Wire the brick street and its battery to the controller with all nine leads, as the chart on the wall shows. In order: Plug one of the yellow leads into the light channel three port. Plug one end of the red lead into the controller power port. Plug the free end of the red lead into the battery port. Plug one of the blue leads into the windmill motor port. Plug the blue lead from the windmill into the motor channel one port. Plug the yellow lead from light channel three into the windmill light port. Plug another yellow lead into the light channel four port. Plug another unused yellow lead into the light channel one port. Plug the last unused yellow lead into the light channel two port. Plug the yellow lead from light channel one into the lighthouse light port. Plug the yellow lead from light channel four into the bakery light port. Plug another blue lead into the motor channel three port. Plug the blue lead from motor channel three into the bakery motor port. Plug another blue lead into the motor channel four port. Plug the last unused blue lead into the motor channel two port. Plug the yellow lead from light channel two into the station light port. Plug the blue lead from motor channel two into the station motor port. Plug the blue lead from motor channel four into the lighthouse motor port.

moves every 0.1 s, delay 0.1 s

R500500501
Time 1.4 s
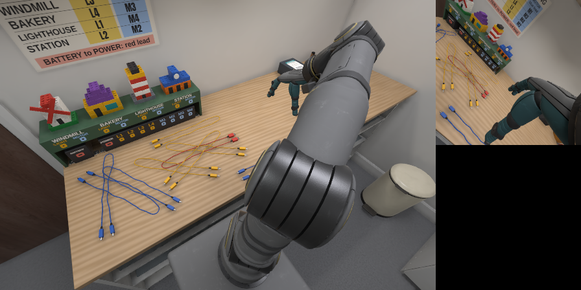C550 R542583357500600500449500586081t513490603i518589604m503590605e516544270 E469550

E510497
E535491
E568482
E596475
E606472
E594475
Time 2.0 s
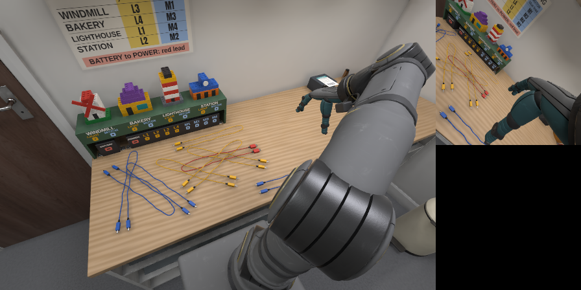C547 R567584344500600500467500594081t513490603i518589604m503590605e524546265 E481547

E563483
hold
hold
hold
hold
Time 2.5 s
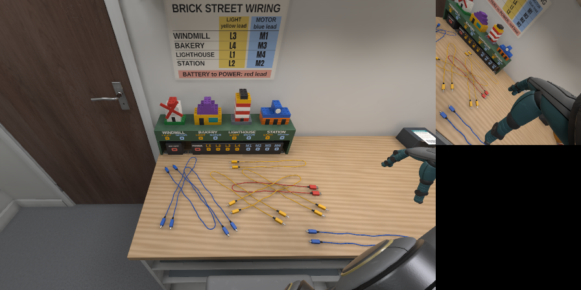C542 R601586314500600500499500600081t513490603i518589604m503590605e535548252 E500542

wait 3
Ri499500500m500494500
Ri497500500m500472495
Ri496500500m501453477
Ri496500500m502456463
Rm503475466
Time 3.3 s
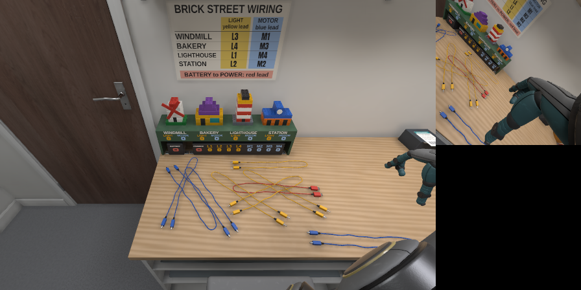C541 R601586314500600500500500600068t513490603i515589604m502551593e535548252 E500542

hold
Rm500498493
Rm500500495
hold
R501501502499501500500
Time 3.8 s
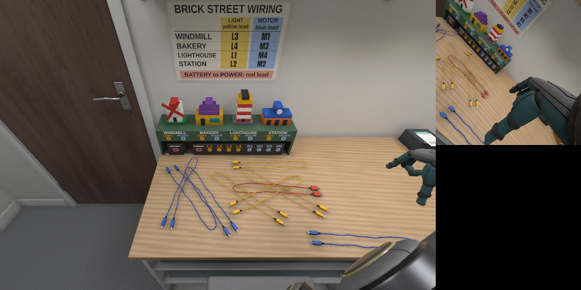C541 R601586314500600500500500600060t513489603i513588604m505537564e535548252 E500542

R504505505498503500500
R508510509495507499500
R513517514493511498500
R518523521490516496500
R523528528490520494500
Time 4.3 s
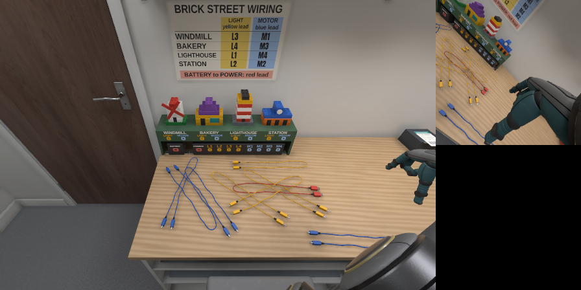C541 R604589316501600495507505600060t513489603i513588604m505537562e536548254 E500542

R527532536490523491500
R529534546493524488500
R528535557497524485500
R523534571504521482500
R514532586511517480500
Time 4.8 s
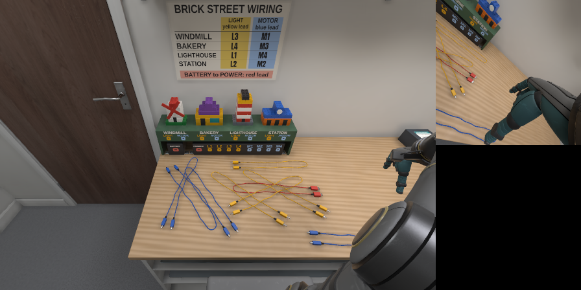C542 R614601330510598483537512592060t513489603i513588604m505537562e543548261 E500542

R499530602520510481500
R478528616528502485500e514513541
R457527623534494492500e513515542
R442527618538489500500e512518541
R438527603538485508500
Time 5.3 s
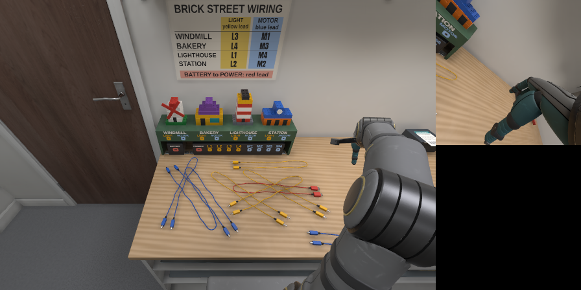C542 R611612370528596508545480587060t513489603i513587604m505537562e549552276 E500542

R436529584535482516500e509520536
R432532564530478523500e507520534
R424537547522474530500e505520532
R413540532513470536500e503521530
R406535521504469537500e500520528
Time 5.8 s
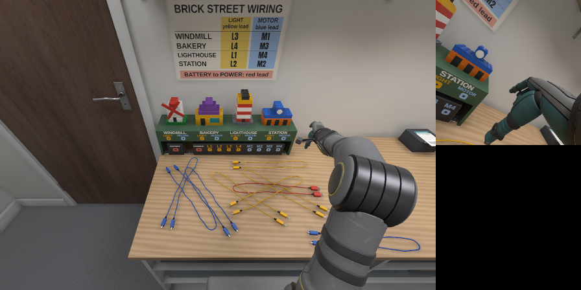C542 R585624400499587549533454583060t513489603i513587604m505537562e552559289 E500542

R404527512497468536500e497519525
R406519504491469532500e494516522
R413516497486471527500
R423515490482474522500
R436515486480478518500
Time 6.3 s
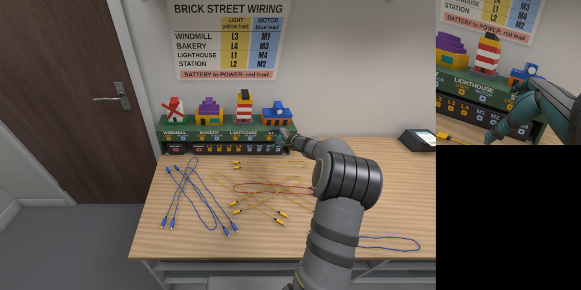C542 R549633403446578533515470594060t513489603i513587604m505537562e551566299 E500542

R448515483479482514500
R460513483481486510500
R470511485484489507500
R480508489488493504500
R489505493
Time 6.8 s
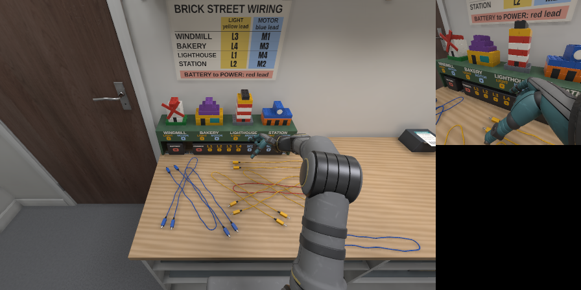C542 R530638396430572501497495600060t513489603i513587604m505537562e548570303 E500542

R495502497496498501500
hold
hold
hold
hold
R500510503t500505501i500494501
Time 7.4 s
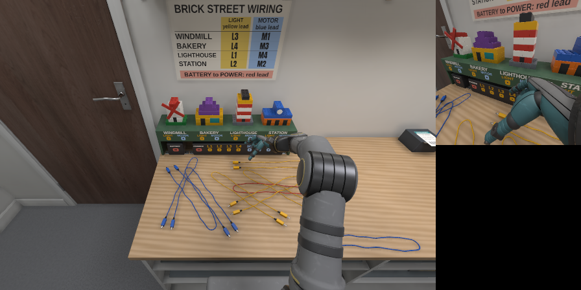C542 R528639395429571496494500600060t513489603i513587604m505537562e547571304 E500542

R500520506t500511501i500489501
R500534510t500512501i500488500
R500543512t500513500i500492499
R500549511t500512500i500492499e510532519
R501549510t500512500i500489500
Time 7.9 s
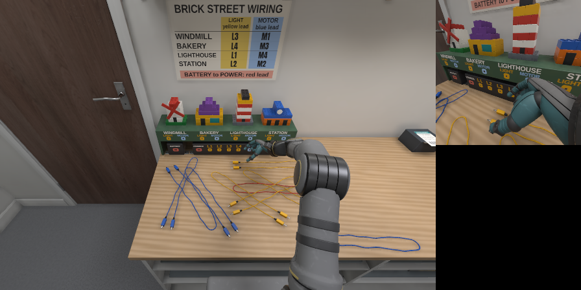C542 R528648398429571495494500600039t513504605i513573605m505537562e548576308 E500542

R501544507t500512500i500488500
R501535504t500510500i500488500
R500523502t500508500i500495500
Rt500507500i500495500
R500505500t500503500i500497500
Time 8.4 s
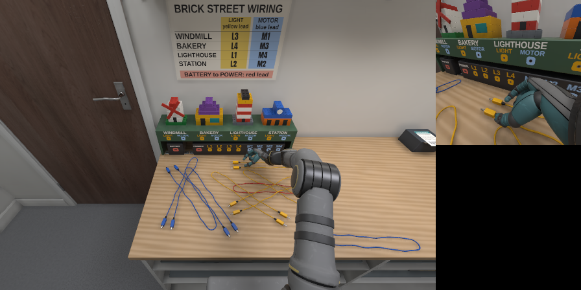C542 R528663400429571496494500600016t513519605i513559605m505537562e551586314 E500542

Rt500499500i500499500
Rt500509497i501489497m500500499
Rt500502500i500499500m500499500
Rt501509498i501492498m500500499
R495501499t501516495i502486495m500500497
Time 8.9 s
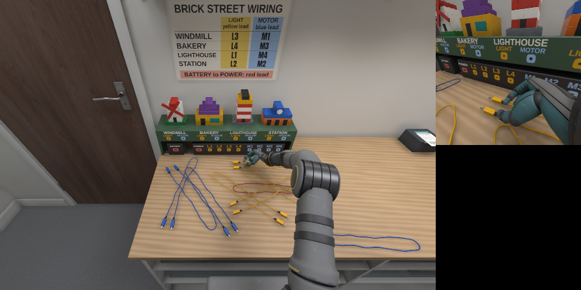C542 R528664400429571496494500600007t513525604i513552604m505536562e551587314 E500542

R490503499500501500500t499498501i499503501m500500501
R484506499t499493502
R482509499500502500500m500500502
R483512499
R487514498500502500500
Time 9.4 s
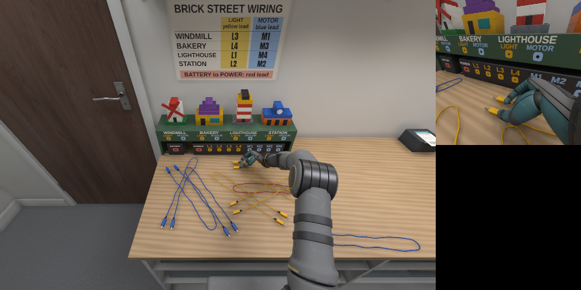C542 R524666400429571497495500600008t512524604i513554605m506537562e550587314 E500542

R491514499
R496512499
R498508500
hold
hold
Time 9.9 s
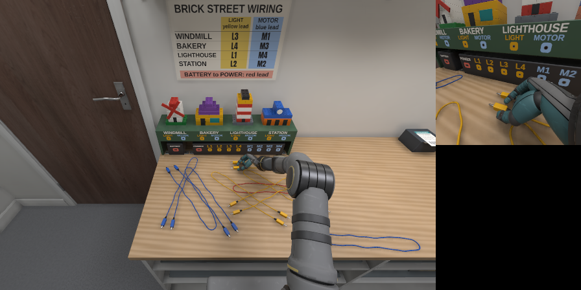C542 R521670399429571498497500600010t512523604i513555605m506537562e549588315 E500542

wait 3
R500501500
hold
R500502500
R501502500
R501502500
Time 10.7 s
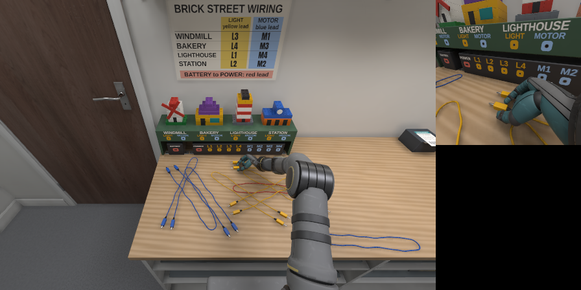C542 R521671399429571498497500600010t512523604i513555605m506537562e549589315 E500542

R501502500
R500502500
R500502500
R500503500
R500500500
Ri500501500
hold
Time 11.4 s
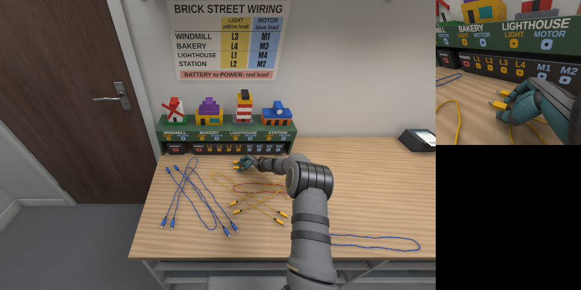C542 R521672399429571498497500600010t513523604i513555605m506537562e549590316 E500542

Rt499499500
hold
Ri500501500
Rt499504500i500496500
Ri500495500
Rt499505500i500495500
Rt500505500i501494500
Rt500505500i501495500
Rt499503500i500497500
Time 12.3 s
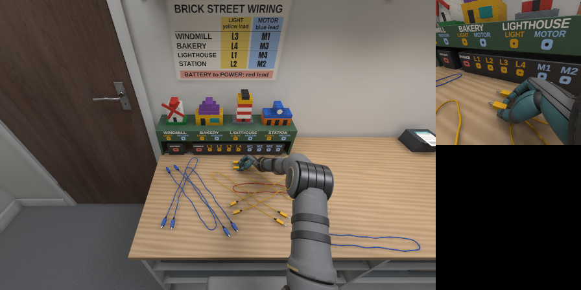C542 R521672399429571498497500600004t513527605i513550606m506537562e549590316 E500542

Rt500508497i501492497m500500499
Rt501518493i503482492m500500497
Rt502525489i505476488
R500499500t501518493i503483493m500500497
Rt500511496i502489496m500500497
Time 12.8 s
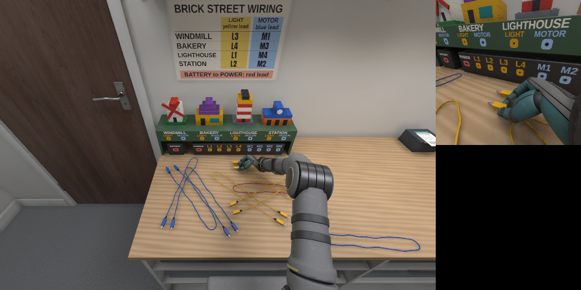C542 R521672399429571498497500600001t514529604i513548605m506537560e549590316 E500542

hold
Rm500500497
Rt501512496
hold
Rm500500498
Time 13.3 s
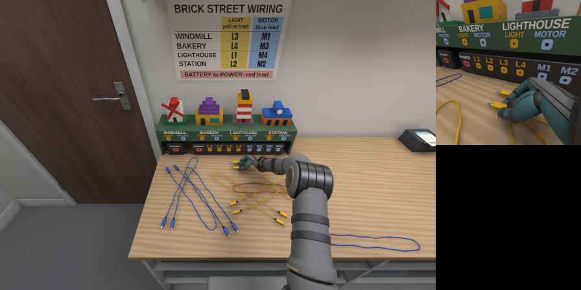C542 R521672399429571498497500600001t513529604i513548605m506537555e549590315 E500542

hold
R504498500
R514491500501502500500m500501498
R523483500501506500500
R525476500501516500500
R520475499500526500500
R507479498500534500500
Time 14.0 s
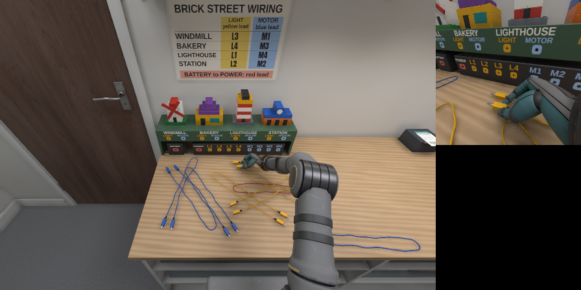C542 R526668400429571502502499600002t513529604i513548605m506538553e550586314 E500542

R495486495499537499500e476464482
R487494493498540499500t502512496e448470487
R483498493498541499500t502515495i502486494e421478489
R482499495499544499500t503518493i503483492e403489487
R482498497500546499500t503521491i504480490e392503482
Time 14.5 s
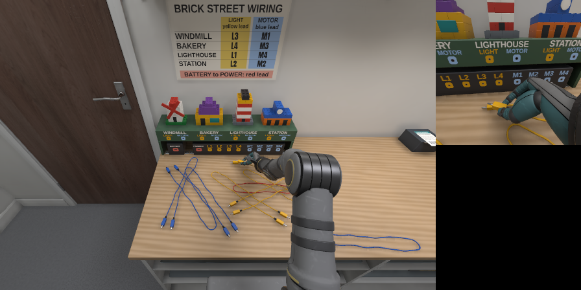C542 R525663400438571533547500588002t513529604i513548605m506538553e540573308 E500542

R481498498500545499500t503523490i504479489e384520474
R481498499500544499500t503525488i504476487e376545464
R478496502501540499500e374579454
R473491506503537499500e389606449
R466487508505534500500t503524489e418616453
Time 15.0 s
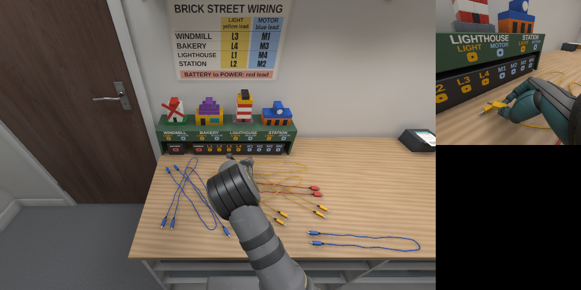C542 R522665399467574559588501548001t513530604i514548605m506538553e499581300 E500542

R463487513505533500500
R466493517504534499500
R475499523502529498500
R484504527501522497500
R494505523
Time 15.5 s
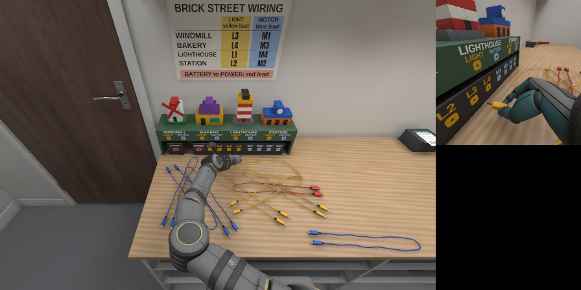C542 R512661405494571570600501507001t513530604i514548605m506538553e481617291 E500542

R498503516
Rt504524489i504477488
Rt503516494i502484493
Rt502511497i501489496
hold
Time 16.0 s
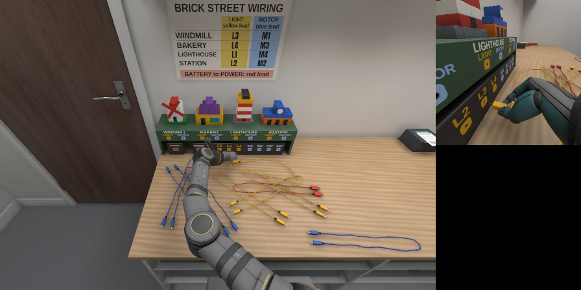C542 R510663410504571570600499495001t514530604i513548605m506538553e488622299 E500542

Ri502489496
hold
hold
R502499500
hold
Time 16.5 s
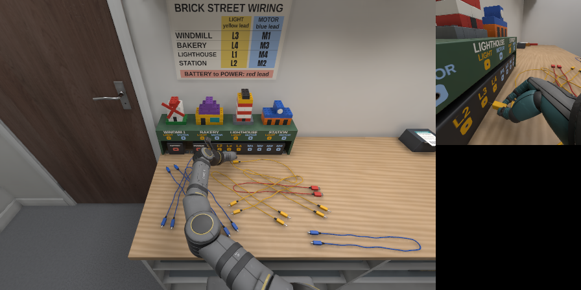C542 R510663411504571570600499496002t514529605i514548605m506538553e488622299 E500542

hold
hold
R501500501500501501500
R501501502
R501501504
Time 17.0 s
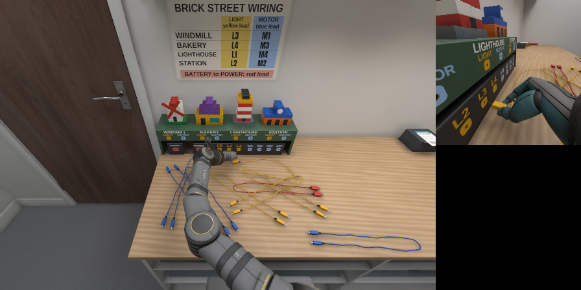C542 R510663411504571570600499495002t514529605i514548605m506538553e488622299 E500542

R501500504500500501500
R502500505
R501499504
R501499504
R500499504
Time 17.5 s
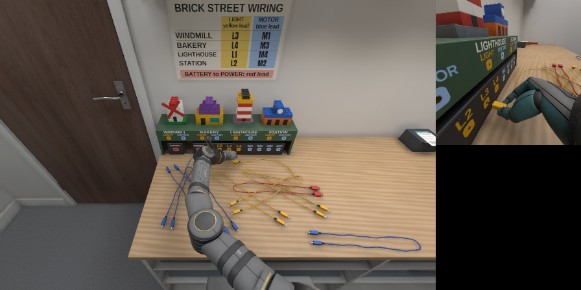C542 R510663412503571570600500495002t514529605i514548605m506538553e489622301 E500542

R500499504
R500499504
hold
hold
Rt503514495i502486495
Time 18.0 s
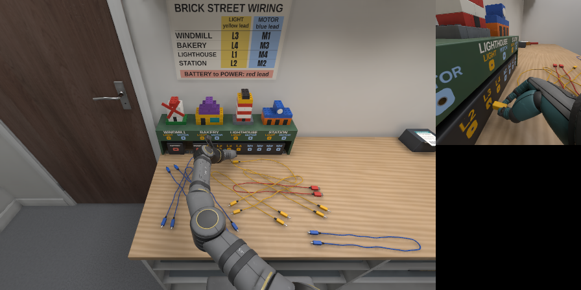C542 R510663413503571570600500495001t513529604i514548605m506538553e491622302 E500542

Rt503517493i503484493
Rt503519492i503481492
Rt504521491i504479490
R500500501t504525488i503474485
R499500502t506535479i506464475
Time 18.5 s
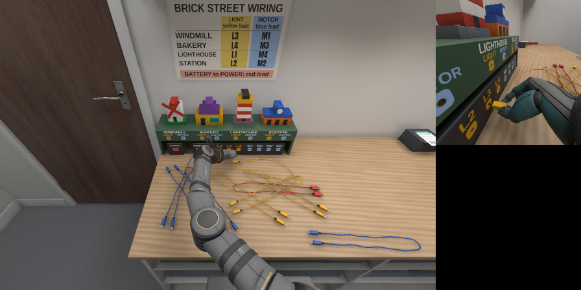C542 R510663413503571570600500495000t514530604i515549605m506538553e491622303 E500542

R500500502t506535479i508466477
R500500503
R500500505t506536477i509465475
R500501506
R500501506
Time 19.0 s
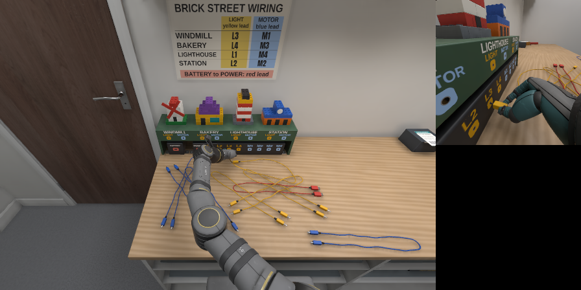C542 R510663414503571570600500495000t514531604i513548605m506538553e492622303 E500542

R500501506
R500500506
R500500507
R499501508
R499501509
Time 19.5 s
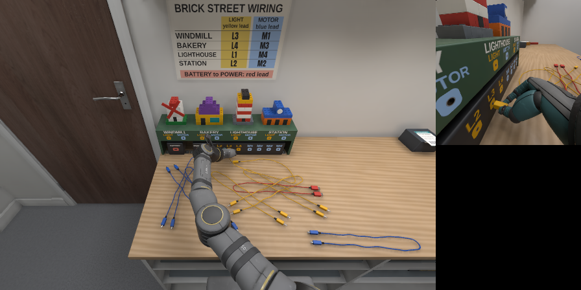C541 R509663416504571570600500495000t513532603i513549605m506538553e494622306 E500542

R499501509t507534479
hold
hold
R499501505
hold
hold
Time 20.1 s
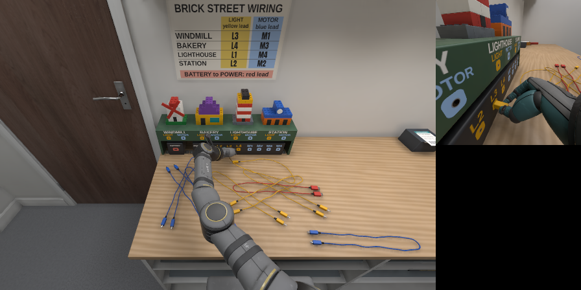C541 R509663417504571570600500494000t513532603i513549605m506538553e496622308 E500542

hold
R500501503t506529484i508467480
R501501501t502513495i503485494
R501500500t500499500i500501500
R501500499t500499500i500501500
Rt500498500i499501500
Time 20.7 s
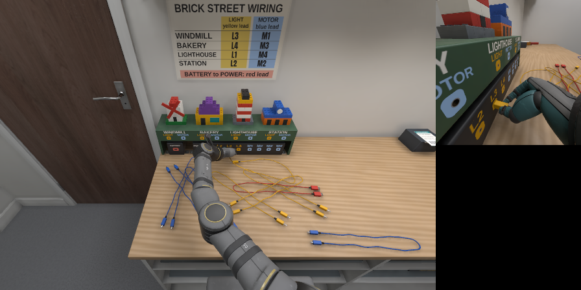C541 R509663417503571570600500495000t513532603i513551606m506538553e495622307 E500542

R501498498500500500500t501498500i500501500
R502487493500503500500t501495500i500503500
R504474486500507500500t500490500i500508499m500501503
R510463474499518500500t500492501i500507500m500499505
R518460465497529500500i500503500m500498507
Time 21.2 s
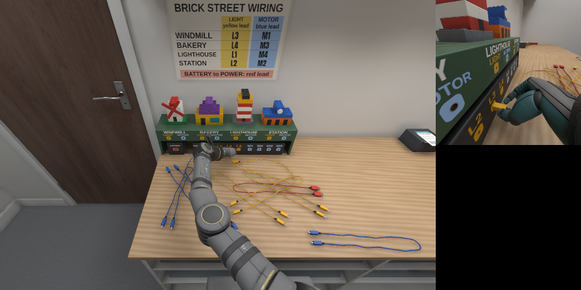C542 R510660415505571570600500493008t513526604i513555606m506538553e493620305 E500542

R533468457496539501500t500498501m500499506
R547478452495545501500m500500505
R560491449495547502500m500500502
R567499448496548502500m499500501e519500515
R571505448496548503500e522501517
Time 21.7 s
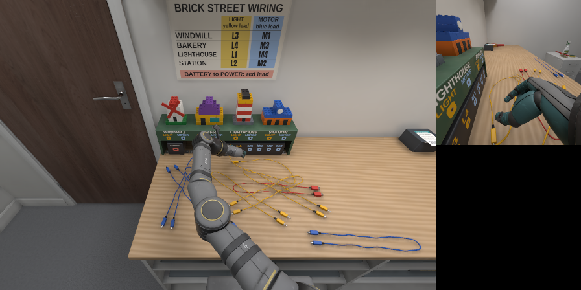C542 R523649400533574559587501450015t513520605i513559606m506537562e494615306 E500542

R572507449496549503500m500500501e530502521
R573507450496549504500e535500521
R572507451497549505500e541498525
R570507452498548505500e543499522
R566508456498544505500
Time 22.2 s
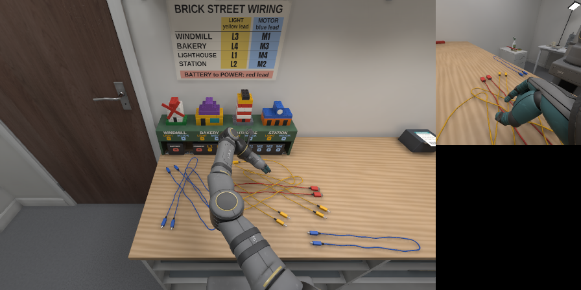C542 R550652380557578527542501409015t513520605i513558606m506536562e504615313 E500542

R555511463499537504500
R543513471499528503500
R527511482499518502500
hold
hold
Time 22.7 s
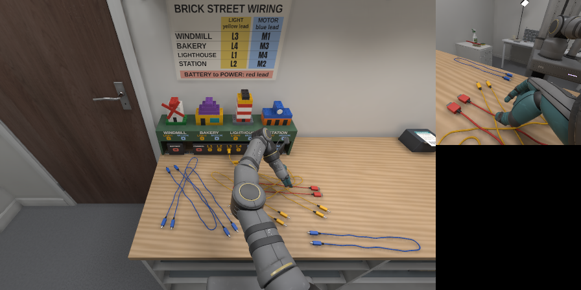C542 R570656366558581498497500400015t513520605i513558606m506536562e517615319 E500542

hold
R501500499
hold
hold
B500499500
B503491500
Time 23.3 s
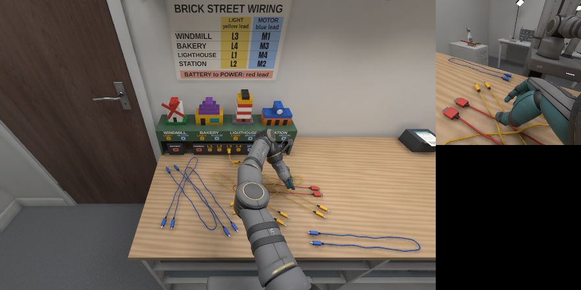C542 R571657365558581496493500400015t513520605i513558606m506536562e519616319 E500542

B507476500
B511462500
B512455500
B511460500
B507473500
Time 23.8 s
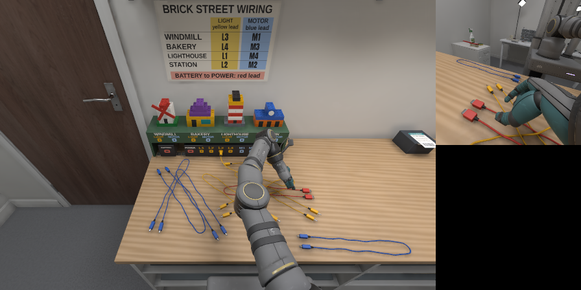C542 R571657365558582496493500400015t513520605i513558606m506536562e519616319 E500542

hold
hold
hold
hold
hold
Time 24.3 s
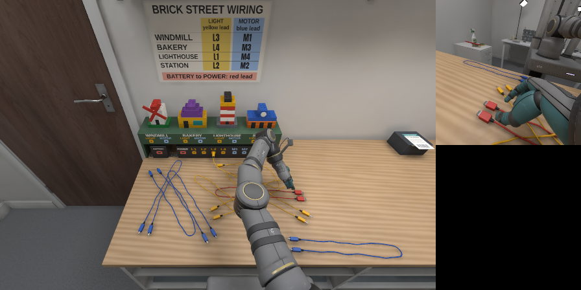C542 R571657365558581496493500400015t513520605i513558606m506536562e519616319 E500542

R508503496500500502500t500504499i500497499
R515506492501500505500t500513497i501487497m500500498
R524511487501500508500t500505499i500495499m499500500
R529514484501500510500t501514496i502487496m500500498
R531518483501500511500t500495501i499505501m500500501
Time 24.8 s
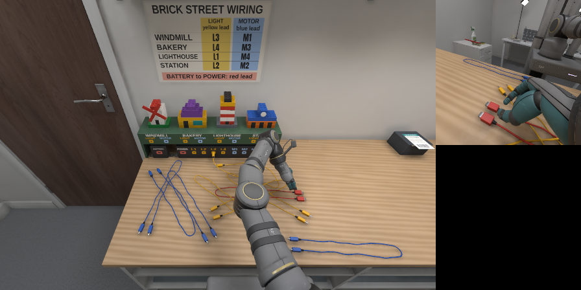C542 R574659363555584496493500400003t513528603i513550604m505536561e519615319 E500542

R531521483501500510500i499506502
R526523486501500509500
R521524489
R513521493500500504500
R508518496
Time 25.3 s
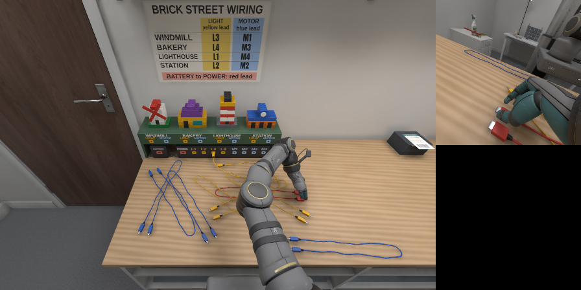C542 R584667357544590497493500400009t513524604i513555605m505537562e522616320 E500542

R503511498
hold
R501502496
R500500493
R500500491
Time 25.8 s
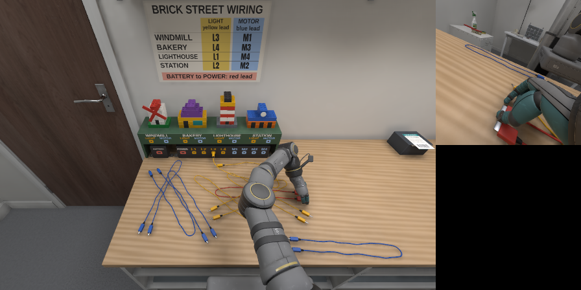C542 R586671356542591497493500400010t513523604i513555605m505537562e523618320 E500542

R500500491
R500500491
R500500492
R500500492e491502497
R500500492e493503498
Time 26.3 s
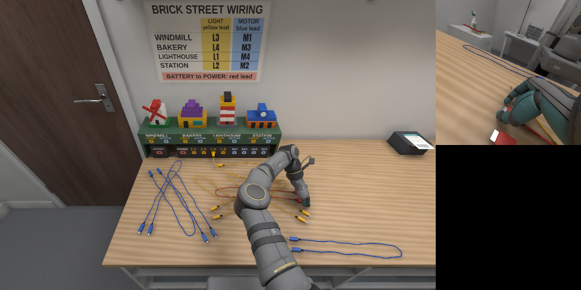C542 R586671353542591497493500400010t513523604i513555605m505537562e519617319 E500542

R502500495i500501500
R504499499
R506497503
R505493504
R499485508500500498500
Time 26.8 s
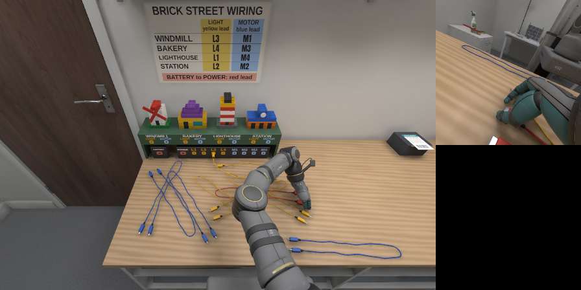C542 R587672351542591497493500400010t513523604i513556605m505537562e519619319 E500542

R490479512500501496500
R478479520500501494500
R469483525499502491500
R464489528499501490500
R464494528499501490500
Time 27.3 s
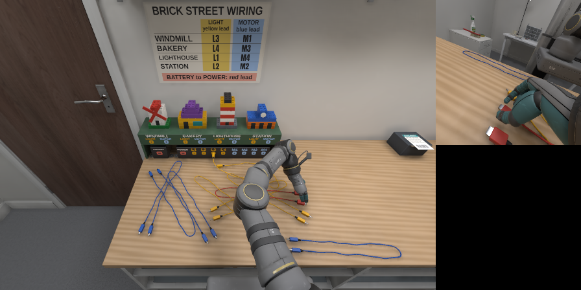C542 R582666357547588496492500400010t513523604i513556605m505537562e519617319 E500542

R469498524499501491500
R475500519500501493500
R484500512
R492500507
hold
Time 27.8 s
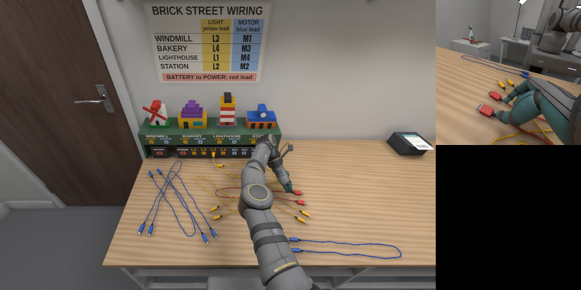C542 R571665365557582495491500400010t513523604i513556605m505537562e523618320 E500542

hold
hold
hold
R492493500t500497501i500503500
R483487500499500500500
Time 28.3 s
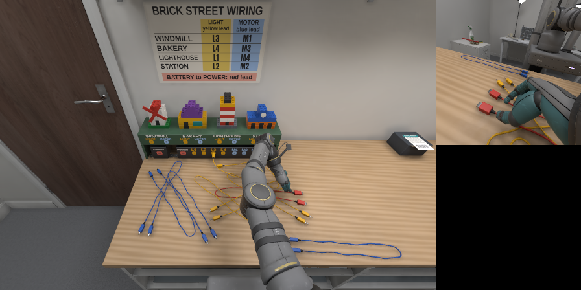C542 R571665366557582495491500400010t513523604i513556605m505537562e524619320 E500542

R473480500t500497500
R469478499
R471483498
R477491498
R485497498
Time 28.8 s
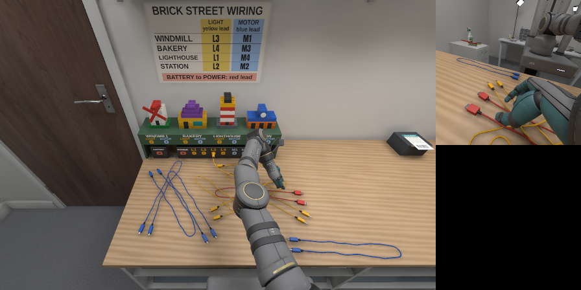C542 R561658366557582495491500400015t513520604i513558605m505537562e519616319 E500542

hold
hold
hold
hold
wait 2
B500496500
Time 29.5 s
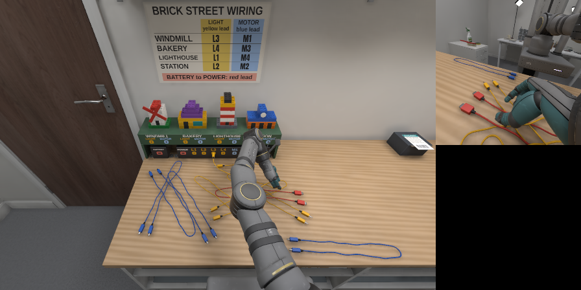C542 R558658365557582494491500400015t513520604i513559605m505537562e517615318 E500542

B500484500
B500470500
B501465500
B501473500
R499500500501500500500
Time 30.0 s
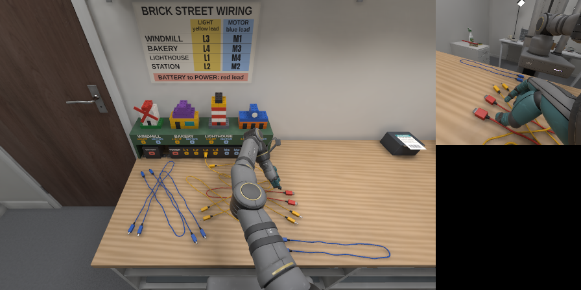C542 R558658366557582494491500400015t513520604i513559605m505537562e514615318 E500542

hold
hold
hold
hold
R502501500
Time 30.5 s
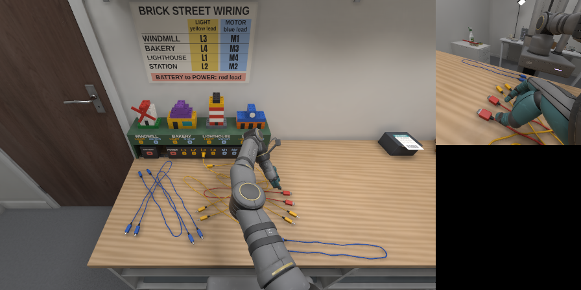C542 R558658366557582495491500400015t513520604i513559605m505537562e516615318 E500542

R506506500
R511511499
R516517499
R518520499
R519523499500501500500
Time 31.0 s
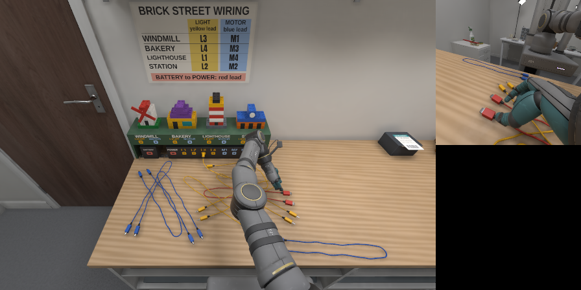C542 R561661365557582495491500400015t513520604i513559605m505537562e517616318 E500542

R517524499
R513524499
R509522499
R505518500
R503513500
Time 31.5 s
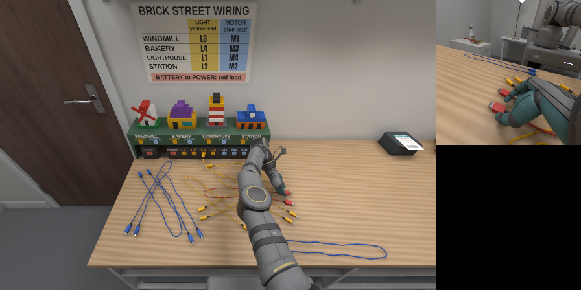C542 R566670365557582494490500401015t513520604i513559605m505537562e522621319 E500542

hold
Rt500504500i500495500
hold
Rt500504500i500495500
Rt499504500i500494500
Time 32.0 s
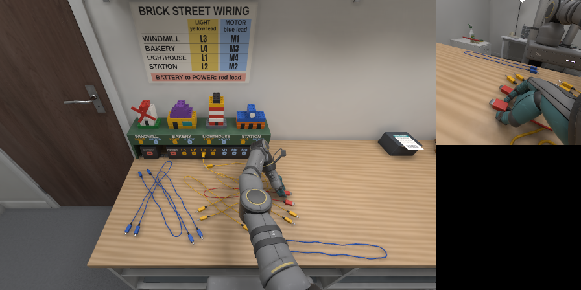C542 R567672365557582494490500401011t513522604i513556606m505537562e523624319 E500542

Rt499504500i500494500
R501500500i500493499
Rt500501500i500495499
Rt501509497i502488496m500500499
Rt501517494i503481492m500500497
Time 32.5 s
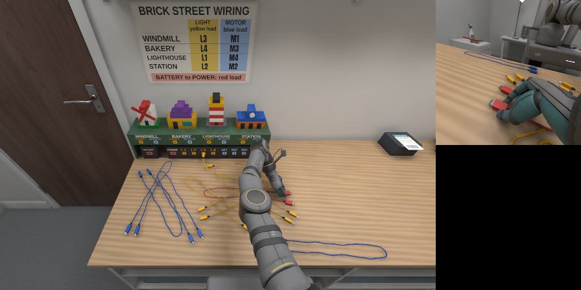C542 R567672365557582494490500401007t513525605i513552606m505537562e523624319 E500542

R500499500t502520493i504479491
Rt501513496i503486495m500500497
Rt501509498i502490497m500500497
hold
Rm500500497
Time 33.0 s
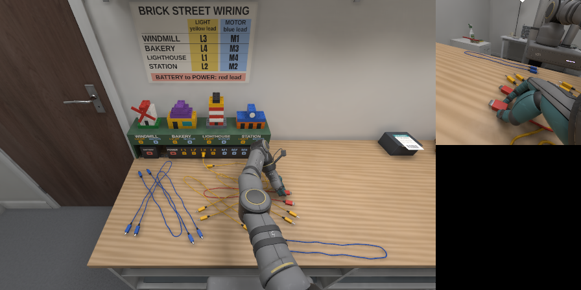C542 R567672365557582494490500401006t513525604i514550606m505537558e522624319 E500542

hold
R501500500
Rm500500498
R497496501500499500500e498503500
R487487503500497500500
R476477508499490500500m500501498
R465470514499479500500
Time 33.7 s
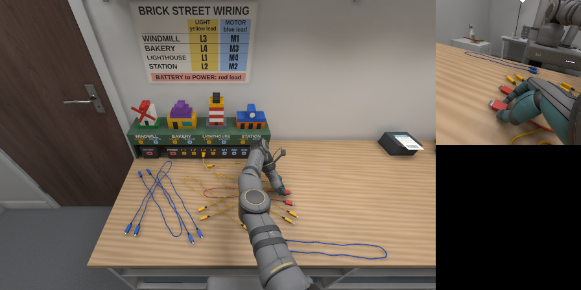C542 R566671365557582495491500400006t513524605i514550606m506537554e522624319 E500542

R460468521500468500500
R458470526500459500500
R460474529500454500500t501510497
R462478530500452500500t501513496i502487495e449501470
R463481531500451500500t501515495i502485494
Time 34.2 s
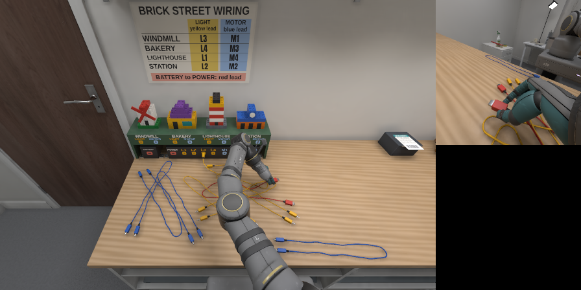C542 R552661373555582516529500404007t513524605i514550606m506538553e505621313 E500542

R465484531500451499500t501517494i502483493
R466486532500450499500t502519494i503481492
R467487532500450499500t502521493i504479491
R468489532501451500500e472499471
R470491531501454500500
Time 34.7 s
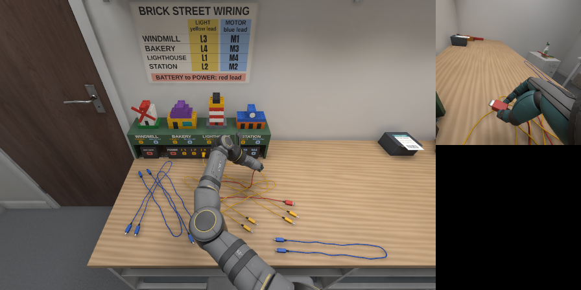C542 R538655386534582545580500440006t512525604i513550605m506538553e490621301 E500542

R473494528501458500500
R478499523501465500500
R484503517501474500500
hold
R496502506t503519493i504481491
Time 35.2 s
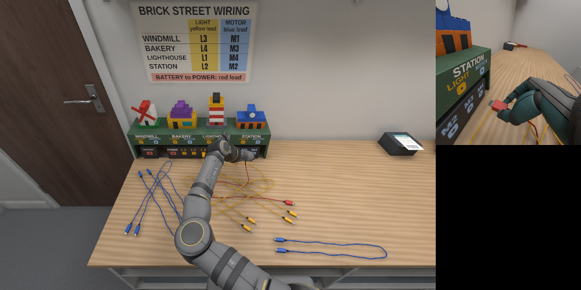C542 R527653397507582557599500489006t512525604i513550605m506538553e483619294 E500542

R500501502500497500500t502513496i502487495
R500500501t502509498i502491497
hold
hold
Rt501510497 B500502500
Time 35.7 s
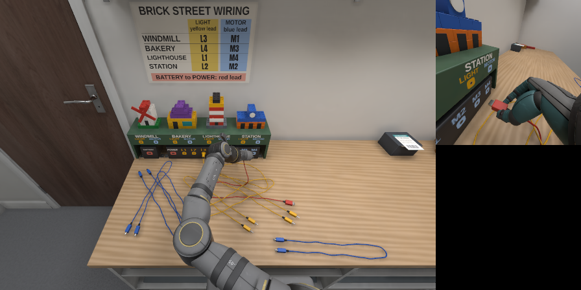C542 R525654398503582557600500496007t513524605i514550605m506538553e483619293 E500542

B499508500
B499519500
B498531500
B497542500
B496551500
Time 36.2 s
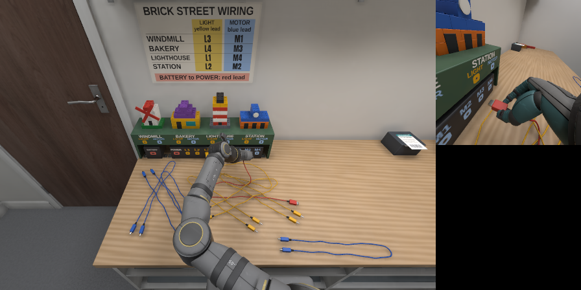C542 R525654398503582557600500496007t513524604i514550605m506538553e482619293 E500542

B496560500
B496566500
B495571500
B495573500
B495573500
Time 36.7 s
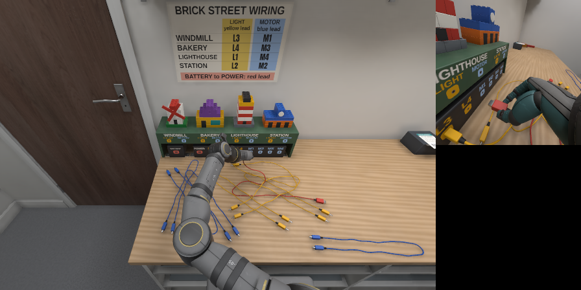C542 R525654398503582557600500496007t513524604i514550605m506538553e483619293 E500542

B495571500
B495567500
B496561500
B496553500
B497543500
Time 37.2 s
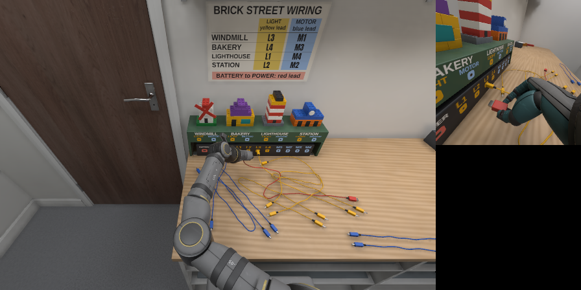C542 R526654398503582557600499496007t512525604i514550605m506538553e483619293 E500542

B498533500
B499521501
B499510500
hold
hold
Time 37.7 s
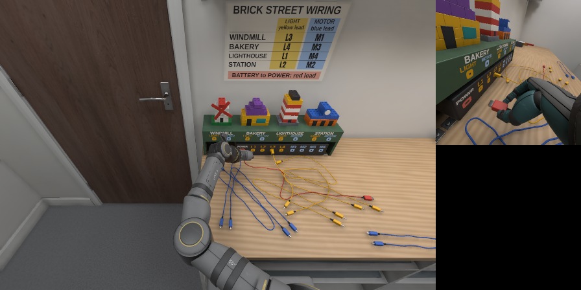C542 R526654398503582557600499496007t512525604i514550605m506538553e484619293 E500542

hold
hold
R501501513
R502505524
R503516531
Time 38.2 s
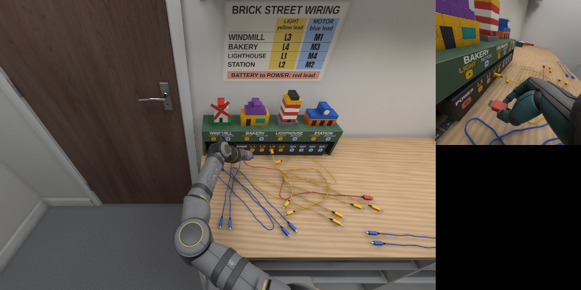C542 R525654399503582557600500496007t512525604i514550605m506538553e483619294 E500542

R503527530
R502530528t503512497i501488496
R501527526t503514496i501486495
R501517519t503516495i502484494
Rt503518494i504482493
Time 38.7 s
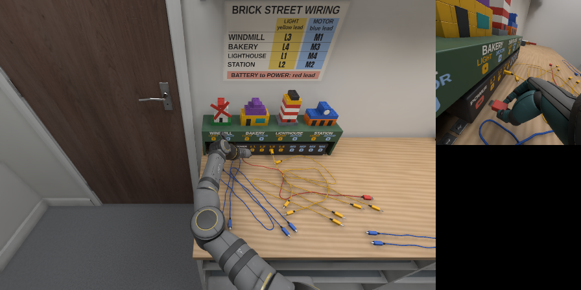C542 R526662410503582557600499495007t513525604i513550605m506538553e492622304 E500542

R501503504t502512497i502489496
Rt502509498i500491497
Ri496490496
Ri499490496
hold
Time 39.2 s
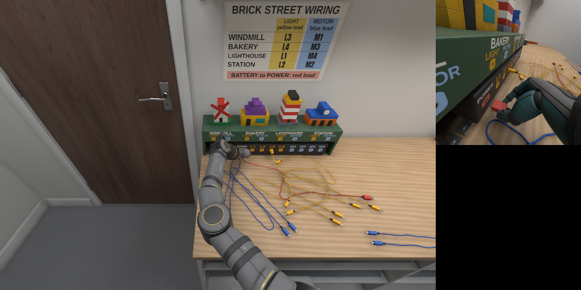C542 R526664412503582557600500496007t513524605i514550605m506538553e495623306 E500542

hold
hold
R502499502
R502499503500500501500
R503499505
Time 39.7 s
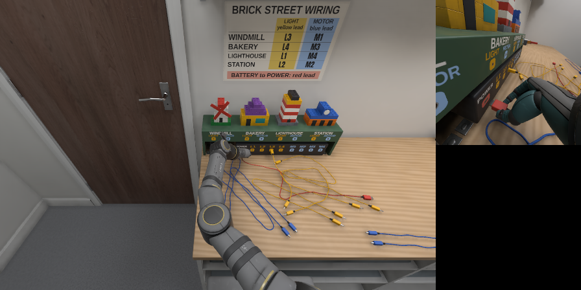C542 R526664412503582557600500496007t514524605i513550605m506538553e495623306 E500542

R502500505
R502500505
R501500504
R500499504
R500499504
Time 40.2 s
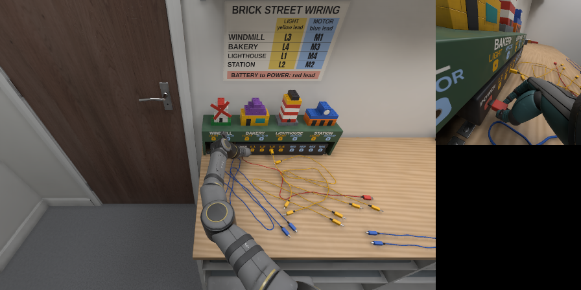C542 R526664414502582557600500496007t514524605i513550605m506538553e498623308 E500542

R499499504
R499499504t501512497
Rt501514496i502488496
Rt502516495i503485495
Rt503517494i503483493
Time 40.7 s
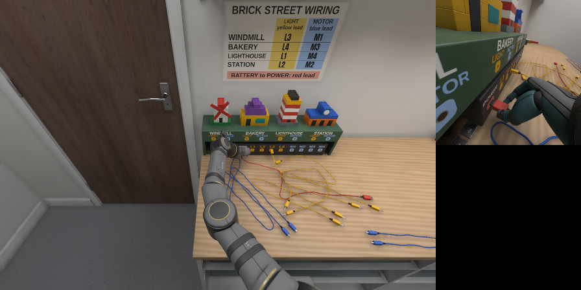C541 R526664415502582557600500495007t512525605i513550605m506538553e499622309 E500542

R500500502t503518493i503480492
Rt504520492i504478490
hold
Rt504518493
R500500499t505519493
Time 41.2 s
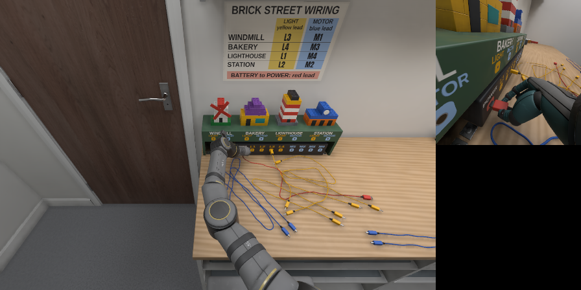C542 R526664416502582557600501495005t512526604i515551606m506538553e499622309 E500542

R501500495
R501500492
R501500490t504514496i503484494
R500500492t502508498i502490497
hold
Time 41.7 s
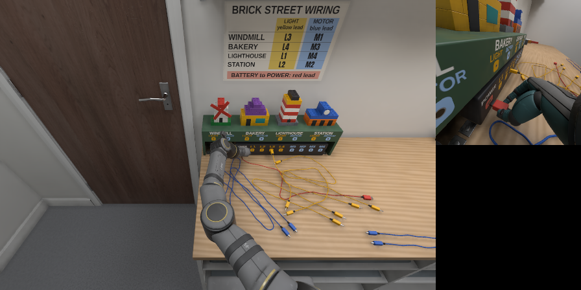C542 R526664414502582557600500496006t514525604i513550605m506538553e497622307 E500542

R501500497
hold
hold
hold
R500499502
R500499504
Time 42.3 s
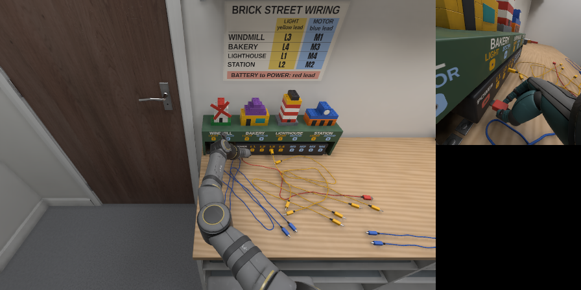C542 R526664412502582557600500496007t514525604i514550606m506538553e495622306 E500542

R501499506
R501499506
R501499505
R501499504
R501500504
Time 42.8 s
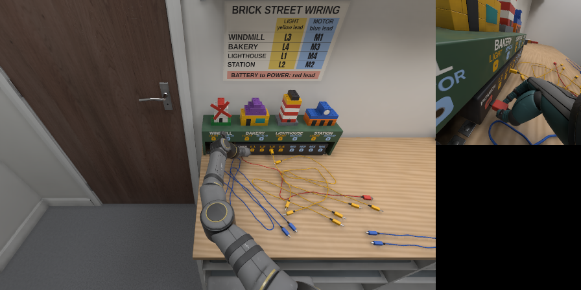C542 R526664414502582557600500496007t514525604i514550606m506538553e497622308 E500542

R501500504
R500500504
R500500504
R500500503t501511497i502488496
Rt501514496i502485494
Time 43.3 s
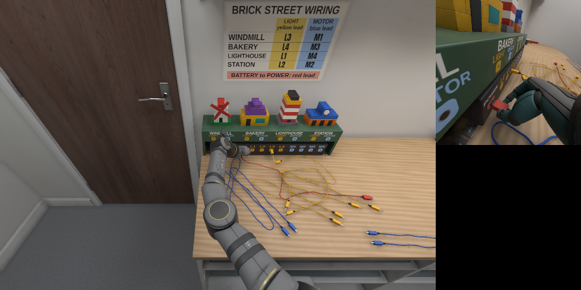C542 R526664415502582557600500496007t513525604i514550606m506538553e499622309 E500542

Rt502516495i502483493
Rt503517494i503481492
Rt503520493i504480491
Ri503479491
Rt504522492i502476489
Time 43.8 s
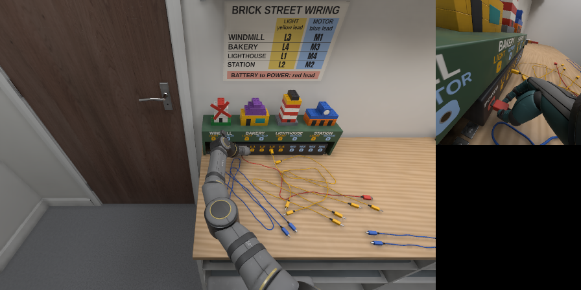C542 R526664416502582557600500495006t512526604i516550606m506538553e500622310 E500542

R500500502t505533484i506467480
R499500503t507537480i507463475
R499500504t507538478i509462474
R499500505
R499501506t507537479i509462474
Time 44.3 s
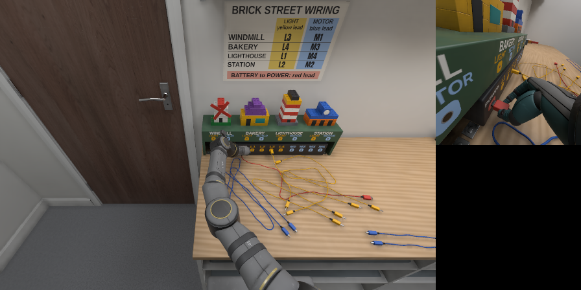C542 R526664416502582557600500495005t512527604i513550605m506538553e500622310 E500542

R499501506
R498501507
R498501507
R498501508
R498501508
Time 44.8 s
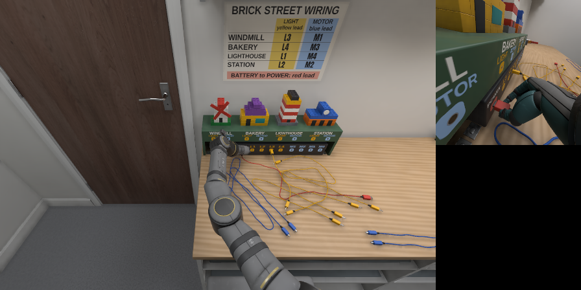C541 R525664417503582557600500495004t510528603i513551605m506538553e502622312 E500542

hold
hold
R498501504
hold
Rt510535480
hold
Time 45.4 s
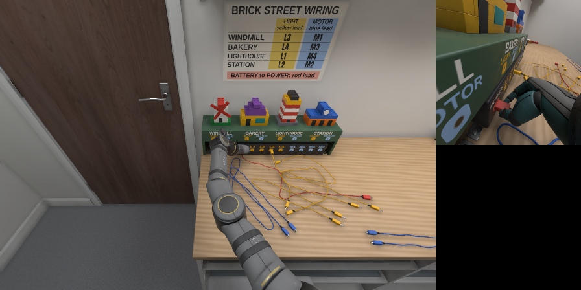C541 R525664419503582557600500495004t510528603i513551606m506538553e505621313 E500542

Rt509531485i508465480
R498501503t504514495i503484494
R499501502t500499500i500501500
R499501500
R500501499t500498500i500500499
R501501498500500500500t500497500i500500499
Rt500495500i500502499
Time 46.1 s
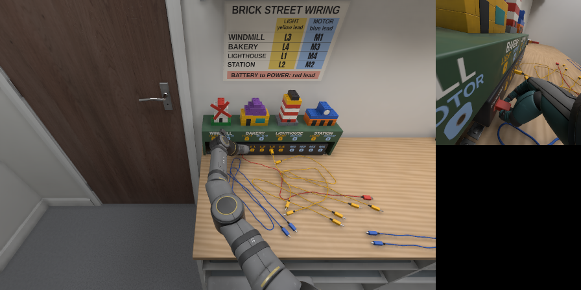C542 R525664418502582557600500496007t509527603i513555606m506538553e504622312 E500542

Rt502494501i500504500m500500503
R501498499i500504500m500498506
R502489493500503500500t502497501i500502500m500499507
R504477485501507500500t502499501m500499506e483496490
R509469473502517499500i500499500m500500502
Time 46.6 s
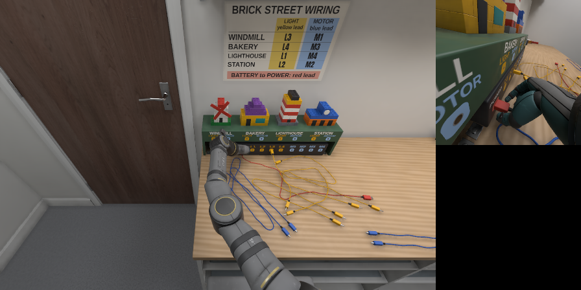C542 R525663417503582557600500495015t511520604i512559605m506536559e503622311 E500542

R516467462503528499500t501500500m500500502
R526474453504539498500
R534482447505545498500
R542491444505549497500m500500501
R546498442504550496500
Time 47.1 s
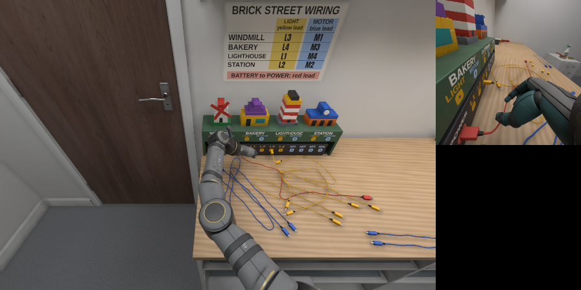C542 R534654402526579555590500456014t512520604i513559605m506536561e497620308 E500542

R550502442503551496500e515507509
R551504442503551495500e519508512
R551505443502551495500e524507513
R550505444502550495500e527506516
R549505446501549495500
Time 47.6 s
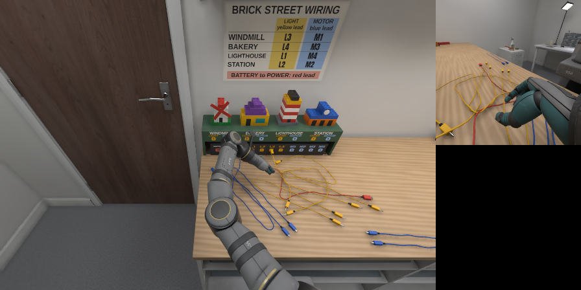C542 R553654380559575531546500411014t512520604i513559605m506536562e501622310 E500542

R547506450500546495500
R541509457500540496500
R533512466499532496500
R522511477499521498500
hold
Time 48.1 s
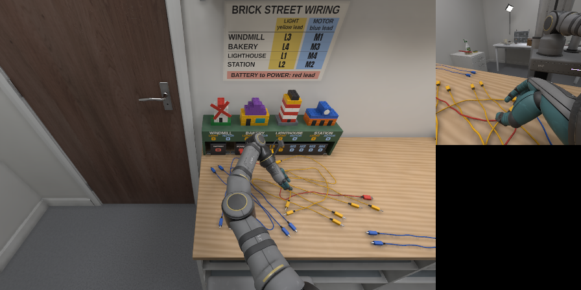C542 R569657362570571496494500400014t512520604i513559605m506536562e511623316 E500542

hold
hold
hold
hold
B500498500
B500491500
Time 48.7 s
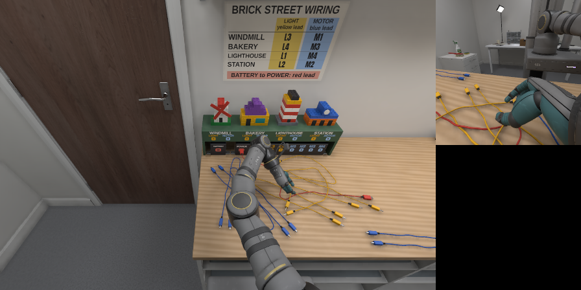C542 R571658360570571491487499401014t512520604i513559605m506536562e514624317 E500542

R501500500 B500479500
B500465500
B500453500
B500444500
B500436499
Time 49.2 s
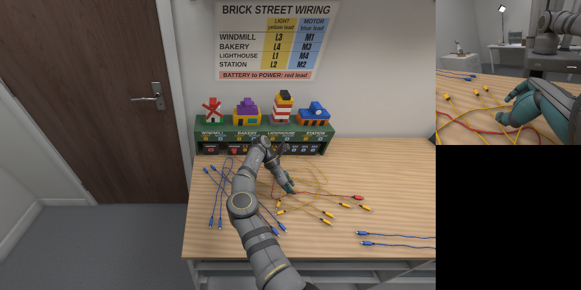C542 R571658360570571491488499401014t512520604i513559605m506536562e515624317 E500542

B500431499
B500429500
B500431500
B500435500
B500441499
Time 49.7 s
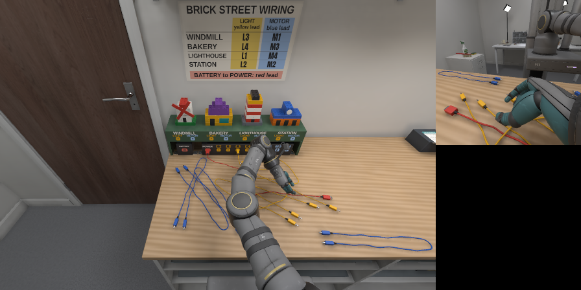C542 R571658360570571491488499401014t512520604i513559605m506536562e514624317 E500542

B500449500
B500460500
B500473500
B500487499
hold
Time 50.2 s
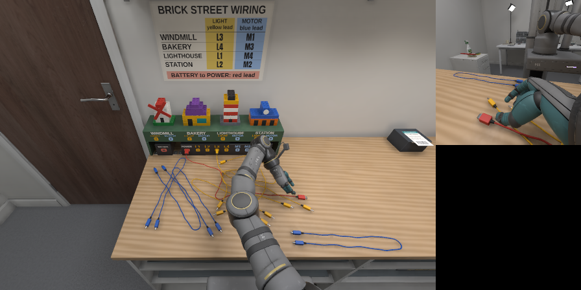C542 R570658360570571491488499401014t512520604i513559605m506536562e513624317 E500542

hold
hold
hold
R501500500
R504503500
R509508500
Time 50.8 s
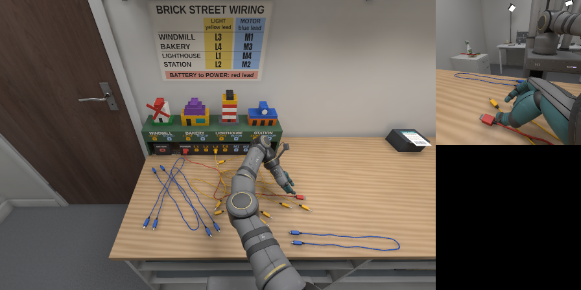C542 R571658360570571491488499401014t512520604i513559605m506536562e514624317 E500542

R514514500
R518518500
R519522500501501500500
R518524500
R515524500
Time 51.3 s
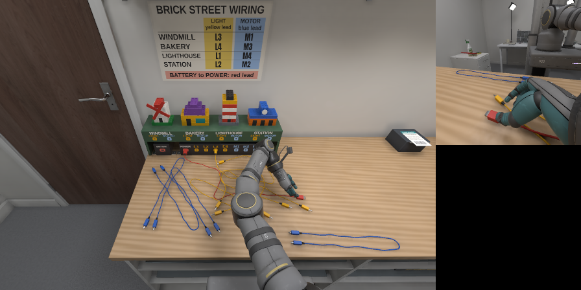C542 R576664360570571491487500401014t512520604i513559605m506536562e518626317 E500542

R511523500
R507519501
R504515500
R502510500
Rt500501500i500498500
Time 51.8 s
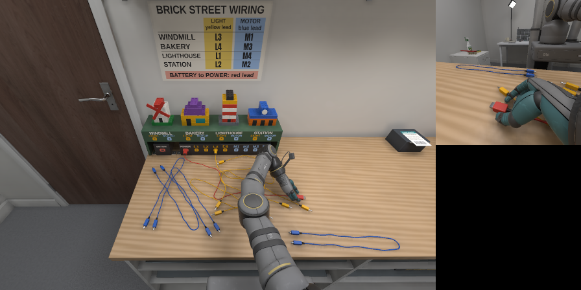C542 R579672360570570490486500401014t512520604i513559605m506536562e523628318 E500542

Rt500504500i500495500
Ri500495500
Rt500504500i500495500
Rt500504500i501494500
Rt500504500i501494500
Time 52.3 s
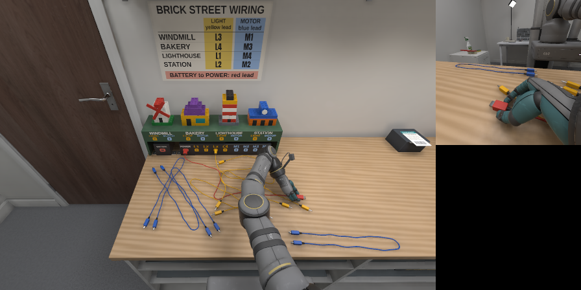C542 R579672360570571491487500401008t513524604i513554606m506536562e523629318 E500542

Rt499502500i500497500
Rt500506498i501492497
R501500500t501514496i502485494m500500498
Rt501518494i503481492m500500497
Rt501513496i502487495
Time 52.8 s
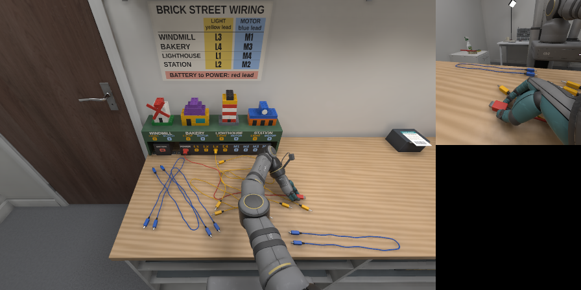C542 R579673360570571491487500401006t513525604i513550605m506536561e523629318 E500542

Rt500509497i501492497m500500497
Rm500500497
hold
R500499500m500500497
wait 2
R491490502500498500500m500500498
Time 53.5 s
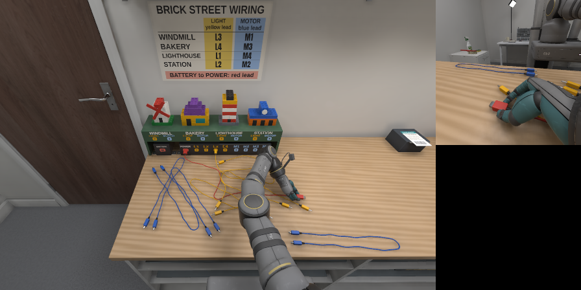C542 R579672360570571491487500401006t513525604i513551605m506536556e523629318 E500542

R481481505500495500500
R467471512500486500500
R458467518500478500500m500501499
R452467525499468500500
R449470529499462500500t501511497i502489496
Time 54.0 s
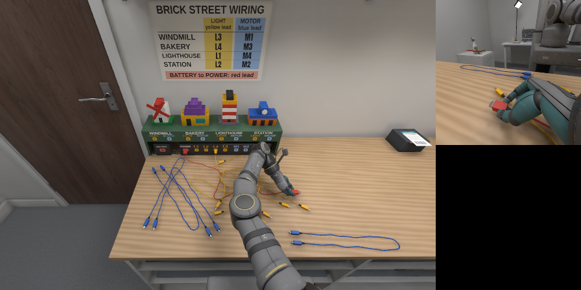C542 R572666363571571498497500400006t513525604i513551605m506537554e514626316 E500542

R448476532499457500500t501513496i502487495
R448480533500455500500t502515495i503485494
R448484534500455500500t501509498i502491498m500501499
R449487535500455500500t501510497i502490497e462502466
R449490536500455500500t501512497i501488496
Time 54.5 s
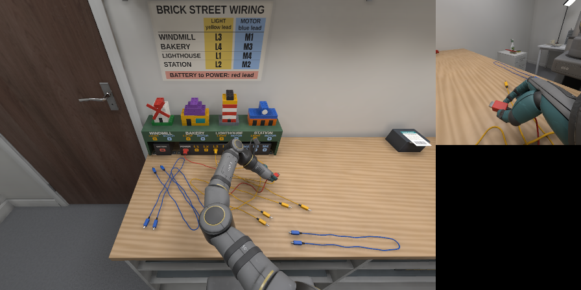C542 R553657376562571534548500412006t513525604i514551605m506538553e495624305 E500542

R450492536500454500500t502514496i502485495
R451492536501454500500t502516495i502484494
R452493536501455500500t502518493i503482492
R455494535501457500500t503520493i503480491
R459496532501461500500
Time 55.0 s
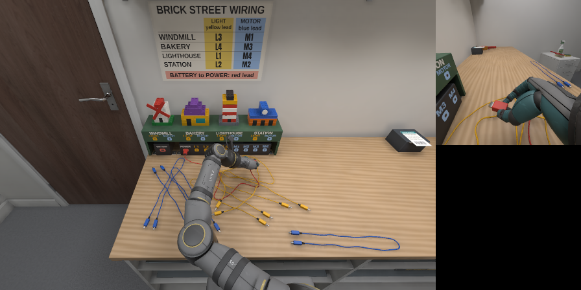C542 R533654391532571562589500454006t513526604i514550605m506538552e484624294 E500542

R467501527501468500500e492496489
R474505521501475500500
R484506514500484500500
R492504507500491500500
Rt501514496i502487495
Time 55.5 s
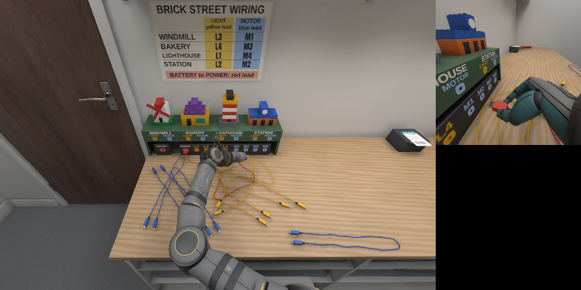C542 R519654401505571570600500494006t513525604i513550605m506538552e481622290 E500542

Rt501509497i501492497
hold
hold
Rt501509498
B500505500
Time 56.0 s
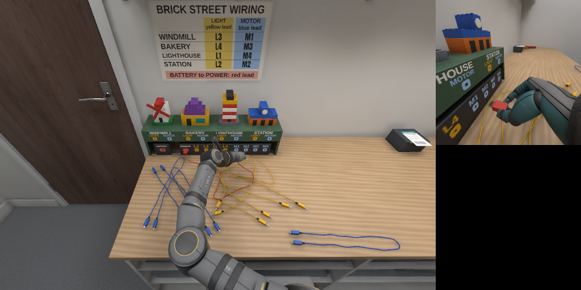C542 R518654401502571570600499497007t513525604i513551605m506538552e481622289 E500542

B500514500
B500526500
B500537501
B500547501
B500556501
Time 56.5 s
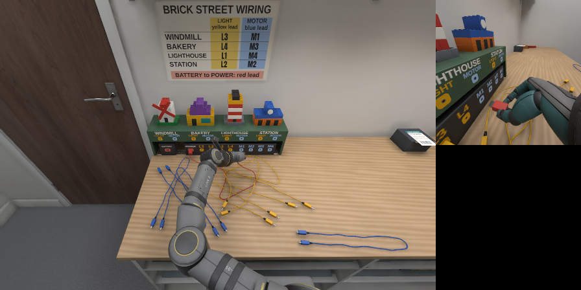C542 R517654401502571570600500497007t513525604i513551605m506538552e480622289 E500542

B500563501
B499568501
B499572501
B499574501
B500574501
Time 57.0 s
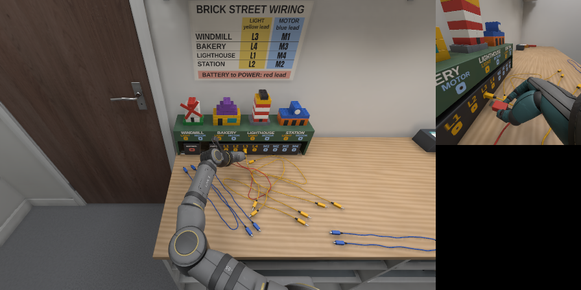C542 R518654401502571570600500497007t513525604i513551605m506538552e480622289 E500542

B500572501
B500568501
B500563501
B500555501
B500547501
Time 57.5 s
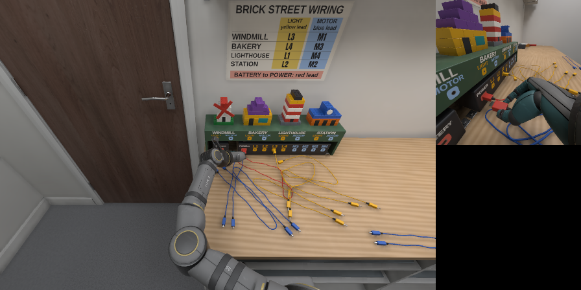C542 R518654401502571570600499497007t513525604i513551605m506538552e481622289 E500542

B500537501
B500527500
B500516500
hold
hold
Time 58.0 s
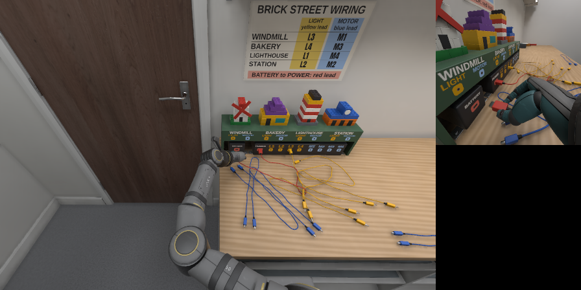C542 R518654401502571570600499497007t513525604i513551605m506538552e481622289 E500542

hold
B500500500
hold
R502500504
R505500514
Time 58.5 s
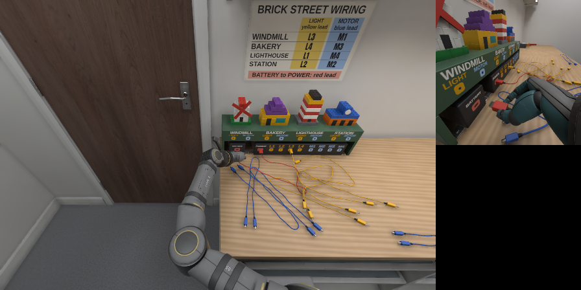C542 R518654401502571570600499497007t513525604i513551605m506538552e481622289 E500542

R508506522500501501500
R509518523
R508528521
R505528520
R503522519
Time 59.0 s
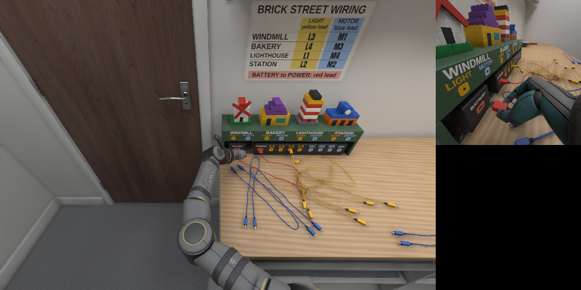C542 R520658408503571570600500496007t513525604i513551605m506538552e485623296 E500542

R502513514
hold
hold
hold
hold
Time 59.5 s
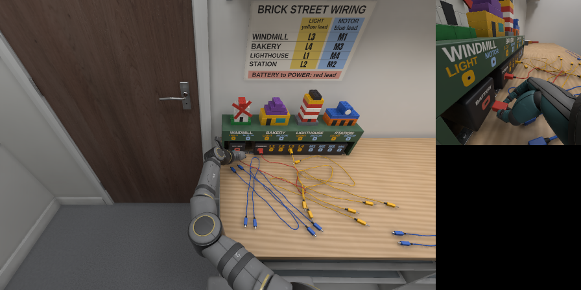C542 R520664413503571570600500496007t513525604i513551605m506538552e490626300 E500542

R502500503
R503500505
R504500506
R503500506
R502500505
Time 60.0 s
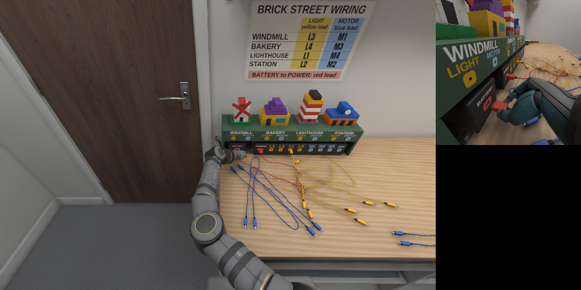C542 R521664414502571570600500496007t513525604i513551605m506538552e491626302 E500542

R501500505
R500500504
R500499504
R499499504
R498499504t502510497i502490497
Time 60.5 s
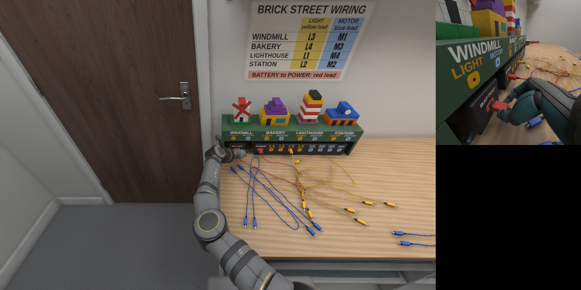C542 R521664415502571570600500496007t512525604i513551605m506538552e493626303 E500542

Rt503512496i502488496
Rt503514496i502486495
Rt503515495i503483494
Rt503517494i503481492
Rt504519493i504479491
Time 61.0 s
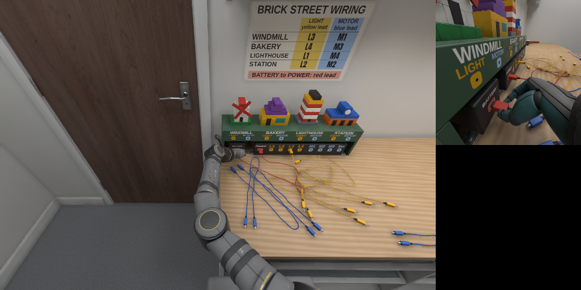C542 R520664416503571570600500496006t512526604i513551605m506538552e493626304 E500542

hold
Rt504522491i505477489m500500501
R500500503t506533483i508466480
R499500504t506536480i508464477
R498500505t507536479i509463476
R498500506501500500500t507536479
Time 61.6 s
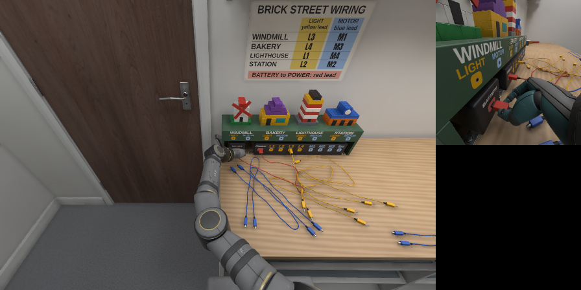C541 R520664416503571570600500496005t512527604i513551605m506538553e494626304 E500542

R497501506
R497501507
R498501508
R498501509
R498501509t507534481
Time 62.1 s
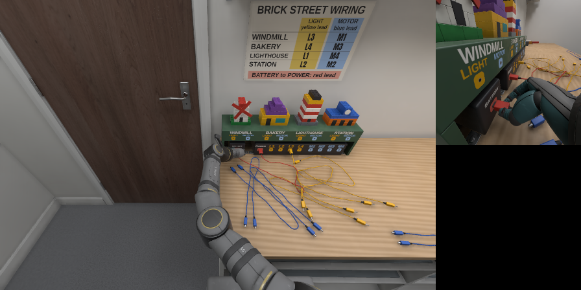C541 R520664417503571571600500495004t512529603i513552605m506538553e495626306 E500542

R497501509
R497501507500499500500
hold
Rt507534480
hold
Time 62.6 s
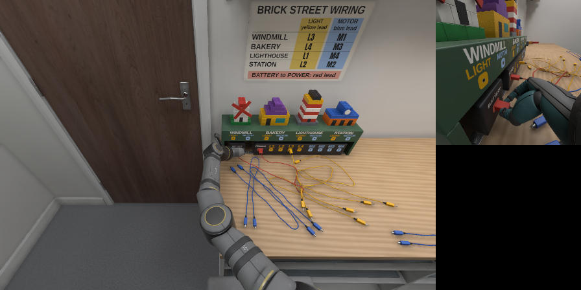C541 R520664419504571570600500495003t511529603i513553605m506538553e497625308 E500542

hold
R499501504t506528486i507467482
R500501502t502511496i502486495
R500501500t500499500i500501500
R501501500t500499500i500501500
Rt500498500i500501500
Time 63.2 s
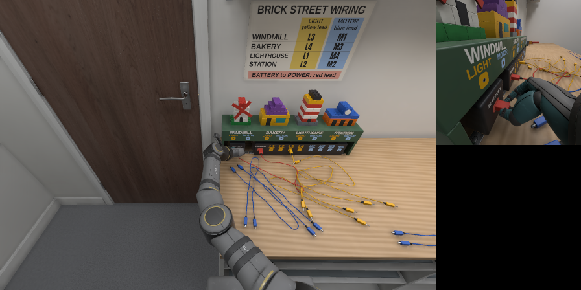C541 R520664418503571571600500495005t510529603i512555606m506538553e496625307 E500542

Rt500498500i500501500
R501500499t500494500i500503499m500500501
R501497498t502492501i500504499m500499504
R500486494500498500500t502494502i500502500m500498506
R500474488500495501500t502497501m499499506e477488481
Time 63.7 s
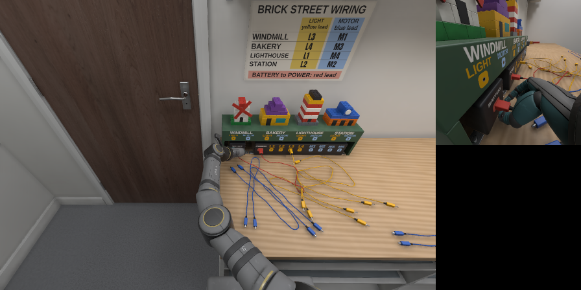C542 R520664418503571571600500496012t510523603i512558605m506538554e496626306 E500542

R503467478500485501500m499500505e463478468
R507468469500476501500t501500500m500500502
R511478469500475500500m500500502
R512490473500480499500i500499500
R512499480500486499500m500500502
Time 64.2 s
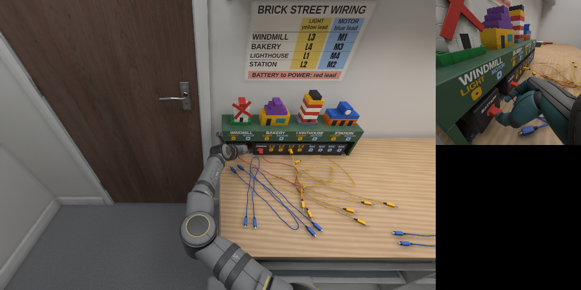C542 R520654411488570570599502516015t512520604i512559606m505537561e484616296 E500542

R510503485500489499500m500500501
R511504487500490500500
R513509487499490500500e520442506
R512507487499491500500e538427513
R516517483496493500500e562419521
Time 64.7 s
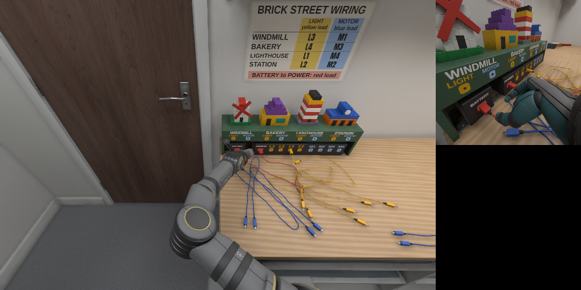C542 R524654405477570567595501532015t513520604i512559606m505536562e484600293 E500542

R513517482495492500500e587420525
R506502486499489499500t500503500i500497500e602428520
R503492486502482499500t501505499i501493498e601444511
R504489483505476500500t502518495i503481494m500500498e593460503
R507500480504474501500t500502499i500496499m499500500e577478502
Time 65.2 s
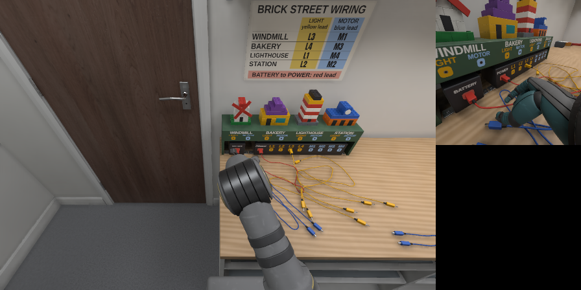C542 R529660398470573562591501542011t513522604i513556605m505536562e513572301 E500542

R507515481502478502500t500510497i501490497m500500499e558494506
R504522486501485502500t499492503i498510503m500500501e537505509
R501520492e521507508
Re510505505
hold
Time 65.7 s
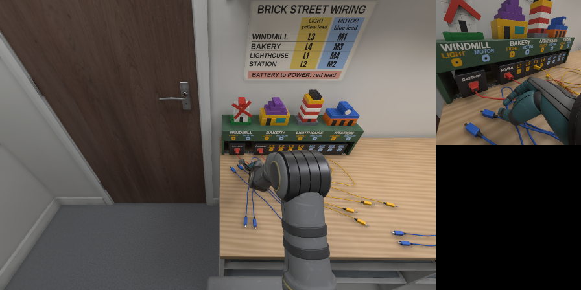C542 R530663392456571555578499563005t513527604i513552604m505536562e534568303 E500542

hold
hold
R501500500
R499501502
R496502507499499500500
R492505512499498500500
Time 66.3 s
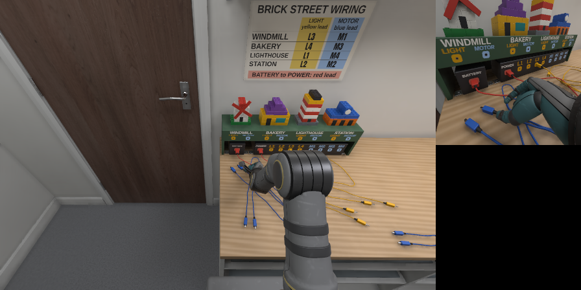C542 R530664392455570555577500564010t513523605i513555605m505537562e535569304 E500542

R488510517
R487514517500498500500
R489517515500498500500
R493517510
R496516506
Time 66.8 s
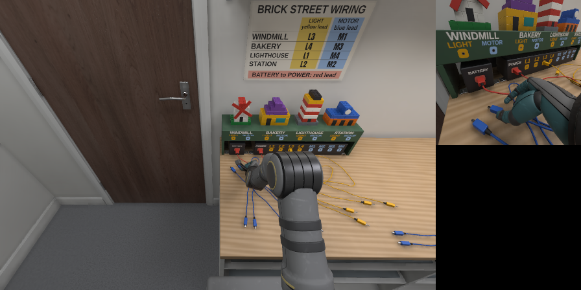C542 R526668397454571553575500566010t513523605i513555605m505537562e533573308 E500542

R498512502
R500507501
Rt500507500i501496500
hold
Ri500496500
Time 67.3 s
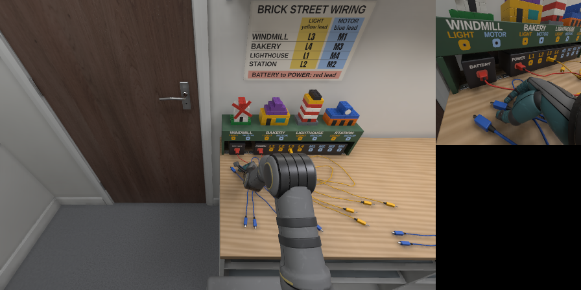C542 R525672399453571553575500566009t514524605i513555605m505537562e533577310 E500542

Rt499507499i500496500
R501500500t498506499i500496500
Rt499505498i500497499
Rt500515495i502486495m500500498
Rt502525489i504477489m500500497
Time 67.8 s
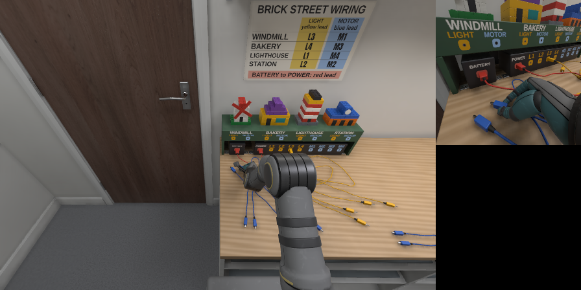C542 R525672399453571553575500566001t514530605i513551606m505536562e533577310 E500542

R500500499t502528487i505473487
Ri505474487m500500497
Rt501520491i503479491m500500497
Rt500512495i502487495
Rm500500497
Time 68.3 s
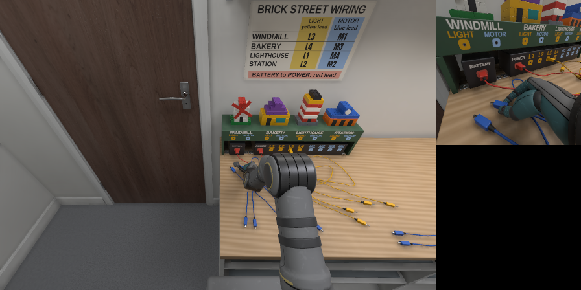C542 R525672398453571553575500566000t514532604i514550605m505537558e533577310 E500542

hold
Rm500500498
R503497497m500500498
R510491490
R517481483500504500500
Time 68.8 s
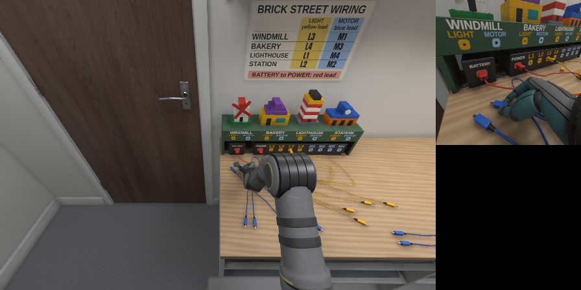C542 R525672398453571552575500566000t513531604i514551605m505537554e533577310 E500542

R522468480500511500500i501487496m500501499
R521460484500519500500
R515458494500526499500t502514495i502486495m500501499
R508460503500531500500t502517494i503483493
R500462513501534500500t503520492i504480491
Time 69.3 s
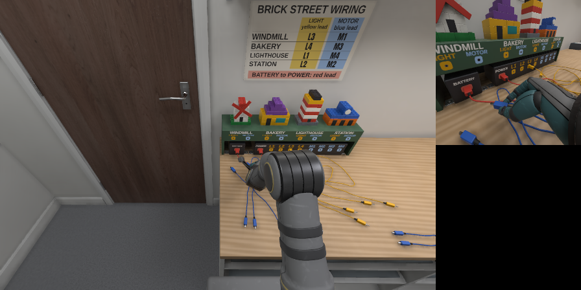C542 R533660393464571560586500551000t513531604i513551606m505538553e530568303 E500542

R495464520501535501500t503523490i504478490e470505496
R492468526501535500500t503525488i505476488e484513508
R492474533500534501500t503527487i505474487
R493480537499530501500
R495489538498522501500
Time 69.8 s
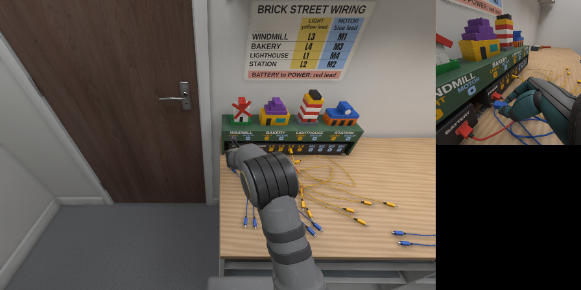C542 R533647402494569572600499509000t513532604i513550605m505538553e519569301 E500542

R497495534
R499499523
hold
hold
Rt503522490i503479490
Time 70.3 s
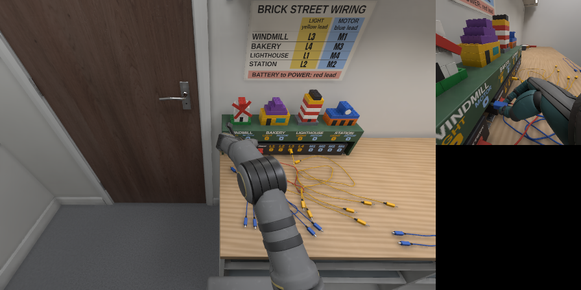C542 R532646412504571570600500494000t512532604i514550605m505538553e519580310 E500542

Rt502515495i502486495
Rt502513496i501488496
hold
Rt503513495
hold
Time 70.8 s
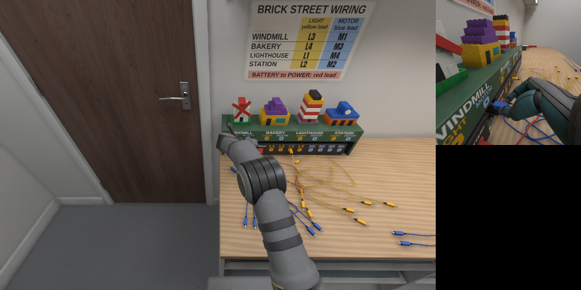C542 R532645412504571571600500494000t512532605i514551606m505538553e519580310 E500542

R502499501
R503499503
R503499504
R502500505
R501500505
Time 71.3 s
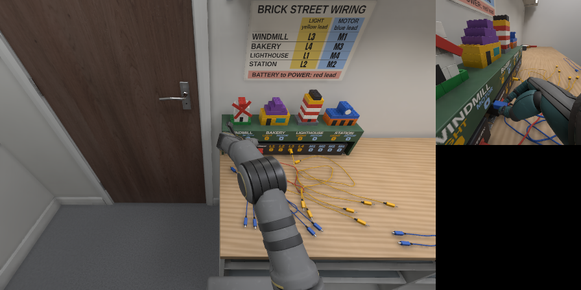C542 R532645413504571571600500494000t513532604i514551606m505538553e519581310 E500542

R501500505
R500499504
R499499504
R498499503
R498499504
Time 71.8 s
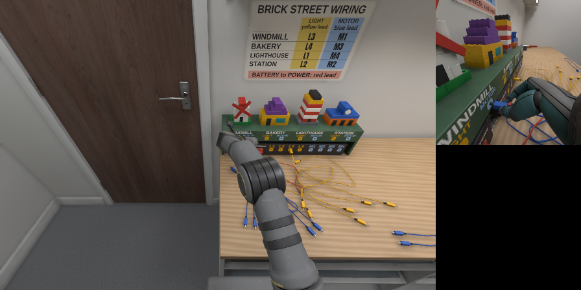C542 R532645415504571571600500494000t513532604i513551606m505538553e520583311 E500542

Ri502486495
R499500503t503516494i502483493
Rt503518493i503481492
Rt504521491i504478491
Rt505524489i505476489
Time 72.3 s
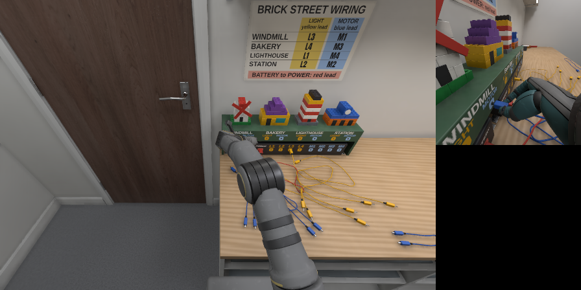C542 R531645416504571570600500494000t513532604i513551605m505538553e520584312 E500542

Rt504526487i505474487
Rt505527487i506472486
R500500502t506536477i508464476
R499500503t507537476i509463475
R499500504i509462474
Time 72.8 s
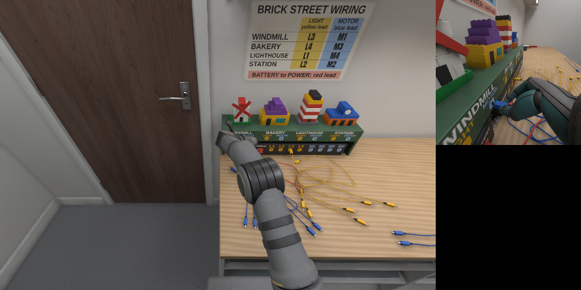C542 R531645416504571571600500494000t513533604i513551605m505538553e520584312 E500542

R498500505
R498501506
R498501507
R498501507
R498501508
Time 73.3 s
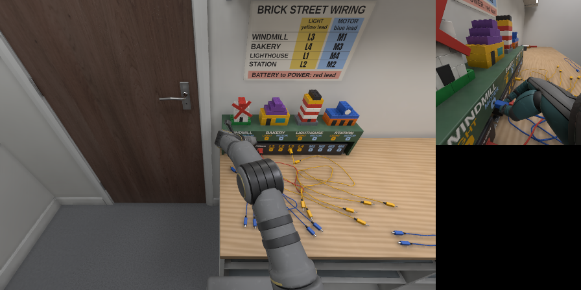C541 R531645417505571570600500494000t513534604i513551606m505538553e519585313 E500542

R498501509
R498501510
R498501509501499501500
R498501507
hold
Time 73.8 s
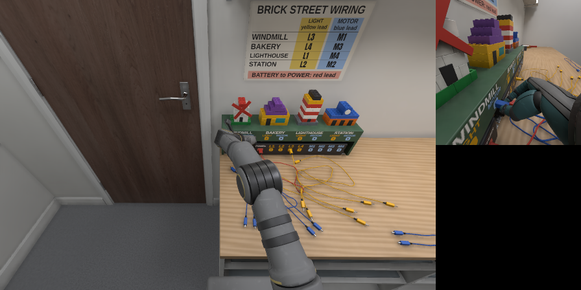C541 R531645418505571570600500493000t512535603i513552606m505538553e519587314 E500542

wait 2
Rt507534478
R498500505t505525487i506470485
R499500504t502508497i502490497
R499500502t500499500i500501500
R500500501i500501500
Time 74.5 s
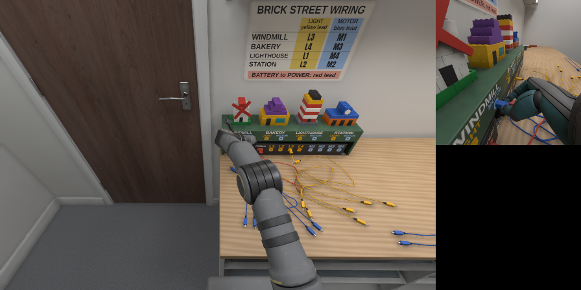C541 R531645418504571571600500493000t512535603i513553606m505538553e519587314 E500542

R501500499t501498500i500501500
Rt501497500
R501497497t501491500i500503499m500500502
R499488494500499500500t500491501m500499504
R494479488500497500500t500493501m500497505
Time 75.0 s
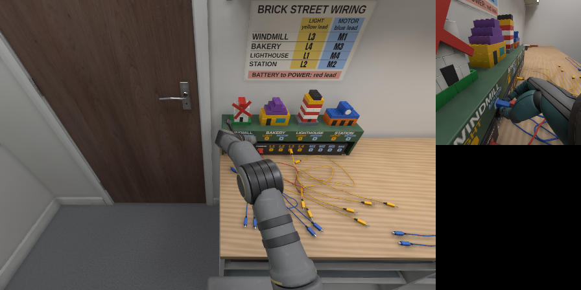C542 R531645418504570571600500494004t512531603i512556606m505538553e520586313 E500542

R484475478500490500500i500499500m500499506
R474480468500482500500i500497500m500500505
R470497457500475500500t501499500m500500502
R472516448499471499500m500500502
R481534444499468500500m500500502
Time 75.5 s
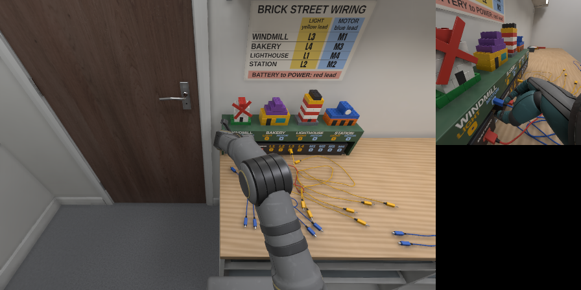C542 R524639410494570571600500509010t512524604i513556605m506536560e519573305 E500542

R490546445499468500500
R499553452498472501500
R504555461497477501500
R505549473498485501500
R504540484499490501500
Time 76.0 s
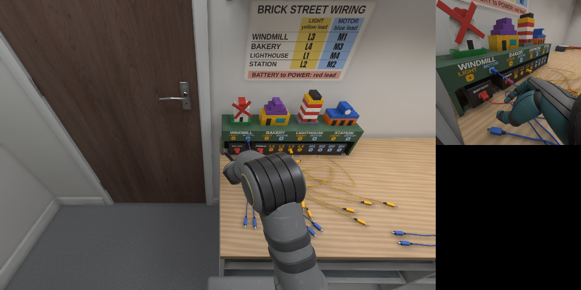C542 R519654391469570564589499545010t513523604i513556605m506536562e519565297 E500542

R501526492
hold
hold
R501501500
hold
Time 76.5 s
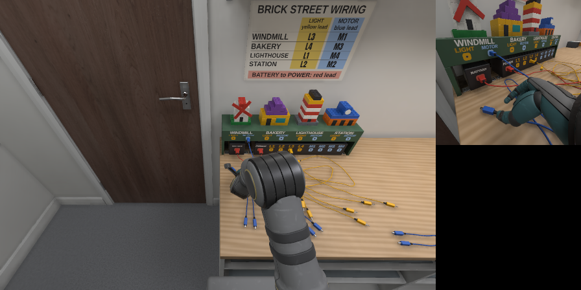C542 R520664387463570561585500553010t513523604i513556605m506536562e521568301 E500542

hold
R500500502
R498502507499499500500
R495504512499497500500
R492508518499495500500
R491512520500495500500
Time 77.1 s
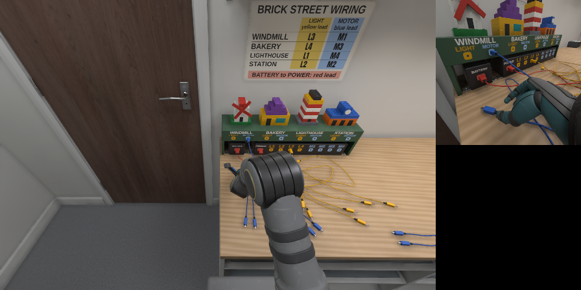C542 R519665388462571560585500553010t513523604i513556605m506536562e521569301 E500542

R492516518500496500500
R494518513500497500500
R496516508
R498513504
hold
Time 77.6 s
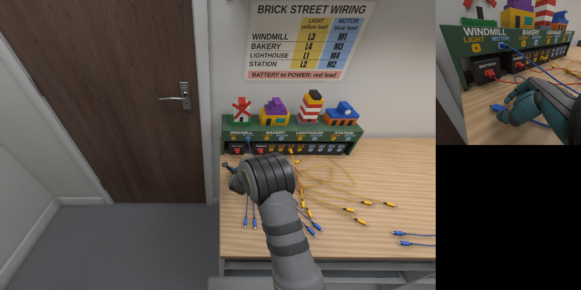C542 R516670394459571557582500558010t513523604i513556605m506536562e521575306 E500542

Rt500502500i500497500
R501502500t500504500i501495500
hold
Rt500504500i501495500
Rt499504500i500495500
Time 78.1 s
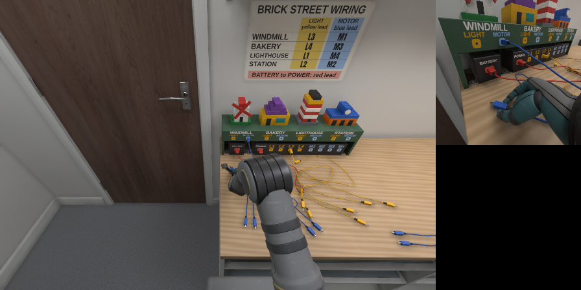C542 R516672395459571557581500558006t513526604i513552605m506536562e521576308 E500542

Rt499504500i500495500
R500500500t499500500i500498500
Rt500510497i502489496m500500499
Rt502520492i504480491m500500497
Rt503526488i505475486
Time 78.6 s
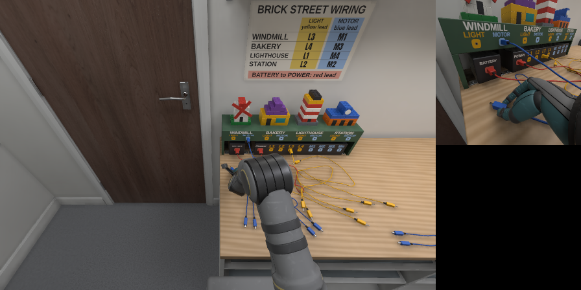C542 R516672395459571557581500558002t514528605i514549606m506536562e521576308 E500542

Rt502522491i504480490m500500497
Rt500513495i502487495m500500497
Rt500510496i502490496
Rm500500497
hold
Rm500500497
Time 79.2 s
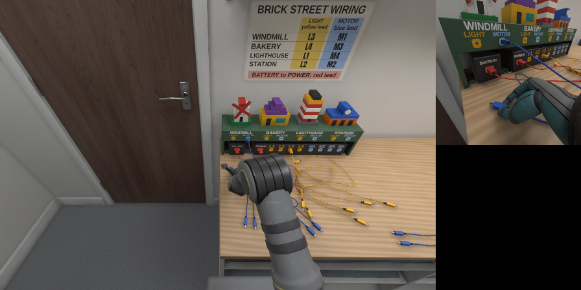C542 R516672395459571557581500558001t514528604i514548605m506536557e521576308 E500542

hold
R503498498
R509490489m500501499
R517480479500502500500
R526464470500507500500
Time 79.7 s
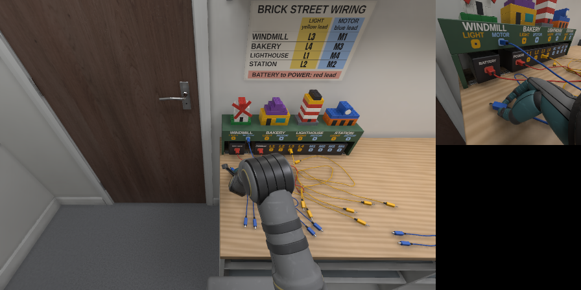C542 R517671393459571557581500558001t513528604i514548605m506537554e521575307 E500542

R533450468501513500500
R541439477501520500500t501514496i502487495m500501499
R548436492500525500500t502516494i503484493
R556445511500530501500t502519493i503482492
R560461527500533501500t502521492i501479490
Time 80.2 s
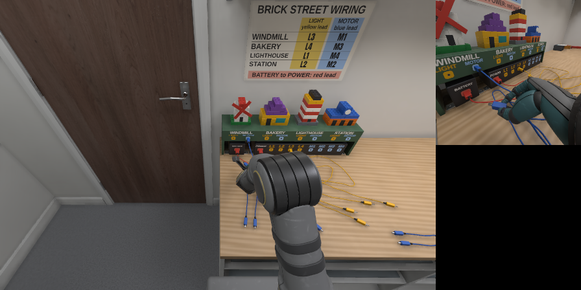C542 R531652385472571565592499540001t513529604i519547605m506538553e524562294 E500542

R559486538500533501500t504522490i499477488
R553509541499531500500t506524489
R541525535499525500500
R529530526500519500500
R516524515
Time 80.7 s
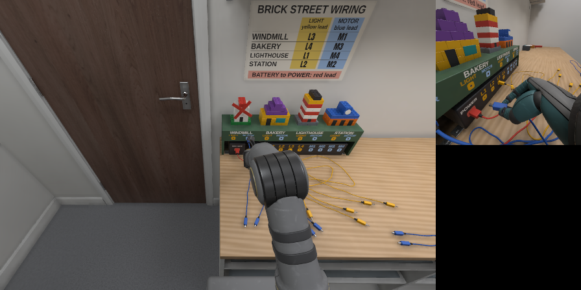C542 R552649398498571571600500502001t512530604i514548605m506538553e523567301 E500542

R508514508
R503506503500502500500t505520492i503480490
Rt505512496i502487495
Rt505510497i501489496
hold
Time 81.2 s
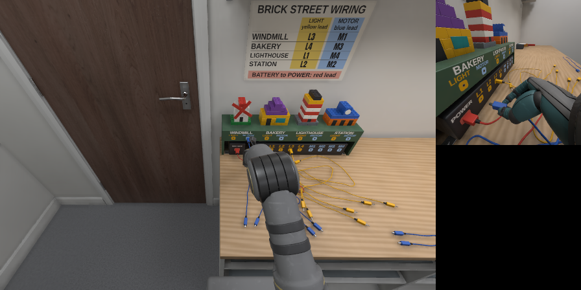C542 R555654401504571571600500495001t514529604i515548605m506538553e523574307 E500542

Rt502511497
Rt500511496i501490496 B500493500
B500481500
B500466500
B500453500
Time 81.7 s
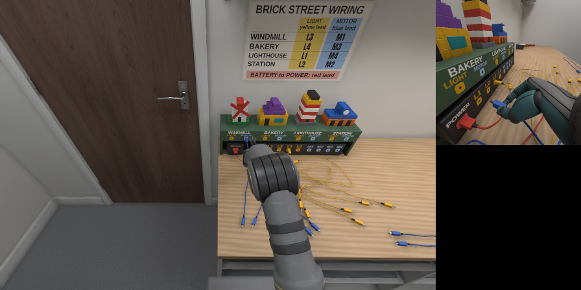C542 R555654401504571571600500495002t516529604i513548605m506538553e523574307 E500542

B501442500
B501435500
B501432501
B500433501
Rt499510497i502489496 B500437500
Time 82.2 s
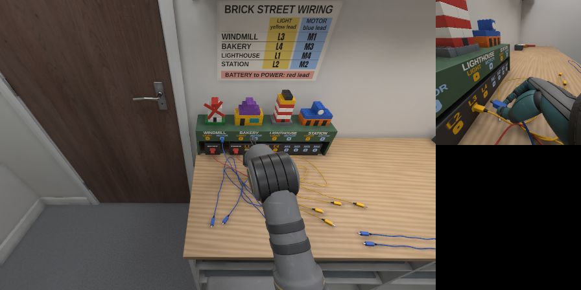C542 R555654401504571571600500495002t516529604i513548605m506538553e520574307 E500542

B500445500
R500499500 B501456500
B501469500
B500483500
hold
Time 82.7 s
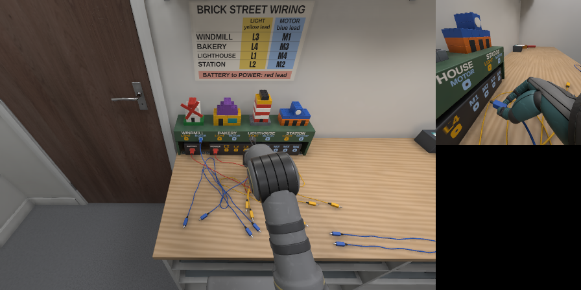C542 R555654401503571571600500495002t515529604i513548605m506538553e521574307 E500542

hold
hold
hold
R502500511
R502503520
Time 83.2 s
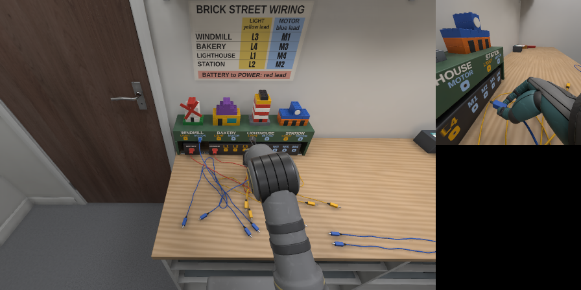C542 R555654401504571571600500495002t515529604i513548605m506538553e523574307 E500542

R503514522t499510497
R503526518t498512496i502487495
R502529517
R501525518
R501515515t501510497i502489496
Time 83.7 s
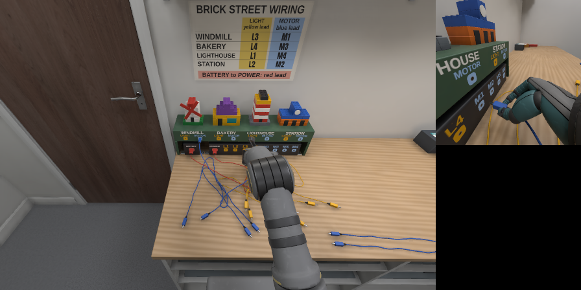C542 R556661408504571570600500495002t513529604i513548605m506538553e524581312 E500542

hold
hold
hold
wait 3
R500500502
R500500503
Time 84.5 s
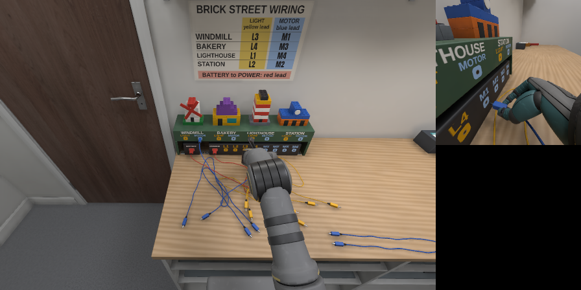C542 R556664411504571571600500495002t513529604i514548605m506538553e525586315 E500542

R500501505
R501500505
R501500505
R501499504
R500499504
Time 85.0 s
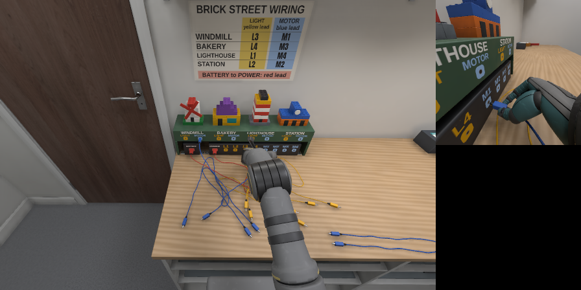C542 R556664413504571570600500495002t513529604i514548605m506538553e526588315 E500542

R500499504
R500499504
hold
R500499503t501512496i502488495
Rt502515495i503485494
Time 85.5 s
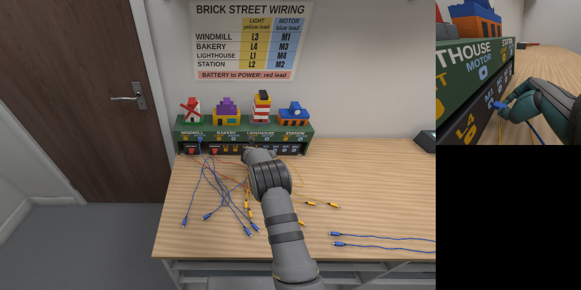C542 R556664414504571570600500495002t513529604i513548605m506538553e526589316 E500542

Rt502517493i503483492
Rt502520492i503481491
Rt503522490i501478489
R499500502t504524489i500476487
Rt505526487i503474486
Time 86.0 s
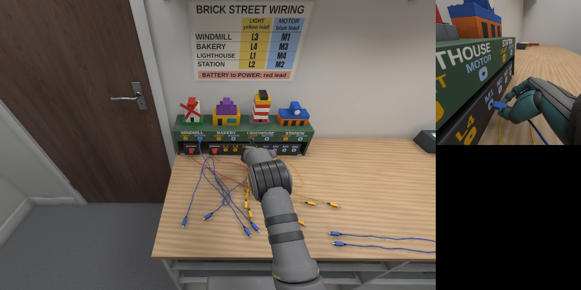C542 R556664415504571570600500495001t512529604i516548605m506538553e526589316 E500542

R499500502t507535479i506466477
R499500503t507536478
R498500504t507537477i508464475
R498500505
R498500506
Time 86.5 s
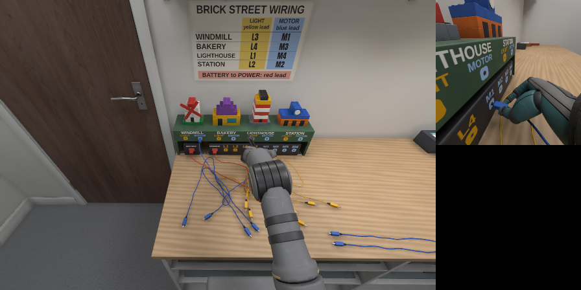C542 R556664415504571570600500495000t513530604i514548605m506538552e526589316 E500542

R497500507
R497501507
R497501508
R497501509
R497501510
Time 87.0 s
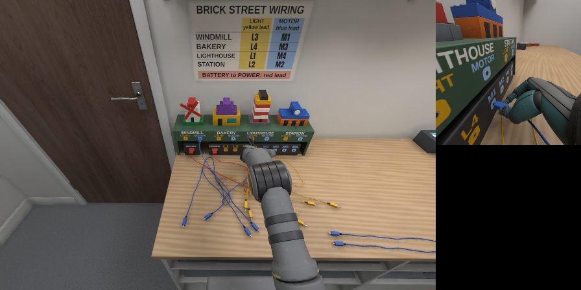C541 R555664416504571570600500494000t512531603i513548605m506538552e527590317 E500542

hold
Rt507535478
hold
hold
R498501504t505531483i507467480
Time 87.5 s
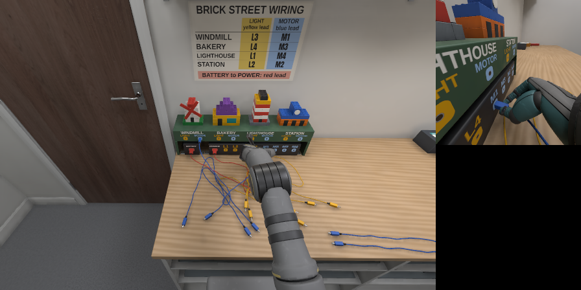C541 R555664417504571570600500494000t512531603i513549605m506538553e527592318 E500542

R499500503t502514495i503484494
R499500502t500499500i500501500
R500500501
Rt500498500i499501500
R500498499t501497500i500500499
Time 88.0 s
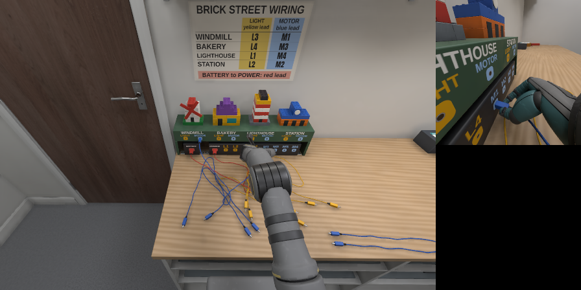C542 R555664417504571570600500495002t511530603i513552606m506538553e527591317 E500542

R500489495501495500500t501495500i500503499
R499479491502489501500t501494500i500504499m500501503
R499473488503479501500t501496501i500504500m500499504
R498474487503470501500t501497501i500501500m500498507e487463478
R498482487501468501500m500499504e497469481
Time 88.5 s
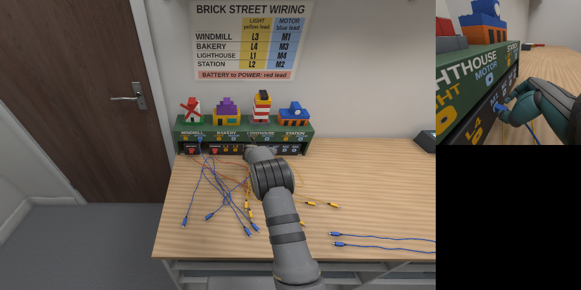C542 R555659415497569572600500504010t512524603i513556605m506538555e527585314 E500542

R498491487499469501500i500499500e519473486
R498496489497472501500m499500502e545477489
R497498491497470500500
R495496493496464499500
R494495493495459496500m500500502
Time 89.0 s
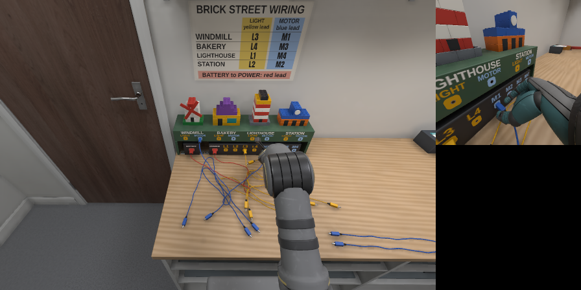C542 R553655411470569565591501541011t513523604i513556605m505537560e534574309 E500542

R494494492492456493500
R495495490491456489500m500500502
R496497488490457485500
R497500485491458482500
R495502483492459479500
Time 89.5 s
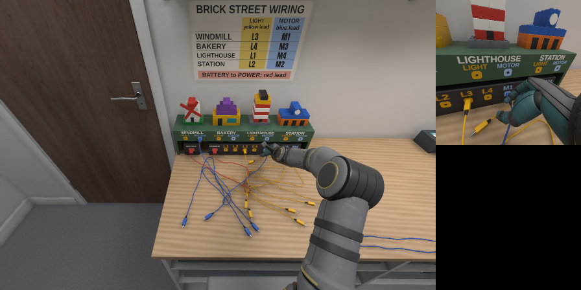C542 R549656406450579534557501582011t513523604i513556605m505536562e561575303 E500542

R494504483493459477500
R492505485495460476500
R491505492497461475500
R490504502499461474500
R490502514501462475500
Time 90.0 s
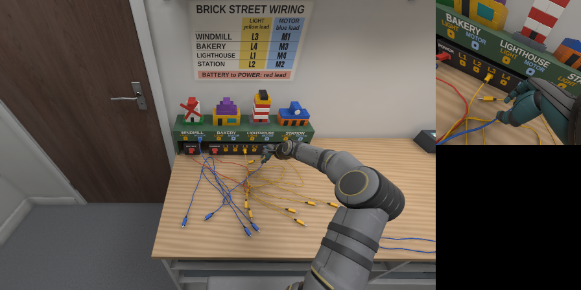C542 R547658399466594503509500600011t513523604i513556605m505536562e570580301 E500542

R490503524503464476500
R492507528504470481500
R494515526504477485500
R496517519503485491500
R498514511502491495500
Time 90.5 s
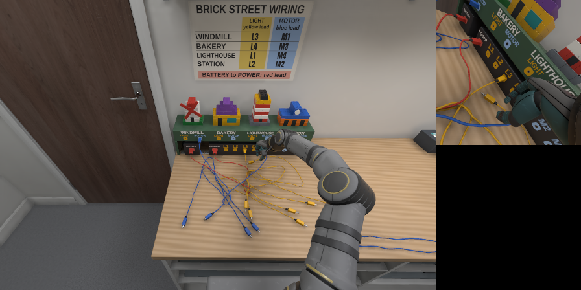C542 R545660406495600497465501594011t513523604i513556605m505536562e566591309 E500542

hold
R500502502501499499500
hold
hold
hold
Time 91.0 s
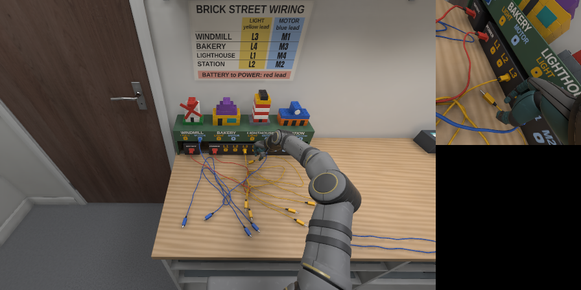C542 R544664409500600499458501591011t513523604i513556605m505536562e565595312 E500542

R497501500
R492503500501500500500
R486507500
R483512500
R483516500
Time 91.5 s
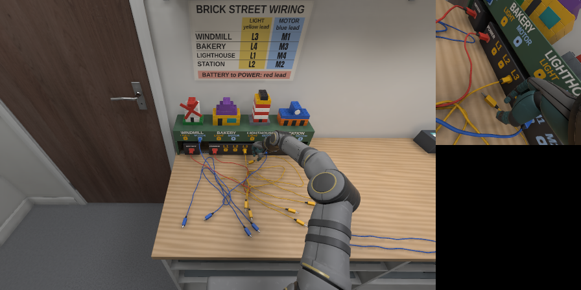C542 R542665409500600500458500591011t513523604i513556605m505536562e564595312 E500542

R487518500
R491518500
R496515500
R498510500
R500506500
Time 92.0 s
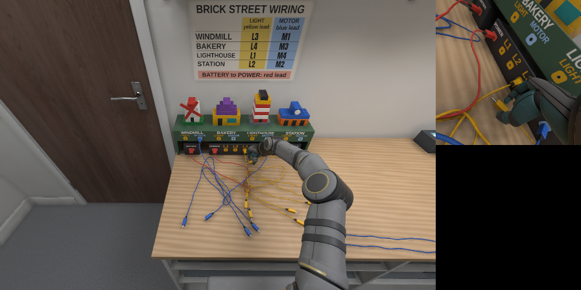C542 R538671409500600500458500591011t513523604i513556605m505536562e562597314 E500542

hold
hold
hold
Rt500504500i500496500
hold
Rt500504500i500496500
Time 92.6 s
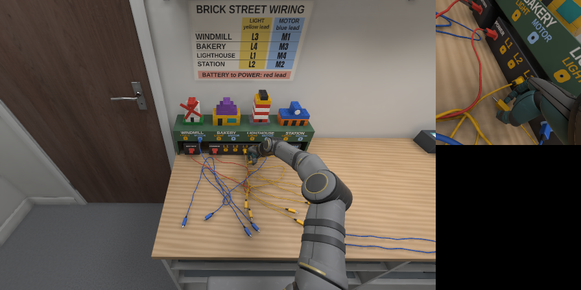C542 R537672410500600500458500591009t513524604i513555605m505536562e562598314 E500542

Rt500504500i500495500
Ri501495500
Rt500504500i501494500
Rt500504500i501493499
Rt500501500i500496499
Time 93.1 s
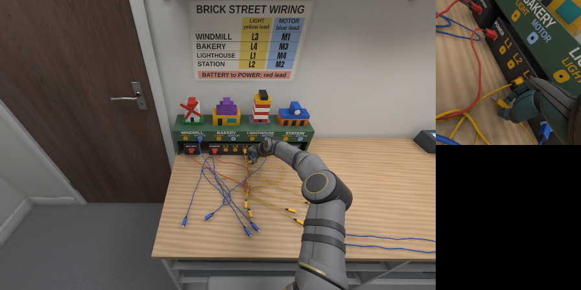C542 R537672410500600500458500591002t513529604i513552606m505537562e562598314 E500542

Rt501509497i502488496m500500499
Rt502518492i504479491m500500497
Rt503525487i505473486
Rt503524488m500500497
Rt502524489m500500497
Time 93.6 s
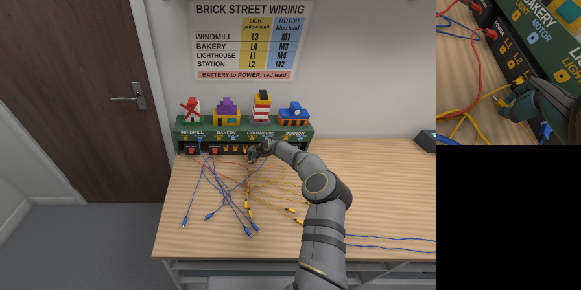C542 R537672410500600500458500591000t513531604i513549605m505537560e562598314 E500542

hold
Rm500500497
hold
hold
R507492492t503521491i504477489m500500498
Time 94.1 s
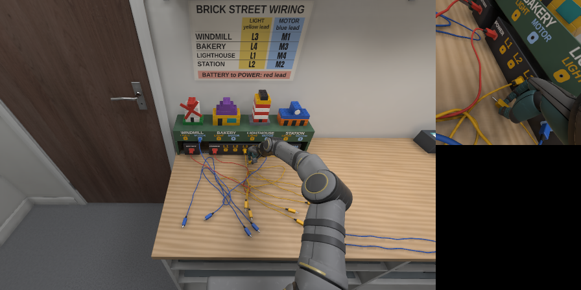C542 R538672410500600500458500591000t513531604i514549605m505537556e562598314 E500542

R515481487500501500500t503519492i504479490m500500498
R530465486500502499500t502517493i503480491m500500498
R542452491500503499500t502516494i503482493m500501498
R551443497500504498500
R555438501500505499500t502515494i503483493
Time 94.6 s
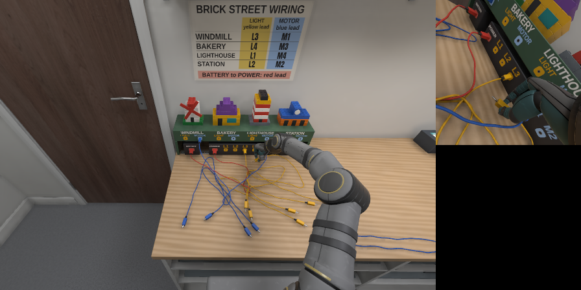C542 R546662406501600500460500592000t513531604i513549606m505537553e566591310 E500542

R548433500501504498500
R533433495501504499500t502514495
R499448485500501499500
R464468476t506514495i497486494
R437490470499497500500
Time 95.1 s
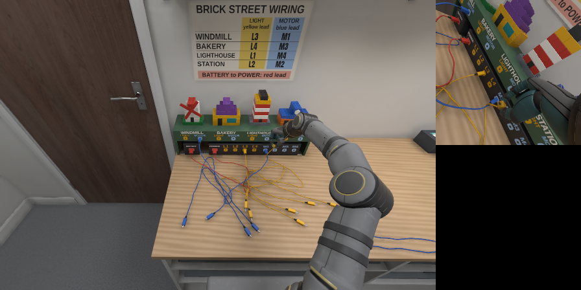C542 R558639404503600501464500593000t510531603i519547605m505538553e569583304 E500542

R424504468500496500500t508514495e482466484
R420512469499496501500
R418516470499496501500
R417517472499495501500
R417519474499495501500t501515495i502486495
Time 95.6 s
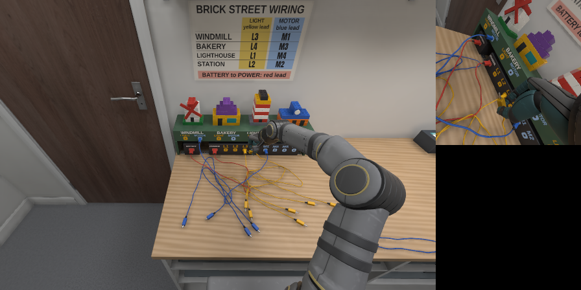C542 R530641393502600501460500592001t516530604i514549605m505538553e562570298 E500542

R417521477500495501500
R418526480499495501500
R421533482500495501500t500514495i502485494
R425541483499495502500
R435548485500496502500
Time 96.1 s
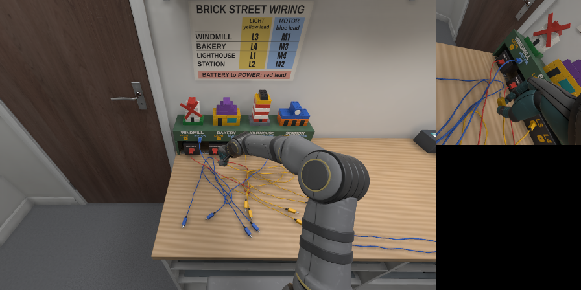C542 R500651385501600500454501589001t516531604i515550606m505538553e547567301 E500542

R446552487500496501500
R462550491
R475543494500498500500
R487530496
hold
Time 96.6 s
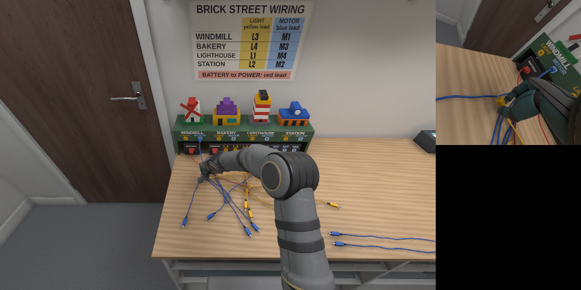C542 R482669381500600500451501587001t515531604i516550606m505538553e531573307 E500542

hold
hold
R501501500
hold
Rt501510496i500487495
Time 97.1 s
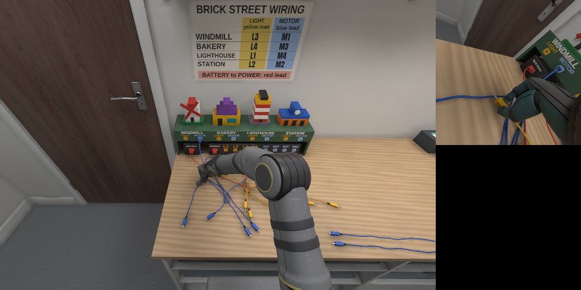C542 R481671381500600500451500587001t515530604i516549606m505538553e528574308 E500542

Rt500504499i499497499
Rt500501500i500501500
Rt500499500i501502500
Ri501502500
Rt500498500i500502500
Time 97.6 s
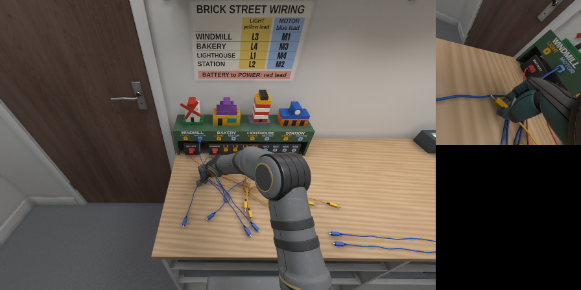C542 R481672381500600500451500587004t515528605i516551606m505538553e528574308 E500542

Rt500495500i500506500m500500501
Rt499493500i498506500m500499505
Rt499495500m500498506
Rt499498500i498501500m500499506
Rt499499500m500500505
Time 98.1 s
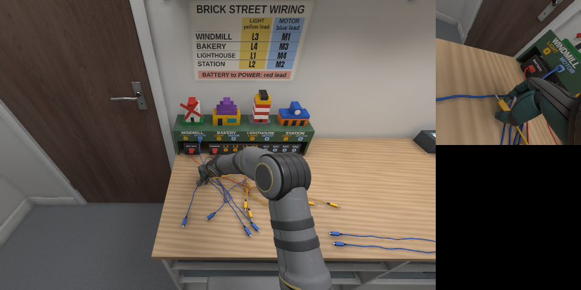C542 R481672381500600500451500587012t514522605i514558606m505536558e528574308 E500542

Rt499500500
hold
Rm500500501
hold
hold
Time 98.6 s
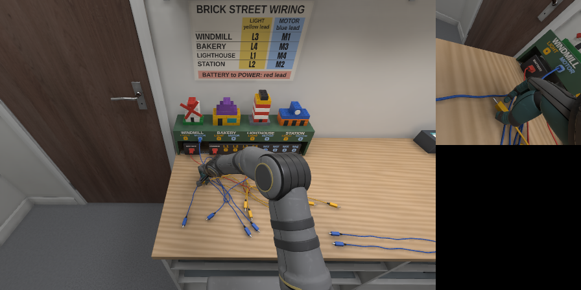C542 R481672381500600500451500587013t513522605i513557606m505536562e528574308 E500542

R502485501499500502500t499501500i499498500
R504472501498501506500
R510465503492503515500t500501500
R517466504487505525500i500500499
R523473507482506534500
R526479509481507541500
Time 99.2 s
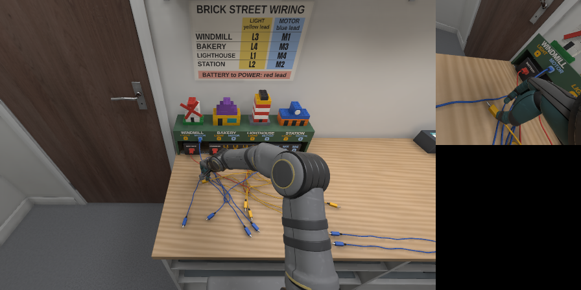C542 R483664381490599494453501588011t513522605i513555606m505536562e540574308 E500542

R527486510482508543500e588572502
R526494510484508541500
R522507508488507533500
R516519505491505523500
R509520502495503514500
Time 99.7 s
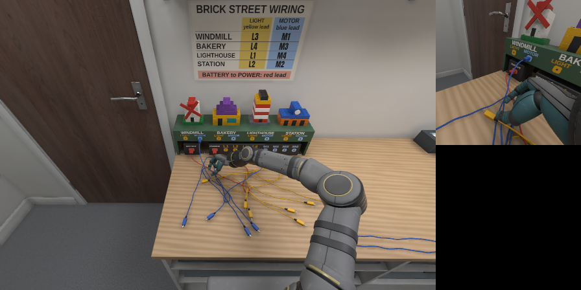C542 R490659383444579476461500592011t513522605i513556605m505536562e569597310 E500542

hold
hold
R500502500
hold
hold
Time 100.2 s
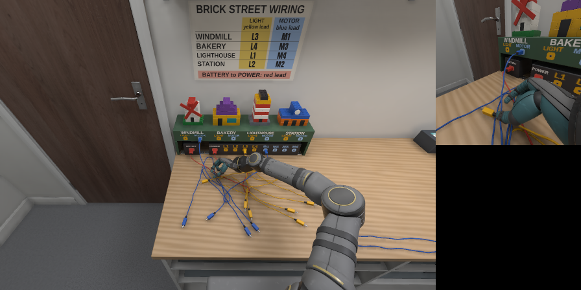C542 R492664384434571475463499593011t513522605i513556605m505536562e573607309 E500542

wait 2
R497501498
R492502496499501500500
R486506493499503499500
R481510491499504499500
R481514490500504499500
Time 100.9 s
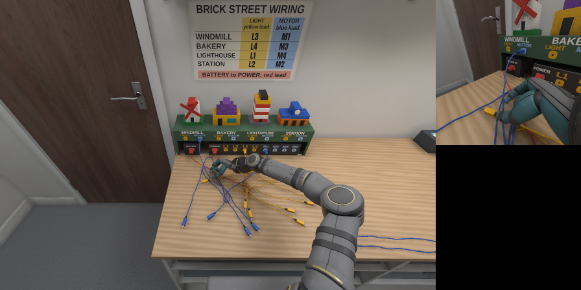C542 R490665383434570475464500593011t513522605i513556605m505536562e573606310 E500542

R485517492500503500500
R490517495
R495516497500502500500
R498511498500501500500
hold
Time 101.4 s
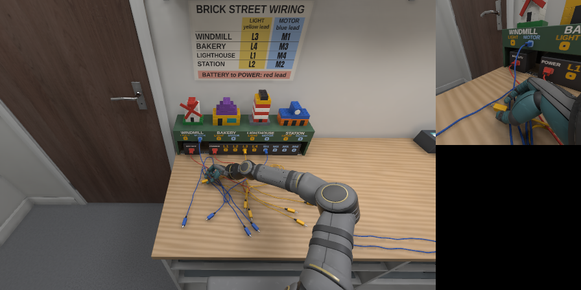C542 R484671380433571477468500595011t513522605i513556605m505536562e571607311 E500542

R500503500t500506500i500496501
hold
Ri500495500
Rt500506499i501492499
Rt500505500i501492500
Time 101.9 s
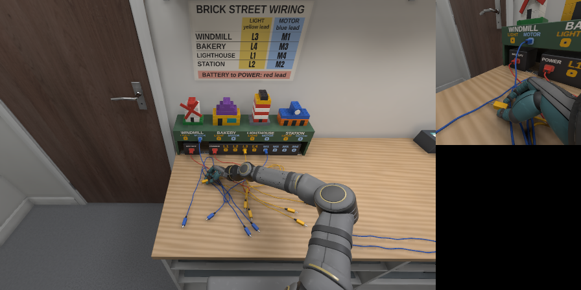C542 R484672380433571478469500595005t513527605i513553606m505536562e570608311 E500542

Rt499502500i500496500
R500500499t500510497i501490496m500500499
Rt501520492i503480490m500500497
Rt503527487i506474485
Rt502523489i504478488m500500497
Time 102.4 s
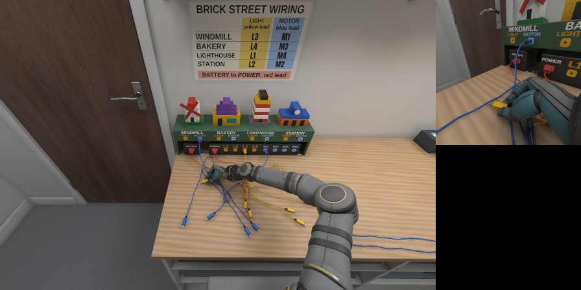C542 R484672380433571478468500595001t513529605i514548606m505537561e571608311 E500542

Rt501515494i500485493m500500497
Rt501513496i502487495
Rm500500497
hold
Rm500500498
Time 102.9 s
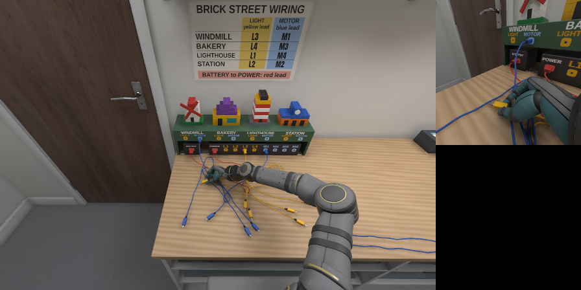C542 R484672380433571478468500595000t513530605i514549606m505537557e571608311 E500542

Rm500500498
hold
R503500501
R509499503m500501498
R519498506
R530496510
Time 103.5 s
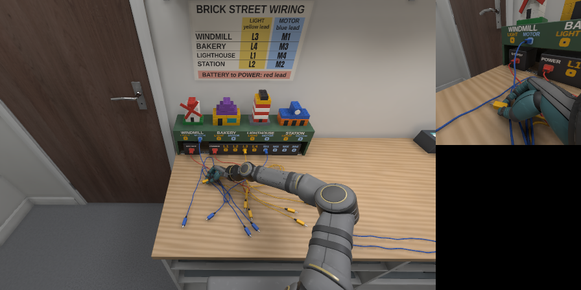C542 R485672380433571478468500595001t513530605i514549606m505537553e571608311 E500542

R536489512500502500500
R537479513500505500500
R533470513500514500500
R528464512500525500500
R522463512500536500500
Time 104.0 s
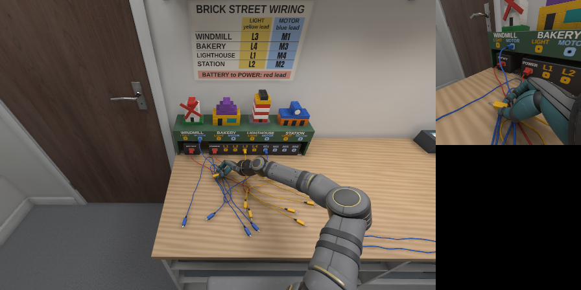C542 R497666385432571482475500597001t513530605i514549606m505538552e576606307 E500542

R517466510500544500500
R513469510500548500500t501516494i502484494
R511470510500550500500t502519493i503481492
R511469512501551499500t503521491i504479490
R511466513502552499500t503524490i505476489e401446480
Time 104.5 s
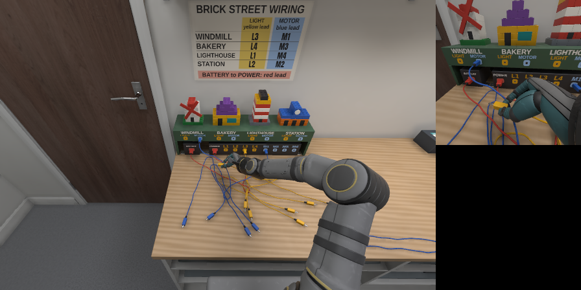C542 R503655390432571520530502595001t512530605i513549606m505538552e563577303 E500542

R510464514503552499500t503526488i505474487
R507464513502552499500t504527487i506473486
R505468511501551499500t504527487
R502473510499551500500
R501477508498550500500
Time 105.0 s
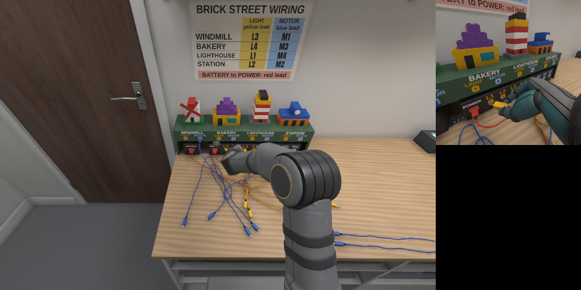C542 R507642397460569560582499557000t512530604i513548606m505538552e532562297 E500542

R500481508498548500500
R499487507498542500500
R499494506498534500500
R499499504498524500500
R499501502499514500500
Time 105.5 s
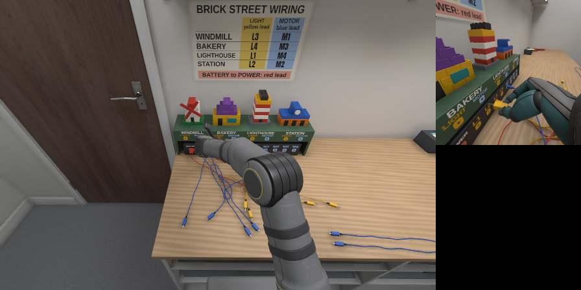C542 R509636400497570571600500504000t512531604i513548606m505538552e521570303 E500542

hold
Rt503520492i504479491
Rt502512496i503487495
hold
Ri502486495
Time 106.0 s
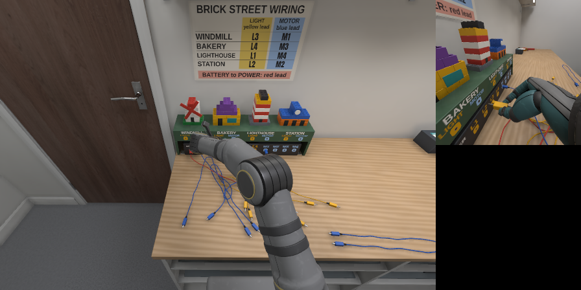C542 R509636401503571571600500495001t512530605i514549606m505538552e519574306 E500542

B500503500
B500512500
B500526500
B500541500
B500553500
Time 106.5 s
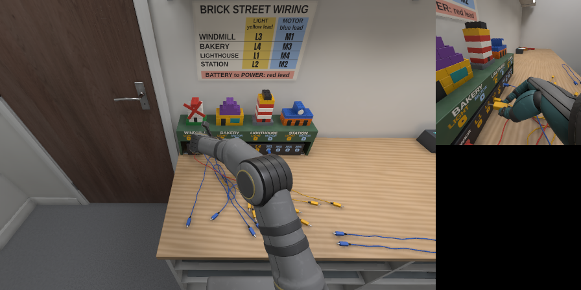C542 R508636401503571571600500495001t512530605i514549606m505538552e520574306 E500542

B501561501
B501566501
B501566500
B500562500
B500554500
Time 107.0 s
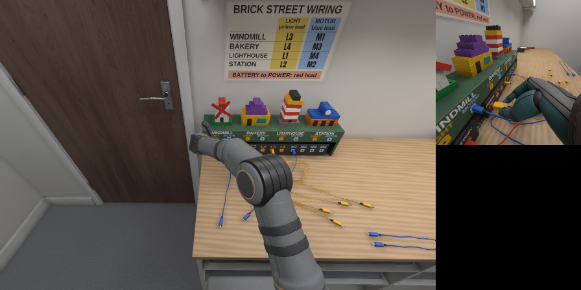C542 R509636401503571571600500495001t512530605i514549606m505538552e522574306 E500542

B500542501
B500528500
B500513500
hold
hold
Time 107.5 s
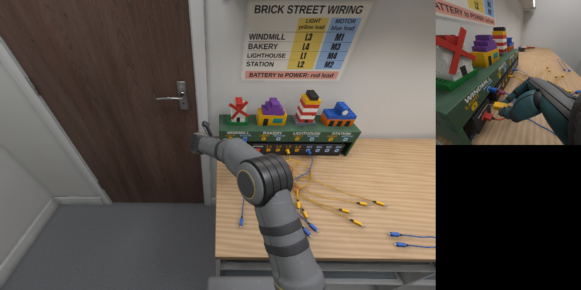C542 R510636401504571571600500495001t512530605i514549606m505538552e520574306 E500542

hold
hold
hold
hold
hold
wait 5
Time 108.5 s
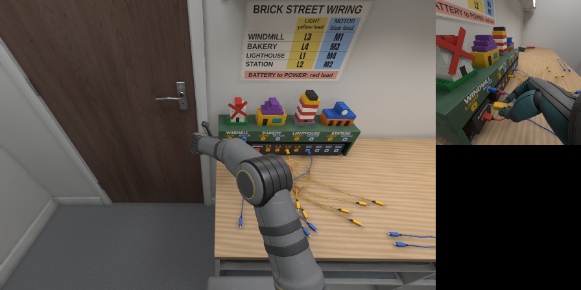C542 R509636401503571571600500495001t512530605i514549606m505538552e519574306 E500542

hold
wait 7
R502509503t503513496
R503517507
R504525516500501500500
R504526523
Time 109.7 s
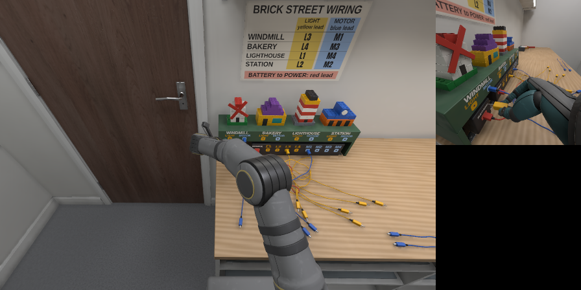C542 R509638401503571571600500495001t512530605i514549606m505538552e519575306 E500542

R504520527
R503513526
R502506519t504516494i503483493
Rt503514495i502484494
Rt503513495i501486494
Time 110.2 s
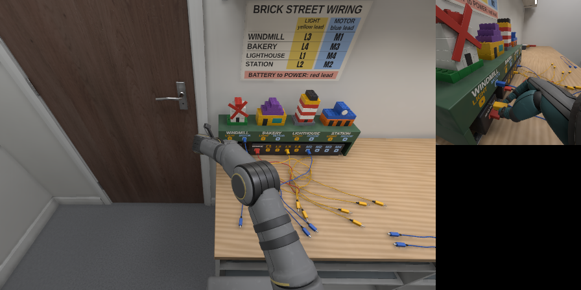C542 R510645410504571570600500494001t512530605i514549606m505538552e517586312 E500542

hold
hold
Ri502486495
hold
hold
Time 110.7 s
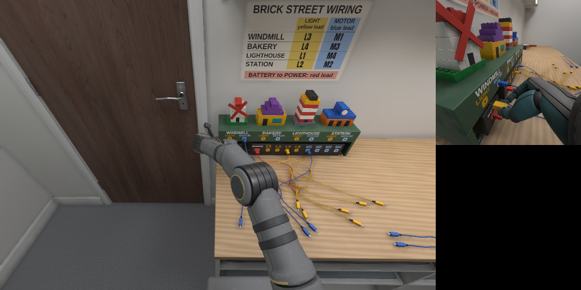C542 R510645411504571571600500494001t513530604i513549605m505538552e517587313 E500542

R501499501
R501499503
R501498505
R501499505
R501499505t501513496
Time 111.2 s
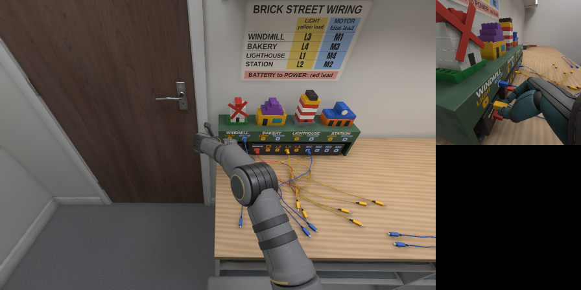C542 R510645412504571571600500494001t513530604i513549606m505538552e517588313 E500542

R501500504
R500499504
R500500504
R500500504
R500500504
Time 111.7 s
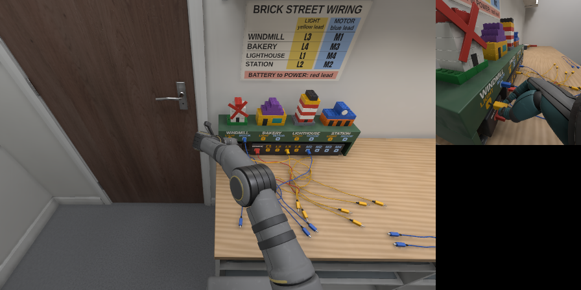C542 R510645414504571571600500494001t513530605i513549606m505538552e516590314 E500542

hold
Rt502514495i503485494
Rt502517494i503482493
Rt502519493i504479491
Rt503522491i505477489
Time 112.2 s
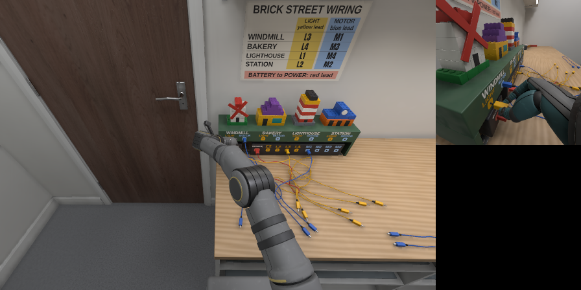C542 R510645414504571571600500494001t512530605i513549606m505538552e516591314 E500542

Rt503524489i505474487
Rt504528487i506471484
R500500502t506537478i509463474
R500500503t506538477i509462473
R499500504t506538476i509461472
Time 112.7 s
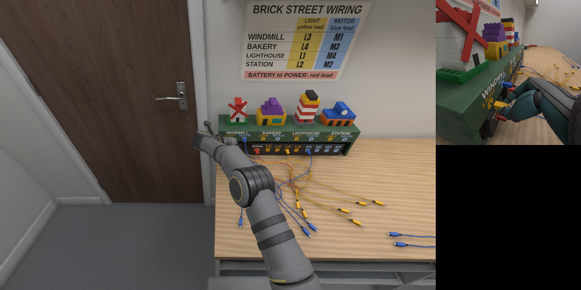C542 R510645414504571571600500494000t512531604i513549606m505538552e516592314 E500542

R499501505
R499501506
R499501506t507537477
R499500506
R499500506
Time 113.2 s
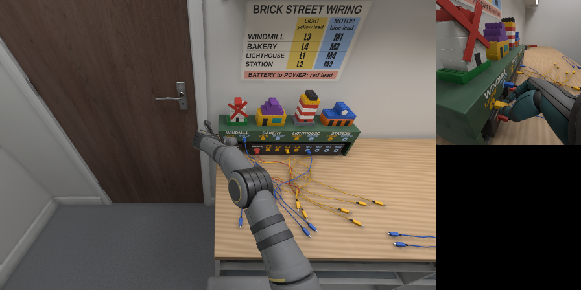C542 R510645416504571570600500494000t511532604i513549606m505538552e515594315 E500542

R498501507
R498501508
R498501509
R498501510
hold
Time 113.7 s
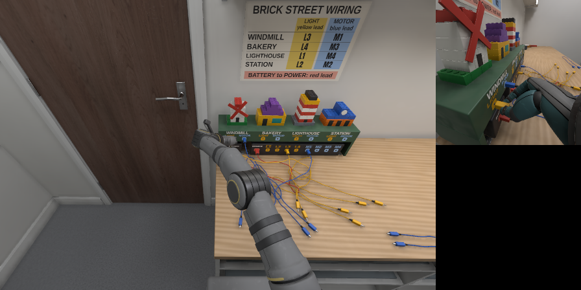C541 R509645417505571570600500493000t510533604i513550606m505538552e515597316 E500542

hold
Rt509534479
hold
hold
R500501504t505522489i506472486
R500501502t501504499i501495499
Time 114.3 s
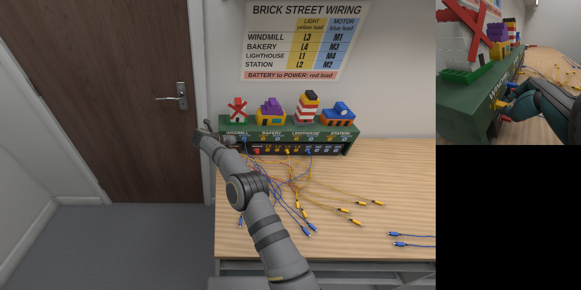C541 R509645418505571570600500493000t511533604i513551606m505538552e514599317 E500542

R500500501t500499500i500501500
R501501500t500499500i500501500
Rt500498500i500501500
R501498498500500500500t501498500i500501500
R501488492500502500500t501492500i500505499m500499502
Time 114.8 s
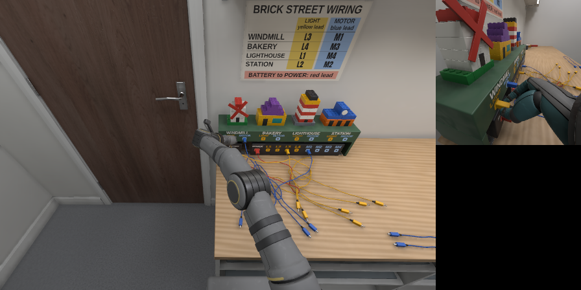C542 R510645418504571571600500494002t510531604i513554606m505538552e515597316 E500542

R502477485500507500500t502492500m500499503
R507469473501517500500i500502499m500499507
R513468463501527500500t501497501i500499500m500501506
R524477455501536499500i500498500m500500505
R534488450500542499500m500500504
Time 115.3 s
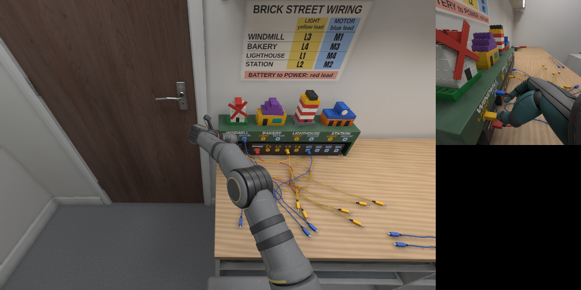C542 R512637410516570570597500477012t512523604i513557606m505537559e515591314 E500542

R546500449500545499500
R554509448500546500500
R560516449500545500500
R562520449499545500500
R564522450499545500500
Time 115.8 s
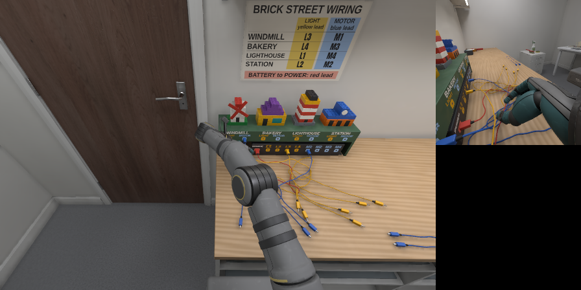C542 R530638391550570551571501429011t512523605i513556606m505536562e518590314 E500542

R564522451499545500500
R564522451499546500500
R564522451499547500500
R564522451499547500500
R564522452499547501500
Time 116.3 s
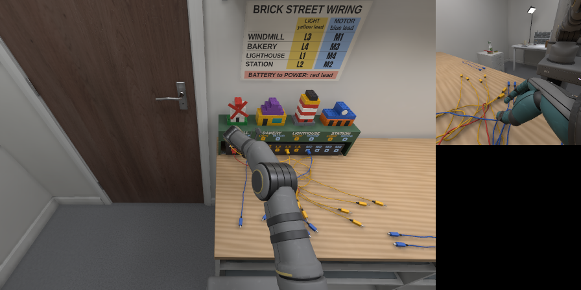C542 R555646371570570515520501402011t512523605i513556606m505536562e530591317 E500542

R562522455499544501500e543512502
R557522459500540501500
R546521466500533500500
R535520474500525500500
R522514484500516500500
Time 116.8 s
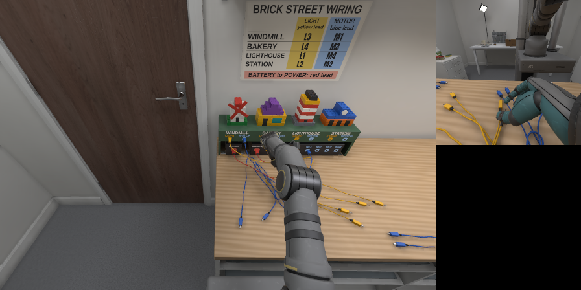C542 R576655355567570477468500405011t512523605i513556606m505536562e545595318 E500542

R512509491
hold
hold
hold
hold
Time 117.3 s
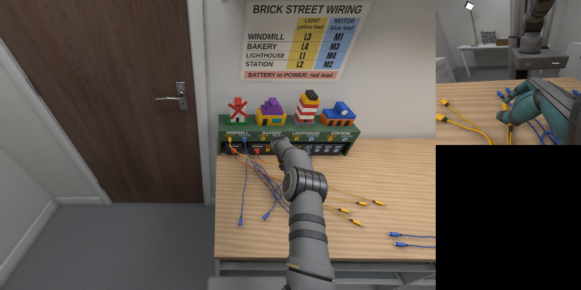C542 R580658351565570470458500409011t512523605i513556606m505536562e550598318 E500542

hold
B501494500
B501483500
B502469500
B503457500
B504446500
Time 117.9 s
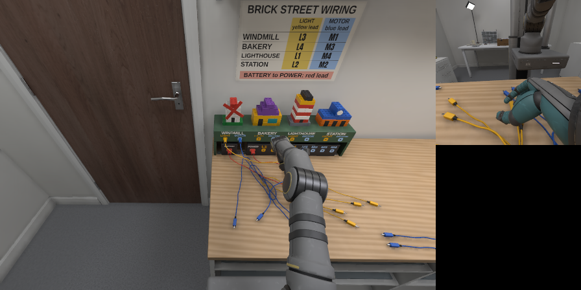C542 R580658351565570470458500409011t512523605i513556606m505536562e548598318 E500542

B505438500
B505433499
B505430499
B505430500
B505433500
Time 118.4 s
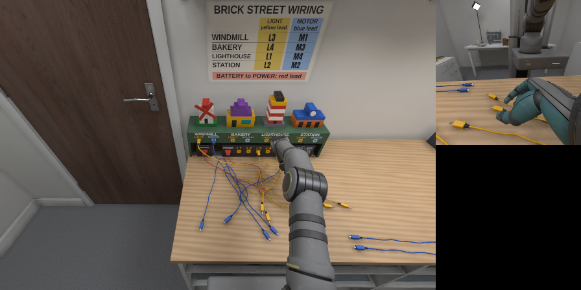C542 R580658351565570470458500409011t512523605i513556606m505536562e546598318 E500542

B505438500
B504446499
B503456500
B502468500
R498499500 B502481500
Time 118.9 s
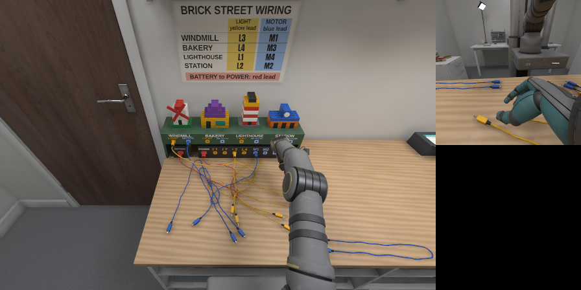C542 R579658351564571470458500409011t512523605i513556606m505536562e547598318 E500542

hold
hold
hold
hold
hold
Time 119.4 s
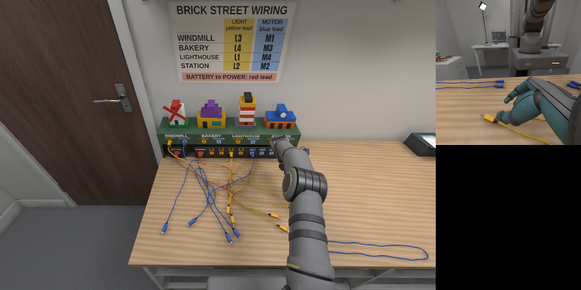C542 R580658351565570470458500409011t512523605i513556606m505536562e550598318 E500542

R502502499
R506506498
R510512496500501500500
R514517495
R516520494500502500500
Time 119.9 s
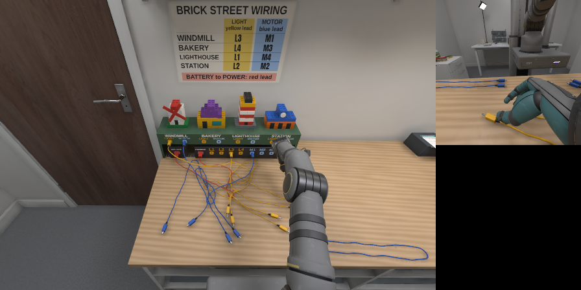C542 R581660351564570470458500409011t512523605i513556606m505536562e550599318 E500542

R516523494
R514524494
R511523496500501501500
R507521497
R504517498
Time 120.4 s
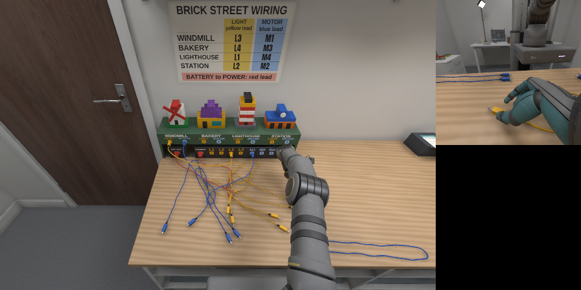C542 R587668349564571469456500410011t512523605i513556606m505536562e553604318 E500542

R502512499
R501507499
Rt501506500i500494500
hold
Rt499506500i500494500
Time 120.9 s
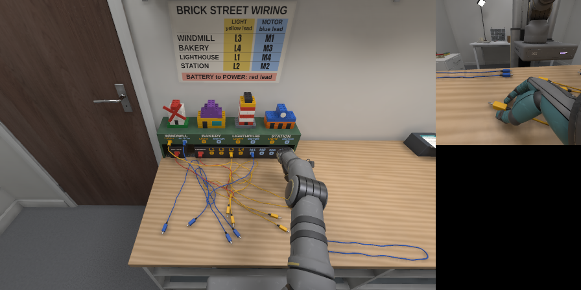C542 R587672348563571469456500410008t514524605i513554606m505536562e554607319 E500542

R501500500t499506500i501493500
Rt499506500i501493500
R500499501t499503499i501495499
Rt500511496i502488495m500500499
Rt501521491i504479490m500500497
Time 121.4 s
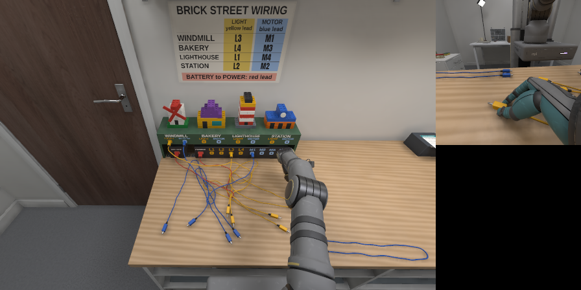C542 R587672348563571469456500410002t514529605i513549607m505536562e554607319 E500542

Rt502522491i504479490
Rt501514495i503487495m500500497
Ri502487495m500500497
hold
Rm500500497
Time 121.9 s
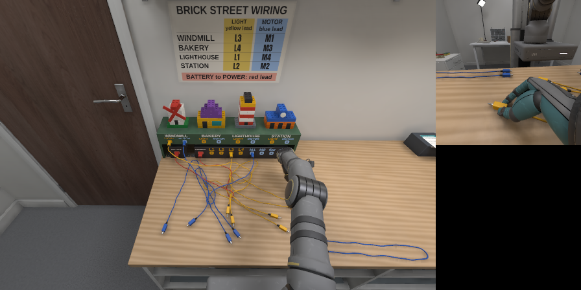C542 R587672349563571469456500410001t513529605i513549606m506537558e554607319 E500542

hold
hold
R491490505500498500500t501513495m500500498
R481480511501494499500
R467470520501484499500
R457465527500473500500m500501498
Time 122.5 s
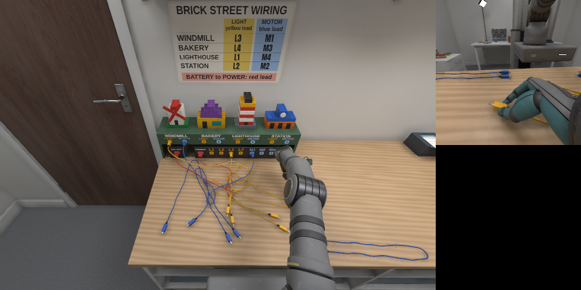C542 R584669350564571471459500409001t513529605i513549606m506537554e553606319 E500542

R451466532500463500500
R449470534500456500500
R450475535500453500500
R451479535500452500500
R452480535500451500500
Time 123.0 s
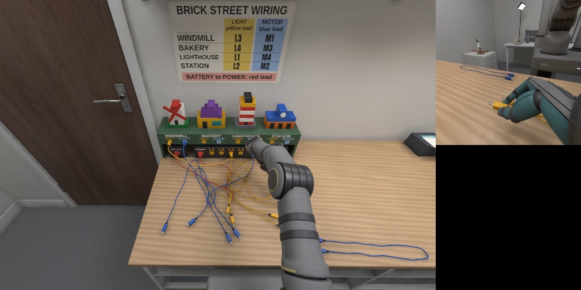C542 R567658363570571505507501400001t513529604i513549606m506538553e540593318 E500542

R454480536500451500500
R455478537500451500500
R457478538500451500500t501513496
R458482538500451500500
R457490538500451500500t501516495i503484494
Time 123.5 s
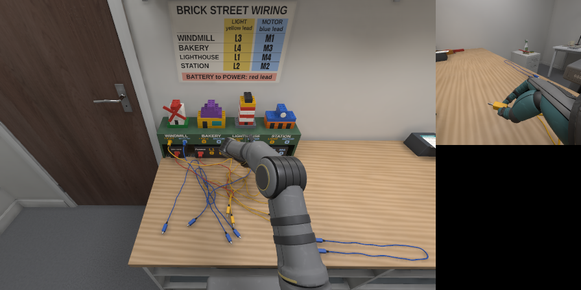C542 R549650379554571546565500424001t513529604i513548606m506538553e530582313 E500542

R456506538500451500500t502519493i504482492
R454522537500452500500t502521491i504479490
R455536538500456500500t503523490i505477489
R460542539500462501500t503526488i505475487
R470538538500472501500i505474486
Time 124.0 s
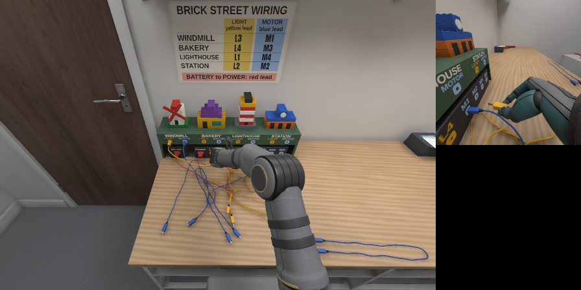C542 R531654394518571568597499475001t513530604i513548606m506538553e527577310 E500542

R481529536501482501500
R491517526
hold
hold
Rt503520492i503480491
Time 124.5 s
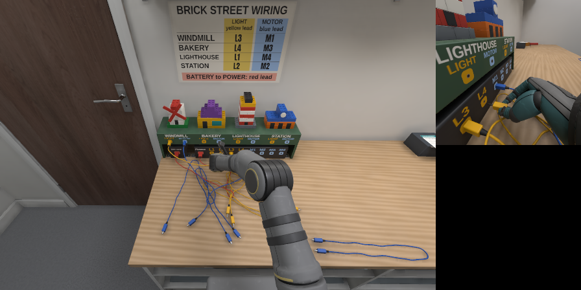C542 R524663405503571571600500495000t513530604i514548606m506538553e525586314 E500542

Rt502512496i502487495
hold
hold
R502500502i501487495
R504500504
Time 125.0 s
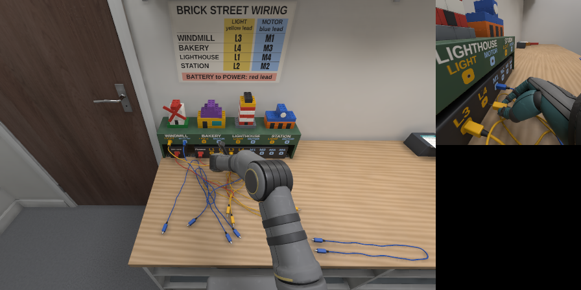C542 R524664405503571571600500495001t513529605i515548606m506538553e525586314 E500542

R504500505
R503500505
R502499505
R501499505
R500499504
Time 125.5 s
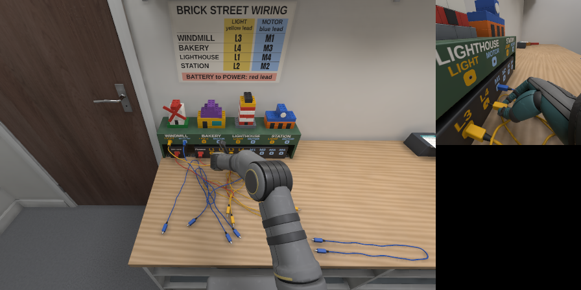C542 R525664407503571571600500495001t513529605i513548606m506538553e525588315 E500542

R499499504
R498499503
R497500503
hold
hold
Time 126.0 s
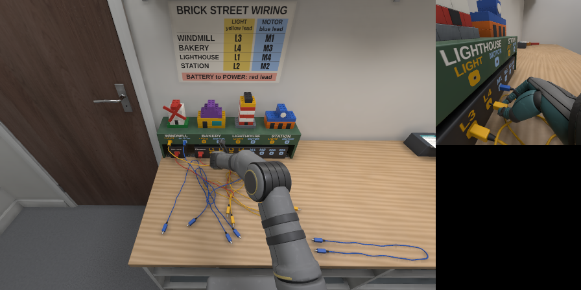C542 R524664408503571571600500495001t513529605i513549606m506538553e525589316 E500542

Rt503516494i503485494
Rt503518493i503482492
Rt503521492i504479491
Rt503523490i502477488
Rt503527487i500472485
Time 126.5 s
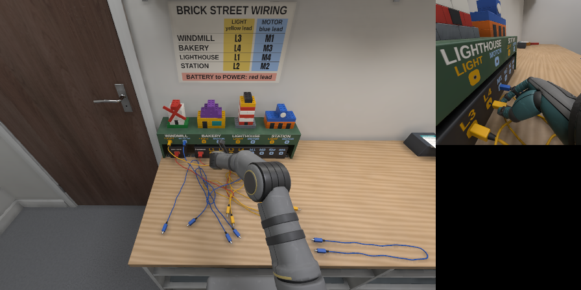C542 R524664408503571571600500495001t514530605i516548606m506538553e524589316 E500542

R500499502t505534480i507466478
R500499503t504528486i506473485
R500500504t503526487i505474486
R500500505t504530484i507470482
R500500506t505533481i508467479
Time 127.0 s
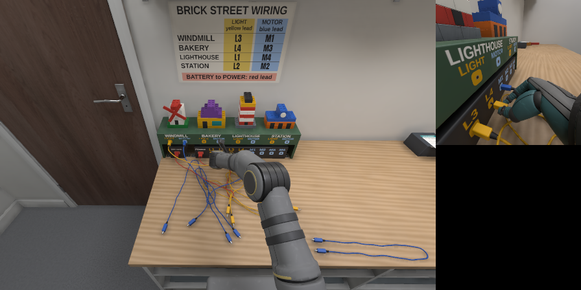C542 R524664409503571571600500495000t514531604i513548606m506538553e524589316 E500542

R500500506t506536478i509464475
R499500506t506537476i509463473
R499500507
R499501508t506537477i509463474
R499500508
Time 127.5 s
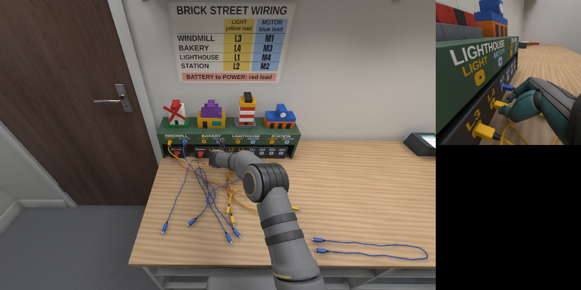C541 R524664410504571571600500495000t513532604i513549606m506538553e524591317 E500542

R499500509
R499500509500499500500
R499501509
hold
hold
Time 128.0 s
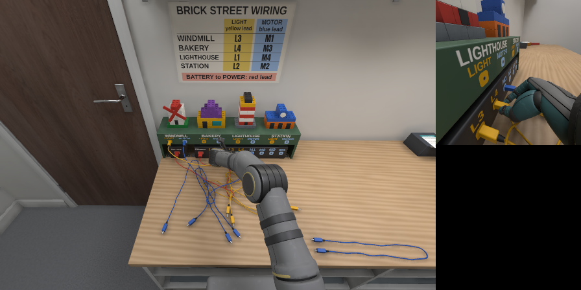C541 R524664412504571570600500495000t512532604i513550606m506538553e524592317 E500542

hold
R499500504t506531483i508466479
R499500502t503514495i503484494
R500500501t500499500i500501500
R500500500t500499500i500501500
Rt500498500i500501500
R501499499500499500500t500498500i500500499
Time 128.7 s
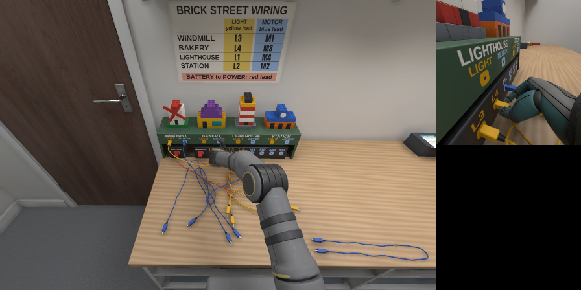C542 R524664411503571571600500495002t512531604i513553606m506538553e524592317 E500542

R500489494500495500500t501495500i500503499
R499479487500489500500t501493500i500504499m500500502
R498472481500479500500i500504499m500499506
R497472477500469500500t500496501i500501500m500500505
R496477475500461500500i500499500m500500505
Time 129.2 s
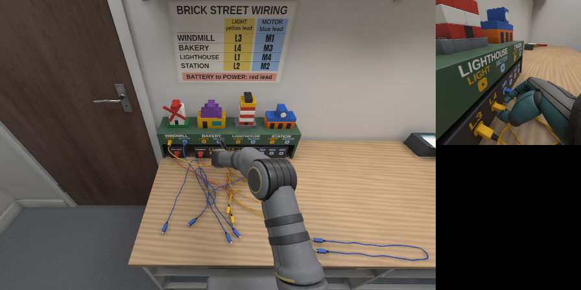C542 R523658408494570571600500508010t513524604i513557605m506537556e526584314 E500542

R495483474500456500500
R494490472499454501500
R495495472498453500500m500500502
R495499471498453500500
R495502471498452500500
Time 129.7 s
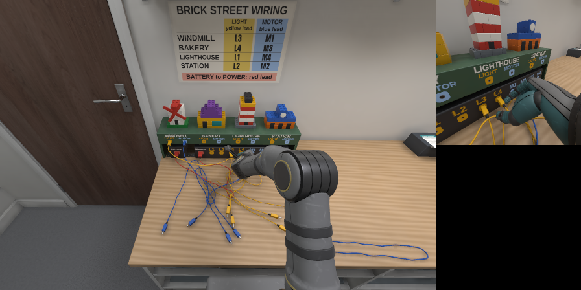C542 R519652398458570557580499560011t513523605i513556605m506537560e535567302 E500542

R495503471498452501500m499500501
R494502471499452501500
R495501473500452501500m500500501
R495498475501452501500
R498495478502452502500e598596479
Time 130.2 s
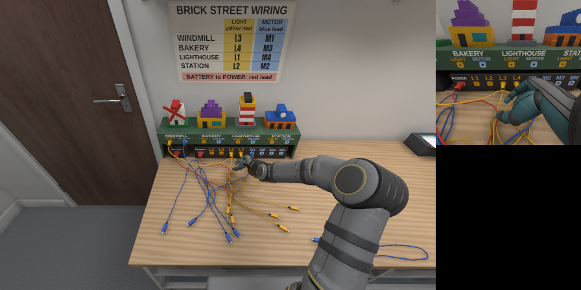C542 R515655385433572519530503595011t513523605i513556605m505537561e563570298 E500542

R500494480503453502500e575603482
R501495480503453503500
R498498479503453503500
R496500478502453503500
R493502477501453503500
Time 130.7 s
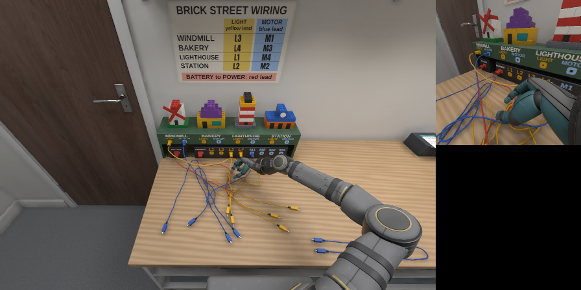C542 R513655375434572478469502595011t513523605i513556605m506537562e589603293 E500542

R491503476500452502500
R490503475500452502500
R489504474500452501500
R489505474499453501500e458514537
R489508475499455501500
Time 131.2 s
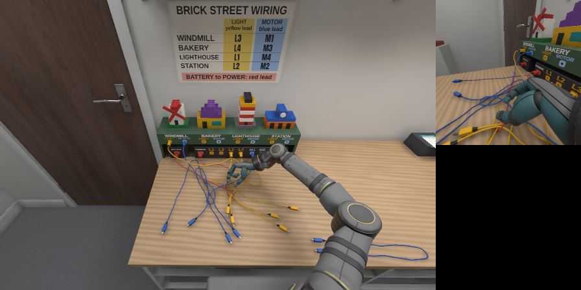C542 R510657364458571444420501560011t513523605i513556605m506537562e582615303 E500542

R490512477499458501500
R491518481499466501500
R493522485500475500500
R496518491500485500500
R498511495500492500500
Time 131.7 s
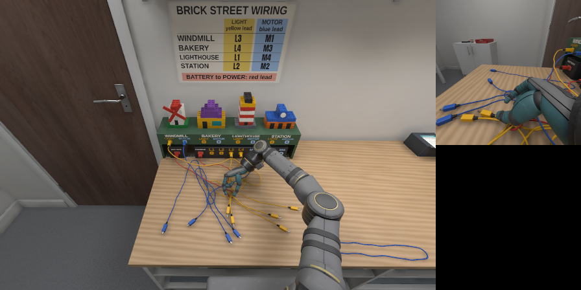C542 R508662356488571430401500517011t513523605i513556605m506537562e567619313 E500542

hold
hold
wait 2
R500501497
R499503491
R498506484500499500500
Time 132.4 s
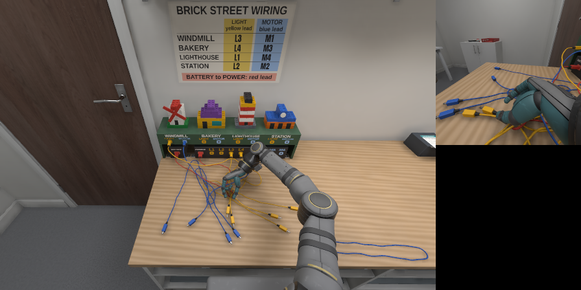C542 R508664355492570429401500512011t513523605i513556605m506537562e564621315 E500542

R497510478
R496513478
R497516481
R498517487
R499516493
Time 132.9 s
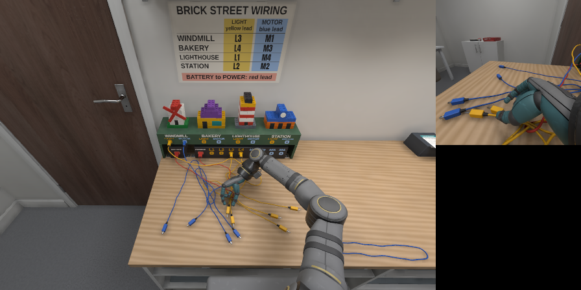C542 R507668348492571429401500511011t513523605i513556605m506537562e570622311 E500542

R499512497
R500507499
hold
hold
hold
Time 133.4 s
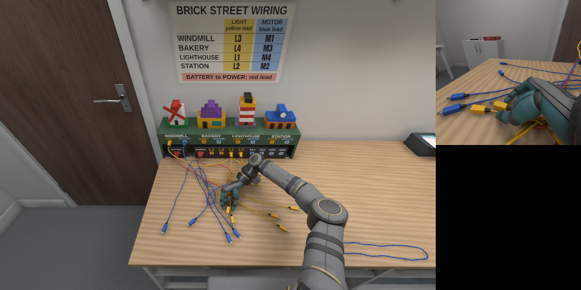C542 R507672347492570429401500511011t513523605i513556605m506537562e570623311 E500542

Rt499506500i500496500
hold
Ri500496500
Rt499506499i500496500
Rt499506499i500497500
Rt499506500i500501500
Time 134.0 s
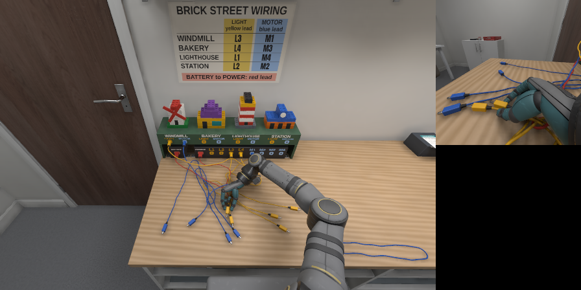C542 R507672347492570429401500511005t514527605i513553605m506537562e570623311 E500542

Rt499506500i500501500
Rt499507499
Rt499509499
Rt499509499
Rt499509499
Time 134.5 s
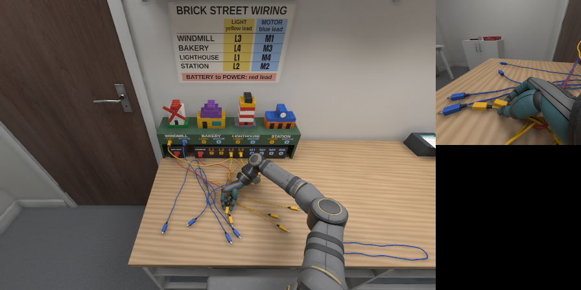C542 R507672347492570429401500511002t514531606i513554606m506537562e570623311 E500542

Rt499510497i501492498m500499500
Rt501522492i503480494m500499498
Rt502531486i505471488m500500497
Rt502532484i505470486m500500497
Ri505470486m500500497
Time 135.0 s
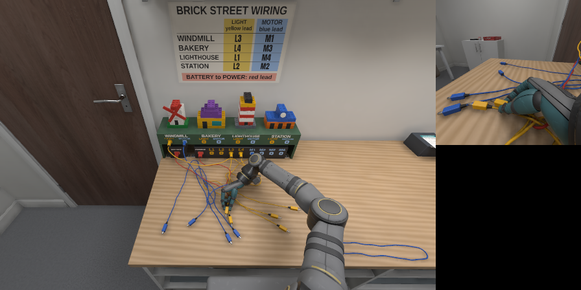C542 R507672347492570429401500511000t514535606i513553606m506537560e570623311 E500542

Rm500500497
Rt502532485i505470486
Rm500500497
hold
hold
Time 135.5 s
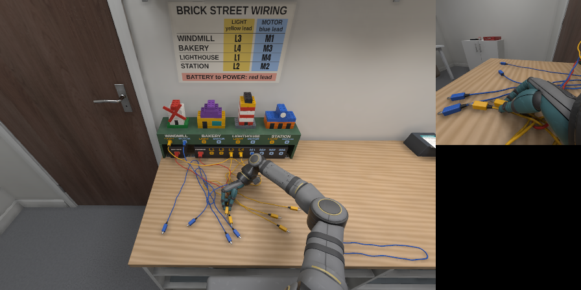C542 R507672347492570429401500511000t514535606i513553606m506537555e570623311 E500542

R500500506t502529487i505473488m500500498
R501499513t501526489i504475490
R502498526501500500500t501525490i504476491m500501498
R503495536t501524490i504477491
R504487536501504500500t500517494i502483494
R504478531502510500500t500513496i501487496
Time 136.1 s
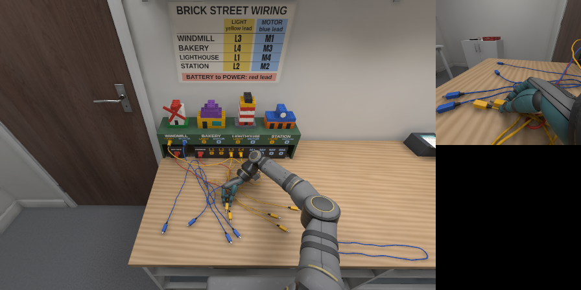C542 R507672352492571430401500511000t514535606i514554607m506538553e565623314 E500542

R505473521503521500500t500514496i501485496
R507473513505531499500t500513496i502487497e549487476
R508478505505539498500
R509481500505543498500t501515496i502486496
R509483498504546498500t501516495i502484495
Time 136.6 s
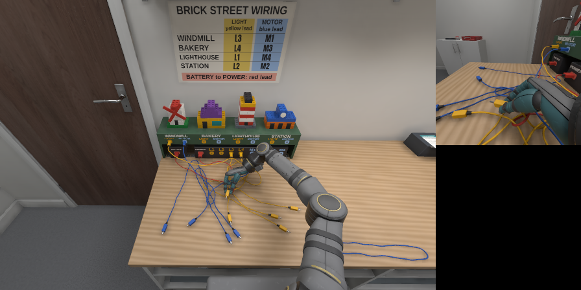C542 R508664361476573437407501536000t513535606i513554607m506538553e571619311 E500542

R508486498503547499500t502517494i503482494
R508488500501547500500t502519493i503481493
R508489503501547501500t502520493i503480493
R508490506500547502500t502521492
R507491509500547502500t502517495i503484495
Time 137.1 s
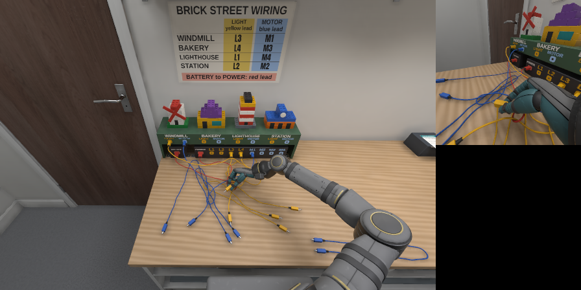C542 R510659362447576463444500583000t512535606i512553606m506538553e590608293 E500542

R506492510499547502500t501512496i502488496
R506492511499547503500t501514496i502487496
R506492511500547503500t502516495i502485496
R507492511501548503500t502518494i503483495
R508490512502548501500t502519493i503482494
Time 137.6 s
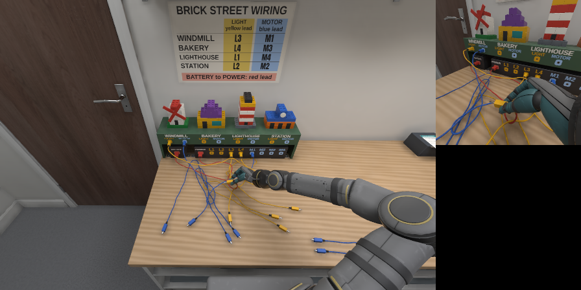C542 R511656367433575499500502600000t512534606i512554606m506538553e581579288 E500542

R508488513503549500500t502520493i503480493
R508487512503549500500t502520492
R507487511503548500500t503521492
R505489510502548499500
R503491509501548499500e459500509
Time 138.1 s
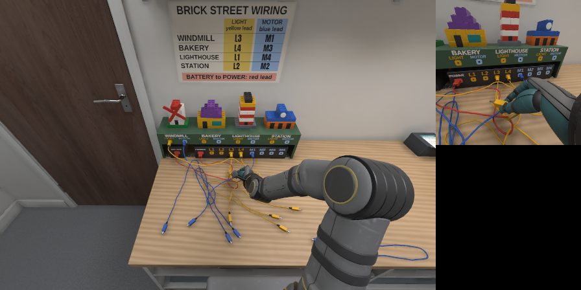C542 R514653372444572540558501581000t512535606i512554607m506538553e548558289 E500542

R501494508500548499500
R501497507499547500500
R500499507499545500500
R499501508499541500500
R498504507499535500500
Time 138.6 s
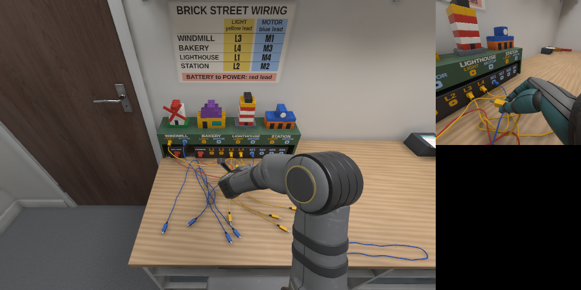C542 R517649377477571567594500533000t513535606i512554607m506538553e536560294 E500542

R498507506500527500500
R499507503500517500500
R500505502500509500500
Rt501516495i503484495
Rt501512496i502488496
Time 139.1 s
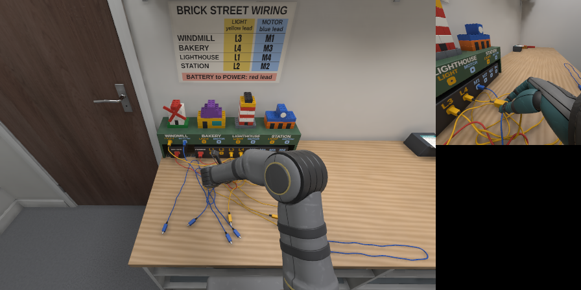C542 R518651379501571570600500499000t513535606i512554607m506538553e531567302 E500542

R500500500m500500501
hold
B500501500
B498509500
B495524500
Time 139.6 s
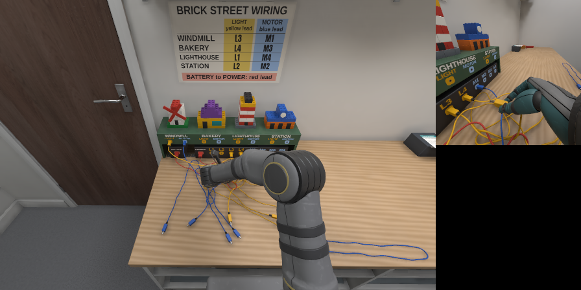C542 R517651379502571570600500498000t513535606i512554606m506538553e530568303 E500542

B492540500
B490551500
B490554500
B491550500
B493539500
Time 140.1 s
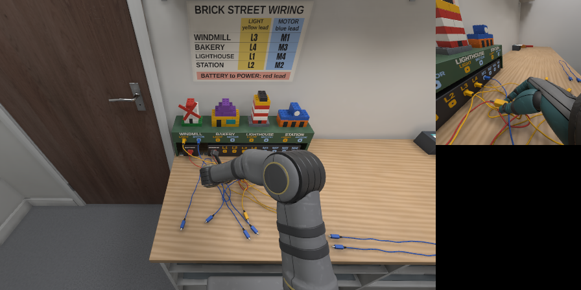C542 R517651379502571570600500498000t513535606i512554606m506538553e531568303 E500542

B495523500
hold
hold
hold
hold
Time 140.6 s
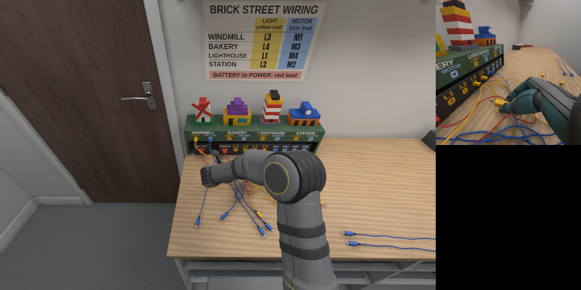C542 R518651379502571570600500498000t513535606i512554606m506538553e530568303 E500542

hold
hold
R501500501
R501505507
R502511515
R502519520
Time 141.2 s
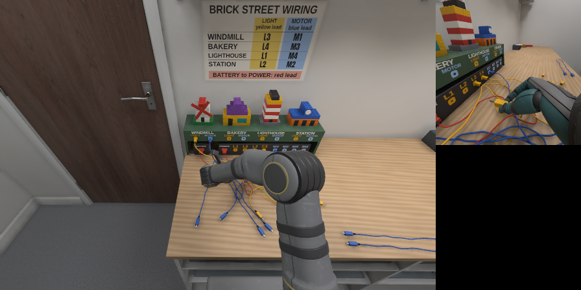C542 R517652380502571570600500498000t513535606i512554606m506538553e530568303 E500542

R502525523501501500500
R501523523
R502518521
R501510516t500514495i502486496
R501505509t500512496i502487497
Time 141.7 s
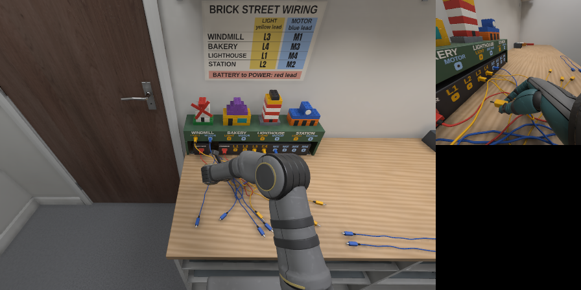C542 R518660388502571571600500497000t513535606i512554606m506538553e529576309 E500542

hold
hold
hold
R501498507500499501500
R501497514
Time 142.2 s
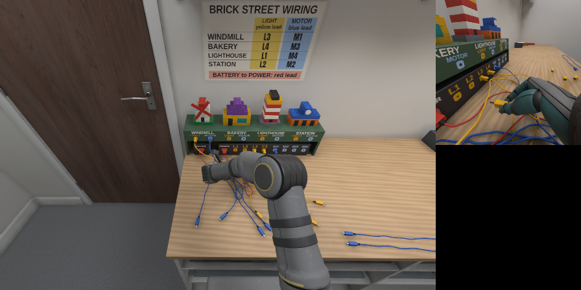C542 R518661390502571571600500497000t512535606i512554607m506538553e528578311 E500542

R501495523
R501495530
R500496536
R500499539
R500504537t501514496i502486496
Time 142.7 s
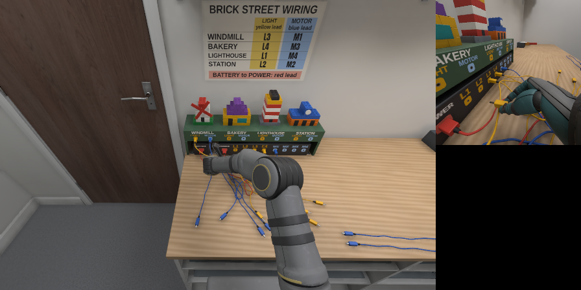C542 R518659399501571571600500498000t512535606i512554607m506538553e528582313 E500542

R501510532t502516495i503484495
R501513525t502517494i503483494
R501513518t503519494i503481494m500500499
R501510511t503517494i502483494
Rt502513496i501488496
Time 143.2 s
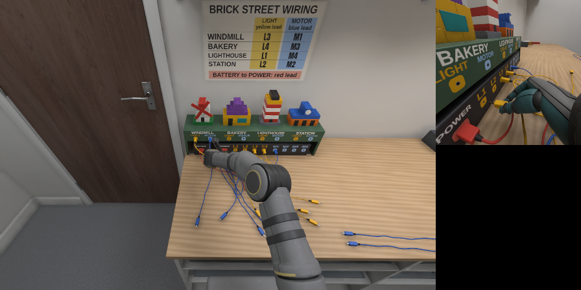C542 R518663410501571571600500498000t512535606i513554607m506538553e526592317 E500542

hold
Ri502488497m500500501
Rt502512496
hold
hold
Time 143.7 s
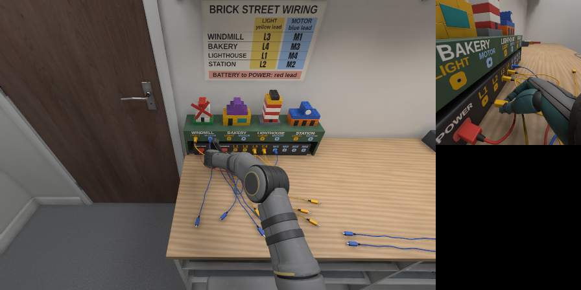C542 R518664411501571571600500498000t512535606i513555607m506538553e526594318 E500542

R499498502
R498497504
R498497505
R499498505
R500499505
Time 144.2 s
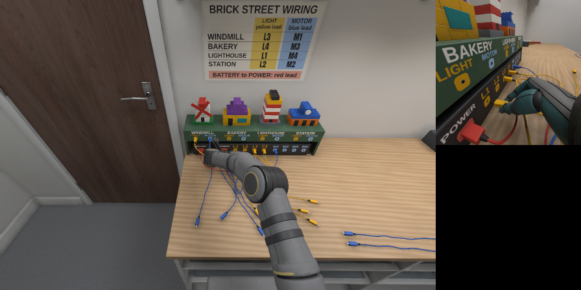C542 R517664412501571571600500498000t512535606i513554607m506538554e525595318 E500542

R500499505
R499499504
R499499504
R498500503
R498500503
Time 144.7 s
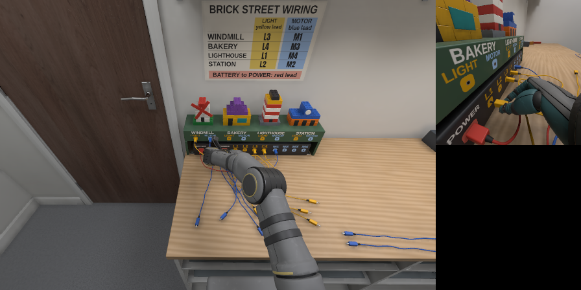C542 R517663414501571571600500498000t512535606i513555607m506538554e525597318 E500542

R499500503
Rt502513496i502485496
Rt503515495i503484495
Rt503516495i503482494m500500499
Rt503518494i503481494
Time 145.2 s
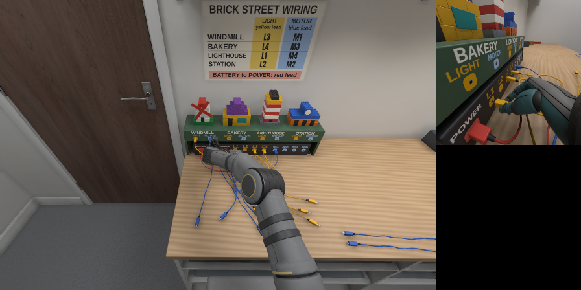C542 R516663414501571571600500498000t513535606i513554607m506538554e524598319 E500542

Rt503520493i503480493
Rt503523491i504477491
R500500502t505534483i507467483m500500501
R500501503t507544472i509458473
R499501504i507457471
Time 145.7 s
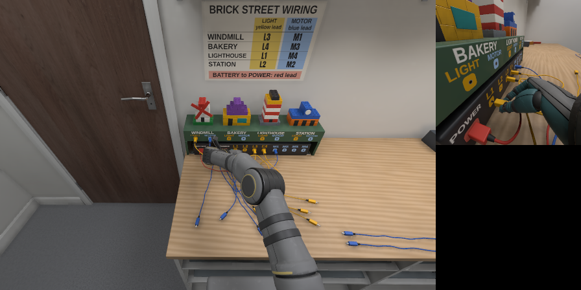C542 R517663414501571571600500498000t513536606i514554607m506538553e524598319 E500542

R499501505t508544471
R500501506t508543472i510458473m500500499
R500501507
R500501506
R500501506
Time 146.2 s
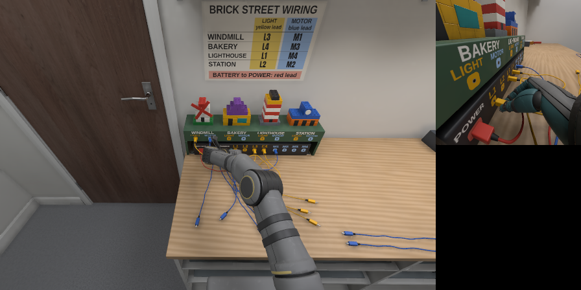C541 R516664416501571571600500498000t513537605i512555606m506538553e523600319 E500542

R499501507
R499500508
R499500509
R499500509
Rt509540474i511455472
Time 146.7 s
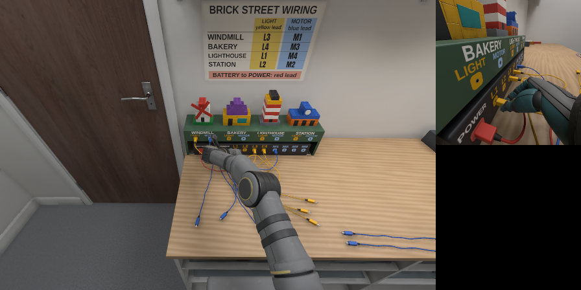C541 R516664417502571571600500497000t512539605i512556607m506538553e522602319 E500542

R500501506
hold
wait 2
R500500503t505526488i506469488
R501500502t501505499i501494499
R501499501t500499500i500501500
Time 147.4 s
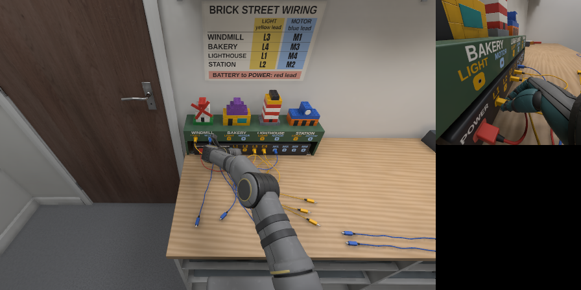C541 R516664418502571571600500497000t512539605i512557607m506538553e522603320 E500542

R501499500i500502500
Rt501499499
R501497498500500500500t501498499i500501499
R500488493500502500500t501489499i500504499m500499503
R498476486500506499500t501483499i501505498m500498506
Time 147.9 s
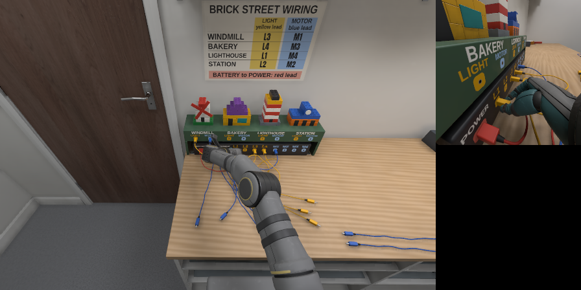C542 R516664417501571571600500498000t512536605i512560607m506538552e523602319 E500542

R495464474500515499500t500487500i501502499m500499507
R493457464500524500500t500494500i501498499m500499506
R500459454500534500500i500495500m499500504
R511466448500540500500i500494500
R527477444499543500500i500495500
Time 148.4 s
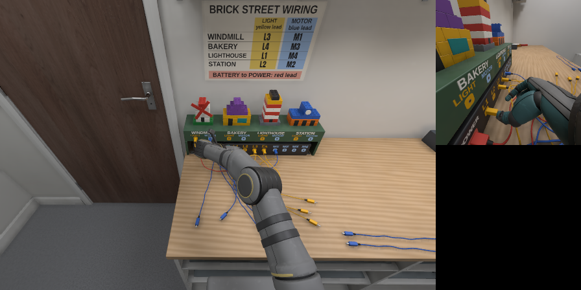C542 R515652408515570570598500478013t513523604i513561605m506536561e521594317 E500542

R541486443499544500500m500501501
R552495444499544500500i500498500
R558501445499543500500
R560507445499543499500
R560510445499543499500
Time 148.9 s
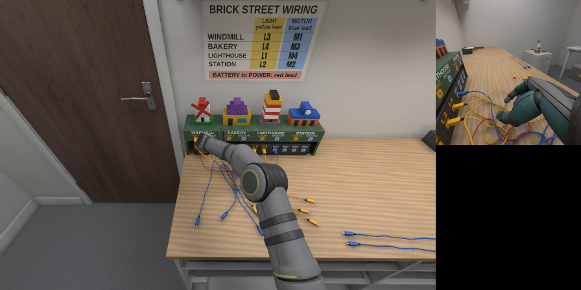C542 R530647387549571552572501431011t513523604i513556605m505537562e524590316 E500542

R559514444499544499500
R558516443499545500500
R558518443499546500500
R558519444499546500500
R554522448499542500500
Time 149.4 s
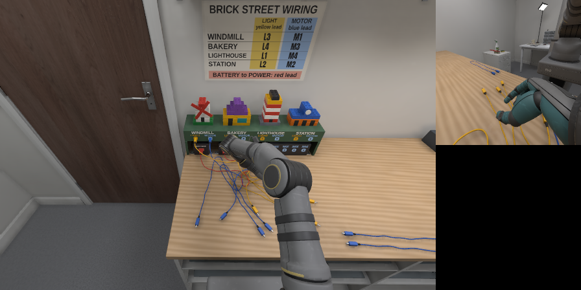C542 R552652365569570518525500403011t513523604i513556605m505537562e538588316 E500542

R549525454499537500500
R538528465500528500500
R527528476500520500500
R515521486
hold
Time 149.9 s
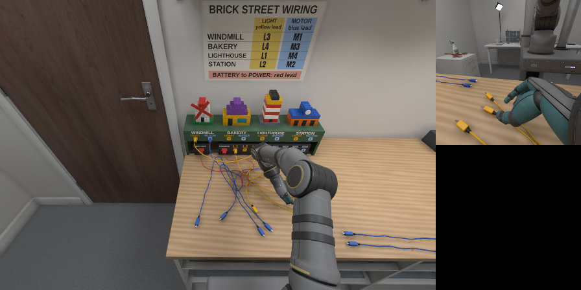C542 R569661348570570486480500402011t513523604i513556605m505537562e551590315 E500542

hold
hold
hold
hold
R503501499500501501500
R509503498500502501500
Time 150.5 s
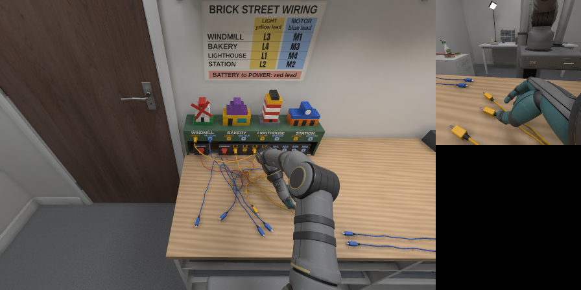C542 R571664346569570483476500403011t513523604i513556605m505537562e552591315 E500542

R515507496500503501500
R520511495500503500500
R520515495500503500500
R516517497
R511517498
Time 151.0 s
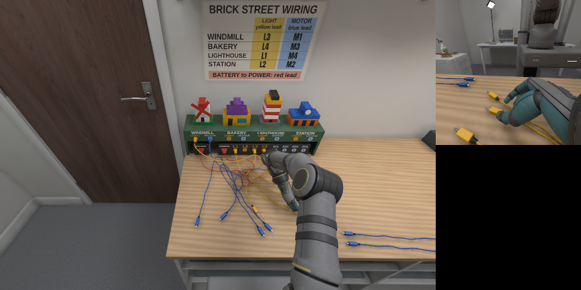C542 R576668345568571480472500404011t513523604i513556605m505537562e555593315 E500542

R506515499
R503511499
hold
Rt500504500i500496500
hold
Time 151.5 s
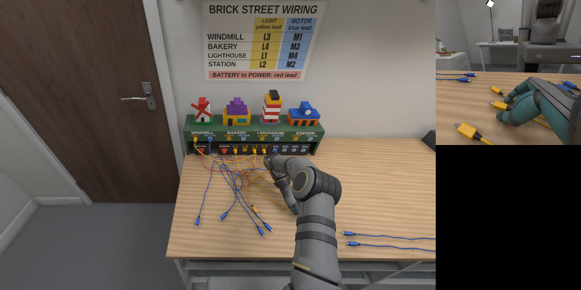C542 R579672345568571480471500404011t513523604i513556605m505537562e556597316 E500542

Ri500496500
Rt499504500i500495500
Rt499504500i500495500
Rt499504500i500495500
Rt499504500i500494500
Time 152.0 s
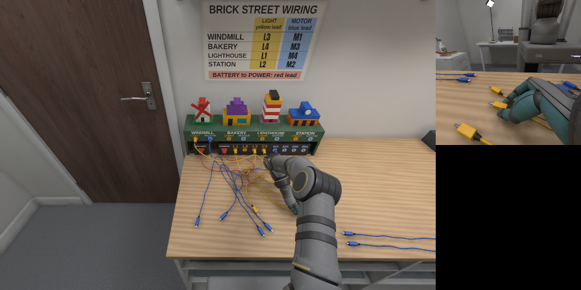C542 R579672344568571480472500404003t513528605i513551606m505537562e556597316 E500542

R500500501t500508497i502490496m500500499
Rt501518493i503481491m500500497
Rt502526488i505474486
R500499500t501518492i500482491m500500497
Rt502514495i494488494m500500497
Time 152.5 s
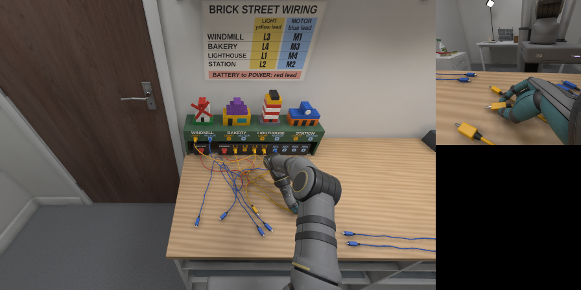C542 R579672345568571480472500404000t512530604i519547605m505537560e556597316 E500542

Rt503516494i500483492
Rt503519492i503480490m500500497
R501500500t502512496i502487495
Rt502510497i502489496m500500498
Rm500500498
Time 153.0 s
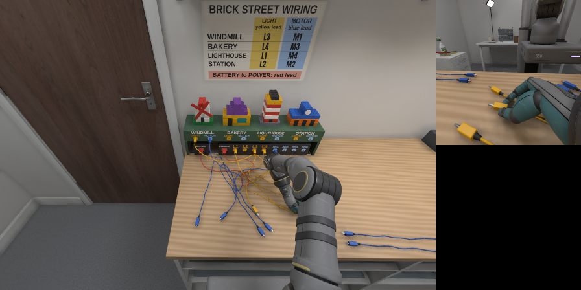C542 R578672345568571480472500404001t512529604i513548605m505537556e556596316 E500542

R495495502500499500500m500500498
R486485506500497500500m500500498
R473473513500490500500
R461462522500480500500
R454458530500468500500
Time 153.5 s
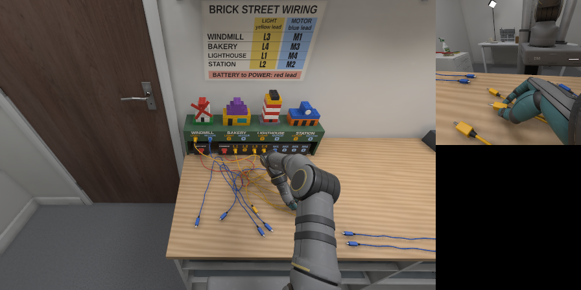C542 R574668347568571483476500403001t512529604i514548605m505537553e554595316 E500542

R451459536500460500500
R451463539500454500500
R452465541500452500500
R453464541500451500500
R454459540500450500500t501513496i502488495
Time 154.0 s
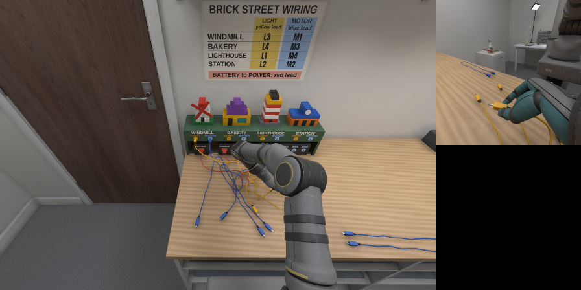C542 R556653362567571520529500404001t512529604i514548605m505537553e542584314 E500542

R455457539500450500500
R455458539500450500500t502511496i502489496
R459472542501451499500t502511496
R464494548501452499500t502514495i502486495
R472521553501455500500t502516494i502484493
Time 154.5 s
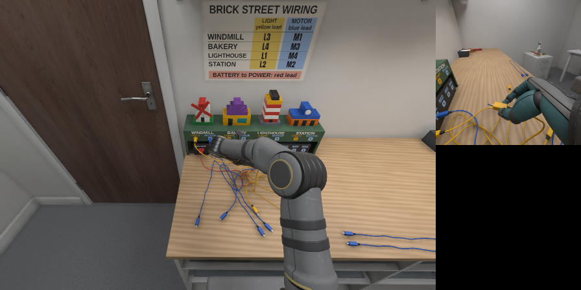C542 R539639378542571557580500441001t512529604i514548605m505537553e535573308 E500542

R479544557500459500500t503518493i503481492
R486556557500466500500t503521491i504479490
R492560557500472500500t504523490i505477488
R496553553501480501500t504524489i505476487
R499541547501486501500
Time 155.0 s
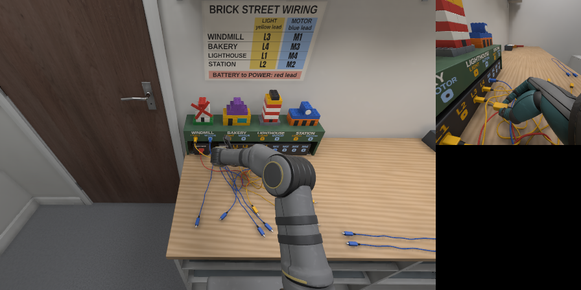C542 R530655400512571569599499484000t512530604i514548605m505537553e534580312 E500542

R500527536501492501500
R502514522
hold
Rt504521491i504479490m500501499
R502501501t503514495i503486494
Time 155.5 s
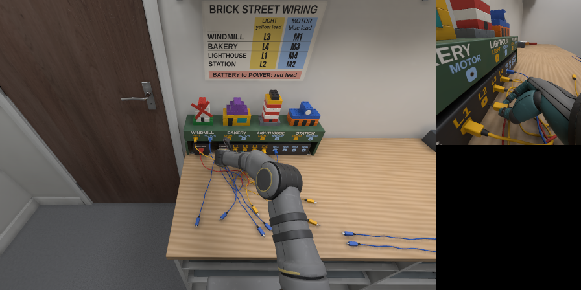C542 R530664411505571570600500494000t512530604i513548605m505537553e533592318 E500542

Rt503510497i502489496
hold
hold
Ri501489496
hold
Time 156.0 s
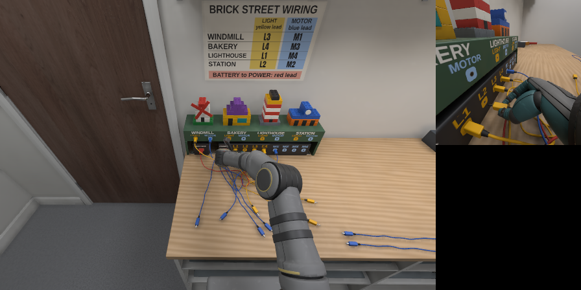C542 R530664411504571571600500494002t512529604i514548605m505538552e533593318 E500542

R502500501
R503500502
R505500502
R505500502
hold
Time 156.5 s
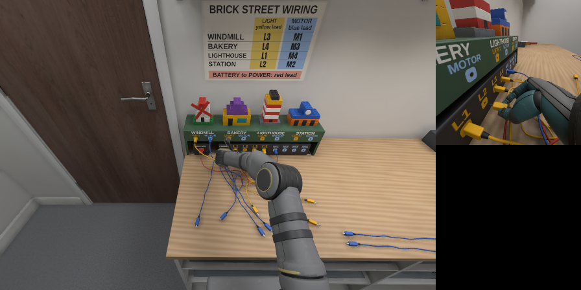C542 R531664411504571570600500494002t512529604i514548605m505538552e533593318 E500542

hold
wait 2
R500499501
R499498501
R499498502
R499499503
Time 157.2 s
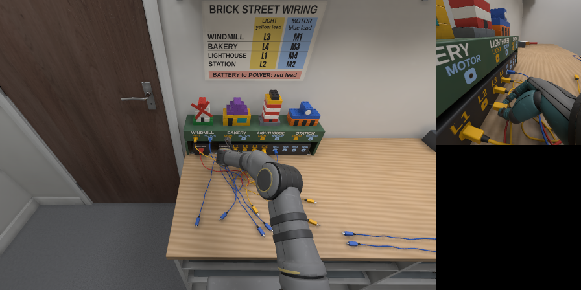C542 R531664412505571571600500494002t512529604i514548605m505538552e533593318 E500542

R500500504
R500500504
R499499504
R498499504
R498499504
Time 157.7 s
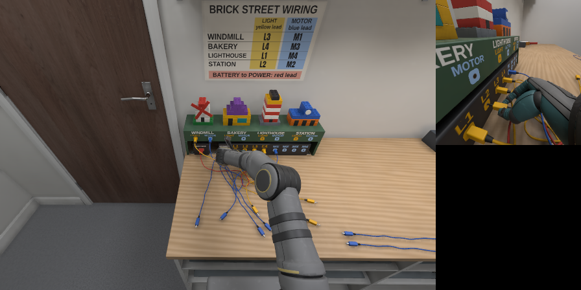C542 R531664413505571570600500494002t512529604i514548605m505538552e533595318 E500542

R498499503
hold
R499500502t502514495i502485494
Rt502517494i503483493
Rt503519492i504480491
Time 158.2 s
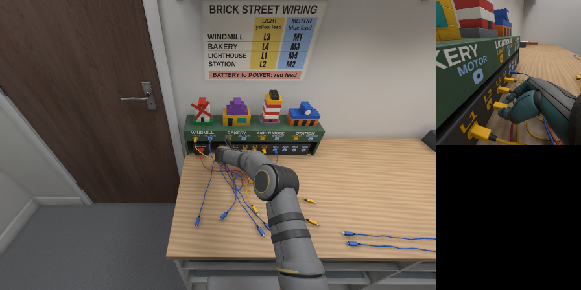C542 R530664414505571570600500494002t512529604i514548605m505538552e532596319 E500542

Rt503521491i502478489
Rt504523490i500476487
Rt505522490i503477488
R500499501t506529486i505472484
R500499502t506525488i505475487
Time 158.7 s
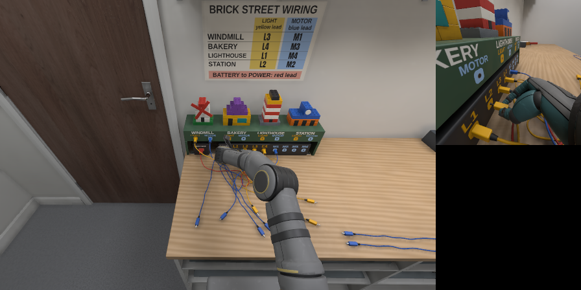C542 R530664414505571571600500494001t511529604i514548605m505538552e532596319 E500542

R499499503t504518493i503482492
R499500504t505521491i504479490
R499500505t506525488i505474486
R498501506t506529485i505471483
R499500506t507532482i507468480
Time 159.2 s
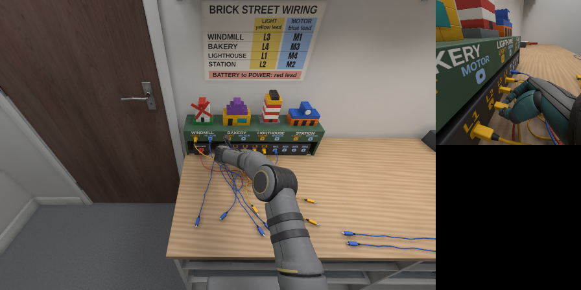C542 R530664415505571570600500493001t511530604i514548605m505538552e531597319 E500542

R498501506t507535479i508465476
R498500506t508536478i508464475
R498501507i509464474
R498501508i509464475
R498501508
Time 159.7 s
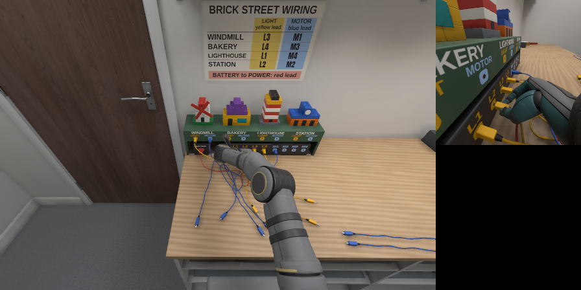C541 R529664416505571570600500493000t510531603i513548605m505538552e530598320 E500542

R497501509
R497501509
R497501509
R497501507
hold
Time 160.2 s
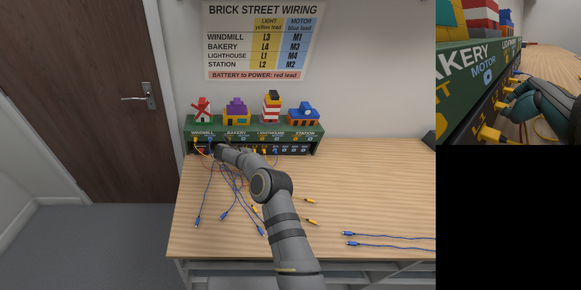C541 R529664418505571570600500493000t510532603i513549605m505538552e530600320 E500542

hold
Rt511534479
hold
Rt507530483i507466479
R498501504t503514495i503484494
R499501502t500499500i500501500
R500501501
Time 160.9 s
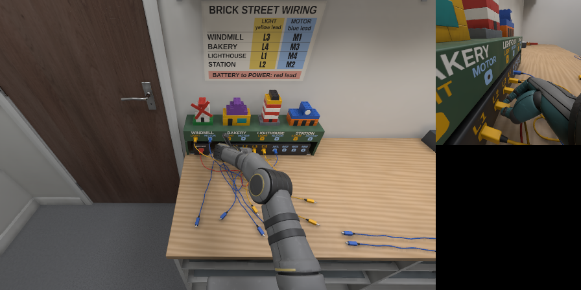C541 R529664418505571570600500493000t509532603i513551606m505538552e529601320 E500542

R501501499t501498500i500500499
Rt501497500i500500499
R501499498500499500500t501494500i500503499
R501490494500495501500t502493501i500504500m500500502
R500479487500490501500m500499505
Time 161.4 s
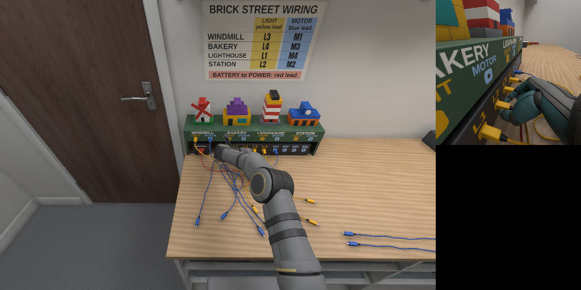C542 R529664418504571571600500494006t510527603i513554605m505538552e530600320 E500542

R500471480500480501500t502497501i500501500m500498507
R500468474500470500500i500499500m500499506
R501472471499462500500m500500504e537436465
R501477469499456500500m500500504e537443461
R501483469499454500500m500500502e538454461
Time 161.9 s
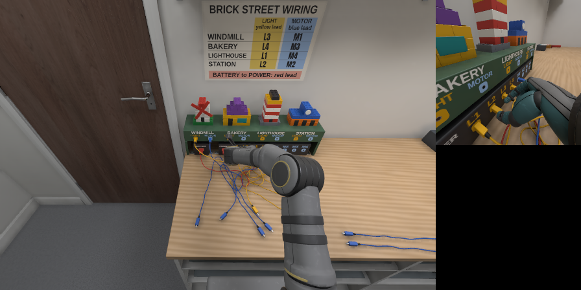C542 R528654410482570569597500525010t512523604i513556605m505537560e539581313 E500542

R500487469499452500500m500500502e540466463
R500492468498452500500e548480467
R501495468498451500500e561496470
R501498468498451500500e573512472
R502498469499451500500
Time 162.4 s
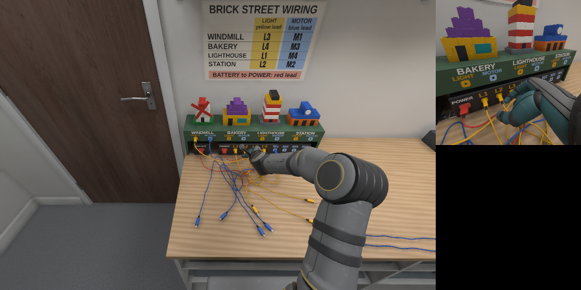C542 R527650398446571545565500576010t512523604i513556605m505536562e555568300 E500542

R503498470500451500500
R505497472501451500500
R506498473501451500500
R506499473501451501500
R505501472501451501500
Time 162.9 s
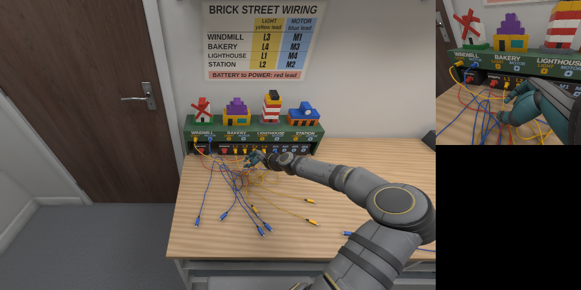C542 R526650385431572504507501600010t512523604i513556605m505536562e581581292 E500542

R503502472501452501500
R501503471501452501500
R499503471500452501500
R498504471500451501500
R498504472500451500500
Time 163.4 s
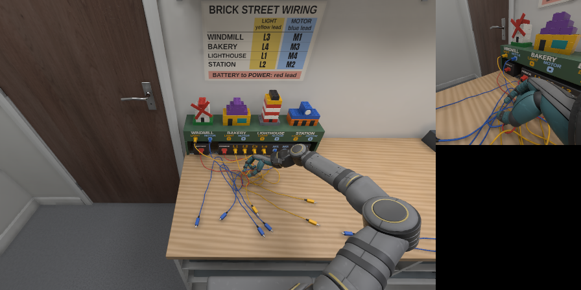C542 R527651373442572463448501585010t512523604i513556605m505536562e586597294 E500542

R497504473500451501500
R496505473500451501500
R495505473499451501500
R495505473499451501500
R495505473499451500500
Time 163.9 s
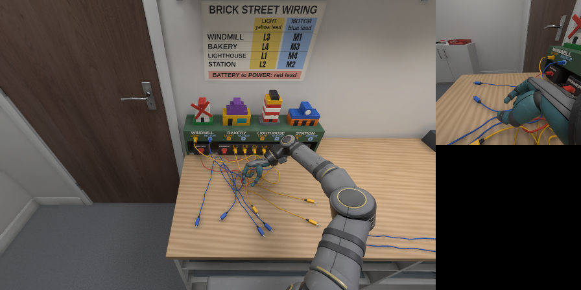C542 R526653361475572436407501538010t512523604i513556605m505536562e577604306 E500542

R495506473499452500500
R495507475498454500500
R495508477498456500500
R495510480498462500500
R496511484498469500500
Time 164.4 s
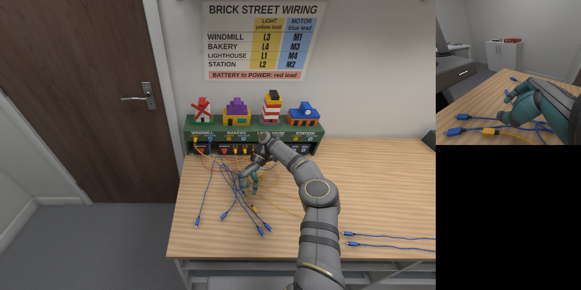C542 R526655351516571432402501479010t512523604i513556605m505536562e562608316 E500542

R497509489499480500500
R499506494
R500503498500495500500
hold
R500500500
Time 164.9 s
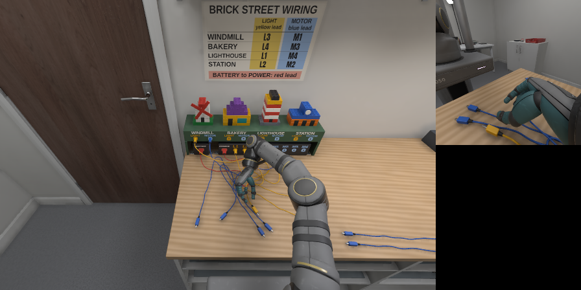C542 R526658348531571436410501457010t512523604i513556605m505536562e556609318 E500542

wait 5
R500500499
hold
hold
R500499500
hold
hold
B502499500
R500500500 B509496500
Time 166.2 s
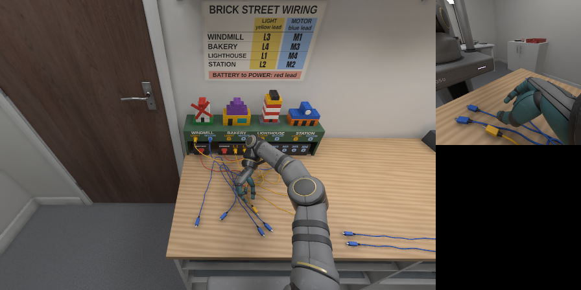C542 R526658348531571436410501457010t512523604i513556605m505536562e556609318 E500542

B517492500
B519491500
hold
hold
hold
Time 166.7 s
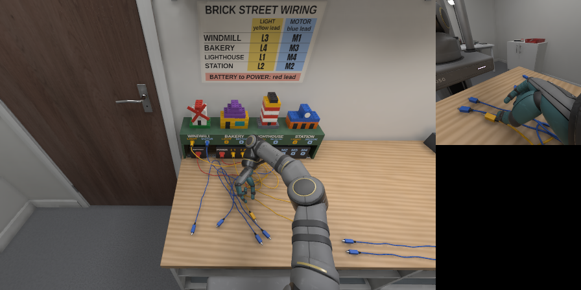C542 R525658347531571436410501457010t512523604i513556605m505536562e555609317 E500542

hold
hold
R501501499
R503505496
R505510493500501501500
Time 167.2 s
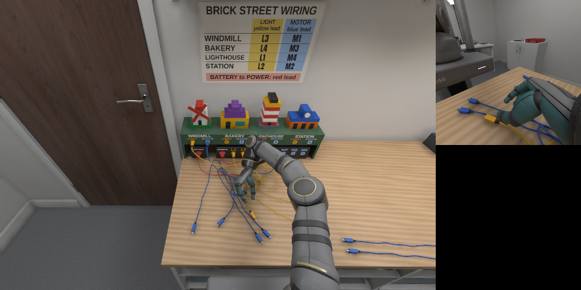C542 R525658348531571436410501457010t512523604i513556605m505536562e556609318 E500542

R507515489
R508519487
R509522486500501500500
R508524488500501500500
R506524491
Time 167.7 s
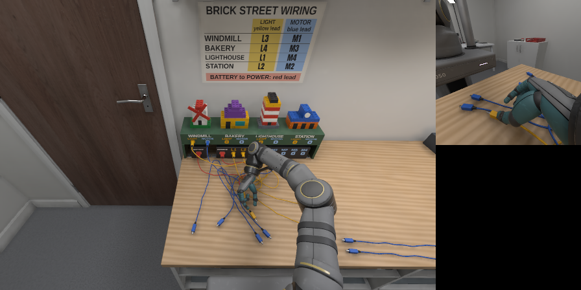C542 R528665344530571436409500458010t512523604i513556605m505536562e560610317 E500542

R504522494500501500500
R503518496
R502513498
R501508499
Rt501502500i500497500
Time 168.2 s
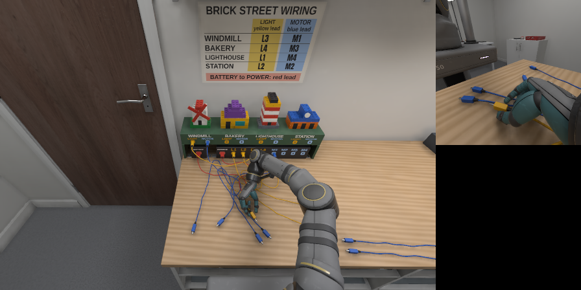C542 R529672342529571436409500459010t512523604i513556605m505536562e563612316 E500542

Rt501504500i500495500
hold
Ri500495500
Rt499503501i500494500
Ri500494500
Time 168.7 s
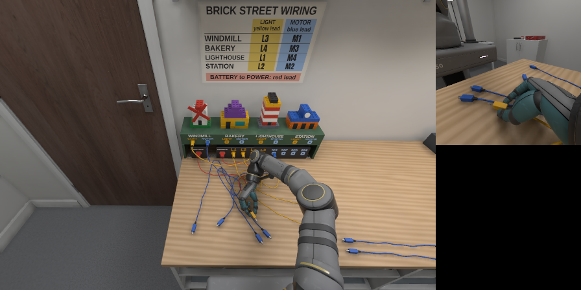C542 R529673342529571436409500459004t513527604i513551606m505536562e562613316 E500542

R501500500t500504500i501493499
R501500500t500507498i501491497
Rt501518494i503481493m500500498
R500499500t502527488i505473486m500500497
Rt502525490i505475488
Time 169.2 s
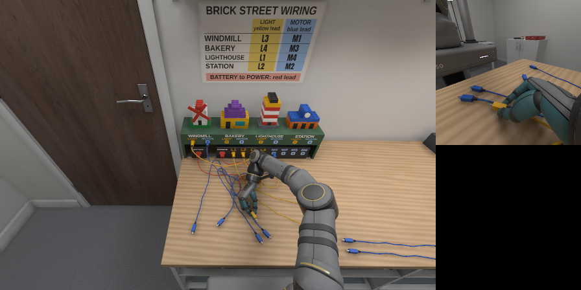C542 R529672342529571436409500459001t513529605i513548606m505537561e562613316 E500542

Rt502521491i504477489m500500497
Rt501513495i502485494m500500497
Rt501514495
Rm500500497
hold
hold
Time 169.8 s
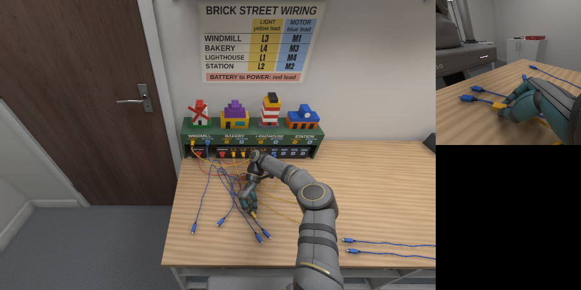C542 R529672342529571436409500459001t513528605i513547606m505537556e562613316 E500542

R499491509500505500500m500500498
R498481519500511501500
R499475527500522501500
R503474530500532501500m500501498
R508477529499540500500
R511480527500545500500t501517494i503482493
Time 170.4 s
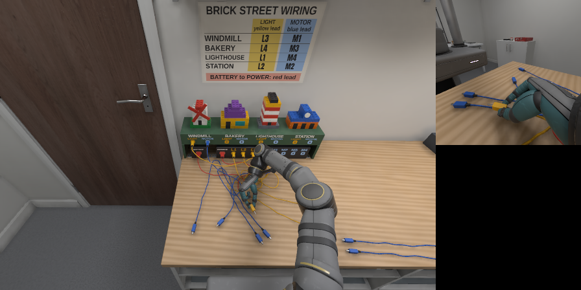C542 R528666348518571432403500475001t513528605i513547606m506537554e562612316 E500542

R513483525500547500500t502520493i504480492
R514485523500548500500t503522492i504477490
R514487521500549501500t505524490i502475487e547483463
R514488520500549501500t507526488i505473485e545482459
R514488520500549501500t507528487i506472484e542481454
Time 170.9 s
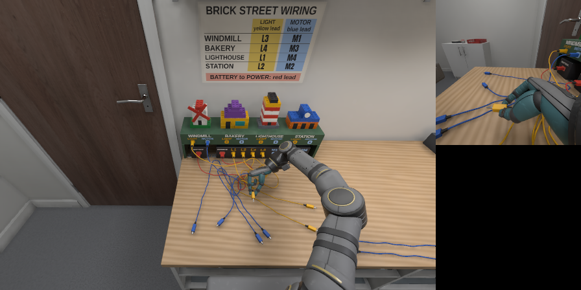C542 R531660357477571433406500533001t510529604i514547606m506538552e576607307 E500542

R513488519500549500500i505473485
R513489519500549500500
R512489518500549500500
R512490518500549500500
R511490518500549500500
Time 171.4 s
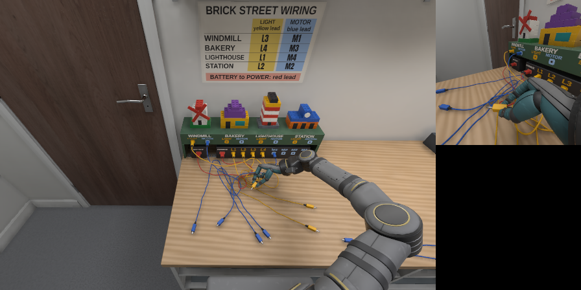C542 R535656366442571460444500583001t510529605i514546606m506538552e589598291 E500542

R510491518500549500500
R509492518501549500500t508528487
R509492518501549500500
R509492518500549500500
R509492518500549500500
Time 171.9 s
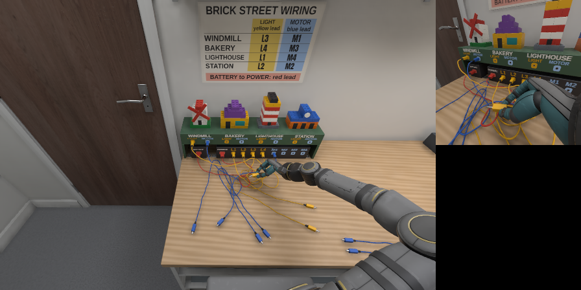C542 R538652375429571503504500600001t511529605i514546606m506538552e591586280 E500542

R508492518500549500500
R507493519500549499500
R507492520500549499500
R507491521501549499500e445472531
R507490522501549499500e451485533
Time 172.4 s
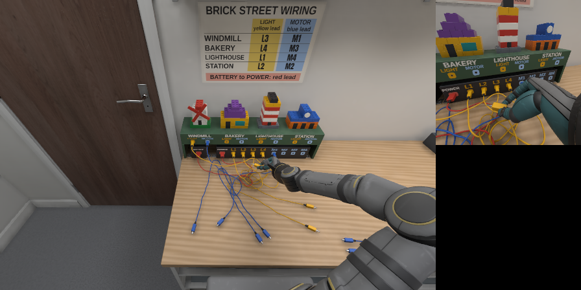C542 R541649383444570544562501578001t513529605i514546606m506538552e577570284 E500542

R506490523500549499500e459499537
R505491525499549499500
R503493529499546499500
R501496532499543499500
R500499536499534499500
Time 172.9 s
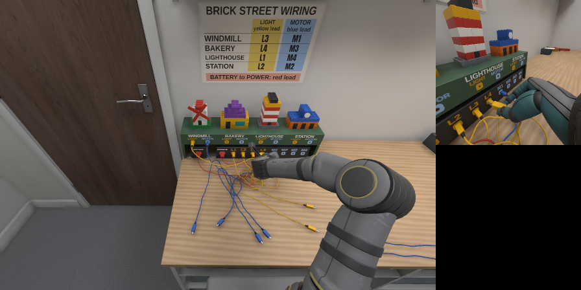C542 R546646393481570569596500527001t515528605i514546606m506538552e561569297 E500542

R499501535499524499500
R499502527499514500500
R500501516
hold
Rt502526489i505476488
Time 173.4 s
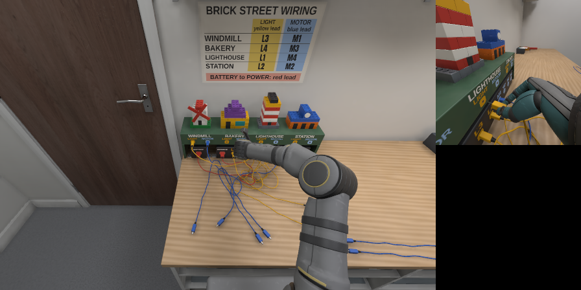C542 R546646404504571571600500495001t515528605i514546606m506538552e553580310 E500542

Rt501518493i503484493
Rt500515495i502487495
hold
R499500501t500514495
R499500502
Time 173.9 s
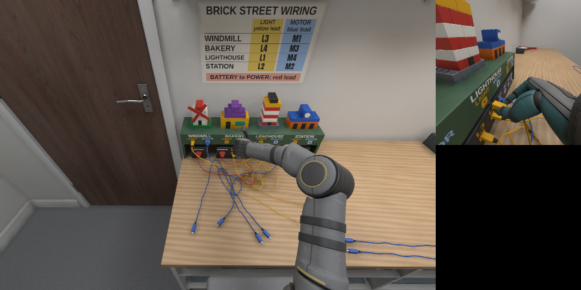C542 R546646405504571571600500494001t515528605i513547606m506538552e553581310 E500542

R499500503
R500500504
R500500504
R500499505t499514495i503485494
R501499504
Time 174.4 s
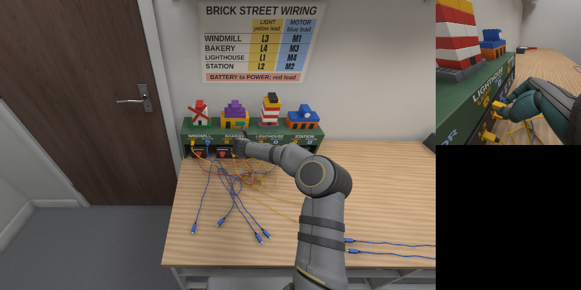C542 R546646406504571571600500494001t515528605i513547606m506538552e552581311 E500542

R502499504
R502499504
R502499504
Rt500516495i501484494
hold
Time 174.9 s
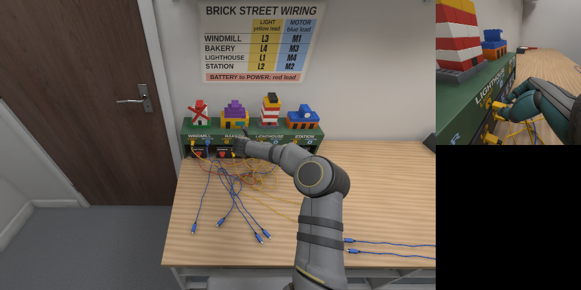C542 R546646408504571571600500494002t514528605i515548606m506538552e552582311 E500542

Rt501518493i503481492
Rt502520492i504478490
Rt503523490i505476488
Rt503525489i506473486
Rt504531484i507468481
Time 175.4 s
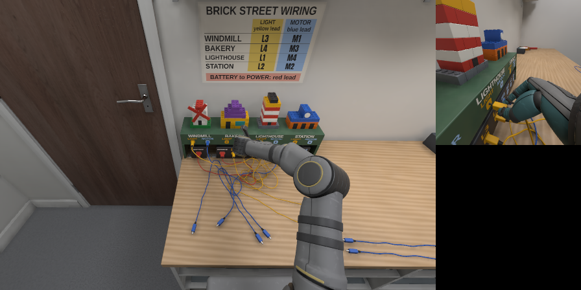C542 R547645408504571571600500494001t513529605i513547606m506538552e552582311 E500542

R500500502t505538477i509462473
R499500503t506539476i510461472
R499500504i510461471
R499501505
R499501506
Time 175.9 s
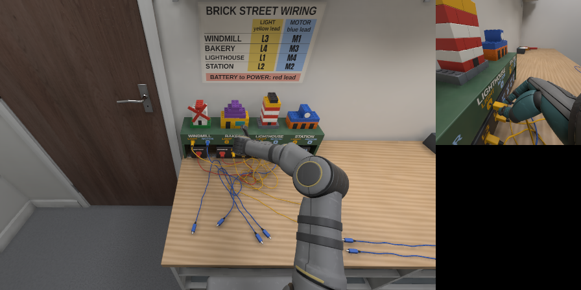C542 R546645408504571571600500494000t513530604i513547606m506538552e552583312 E500542

R499501507
R498500506
R498500506
R498500507
R499500508
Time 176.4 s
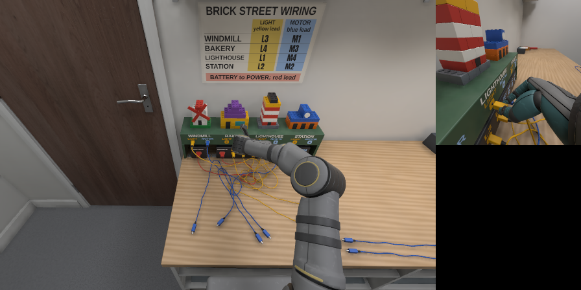C541 R546645410505571571600500494000t513531604i513548606m506538552e551584313 E500542

R499501509
R498501510
hold
hold
hold
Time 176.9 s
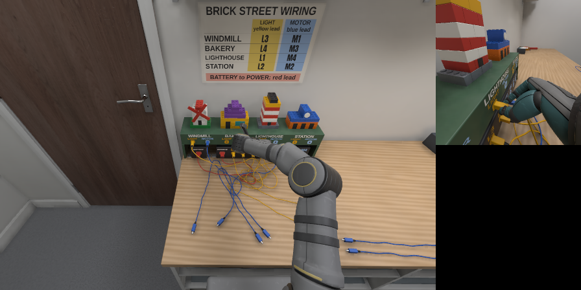C541 R546645411505571570600500493000t512532604i513549606m506538552e550585314 E500542

Rt507536478
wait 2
R499501504t503520491i504476489
R500501502t500499500i500499500
R500501501i500501500
R500501500t500498500i499501500
Rt501498500i500501499
R501498498500500500500t501498500i500501499
R501488492500503500500t501493500i500506498m500499504
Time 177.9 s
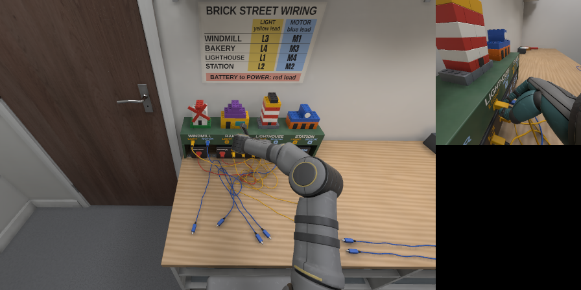C542 R546646411504571571600500494003t512529604i513552607m506538552e550585313 E500542

R502478484500509500500
R505474473500520500500t501496500i500503499m500499507
R509477464500530500500m500500504e491494499
R513487458500539500500t500500501i500499501m500501503e489503504
R518497454500544500500m500500502
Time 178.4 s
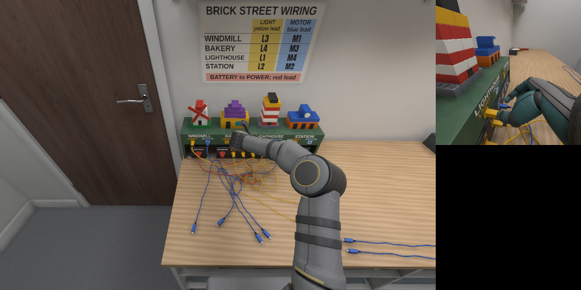C542 R548639405515570570598500479011t513523604i513557605m506536559e549581311 E500542

R523507450499547500500i500499500
R528514448499548499500m500500502
R530519447499549499500e495516509
R532521447499549499500m500500502e494513507
R532523448499549500500e493511507
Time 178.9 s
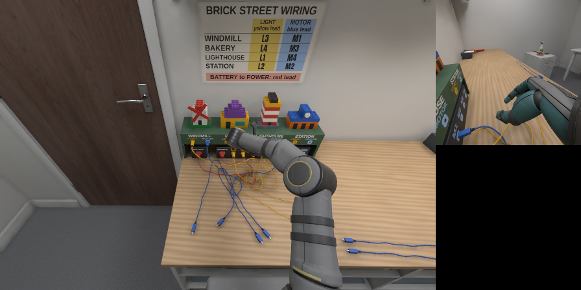C542 R557641386550570550570501429010t513523605i513556605m506537561e547585314 E500542

R532524449499549500500e494512506
R532526450499549500500e498514506
R532528451500549500500e507518506
R531530454500547500500
R528534458500543500500
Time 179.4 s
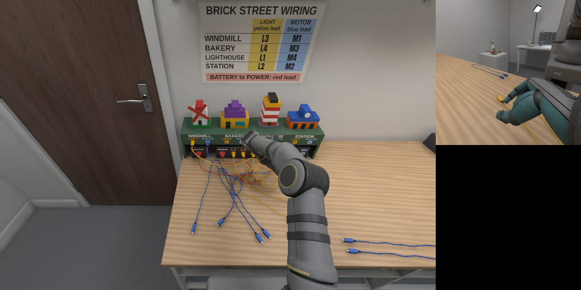C542 R570650366570571511515500401010t513523605i513556605m506536563e546589316 E500542

R522536467499533500500
R516535477499523500500
R509525487
R505515494500506500500
hold
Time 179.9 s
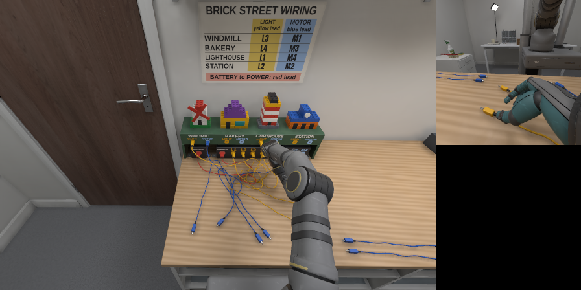C542 R578663353568570481473500404010t513523605i513556605m506536563e553598317 E500542

hold
R500500500
hold
R501500499
R506501498
R512503496501501500500
R518507495
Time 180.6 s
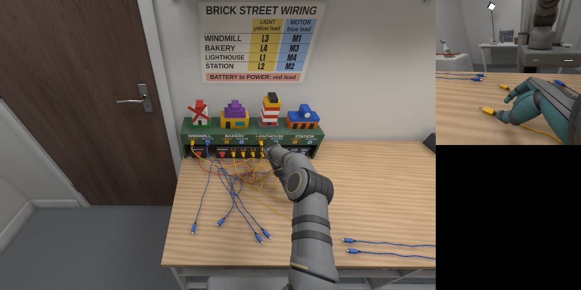C542 R578665352568570480472500404010t513523605i513556605m506536563e553599317 E500542

R521511494501502501500
R519516495
R514518496
R509517498
R504513499
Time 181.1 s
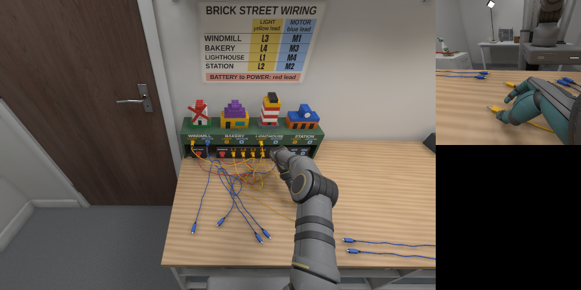C542 R585669350567571479470500405010t513523605i513556605m506536563e556601317 E500542

R502508499
Rt500504500i500498500
Rt500506500i500496500
R500501500
Rt499506499i500496500
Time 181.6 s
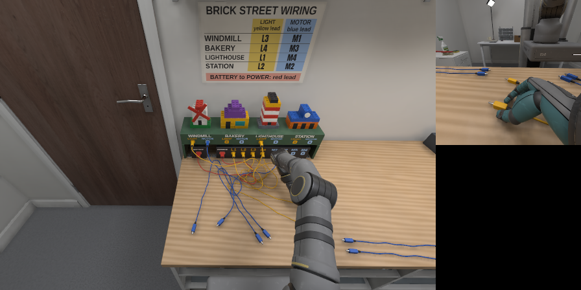C542 R586672350567571479470500405007t513526605i513555605m506536563e557603317 E500542

Rt499506499i500496500
Ri500496500
Rt500504499i501496499
Rt501514495i503486495m500500498
Rt502523489i504478489m500500497
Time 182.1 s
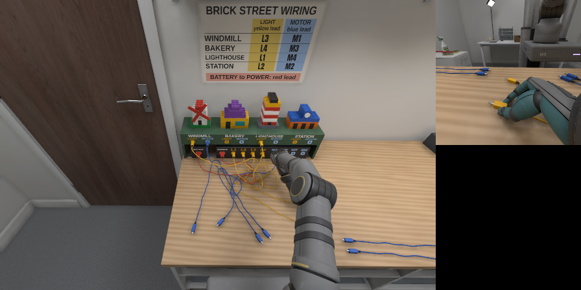C542 R586672350567571479470500405001t513530605i513551606m506536563e557604317 E500542

hold
Rt500514494i501486494m500500497
Rt500510496i500490496m500500497
R500499500
Rt501512496i502488496m500500497
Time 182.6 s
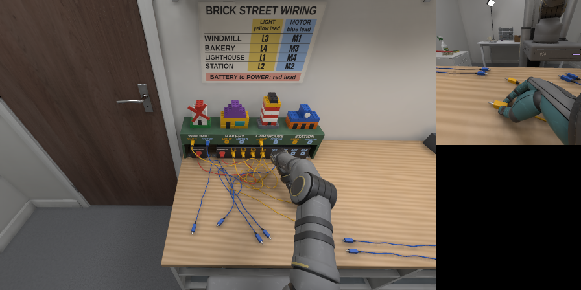C542 R586672350567571479470500405000t514531604i513550605m506537558e557604317 E500542

Rt501510497i502489497
Rm500500497
hold
R499498500m500500498
R493488502500498502500
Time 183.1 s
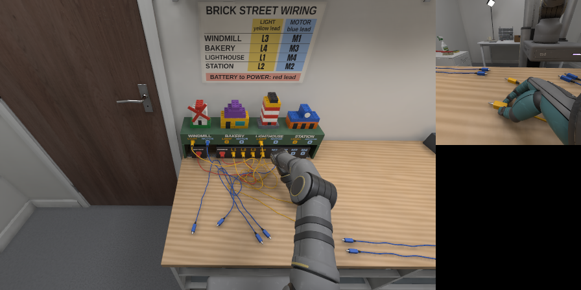C542 R586672350567571479470500405000t513531604i514550605m506537554e557604317 E500542

R486475504501495505500
R481457506502488512500m500501499
R477446507503479517500t501513495i502488495
R470443511502469519500t501515494i502486494
R461448516501462516500t502518493i503483493
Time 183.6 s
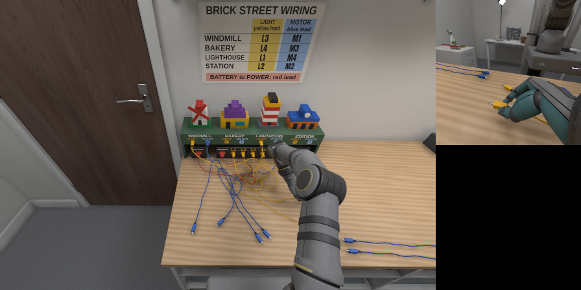C542 R580661352560579489483500401000t513531604i514550605m506538553e556593315 E500542

R447460524500457508500t502520492i503481492
R436471531500455501500t502522490i503479490
R428481536501455495500t502515494i500485494
R425487538503455492500t502510496i501490496
R425490540505455492500
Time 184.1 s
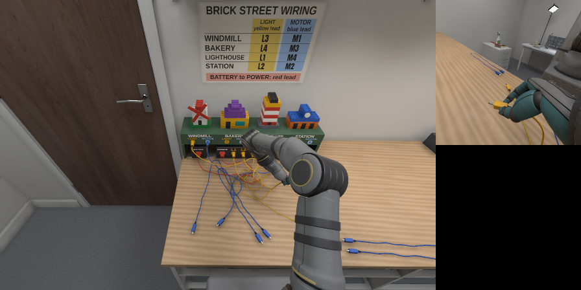C542 R559647363551583521537500407000t513531604i513550605m506538553e548578310 E500542

R426492542506454492500t502512496i502488496
R427493543506454494500t502514495i502486495
R428494544506453495500t503517493i503483493
R429496546506453497500t503519492i504481492
R432498548506453497500t503522490i504478490
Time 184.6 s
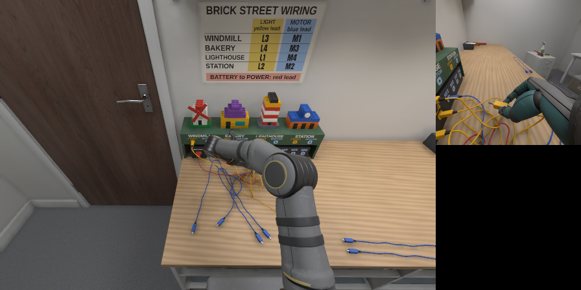C542 R531644380536577553583500444000t513531604i513550605m506538553e534578311 E500542

R438500550506458498500t503524489i504476489
R447502551506464499500
R462503549505474500500
R477504543504483500500
R489503530
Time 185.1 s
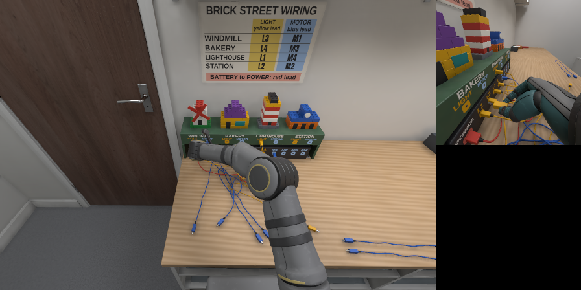C542 R508645399508572569599500489000t513532604i514550605m506538553e526582312 E500542

hold
hold
Rt503517493i502483493
Rt503510496i501490496
hold
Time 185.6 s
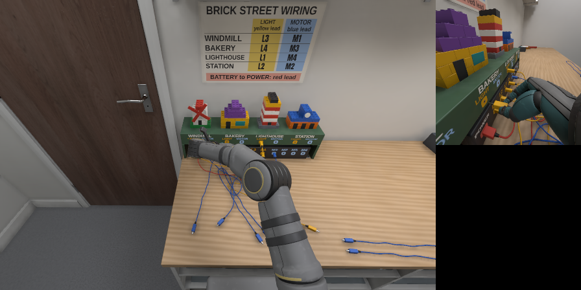C542 R506645405504571571600500495000t513532604i513550605m506538553e524586314 E500542

Rt502510496
hold
R502499501
hold
hold
hold
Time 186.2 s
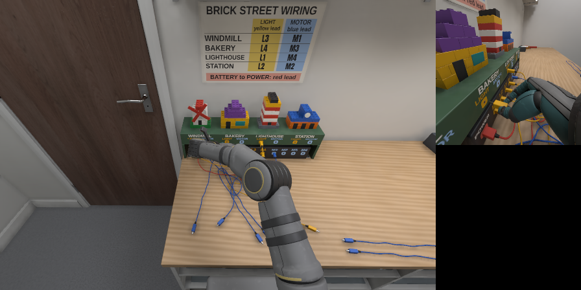C542 R507645405504571571600500495000t514531604i513550605m506538553e524586314 E500542

hold
R499500502
R498501503
R498501505
R499500505
R500500505
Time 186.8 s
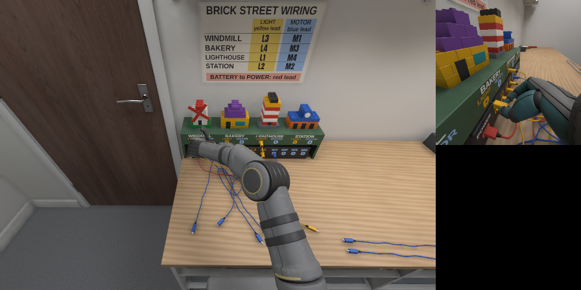C542 R506646406504571571600500495000t514531604i513550605m506538553e523587314 E500542

R500500504
R500499504t500511497
R501499504
R501499504
R501499503
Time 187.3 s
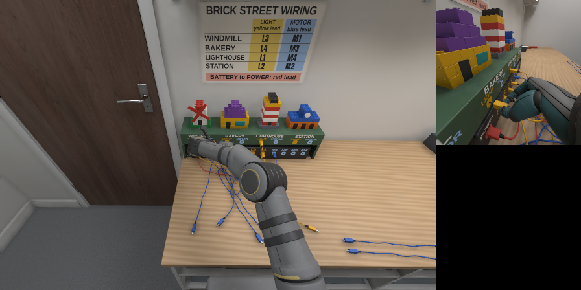C542 R506646408504571571600500494001t513531604i513551605m506538553e522589315 E500542

hold
Rt501512495i502488496
Rt502515494i503485495
Rt502517492i503483493
Rt503519492i504480492
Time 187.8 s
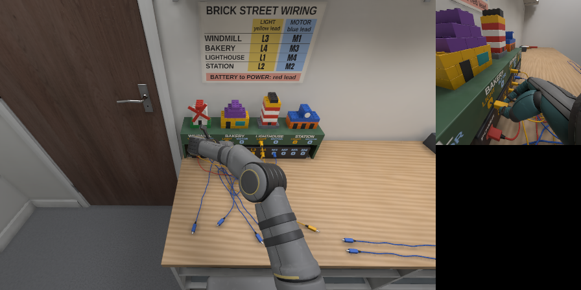C542 R506645408504571571600500494000t513532604i514551605m506538553e522589315 E500542

Rt503521490i504477489
Rt504527486i506472485
R500500502t506534479i508466478
R500500503t506535478i508465477
R499500504t506535477i508464476
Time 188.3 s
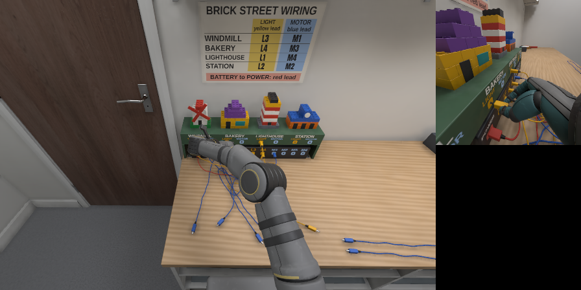C542 R506645408504571571600500494000t513533603i513550605m506538553e522589315 E500542

R499500505
R499500505
R499500506t506534478
R499501506500499501500
R499500506
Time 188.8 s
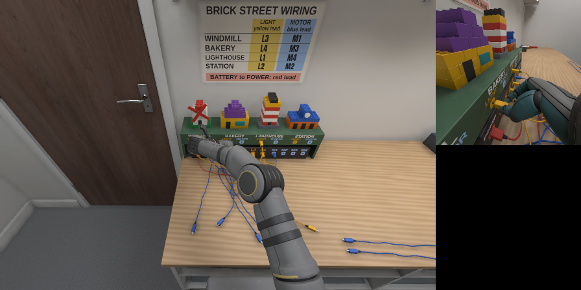C542 R506645410504571571600500494000t513533603i513551605m506538553e521591316 E500542

R499500507
R499500507
R499501508
R499501509
R498501510
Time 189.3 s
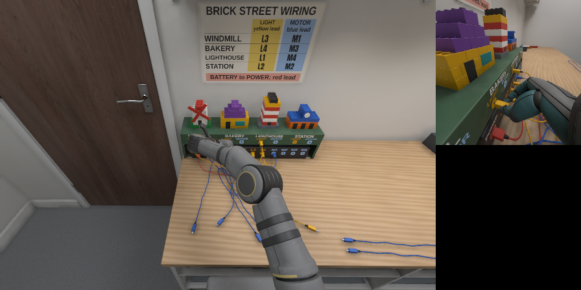C541 R505645411504571570600500494000t512534603i513551605m506538553e521592317 E500542

R498501510
R498501508
hold
R498501506501499500500
hold
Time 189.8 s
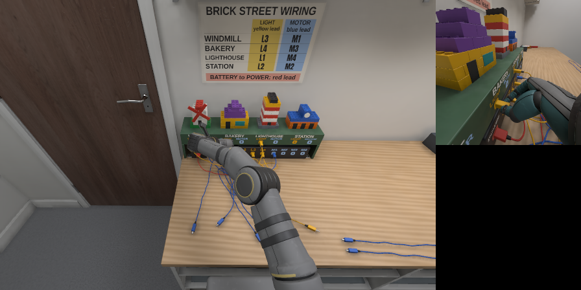C541 R505645412504571570600500494000t511535603i513552605m506538553e520594317 E500542

hold
hold
R499501504t505526486i506470484
R500500503t502509497i502489497
R501500501t500499500i500501500
Rt500499500i500501500
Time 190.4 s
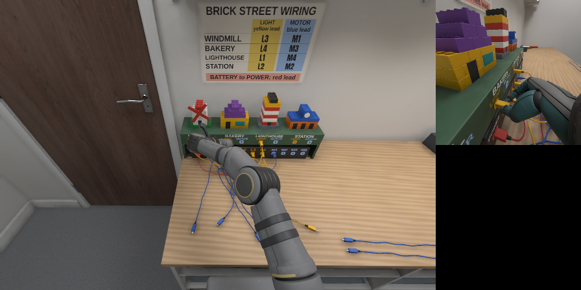C541 R505645412504571571600500494000t511534603i513553605m506538553e520594317 E500542

R501501500t500498500i500501500
R501499498500499500500t500498500i500501500
R499490492500495500500t500496500i500502500
R496480485500489500500
R491476477500479501500
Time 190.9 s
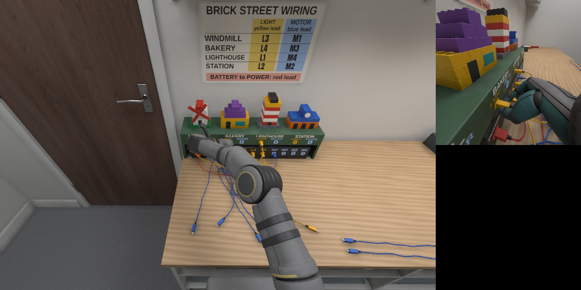C542 R505645411503570571600500496003t510531603i512556606m506538553e521592316 E500542

R487478470500470501500t501499500
R485485466500462500500t501496501i500499500m500499504
R484492464499458500500t501495501i500498499m500500505e536449465
R484498463499455500500t501495502i500498500m499500506e534457464
R485503462499454500500t501497501m500500502
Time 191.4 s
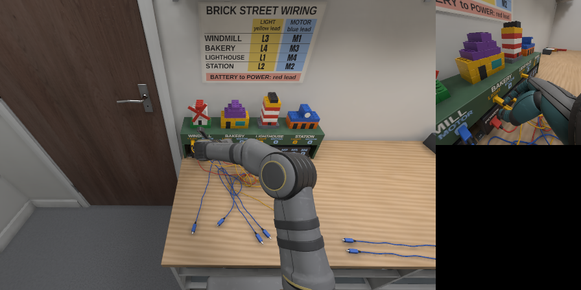C542 R500638402477570568595500532007t511527603i513557605m506537556e532572306 E500542

R486506462499453500500m500500502
R488509461499453500500t501499500m500500502
R489512461498453500500
R490515460498453500500e549502490
R490516461498452500500m500500502e562516498
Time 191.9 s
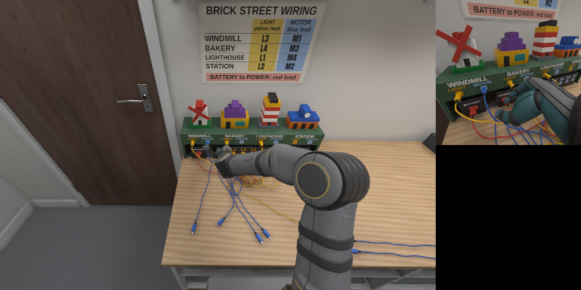C542 R493639387443570544560499580010t512523604i513556606m506537560e543561295 E500542

R490514462499452500500e571530503
R490512464500452501500
R490510465501453501500m500500501
R489510467501453501500
R488510467501453501500
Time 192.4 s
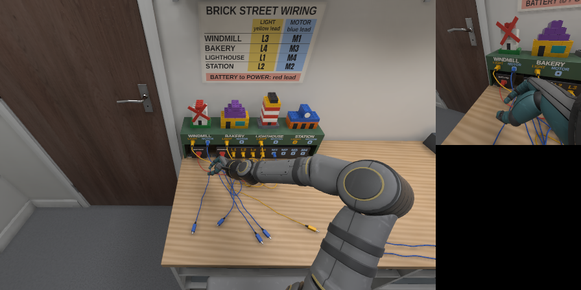C542 R488646371430571501503501600010t513523604i513555606m506537562e566570296 E500542

R487511467500453501500
R487513467500453502500
R486514467500453502500
R485515467500453501500
R484515466500453501500
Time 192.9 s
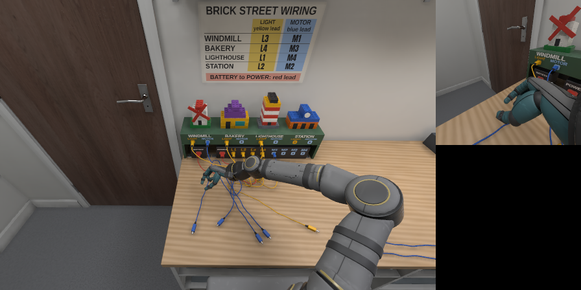C542 R483650356441571461446501584010t513523604i513555606m506537562e576588301 E500542

R484517465500454500500
R485519466500456500500
R486522468500459500500
R489526474499467500500
R491527481499476500500
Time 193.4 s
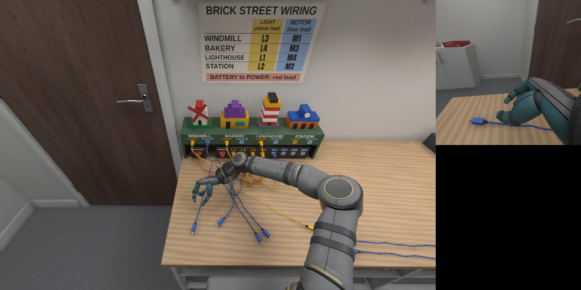C542 R478657343473571435408500539010t513523604i513555606m506537562e568600312 E500542

R495522488499486500500
hold
hold
hold
hold
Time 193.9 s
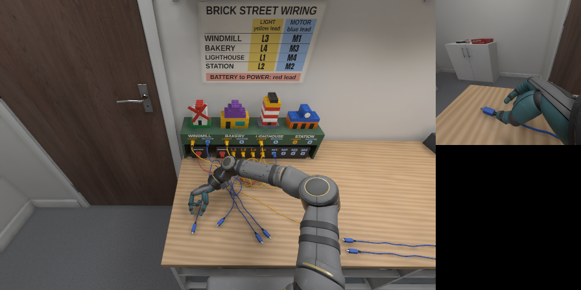C542 R477664337487570430402501519010t513523604i513555606m506537562e561606316 E500542

hold
R500500497
R499502491501500501500
R498505485
R497510480
R496514480
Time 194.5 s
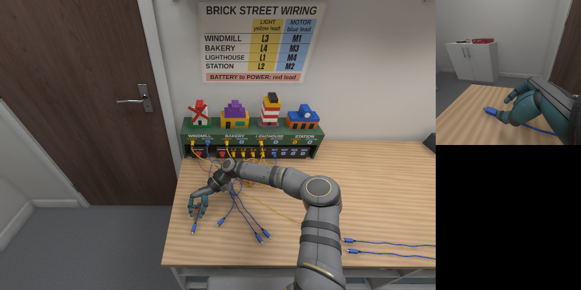C542 R476665335487571431402500519010t513523604i513555606m506537562e562605316 E500542

R497517483500501500500
R498517489
R499514494
R500511497
hold
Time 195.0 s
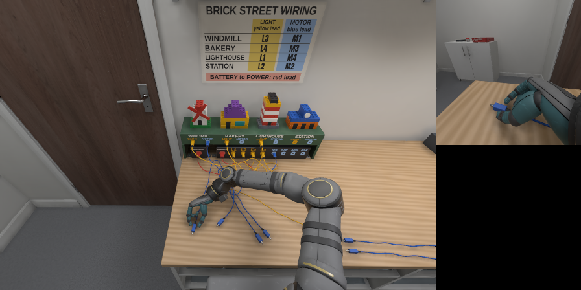C542 R475671329486571431402500520010t513523604i513555606m506537562e564607315 E500542

Rt500505500i501494500
hold
Ri501493500
Rt499505500i500494500
Rt499505500i500494500
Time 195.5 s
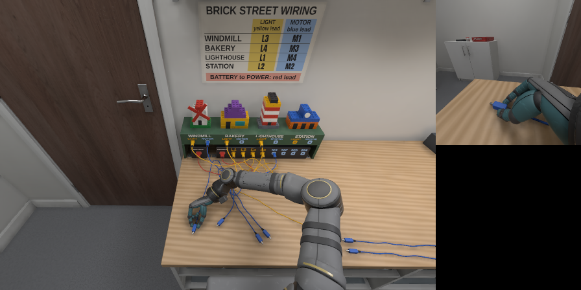C542 R475673329486571431402500520004t513527605i513550606m506537562e563608315 E500542

Rt500506498i501493497
Rt501515494i503484492m500500498
R500500500t502524489i505476487m500500497
Rt501520492i503482491
Rt500511496i502489496m500500497
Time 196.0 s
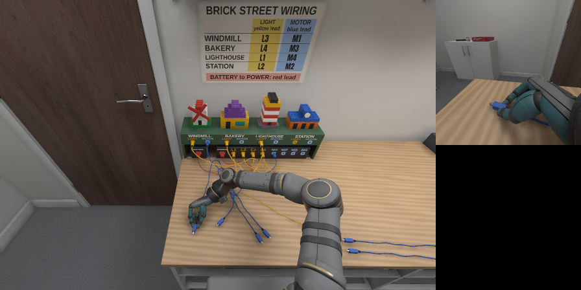C542 R475673329486571431402500520001t514528604i514547605m506537560e563608315 E500542

hold
R501499500m500500497
hold
hold
Rm500500498
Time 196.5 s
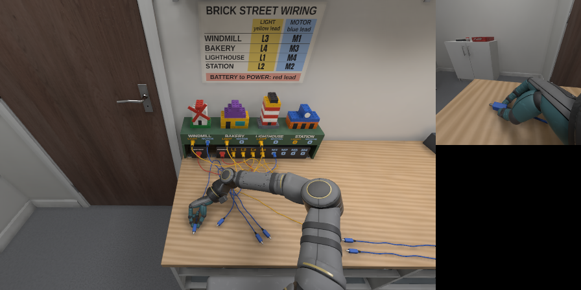C542 R475672329486571431402500520001t513528604i514547605m506537556e563608315 E500542

R503494505500501500500
R509485513500504500500
R522473522500512500500m500500498
R538464529500522500500
R553460531500532500500
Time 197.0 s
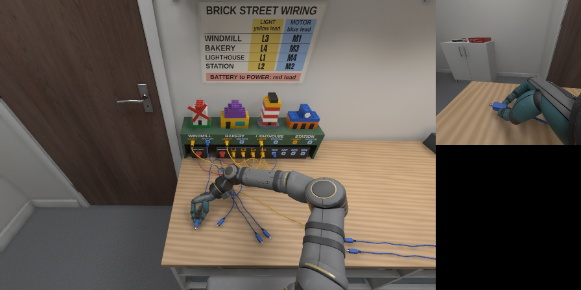C542 R478668333482571432403500525002t512528604i514547605m506537554e565606314 E500542

R564460531500540500500
R570464529500545500500
R572469528499547500500
R573474528499548500500t502513496i502487495m500501499
R572478529499548501500t502511496i502488495
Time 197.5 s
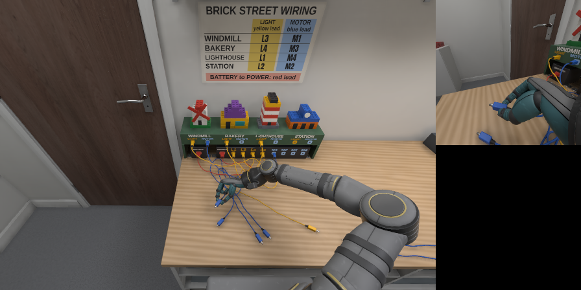C542 R501654346450571451429500571001t512528604i514547605m506537553e584592296 E500542

R572480530500549500500
R571482530500549500500
R570482531500549500500
R570482531500549500500t501512497
R570481532500549500500t502513496i502488495
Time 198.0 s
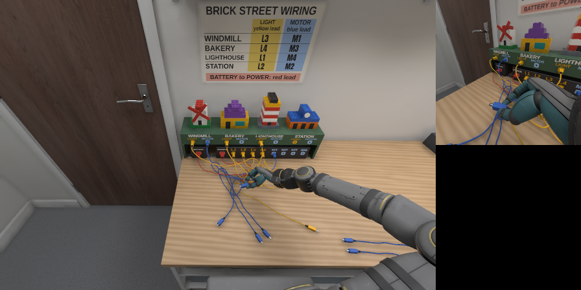C542 R527647358430571490485500599002t513528604i514547605m506538552e591582274 E500542

R570480532500549500500t502516495i502485494
R569480532500549500500t503518493i503483492
R567481533500549500500t503521492i504480491
R565486533500549500500t503523491i505478489
R562493534500549500500t503525489i505476487
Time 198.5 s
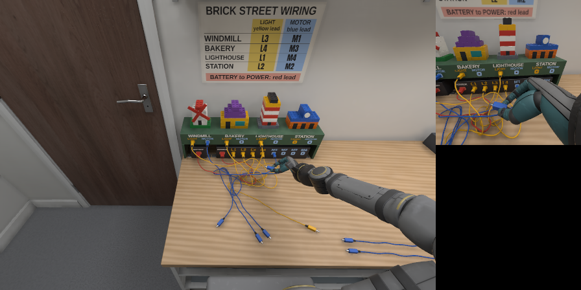C542 R553640372437571533547501588001t513528604i513547605m506538552e584570266 E500542

R560503536501549499500
R557514537501549499500
R553527539501549498500
R548541540500549498500
R541552541499546498500
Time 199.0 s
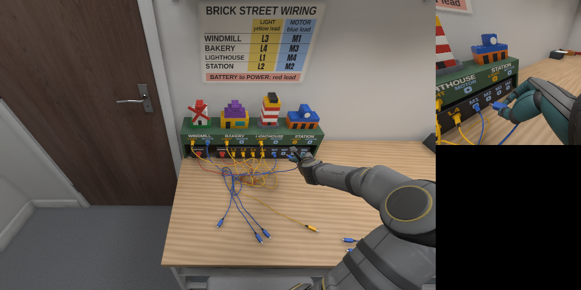C542 R576643387468570564590501544001t513529604i514547605m506538552e571563279 E500542

R533558542498541499500e498561569
R523553542498533499500e497564560
R514543540499523499500
R507529532499514499500
hold
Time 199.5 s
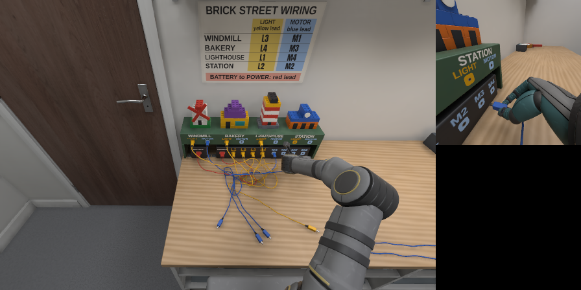C542 R589661402501571571600501498001t513529604i514547605m506538552e569582303 E500542

hold
R499503504t503522491i504478489
Rt502514495i503486494
Rt502511497i502489496
hold
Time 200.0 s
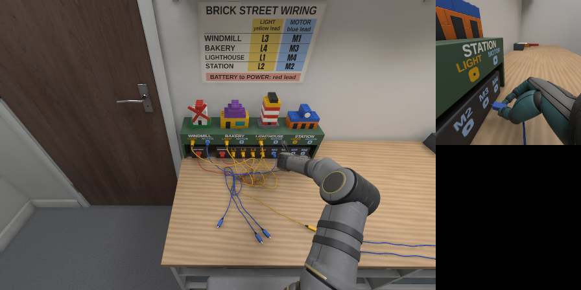C542 R589664406504571570600500495001t513529604i515547605m506538552e568589308 E500542

hold
hold
R501500502
R502501504
R503501505
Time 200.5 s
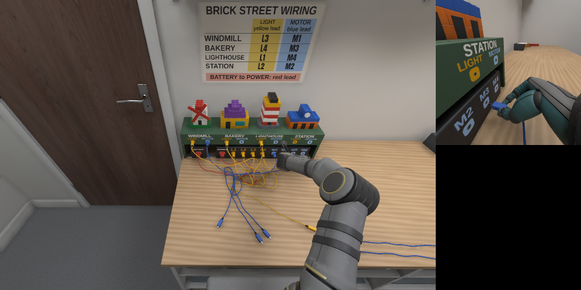C542 R589664406504571570600500495002t513528605i514548605m506538552e568589308 E500542

R502501505
R501500504
R500499504
R500499504
R499499504
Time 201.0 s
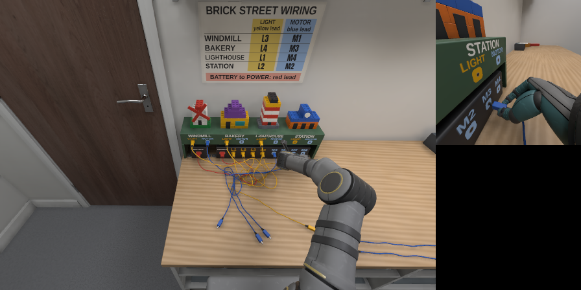C542 R590664408504571570600500495002t513528605i514548605m506538552e567590309 E500542

R499499504
R498500504
Rt502514495i502486494
Rt502517494i502483493
Rt503519492i503481491
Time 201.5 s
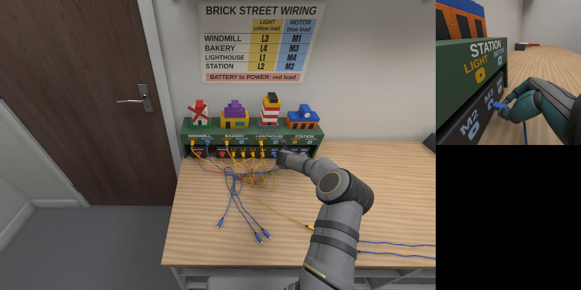C542 R589664409504571570600500495002t513528604i515547605m506538552e567591309 E500542

Rt503521491i502479490
Rt504523489i502476487
Rt504525489
Rt505529486i506472484
R499500502t506535479i508466476
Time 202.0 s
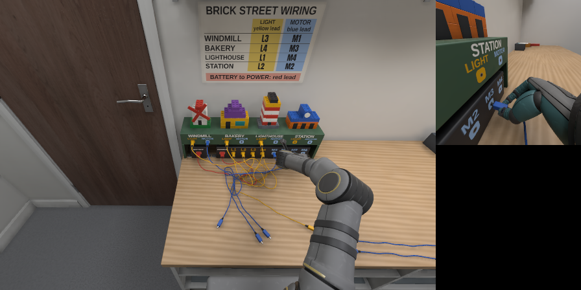C542 R589664409504571570600500495001t512529604i513547605m506538552e567591309 E500542

R498500503t507536478i509465475
R498500505t507537477i509463474
R497499506
R497499507
R497499507
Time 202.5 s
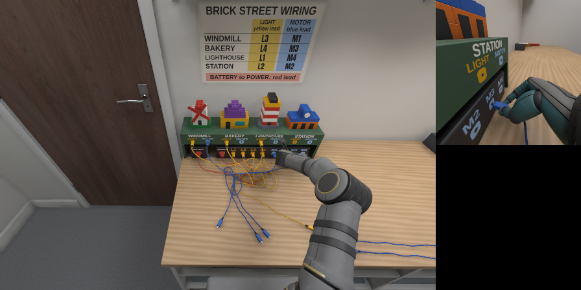C541 R589664410504571570600500494000t512531603i513548605m506538552e566592310 E500542

R497500508
R496501509
R496501509
R496501510
hold
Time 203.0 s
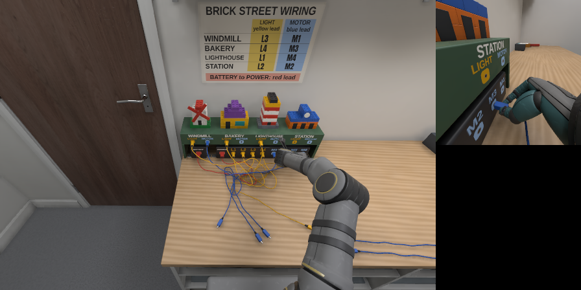C541 R589664411504571570600500494000t512531603i513548606m506538552e566593311 E500542

hold
Rt507534479
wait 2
R497501504t503519492i504478490
R498501503t501500500i500499500
R499501502t500499500i500501500
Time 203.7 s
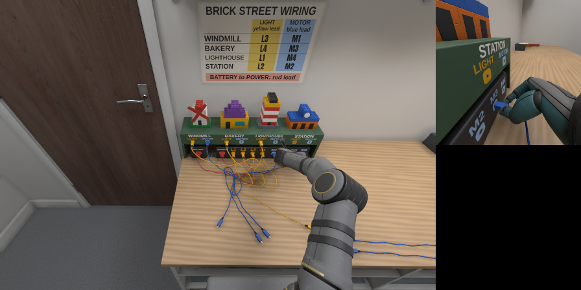C541 R589664412504571570600500494000t511531603i513549606m506538552e565593311 E500542

R499501501t501498500i500501500
R500501499t500498500i500500499
R500498498500499500500t500497500i500501499
R498488493500497500500t501494501i500504499m500499504
R495476486500492500500i500504499m500499503
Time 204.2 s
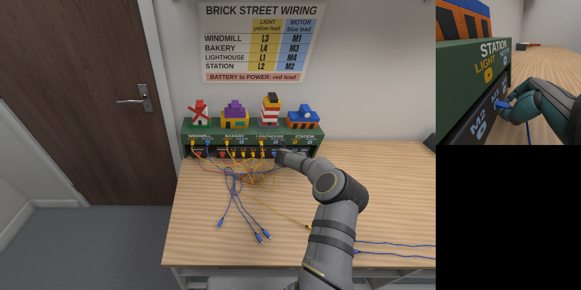C542 R588664411504571570600500495005t512528603i513554606m506538552e566593310 E500542

R489464477501483500500t501496501m500499506
R482458469501472500500i500501500m500500503
R475460464500464500500i500499500m500500503e514445448
R469465460500458500500
R463473458499455500500m500500502
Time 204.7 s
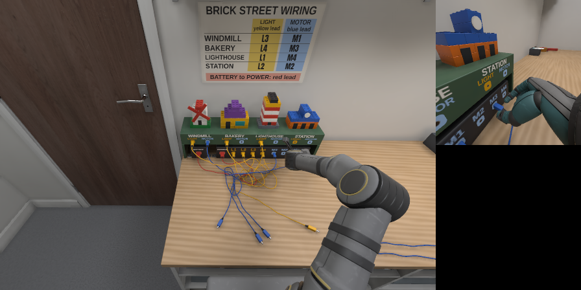C542 R583651402484570570597499523010t512523604i513557605m506537558e569578300 E500542

R458481458499453500500
R454488457498452500500m499500502
R452493458499452501500
R450497458499452501500m500500502
R449499459500452501500m500500502
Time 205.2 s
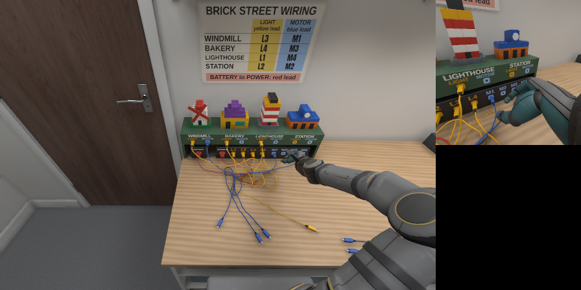C542 R565645386448571548568500573010t512523604i513556605m505537560e578569280 E500542

R448501459501453501500
R447504460501453501500
R447506461501453501500e520528494
R446507462501452501500
R446509463500452501500
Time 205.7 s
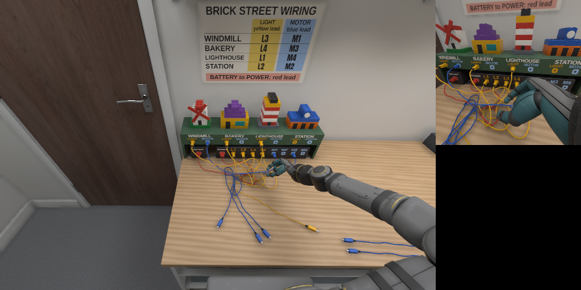C542 R545646370430571510515500599010t512523604i513556605m505537562e590579271 E500542

R445510464500452501500
R445512465500452501500
R444514466500453501500
R444517466500453501500
R444519467500454500500
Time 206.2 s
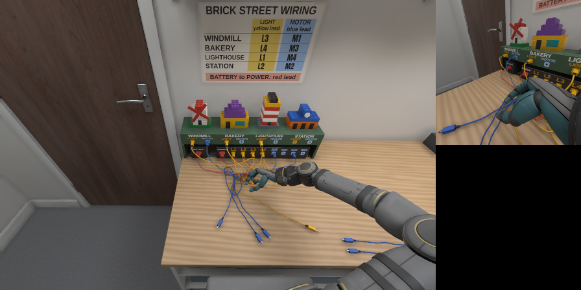C542 R524651355437571468455500589010t512523604i513556605m505537562e591587278 E500542

R446523469500456500500
R450527472500460500500
R460530477500468500500
R471529484500477500500
R483522490
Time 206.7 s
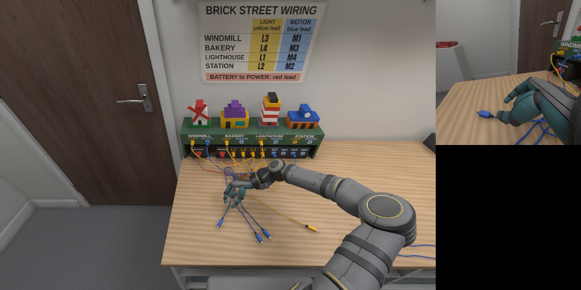C542 R506660343461570441416500555010t512523604i513556605m505537562e585595296 E500542

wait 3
R500500500
hold
R500500500
R498502495
R495504489500501500500
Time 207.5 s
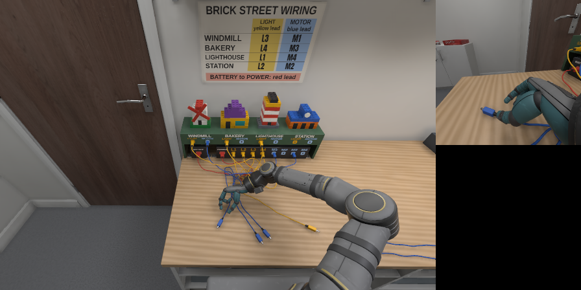C542 R503664341466571438412500548010t512523604i513556605m505537562e582599301 E500542

R492508484
R491512482500502500500
R493515484500502500500
R495517487
R497516492
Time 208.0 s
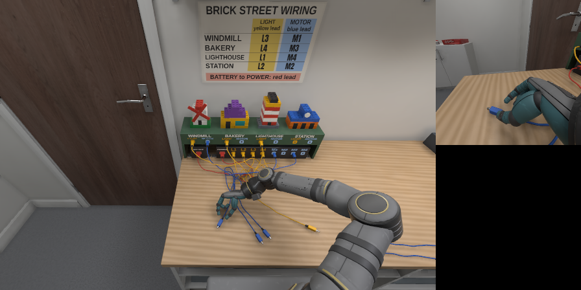C542 R501668336465571438413500549010t512523604i513556605m505537562e583599299 E500542

R498513496
R499509499
R500505500t500502500i500498500
Rt500504500i500496500
hold
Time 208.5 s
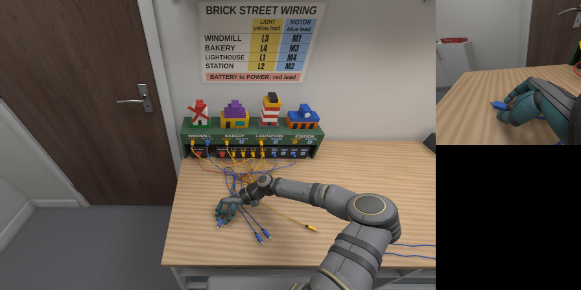C542 R500672334465570438413500550010t513524604i513556605m505537562e583602300 E500542

Rt499504500i500496500
R500500500t499504500i500496500
Rt499504500i500496500
Rt499505500i500495500
Rt500504499i501496499
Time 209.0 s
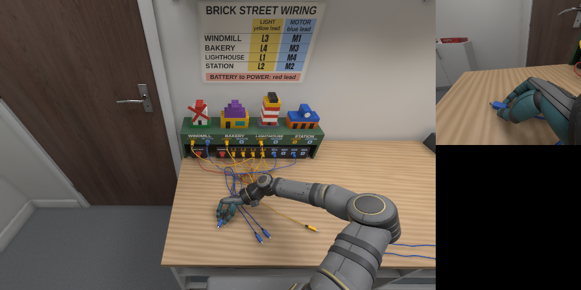C542 R500672334465571439413500550003t514528605i513551606m505537562e583602300 E500542

Rt500514495i502486495m500500498
R500500500t502523490i505478489m500500497
Rt501519492i503482492
Rt500511496i502489496m500500497
hold
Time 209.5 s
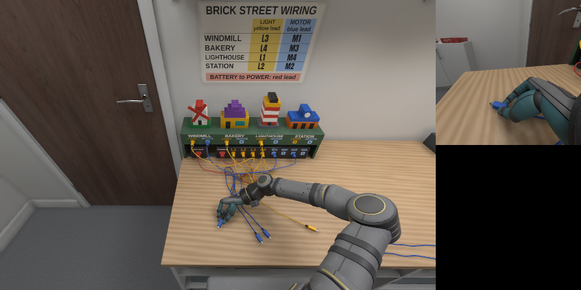C542 R500672334465571439413500550000t514530604i515549605m505537560e583601300 E500542

Rm500500497
hold
hold
Rm500500498
R503495504500502500500
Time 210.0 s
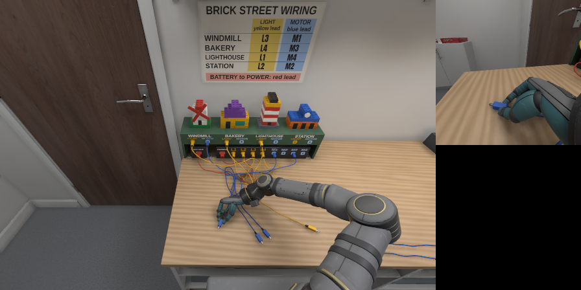C542 R500672334465571439413500550001t513530604i513549605m505537556e583601300 E500542

R507486511500504499500
R512474520500511499500m500500498
R517464528500521500500
R519459531500532500500
R519459531500539500500
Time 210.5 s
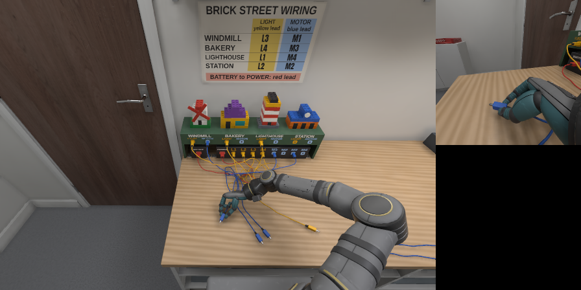C542 R503667339460571442418500557001t513530604i513549605m505537554e584598297 E500542

R518463530500544500500
R517468529500546501500m500501499
R516472528500547501500t501512496i502488495
R515476528500547501500t502515495i503485494
R515479529500547500500t501514495i502486494
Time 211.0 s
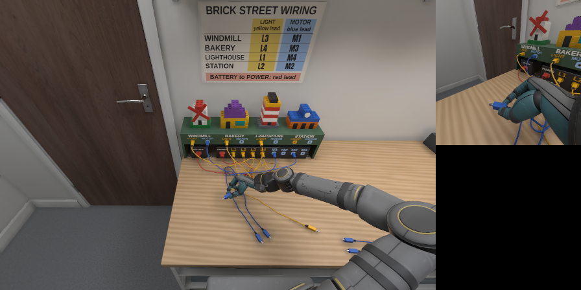C542 R508653351435571471460500591001t513530604i513549605m505538553e588585283 E500542

R514482530500547500500t502515494i502485494
R514483531500547500500t502517493i502483492
R513484531500547500500t503520492i504481491
R512485532500547500500t503522490i504478489
R511486533500547500500t504524488i505476488
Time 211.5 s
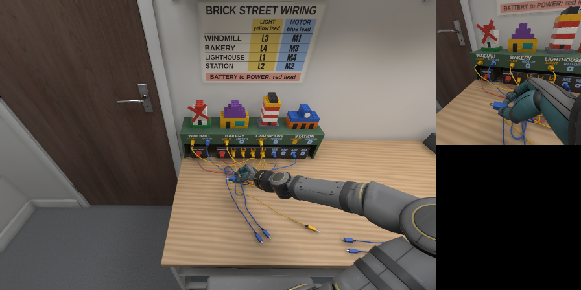C542 R513646364430571513519501598001t513530604i513549605m505538553e581571279 E500542

R510487534501548499500e444472522
R509488535501548499500t503524489e449483528
R509490535501548499500e457496535
R509494535500547499500e465509542
R508499535499547499500e469522549
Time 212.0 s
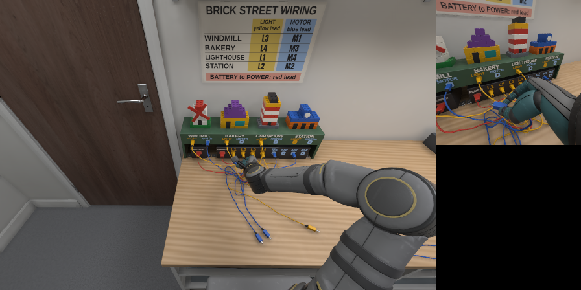C542 R518641378450570551572501569000t513530604i513549605m505538553e562562286 E500542

R507505537499547499500e469533554
R506509540499546500500e466543557
R505513544499543500500e461551556
R504515545499537499500e460554549
R503515543499527499500
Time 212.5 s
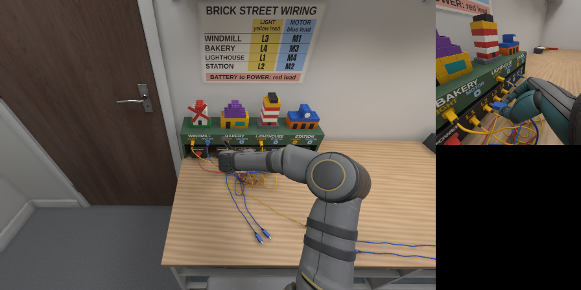C542 R523641393488570570599501516000t513530604i513549605m505538552e551573305 E500542

R502512535499517499500
R501507523
hold
R500501505
Rt502518493i503482492
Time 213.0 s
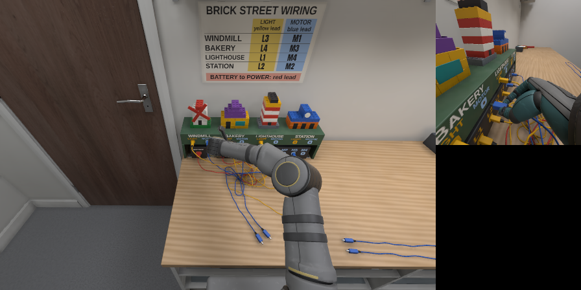C542 R524645405506571570600500491000t513530604i513549605m505538552e541587315 E500542

Rt502510497i502489496
hold
hold
Ri500490496
hold
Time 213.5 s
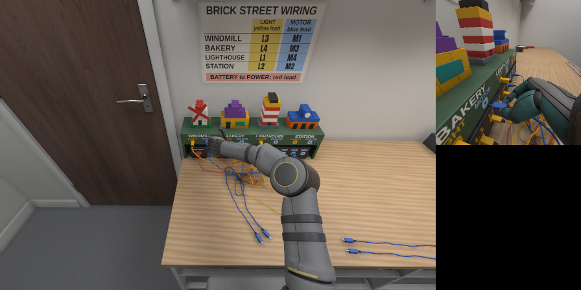C542 R524645406506571570600500491001t512529604i514549605m505538552e540587316 E500542

R501500501
R502500501501502500500
R502500502500503500500
R502500502500504500500
R502500502
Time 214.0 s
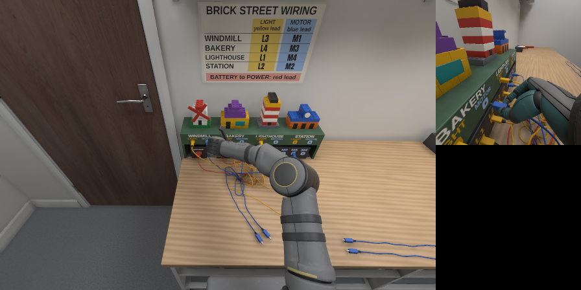C542 R524646406507571570599500490001t513529604i514549605m505538552e540587316 E500542

R502500502500502500500
R501500501
hold
hold
R499500500
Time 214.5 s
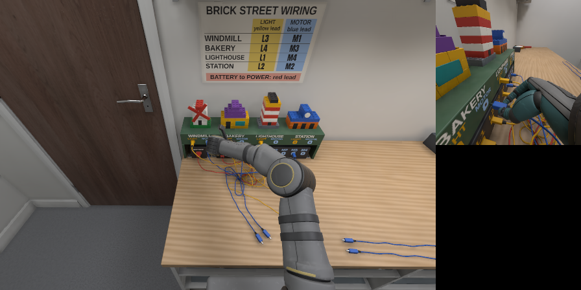C542 R525646407509571570599500487001t513529604i514549605m505538552e539589316 E500542

R498500501
R497500502
R498499503
R499499504
R501499504
R501499504
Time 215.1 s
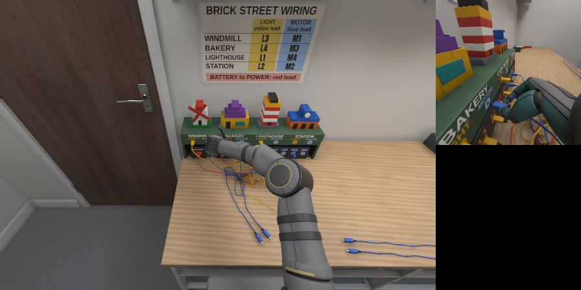C542 R524646407509571570599500487001t513529604i514549605m505538552e538589317 E500542

R500499504
R500499504
R500499504
Rt502513496i502489496
Rt503515494i502486494
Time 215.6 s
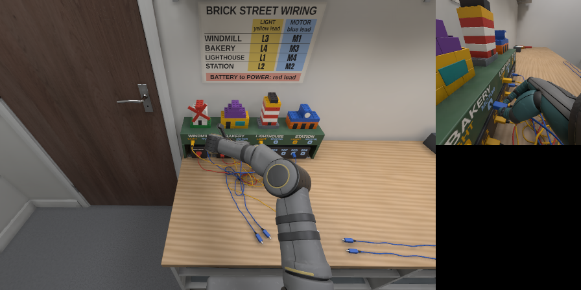C542 R524646409509571570599500487001t512530604i513549605m505538552e537591317 E500542

Rt503518493i503483493
Rt504520492i504481492
Rt504522490i504478490
Rt505524488i505476488
Rt505528485i506472485
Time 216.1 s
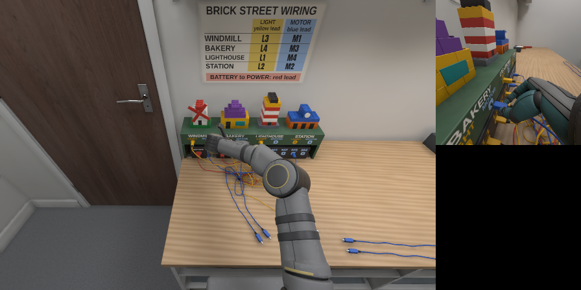C542 R524645409509571570599500487000t512531604i513549605m505538552e537591317 E500542

R500499502t506534479i508466478
R500499503t506535478i508465476
R500500505t507535478i509464476
R500500506
R500500506
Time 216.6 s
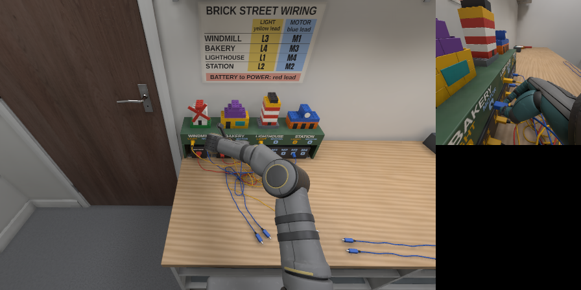C542 R523645409509571570599500487000t512532603i513549605m505538552e537591318 E500542

R499501507
R499501508
R499501508
R499501509
R499501510
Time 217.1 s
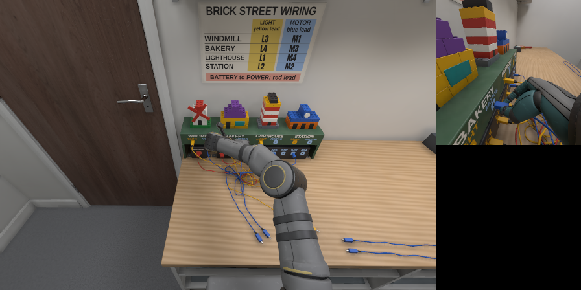C541 R523645411509571570599500487000t511533603i513550605m505538552e535592319 E500542

hold
hold
hold
hold
R499501504t507526487i507470484
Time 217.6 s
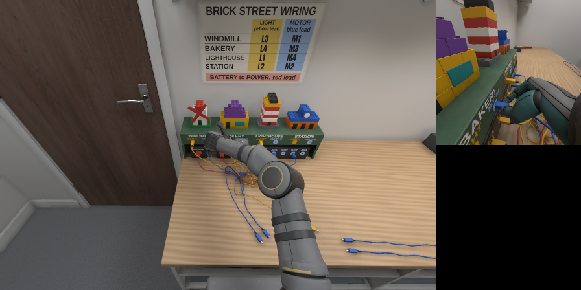C541 R523645412510571570599500486000t511533603i513550605m505538552e534593319 E500542

R500501502t502509497i502489497
R500501501t500499500i500501500
R501501500t500499500
Rt500498500i500501499
R501498498500499500500t500497500i500501499
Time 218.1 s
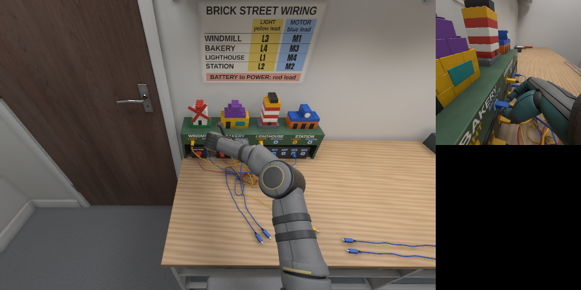C542 R523645411509571570599500487001t510532603i513554606m505538552e535593318 E500542

R501490493500495500500t501493500i500503499m500500501
R501481486500488500500t502492501i500504500m500500502
R502477478501478500500t502494501i500502500m500499506
R502479473501468500500i500499500m500500505
R503486470500461500500t501499501m500500503e550449458
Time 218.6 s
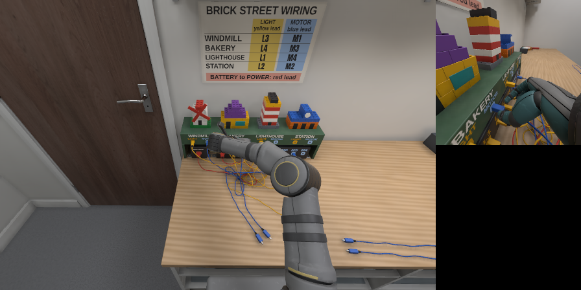C542 R523641408500570571600500500011t512524604i513557605m505537556e540586315 E500542

R503492468499456500500i500499500m500500502e549455453
R505497468499454500500m500500502
R505500468499452500500
R506503468499452500500m500500502
R506506468499451500500m500500502
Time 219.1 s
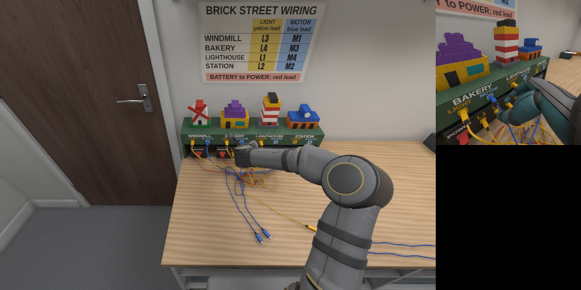C542 R523638397462570560584499554011t513523604i513556605m505537559e558569299 E500542

R507507467499451500500
R508508467499451500500m500500502
R509508467500451500500
R510509468500452501500
R510509469500452501500
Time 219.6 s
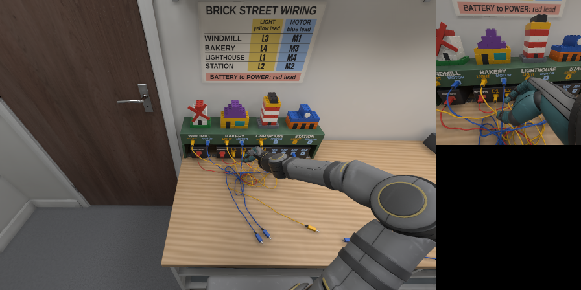C542 R524641383435571526537500593010t513523604i513556605m505537562e573568286 E500542

R510510470500452501500e527527498
R510510470500452501500e518526506
R509511470500451501500
R509511470500451501500
R507511470500451501500
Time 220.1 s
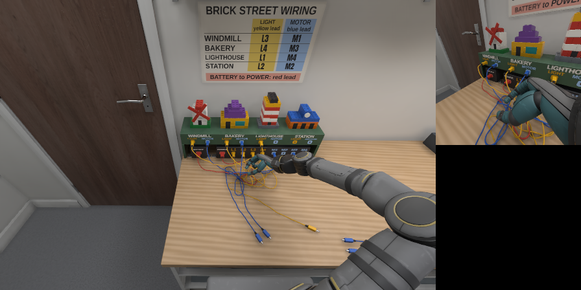C542 R527645370431571483476500597010t513523604i513556605m505537562e583577284 E500542

R506511470500452500500
R505512470500452500500
R505512471500452500500
R504512471500452500500
R504512470500452500500
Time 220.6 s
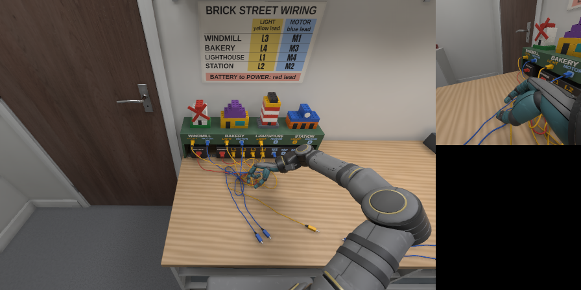C542 R530649357454571446424500565010t513523604i513556605m505537562e583587294 E500542

R503512470499452500500
R502513469499451500500
R502513469499451500500
R501513468500451500500
R502515467500452500500
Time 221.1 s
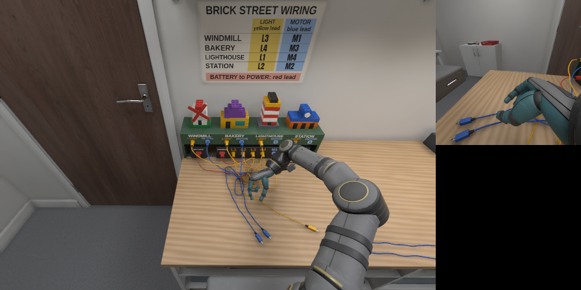C542 R532653344494570429400500508010t513523604i513556605m505537562e575595305 E500542

R502517468500454500500
R502520470499458500500e484508513
R501523476499466500500
R501524482500474500500
R501520489500484500500
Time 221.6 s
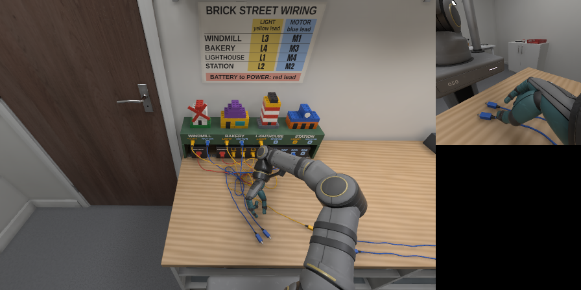C542 R534660333532570436411500455010t513523604i513556605m505537562e569597310 E500542

hold
hold
hold
R500500500
hold
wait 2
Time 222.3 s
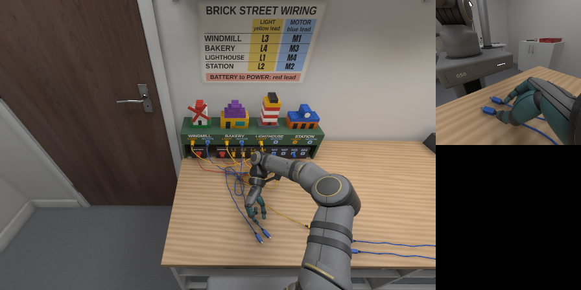C542 R534665331538570440416500446010t513523604i513556605m505537562e567599312 E500542

R502500497500499500500
R505502492
R508505486501498500500
R510510482501498500500
R510514482501497500500
R509516485
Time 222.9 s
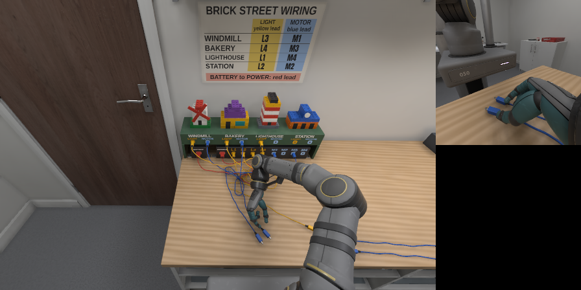C542 R537666327539570441417500445010t513523604i513556605m505537562e569598311 E500542

R506517490
R504515495
R501511498
hold
R500503499t500505500i500496500
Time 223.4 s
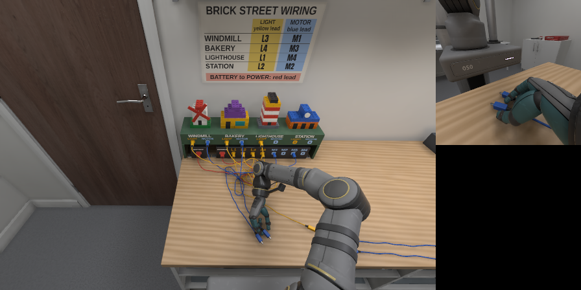C542 R538672324540571442418500443010t513523604i513556605m505537562e571599310 E500542

hold
Rt500505500i500496500
Rt500505500i501496500
Rt499505500i500496500
Rt499505500i500496500
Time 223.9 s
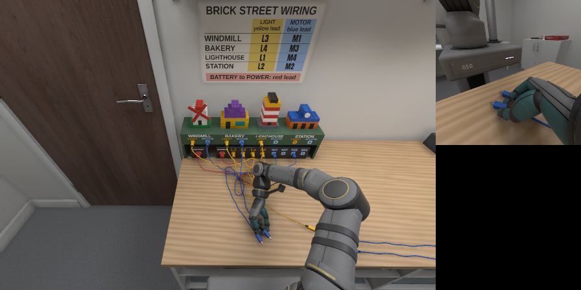C542 R538672324540571442418500443003t513528605i513551605m505537562e571600310 E500542

Rt500509497i501492497m500500499
Rt501519492i503482492m500500497
Rt503526487i505476487
Rt501519492i503483493m500500497
Rt501511496i502490497m500500497
hold
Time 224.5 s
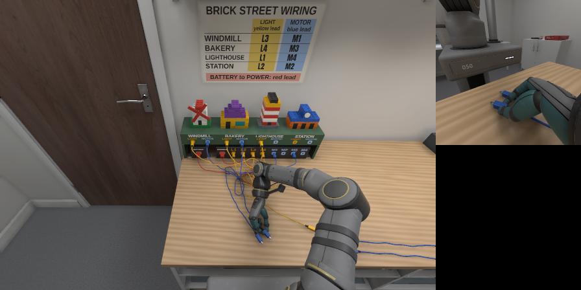C542 R538673324540571442418500443000t514531604i513549605m506537559e571600310 E500542

Rm500500497
Rt500511496
hold
Ri501489496m500500498
hold
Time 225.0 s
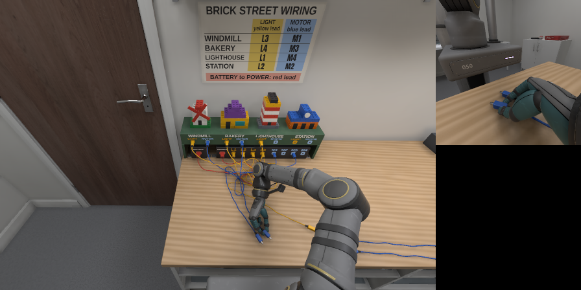C542 R538673324540571442418500443000t513531604i514550605m506537556e571600310 E500542

R501494505500502500500
R501485514500506501500m500501498
R507475524500515501500
R517470531500526501500
R528469534500535500500
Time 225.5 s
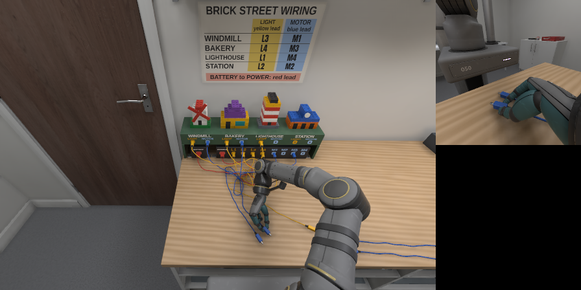C542 R539669327537571440415500447001t513531604i513550605m506538553e571599310 E500542

R537472534500542500500t501512495i502488495
R542475533500545500500t502515494i503485494
R545479531500547500500t502517493i503483493
R546482530500547500500t502520492i503481492
R545484529500548500500t503522490i504479490
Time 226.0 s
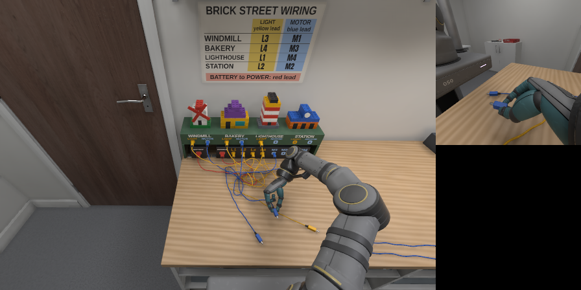C542 R550659339503571430400500496001t513531604i514550605m506538553e578598304 E500542

R544486528500547500500t503524488i503476488
R543487528500548500500e524500472
R543488528500547500500t507523489
R543489529500548501500i504477488
R543490529500548500500
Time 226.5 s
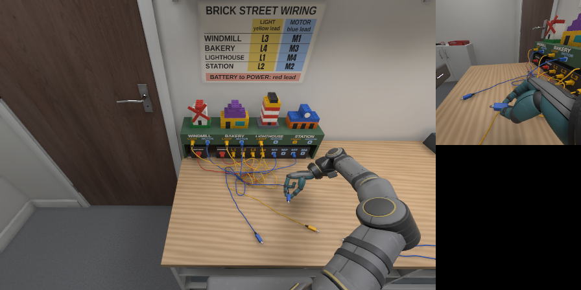C542 R565654351461571441416500555000t510532603i514549605m506538553e587598294 E500542

R543491530500548500500
R544491530500548500500
R545491532500548500500t508524489i504477489
R546491533500548500500
R547491534500548500500
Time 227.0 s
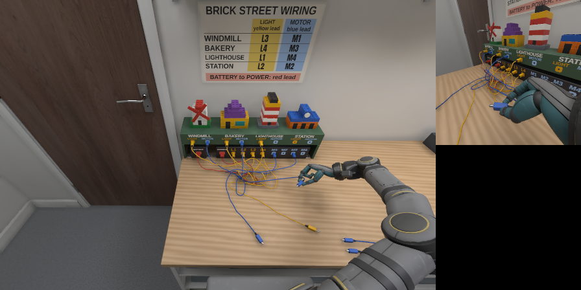C542 R580650363434571474464500593000t511531604i514549605m506538553e592594284 E500542

R547492534501548500500
R546494534501548499500
R543496534500548499500
R538498533500548499500t501523489
R532502532500548499500
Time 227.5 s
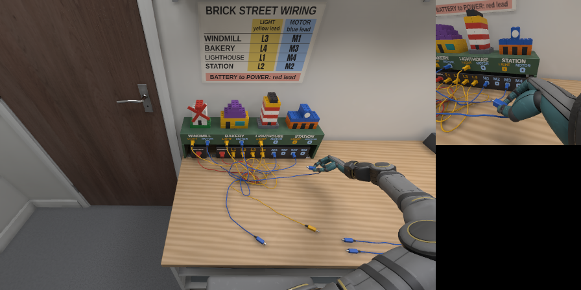C542 R597647377431570517525500597000t517532604i513550605m506538553e593589278 E500542

R525506530500548499500
R517511528500548499500
R508515525500548499500t499523488i505477488
R498520523500548499500
R490525521500548499500t498523489
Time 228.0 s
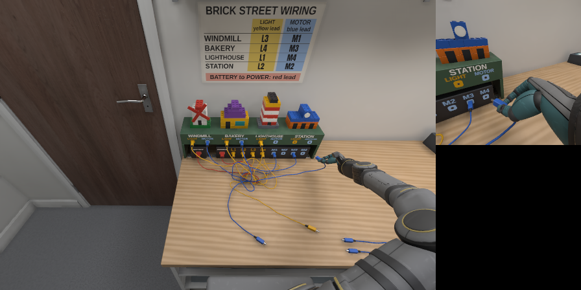C542 R608649390454570554576501565000t518532604i513550605m506538553e588582281 E500542

R483528522499547499500
R478531524499545498500
R476529526499538498500
R478526529498528498500t498522489i505476488
R483519526498518499500
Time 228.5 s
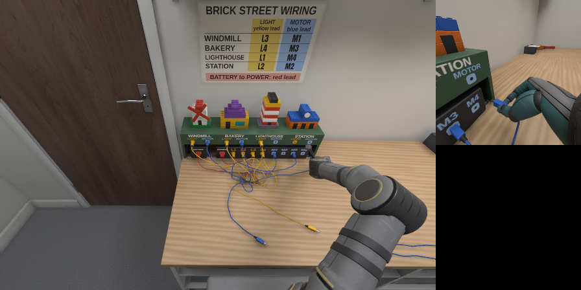C542 R605659399492570571599500511000t517532604i513550605m506538553e575582298 E500542

R489512518
hold
Rt497516493i503482492
Rt497509497i502489496
hold
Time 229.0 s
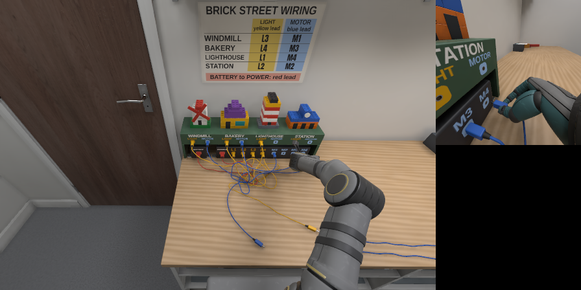C542 R601664406504571570600500495000t514531604i513550605m506538553e570590307 E500542

hold
Rt501511496
hold
R499499500
hold
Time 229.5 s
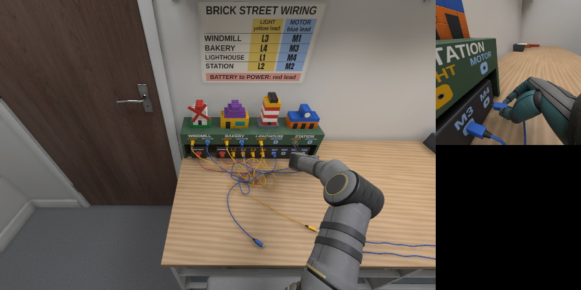C542 R601664406504571570600500495001t511530604i513550605m506538553e570590307 E500542

hold
Rt503511496i502490496
hold
hold
R501500501500501500500
R502500502500502500500
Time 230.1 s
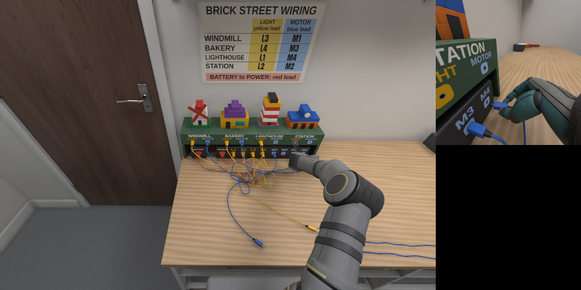C542 R601664406504571570600500495001t512531604i514550605m506538553e570590307 E500542

R503500502
R503499502501502500500
hold
hold
hold
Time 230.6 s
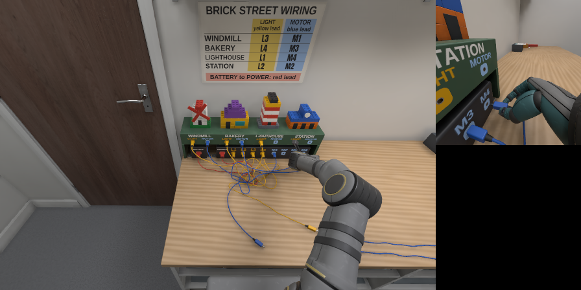C542 R602664407505571570600500493001t512531604i514550605m506538553e570591307 E500542

R500500500
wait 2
R499500500t503511497i501490497
R499501501
R499501502
R499501503
R500500504
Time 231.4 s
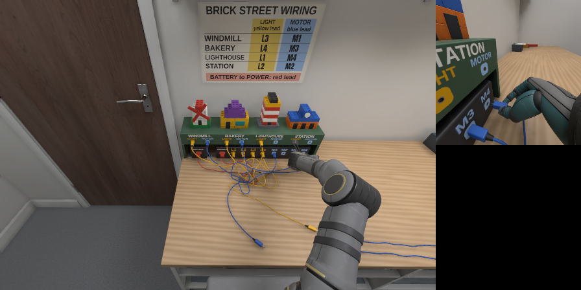C542 R601664407505571571600500493001t513531604i514551605m506538553e569591308 E500542

R500499504
R499499504
R498499504
R498499504
R498499504t502511496i501487496
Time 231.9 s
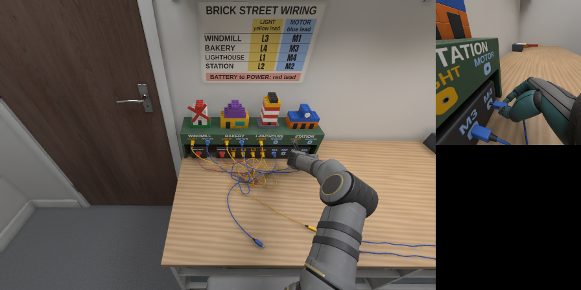C542 R601664408505571571600500493001t513531604i514551605m506538553e569592308 E500542

Rt503514494i502485494
Rt504517493i503482493
Rt504519492i504480491
Rt504521490i503478489
Rt505523489i504475488
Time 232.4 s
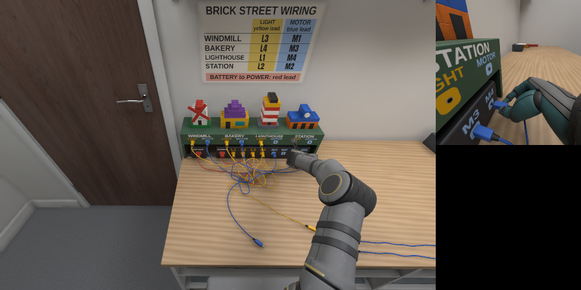C542 R601664409505571571600500493000t513532604i514550605m506538553e569593309 E500542

hold
Rt505527486i505472485
R499500503t506534479i508466478
R498500504t506535478i508465477
R497500505i509464476
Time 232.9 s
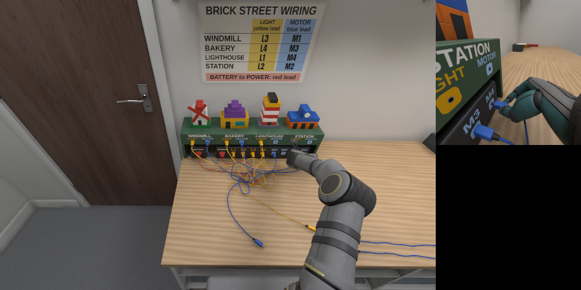C542 R601664409505571571600500493000t513532603i513550605m506538553e569593309 E500542

R497501505t507535478
R497501506500500501500
R497501507
R497501507
R496501508
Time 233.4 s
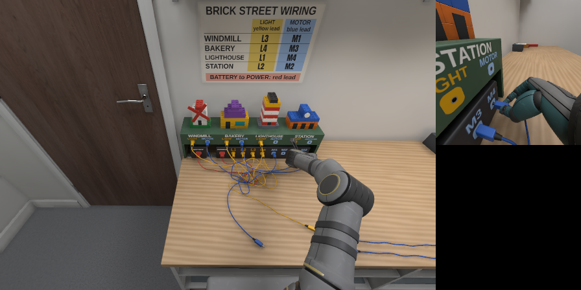C541 R600664410506571570600500492000t512533603i513551605m506538553e568593310 E500542

R496501509
R496501510500499500500
hold
hold
hold
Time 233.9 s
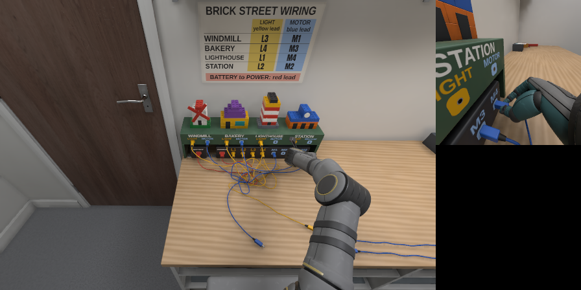C541 R600664411506571570600500492000t512533603i513551605m506538553e567595311 E500542

hold
R497501504t504519491i504479491
R498501503t500499500i500499500
R499501502i500501500
R500501501t500498500i500501500
Rt500498500i500500499
R500498497t500497500i500501499
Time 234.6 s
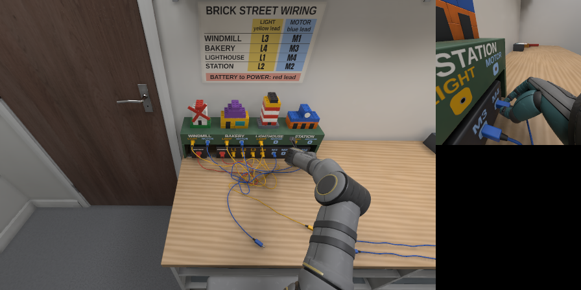C542 R600664411505571570600500492002t512532603i513554606m506538553e568595310 E500542

R500488490500497500500t501493501i500503500m500498503
R500477480500493500500t501493501i500503500m500499503
R503467462500484500500m500498506
R505466445500474500500i500499500m500499506e522439443
R510473428500465500500t500498500i500498500m500500503e532445425
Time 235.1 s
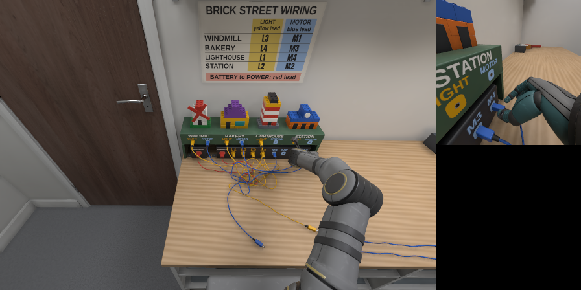C542 R600659407501571571600500498009t512525604i513558605m506537556e570587305 E500542

R514484417499460501500m500500502e545464409
R518496411498458501500m500500502
R521502410498457501500
R524504411499457501500
R528503412501458500500m499501501
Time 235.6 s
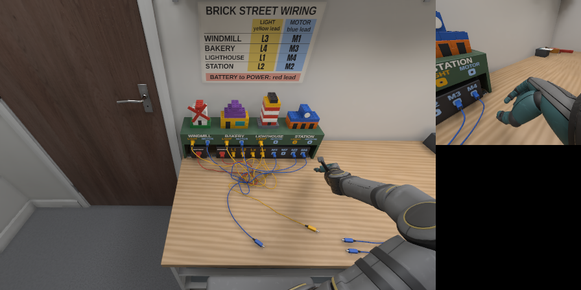C542 R604653379469571563590501544010t512523604i513556605m506536561e586575274 E500542

R530503412502458500500
R530504412502458500500
R529506412501457500500
R527508413501457500500
R525512417501459501500
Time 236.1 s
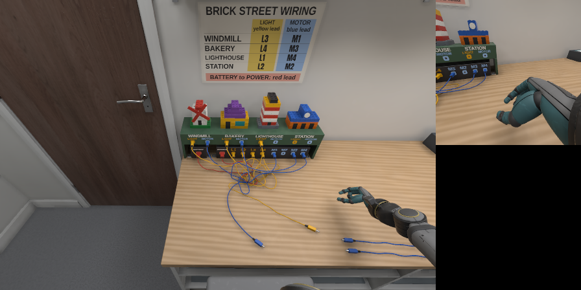C541 R613655346441571538554500584010t512523604i513556605m505536562e596593241 E500542

R523515424501463501500
R518522440500471501500
R512525458500479501500
R507521476
hold
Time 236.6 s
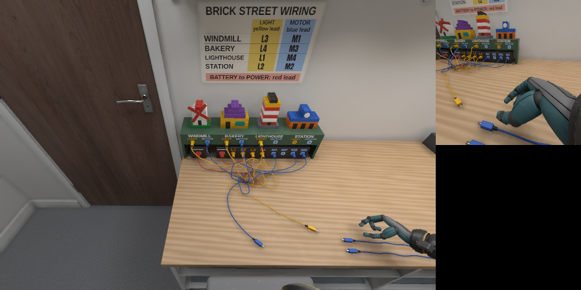C541 R621661318430571509513500599010t512523604i513556605m505537562e598605237 E500542

R501506496499497500500
hold
hold
hold
R499500501
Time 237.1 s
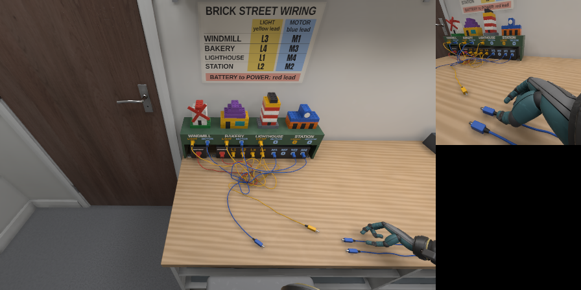C541 R622665315429571505507500600010t512523604i513556605m505537562e599608239 E500542

R494501502
R487504502
R481508502
R478512502501500499500
R481515502
R485517502
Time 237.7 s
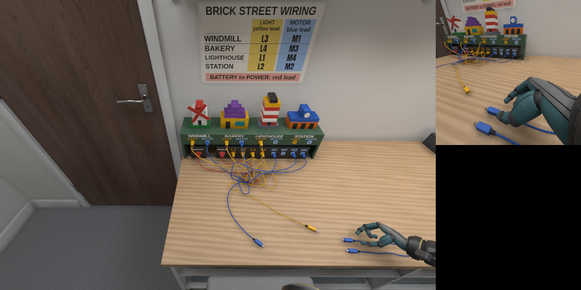C541 R617667316429571505507500600010t512523604i513556605m505537562e598607237 E500542

R491516501500500500500
R495514501
R498509501
Rt500501500i500497500
Rt500504500i500495500
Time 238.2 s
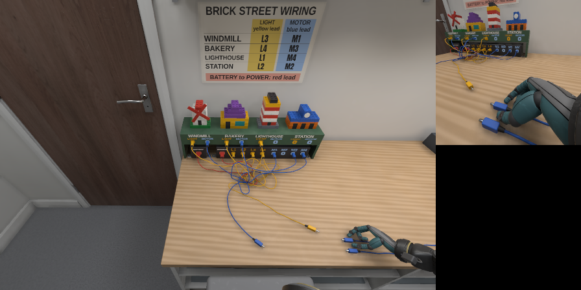C541 R614672316430571505507500600010t512523604i513556605m505537562e598609235 E500542

hold
Ri501495500
Rt500503500i501495500
Rt500503500i501495500
Rt499504500i500496500
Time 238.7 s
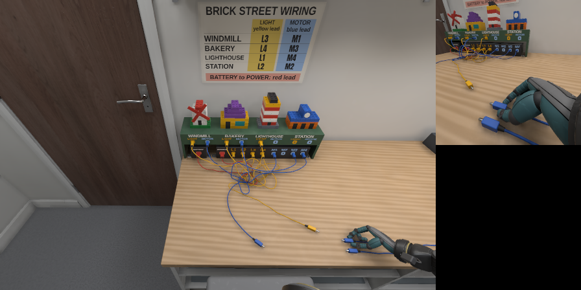C541 R614673316430571505507500600004t513526604i514550606m505537562e598609235 E500542

Rt500504499i501494498
Rt501514495i503484493m500500498
Rt502522491i504478489m501500497
Rt501515495i502486494
Rt501510497i500490496m500500497
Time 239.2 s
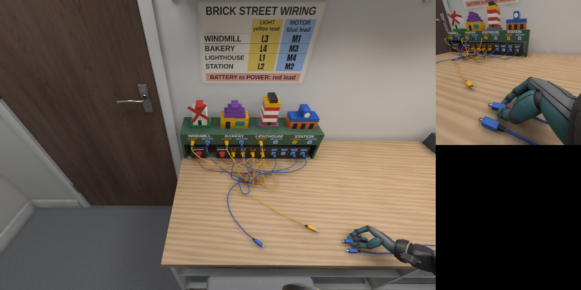C541 R614673316430571505507500600001t513528604i516546605m505537560e598609235 E500542

hold
Rm500500497
hold
hold
R505488504500503500500m500500498
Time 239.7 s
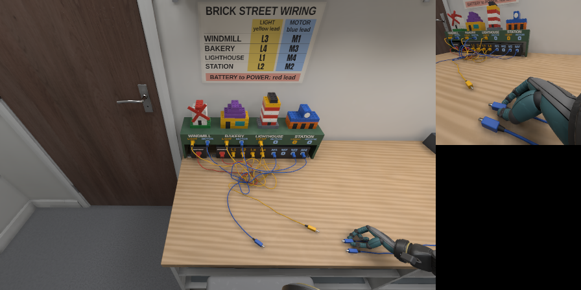C541 R614673316430571505507500600002t513527604i515547605m505537556e598609235 E500542

R509476509500506500500
R503462521500515500500
R491455535500524500500m500501498
R476454549500532500500
R465457558500538500500t501512496i501488495
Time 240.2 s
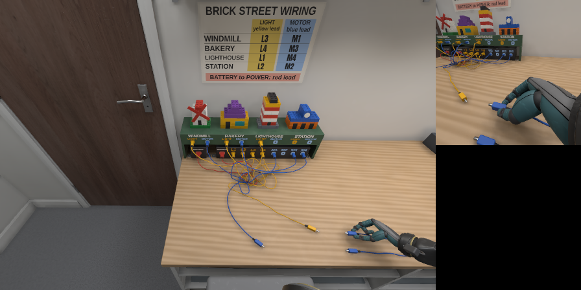C541 R615664321431571513519500598002t513527604i515547605m505537554e597603234 E500542

R458460563500541500500t501515495i501485494
R455461564500542501500t502517493i503483492
R453460562500541501500t502520492i504481490
R452457560501540500500t503522491i505478489
R451455558501540500500t503524489i505477487
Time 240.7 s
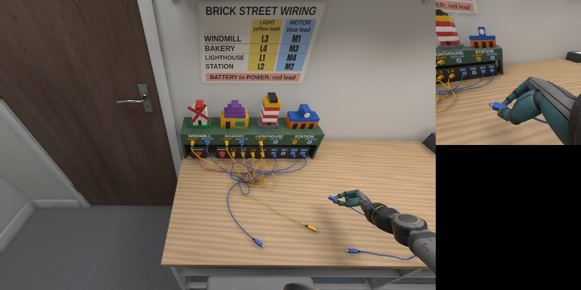C541 R601648345445571544564501577002t513528604i513546605m505538553e589581236 E500542

R452457557500539499500
R456467557501536499500e419442580
R462480557502534499500e440469573
R467496557502531499500e475498566
R473519557501529499500e508525570
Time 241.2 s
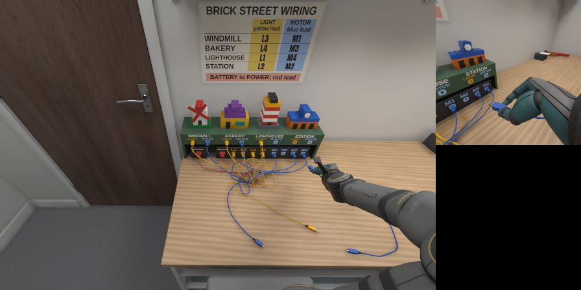C542 R586634367472571565592501539001t512528604i514546605m505538553e566555263 E500542

R478543558499527500500
R483561558498524500500
R488568556498521500500
R491567554498516499500
R494559550499513499500
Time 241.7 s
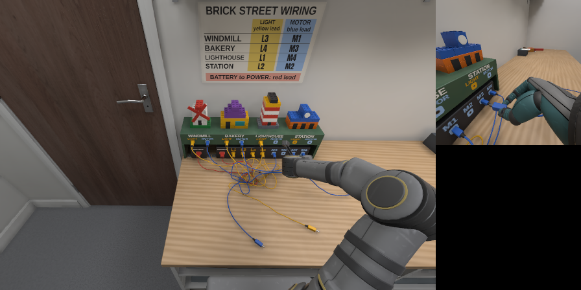C542 R578647389495570571600501506001t512528604i514546605m505538553e570569291 E500542

R496546545499509499500
R498532536
R499519523
hold
R500504505t504522491i504478489
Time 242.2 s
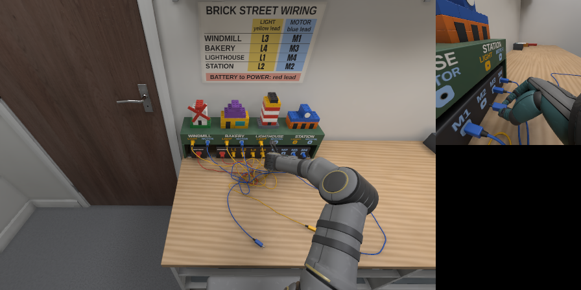C542 R577663405505571570600500493001t512528604i514546605m505538553e567589308 E500542

Rt503515495i503485494m500500499
Rt503510497i502490496
hold
hold
hold
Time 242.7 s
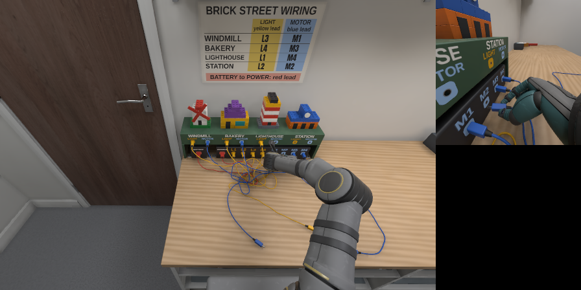C542 R577664406505571570600500493002t512528604i516547605m505538552e566591309 E500542

hold
hold
R502500500500501500500
R504500501500502500500
R505500502
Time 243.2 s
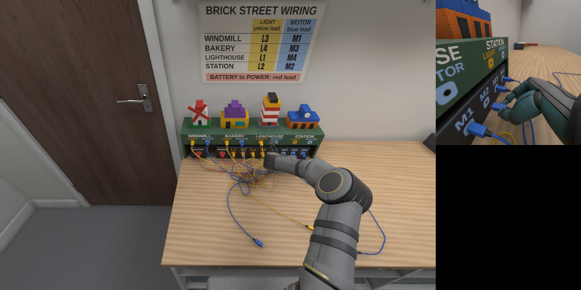C542 R577664406505571570600500493002t512528604i515547605m505538552e566591309 E500542

R505500502500502500500
hold
hold
hold
hold
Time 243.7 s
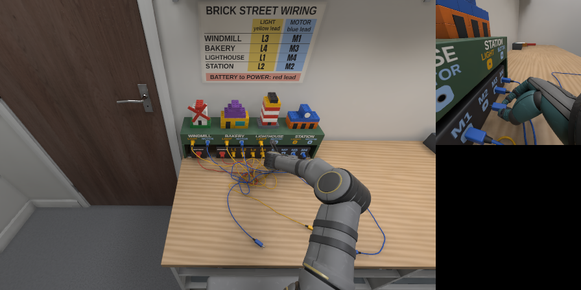C542 R579664406506571570600500491002t512528604i515547605m505538552e566592310 E500542

R499499500
hold
R499499502
R499499503t504511497
R500499504
R500500504
R499500504
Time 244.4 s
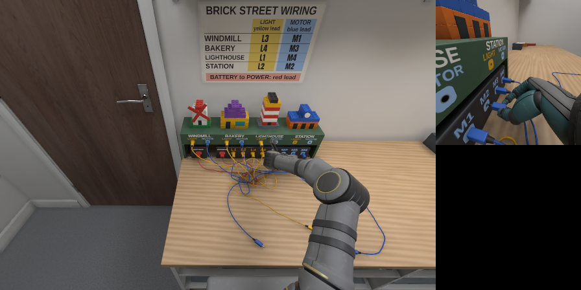C542 R578664407507571570600500491002t514527604i515547605m505538552e566592310 E500542

R498500504
R498499504
R498500504t502513496i501487495m500500501
R498500504t502516494i502484493
Rt503519493i502482492
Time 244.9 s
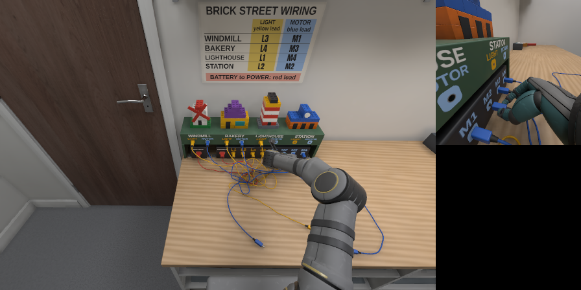C542 R578664408506571570600500491002t513527604i514547605m505538552e565593311 E500542

Rt504521492i504480490
Rt504523490i504477488
Rt504523490i503476487
Rt505523490
Rt506527487i506472484
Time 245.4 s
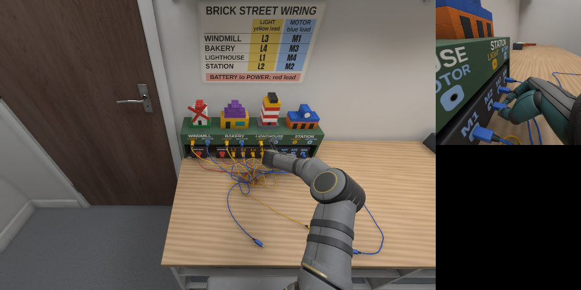C542 R577664409507571570600500491001t513529604i514547605m506538553e565593311 E500542

R500500502t507534480i508466476
R499500503t506535479i508466475
R499500505t507537478i509464474
R498499506
R498499507
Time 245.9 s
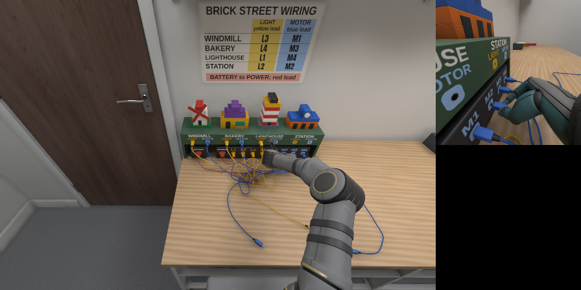C542 R577664409507571570600500491000t512529603i514547605m506538553e565593312 E500542

R497500507
R497500507
R497501508
R498501509
R498501510
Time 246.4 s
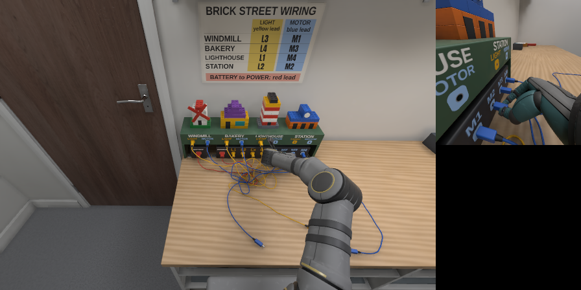C541 R577664410507571570600500490000t512530603i513547605m506538553e564594312 E500542

hold
hold
R497500506
Rt508535479
hold
hold
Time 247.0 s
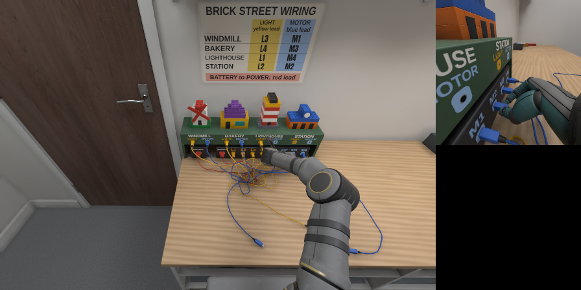C541 R577664411507571570600500490000t511530603i513548605m506538553e563595313 E500542

R498501504t504519492i504478490
R499501503t501500500i500499500
R499501501t500499500i500501500
R500501500t500498500i500501499
Rt500498500i500500499
R501498498t501497500i500501499
R502489492500498500500t501494501i500504500m500499503e509489491
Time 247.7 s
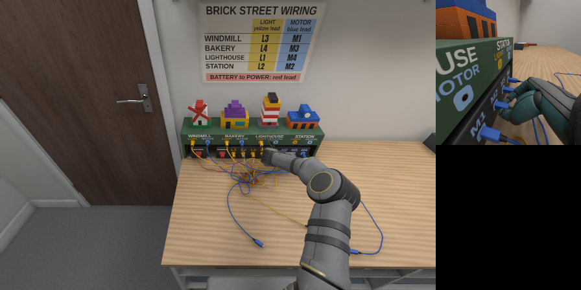C542 R577664411507571570600500491003t511528603i513551605m506538553e564595312 E500542

R504477484500496500500t501495501i500505500m500498504
R510465470500490500500t501497501m500499506
R516458457501484500500i500501500m500500505
R523459443500477500500
R529466433500472500500m500501503e524439422
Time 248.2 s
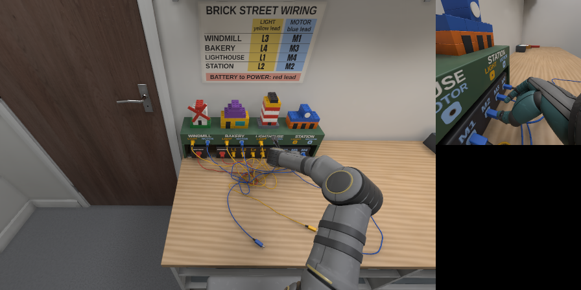C542 R579656404501570571600500499010t512523604i513556605m506536559e569584305 E500542

R533477425499469500500m500500502e523451416
R535489421499467500500e526468412
R535499419498467501500m500500501e532489409
R534506419498467501500
R535510420499468501500
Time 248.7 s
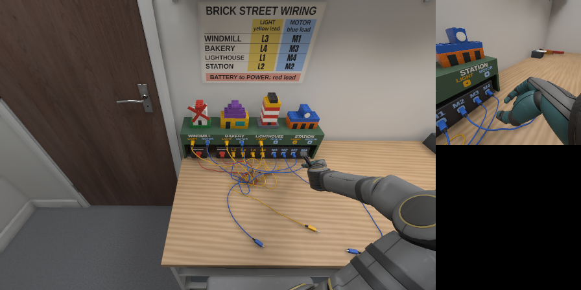C542 R590647379475570567593499536010t513523604i513556605m506536562e579567275 E500542

R536510421500468500500
R537511421501468500500
R537511421501467500500
R537512421500467500500
R537512422500467500500
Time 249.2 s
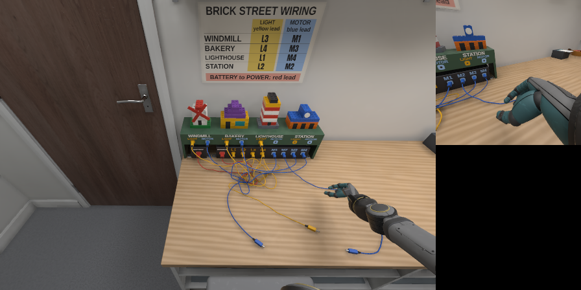C541 R602651349450571550571500570010t513523604i513556605m506537562e591581240 E500542

R537513422500467500500
R536515423500467500500
R533518428500469501500
R529522435500473501500
R522526450500479501500
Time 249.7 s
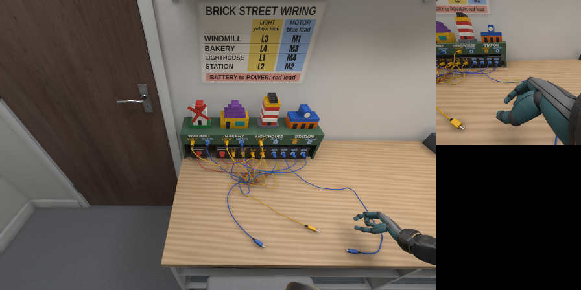C541 R615656320435571526537500593010t513523604i513556605m506537562e592597226 E500542

R516527465500485500500
R509522480
R504513491500495500500
hold
hold
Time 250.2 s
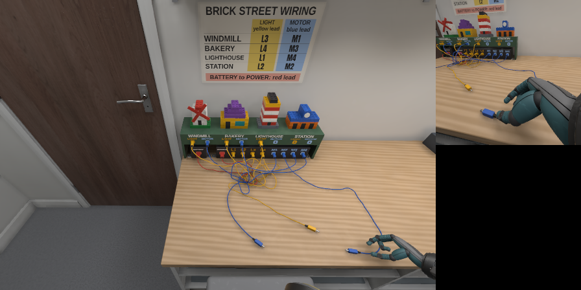C541 R621664306430570513518500598010t513523604i513556605m506537562e594605227 E500542

hold
hold
hold
R500500501
hold
R500500502
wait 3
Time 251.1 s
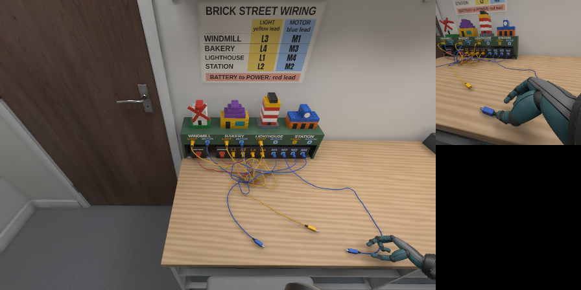C541 R621665306430570512517500599010t513523604i513556605m506537562e595606228 E500542

hold
R497501501
R491502502499500500500
R484506503
R479509504
R479514504
R483517503500501499500
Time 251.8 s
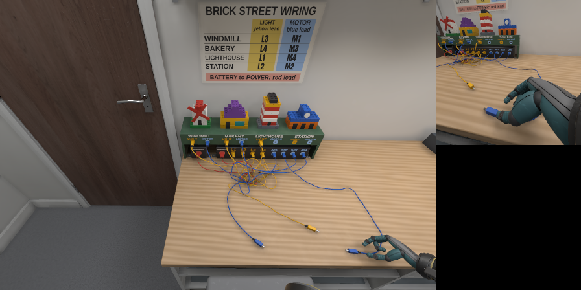C541 R618666306430570512517500599010t513523604i513556605m506537562e594605227 E500542

R488517502
R493515501
R497511501
hold
Rt500505500i500495500
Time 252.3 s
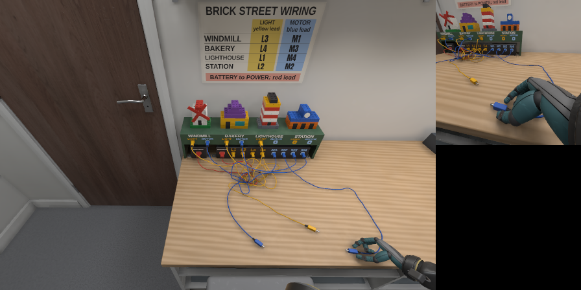C541 R613672307431571512518500598010t513523604i513556605m506537562e593607225 E500542

hold
Rt500505500i500495500
Rt499505500i500495500
Rt499505500i500495500
Rt499501499i500498499
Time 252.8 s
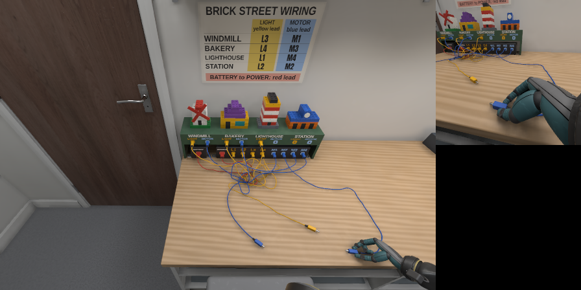C541 R613673307431571512518500598003t513528605i513551606m506537562e593607225 E500542

Rt500511496i502489496m500500499
Rt502520492i504481491m500500497
Rt501516494i503485494
Rt501511496i502489496m500500497
Rm500500497
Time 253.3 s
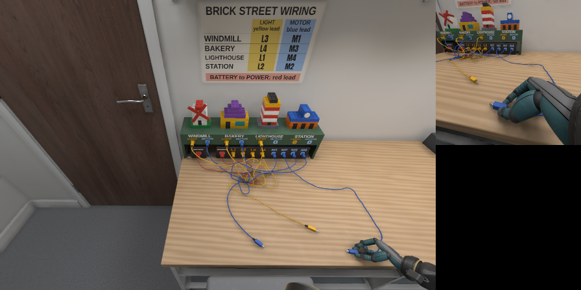C541 R613673307431571512518500598001t513529604i513548605m506537560e593607225 E500542

hold
Rm500500497
hold
hold
R507490504500502500500m500500498
R513480509500505500500
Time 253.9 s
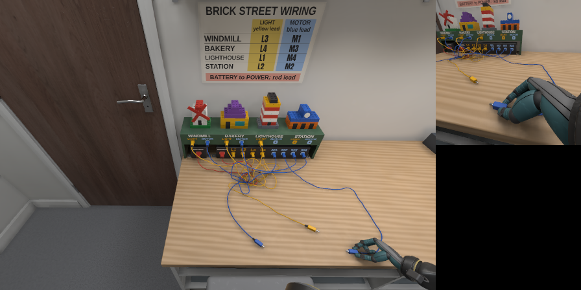C541 R613673307431571512518500598001t513529604i513549605m506537556e593607225 E500542

R514470524500513500500
R509467540500521500500m500501498
R501468557500529500500
R494471568500534500500t501513496i502488495
R489474574500537500500t501515495i502485494
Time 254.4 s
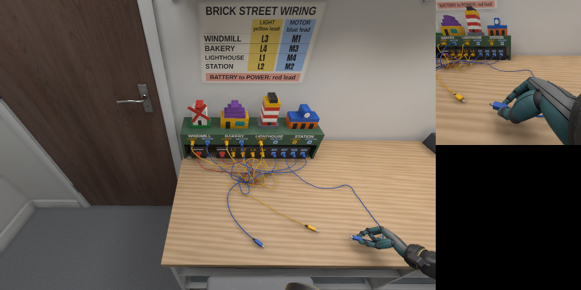C541 R617663316434571524534500594001t513529604i513549605m506538553e593601226 E500542

R485477577500538500500t501518493i503483492
R484480578500538500500t502521491i504481491
R483481579501538500500t502523490i504478489
R483483580501538500500t503525489i505476488
R482484580501538500500
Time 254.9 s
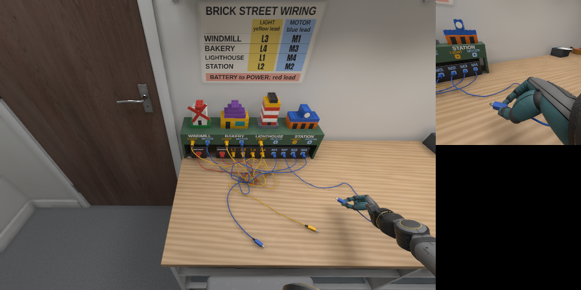C541 R613655346452571551573501568001t513530604i513548605m506538553e592585239 E500542

R482484581500537499500
R483483581500537498500e451464606
R484481582501537498500e447480600
R484480582501536498500e452499588
R484484578501531498500e463516576
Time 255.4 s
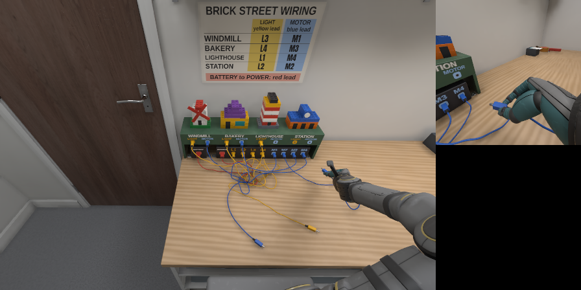C542 R608649376480571568596502527001t513530604i513548605m506538552e581569275 E500542

R485490572499525499500e474529564
R488496560499517500500
R492500548499511500500
R495502531
hold
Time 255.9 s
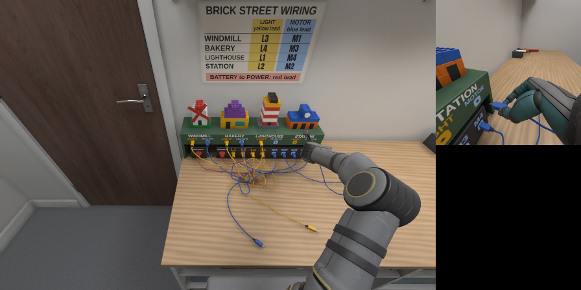C542 R604645402502570571600501496001t513530604i513548605m506538552e571578298 E500542

R499500507
Rt503518492i503483492
Rt502511496i502490496
hold
R500500500
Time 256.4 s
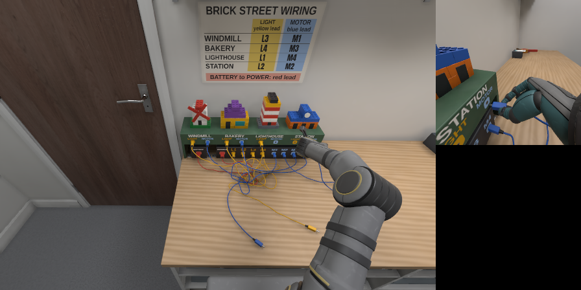C542 R604645406504571571600500494001t513530604i517548605m506538552e570581302 E500542

hold
R500500499
hold
R500500499
hold
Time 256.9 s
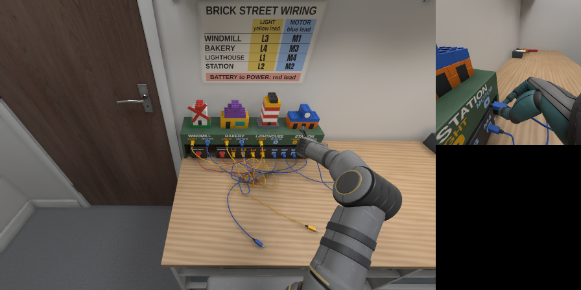C542 R604646406504570571600500494001t513530604i514549605m506538552e570581302 E500542

hold
R502500501
R502500502
R503500504
R502500504
R501501504
R500500504
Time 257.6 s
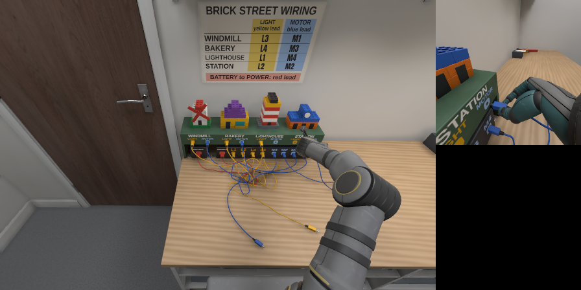C542 R604646407504571571600500494001t513530604i514549605m506538552e570582302 E500542

R499500504
R499499504t503511497
R498499504
R498498504
hold
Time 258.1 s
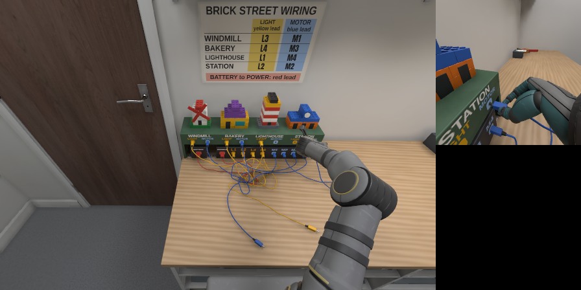C542 R604646408504571571600500494001t514530604i514548605m506538552e569583303 E500542

Rt502514495i502487495
Rt502516494i502485494
Rt503518492i503482492
Rt503519491i504481491
Rt502521490i504478489
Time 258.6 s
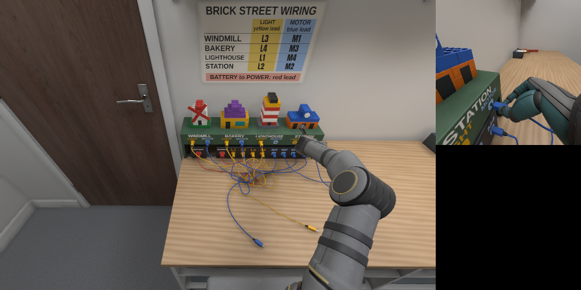C542 R604645409504571571600500494000t514532604i513548605m506538552e569583304 E500542

Rt502521490i505477488
hold
hold
R497492492500504500500t501517493i503482492
R493484481500509500500t500506498i501494498
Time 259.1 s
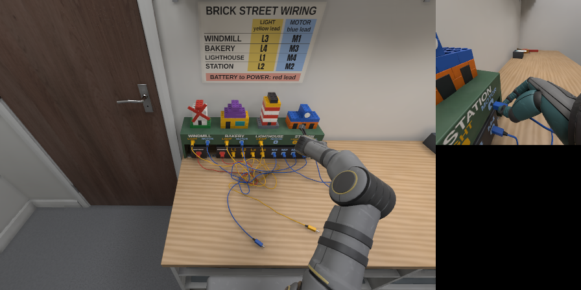C542 R604645409504571571600500494000t515532604i513548605m506538552e569583304 E500542

R487483466500519500500t500500499i499500500
R481488454499529500500t500499500i498501500
R476498446499538500500i499501499
R473505442499544500500t500499500i500501499
R472510441499546500500t500497499i500503499
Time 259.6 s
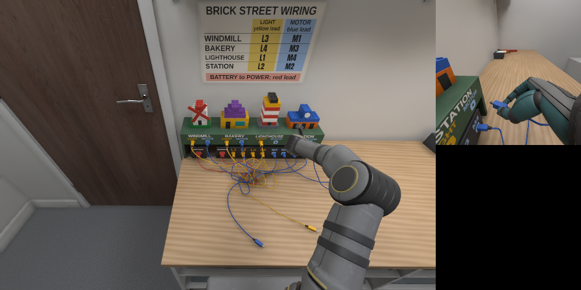C542 R599641395524571567594501465003t515529604i513551605m506538552e565576301 E500542

R472512441499547500500
R471514441499548499500i500502500
R472514442499548499500t500498500m500499502
R472515442498548500500t499498501i500501501m500499505e494519516
R473516443498548500500t498498501i500501501
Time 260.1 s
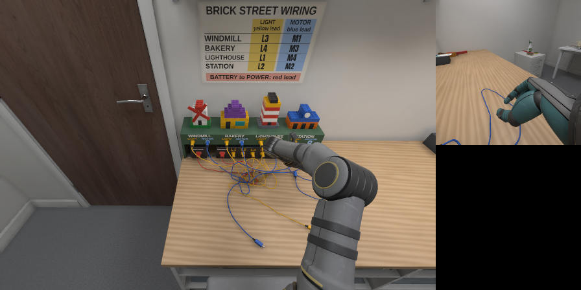C542 R590646372558570541557501418007t515526603i513554604m506537553e558577305 E500542

R473517444499548500500t498498501m500500504
R474518444499548500500i500501500e498514510
R474519444499548500500e500511507
R475520444499548500500m499500502
R476522447499546500500
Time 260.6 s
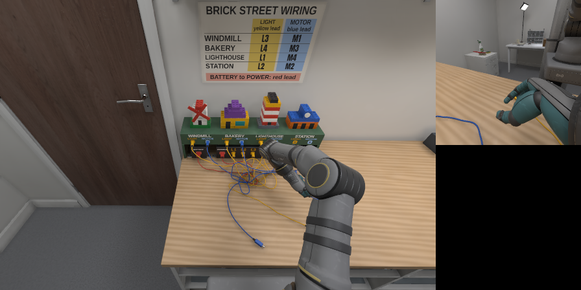C542 R580652350571571501500501400010t513523604i513556605m506537558e558582309 E500542

R479524452499542501500
R484527462499533501500m500500502
R489529473499524501500
R493523484m500500502
R497514492
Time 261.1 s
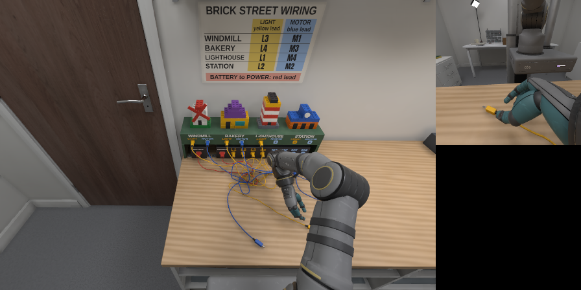C542 R573662333564571469456500410010t513523604i513556605m505537561e561585309 E500542

R499506497500503500500m500500501
hold
R500500499500501500500
hold
R501500499
R506502497
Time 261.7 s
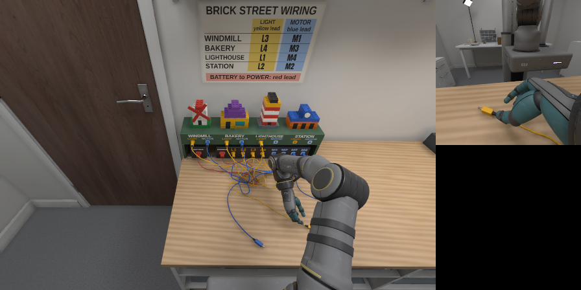C542 R573664332562571466452500412010t513523604i513556605m505537562e563587310 E500542

R512504494500501500500
R518508491
R521511490500502500500
R518515491
R514517493
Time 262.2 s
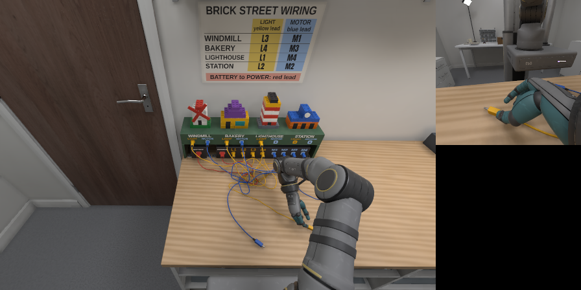C542 R578667329562571465451500413010t513523604i513556605m505537562e565587309 E500542

R508517496
R505514498
R502509499
Rt500502500i500498500
Rt500505500i500496500
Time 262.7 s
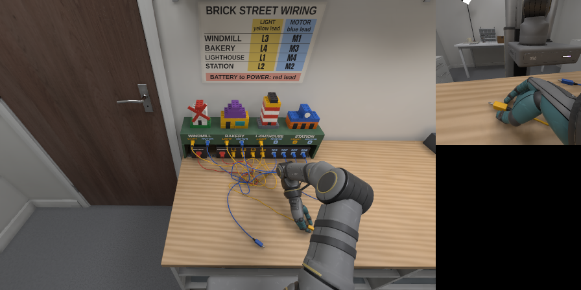C542 R580672328561571465451500413010t513523604i513556605m505537562e566590309 E500542

Ri500496500
Rt499505500i500495500
Rt499505500i500495500
Ri500495500
R500500500i500495500
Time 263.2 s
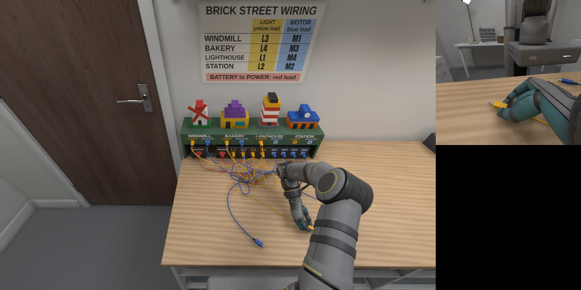C542 R580672328561571465451500413003t514528605i513551606m505537562e566591309 E500542

Rt500510496i502490496m500500499
Rt501519492i503481491m500500497
Rt502526487i505474486
R500499500t501519492i503482492m500500497
Rt500511496i502489496m500500497
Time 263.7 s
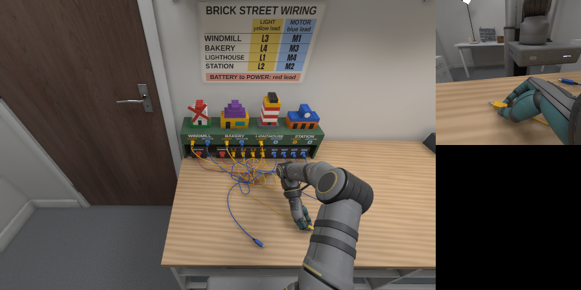C542 R580672328561571465451500413000t514530604i514549605m505537559e566590309 E500542

hold
Rm500500497
hold
hold
Rm500500498
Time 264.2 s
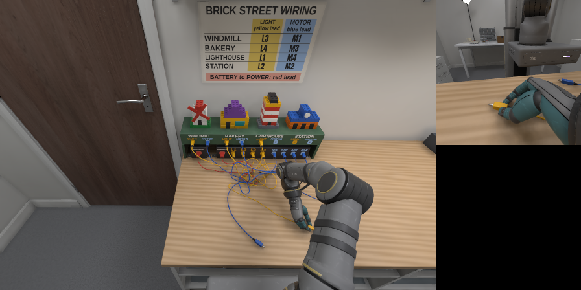C542 R580672328561571465451500413001t512530604i514549605m505537556e566590309 E500542

R498495503500499500500
R491486510500496500500
R487476520500489500500m500501498
R487469532500478500500
R492467540500467500500
R499469545500459500500
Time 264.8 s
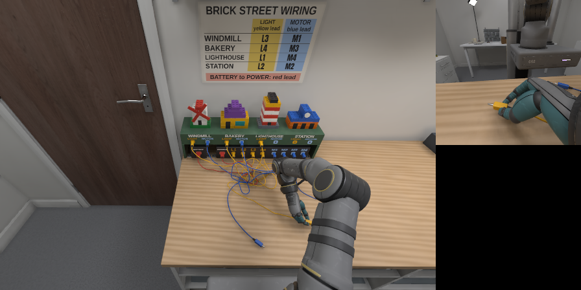C542 R578667333564571471458500409001t512530604i514549605m505538553e563588310 E500542

R504472547500454500500t502514495i502486494
R508474548500452500500t502517494i503483493
R509476548500451499500t503519492i504481491
R510478549500451499500t503521491i504479490
R510480549500451499500t504524489i504477488
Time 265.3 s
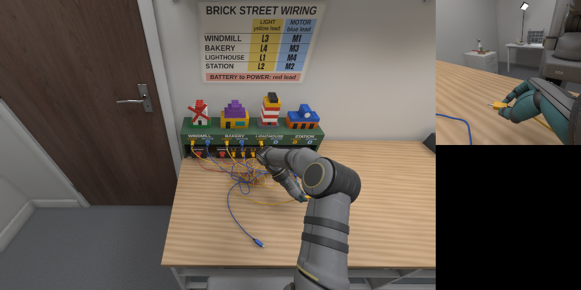C542 R579656351569571509513500401001t512530604i514549605m505538552e556581310 E500542

R511482551500451500500i505476488
R512484552500451500500
R513485553500451500500
R513487554500451500500
R513487555500450500500e514487482
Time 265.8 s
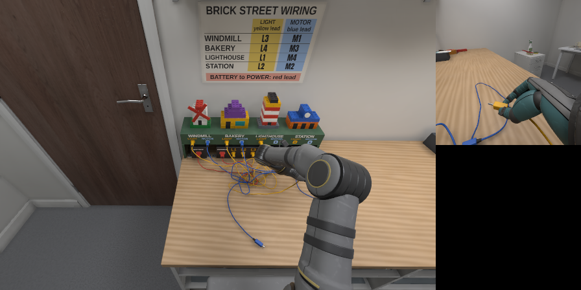C542 R582650372551571548569500428000t512530604i513549605m505538552e554574305 E500542

R513489557500452500500
R512490560501455500500
R511493560501463500500
R508496554501473500500
R506499542501484500500
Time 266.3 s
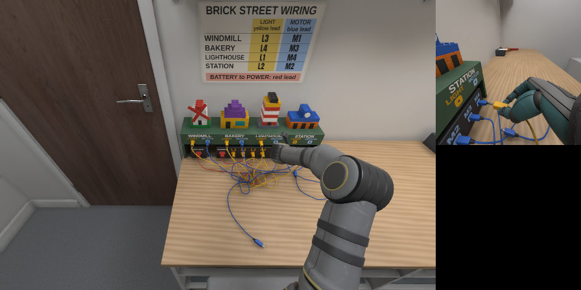C542 R585646394515571569598500479000t513530604i513549605m505538552e559572301 E500542

R504500526501492500500
hold
Rt502523490i504478489
Rt502515494i503485494
Rt501511496i502489496
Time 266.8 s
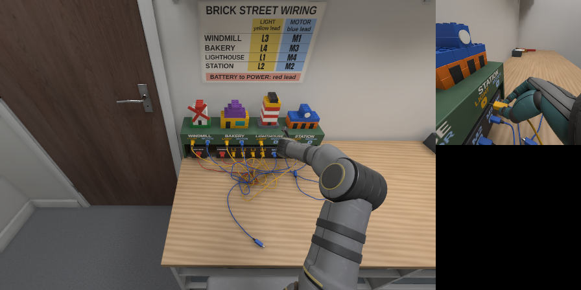C542 R586645405506571570600499492000t512530604i514549605m505538552e561576304 E500542

hold
hold
R501500502
R501499504500500501500
R501499505
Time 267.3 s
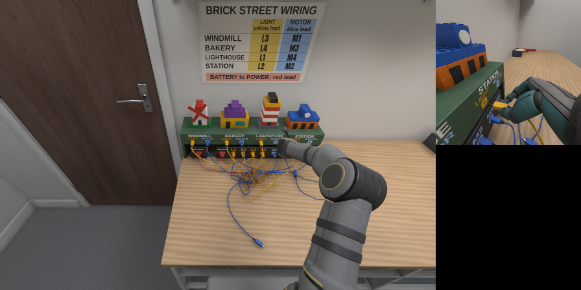C542 R587645405506571570600500493001t512530604i514549605m505538552e561576304 E500542

R501499505
R500500505
R500500505
R499500505
R499500504
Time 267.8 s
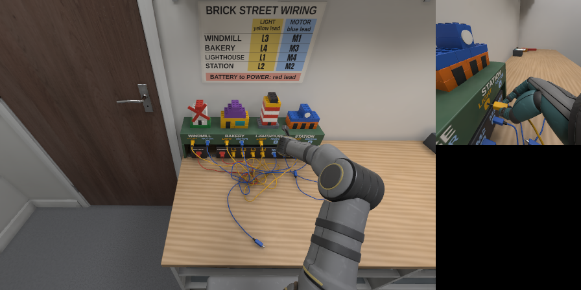C542 R587645407505571570600500493001t512530604i514549605m505538552e561578305 E500542

R498499503
R498499503
R498500503
Rt503514495i502486495
Rt503517494i502484493
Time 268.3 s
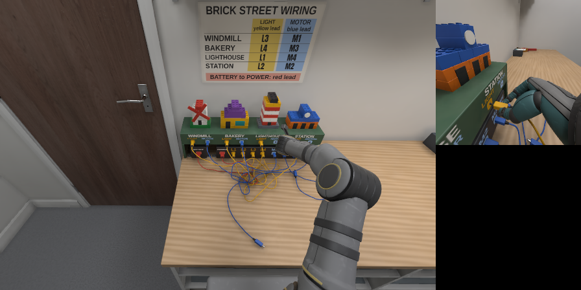C542 R586645408505571570600500492001t512530604i514549605m505538552e561578306 E500542

Rt503519493i503481492
Rt503521491i504479490
Rt504524489i505477488
Rt505529485i506472484
R499500502t506535478i508466477
R499500503t506536477i508465476
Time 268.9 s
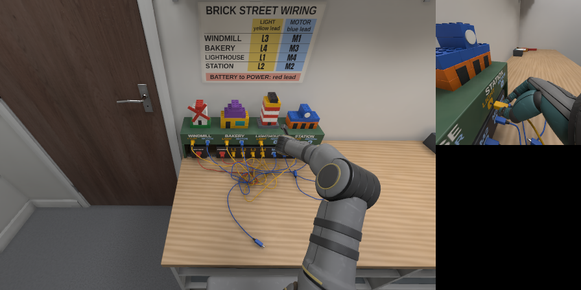C542 R586645408505571570600500492000t512531604i513549605m505538552e561579306 E500542

R499500504t506536477
R499499505i508464475
R498499506
R498499507
R498500507
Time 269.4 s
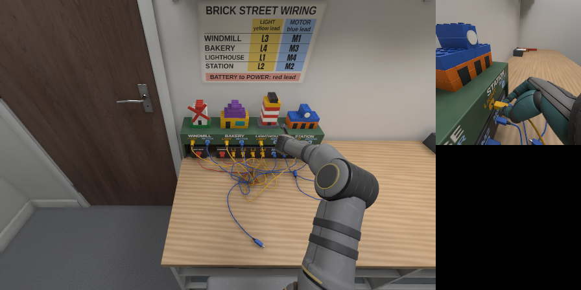C542 R586645409505571570600500492000t512532603i514549605m505538552e561579306 E500542

R498500507
R497501508
R497501509
R497501509
R497501510
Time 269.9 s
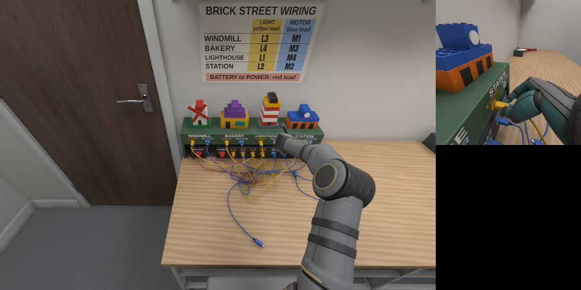C541 R586645411506571570600500492000t510533603i513550605m505538552e560581308 E500542

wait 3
Rt509534479i509463475
hold
hold
R498501504t504519492i504479491
R498501503t499500500i500499500
R499501502t500499500i500501500
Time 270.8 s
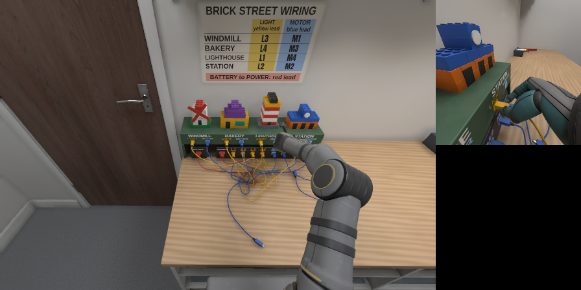C541 R586645412506571570600500492000t511532603i513550605m505538552e560582308 E500542

R499501501t500498500i500501500
Rt501498500i500500499
R500498498t500497500i500501499
R499489493t501493500i500503499m500499504
R498479486t502494501i500503500
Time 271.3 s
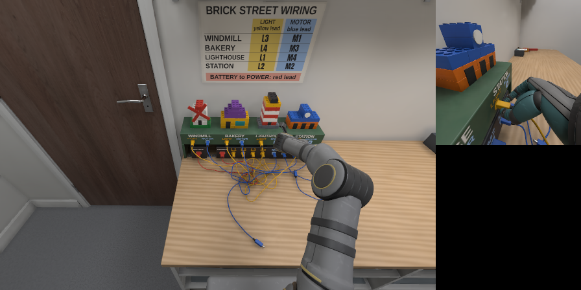C542 R585645412505571570600500493004t510530603i513554605m505538552e560581308 E500542

R496473472500502499500t502495501i500503500m500499507
R493475458500503499500i500500501m500500504
R493490444500504500500i500498500m500500503
R495508436500505500500m500500502e497466468
R498530438499506500500m500500502
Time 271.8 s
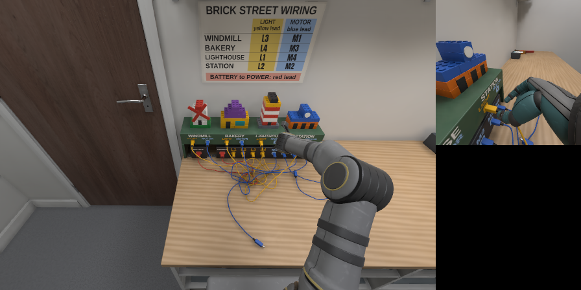C542 R584638401507570571600500490011t512524604i513557606m505537559e559570300 E500542

R500547446499506500500m500500502
R501556460499505500500m500500502
R502559473
R502552485500502501500
R501543492
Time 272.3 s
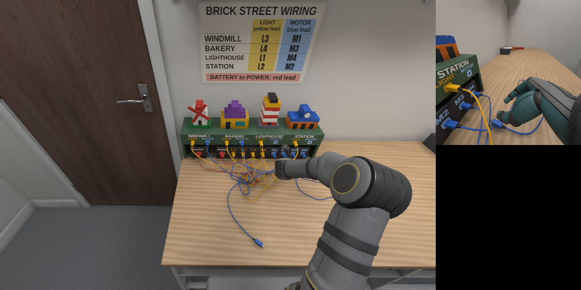C542 R584653382512571570599500484010t512523604i513556605m505536562e560568296 E500542

R501529496500501500500
hold
hold
hold
hold
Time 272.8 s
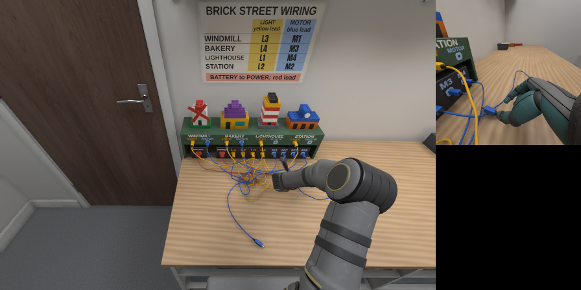C542 R584665380512570570599500483010t512523604i513556605m505536562e562574301 E500542

hold
R501500504
R501501509500501501500
R502503515500502501500
R502507518499502501500
R503511518499502500500
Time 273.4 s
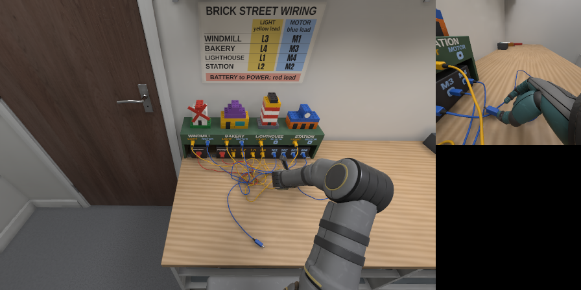C542 R585665383513571570598500482010t512523604i513556605m505536562e562575302 E500542

R502514513
R501515508
R500513504
R501509502
hold
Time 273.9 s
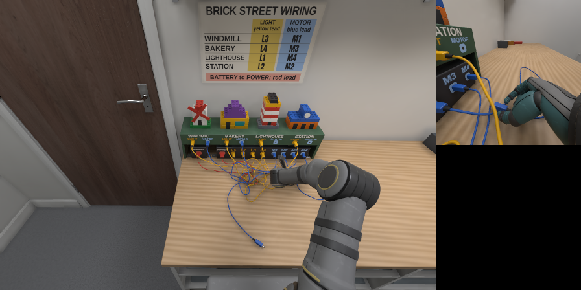C542 R585670387514571569598500480010t512523604i513556605m505536562e562580306 E500542

hold
hold
R500500500
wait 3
R500500499
hold
R499499498
R499499498
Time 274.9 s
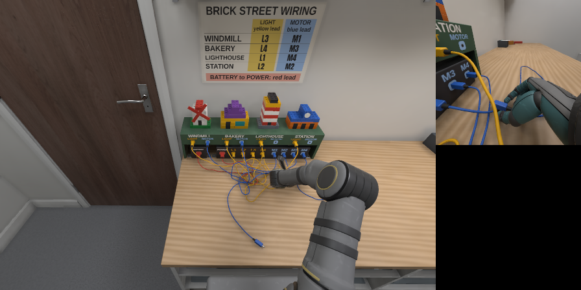C542 R585671387514571569598500480010t512523604i513556605m505536562e562581307 E500542

hold
hold
hold
Rt501502500i500498500
Rt500504500i500495500
hold
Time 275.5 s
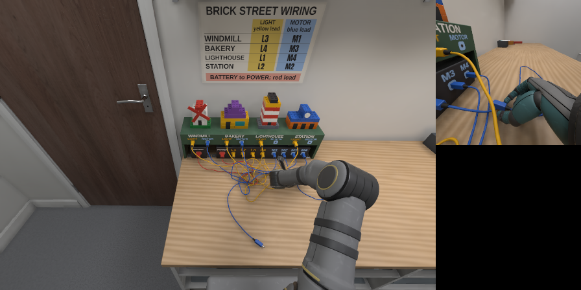C542 R585671386514571569598500480009t512524604i513555605m505536562e562581307 E500542

Rt500503500i500495500
Rt500503500i500495500
Rt500503500i500495500
Rt501503499i501496498
Rt502513495i503486494m500500498
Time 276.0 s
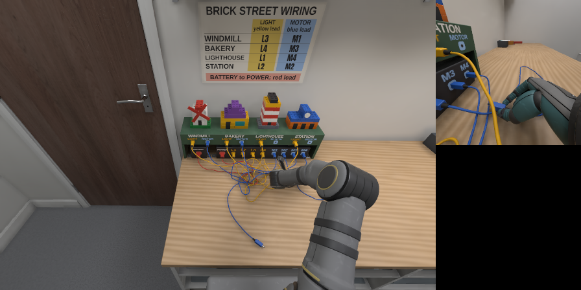C542 R585671386514571569598500480003t512527605i513549606m505536562e562581307 E500542

Rt503522490i504478489m500500497
Rt503525489i504477488
Ri504477488m500500497
Rm500500497
hold
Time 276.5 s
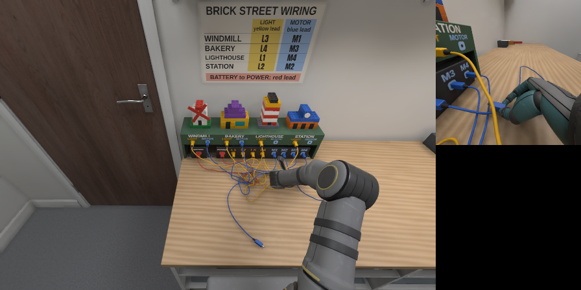C542 R585671386514571569598500480000t512529604i514548605m505537558e562581307 E500542

Rm500500497
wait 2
R500499494t504520491i504480490m500500498
R500498487t504518493i504482492
R500497474t503517494i503483493m500501498
R501495464t503515494i503484493
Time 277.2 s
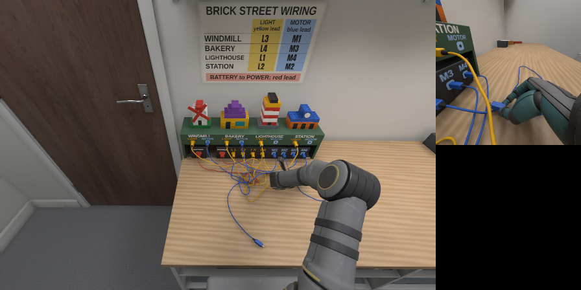C542 R585671384514571569598500480000t513529604i513548605m506537554e562580306 E500542

R502493459t502515495i503485494
R502489461t502514495
R506477476499496501500i501486494
R509468494498492500500t503514495
R510482510500487500500
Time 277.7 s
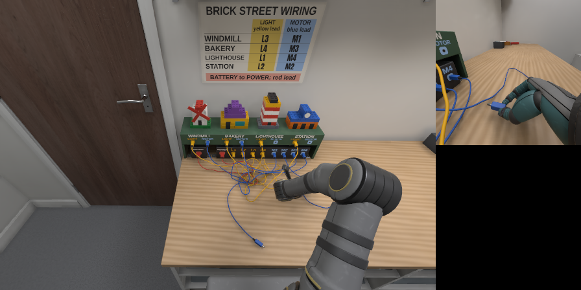C542 R586667372512571569598500482001t512529604i513548605m506538553e562572300 E500542

R507506517501483500500i502487495
R504527515501486500500e519521508
R501533509501490500500
R500526504
hold
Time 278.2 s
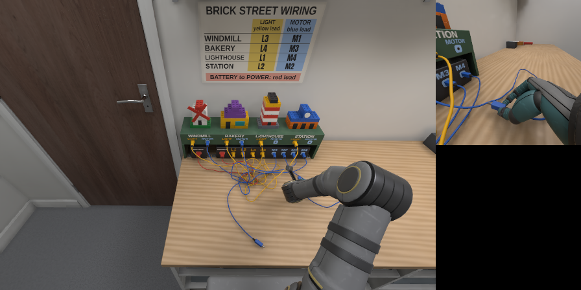C542 R587670376501571570600500498001t513529604i513548605m506538553e566572298 E500542

hold
Rt501513495
hold
Ri502487495
Rt502510497i502490497
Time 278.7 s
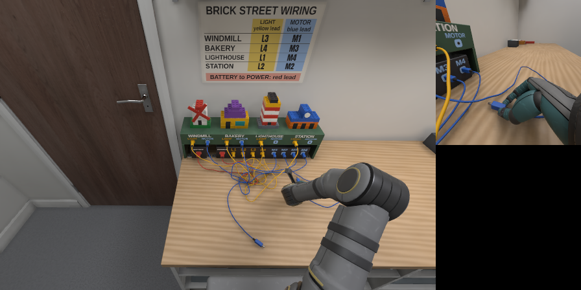C542 R587672376500571571600500500001t513529604i513548605m506538553e567575299 E500542

Rt501503499i501497499
Rt500499500i500501500
Rt500499500
Rt500498500i499502500
Rt500498500i499502500
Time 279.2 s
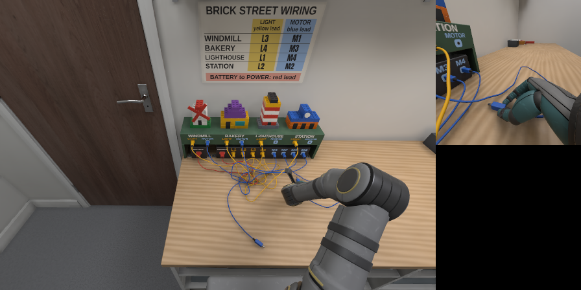C542 R587672376500571571600500499004t513527604i513550605m506538553e567575299 E500542

Rt500495500i499506500m500500501
Ri500506500m500500503
Rm500499503
Rm500499506
Rm500500504
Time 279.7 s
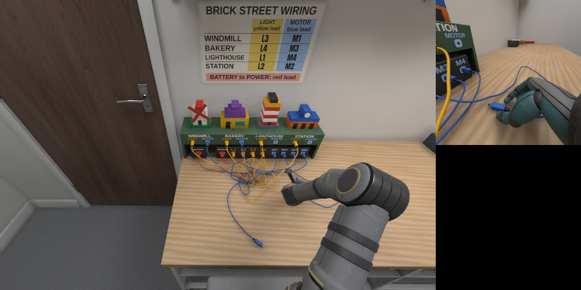C542 R587672376500571571600500499012t513522604i513556605m506537556e567575299 E500542

Rm500500504
hold
hold
R500486499i500498499m500500502
R500472497500499500500t500505499i500494498m500500501
R501460487500497500500t500500501i500499500m500500502
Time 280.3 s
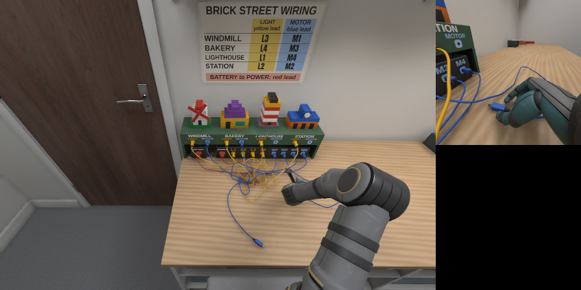C542 R587671376500571571600500499012t513522604i513556605m506537561e567575299 E500542

R501460477500494500500t500505499i500495499m499500500
R501481475t501509498i502491498m500500497
R500503481500496500500t500499500i500502500m500500501
R499514490i499505501
Rm500500502
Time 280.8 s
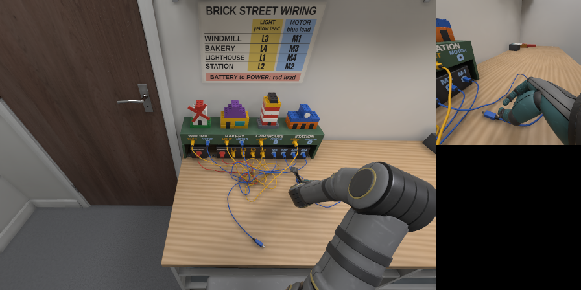C542 R587662370497571571600500505004t513527603i514551604m506536561e564565291 E500542

Ri499503501
hold
hold
R501500501
R500502507
R500505513
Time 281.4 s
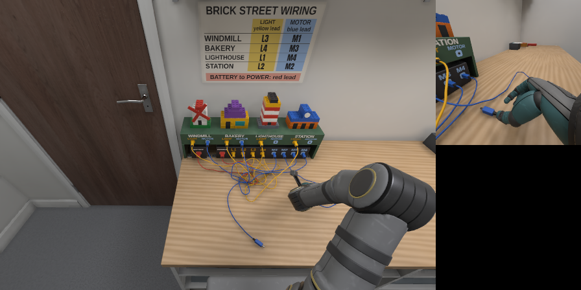C542 R587664369496571571600500505010t513523604i513556605m506537562e565567291 E500542

R499509519
R499513522
R499516519
R500518515
R500517509
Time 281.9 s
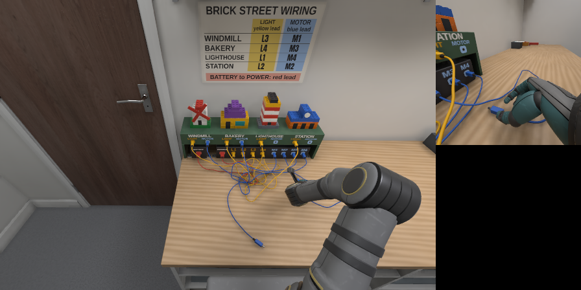C542 R587668375496571571600500505010t513523604i513556605m506537562e566571296 E500542

R500514504
R500509501
Rt500502500i500498500
Rt500504500i500495500
hold
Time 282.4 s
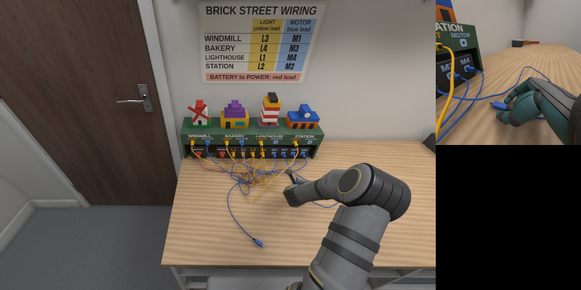C542 R587672377496571571600500505010t513523604i513555605m506537562e568575299 E500542

Rt500504500i501495500
Rt500503500i501494500
Rt500503500
Rt499503500i500495500
R500500501t500508497i501490496m500500499
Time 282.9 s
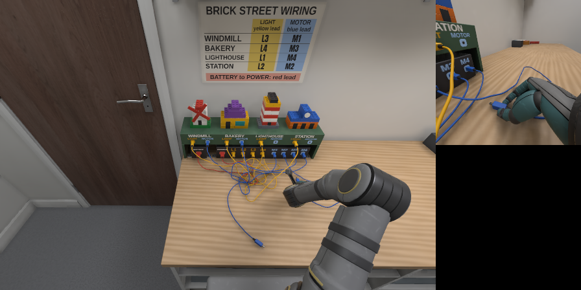C542 R587672377496571571600500505003t513527604i514550606m505536562e568575299 E500542

Rt501517493i503481491m500500497
Rt502525489i505474486
Rt502518493i503482491m500500497
R500500500t501510497i500490496m500500497
Ri501490496
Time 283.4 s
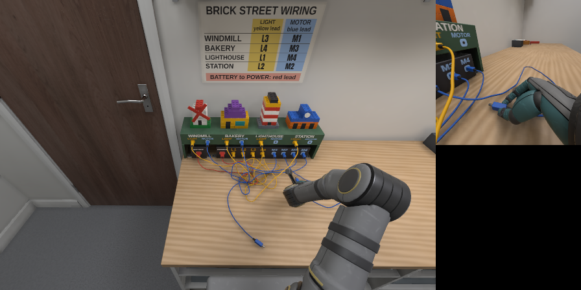C542 R587672377496571571600500505001t513528604i514547605m506537559e568575299 E500542

Rm500500497
hold
hold
R501491493m500500498
R503480488
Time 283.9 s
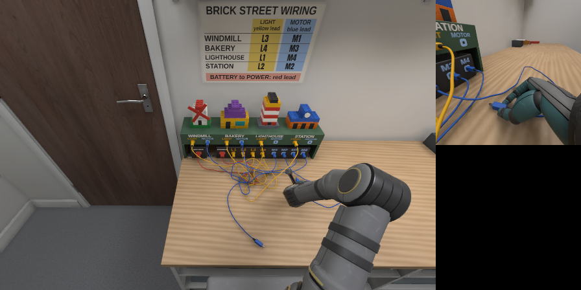C542 R587672377496571571600500505001t513528604i514548605m506537555e568575299 E500542

R510465491500501500500
R518454502500503500500m500501498
R525448518500504500500
R530446532500505500500
R532450545500505500500
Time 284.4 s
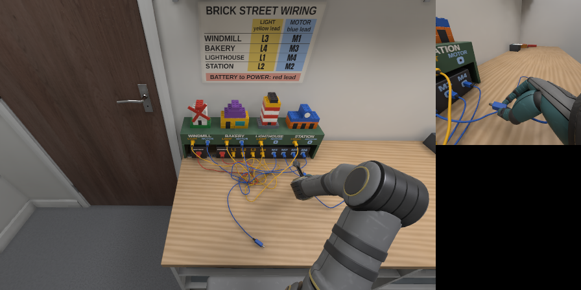C542 R592659377498571571600500502002t513528604i514548605m506538553e564567293 E500542

R531457553500506500500
R526470558t501513495i502487494e503520521
R520482558500504500500t502516494i503484493
R513492551t502518493i503482492
R507498542t502521492i502480490
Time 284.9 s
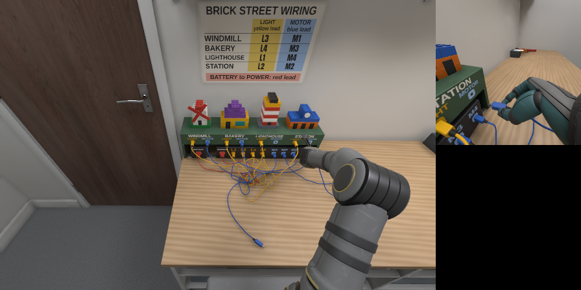C542 R603646397503571570600500496001t513529604i518547605m506538553e563570297 E500542

R503501527t504522491i499478488
Rt507523490i502477487
hold
R500500502t507517493i503483492
Rt505511497i501491497
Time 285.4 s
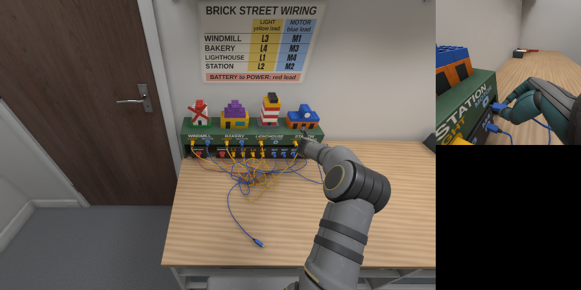C542 R604646405503571570600500495001t512528604i514546605m506538552e564578303 E500542

hold
Rt502511497
Rt500511497
R501500501
R501500502
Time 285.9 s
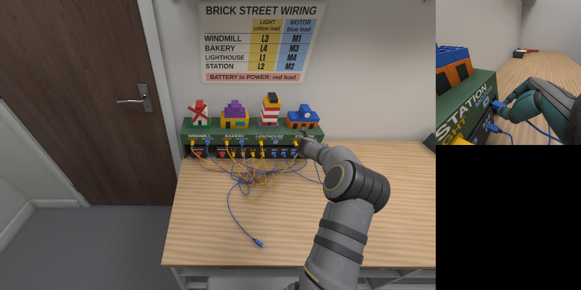C542 R604646406503571570600500495002t515528604i513548605m506538552e564578304 E500542

R501501504
R501501505
R501500505
R500500505
R500499505
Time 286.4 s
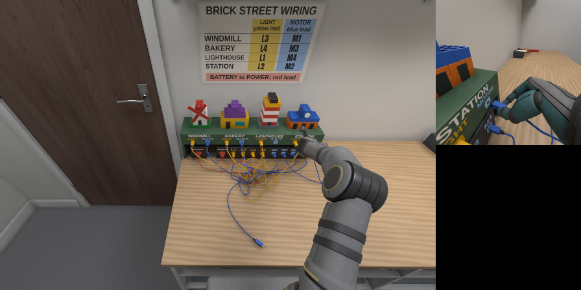C542 R604646407503571570600500495002t514528604i513548605m506538552e564579304 E500542

R500499505
R500499504
R501499503
R501499504t501513495i502486494
Rt502515494i503483493
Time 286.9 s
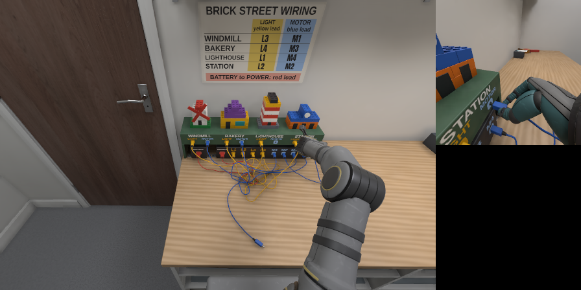C542 R604646408503571570600500495002t513529604i513548605m506538552e564580305 E500542

Rt503518493i504481491
R499500502t504520492i504479490
Rt504522490i505477488
Rt504524489i505476487
hold
Rt506530484i507469481
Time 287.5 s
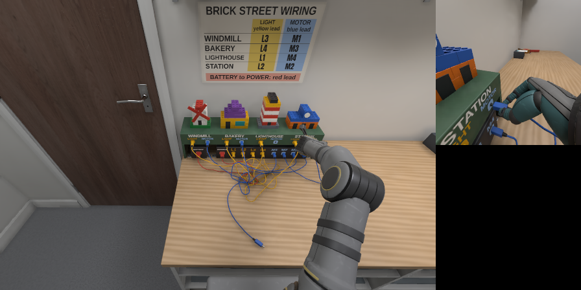C542 R604645409503571570600500495001t512529604i513548605m506538552e564581306 E500542

R498500503t507535479i508465475
R497500504t507536478i509464474
R497500505i509463474
R496500506
R496500507
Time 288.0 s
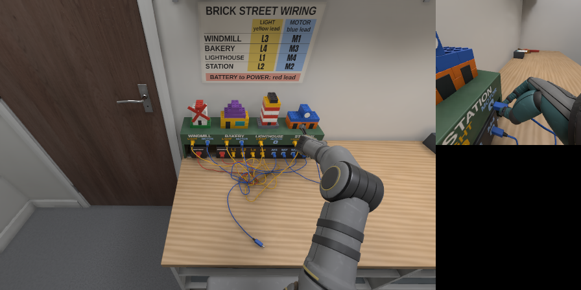C541 R604645409504571570600500495000t511531603i513548605m506538552e564581306 E500542

R496500508i509462473
R496500509
R495500509
R495501510
R495501510
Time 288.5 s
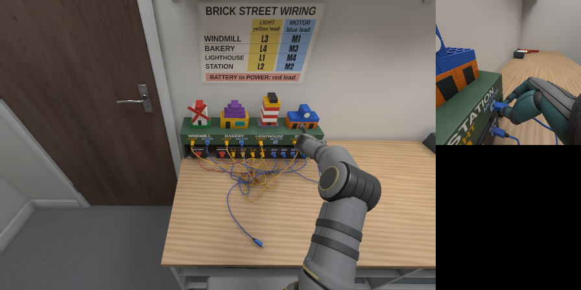C541 R604645411504571570600500494000t510531603i513548605m506538552e563582307 E500542

hold
R495502509
hold
Rt509534480
hold
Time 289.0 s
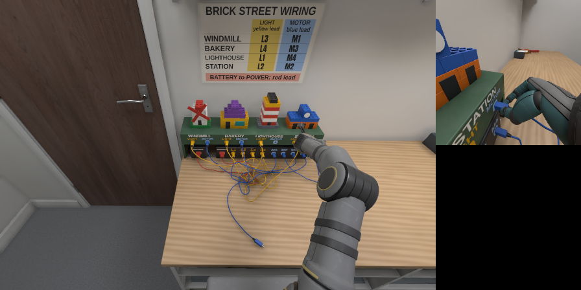C541 R604645412504571570600500494000t510531603i513549605m506538552e563583308 E500542

hold
R497501504t506522490i505474487
R498501503t501504499i501495499
R499501502t500499500i500501500
R500501501t500499500i500501500
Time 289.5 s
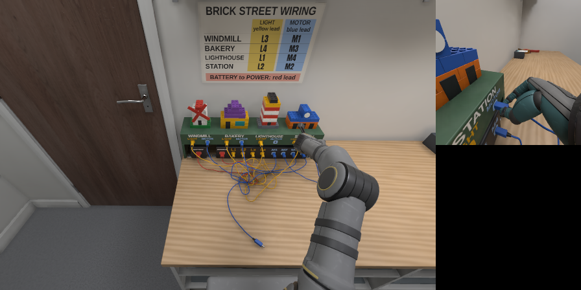C541 R603645411504571570600500495001t511531603i513550606m506538552e563583307 E500542

Rt500498500i500501499
R500499498t500497500i500501499
R497489491500503500500t501494500i500504499m500499502
R492479481500509500500t502495501i500504500m500500504
R481473467500520500500t502496501i500503500m500498505
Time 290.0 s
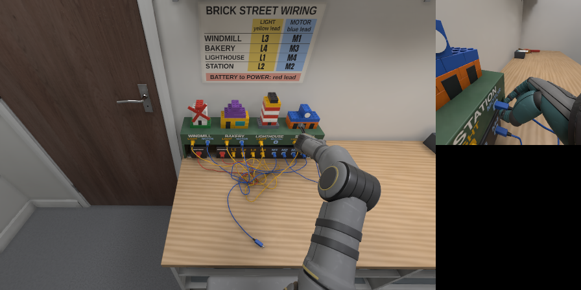C542 R603644410504571570600500494007t511526603i513554605m506537553e563582306 E500542

R469474454500531500500i500501500m500499506
R457483445500540500500m500500504
R448492440500545500500i500499500m500501503
R442502437500547500500m500500502
R438509436499547500500m500500502
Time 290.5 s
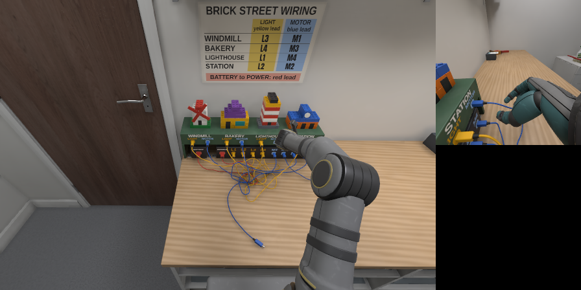C542 R591637393532570564589501454010t512523604i513556605m506537560e555572303 E500542

R436514436499546500500
R435517437499545500500
R435519438499545500500
R435520439498545500500
R436520439498546500500
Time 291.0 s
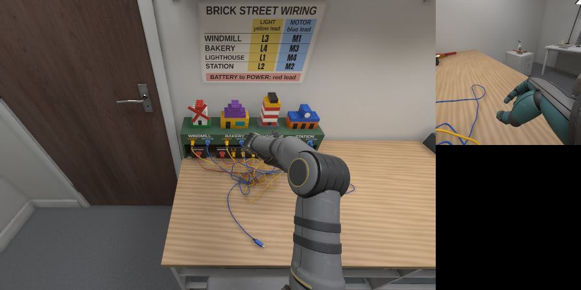C542 R569643368561570536549502413010t512523604i513556605m506536562e545573307 E500542

R437520439498546500500
R437520439498546500500
R438520439499546500500
R439521440499546500500
R440522440499546500500
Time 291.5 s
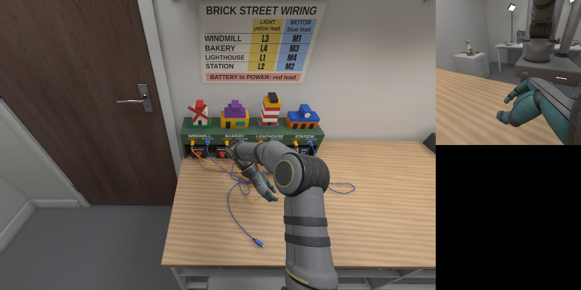C542 R546650344571571497494502400010t512523604i513556605m506536562e540578311 E500542

R443524443498543500500e509506503
R449527448498539501500e520510504
R460529459499531501500e526516506
R472529471499523501500e525519507
R483521483e518517506
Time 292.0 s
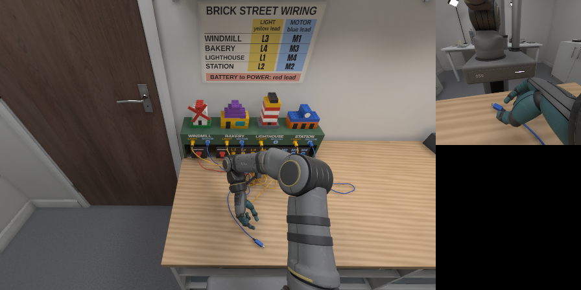C542 R527660324561570463447501415010t512523604i513556605m506536562e543581312 E500542

R491513492
hold
hold
R500500500500501500500
hold
hold
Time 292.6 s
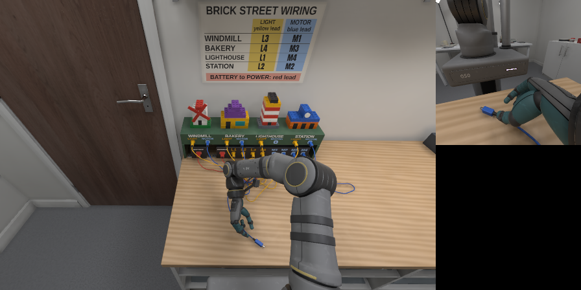C542 R523665320557570457440500420010t512523604i513556605m506536562e547585314 E500542

R502500499
R506502496500501501500
R511504492500502501500
R516508489
R519511487500503501500
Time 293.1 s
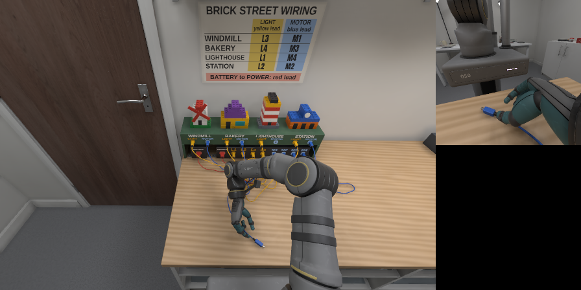C542 R524665320556570457439500421010t512523604i513556605m506536562e548585314 E500542

R517515489
R513517491
R508516495501501500500
R504513497
R502509499
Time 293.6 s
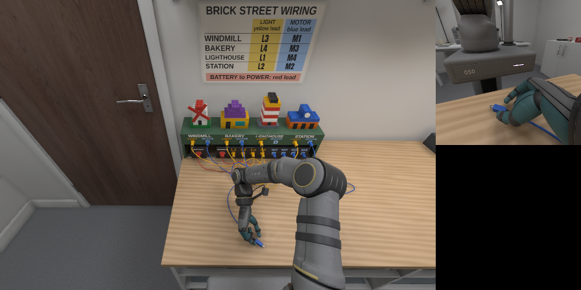C542 R530670316555571455437500423010t512523604i513556605m506536562e552585313 E500542

R500505500500500500500t501502500i500497500
R500502500t500504500i500495500
Ri500495500
R501500500i500494500
Rt499504500i500493499
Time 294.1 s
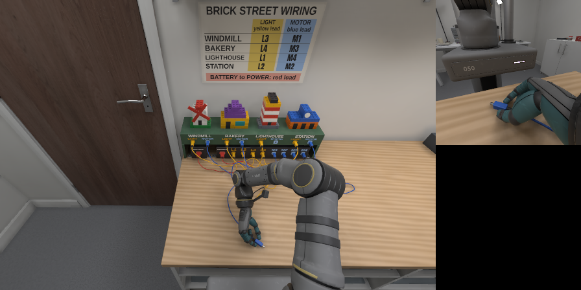C542 R530672315555571455437500423006t513526604i513553606m506536562e552586314 E500542

Ri500493499
Rt500502500
R501499500t501508497i502490496
Rt502518493i504481491m500500498
Rt502522491i505478489m500500497
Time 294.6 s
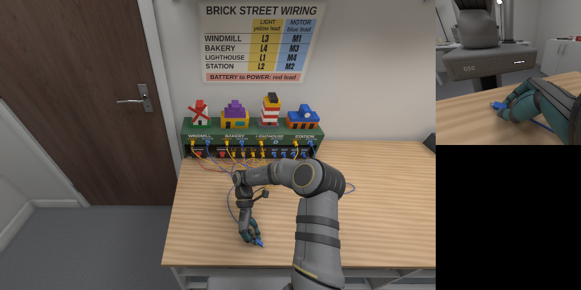C542 R530672315555571455437500423002t513528604i513547605m506536562e552586313 E500542

R500499500t501514495i503486494
Rt500511497i502489496m500500497
Rm500500497
hold
Rm500500497
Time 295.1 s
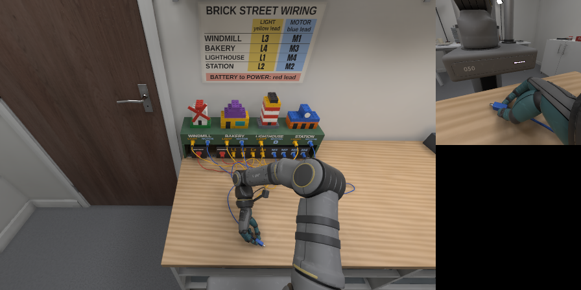C542 R530672315555571455437500423001t513528604i514547605m506537557e552586313 E500542

hold
hold
R496490508500497500500m500501498e502503501
R492480517500493500500e503507502
R495470532500483500500e497509505
R502465543500473500500e487508507
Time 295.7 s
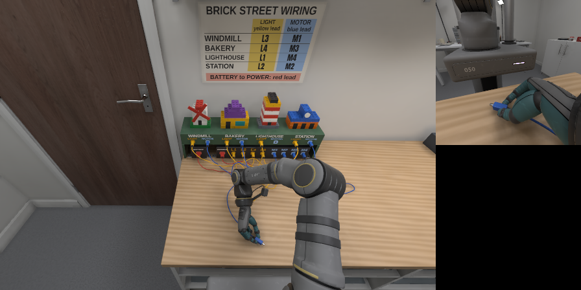C542 R529670317556571457438500421002t512528604i514547605m506537554e552587313 E500542

R512465551500463500500t502514495i503486494e475502507
R518467553500457500500t502516494i503484493e472497505
R523470554500454499500t503519492i503481491e472493502
R526472554500452499500t503521491i501479489e472485497
R528473554500452499500t505522490i502476487m500500499e471477492
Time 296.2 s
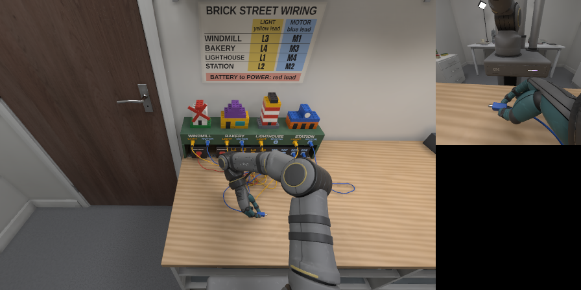C542 R533658335568572484477500403001t512529604i517547605m506538553e546587315 E500542

R529472554500451499500t505523490e475472488
R530471554500451499500e485470484
R531471554500451499500
R532471555500451499500
R533472556500451499500
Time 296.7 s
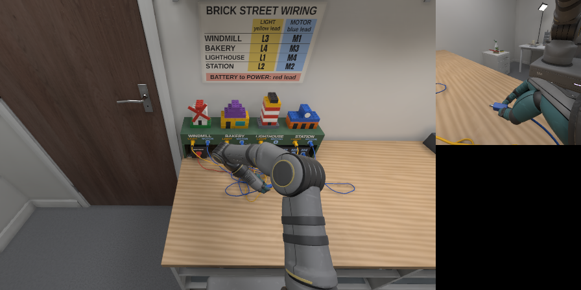C542 R544648357565571527537500407001t512529604i514547605m506538552e538578311 E500542

R534476556500451499500
R534482557500451499500
R534491558500451499500
R534501560500451500500
R531509562500455500500
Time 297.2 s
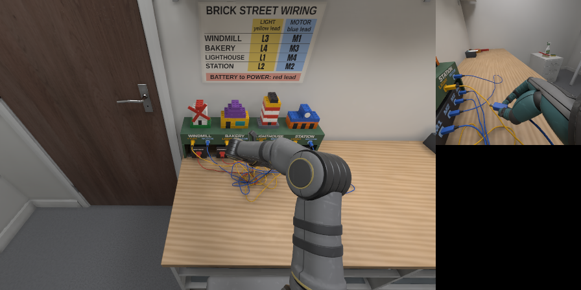C542 R555640379538571559584500446001t512529604i514547605m506538552e544569304 E500542

R528515561500461500500
R521515555501471500500
R514512546501481500500
R508508531501489500500
hold
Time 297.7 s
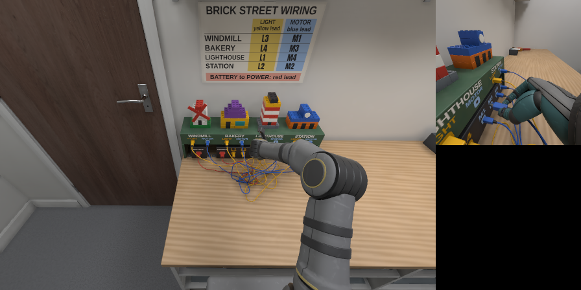C542 R563644402507571570599500490001t512529604i514547605m506538552e551573305 E500542

hold
Rt504517493i504482492
Rt503510497i502489496
hold
hold
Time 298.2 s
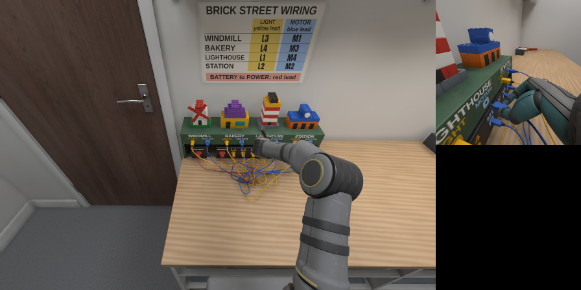C542 R564645406504571571600500494002t513528604i513547605m506538552e552575307 E500542

R502500502
R503501505
R503501506
R502501506
R501500505
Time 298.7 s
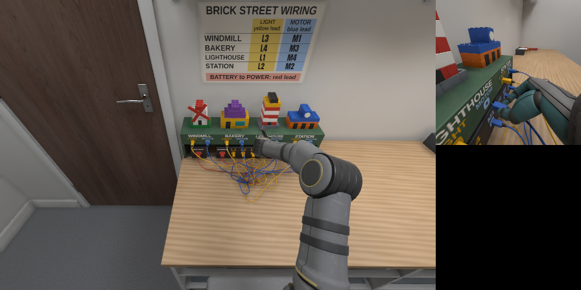C542 R565646407504571571600500494002t514527604i514547605m506538552e552576307 E500542

R501500504
R500499504
R499499504
R498499504
R498499504t501513496i502488495
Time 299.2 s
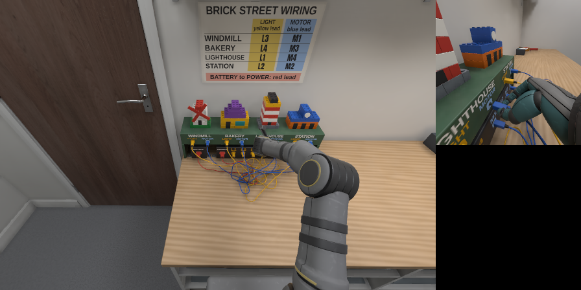C542 R565646409504571571600500494002t513527604i514547605m506538552e552577308 E500542

Rt502515495i503485494
Rt502518493i503483492
Rt503520492i503480490
Rt503522491i501477488
Rt504524489i504476487
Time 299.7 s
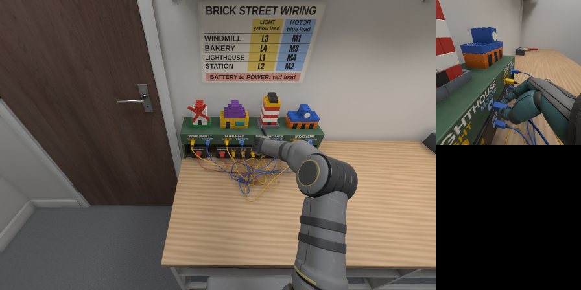C542 R564646409504571571600500494001t512528604i515547605m506538552e551577309 E500542

hold
Rt505527487i506473485
R500499503t506535480i508466476
Rt506536479i508465475
R499499505t507537478i509464474
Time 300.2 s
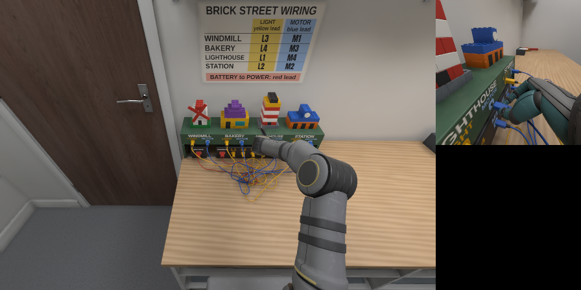C542 R564646409504571571600500494001t512529604i514547605m506538552e551577309 E500542

R499499506
R498500507
R498500507
R498500508
R498501509
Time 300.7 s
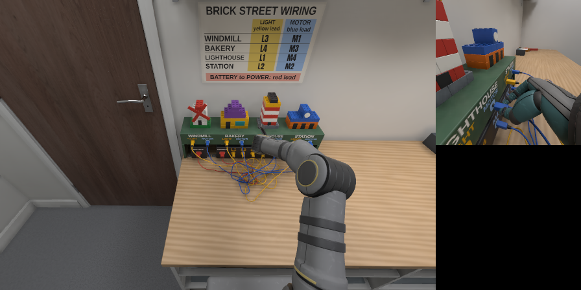C541 R564645410505571571600500494000t511530603i514547605m506538552e551578310 E500542

R497501510
R497501510500499501500
hold
hold
hold
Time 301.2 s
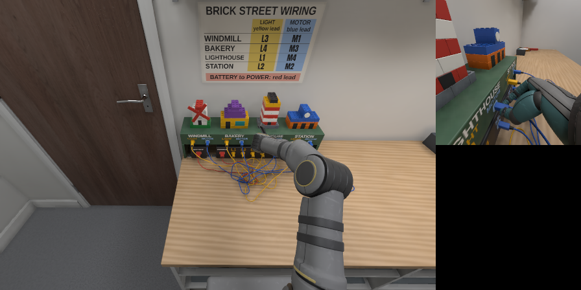C541 R564645412505571570600500494000t510530603i514547605m506538552e551579310 E500542

hold
R497501505t506522491i505477489
R498501503t500502499i500498499
R498501502t500499500i500501500
R499501501t500498500i500501500
Rt501498500i500500499
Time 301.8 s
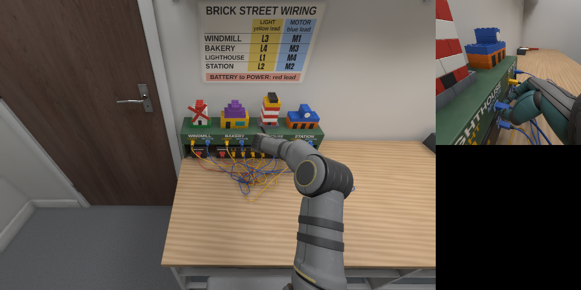C542 R564645412504571571600500494003t509529603i513550606m506538552e551579310 E500542

R500499498t501497500i500501499
R500490493t501492500i500507499m500500502
R501479485t502491501i500511500m500499506
R503471471m500499504
R504470456i500504500m499499506e505459463
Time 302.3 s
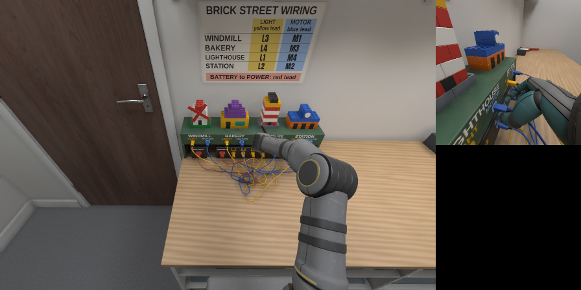C542 R564642409504571571600500495014t511521604i513559605m506537556e551577308 E500542

R503478441m499500505
R502488430t501499500
R500499423m500500503
R499506420
R498510419m500500501
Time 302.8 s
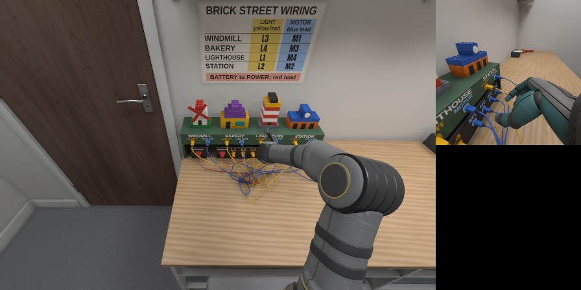C542 R564636387503570571600500495018t513518604i513561605m505536562e551561293 E500542

R498511420
R499511425
R499511432
R500510443
R500508455
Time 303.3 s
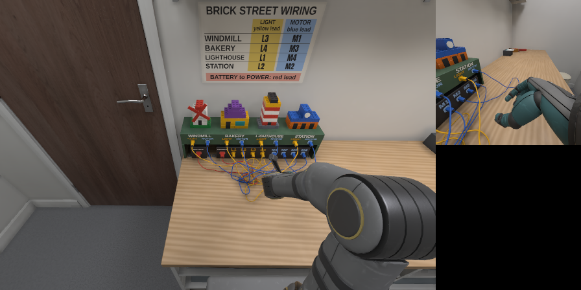C542 R564639359503570571600500495018t513518604i513561605m505536562e543551275 E500542

R500505470
hold
hold
hold
hold
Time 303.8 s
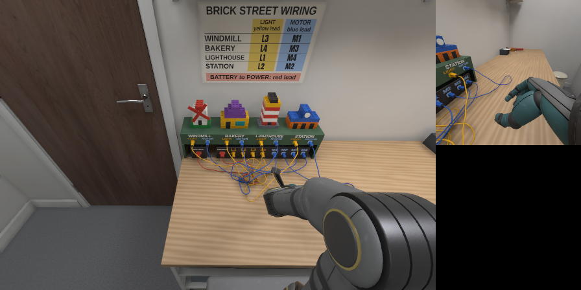C542 R564641349504570571600500495018t513518604i513561605m505536562e538549267 E500542

hold
hold
hold
hold
hold
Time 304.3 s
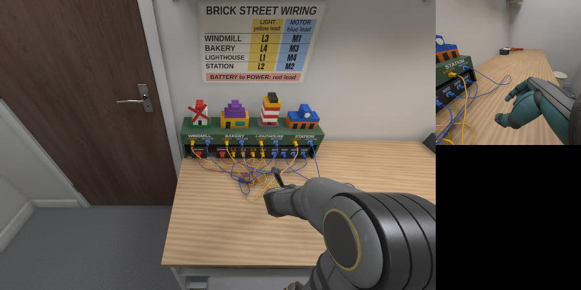C542 R564641349504571571600500495018t513518604i513561605m505536562e538549267 E500542

hold
hold
hold
hold
hold
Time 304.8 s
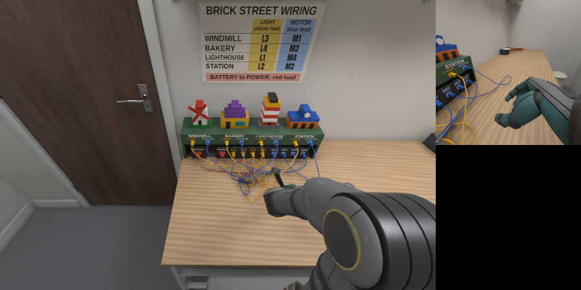C542 R564641349504571571600500495018t513518604i513561605m505536562e538549267 E500542

done
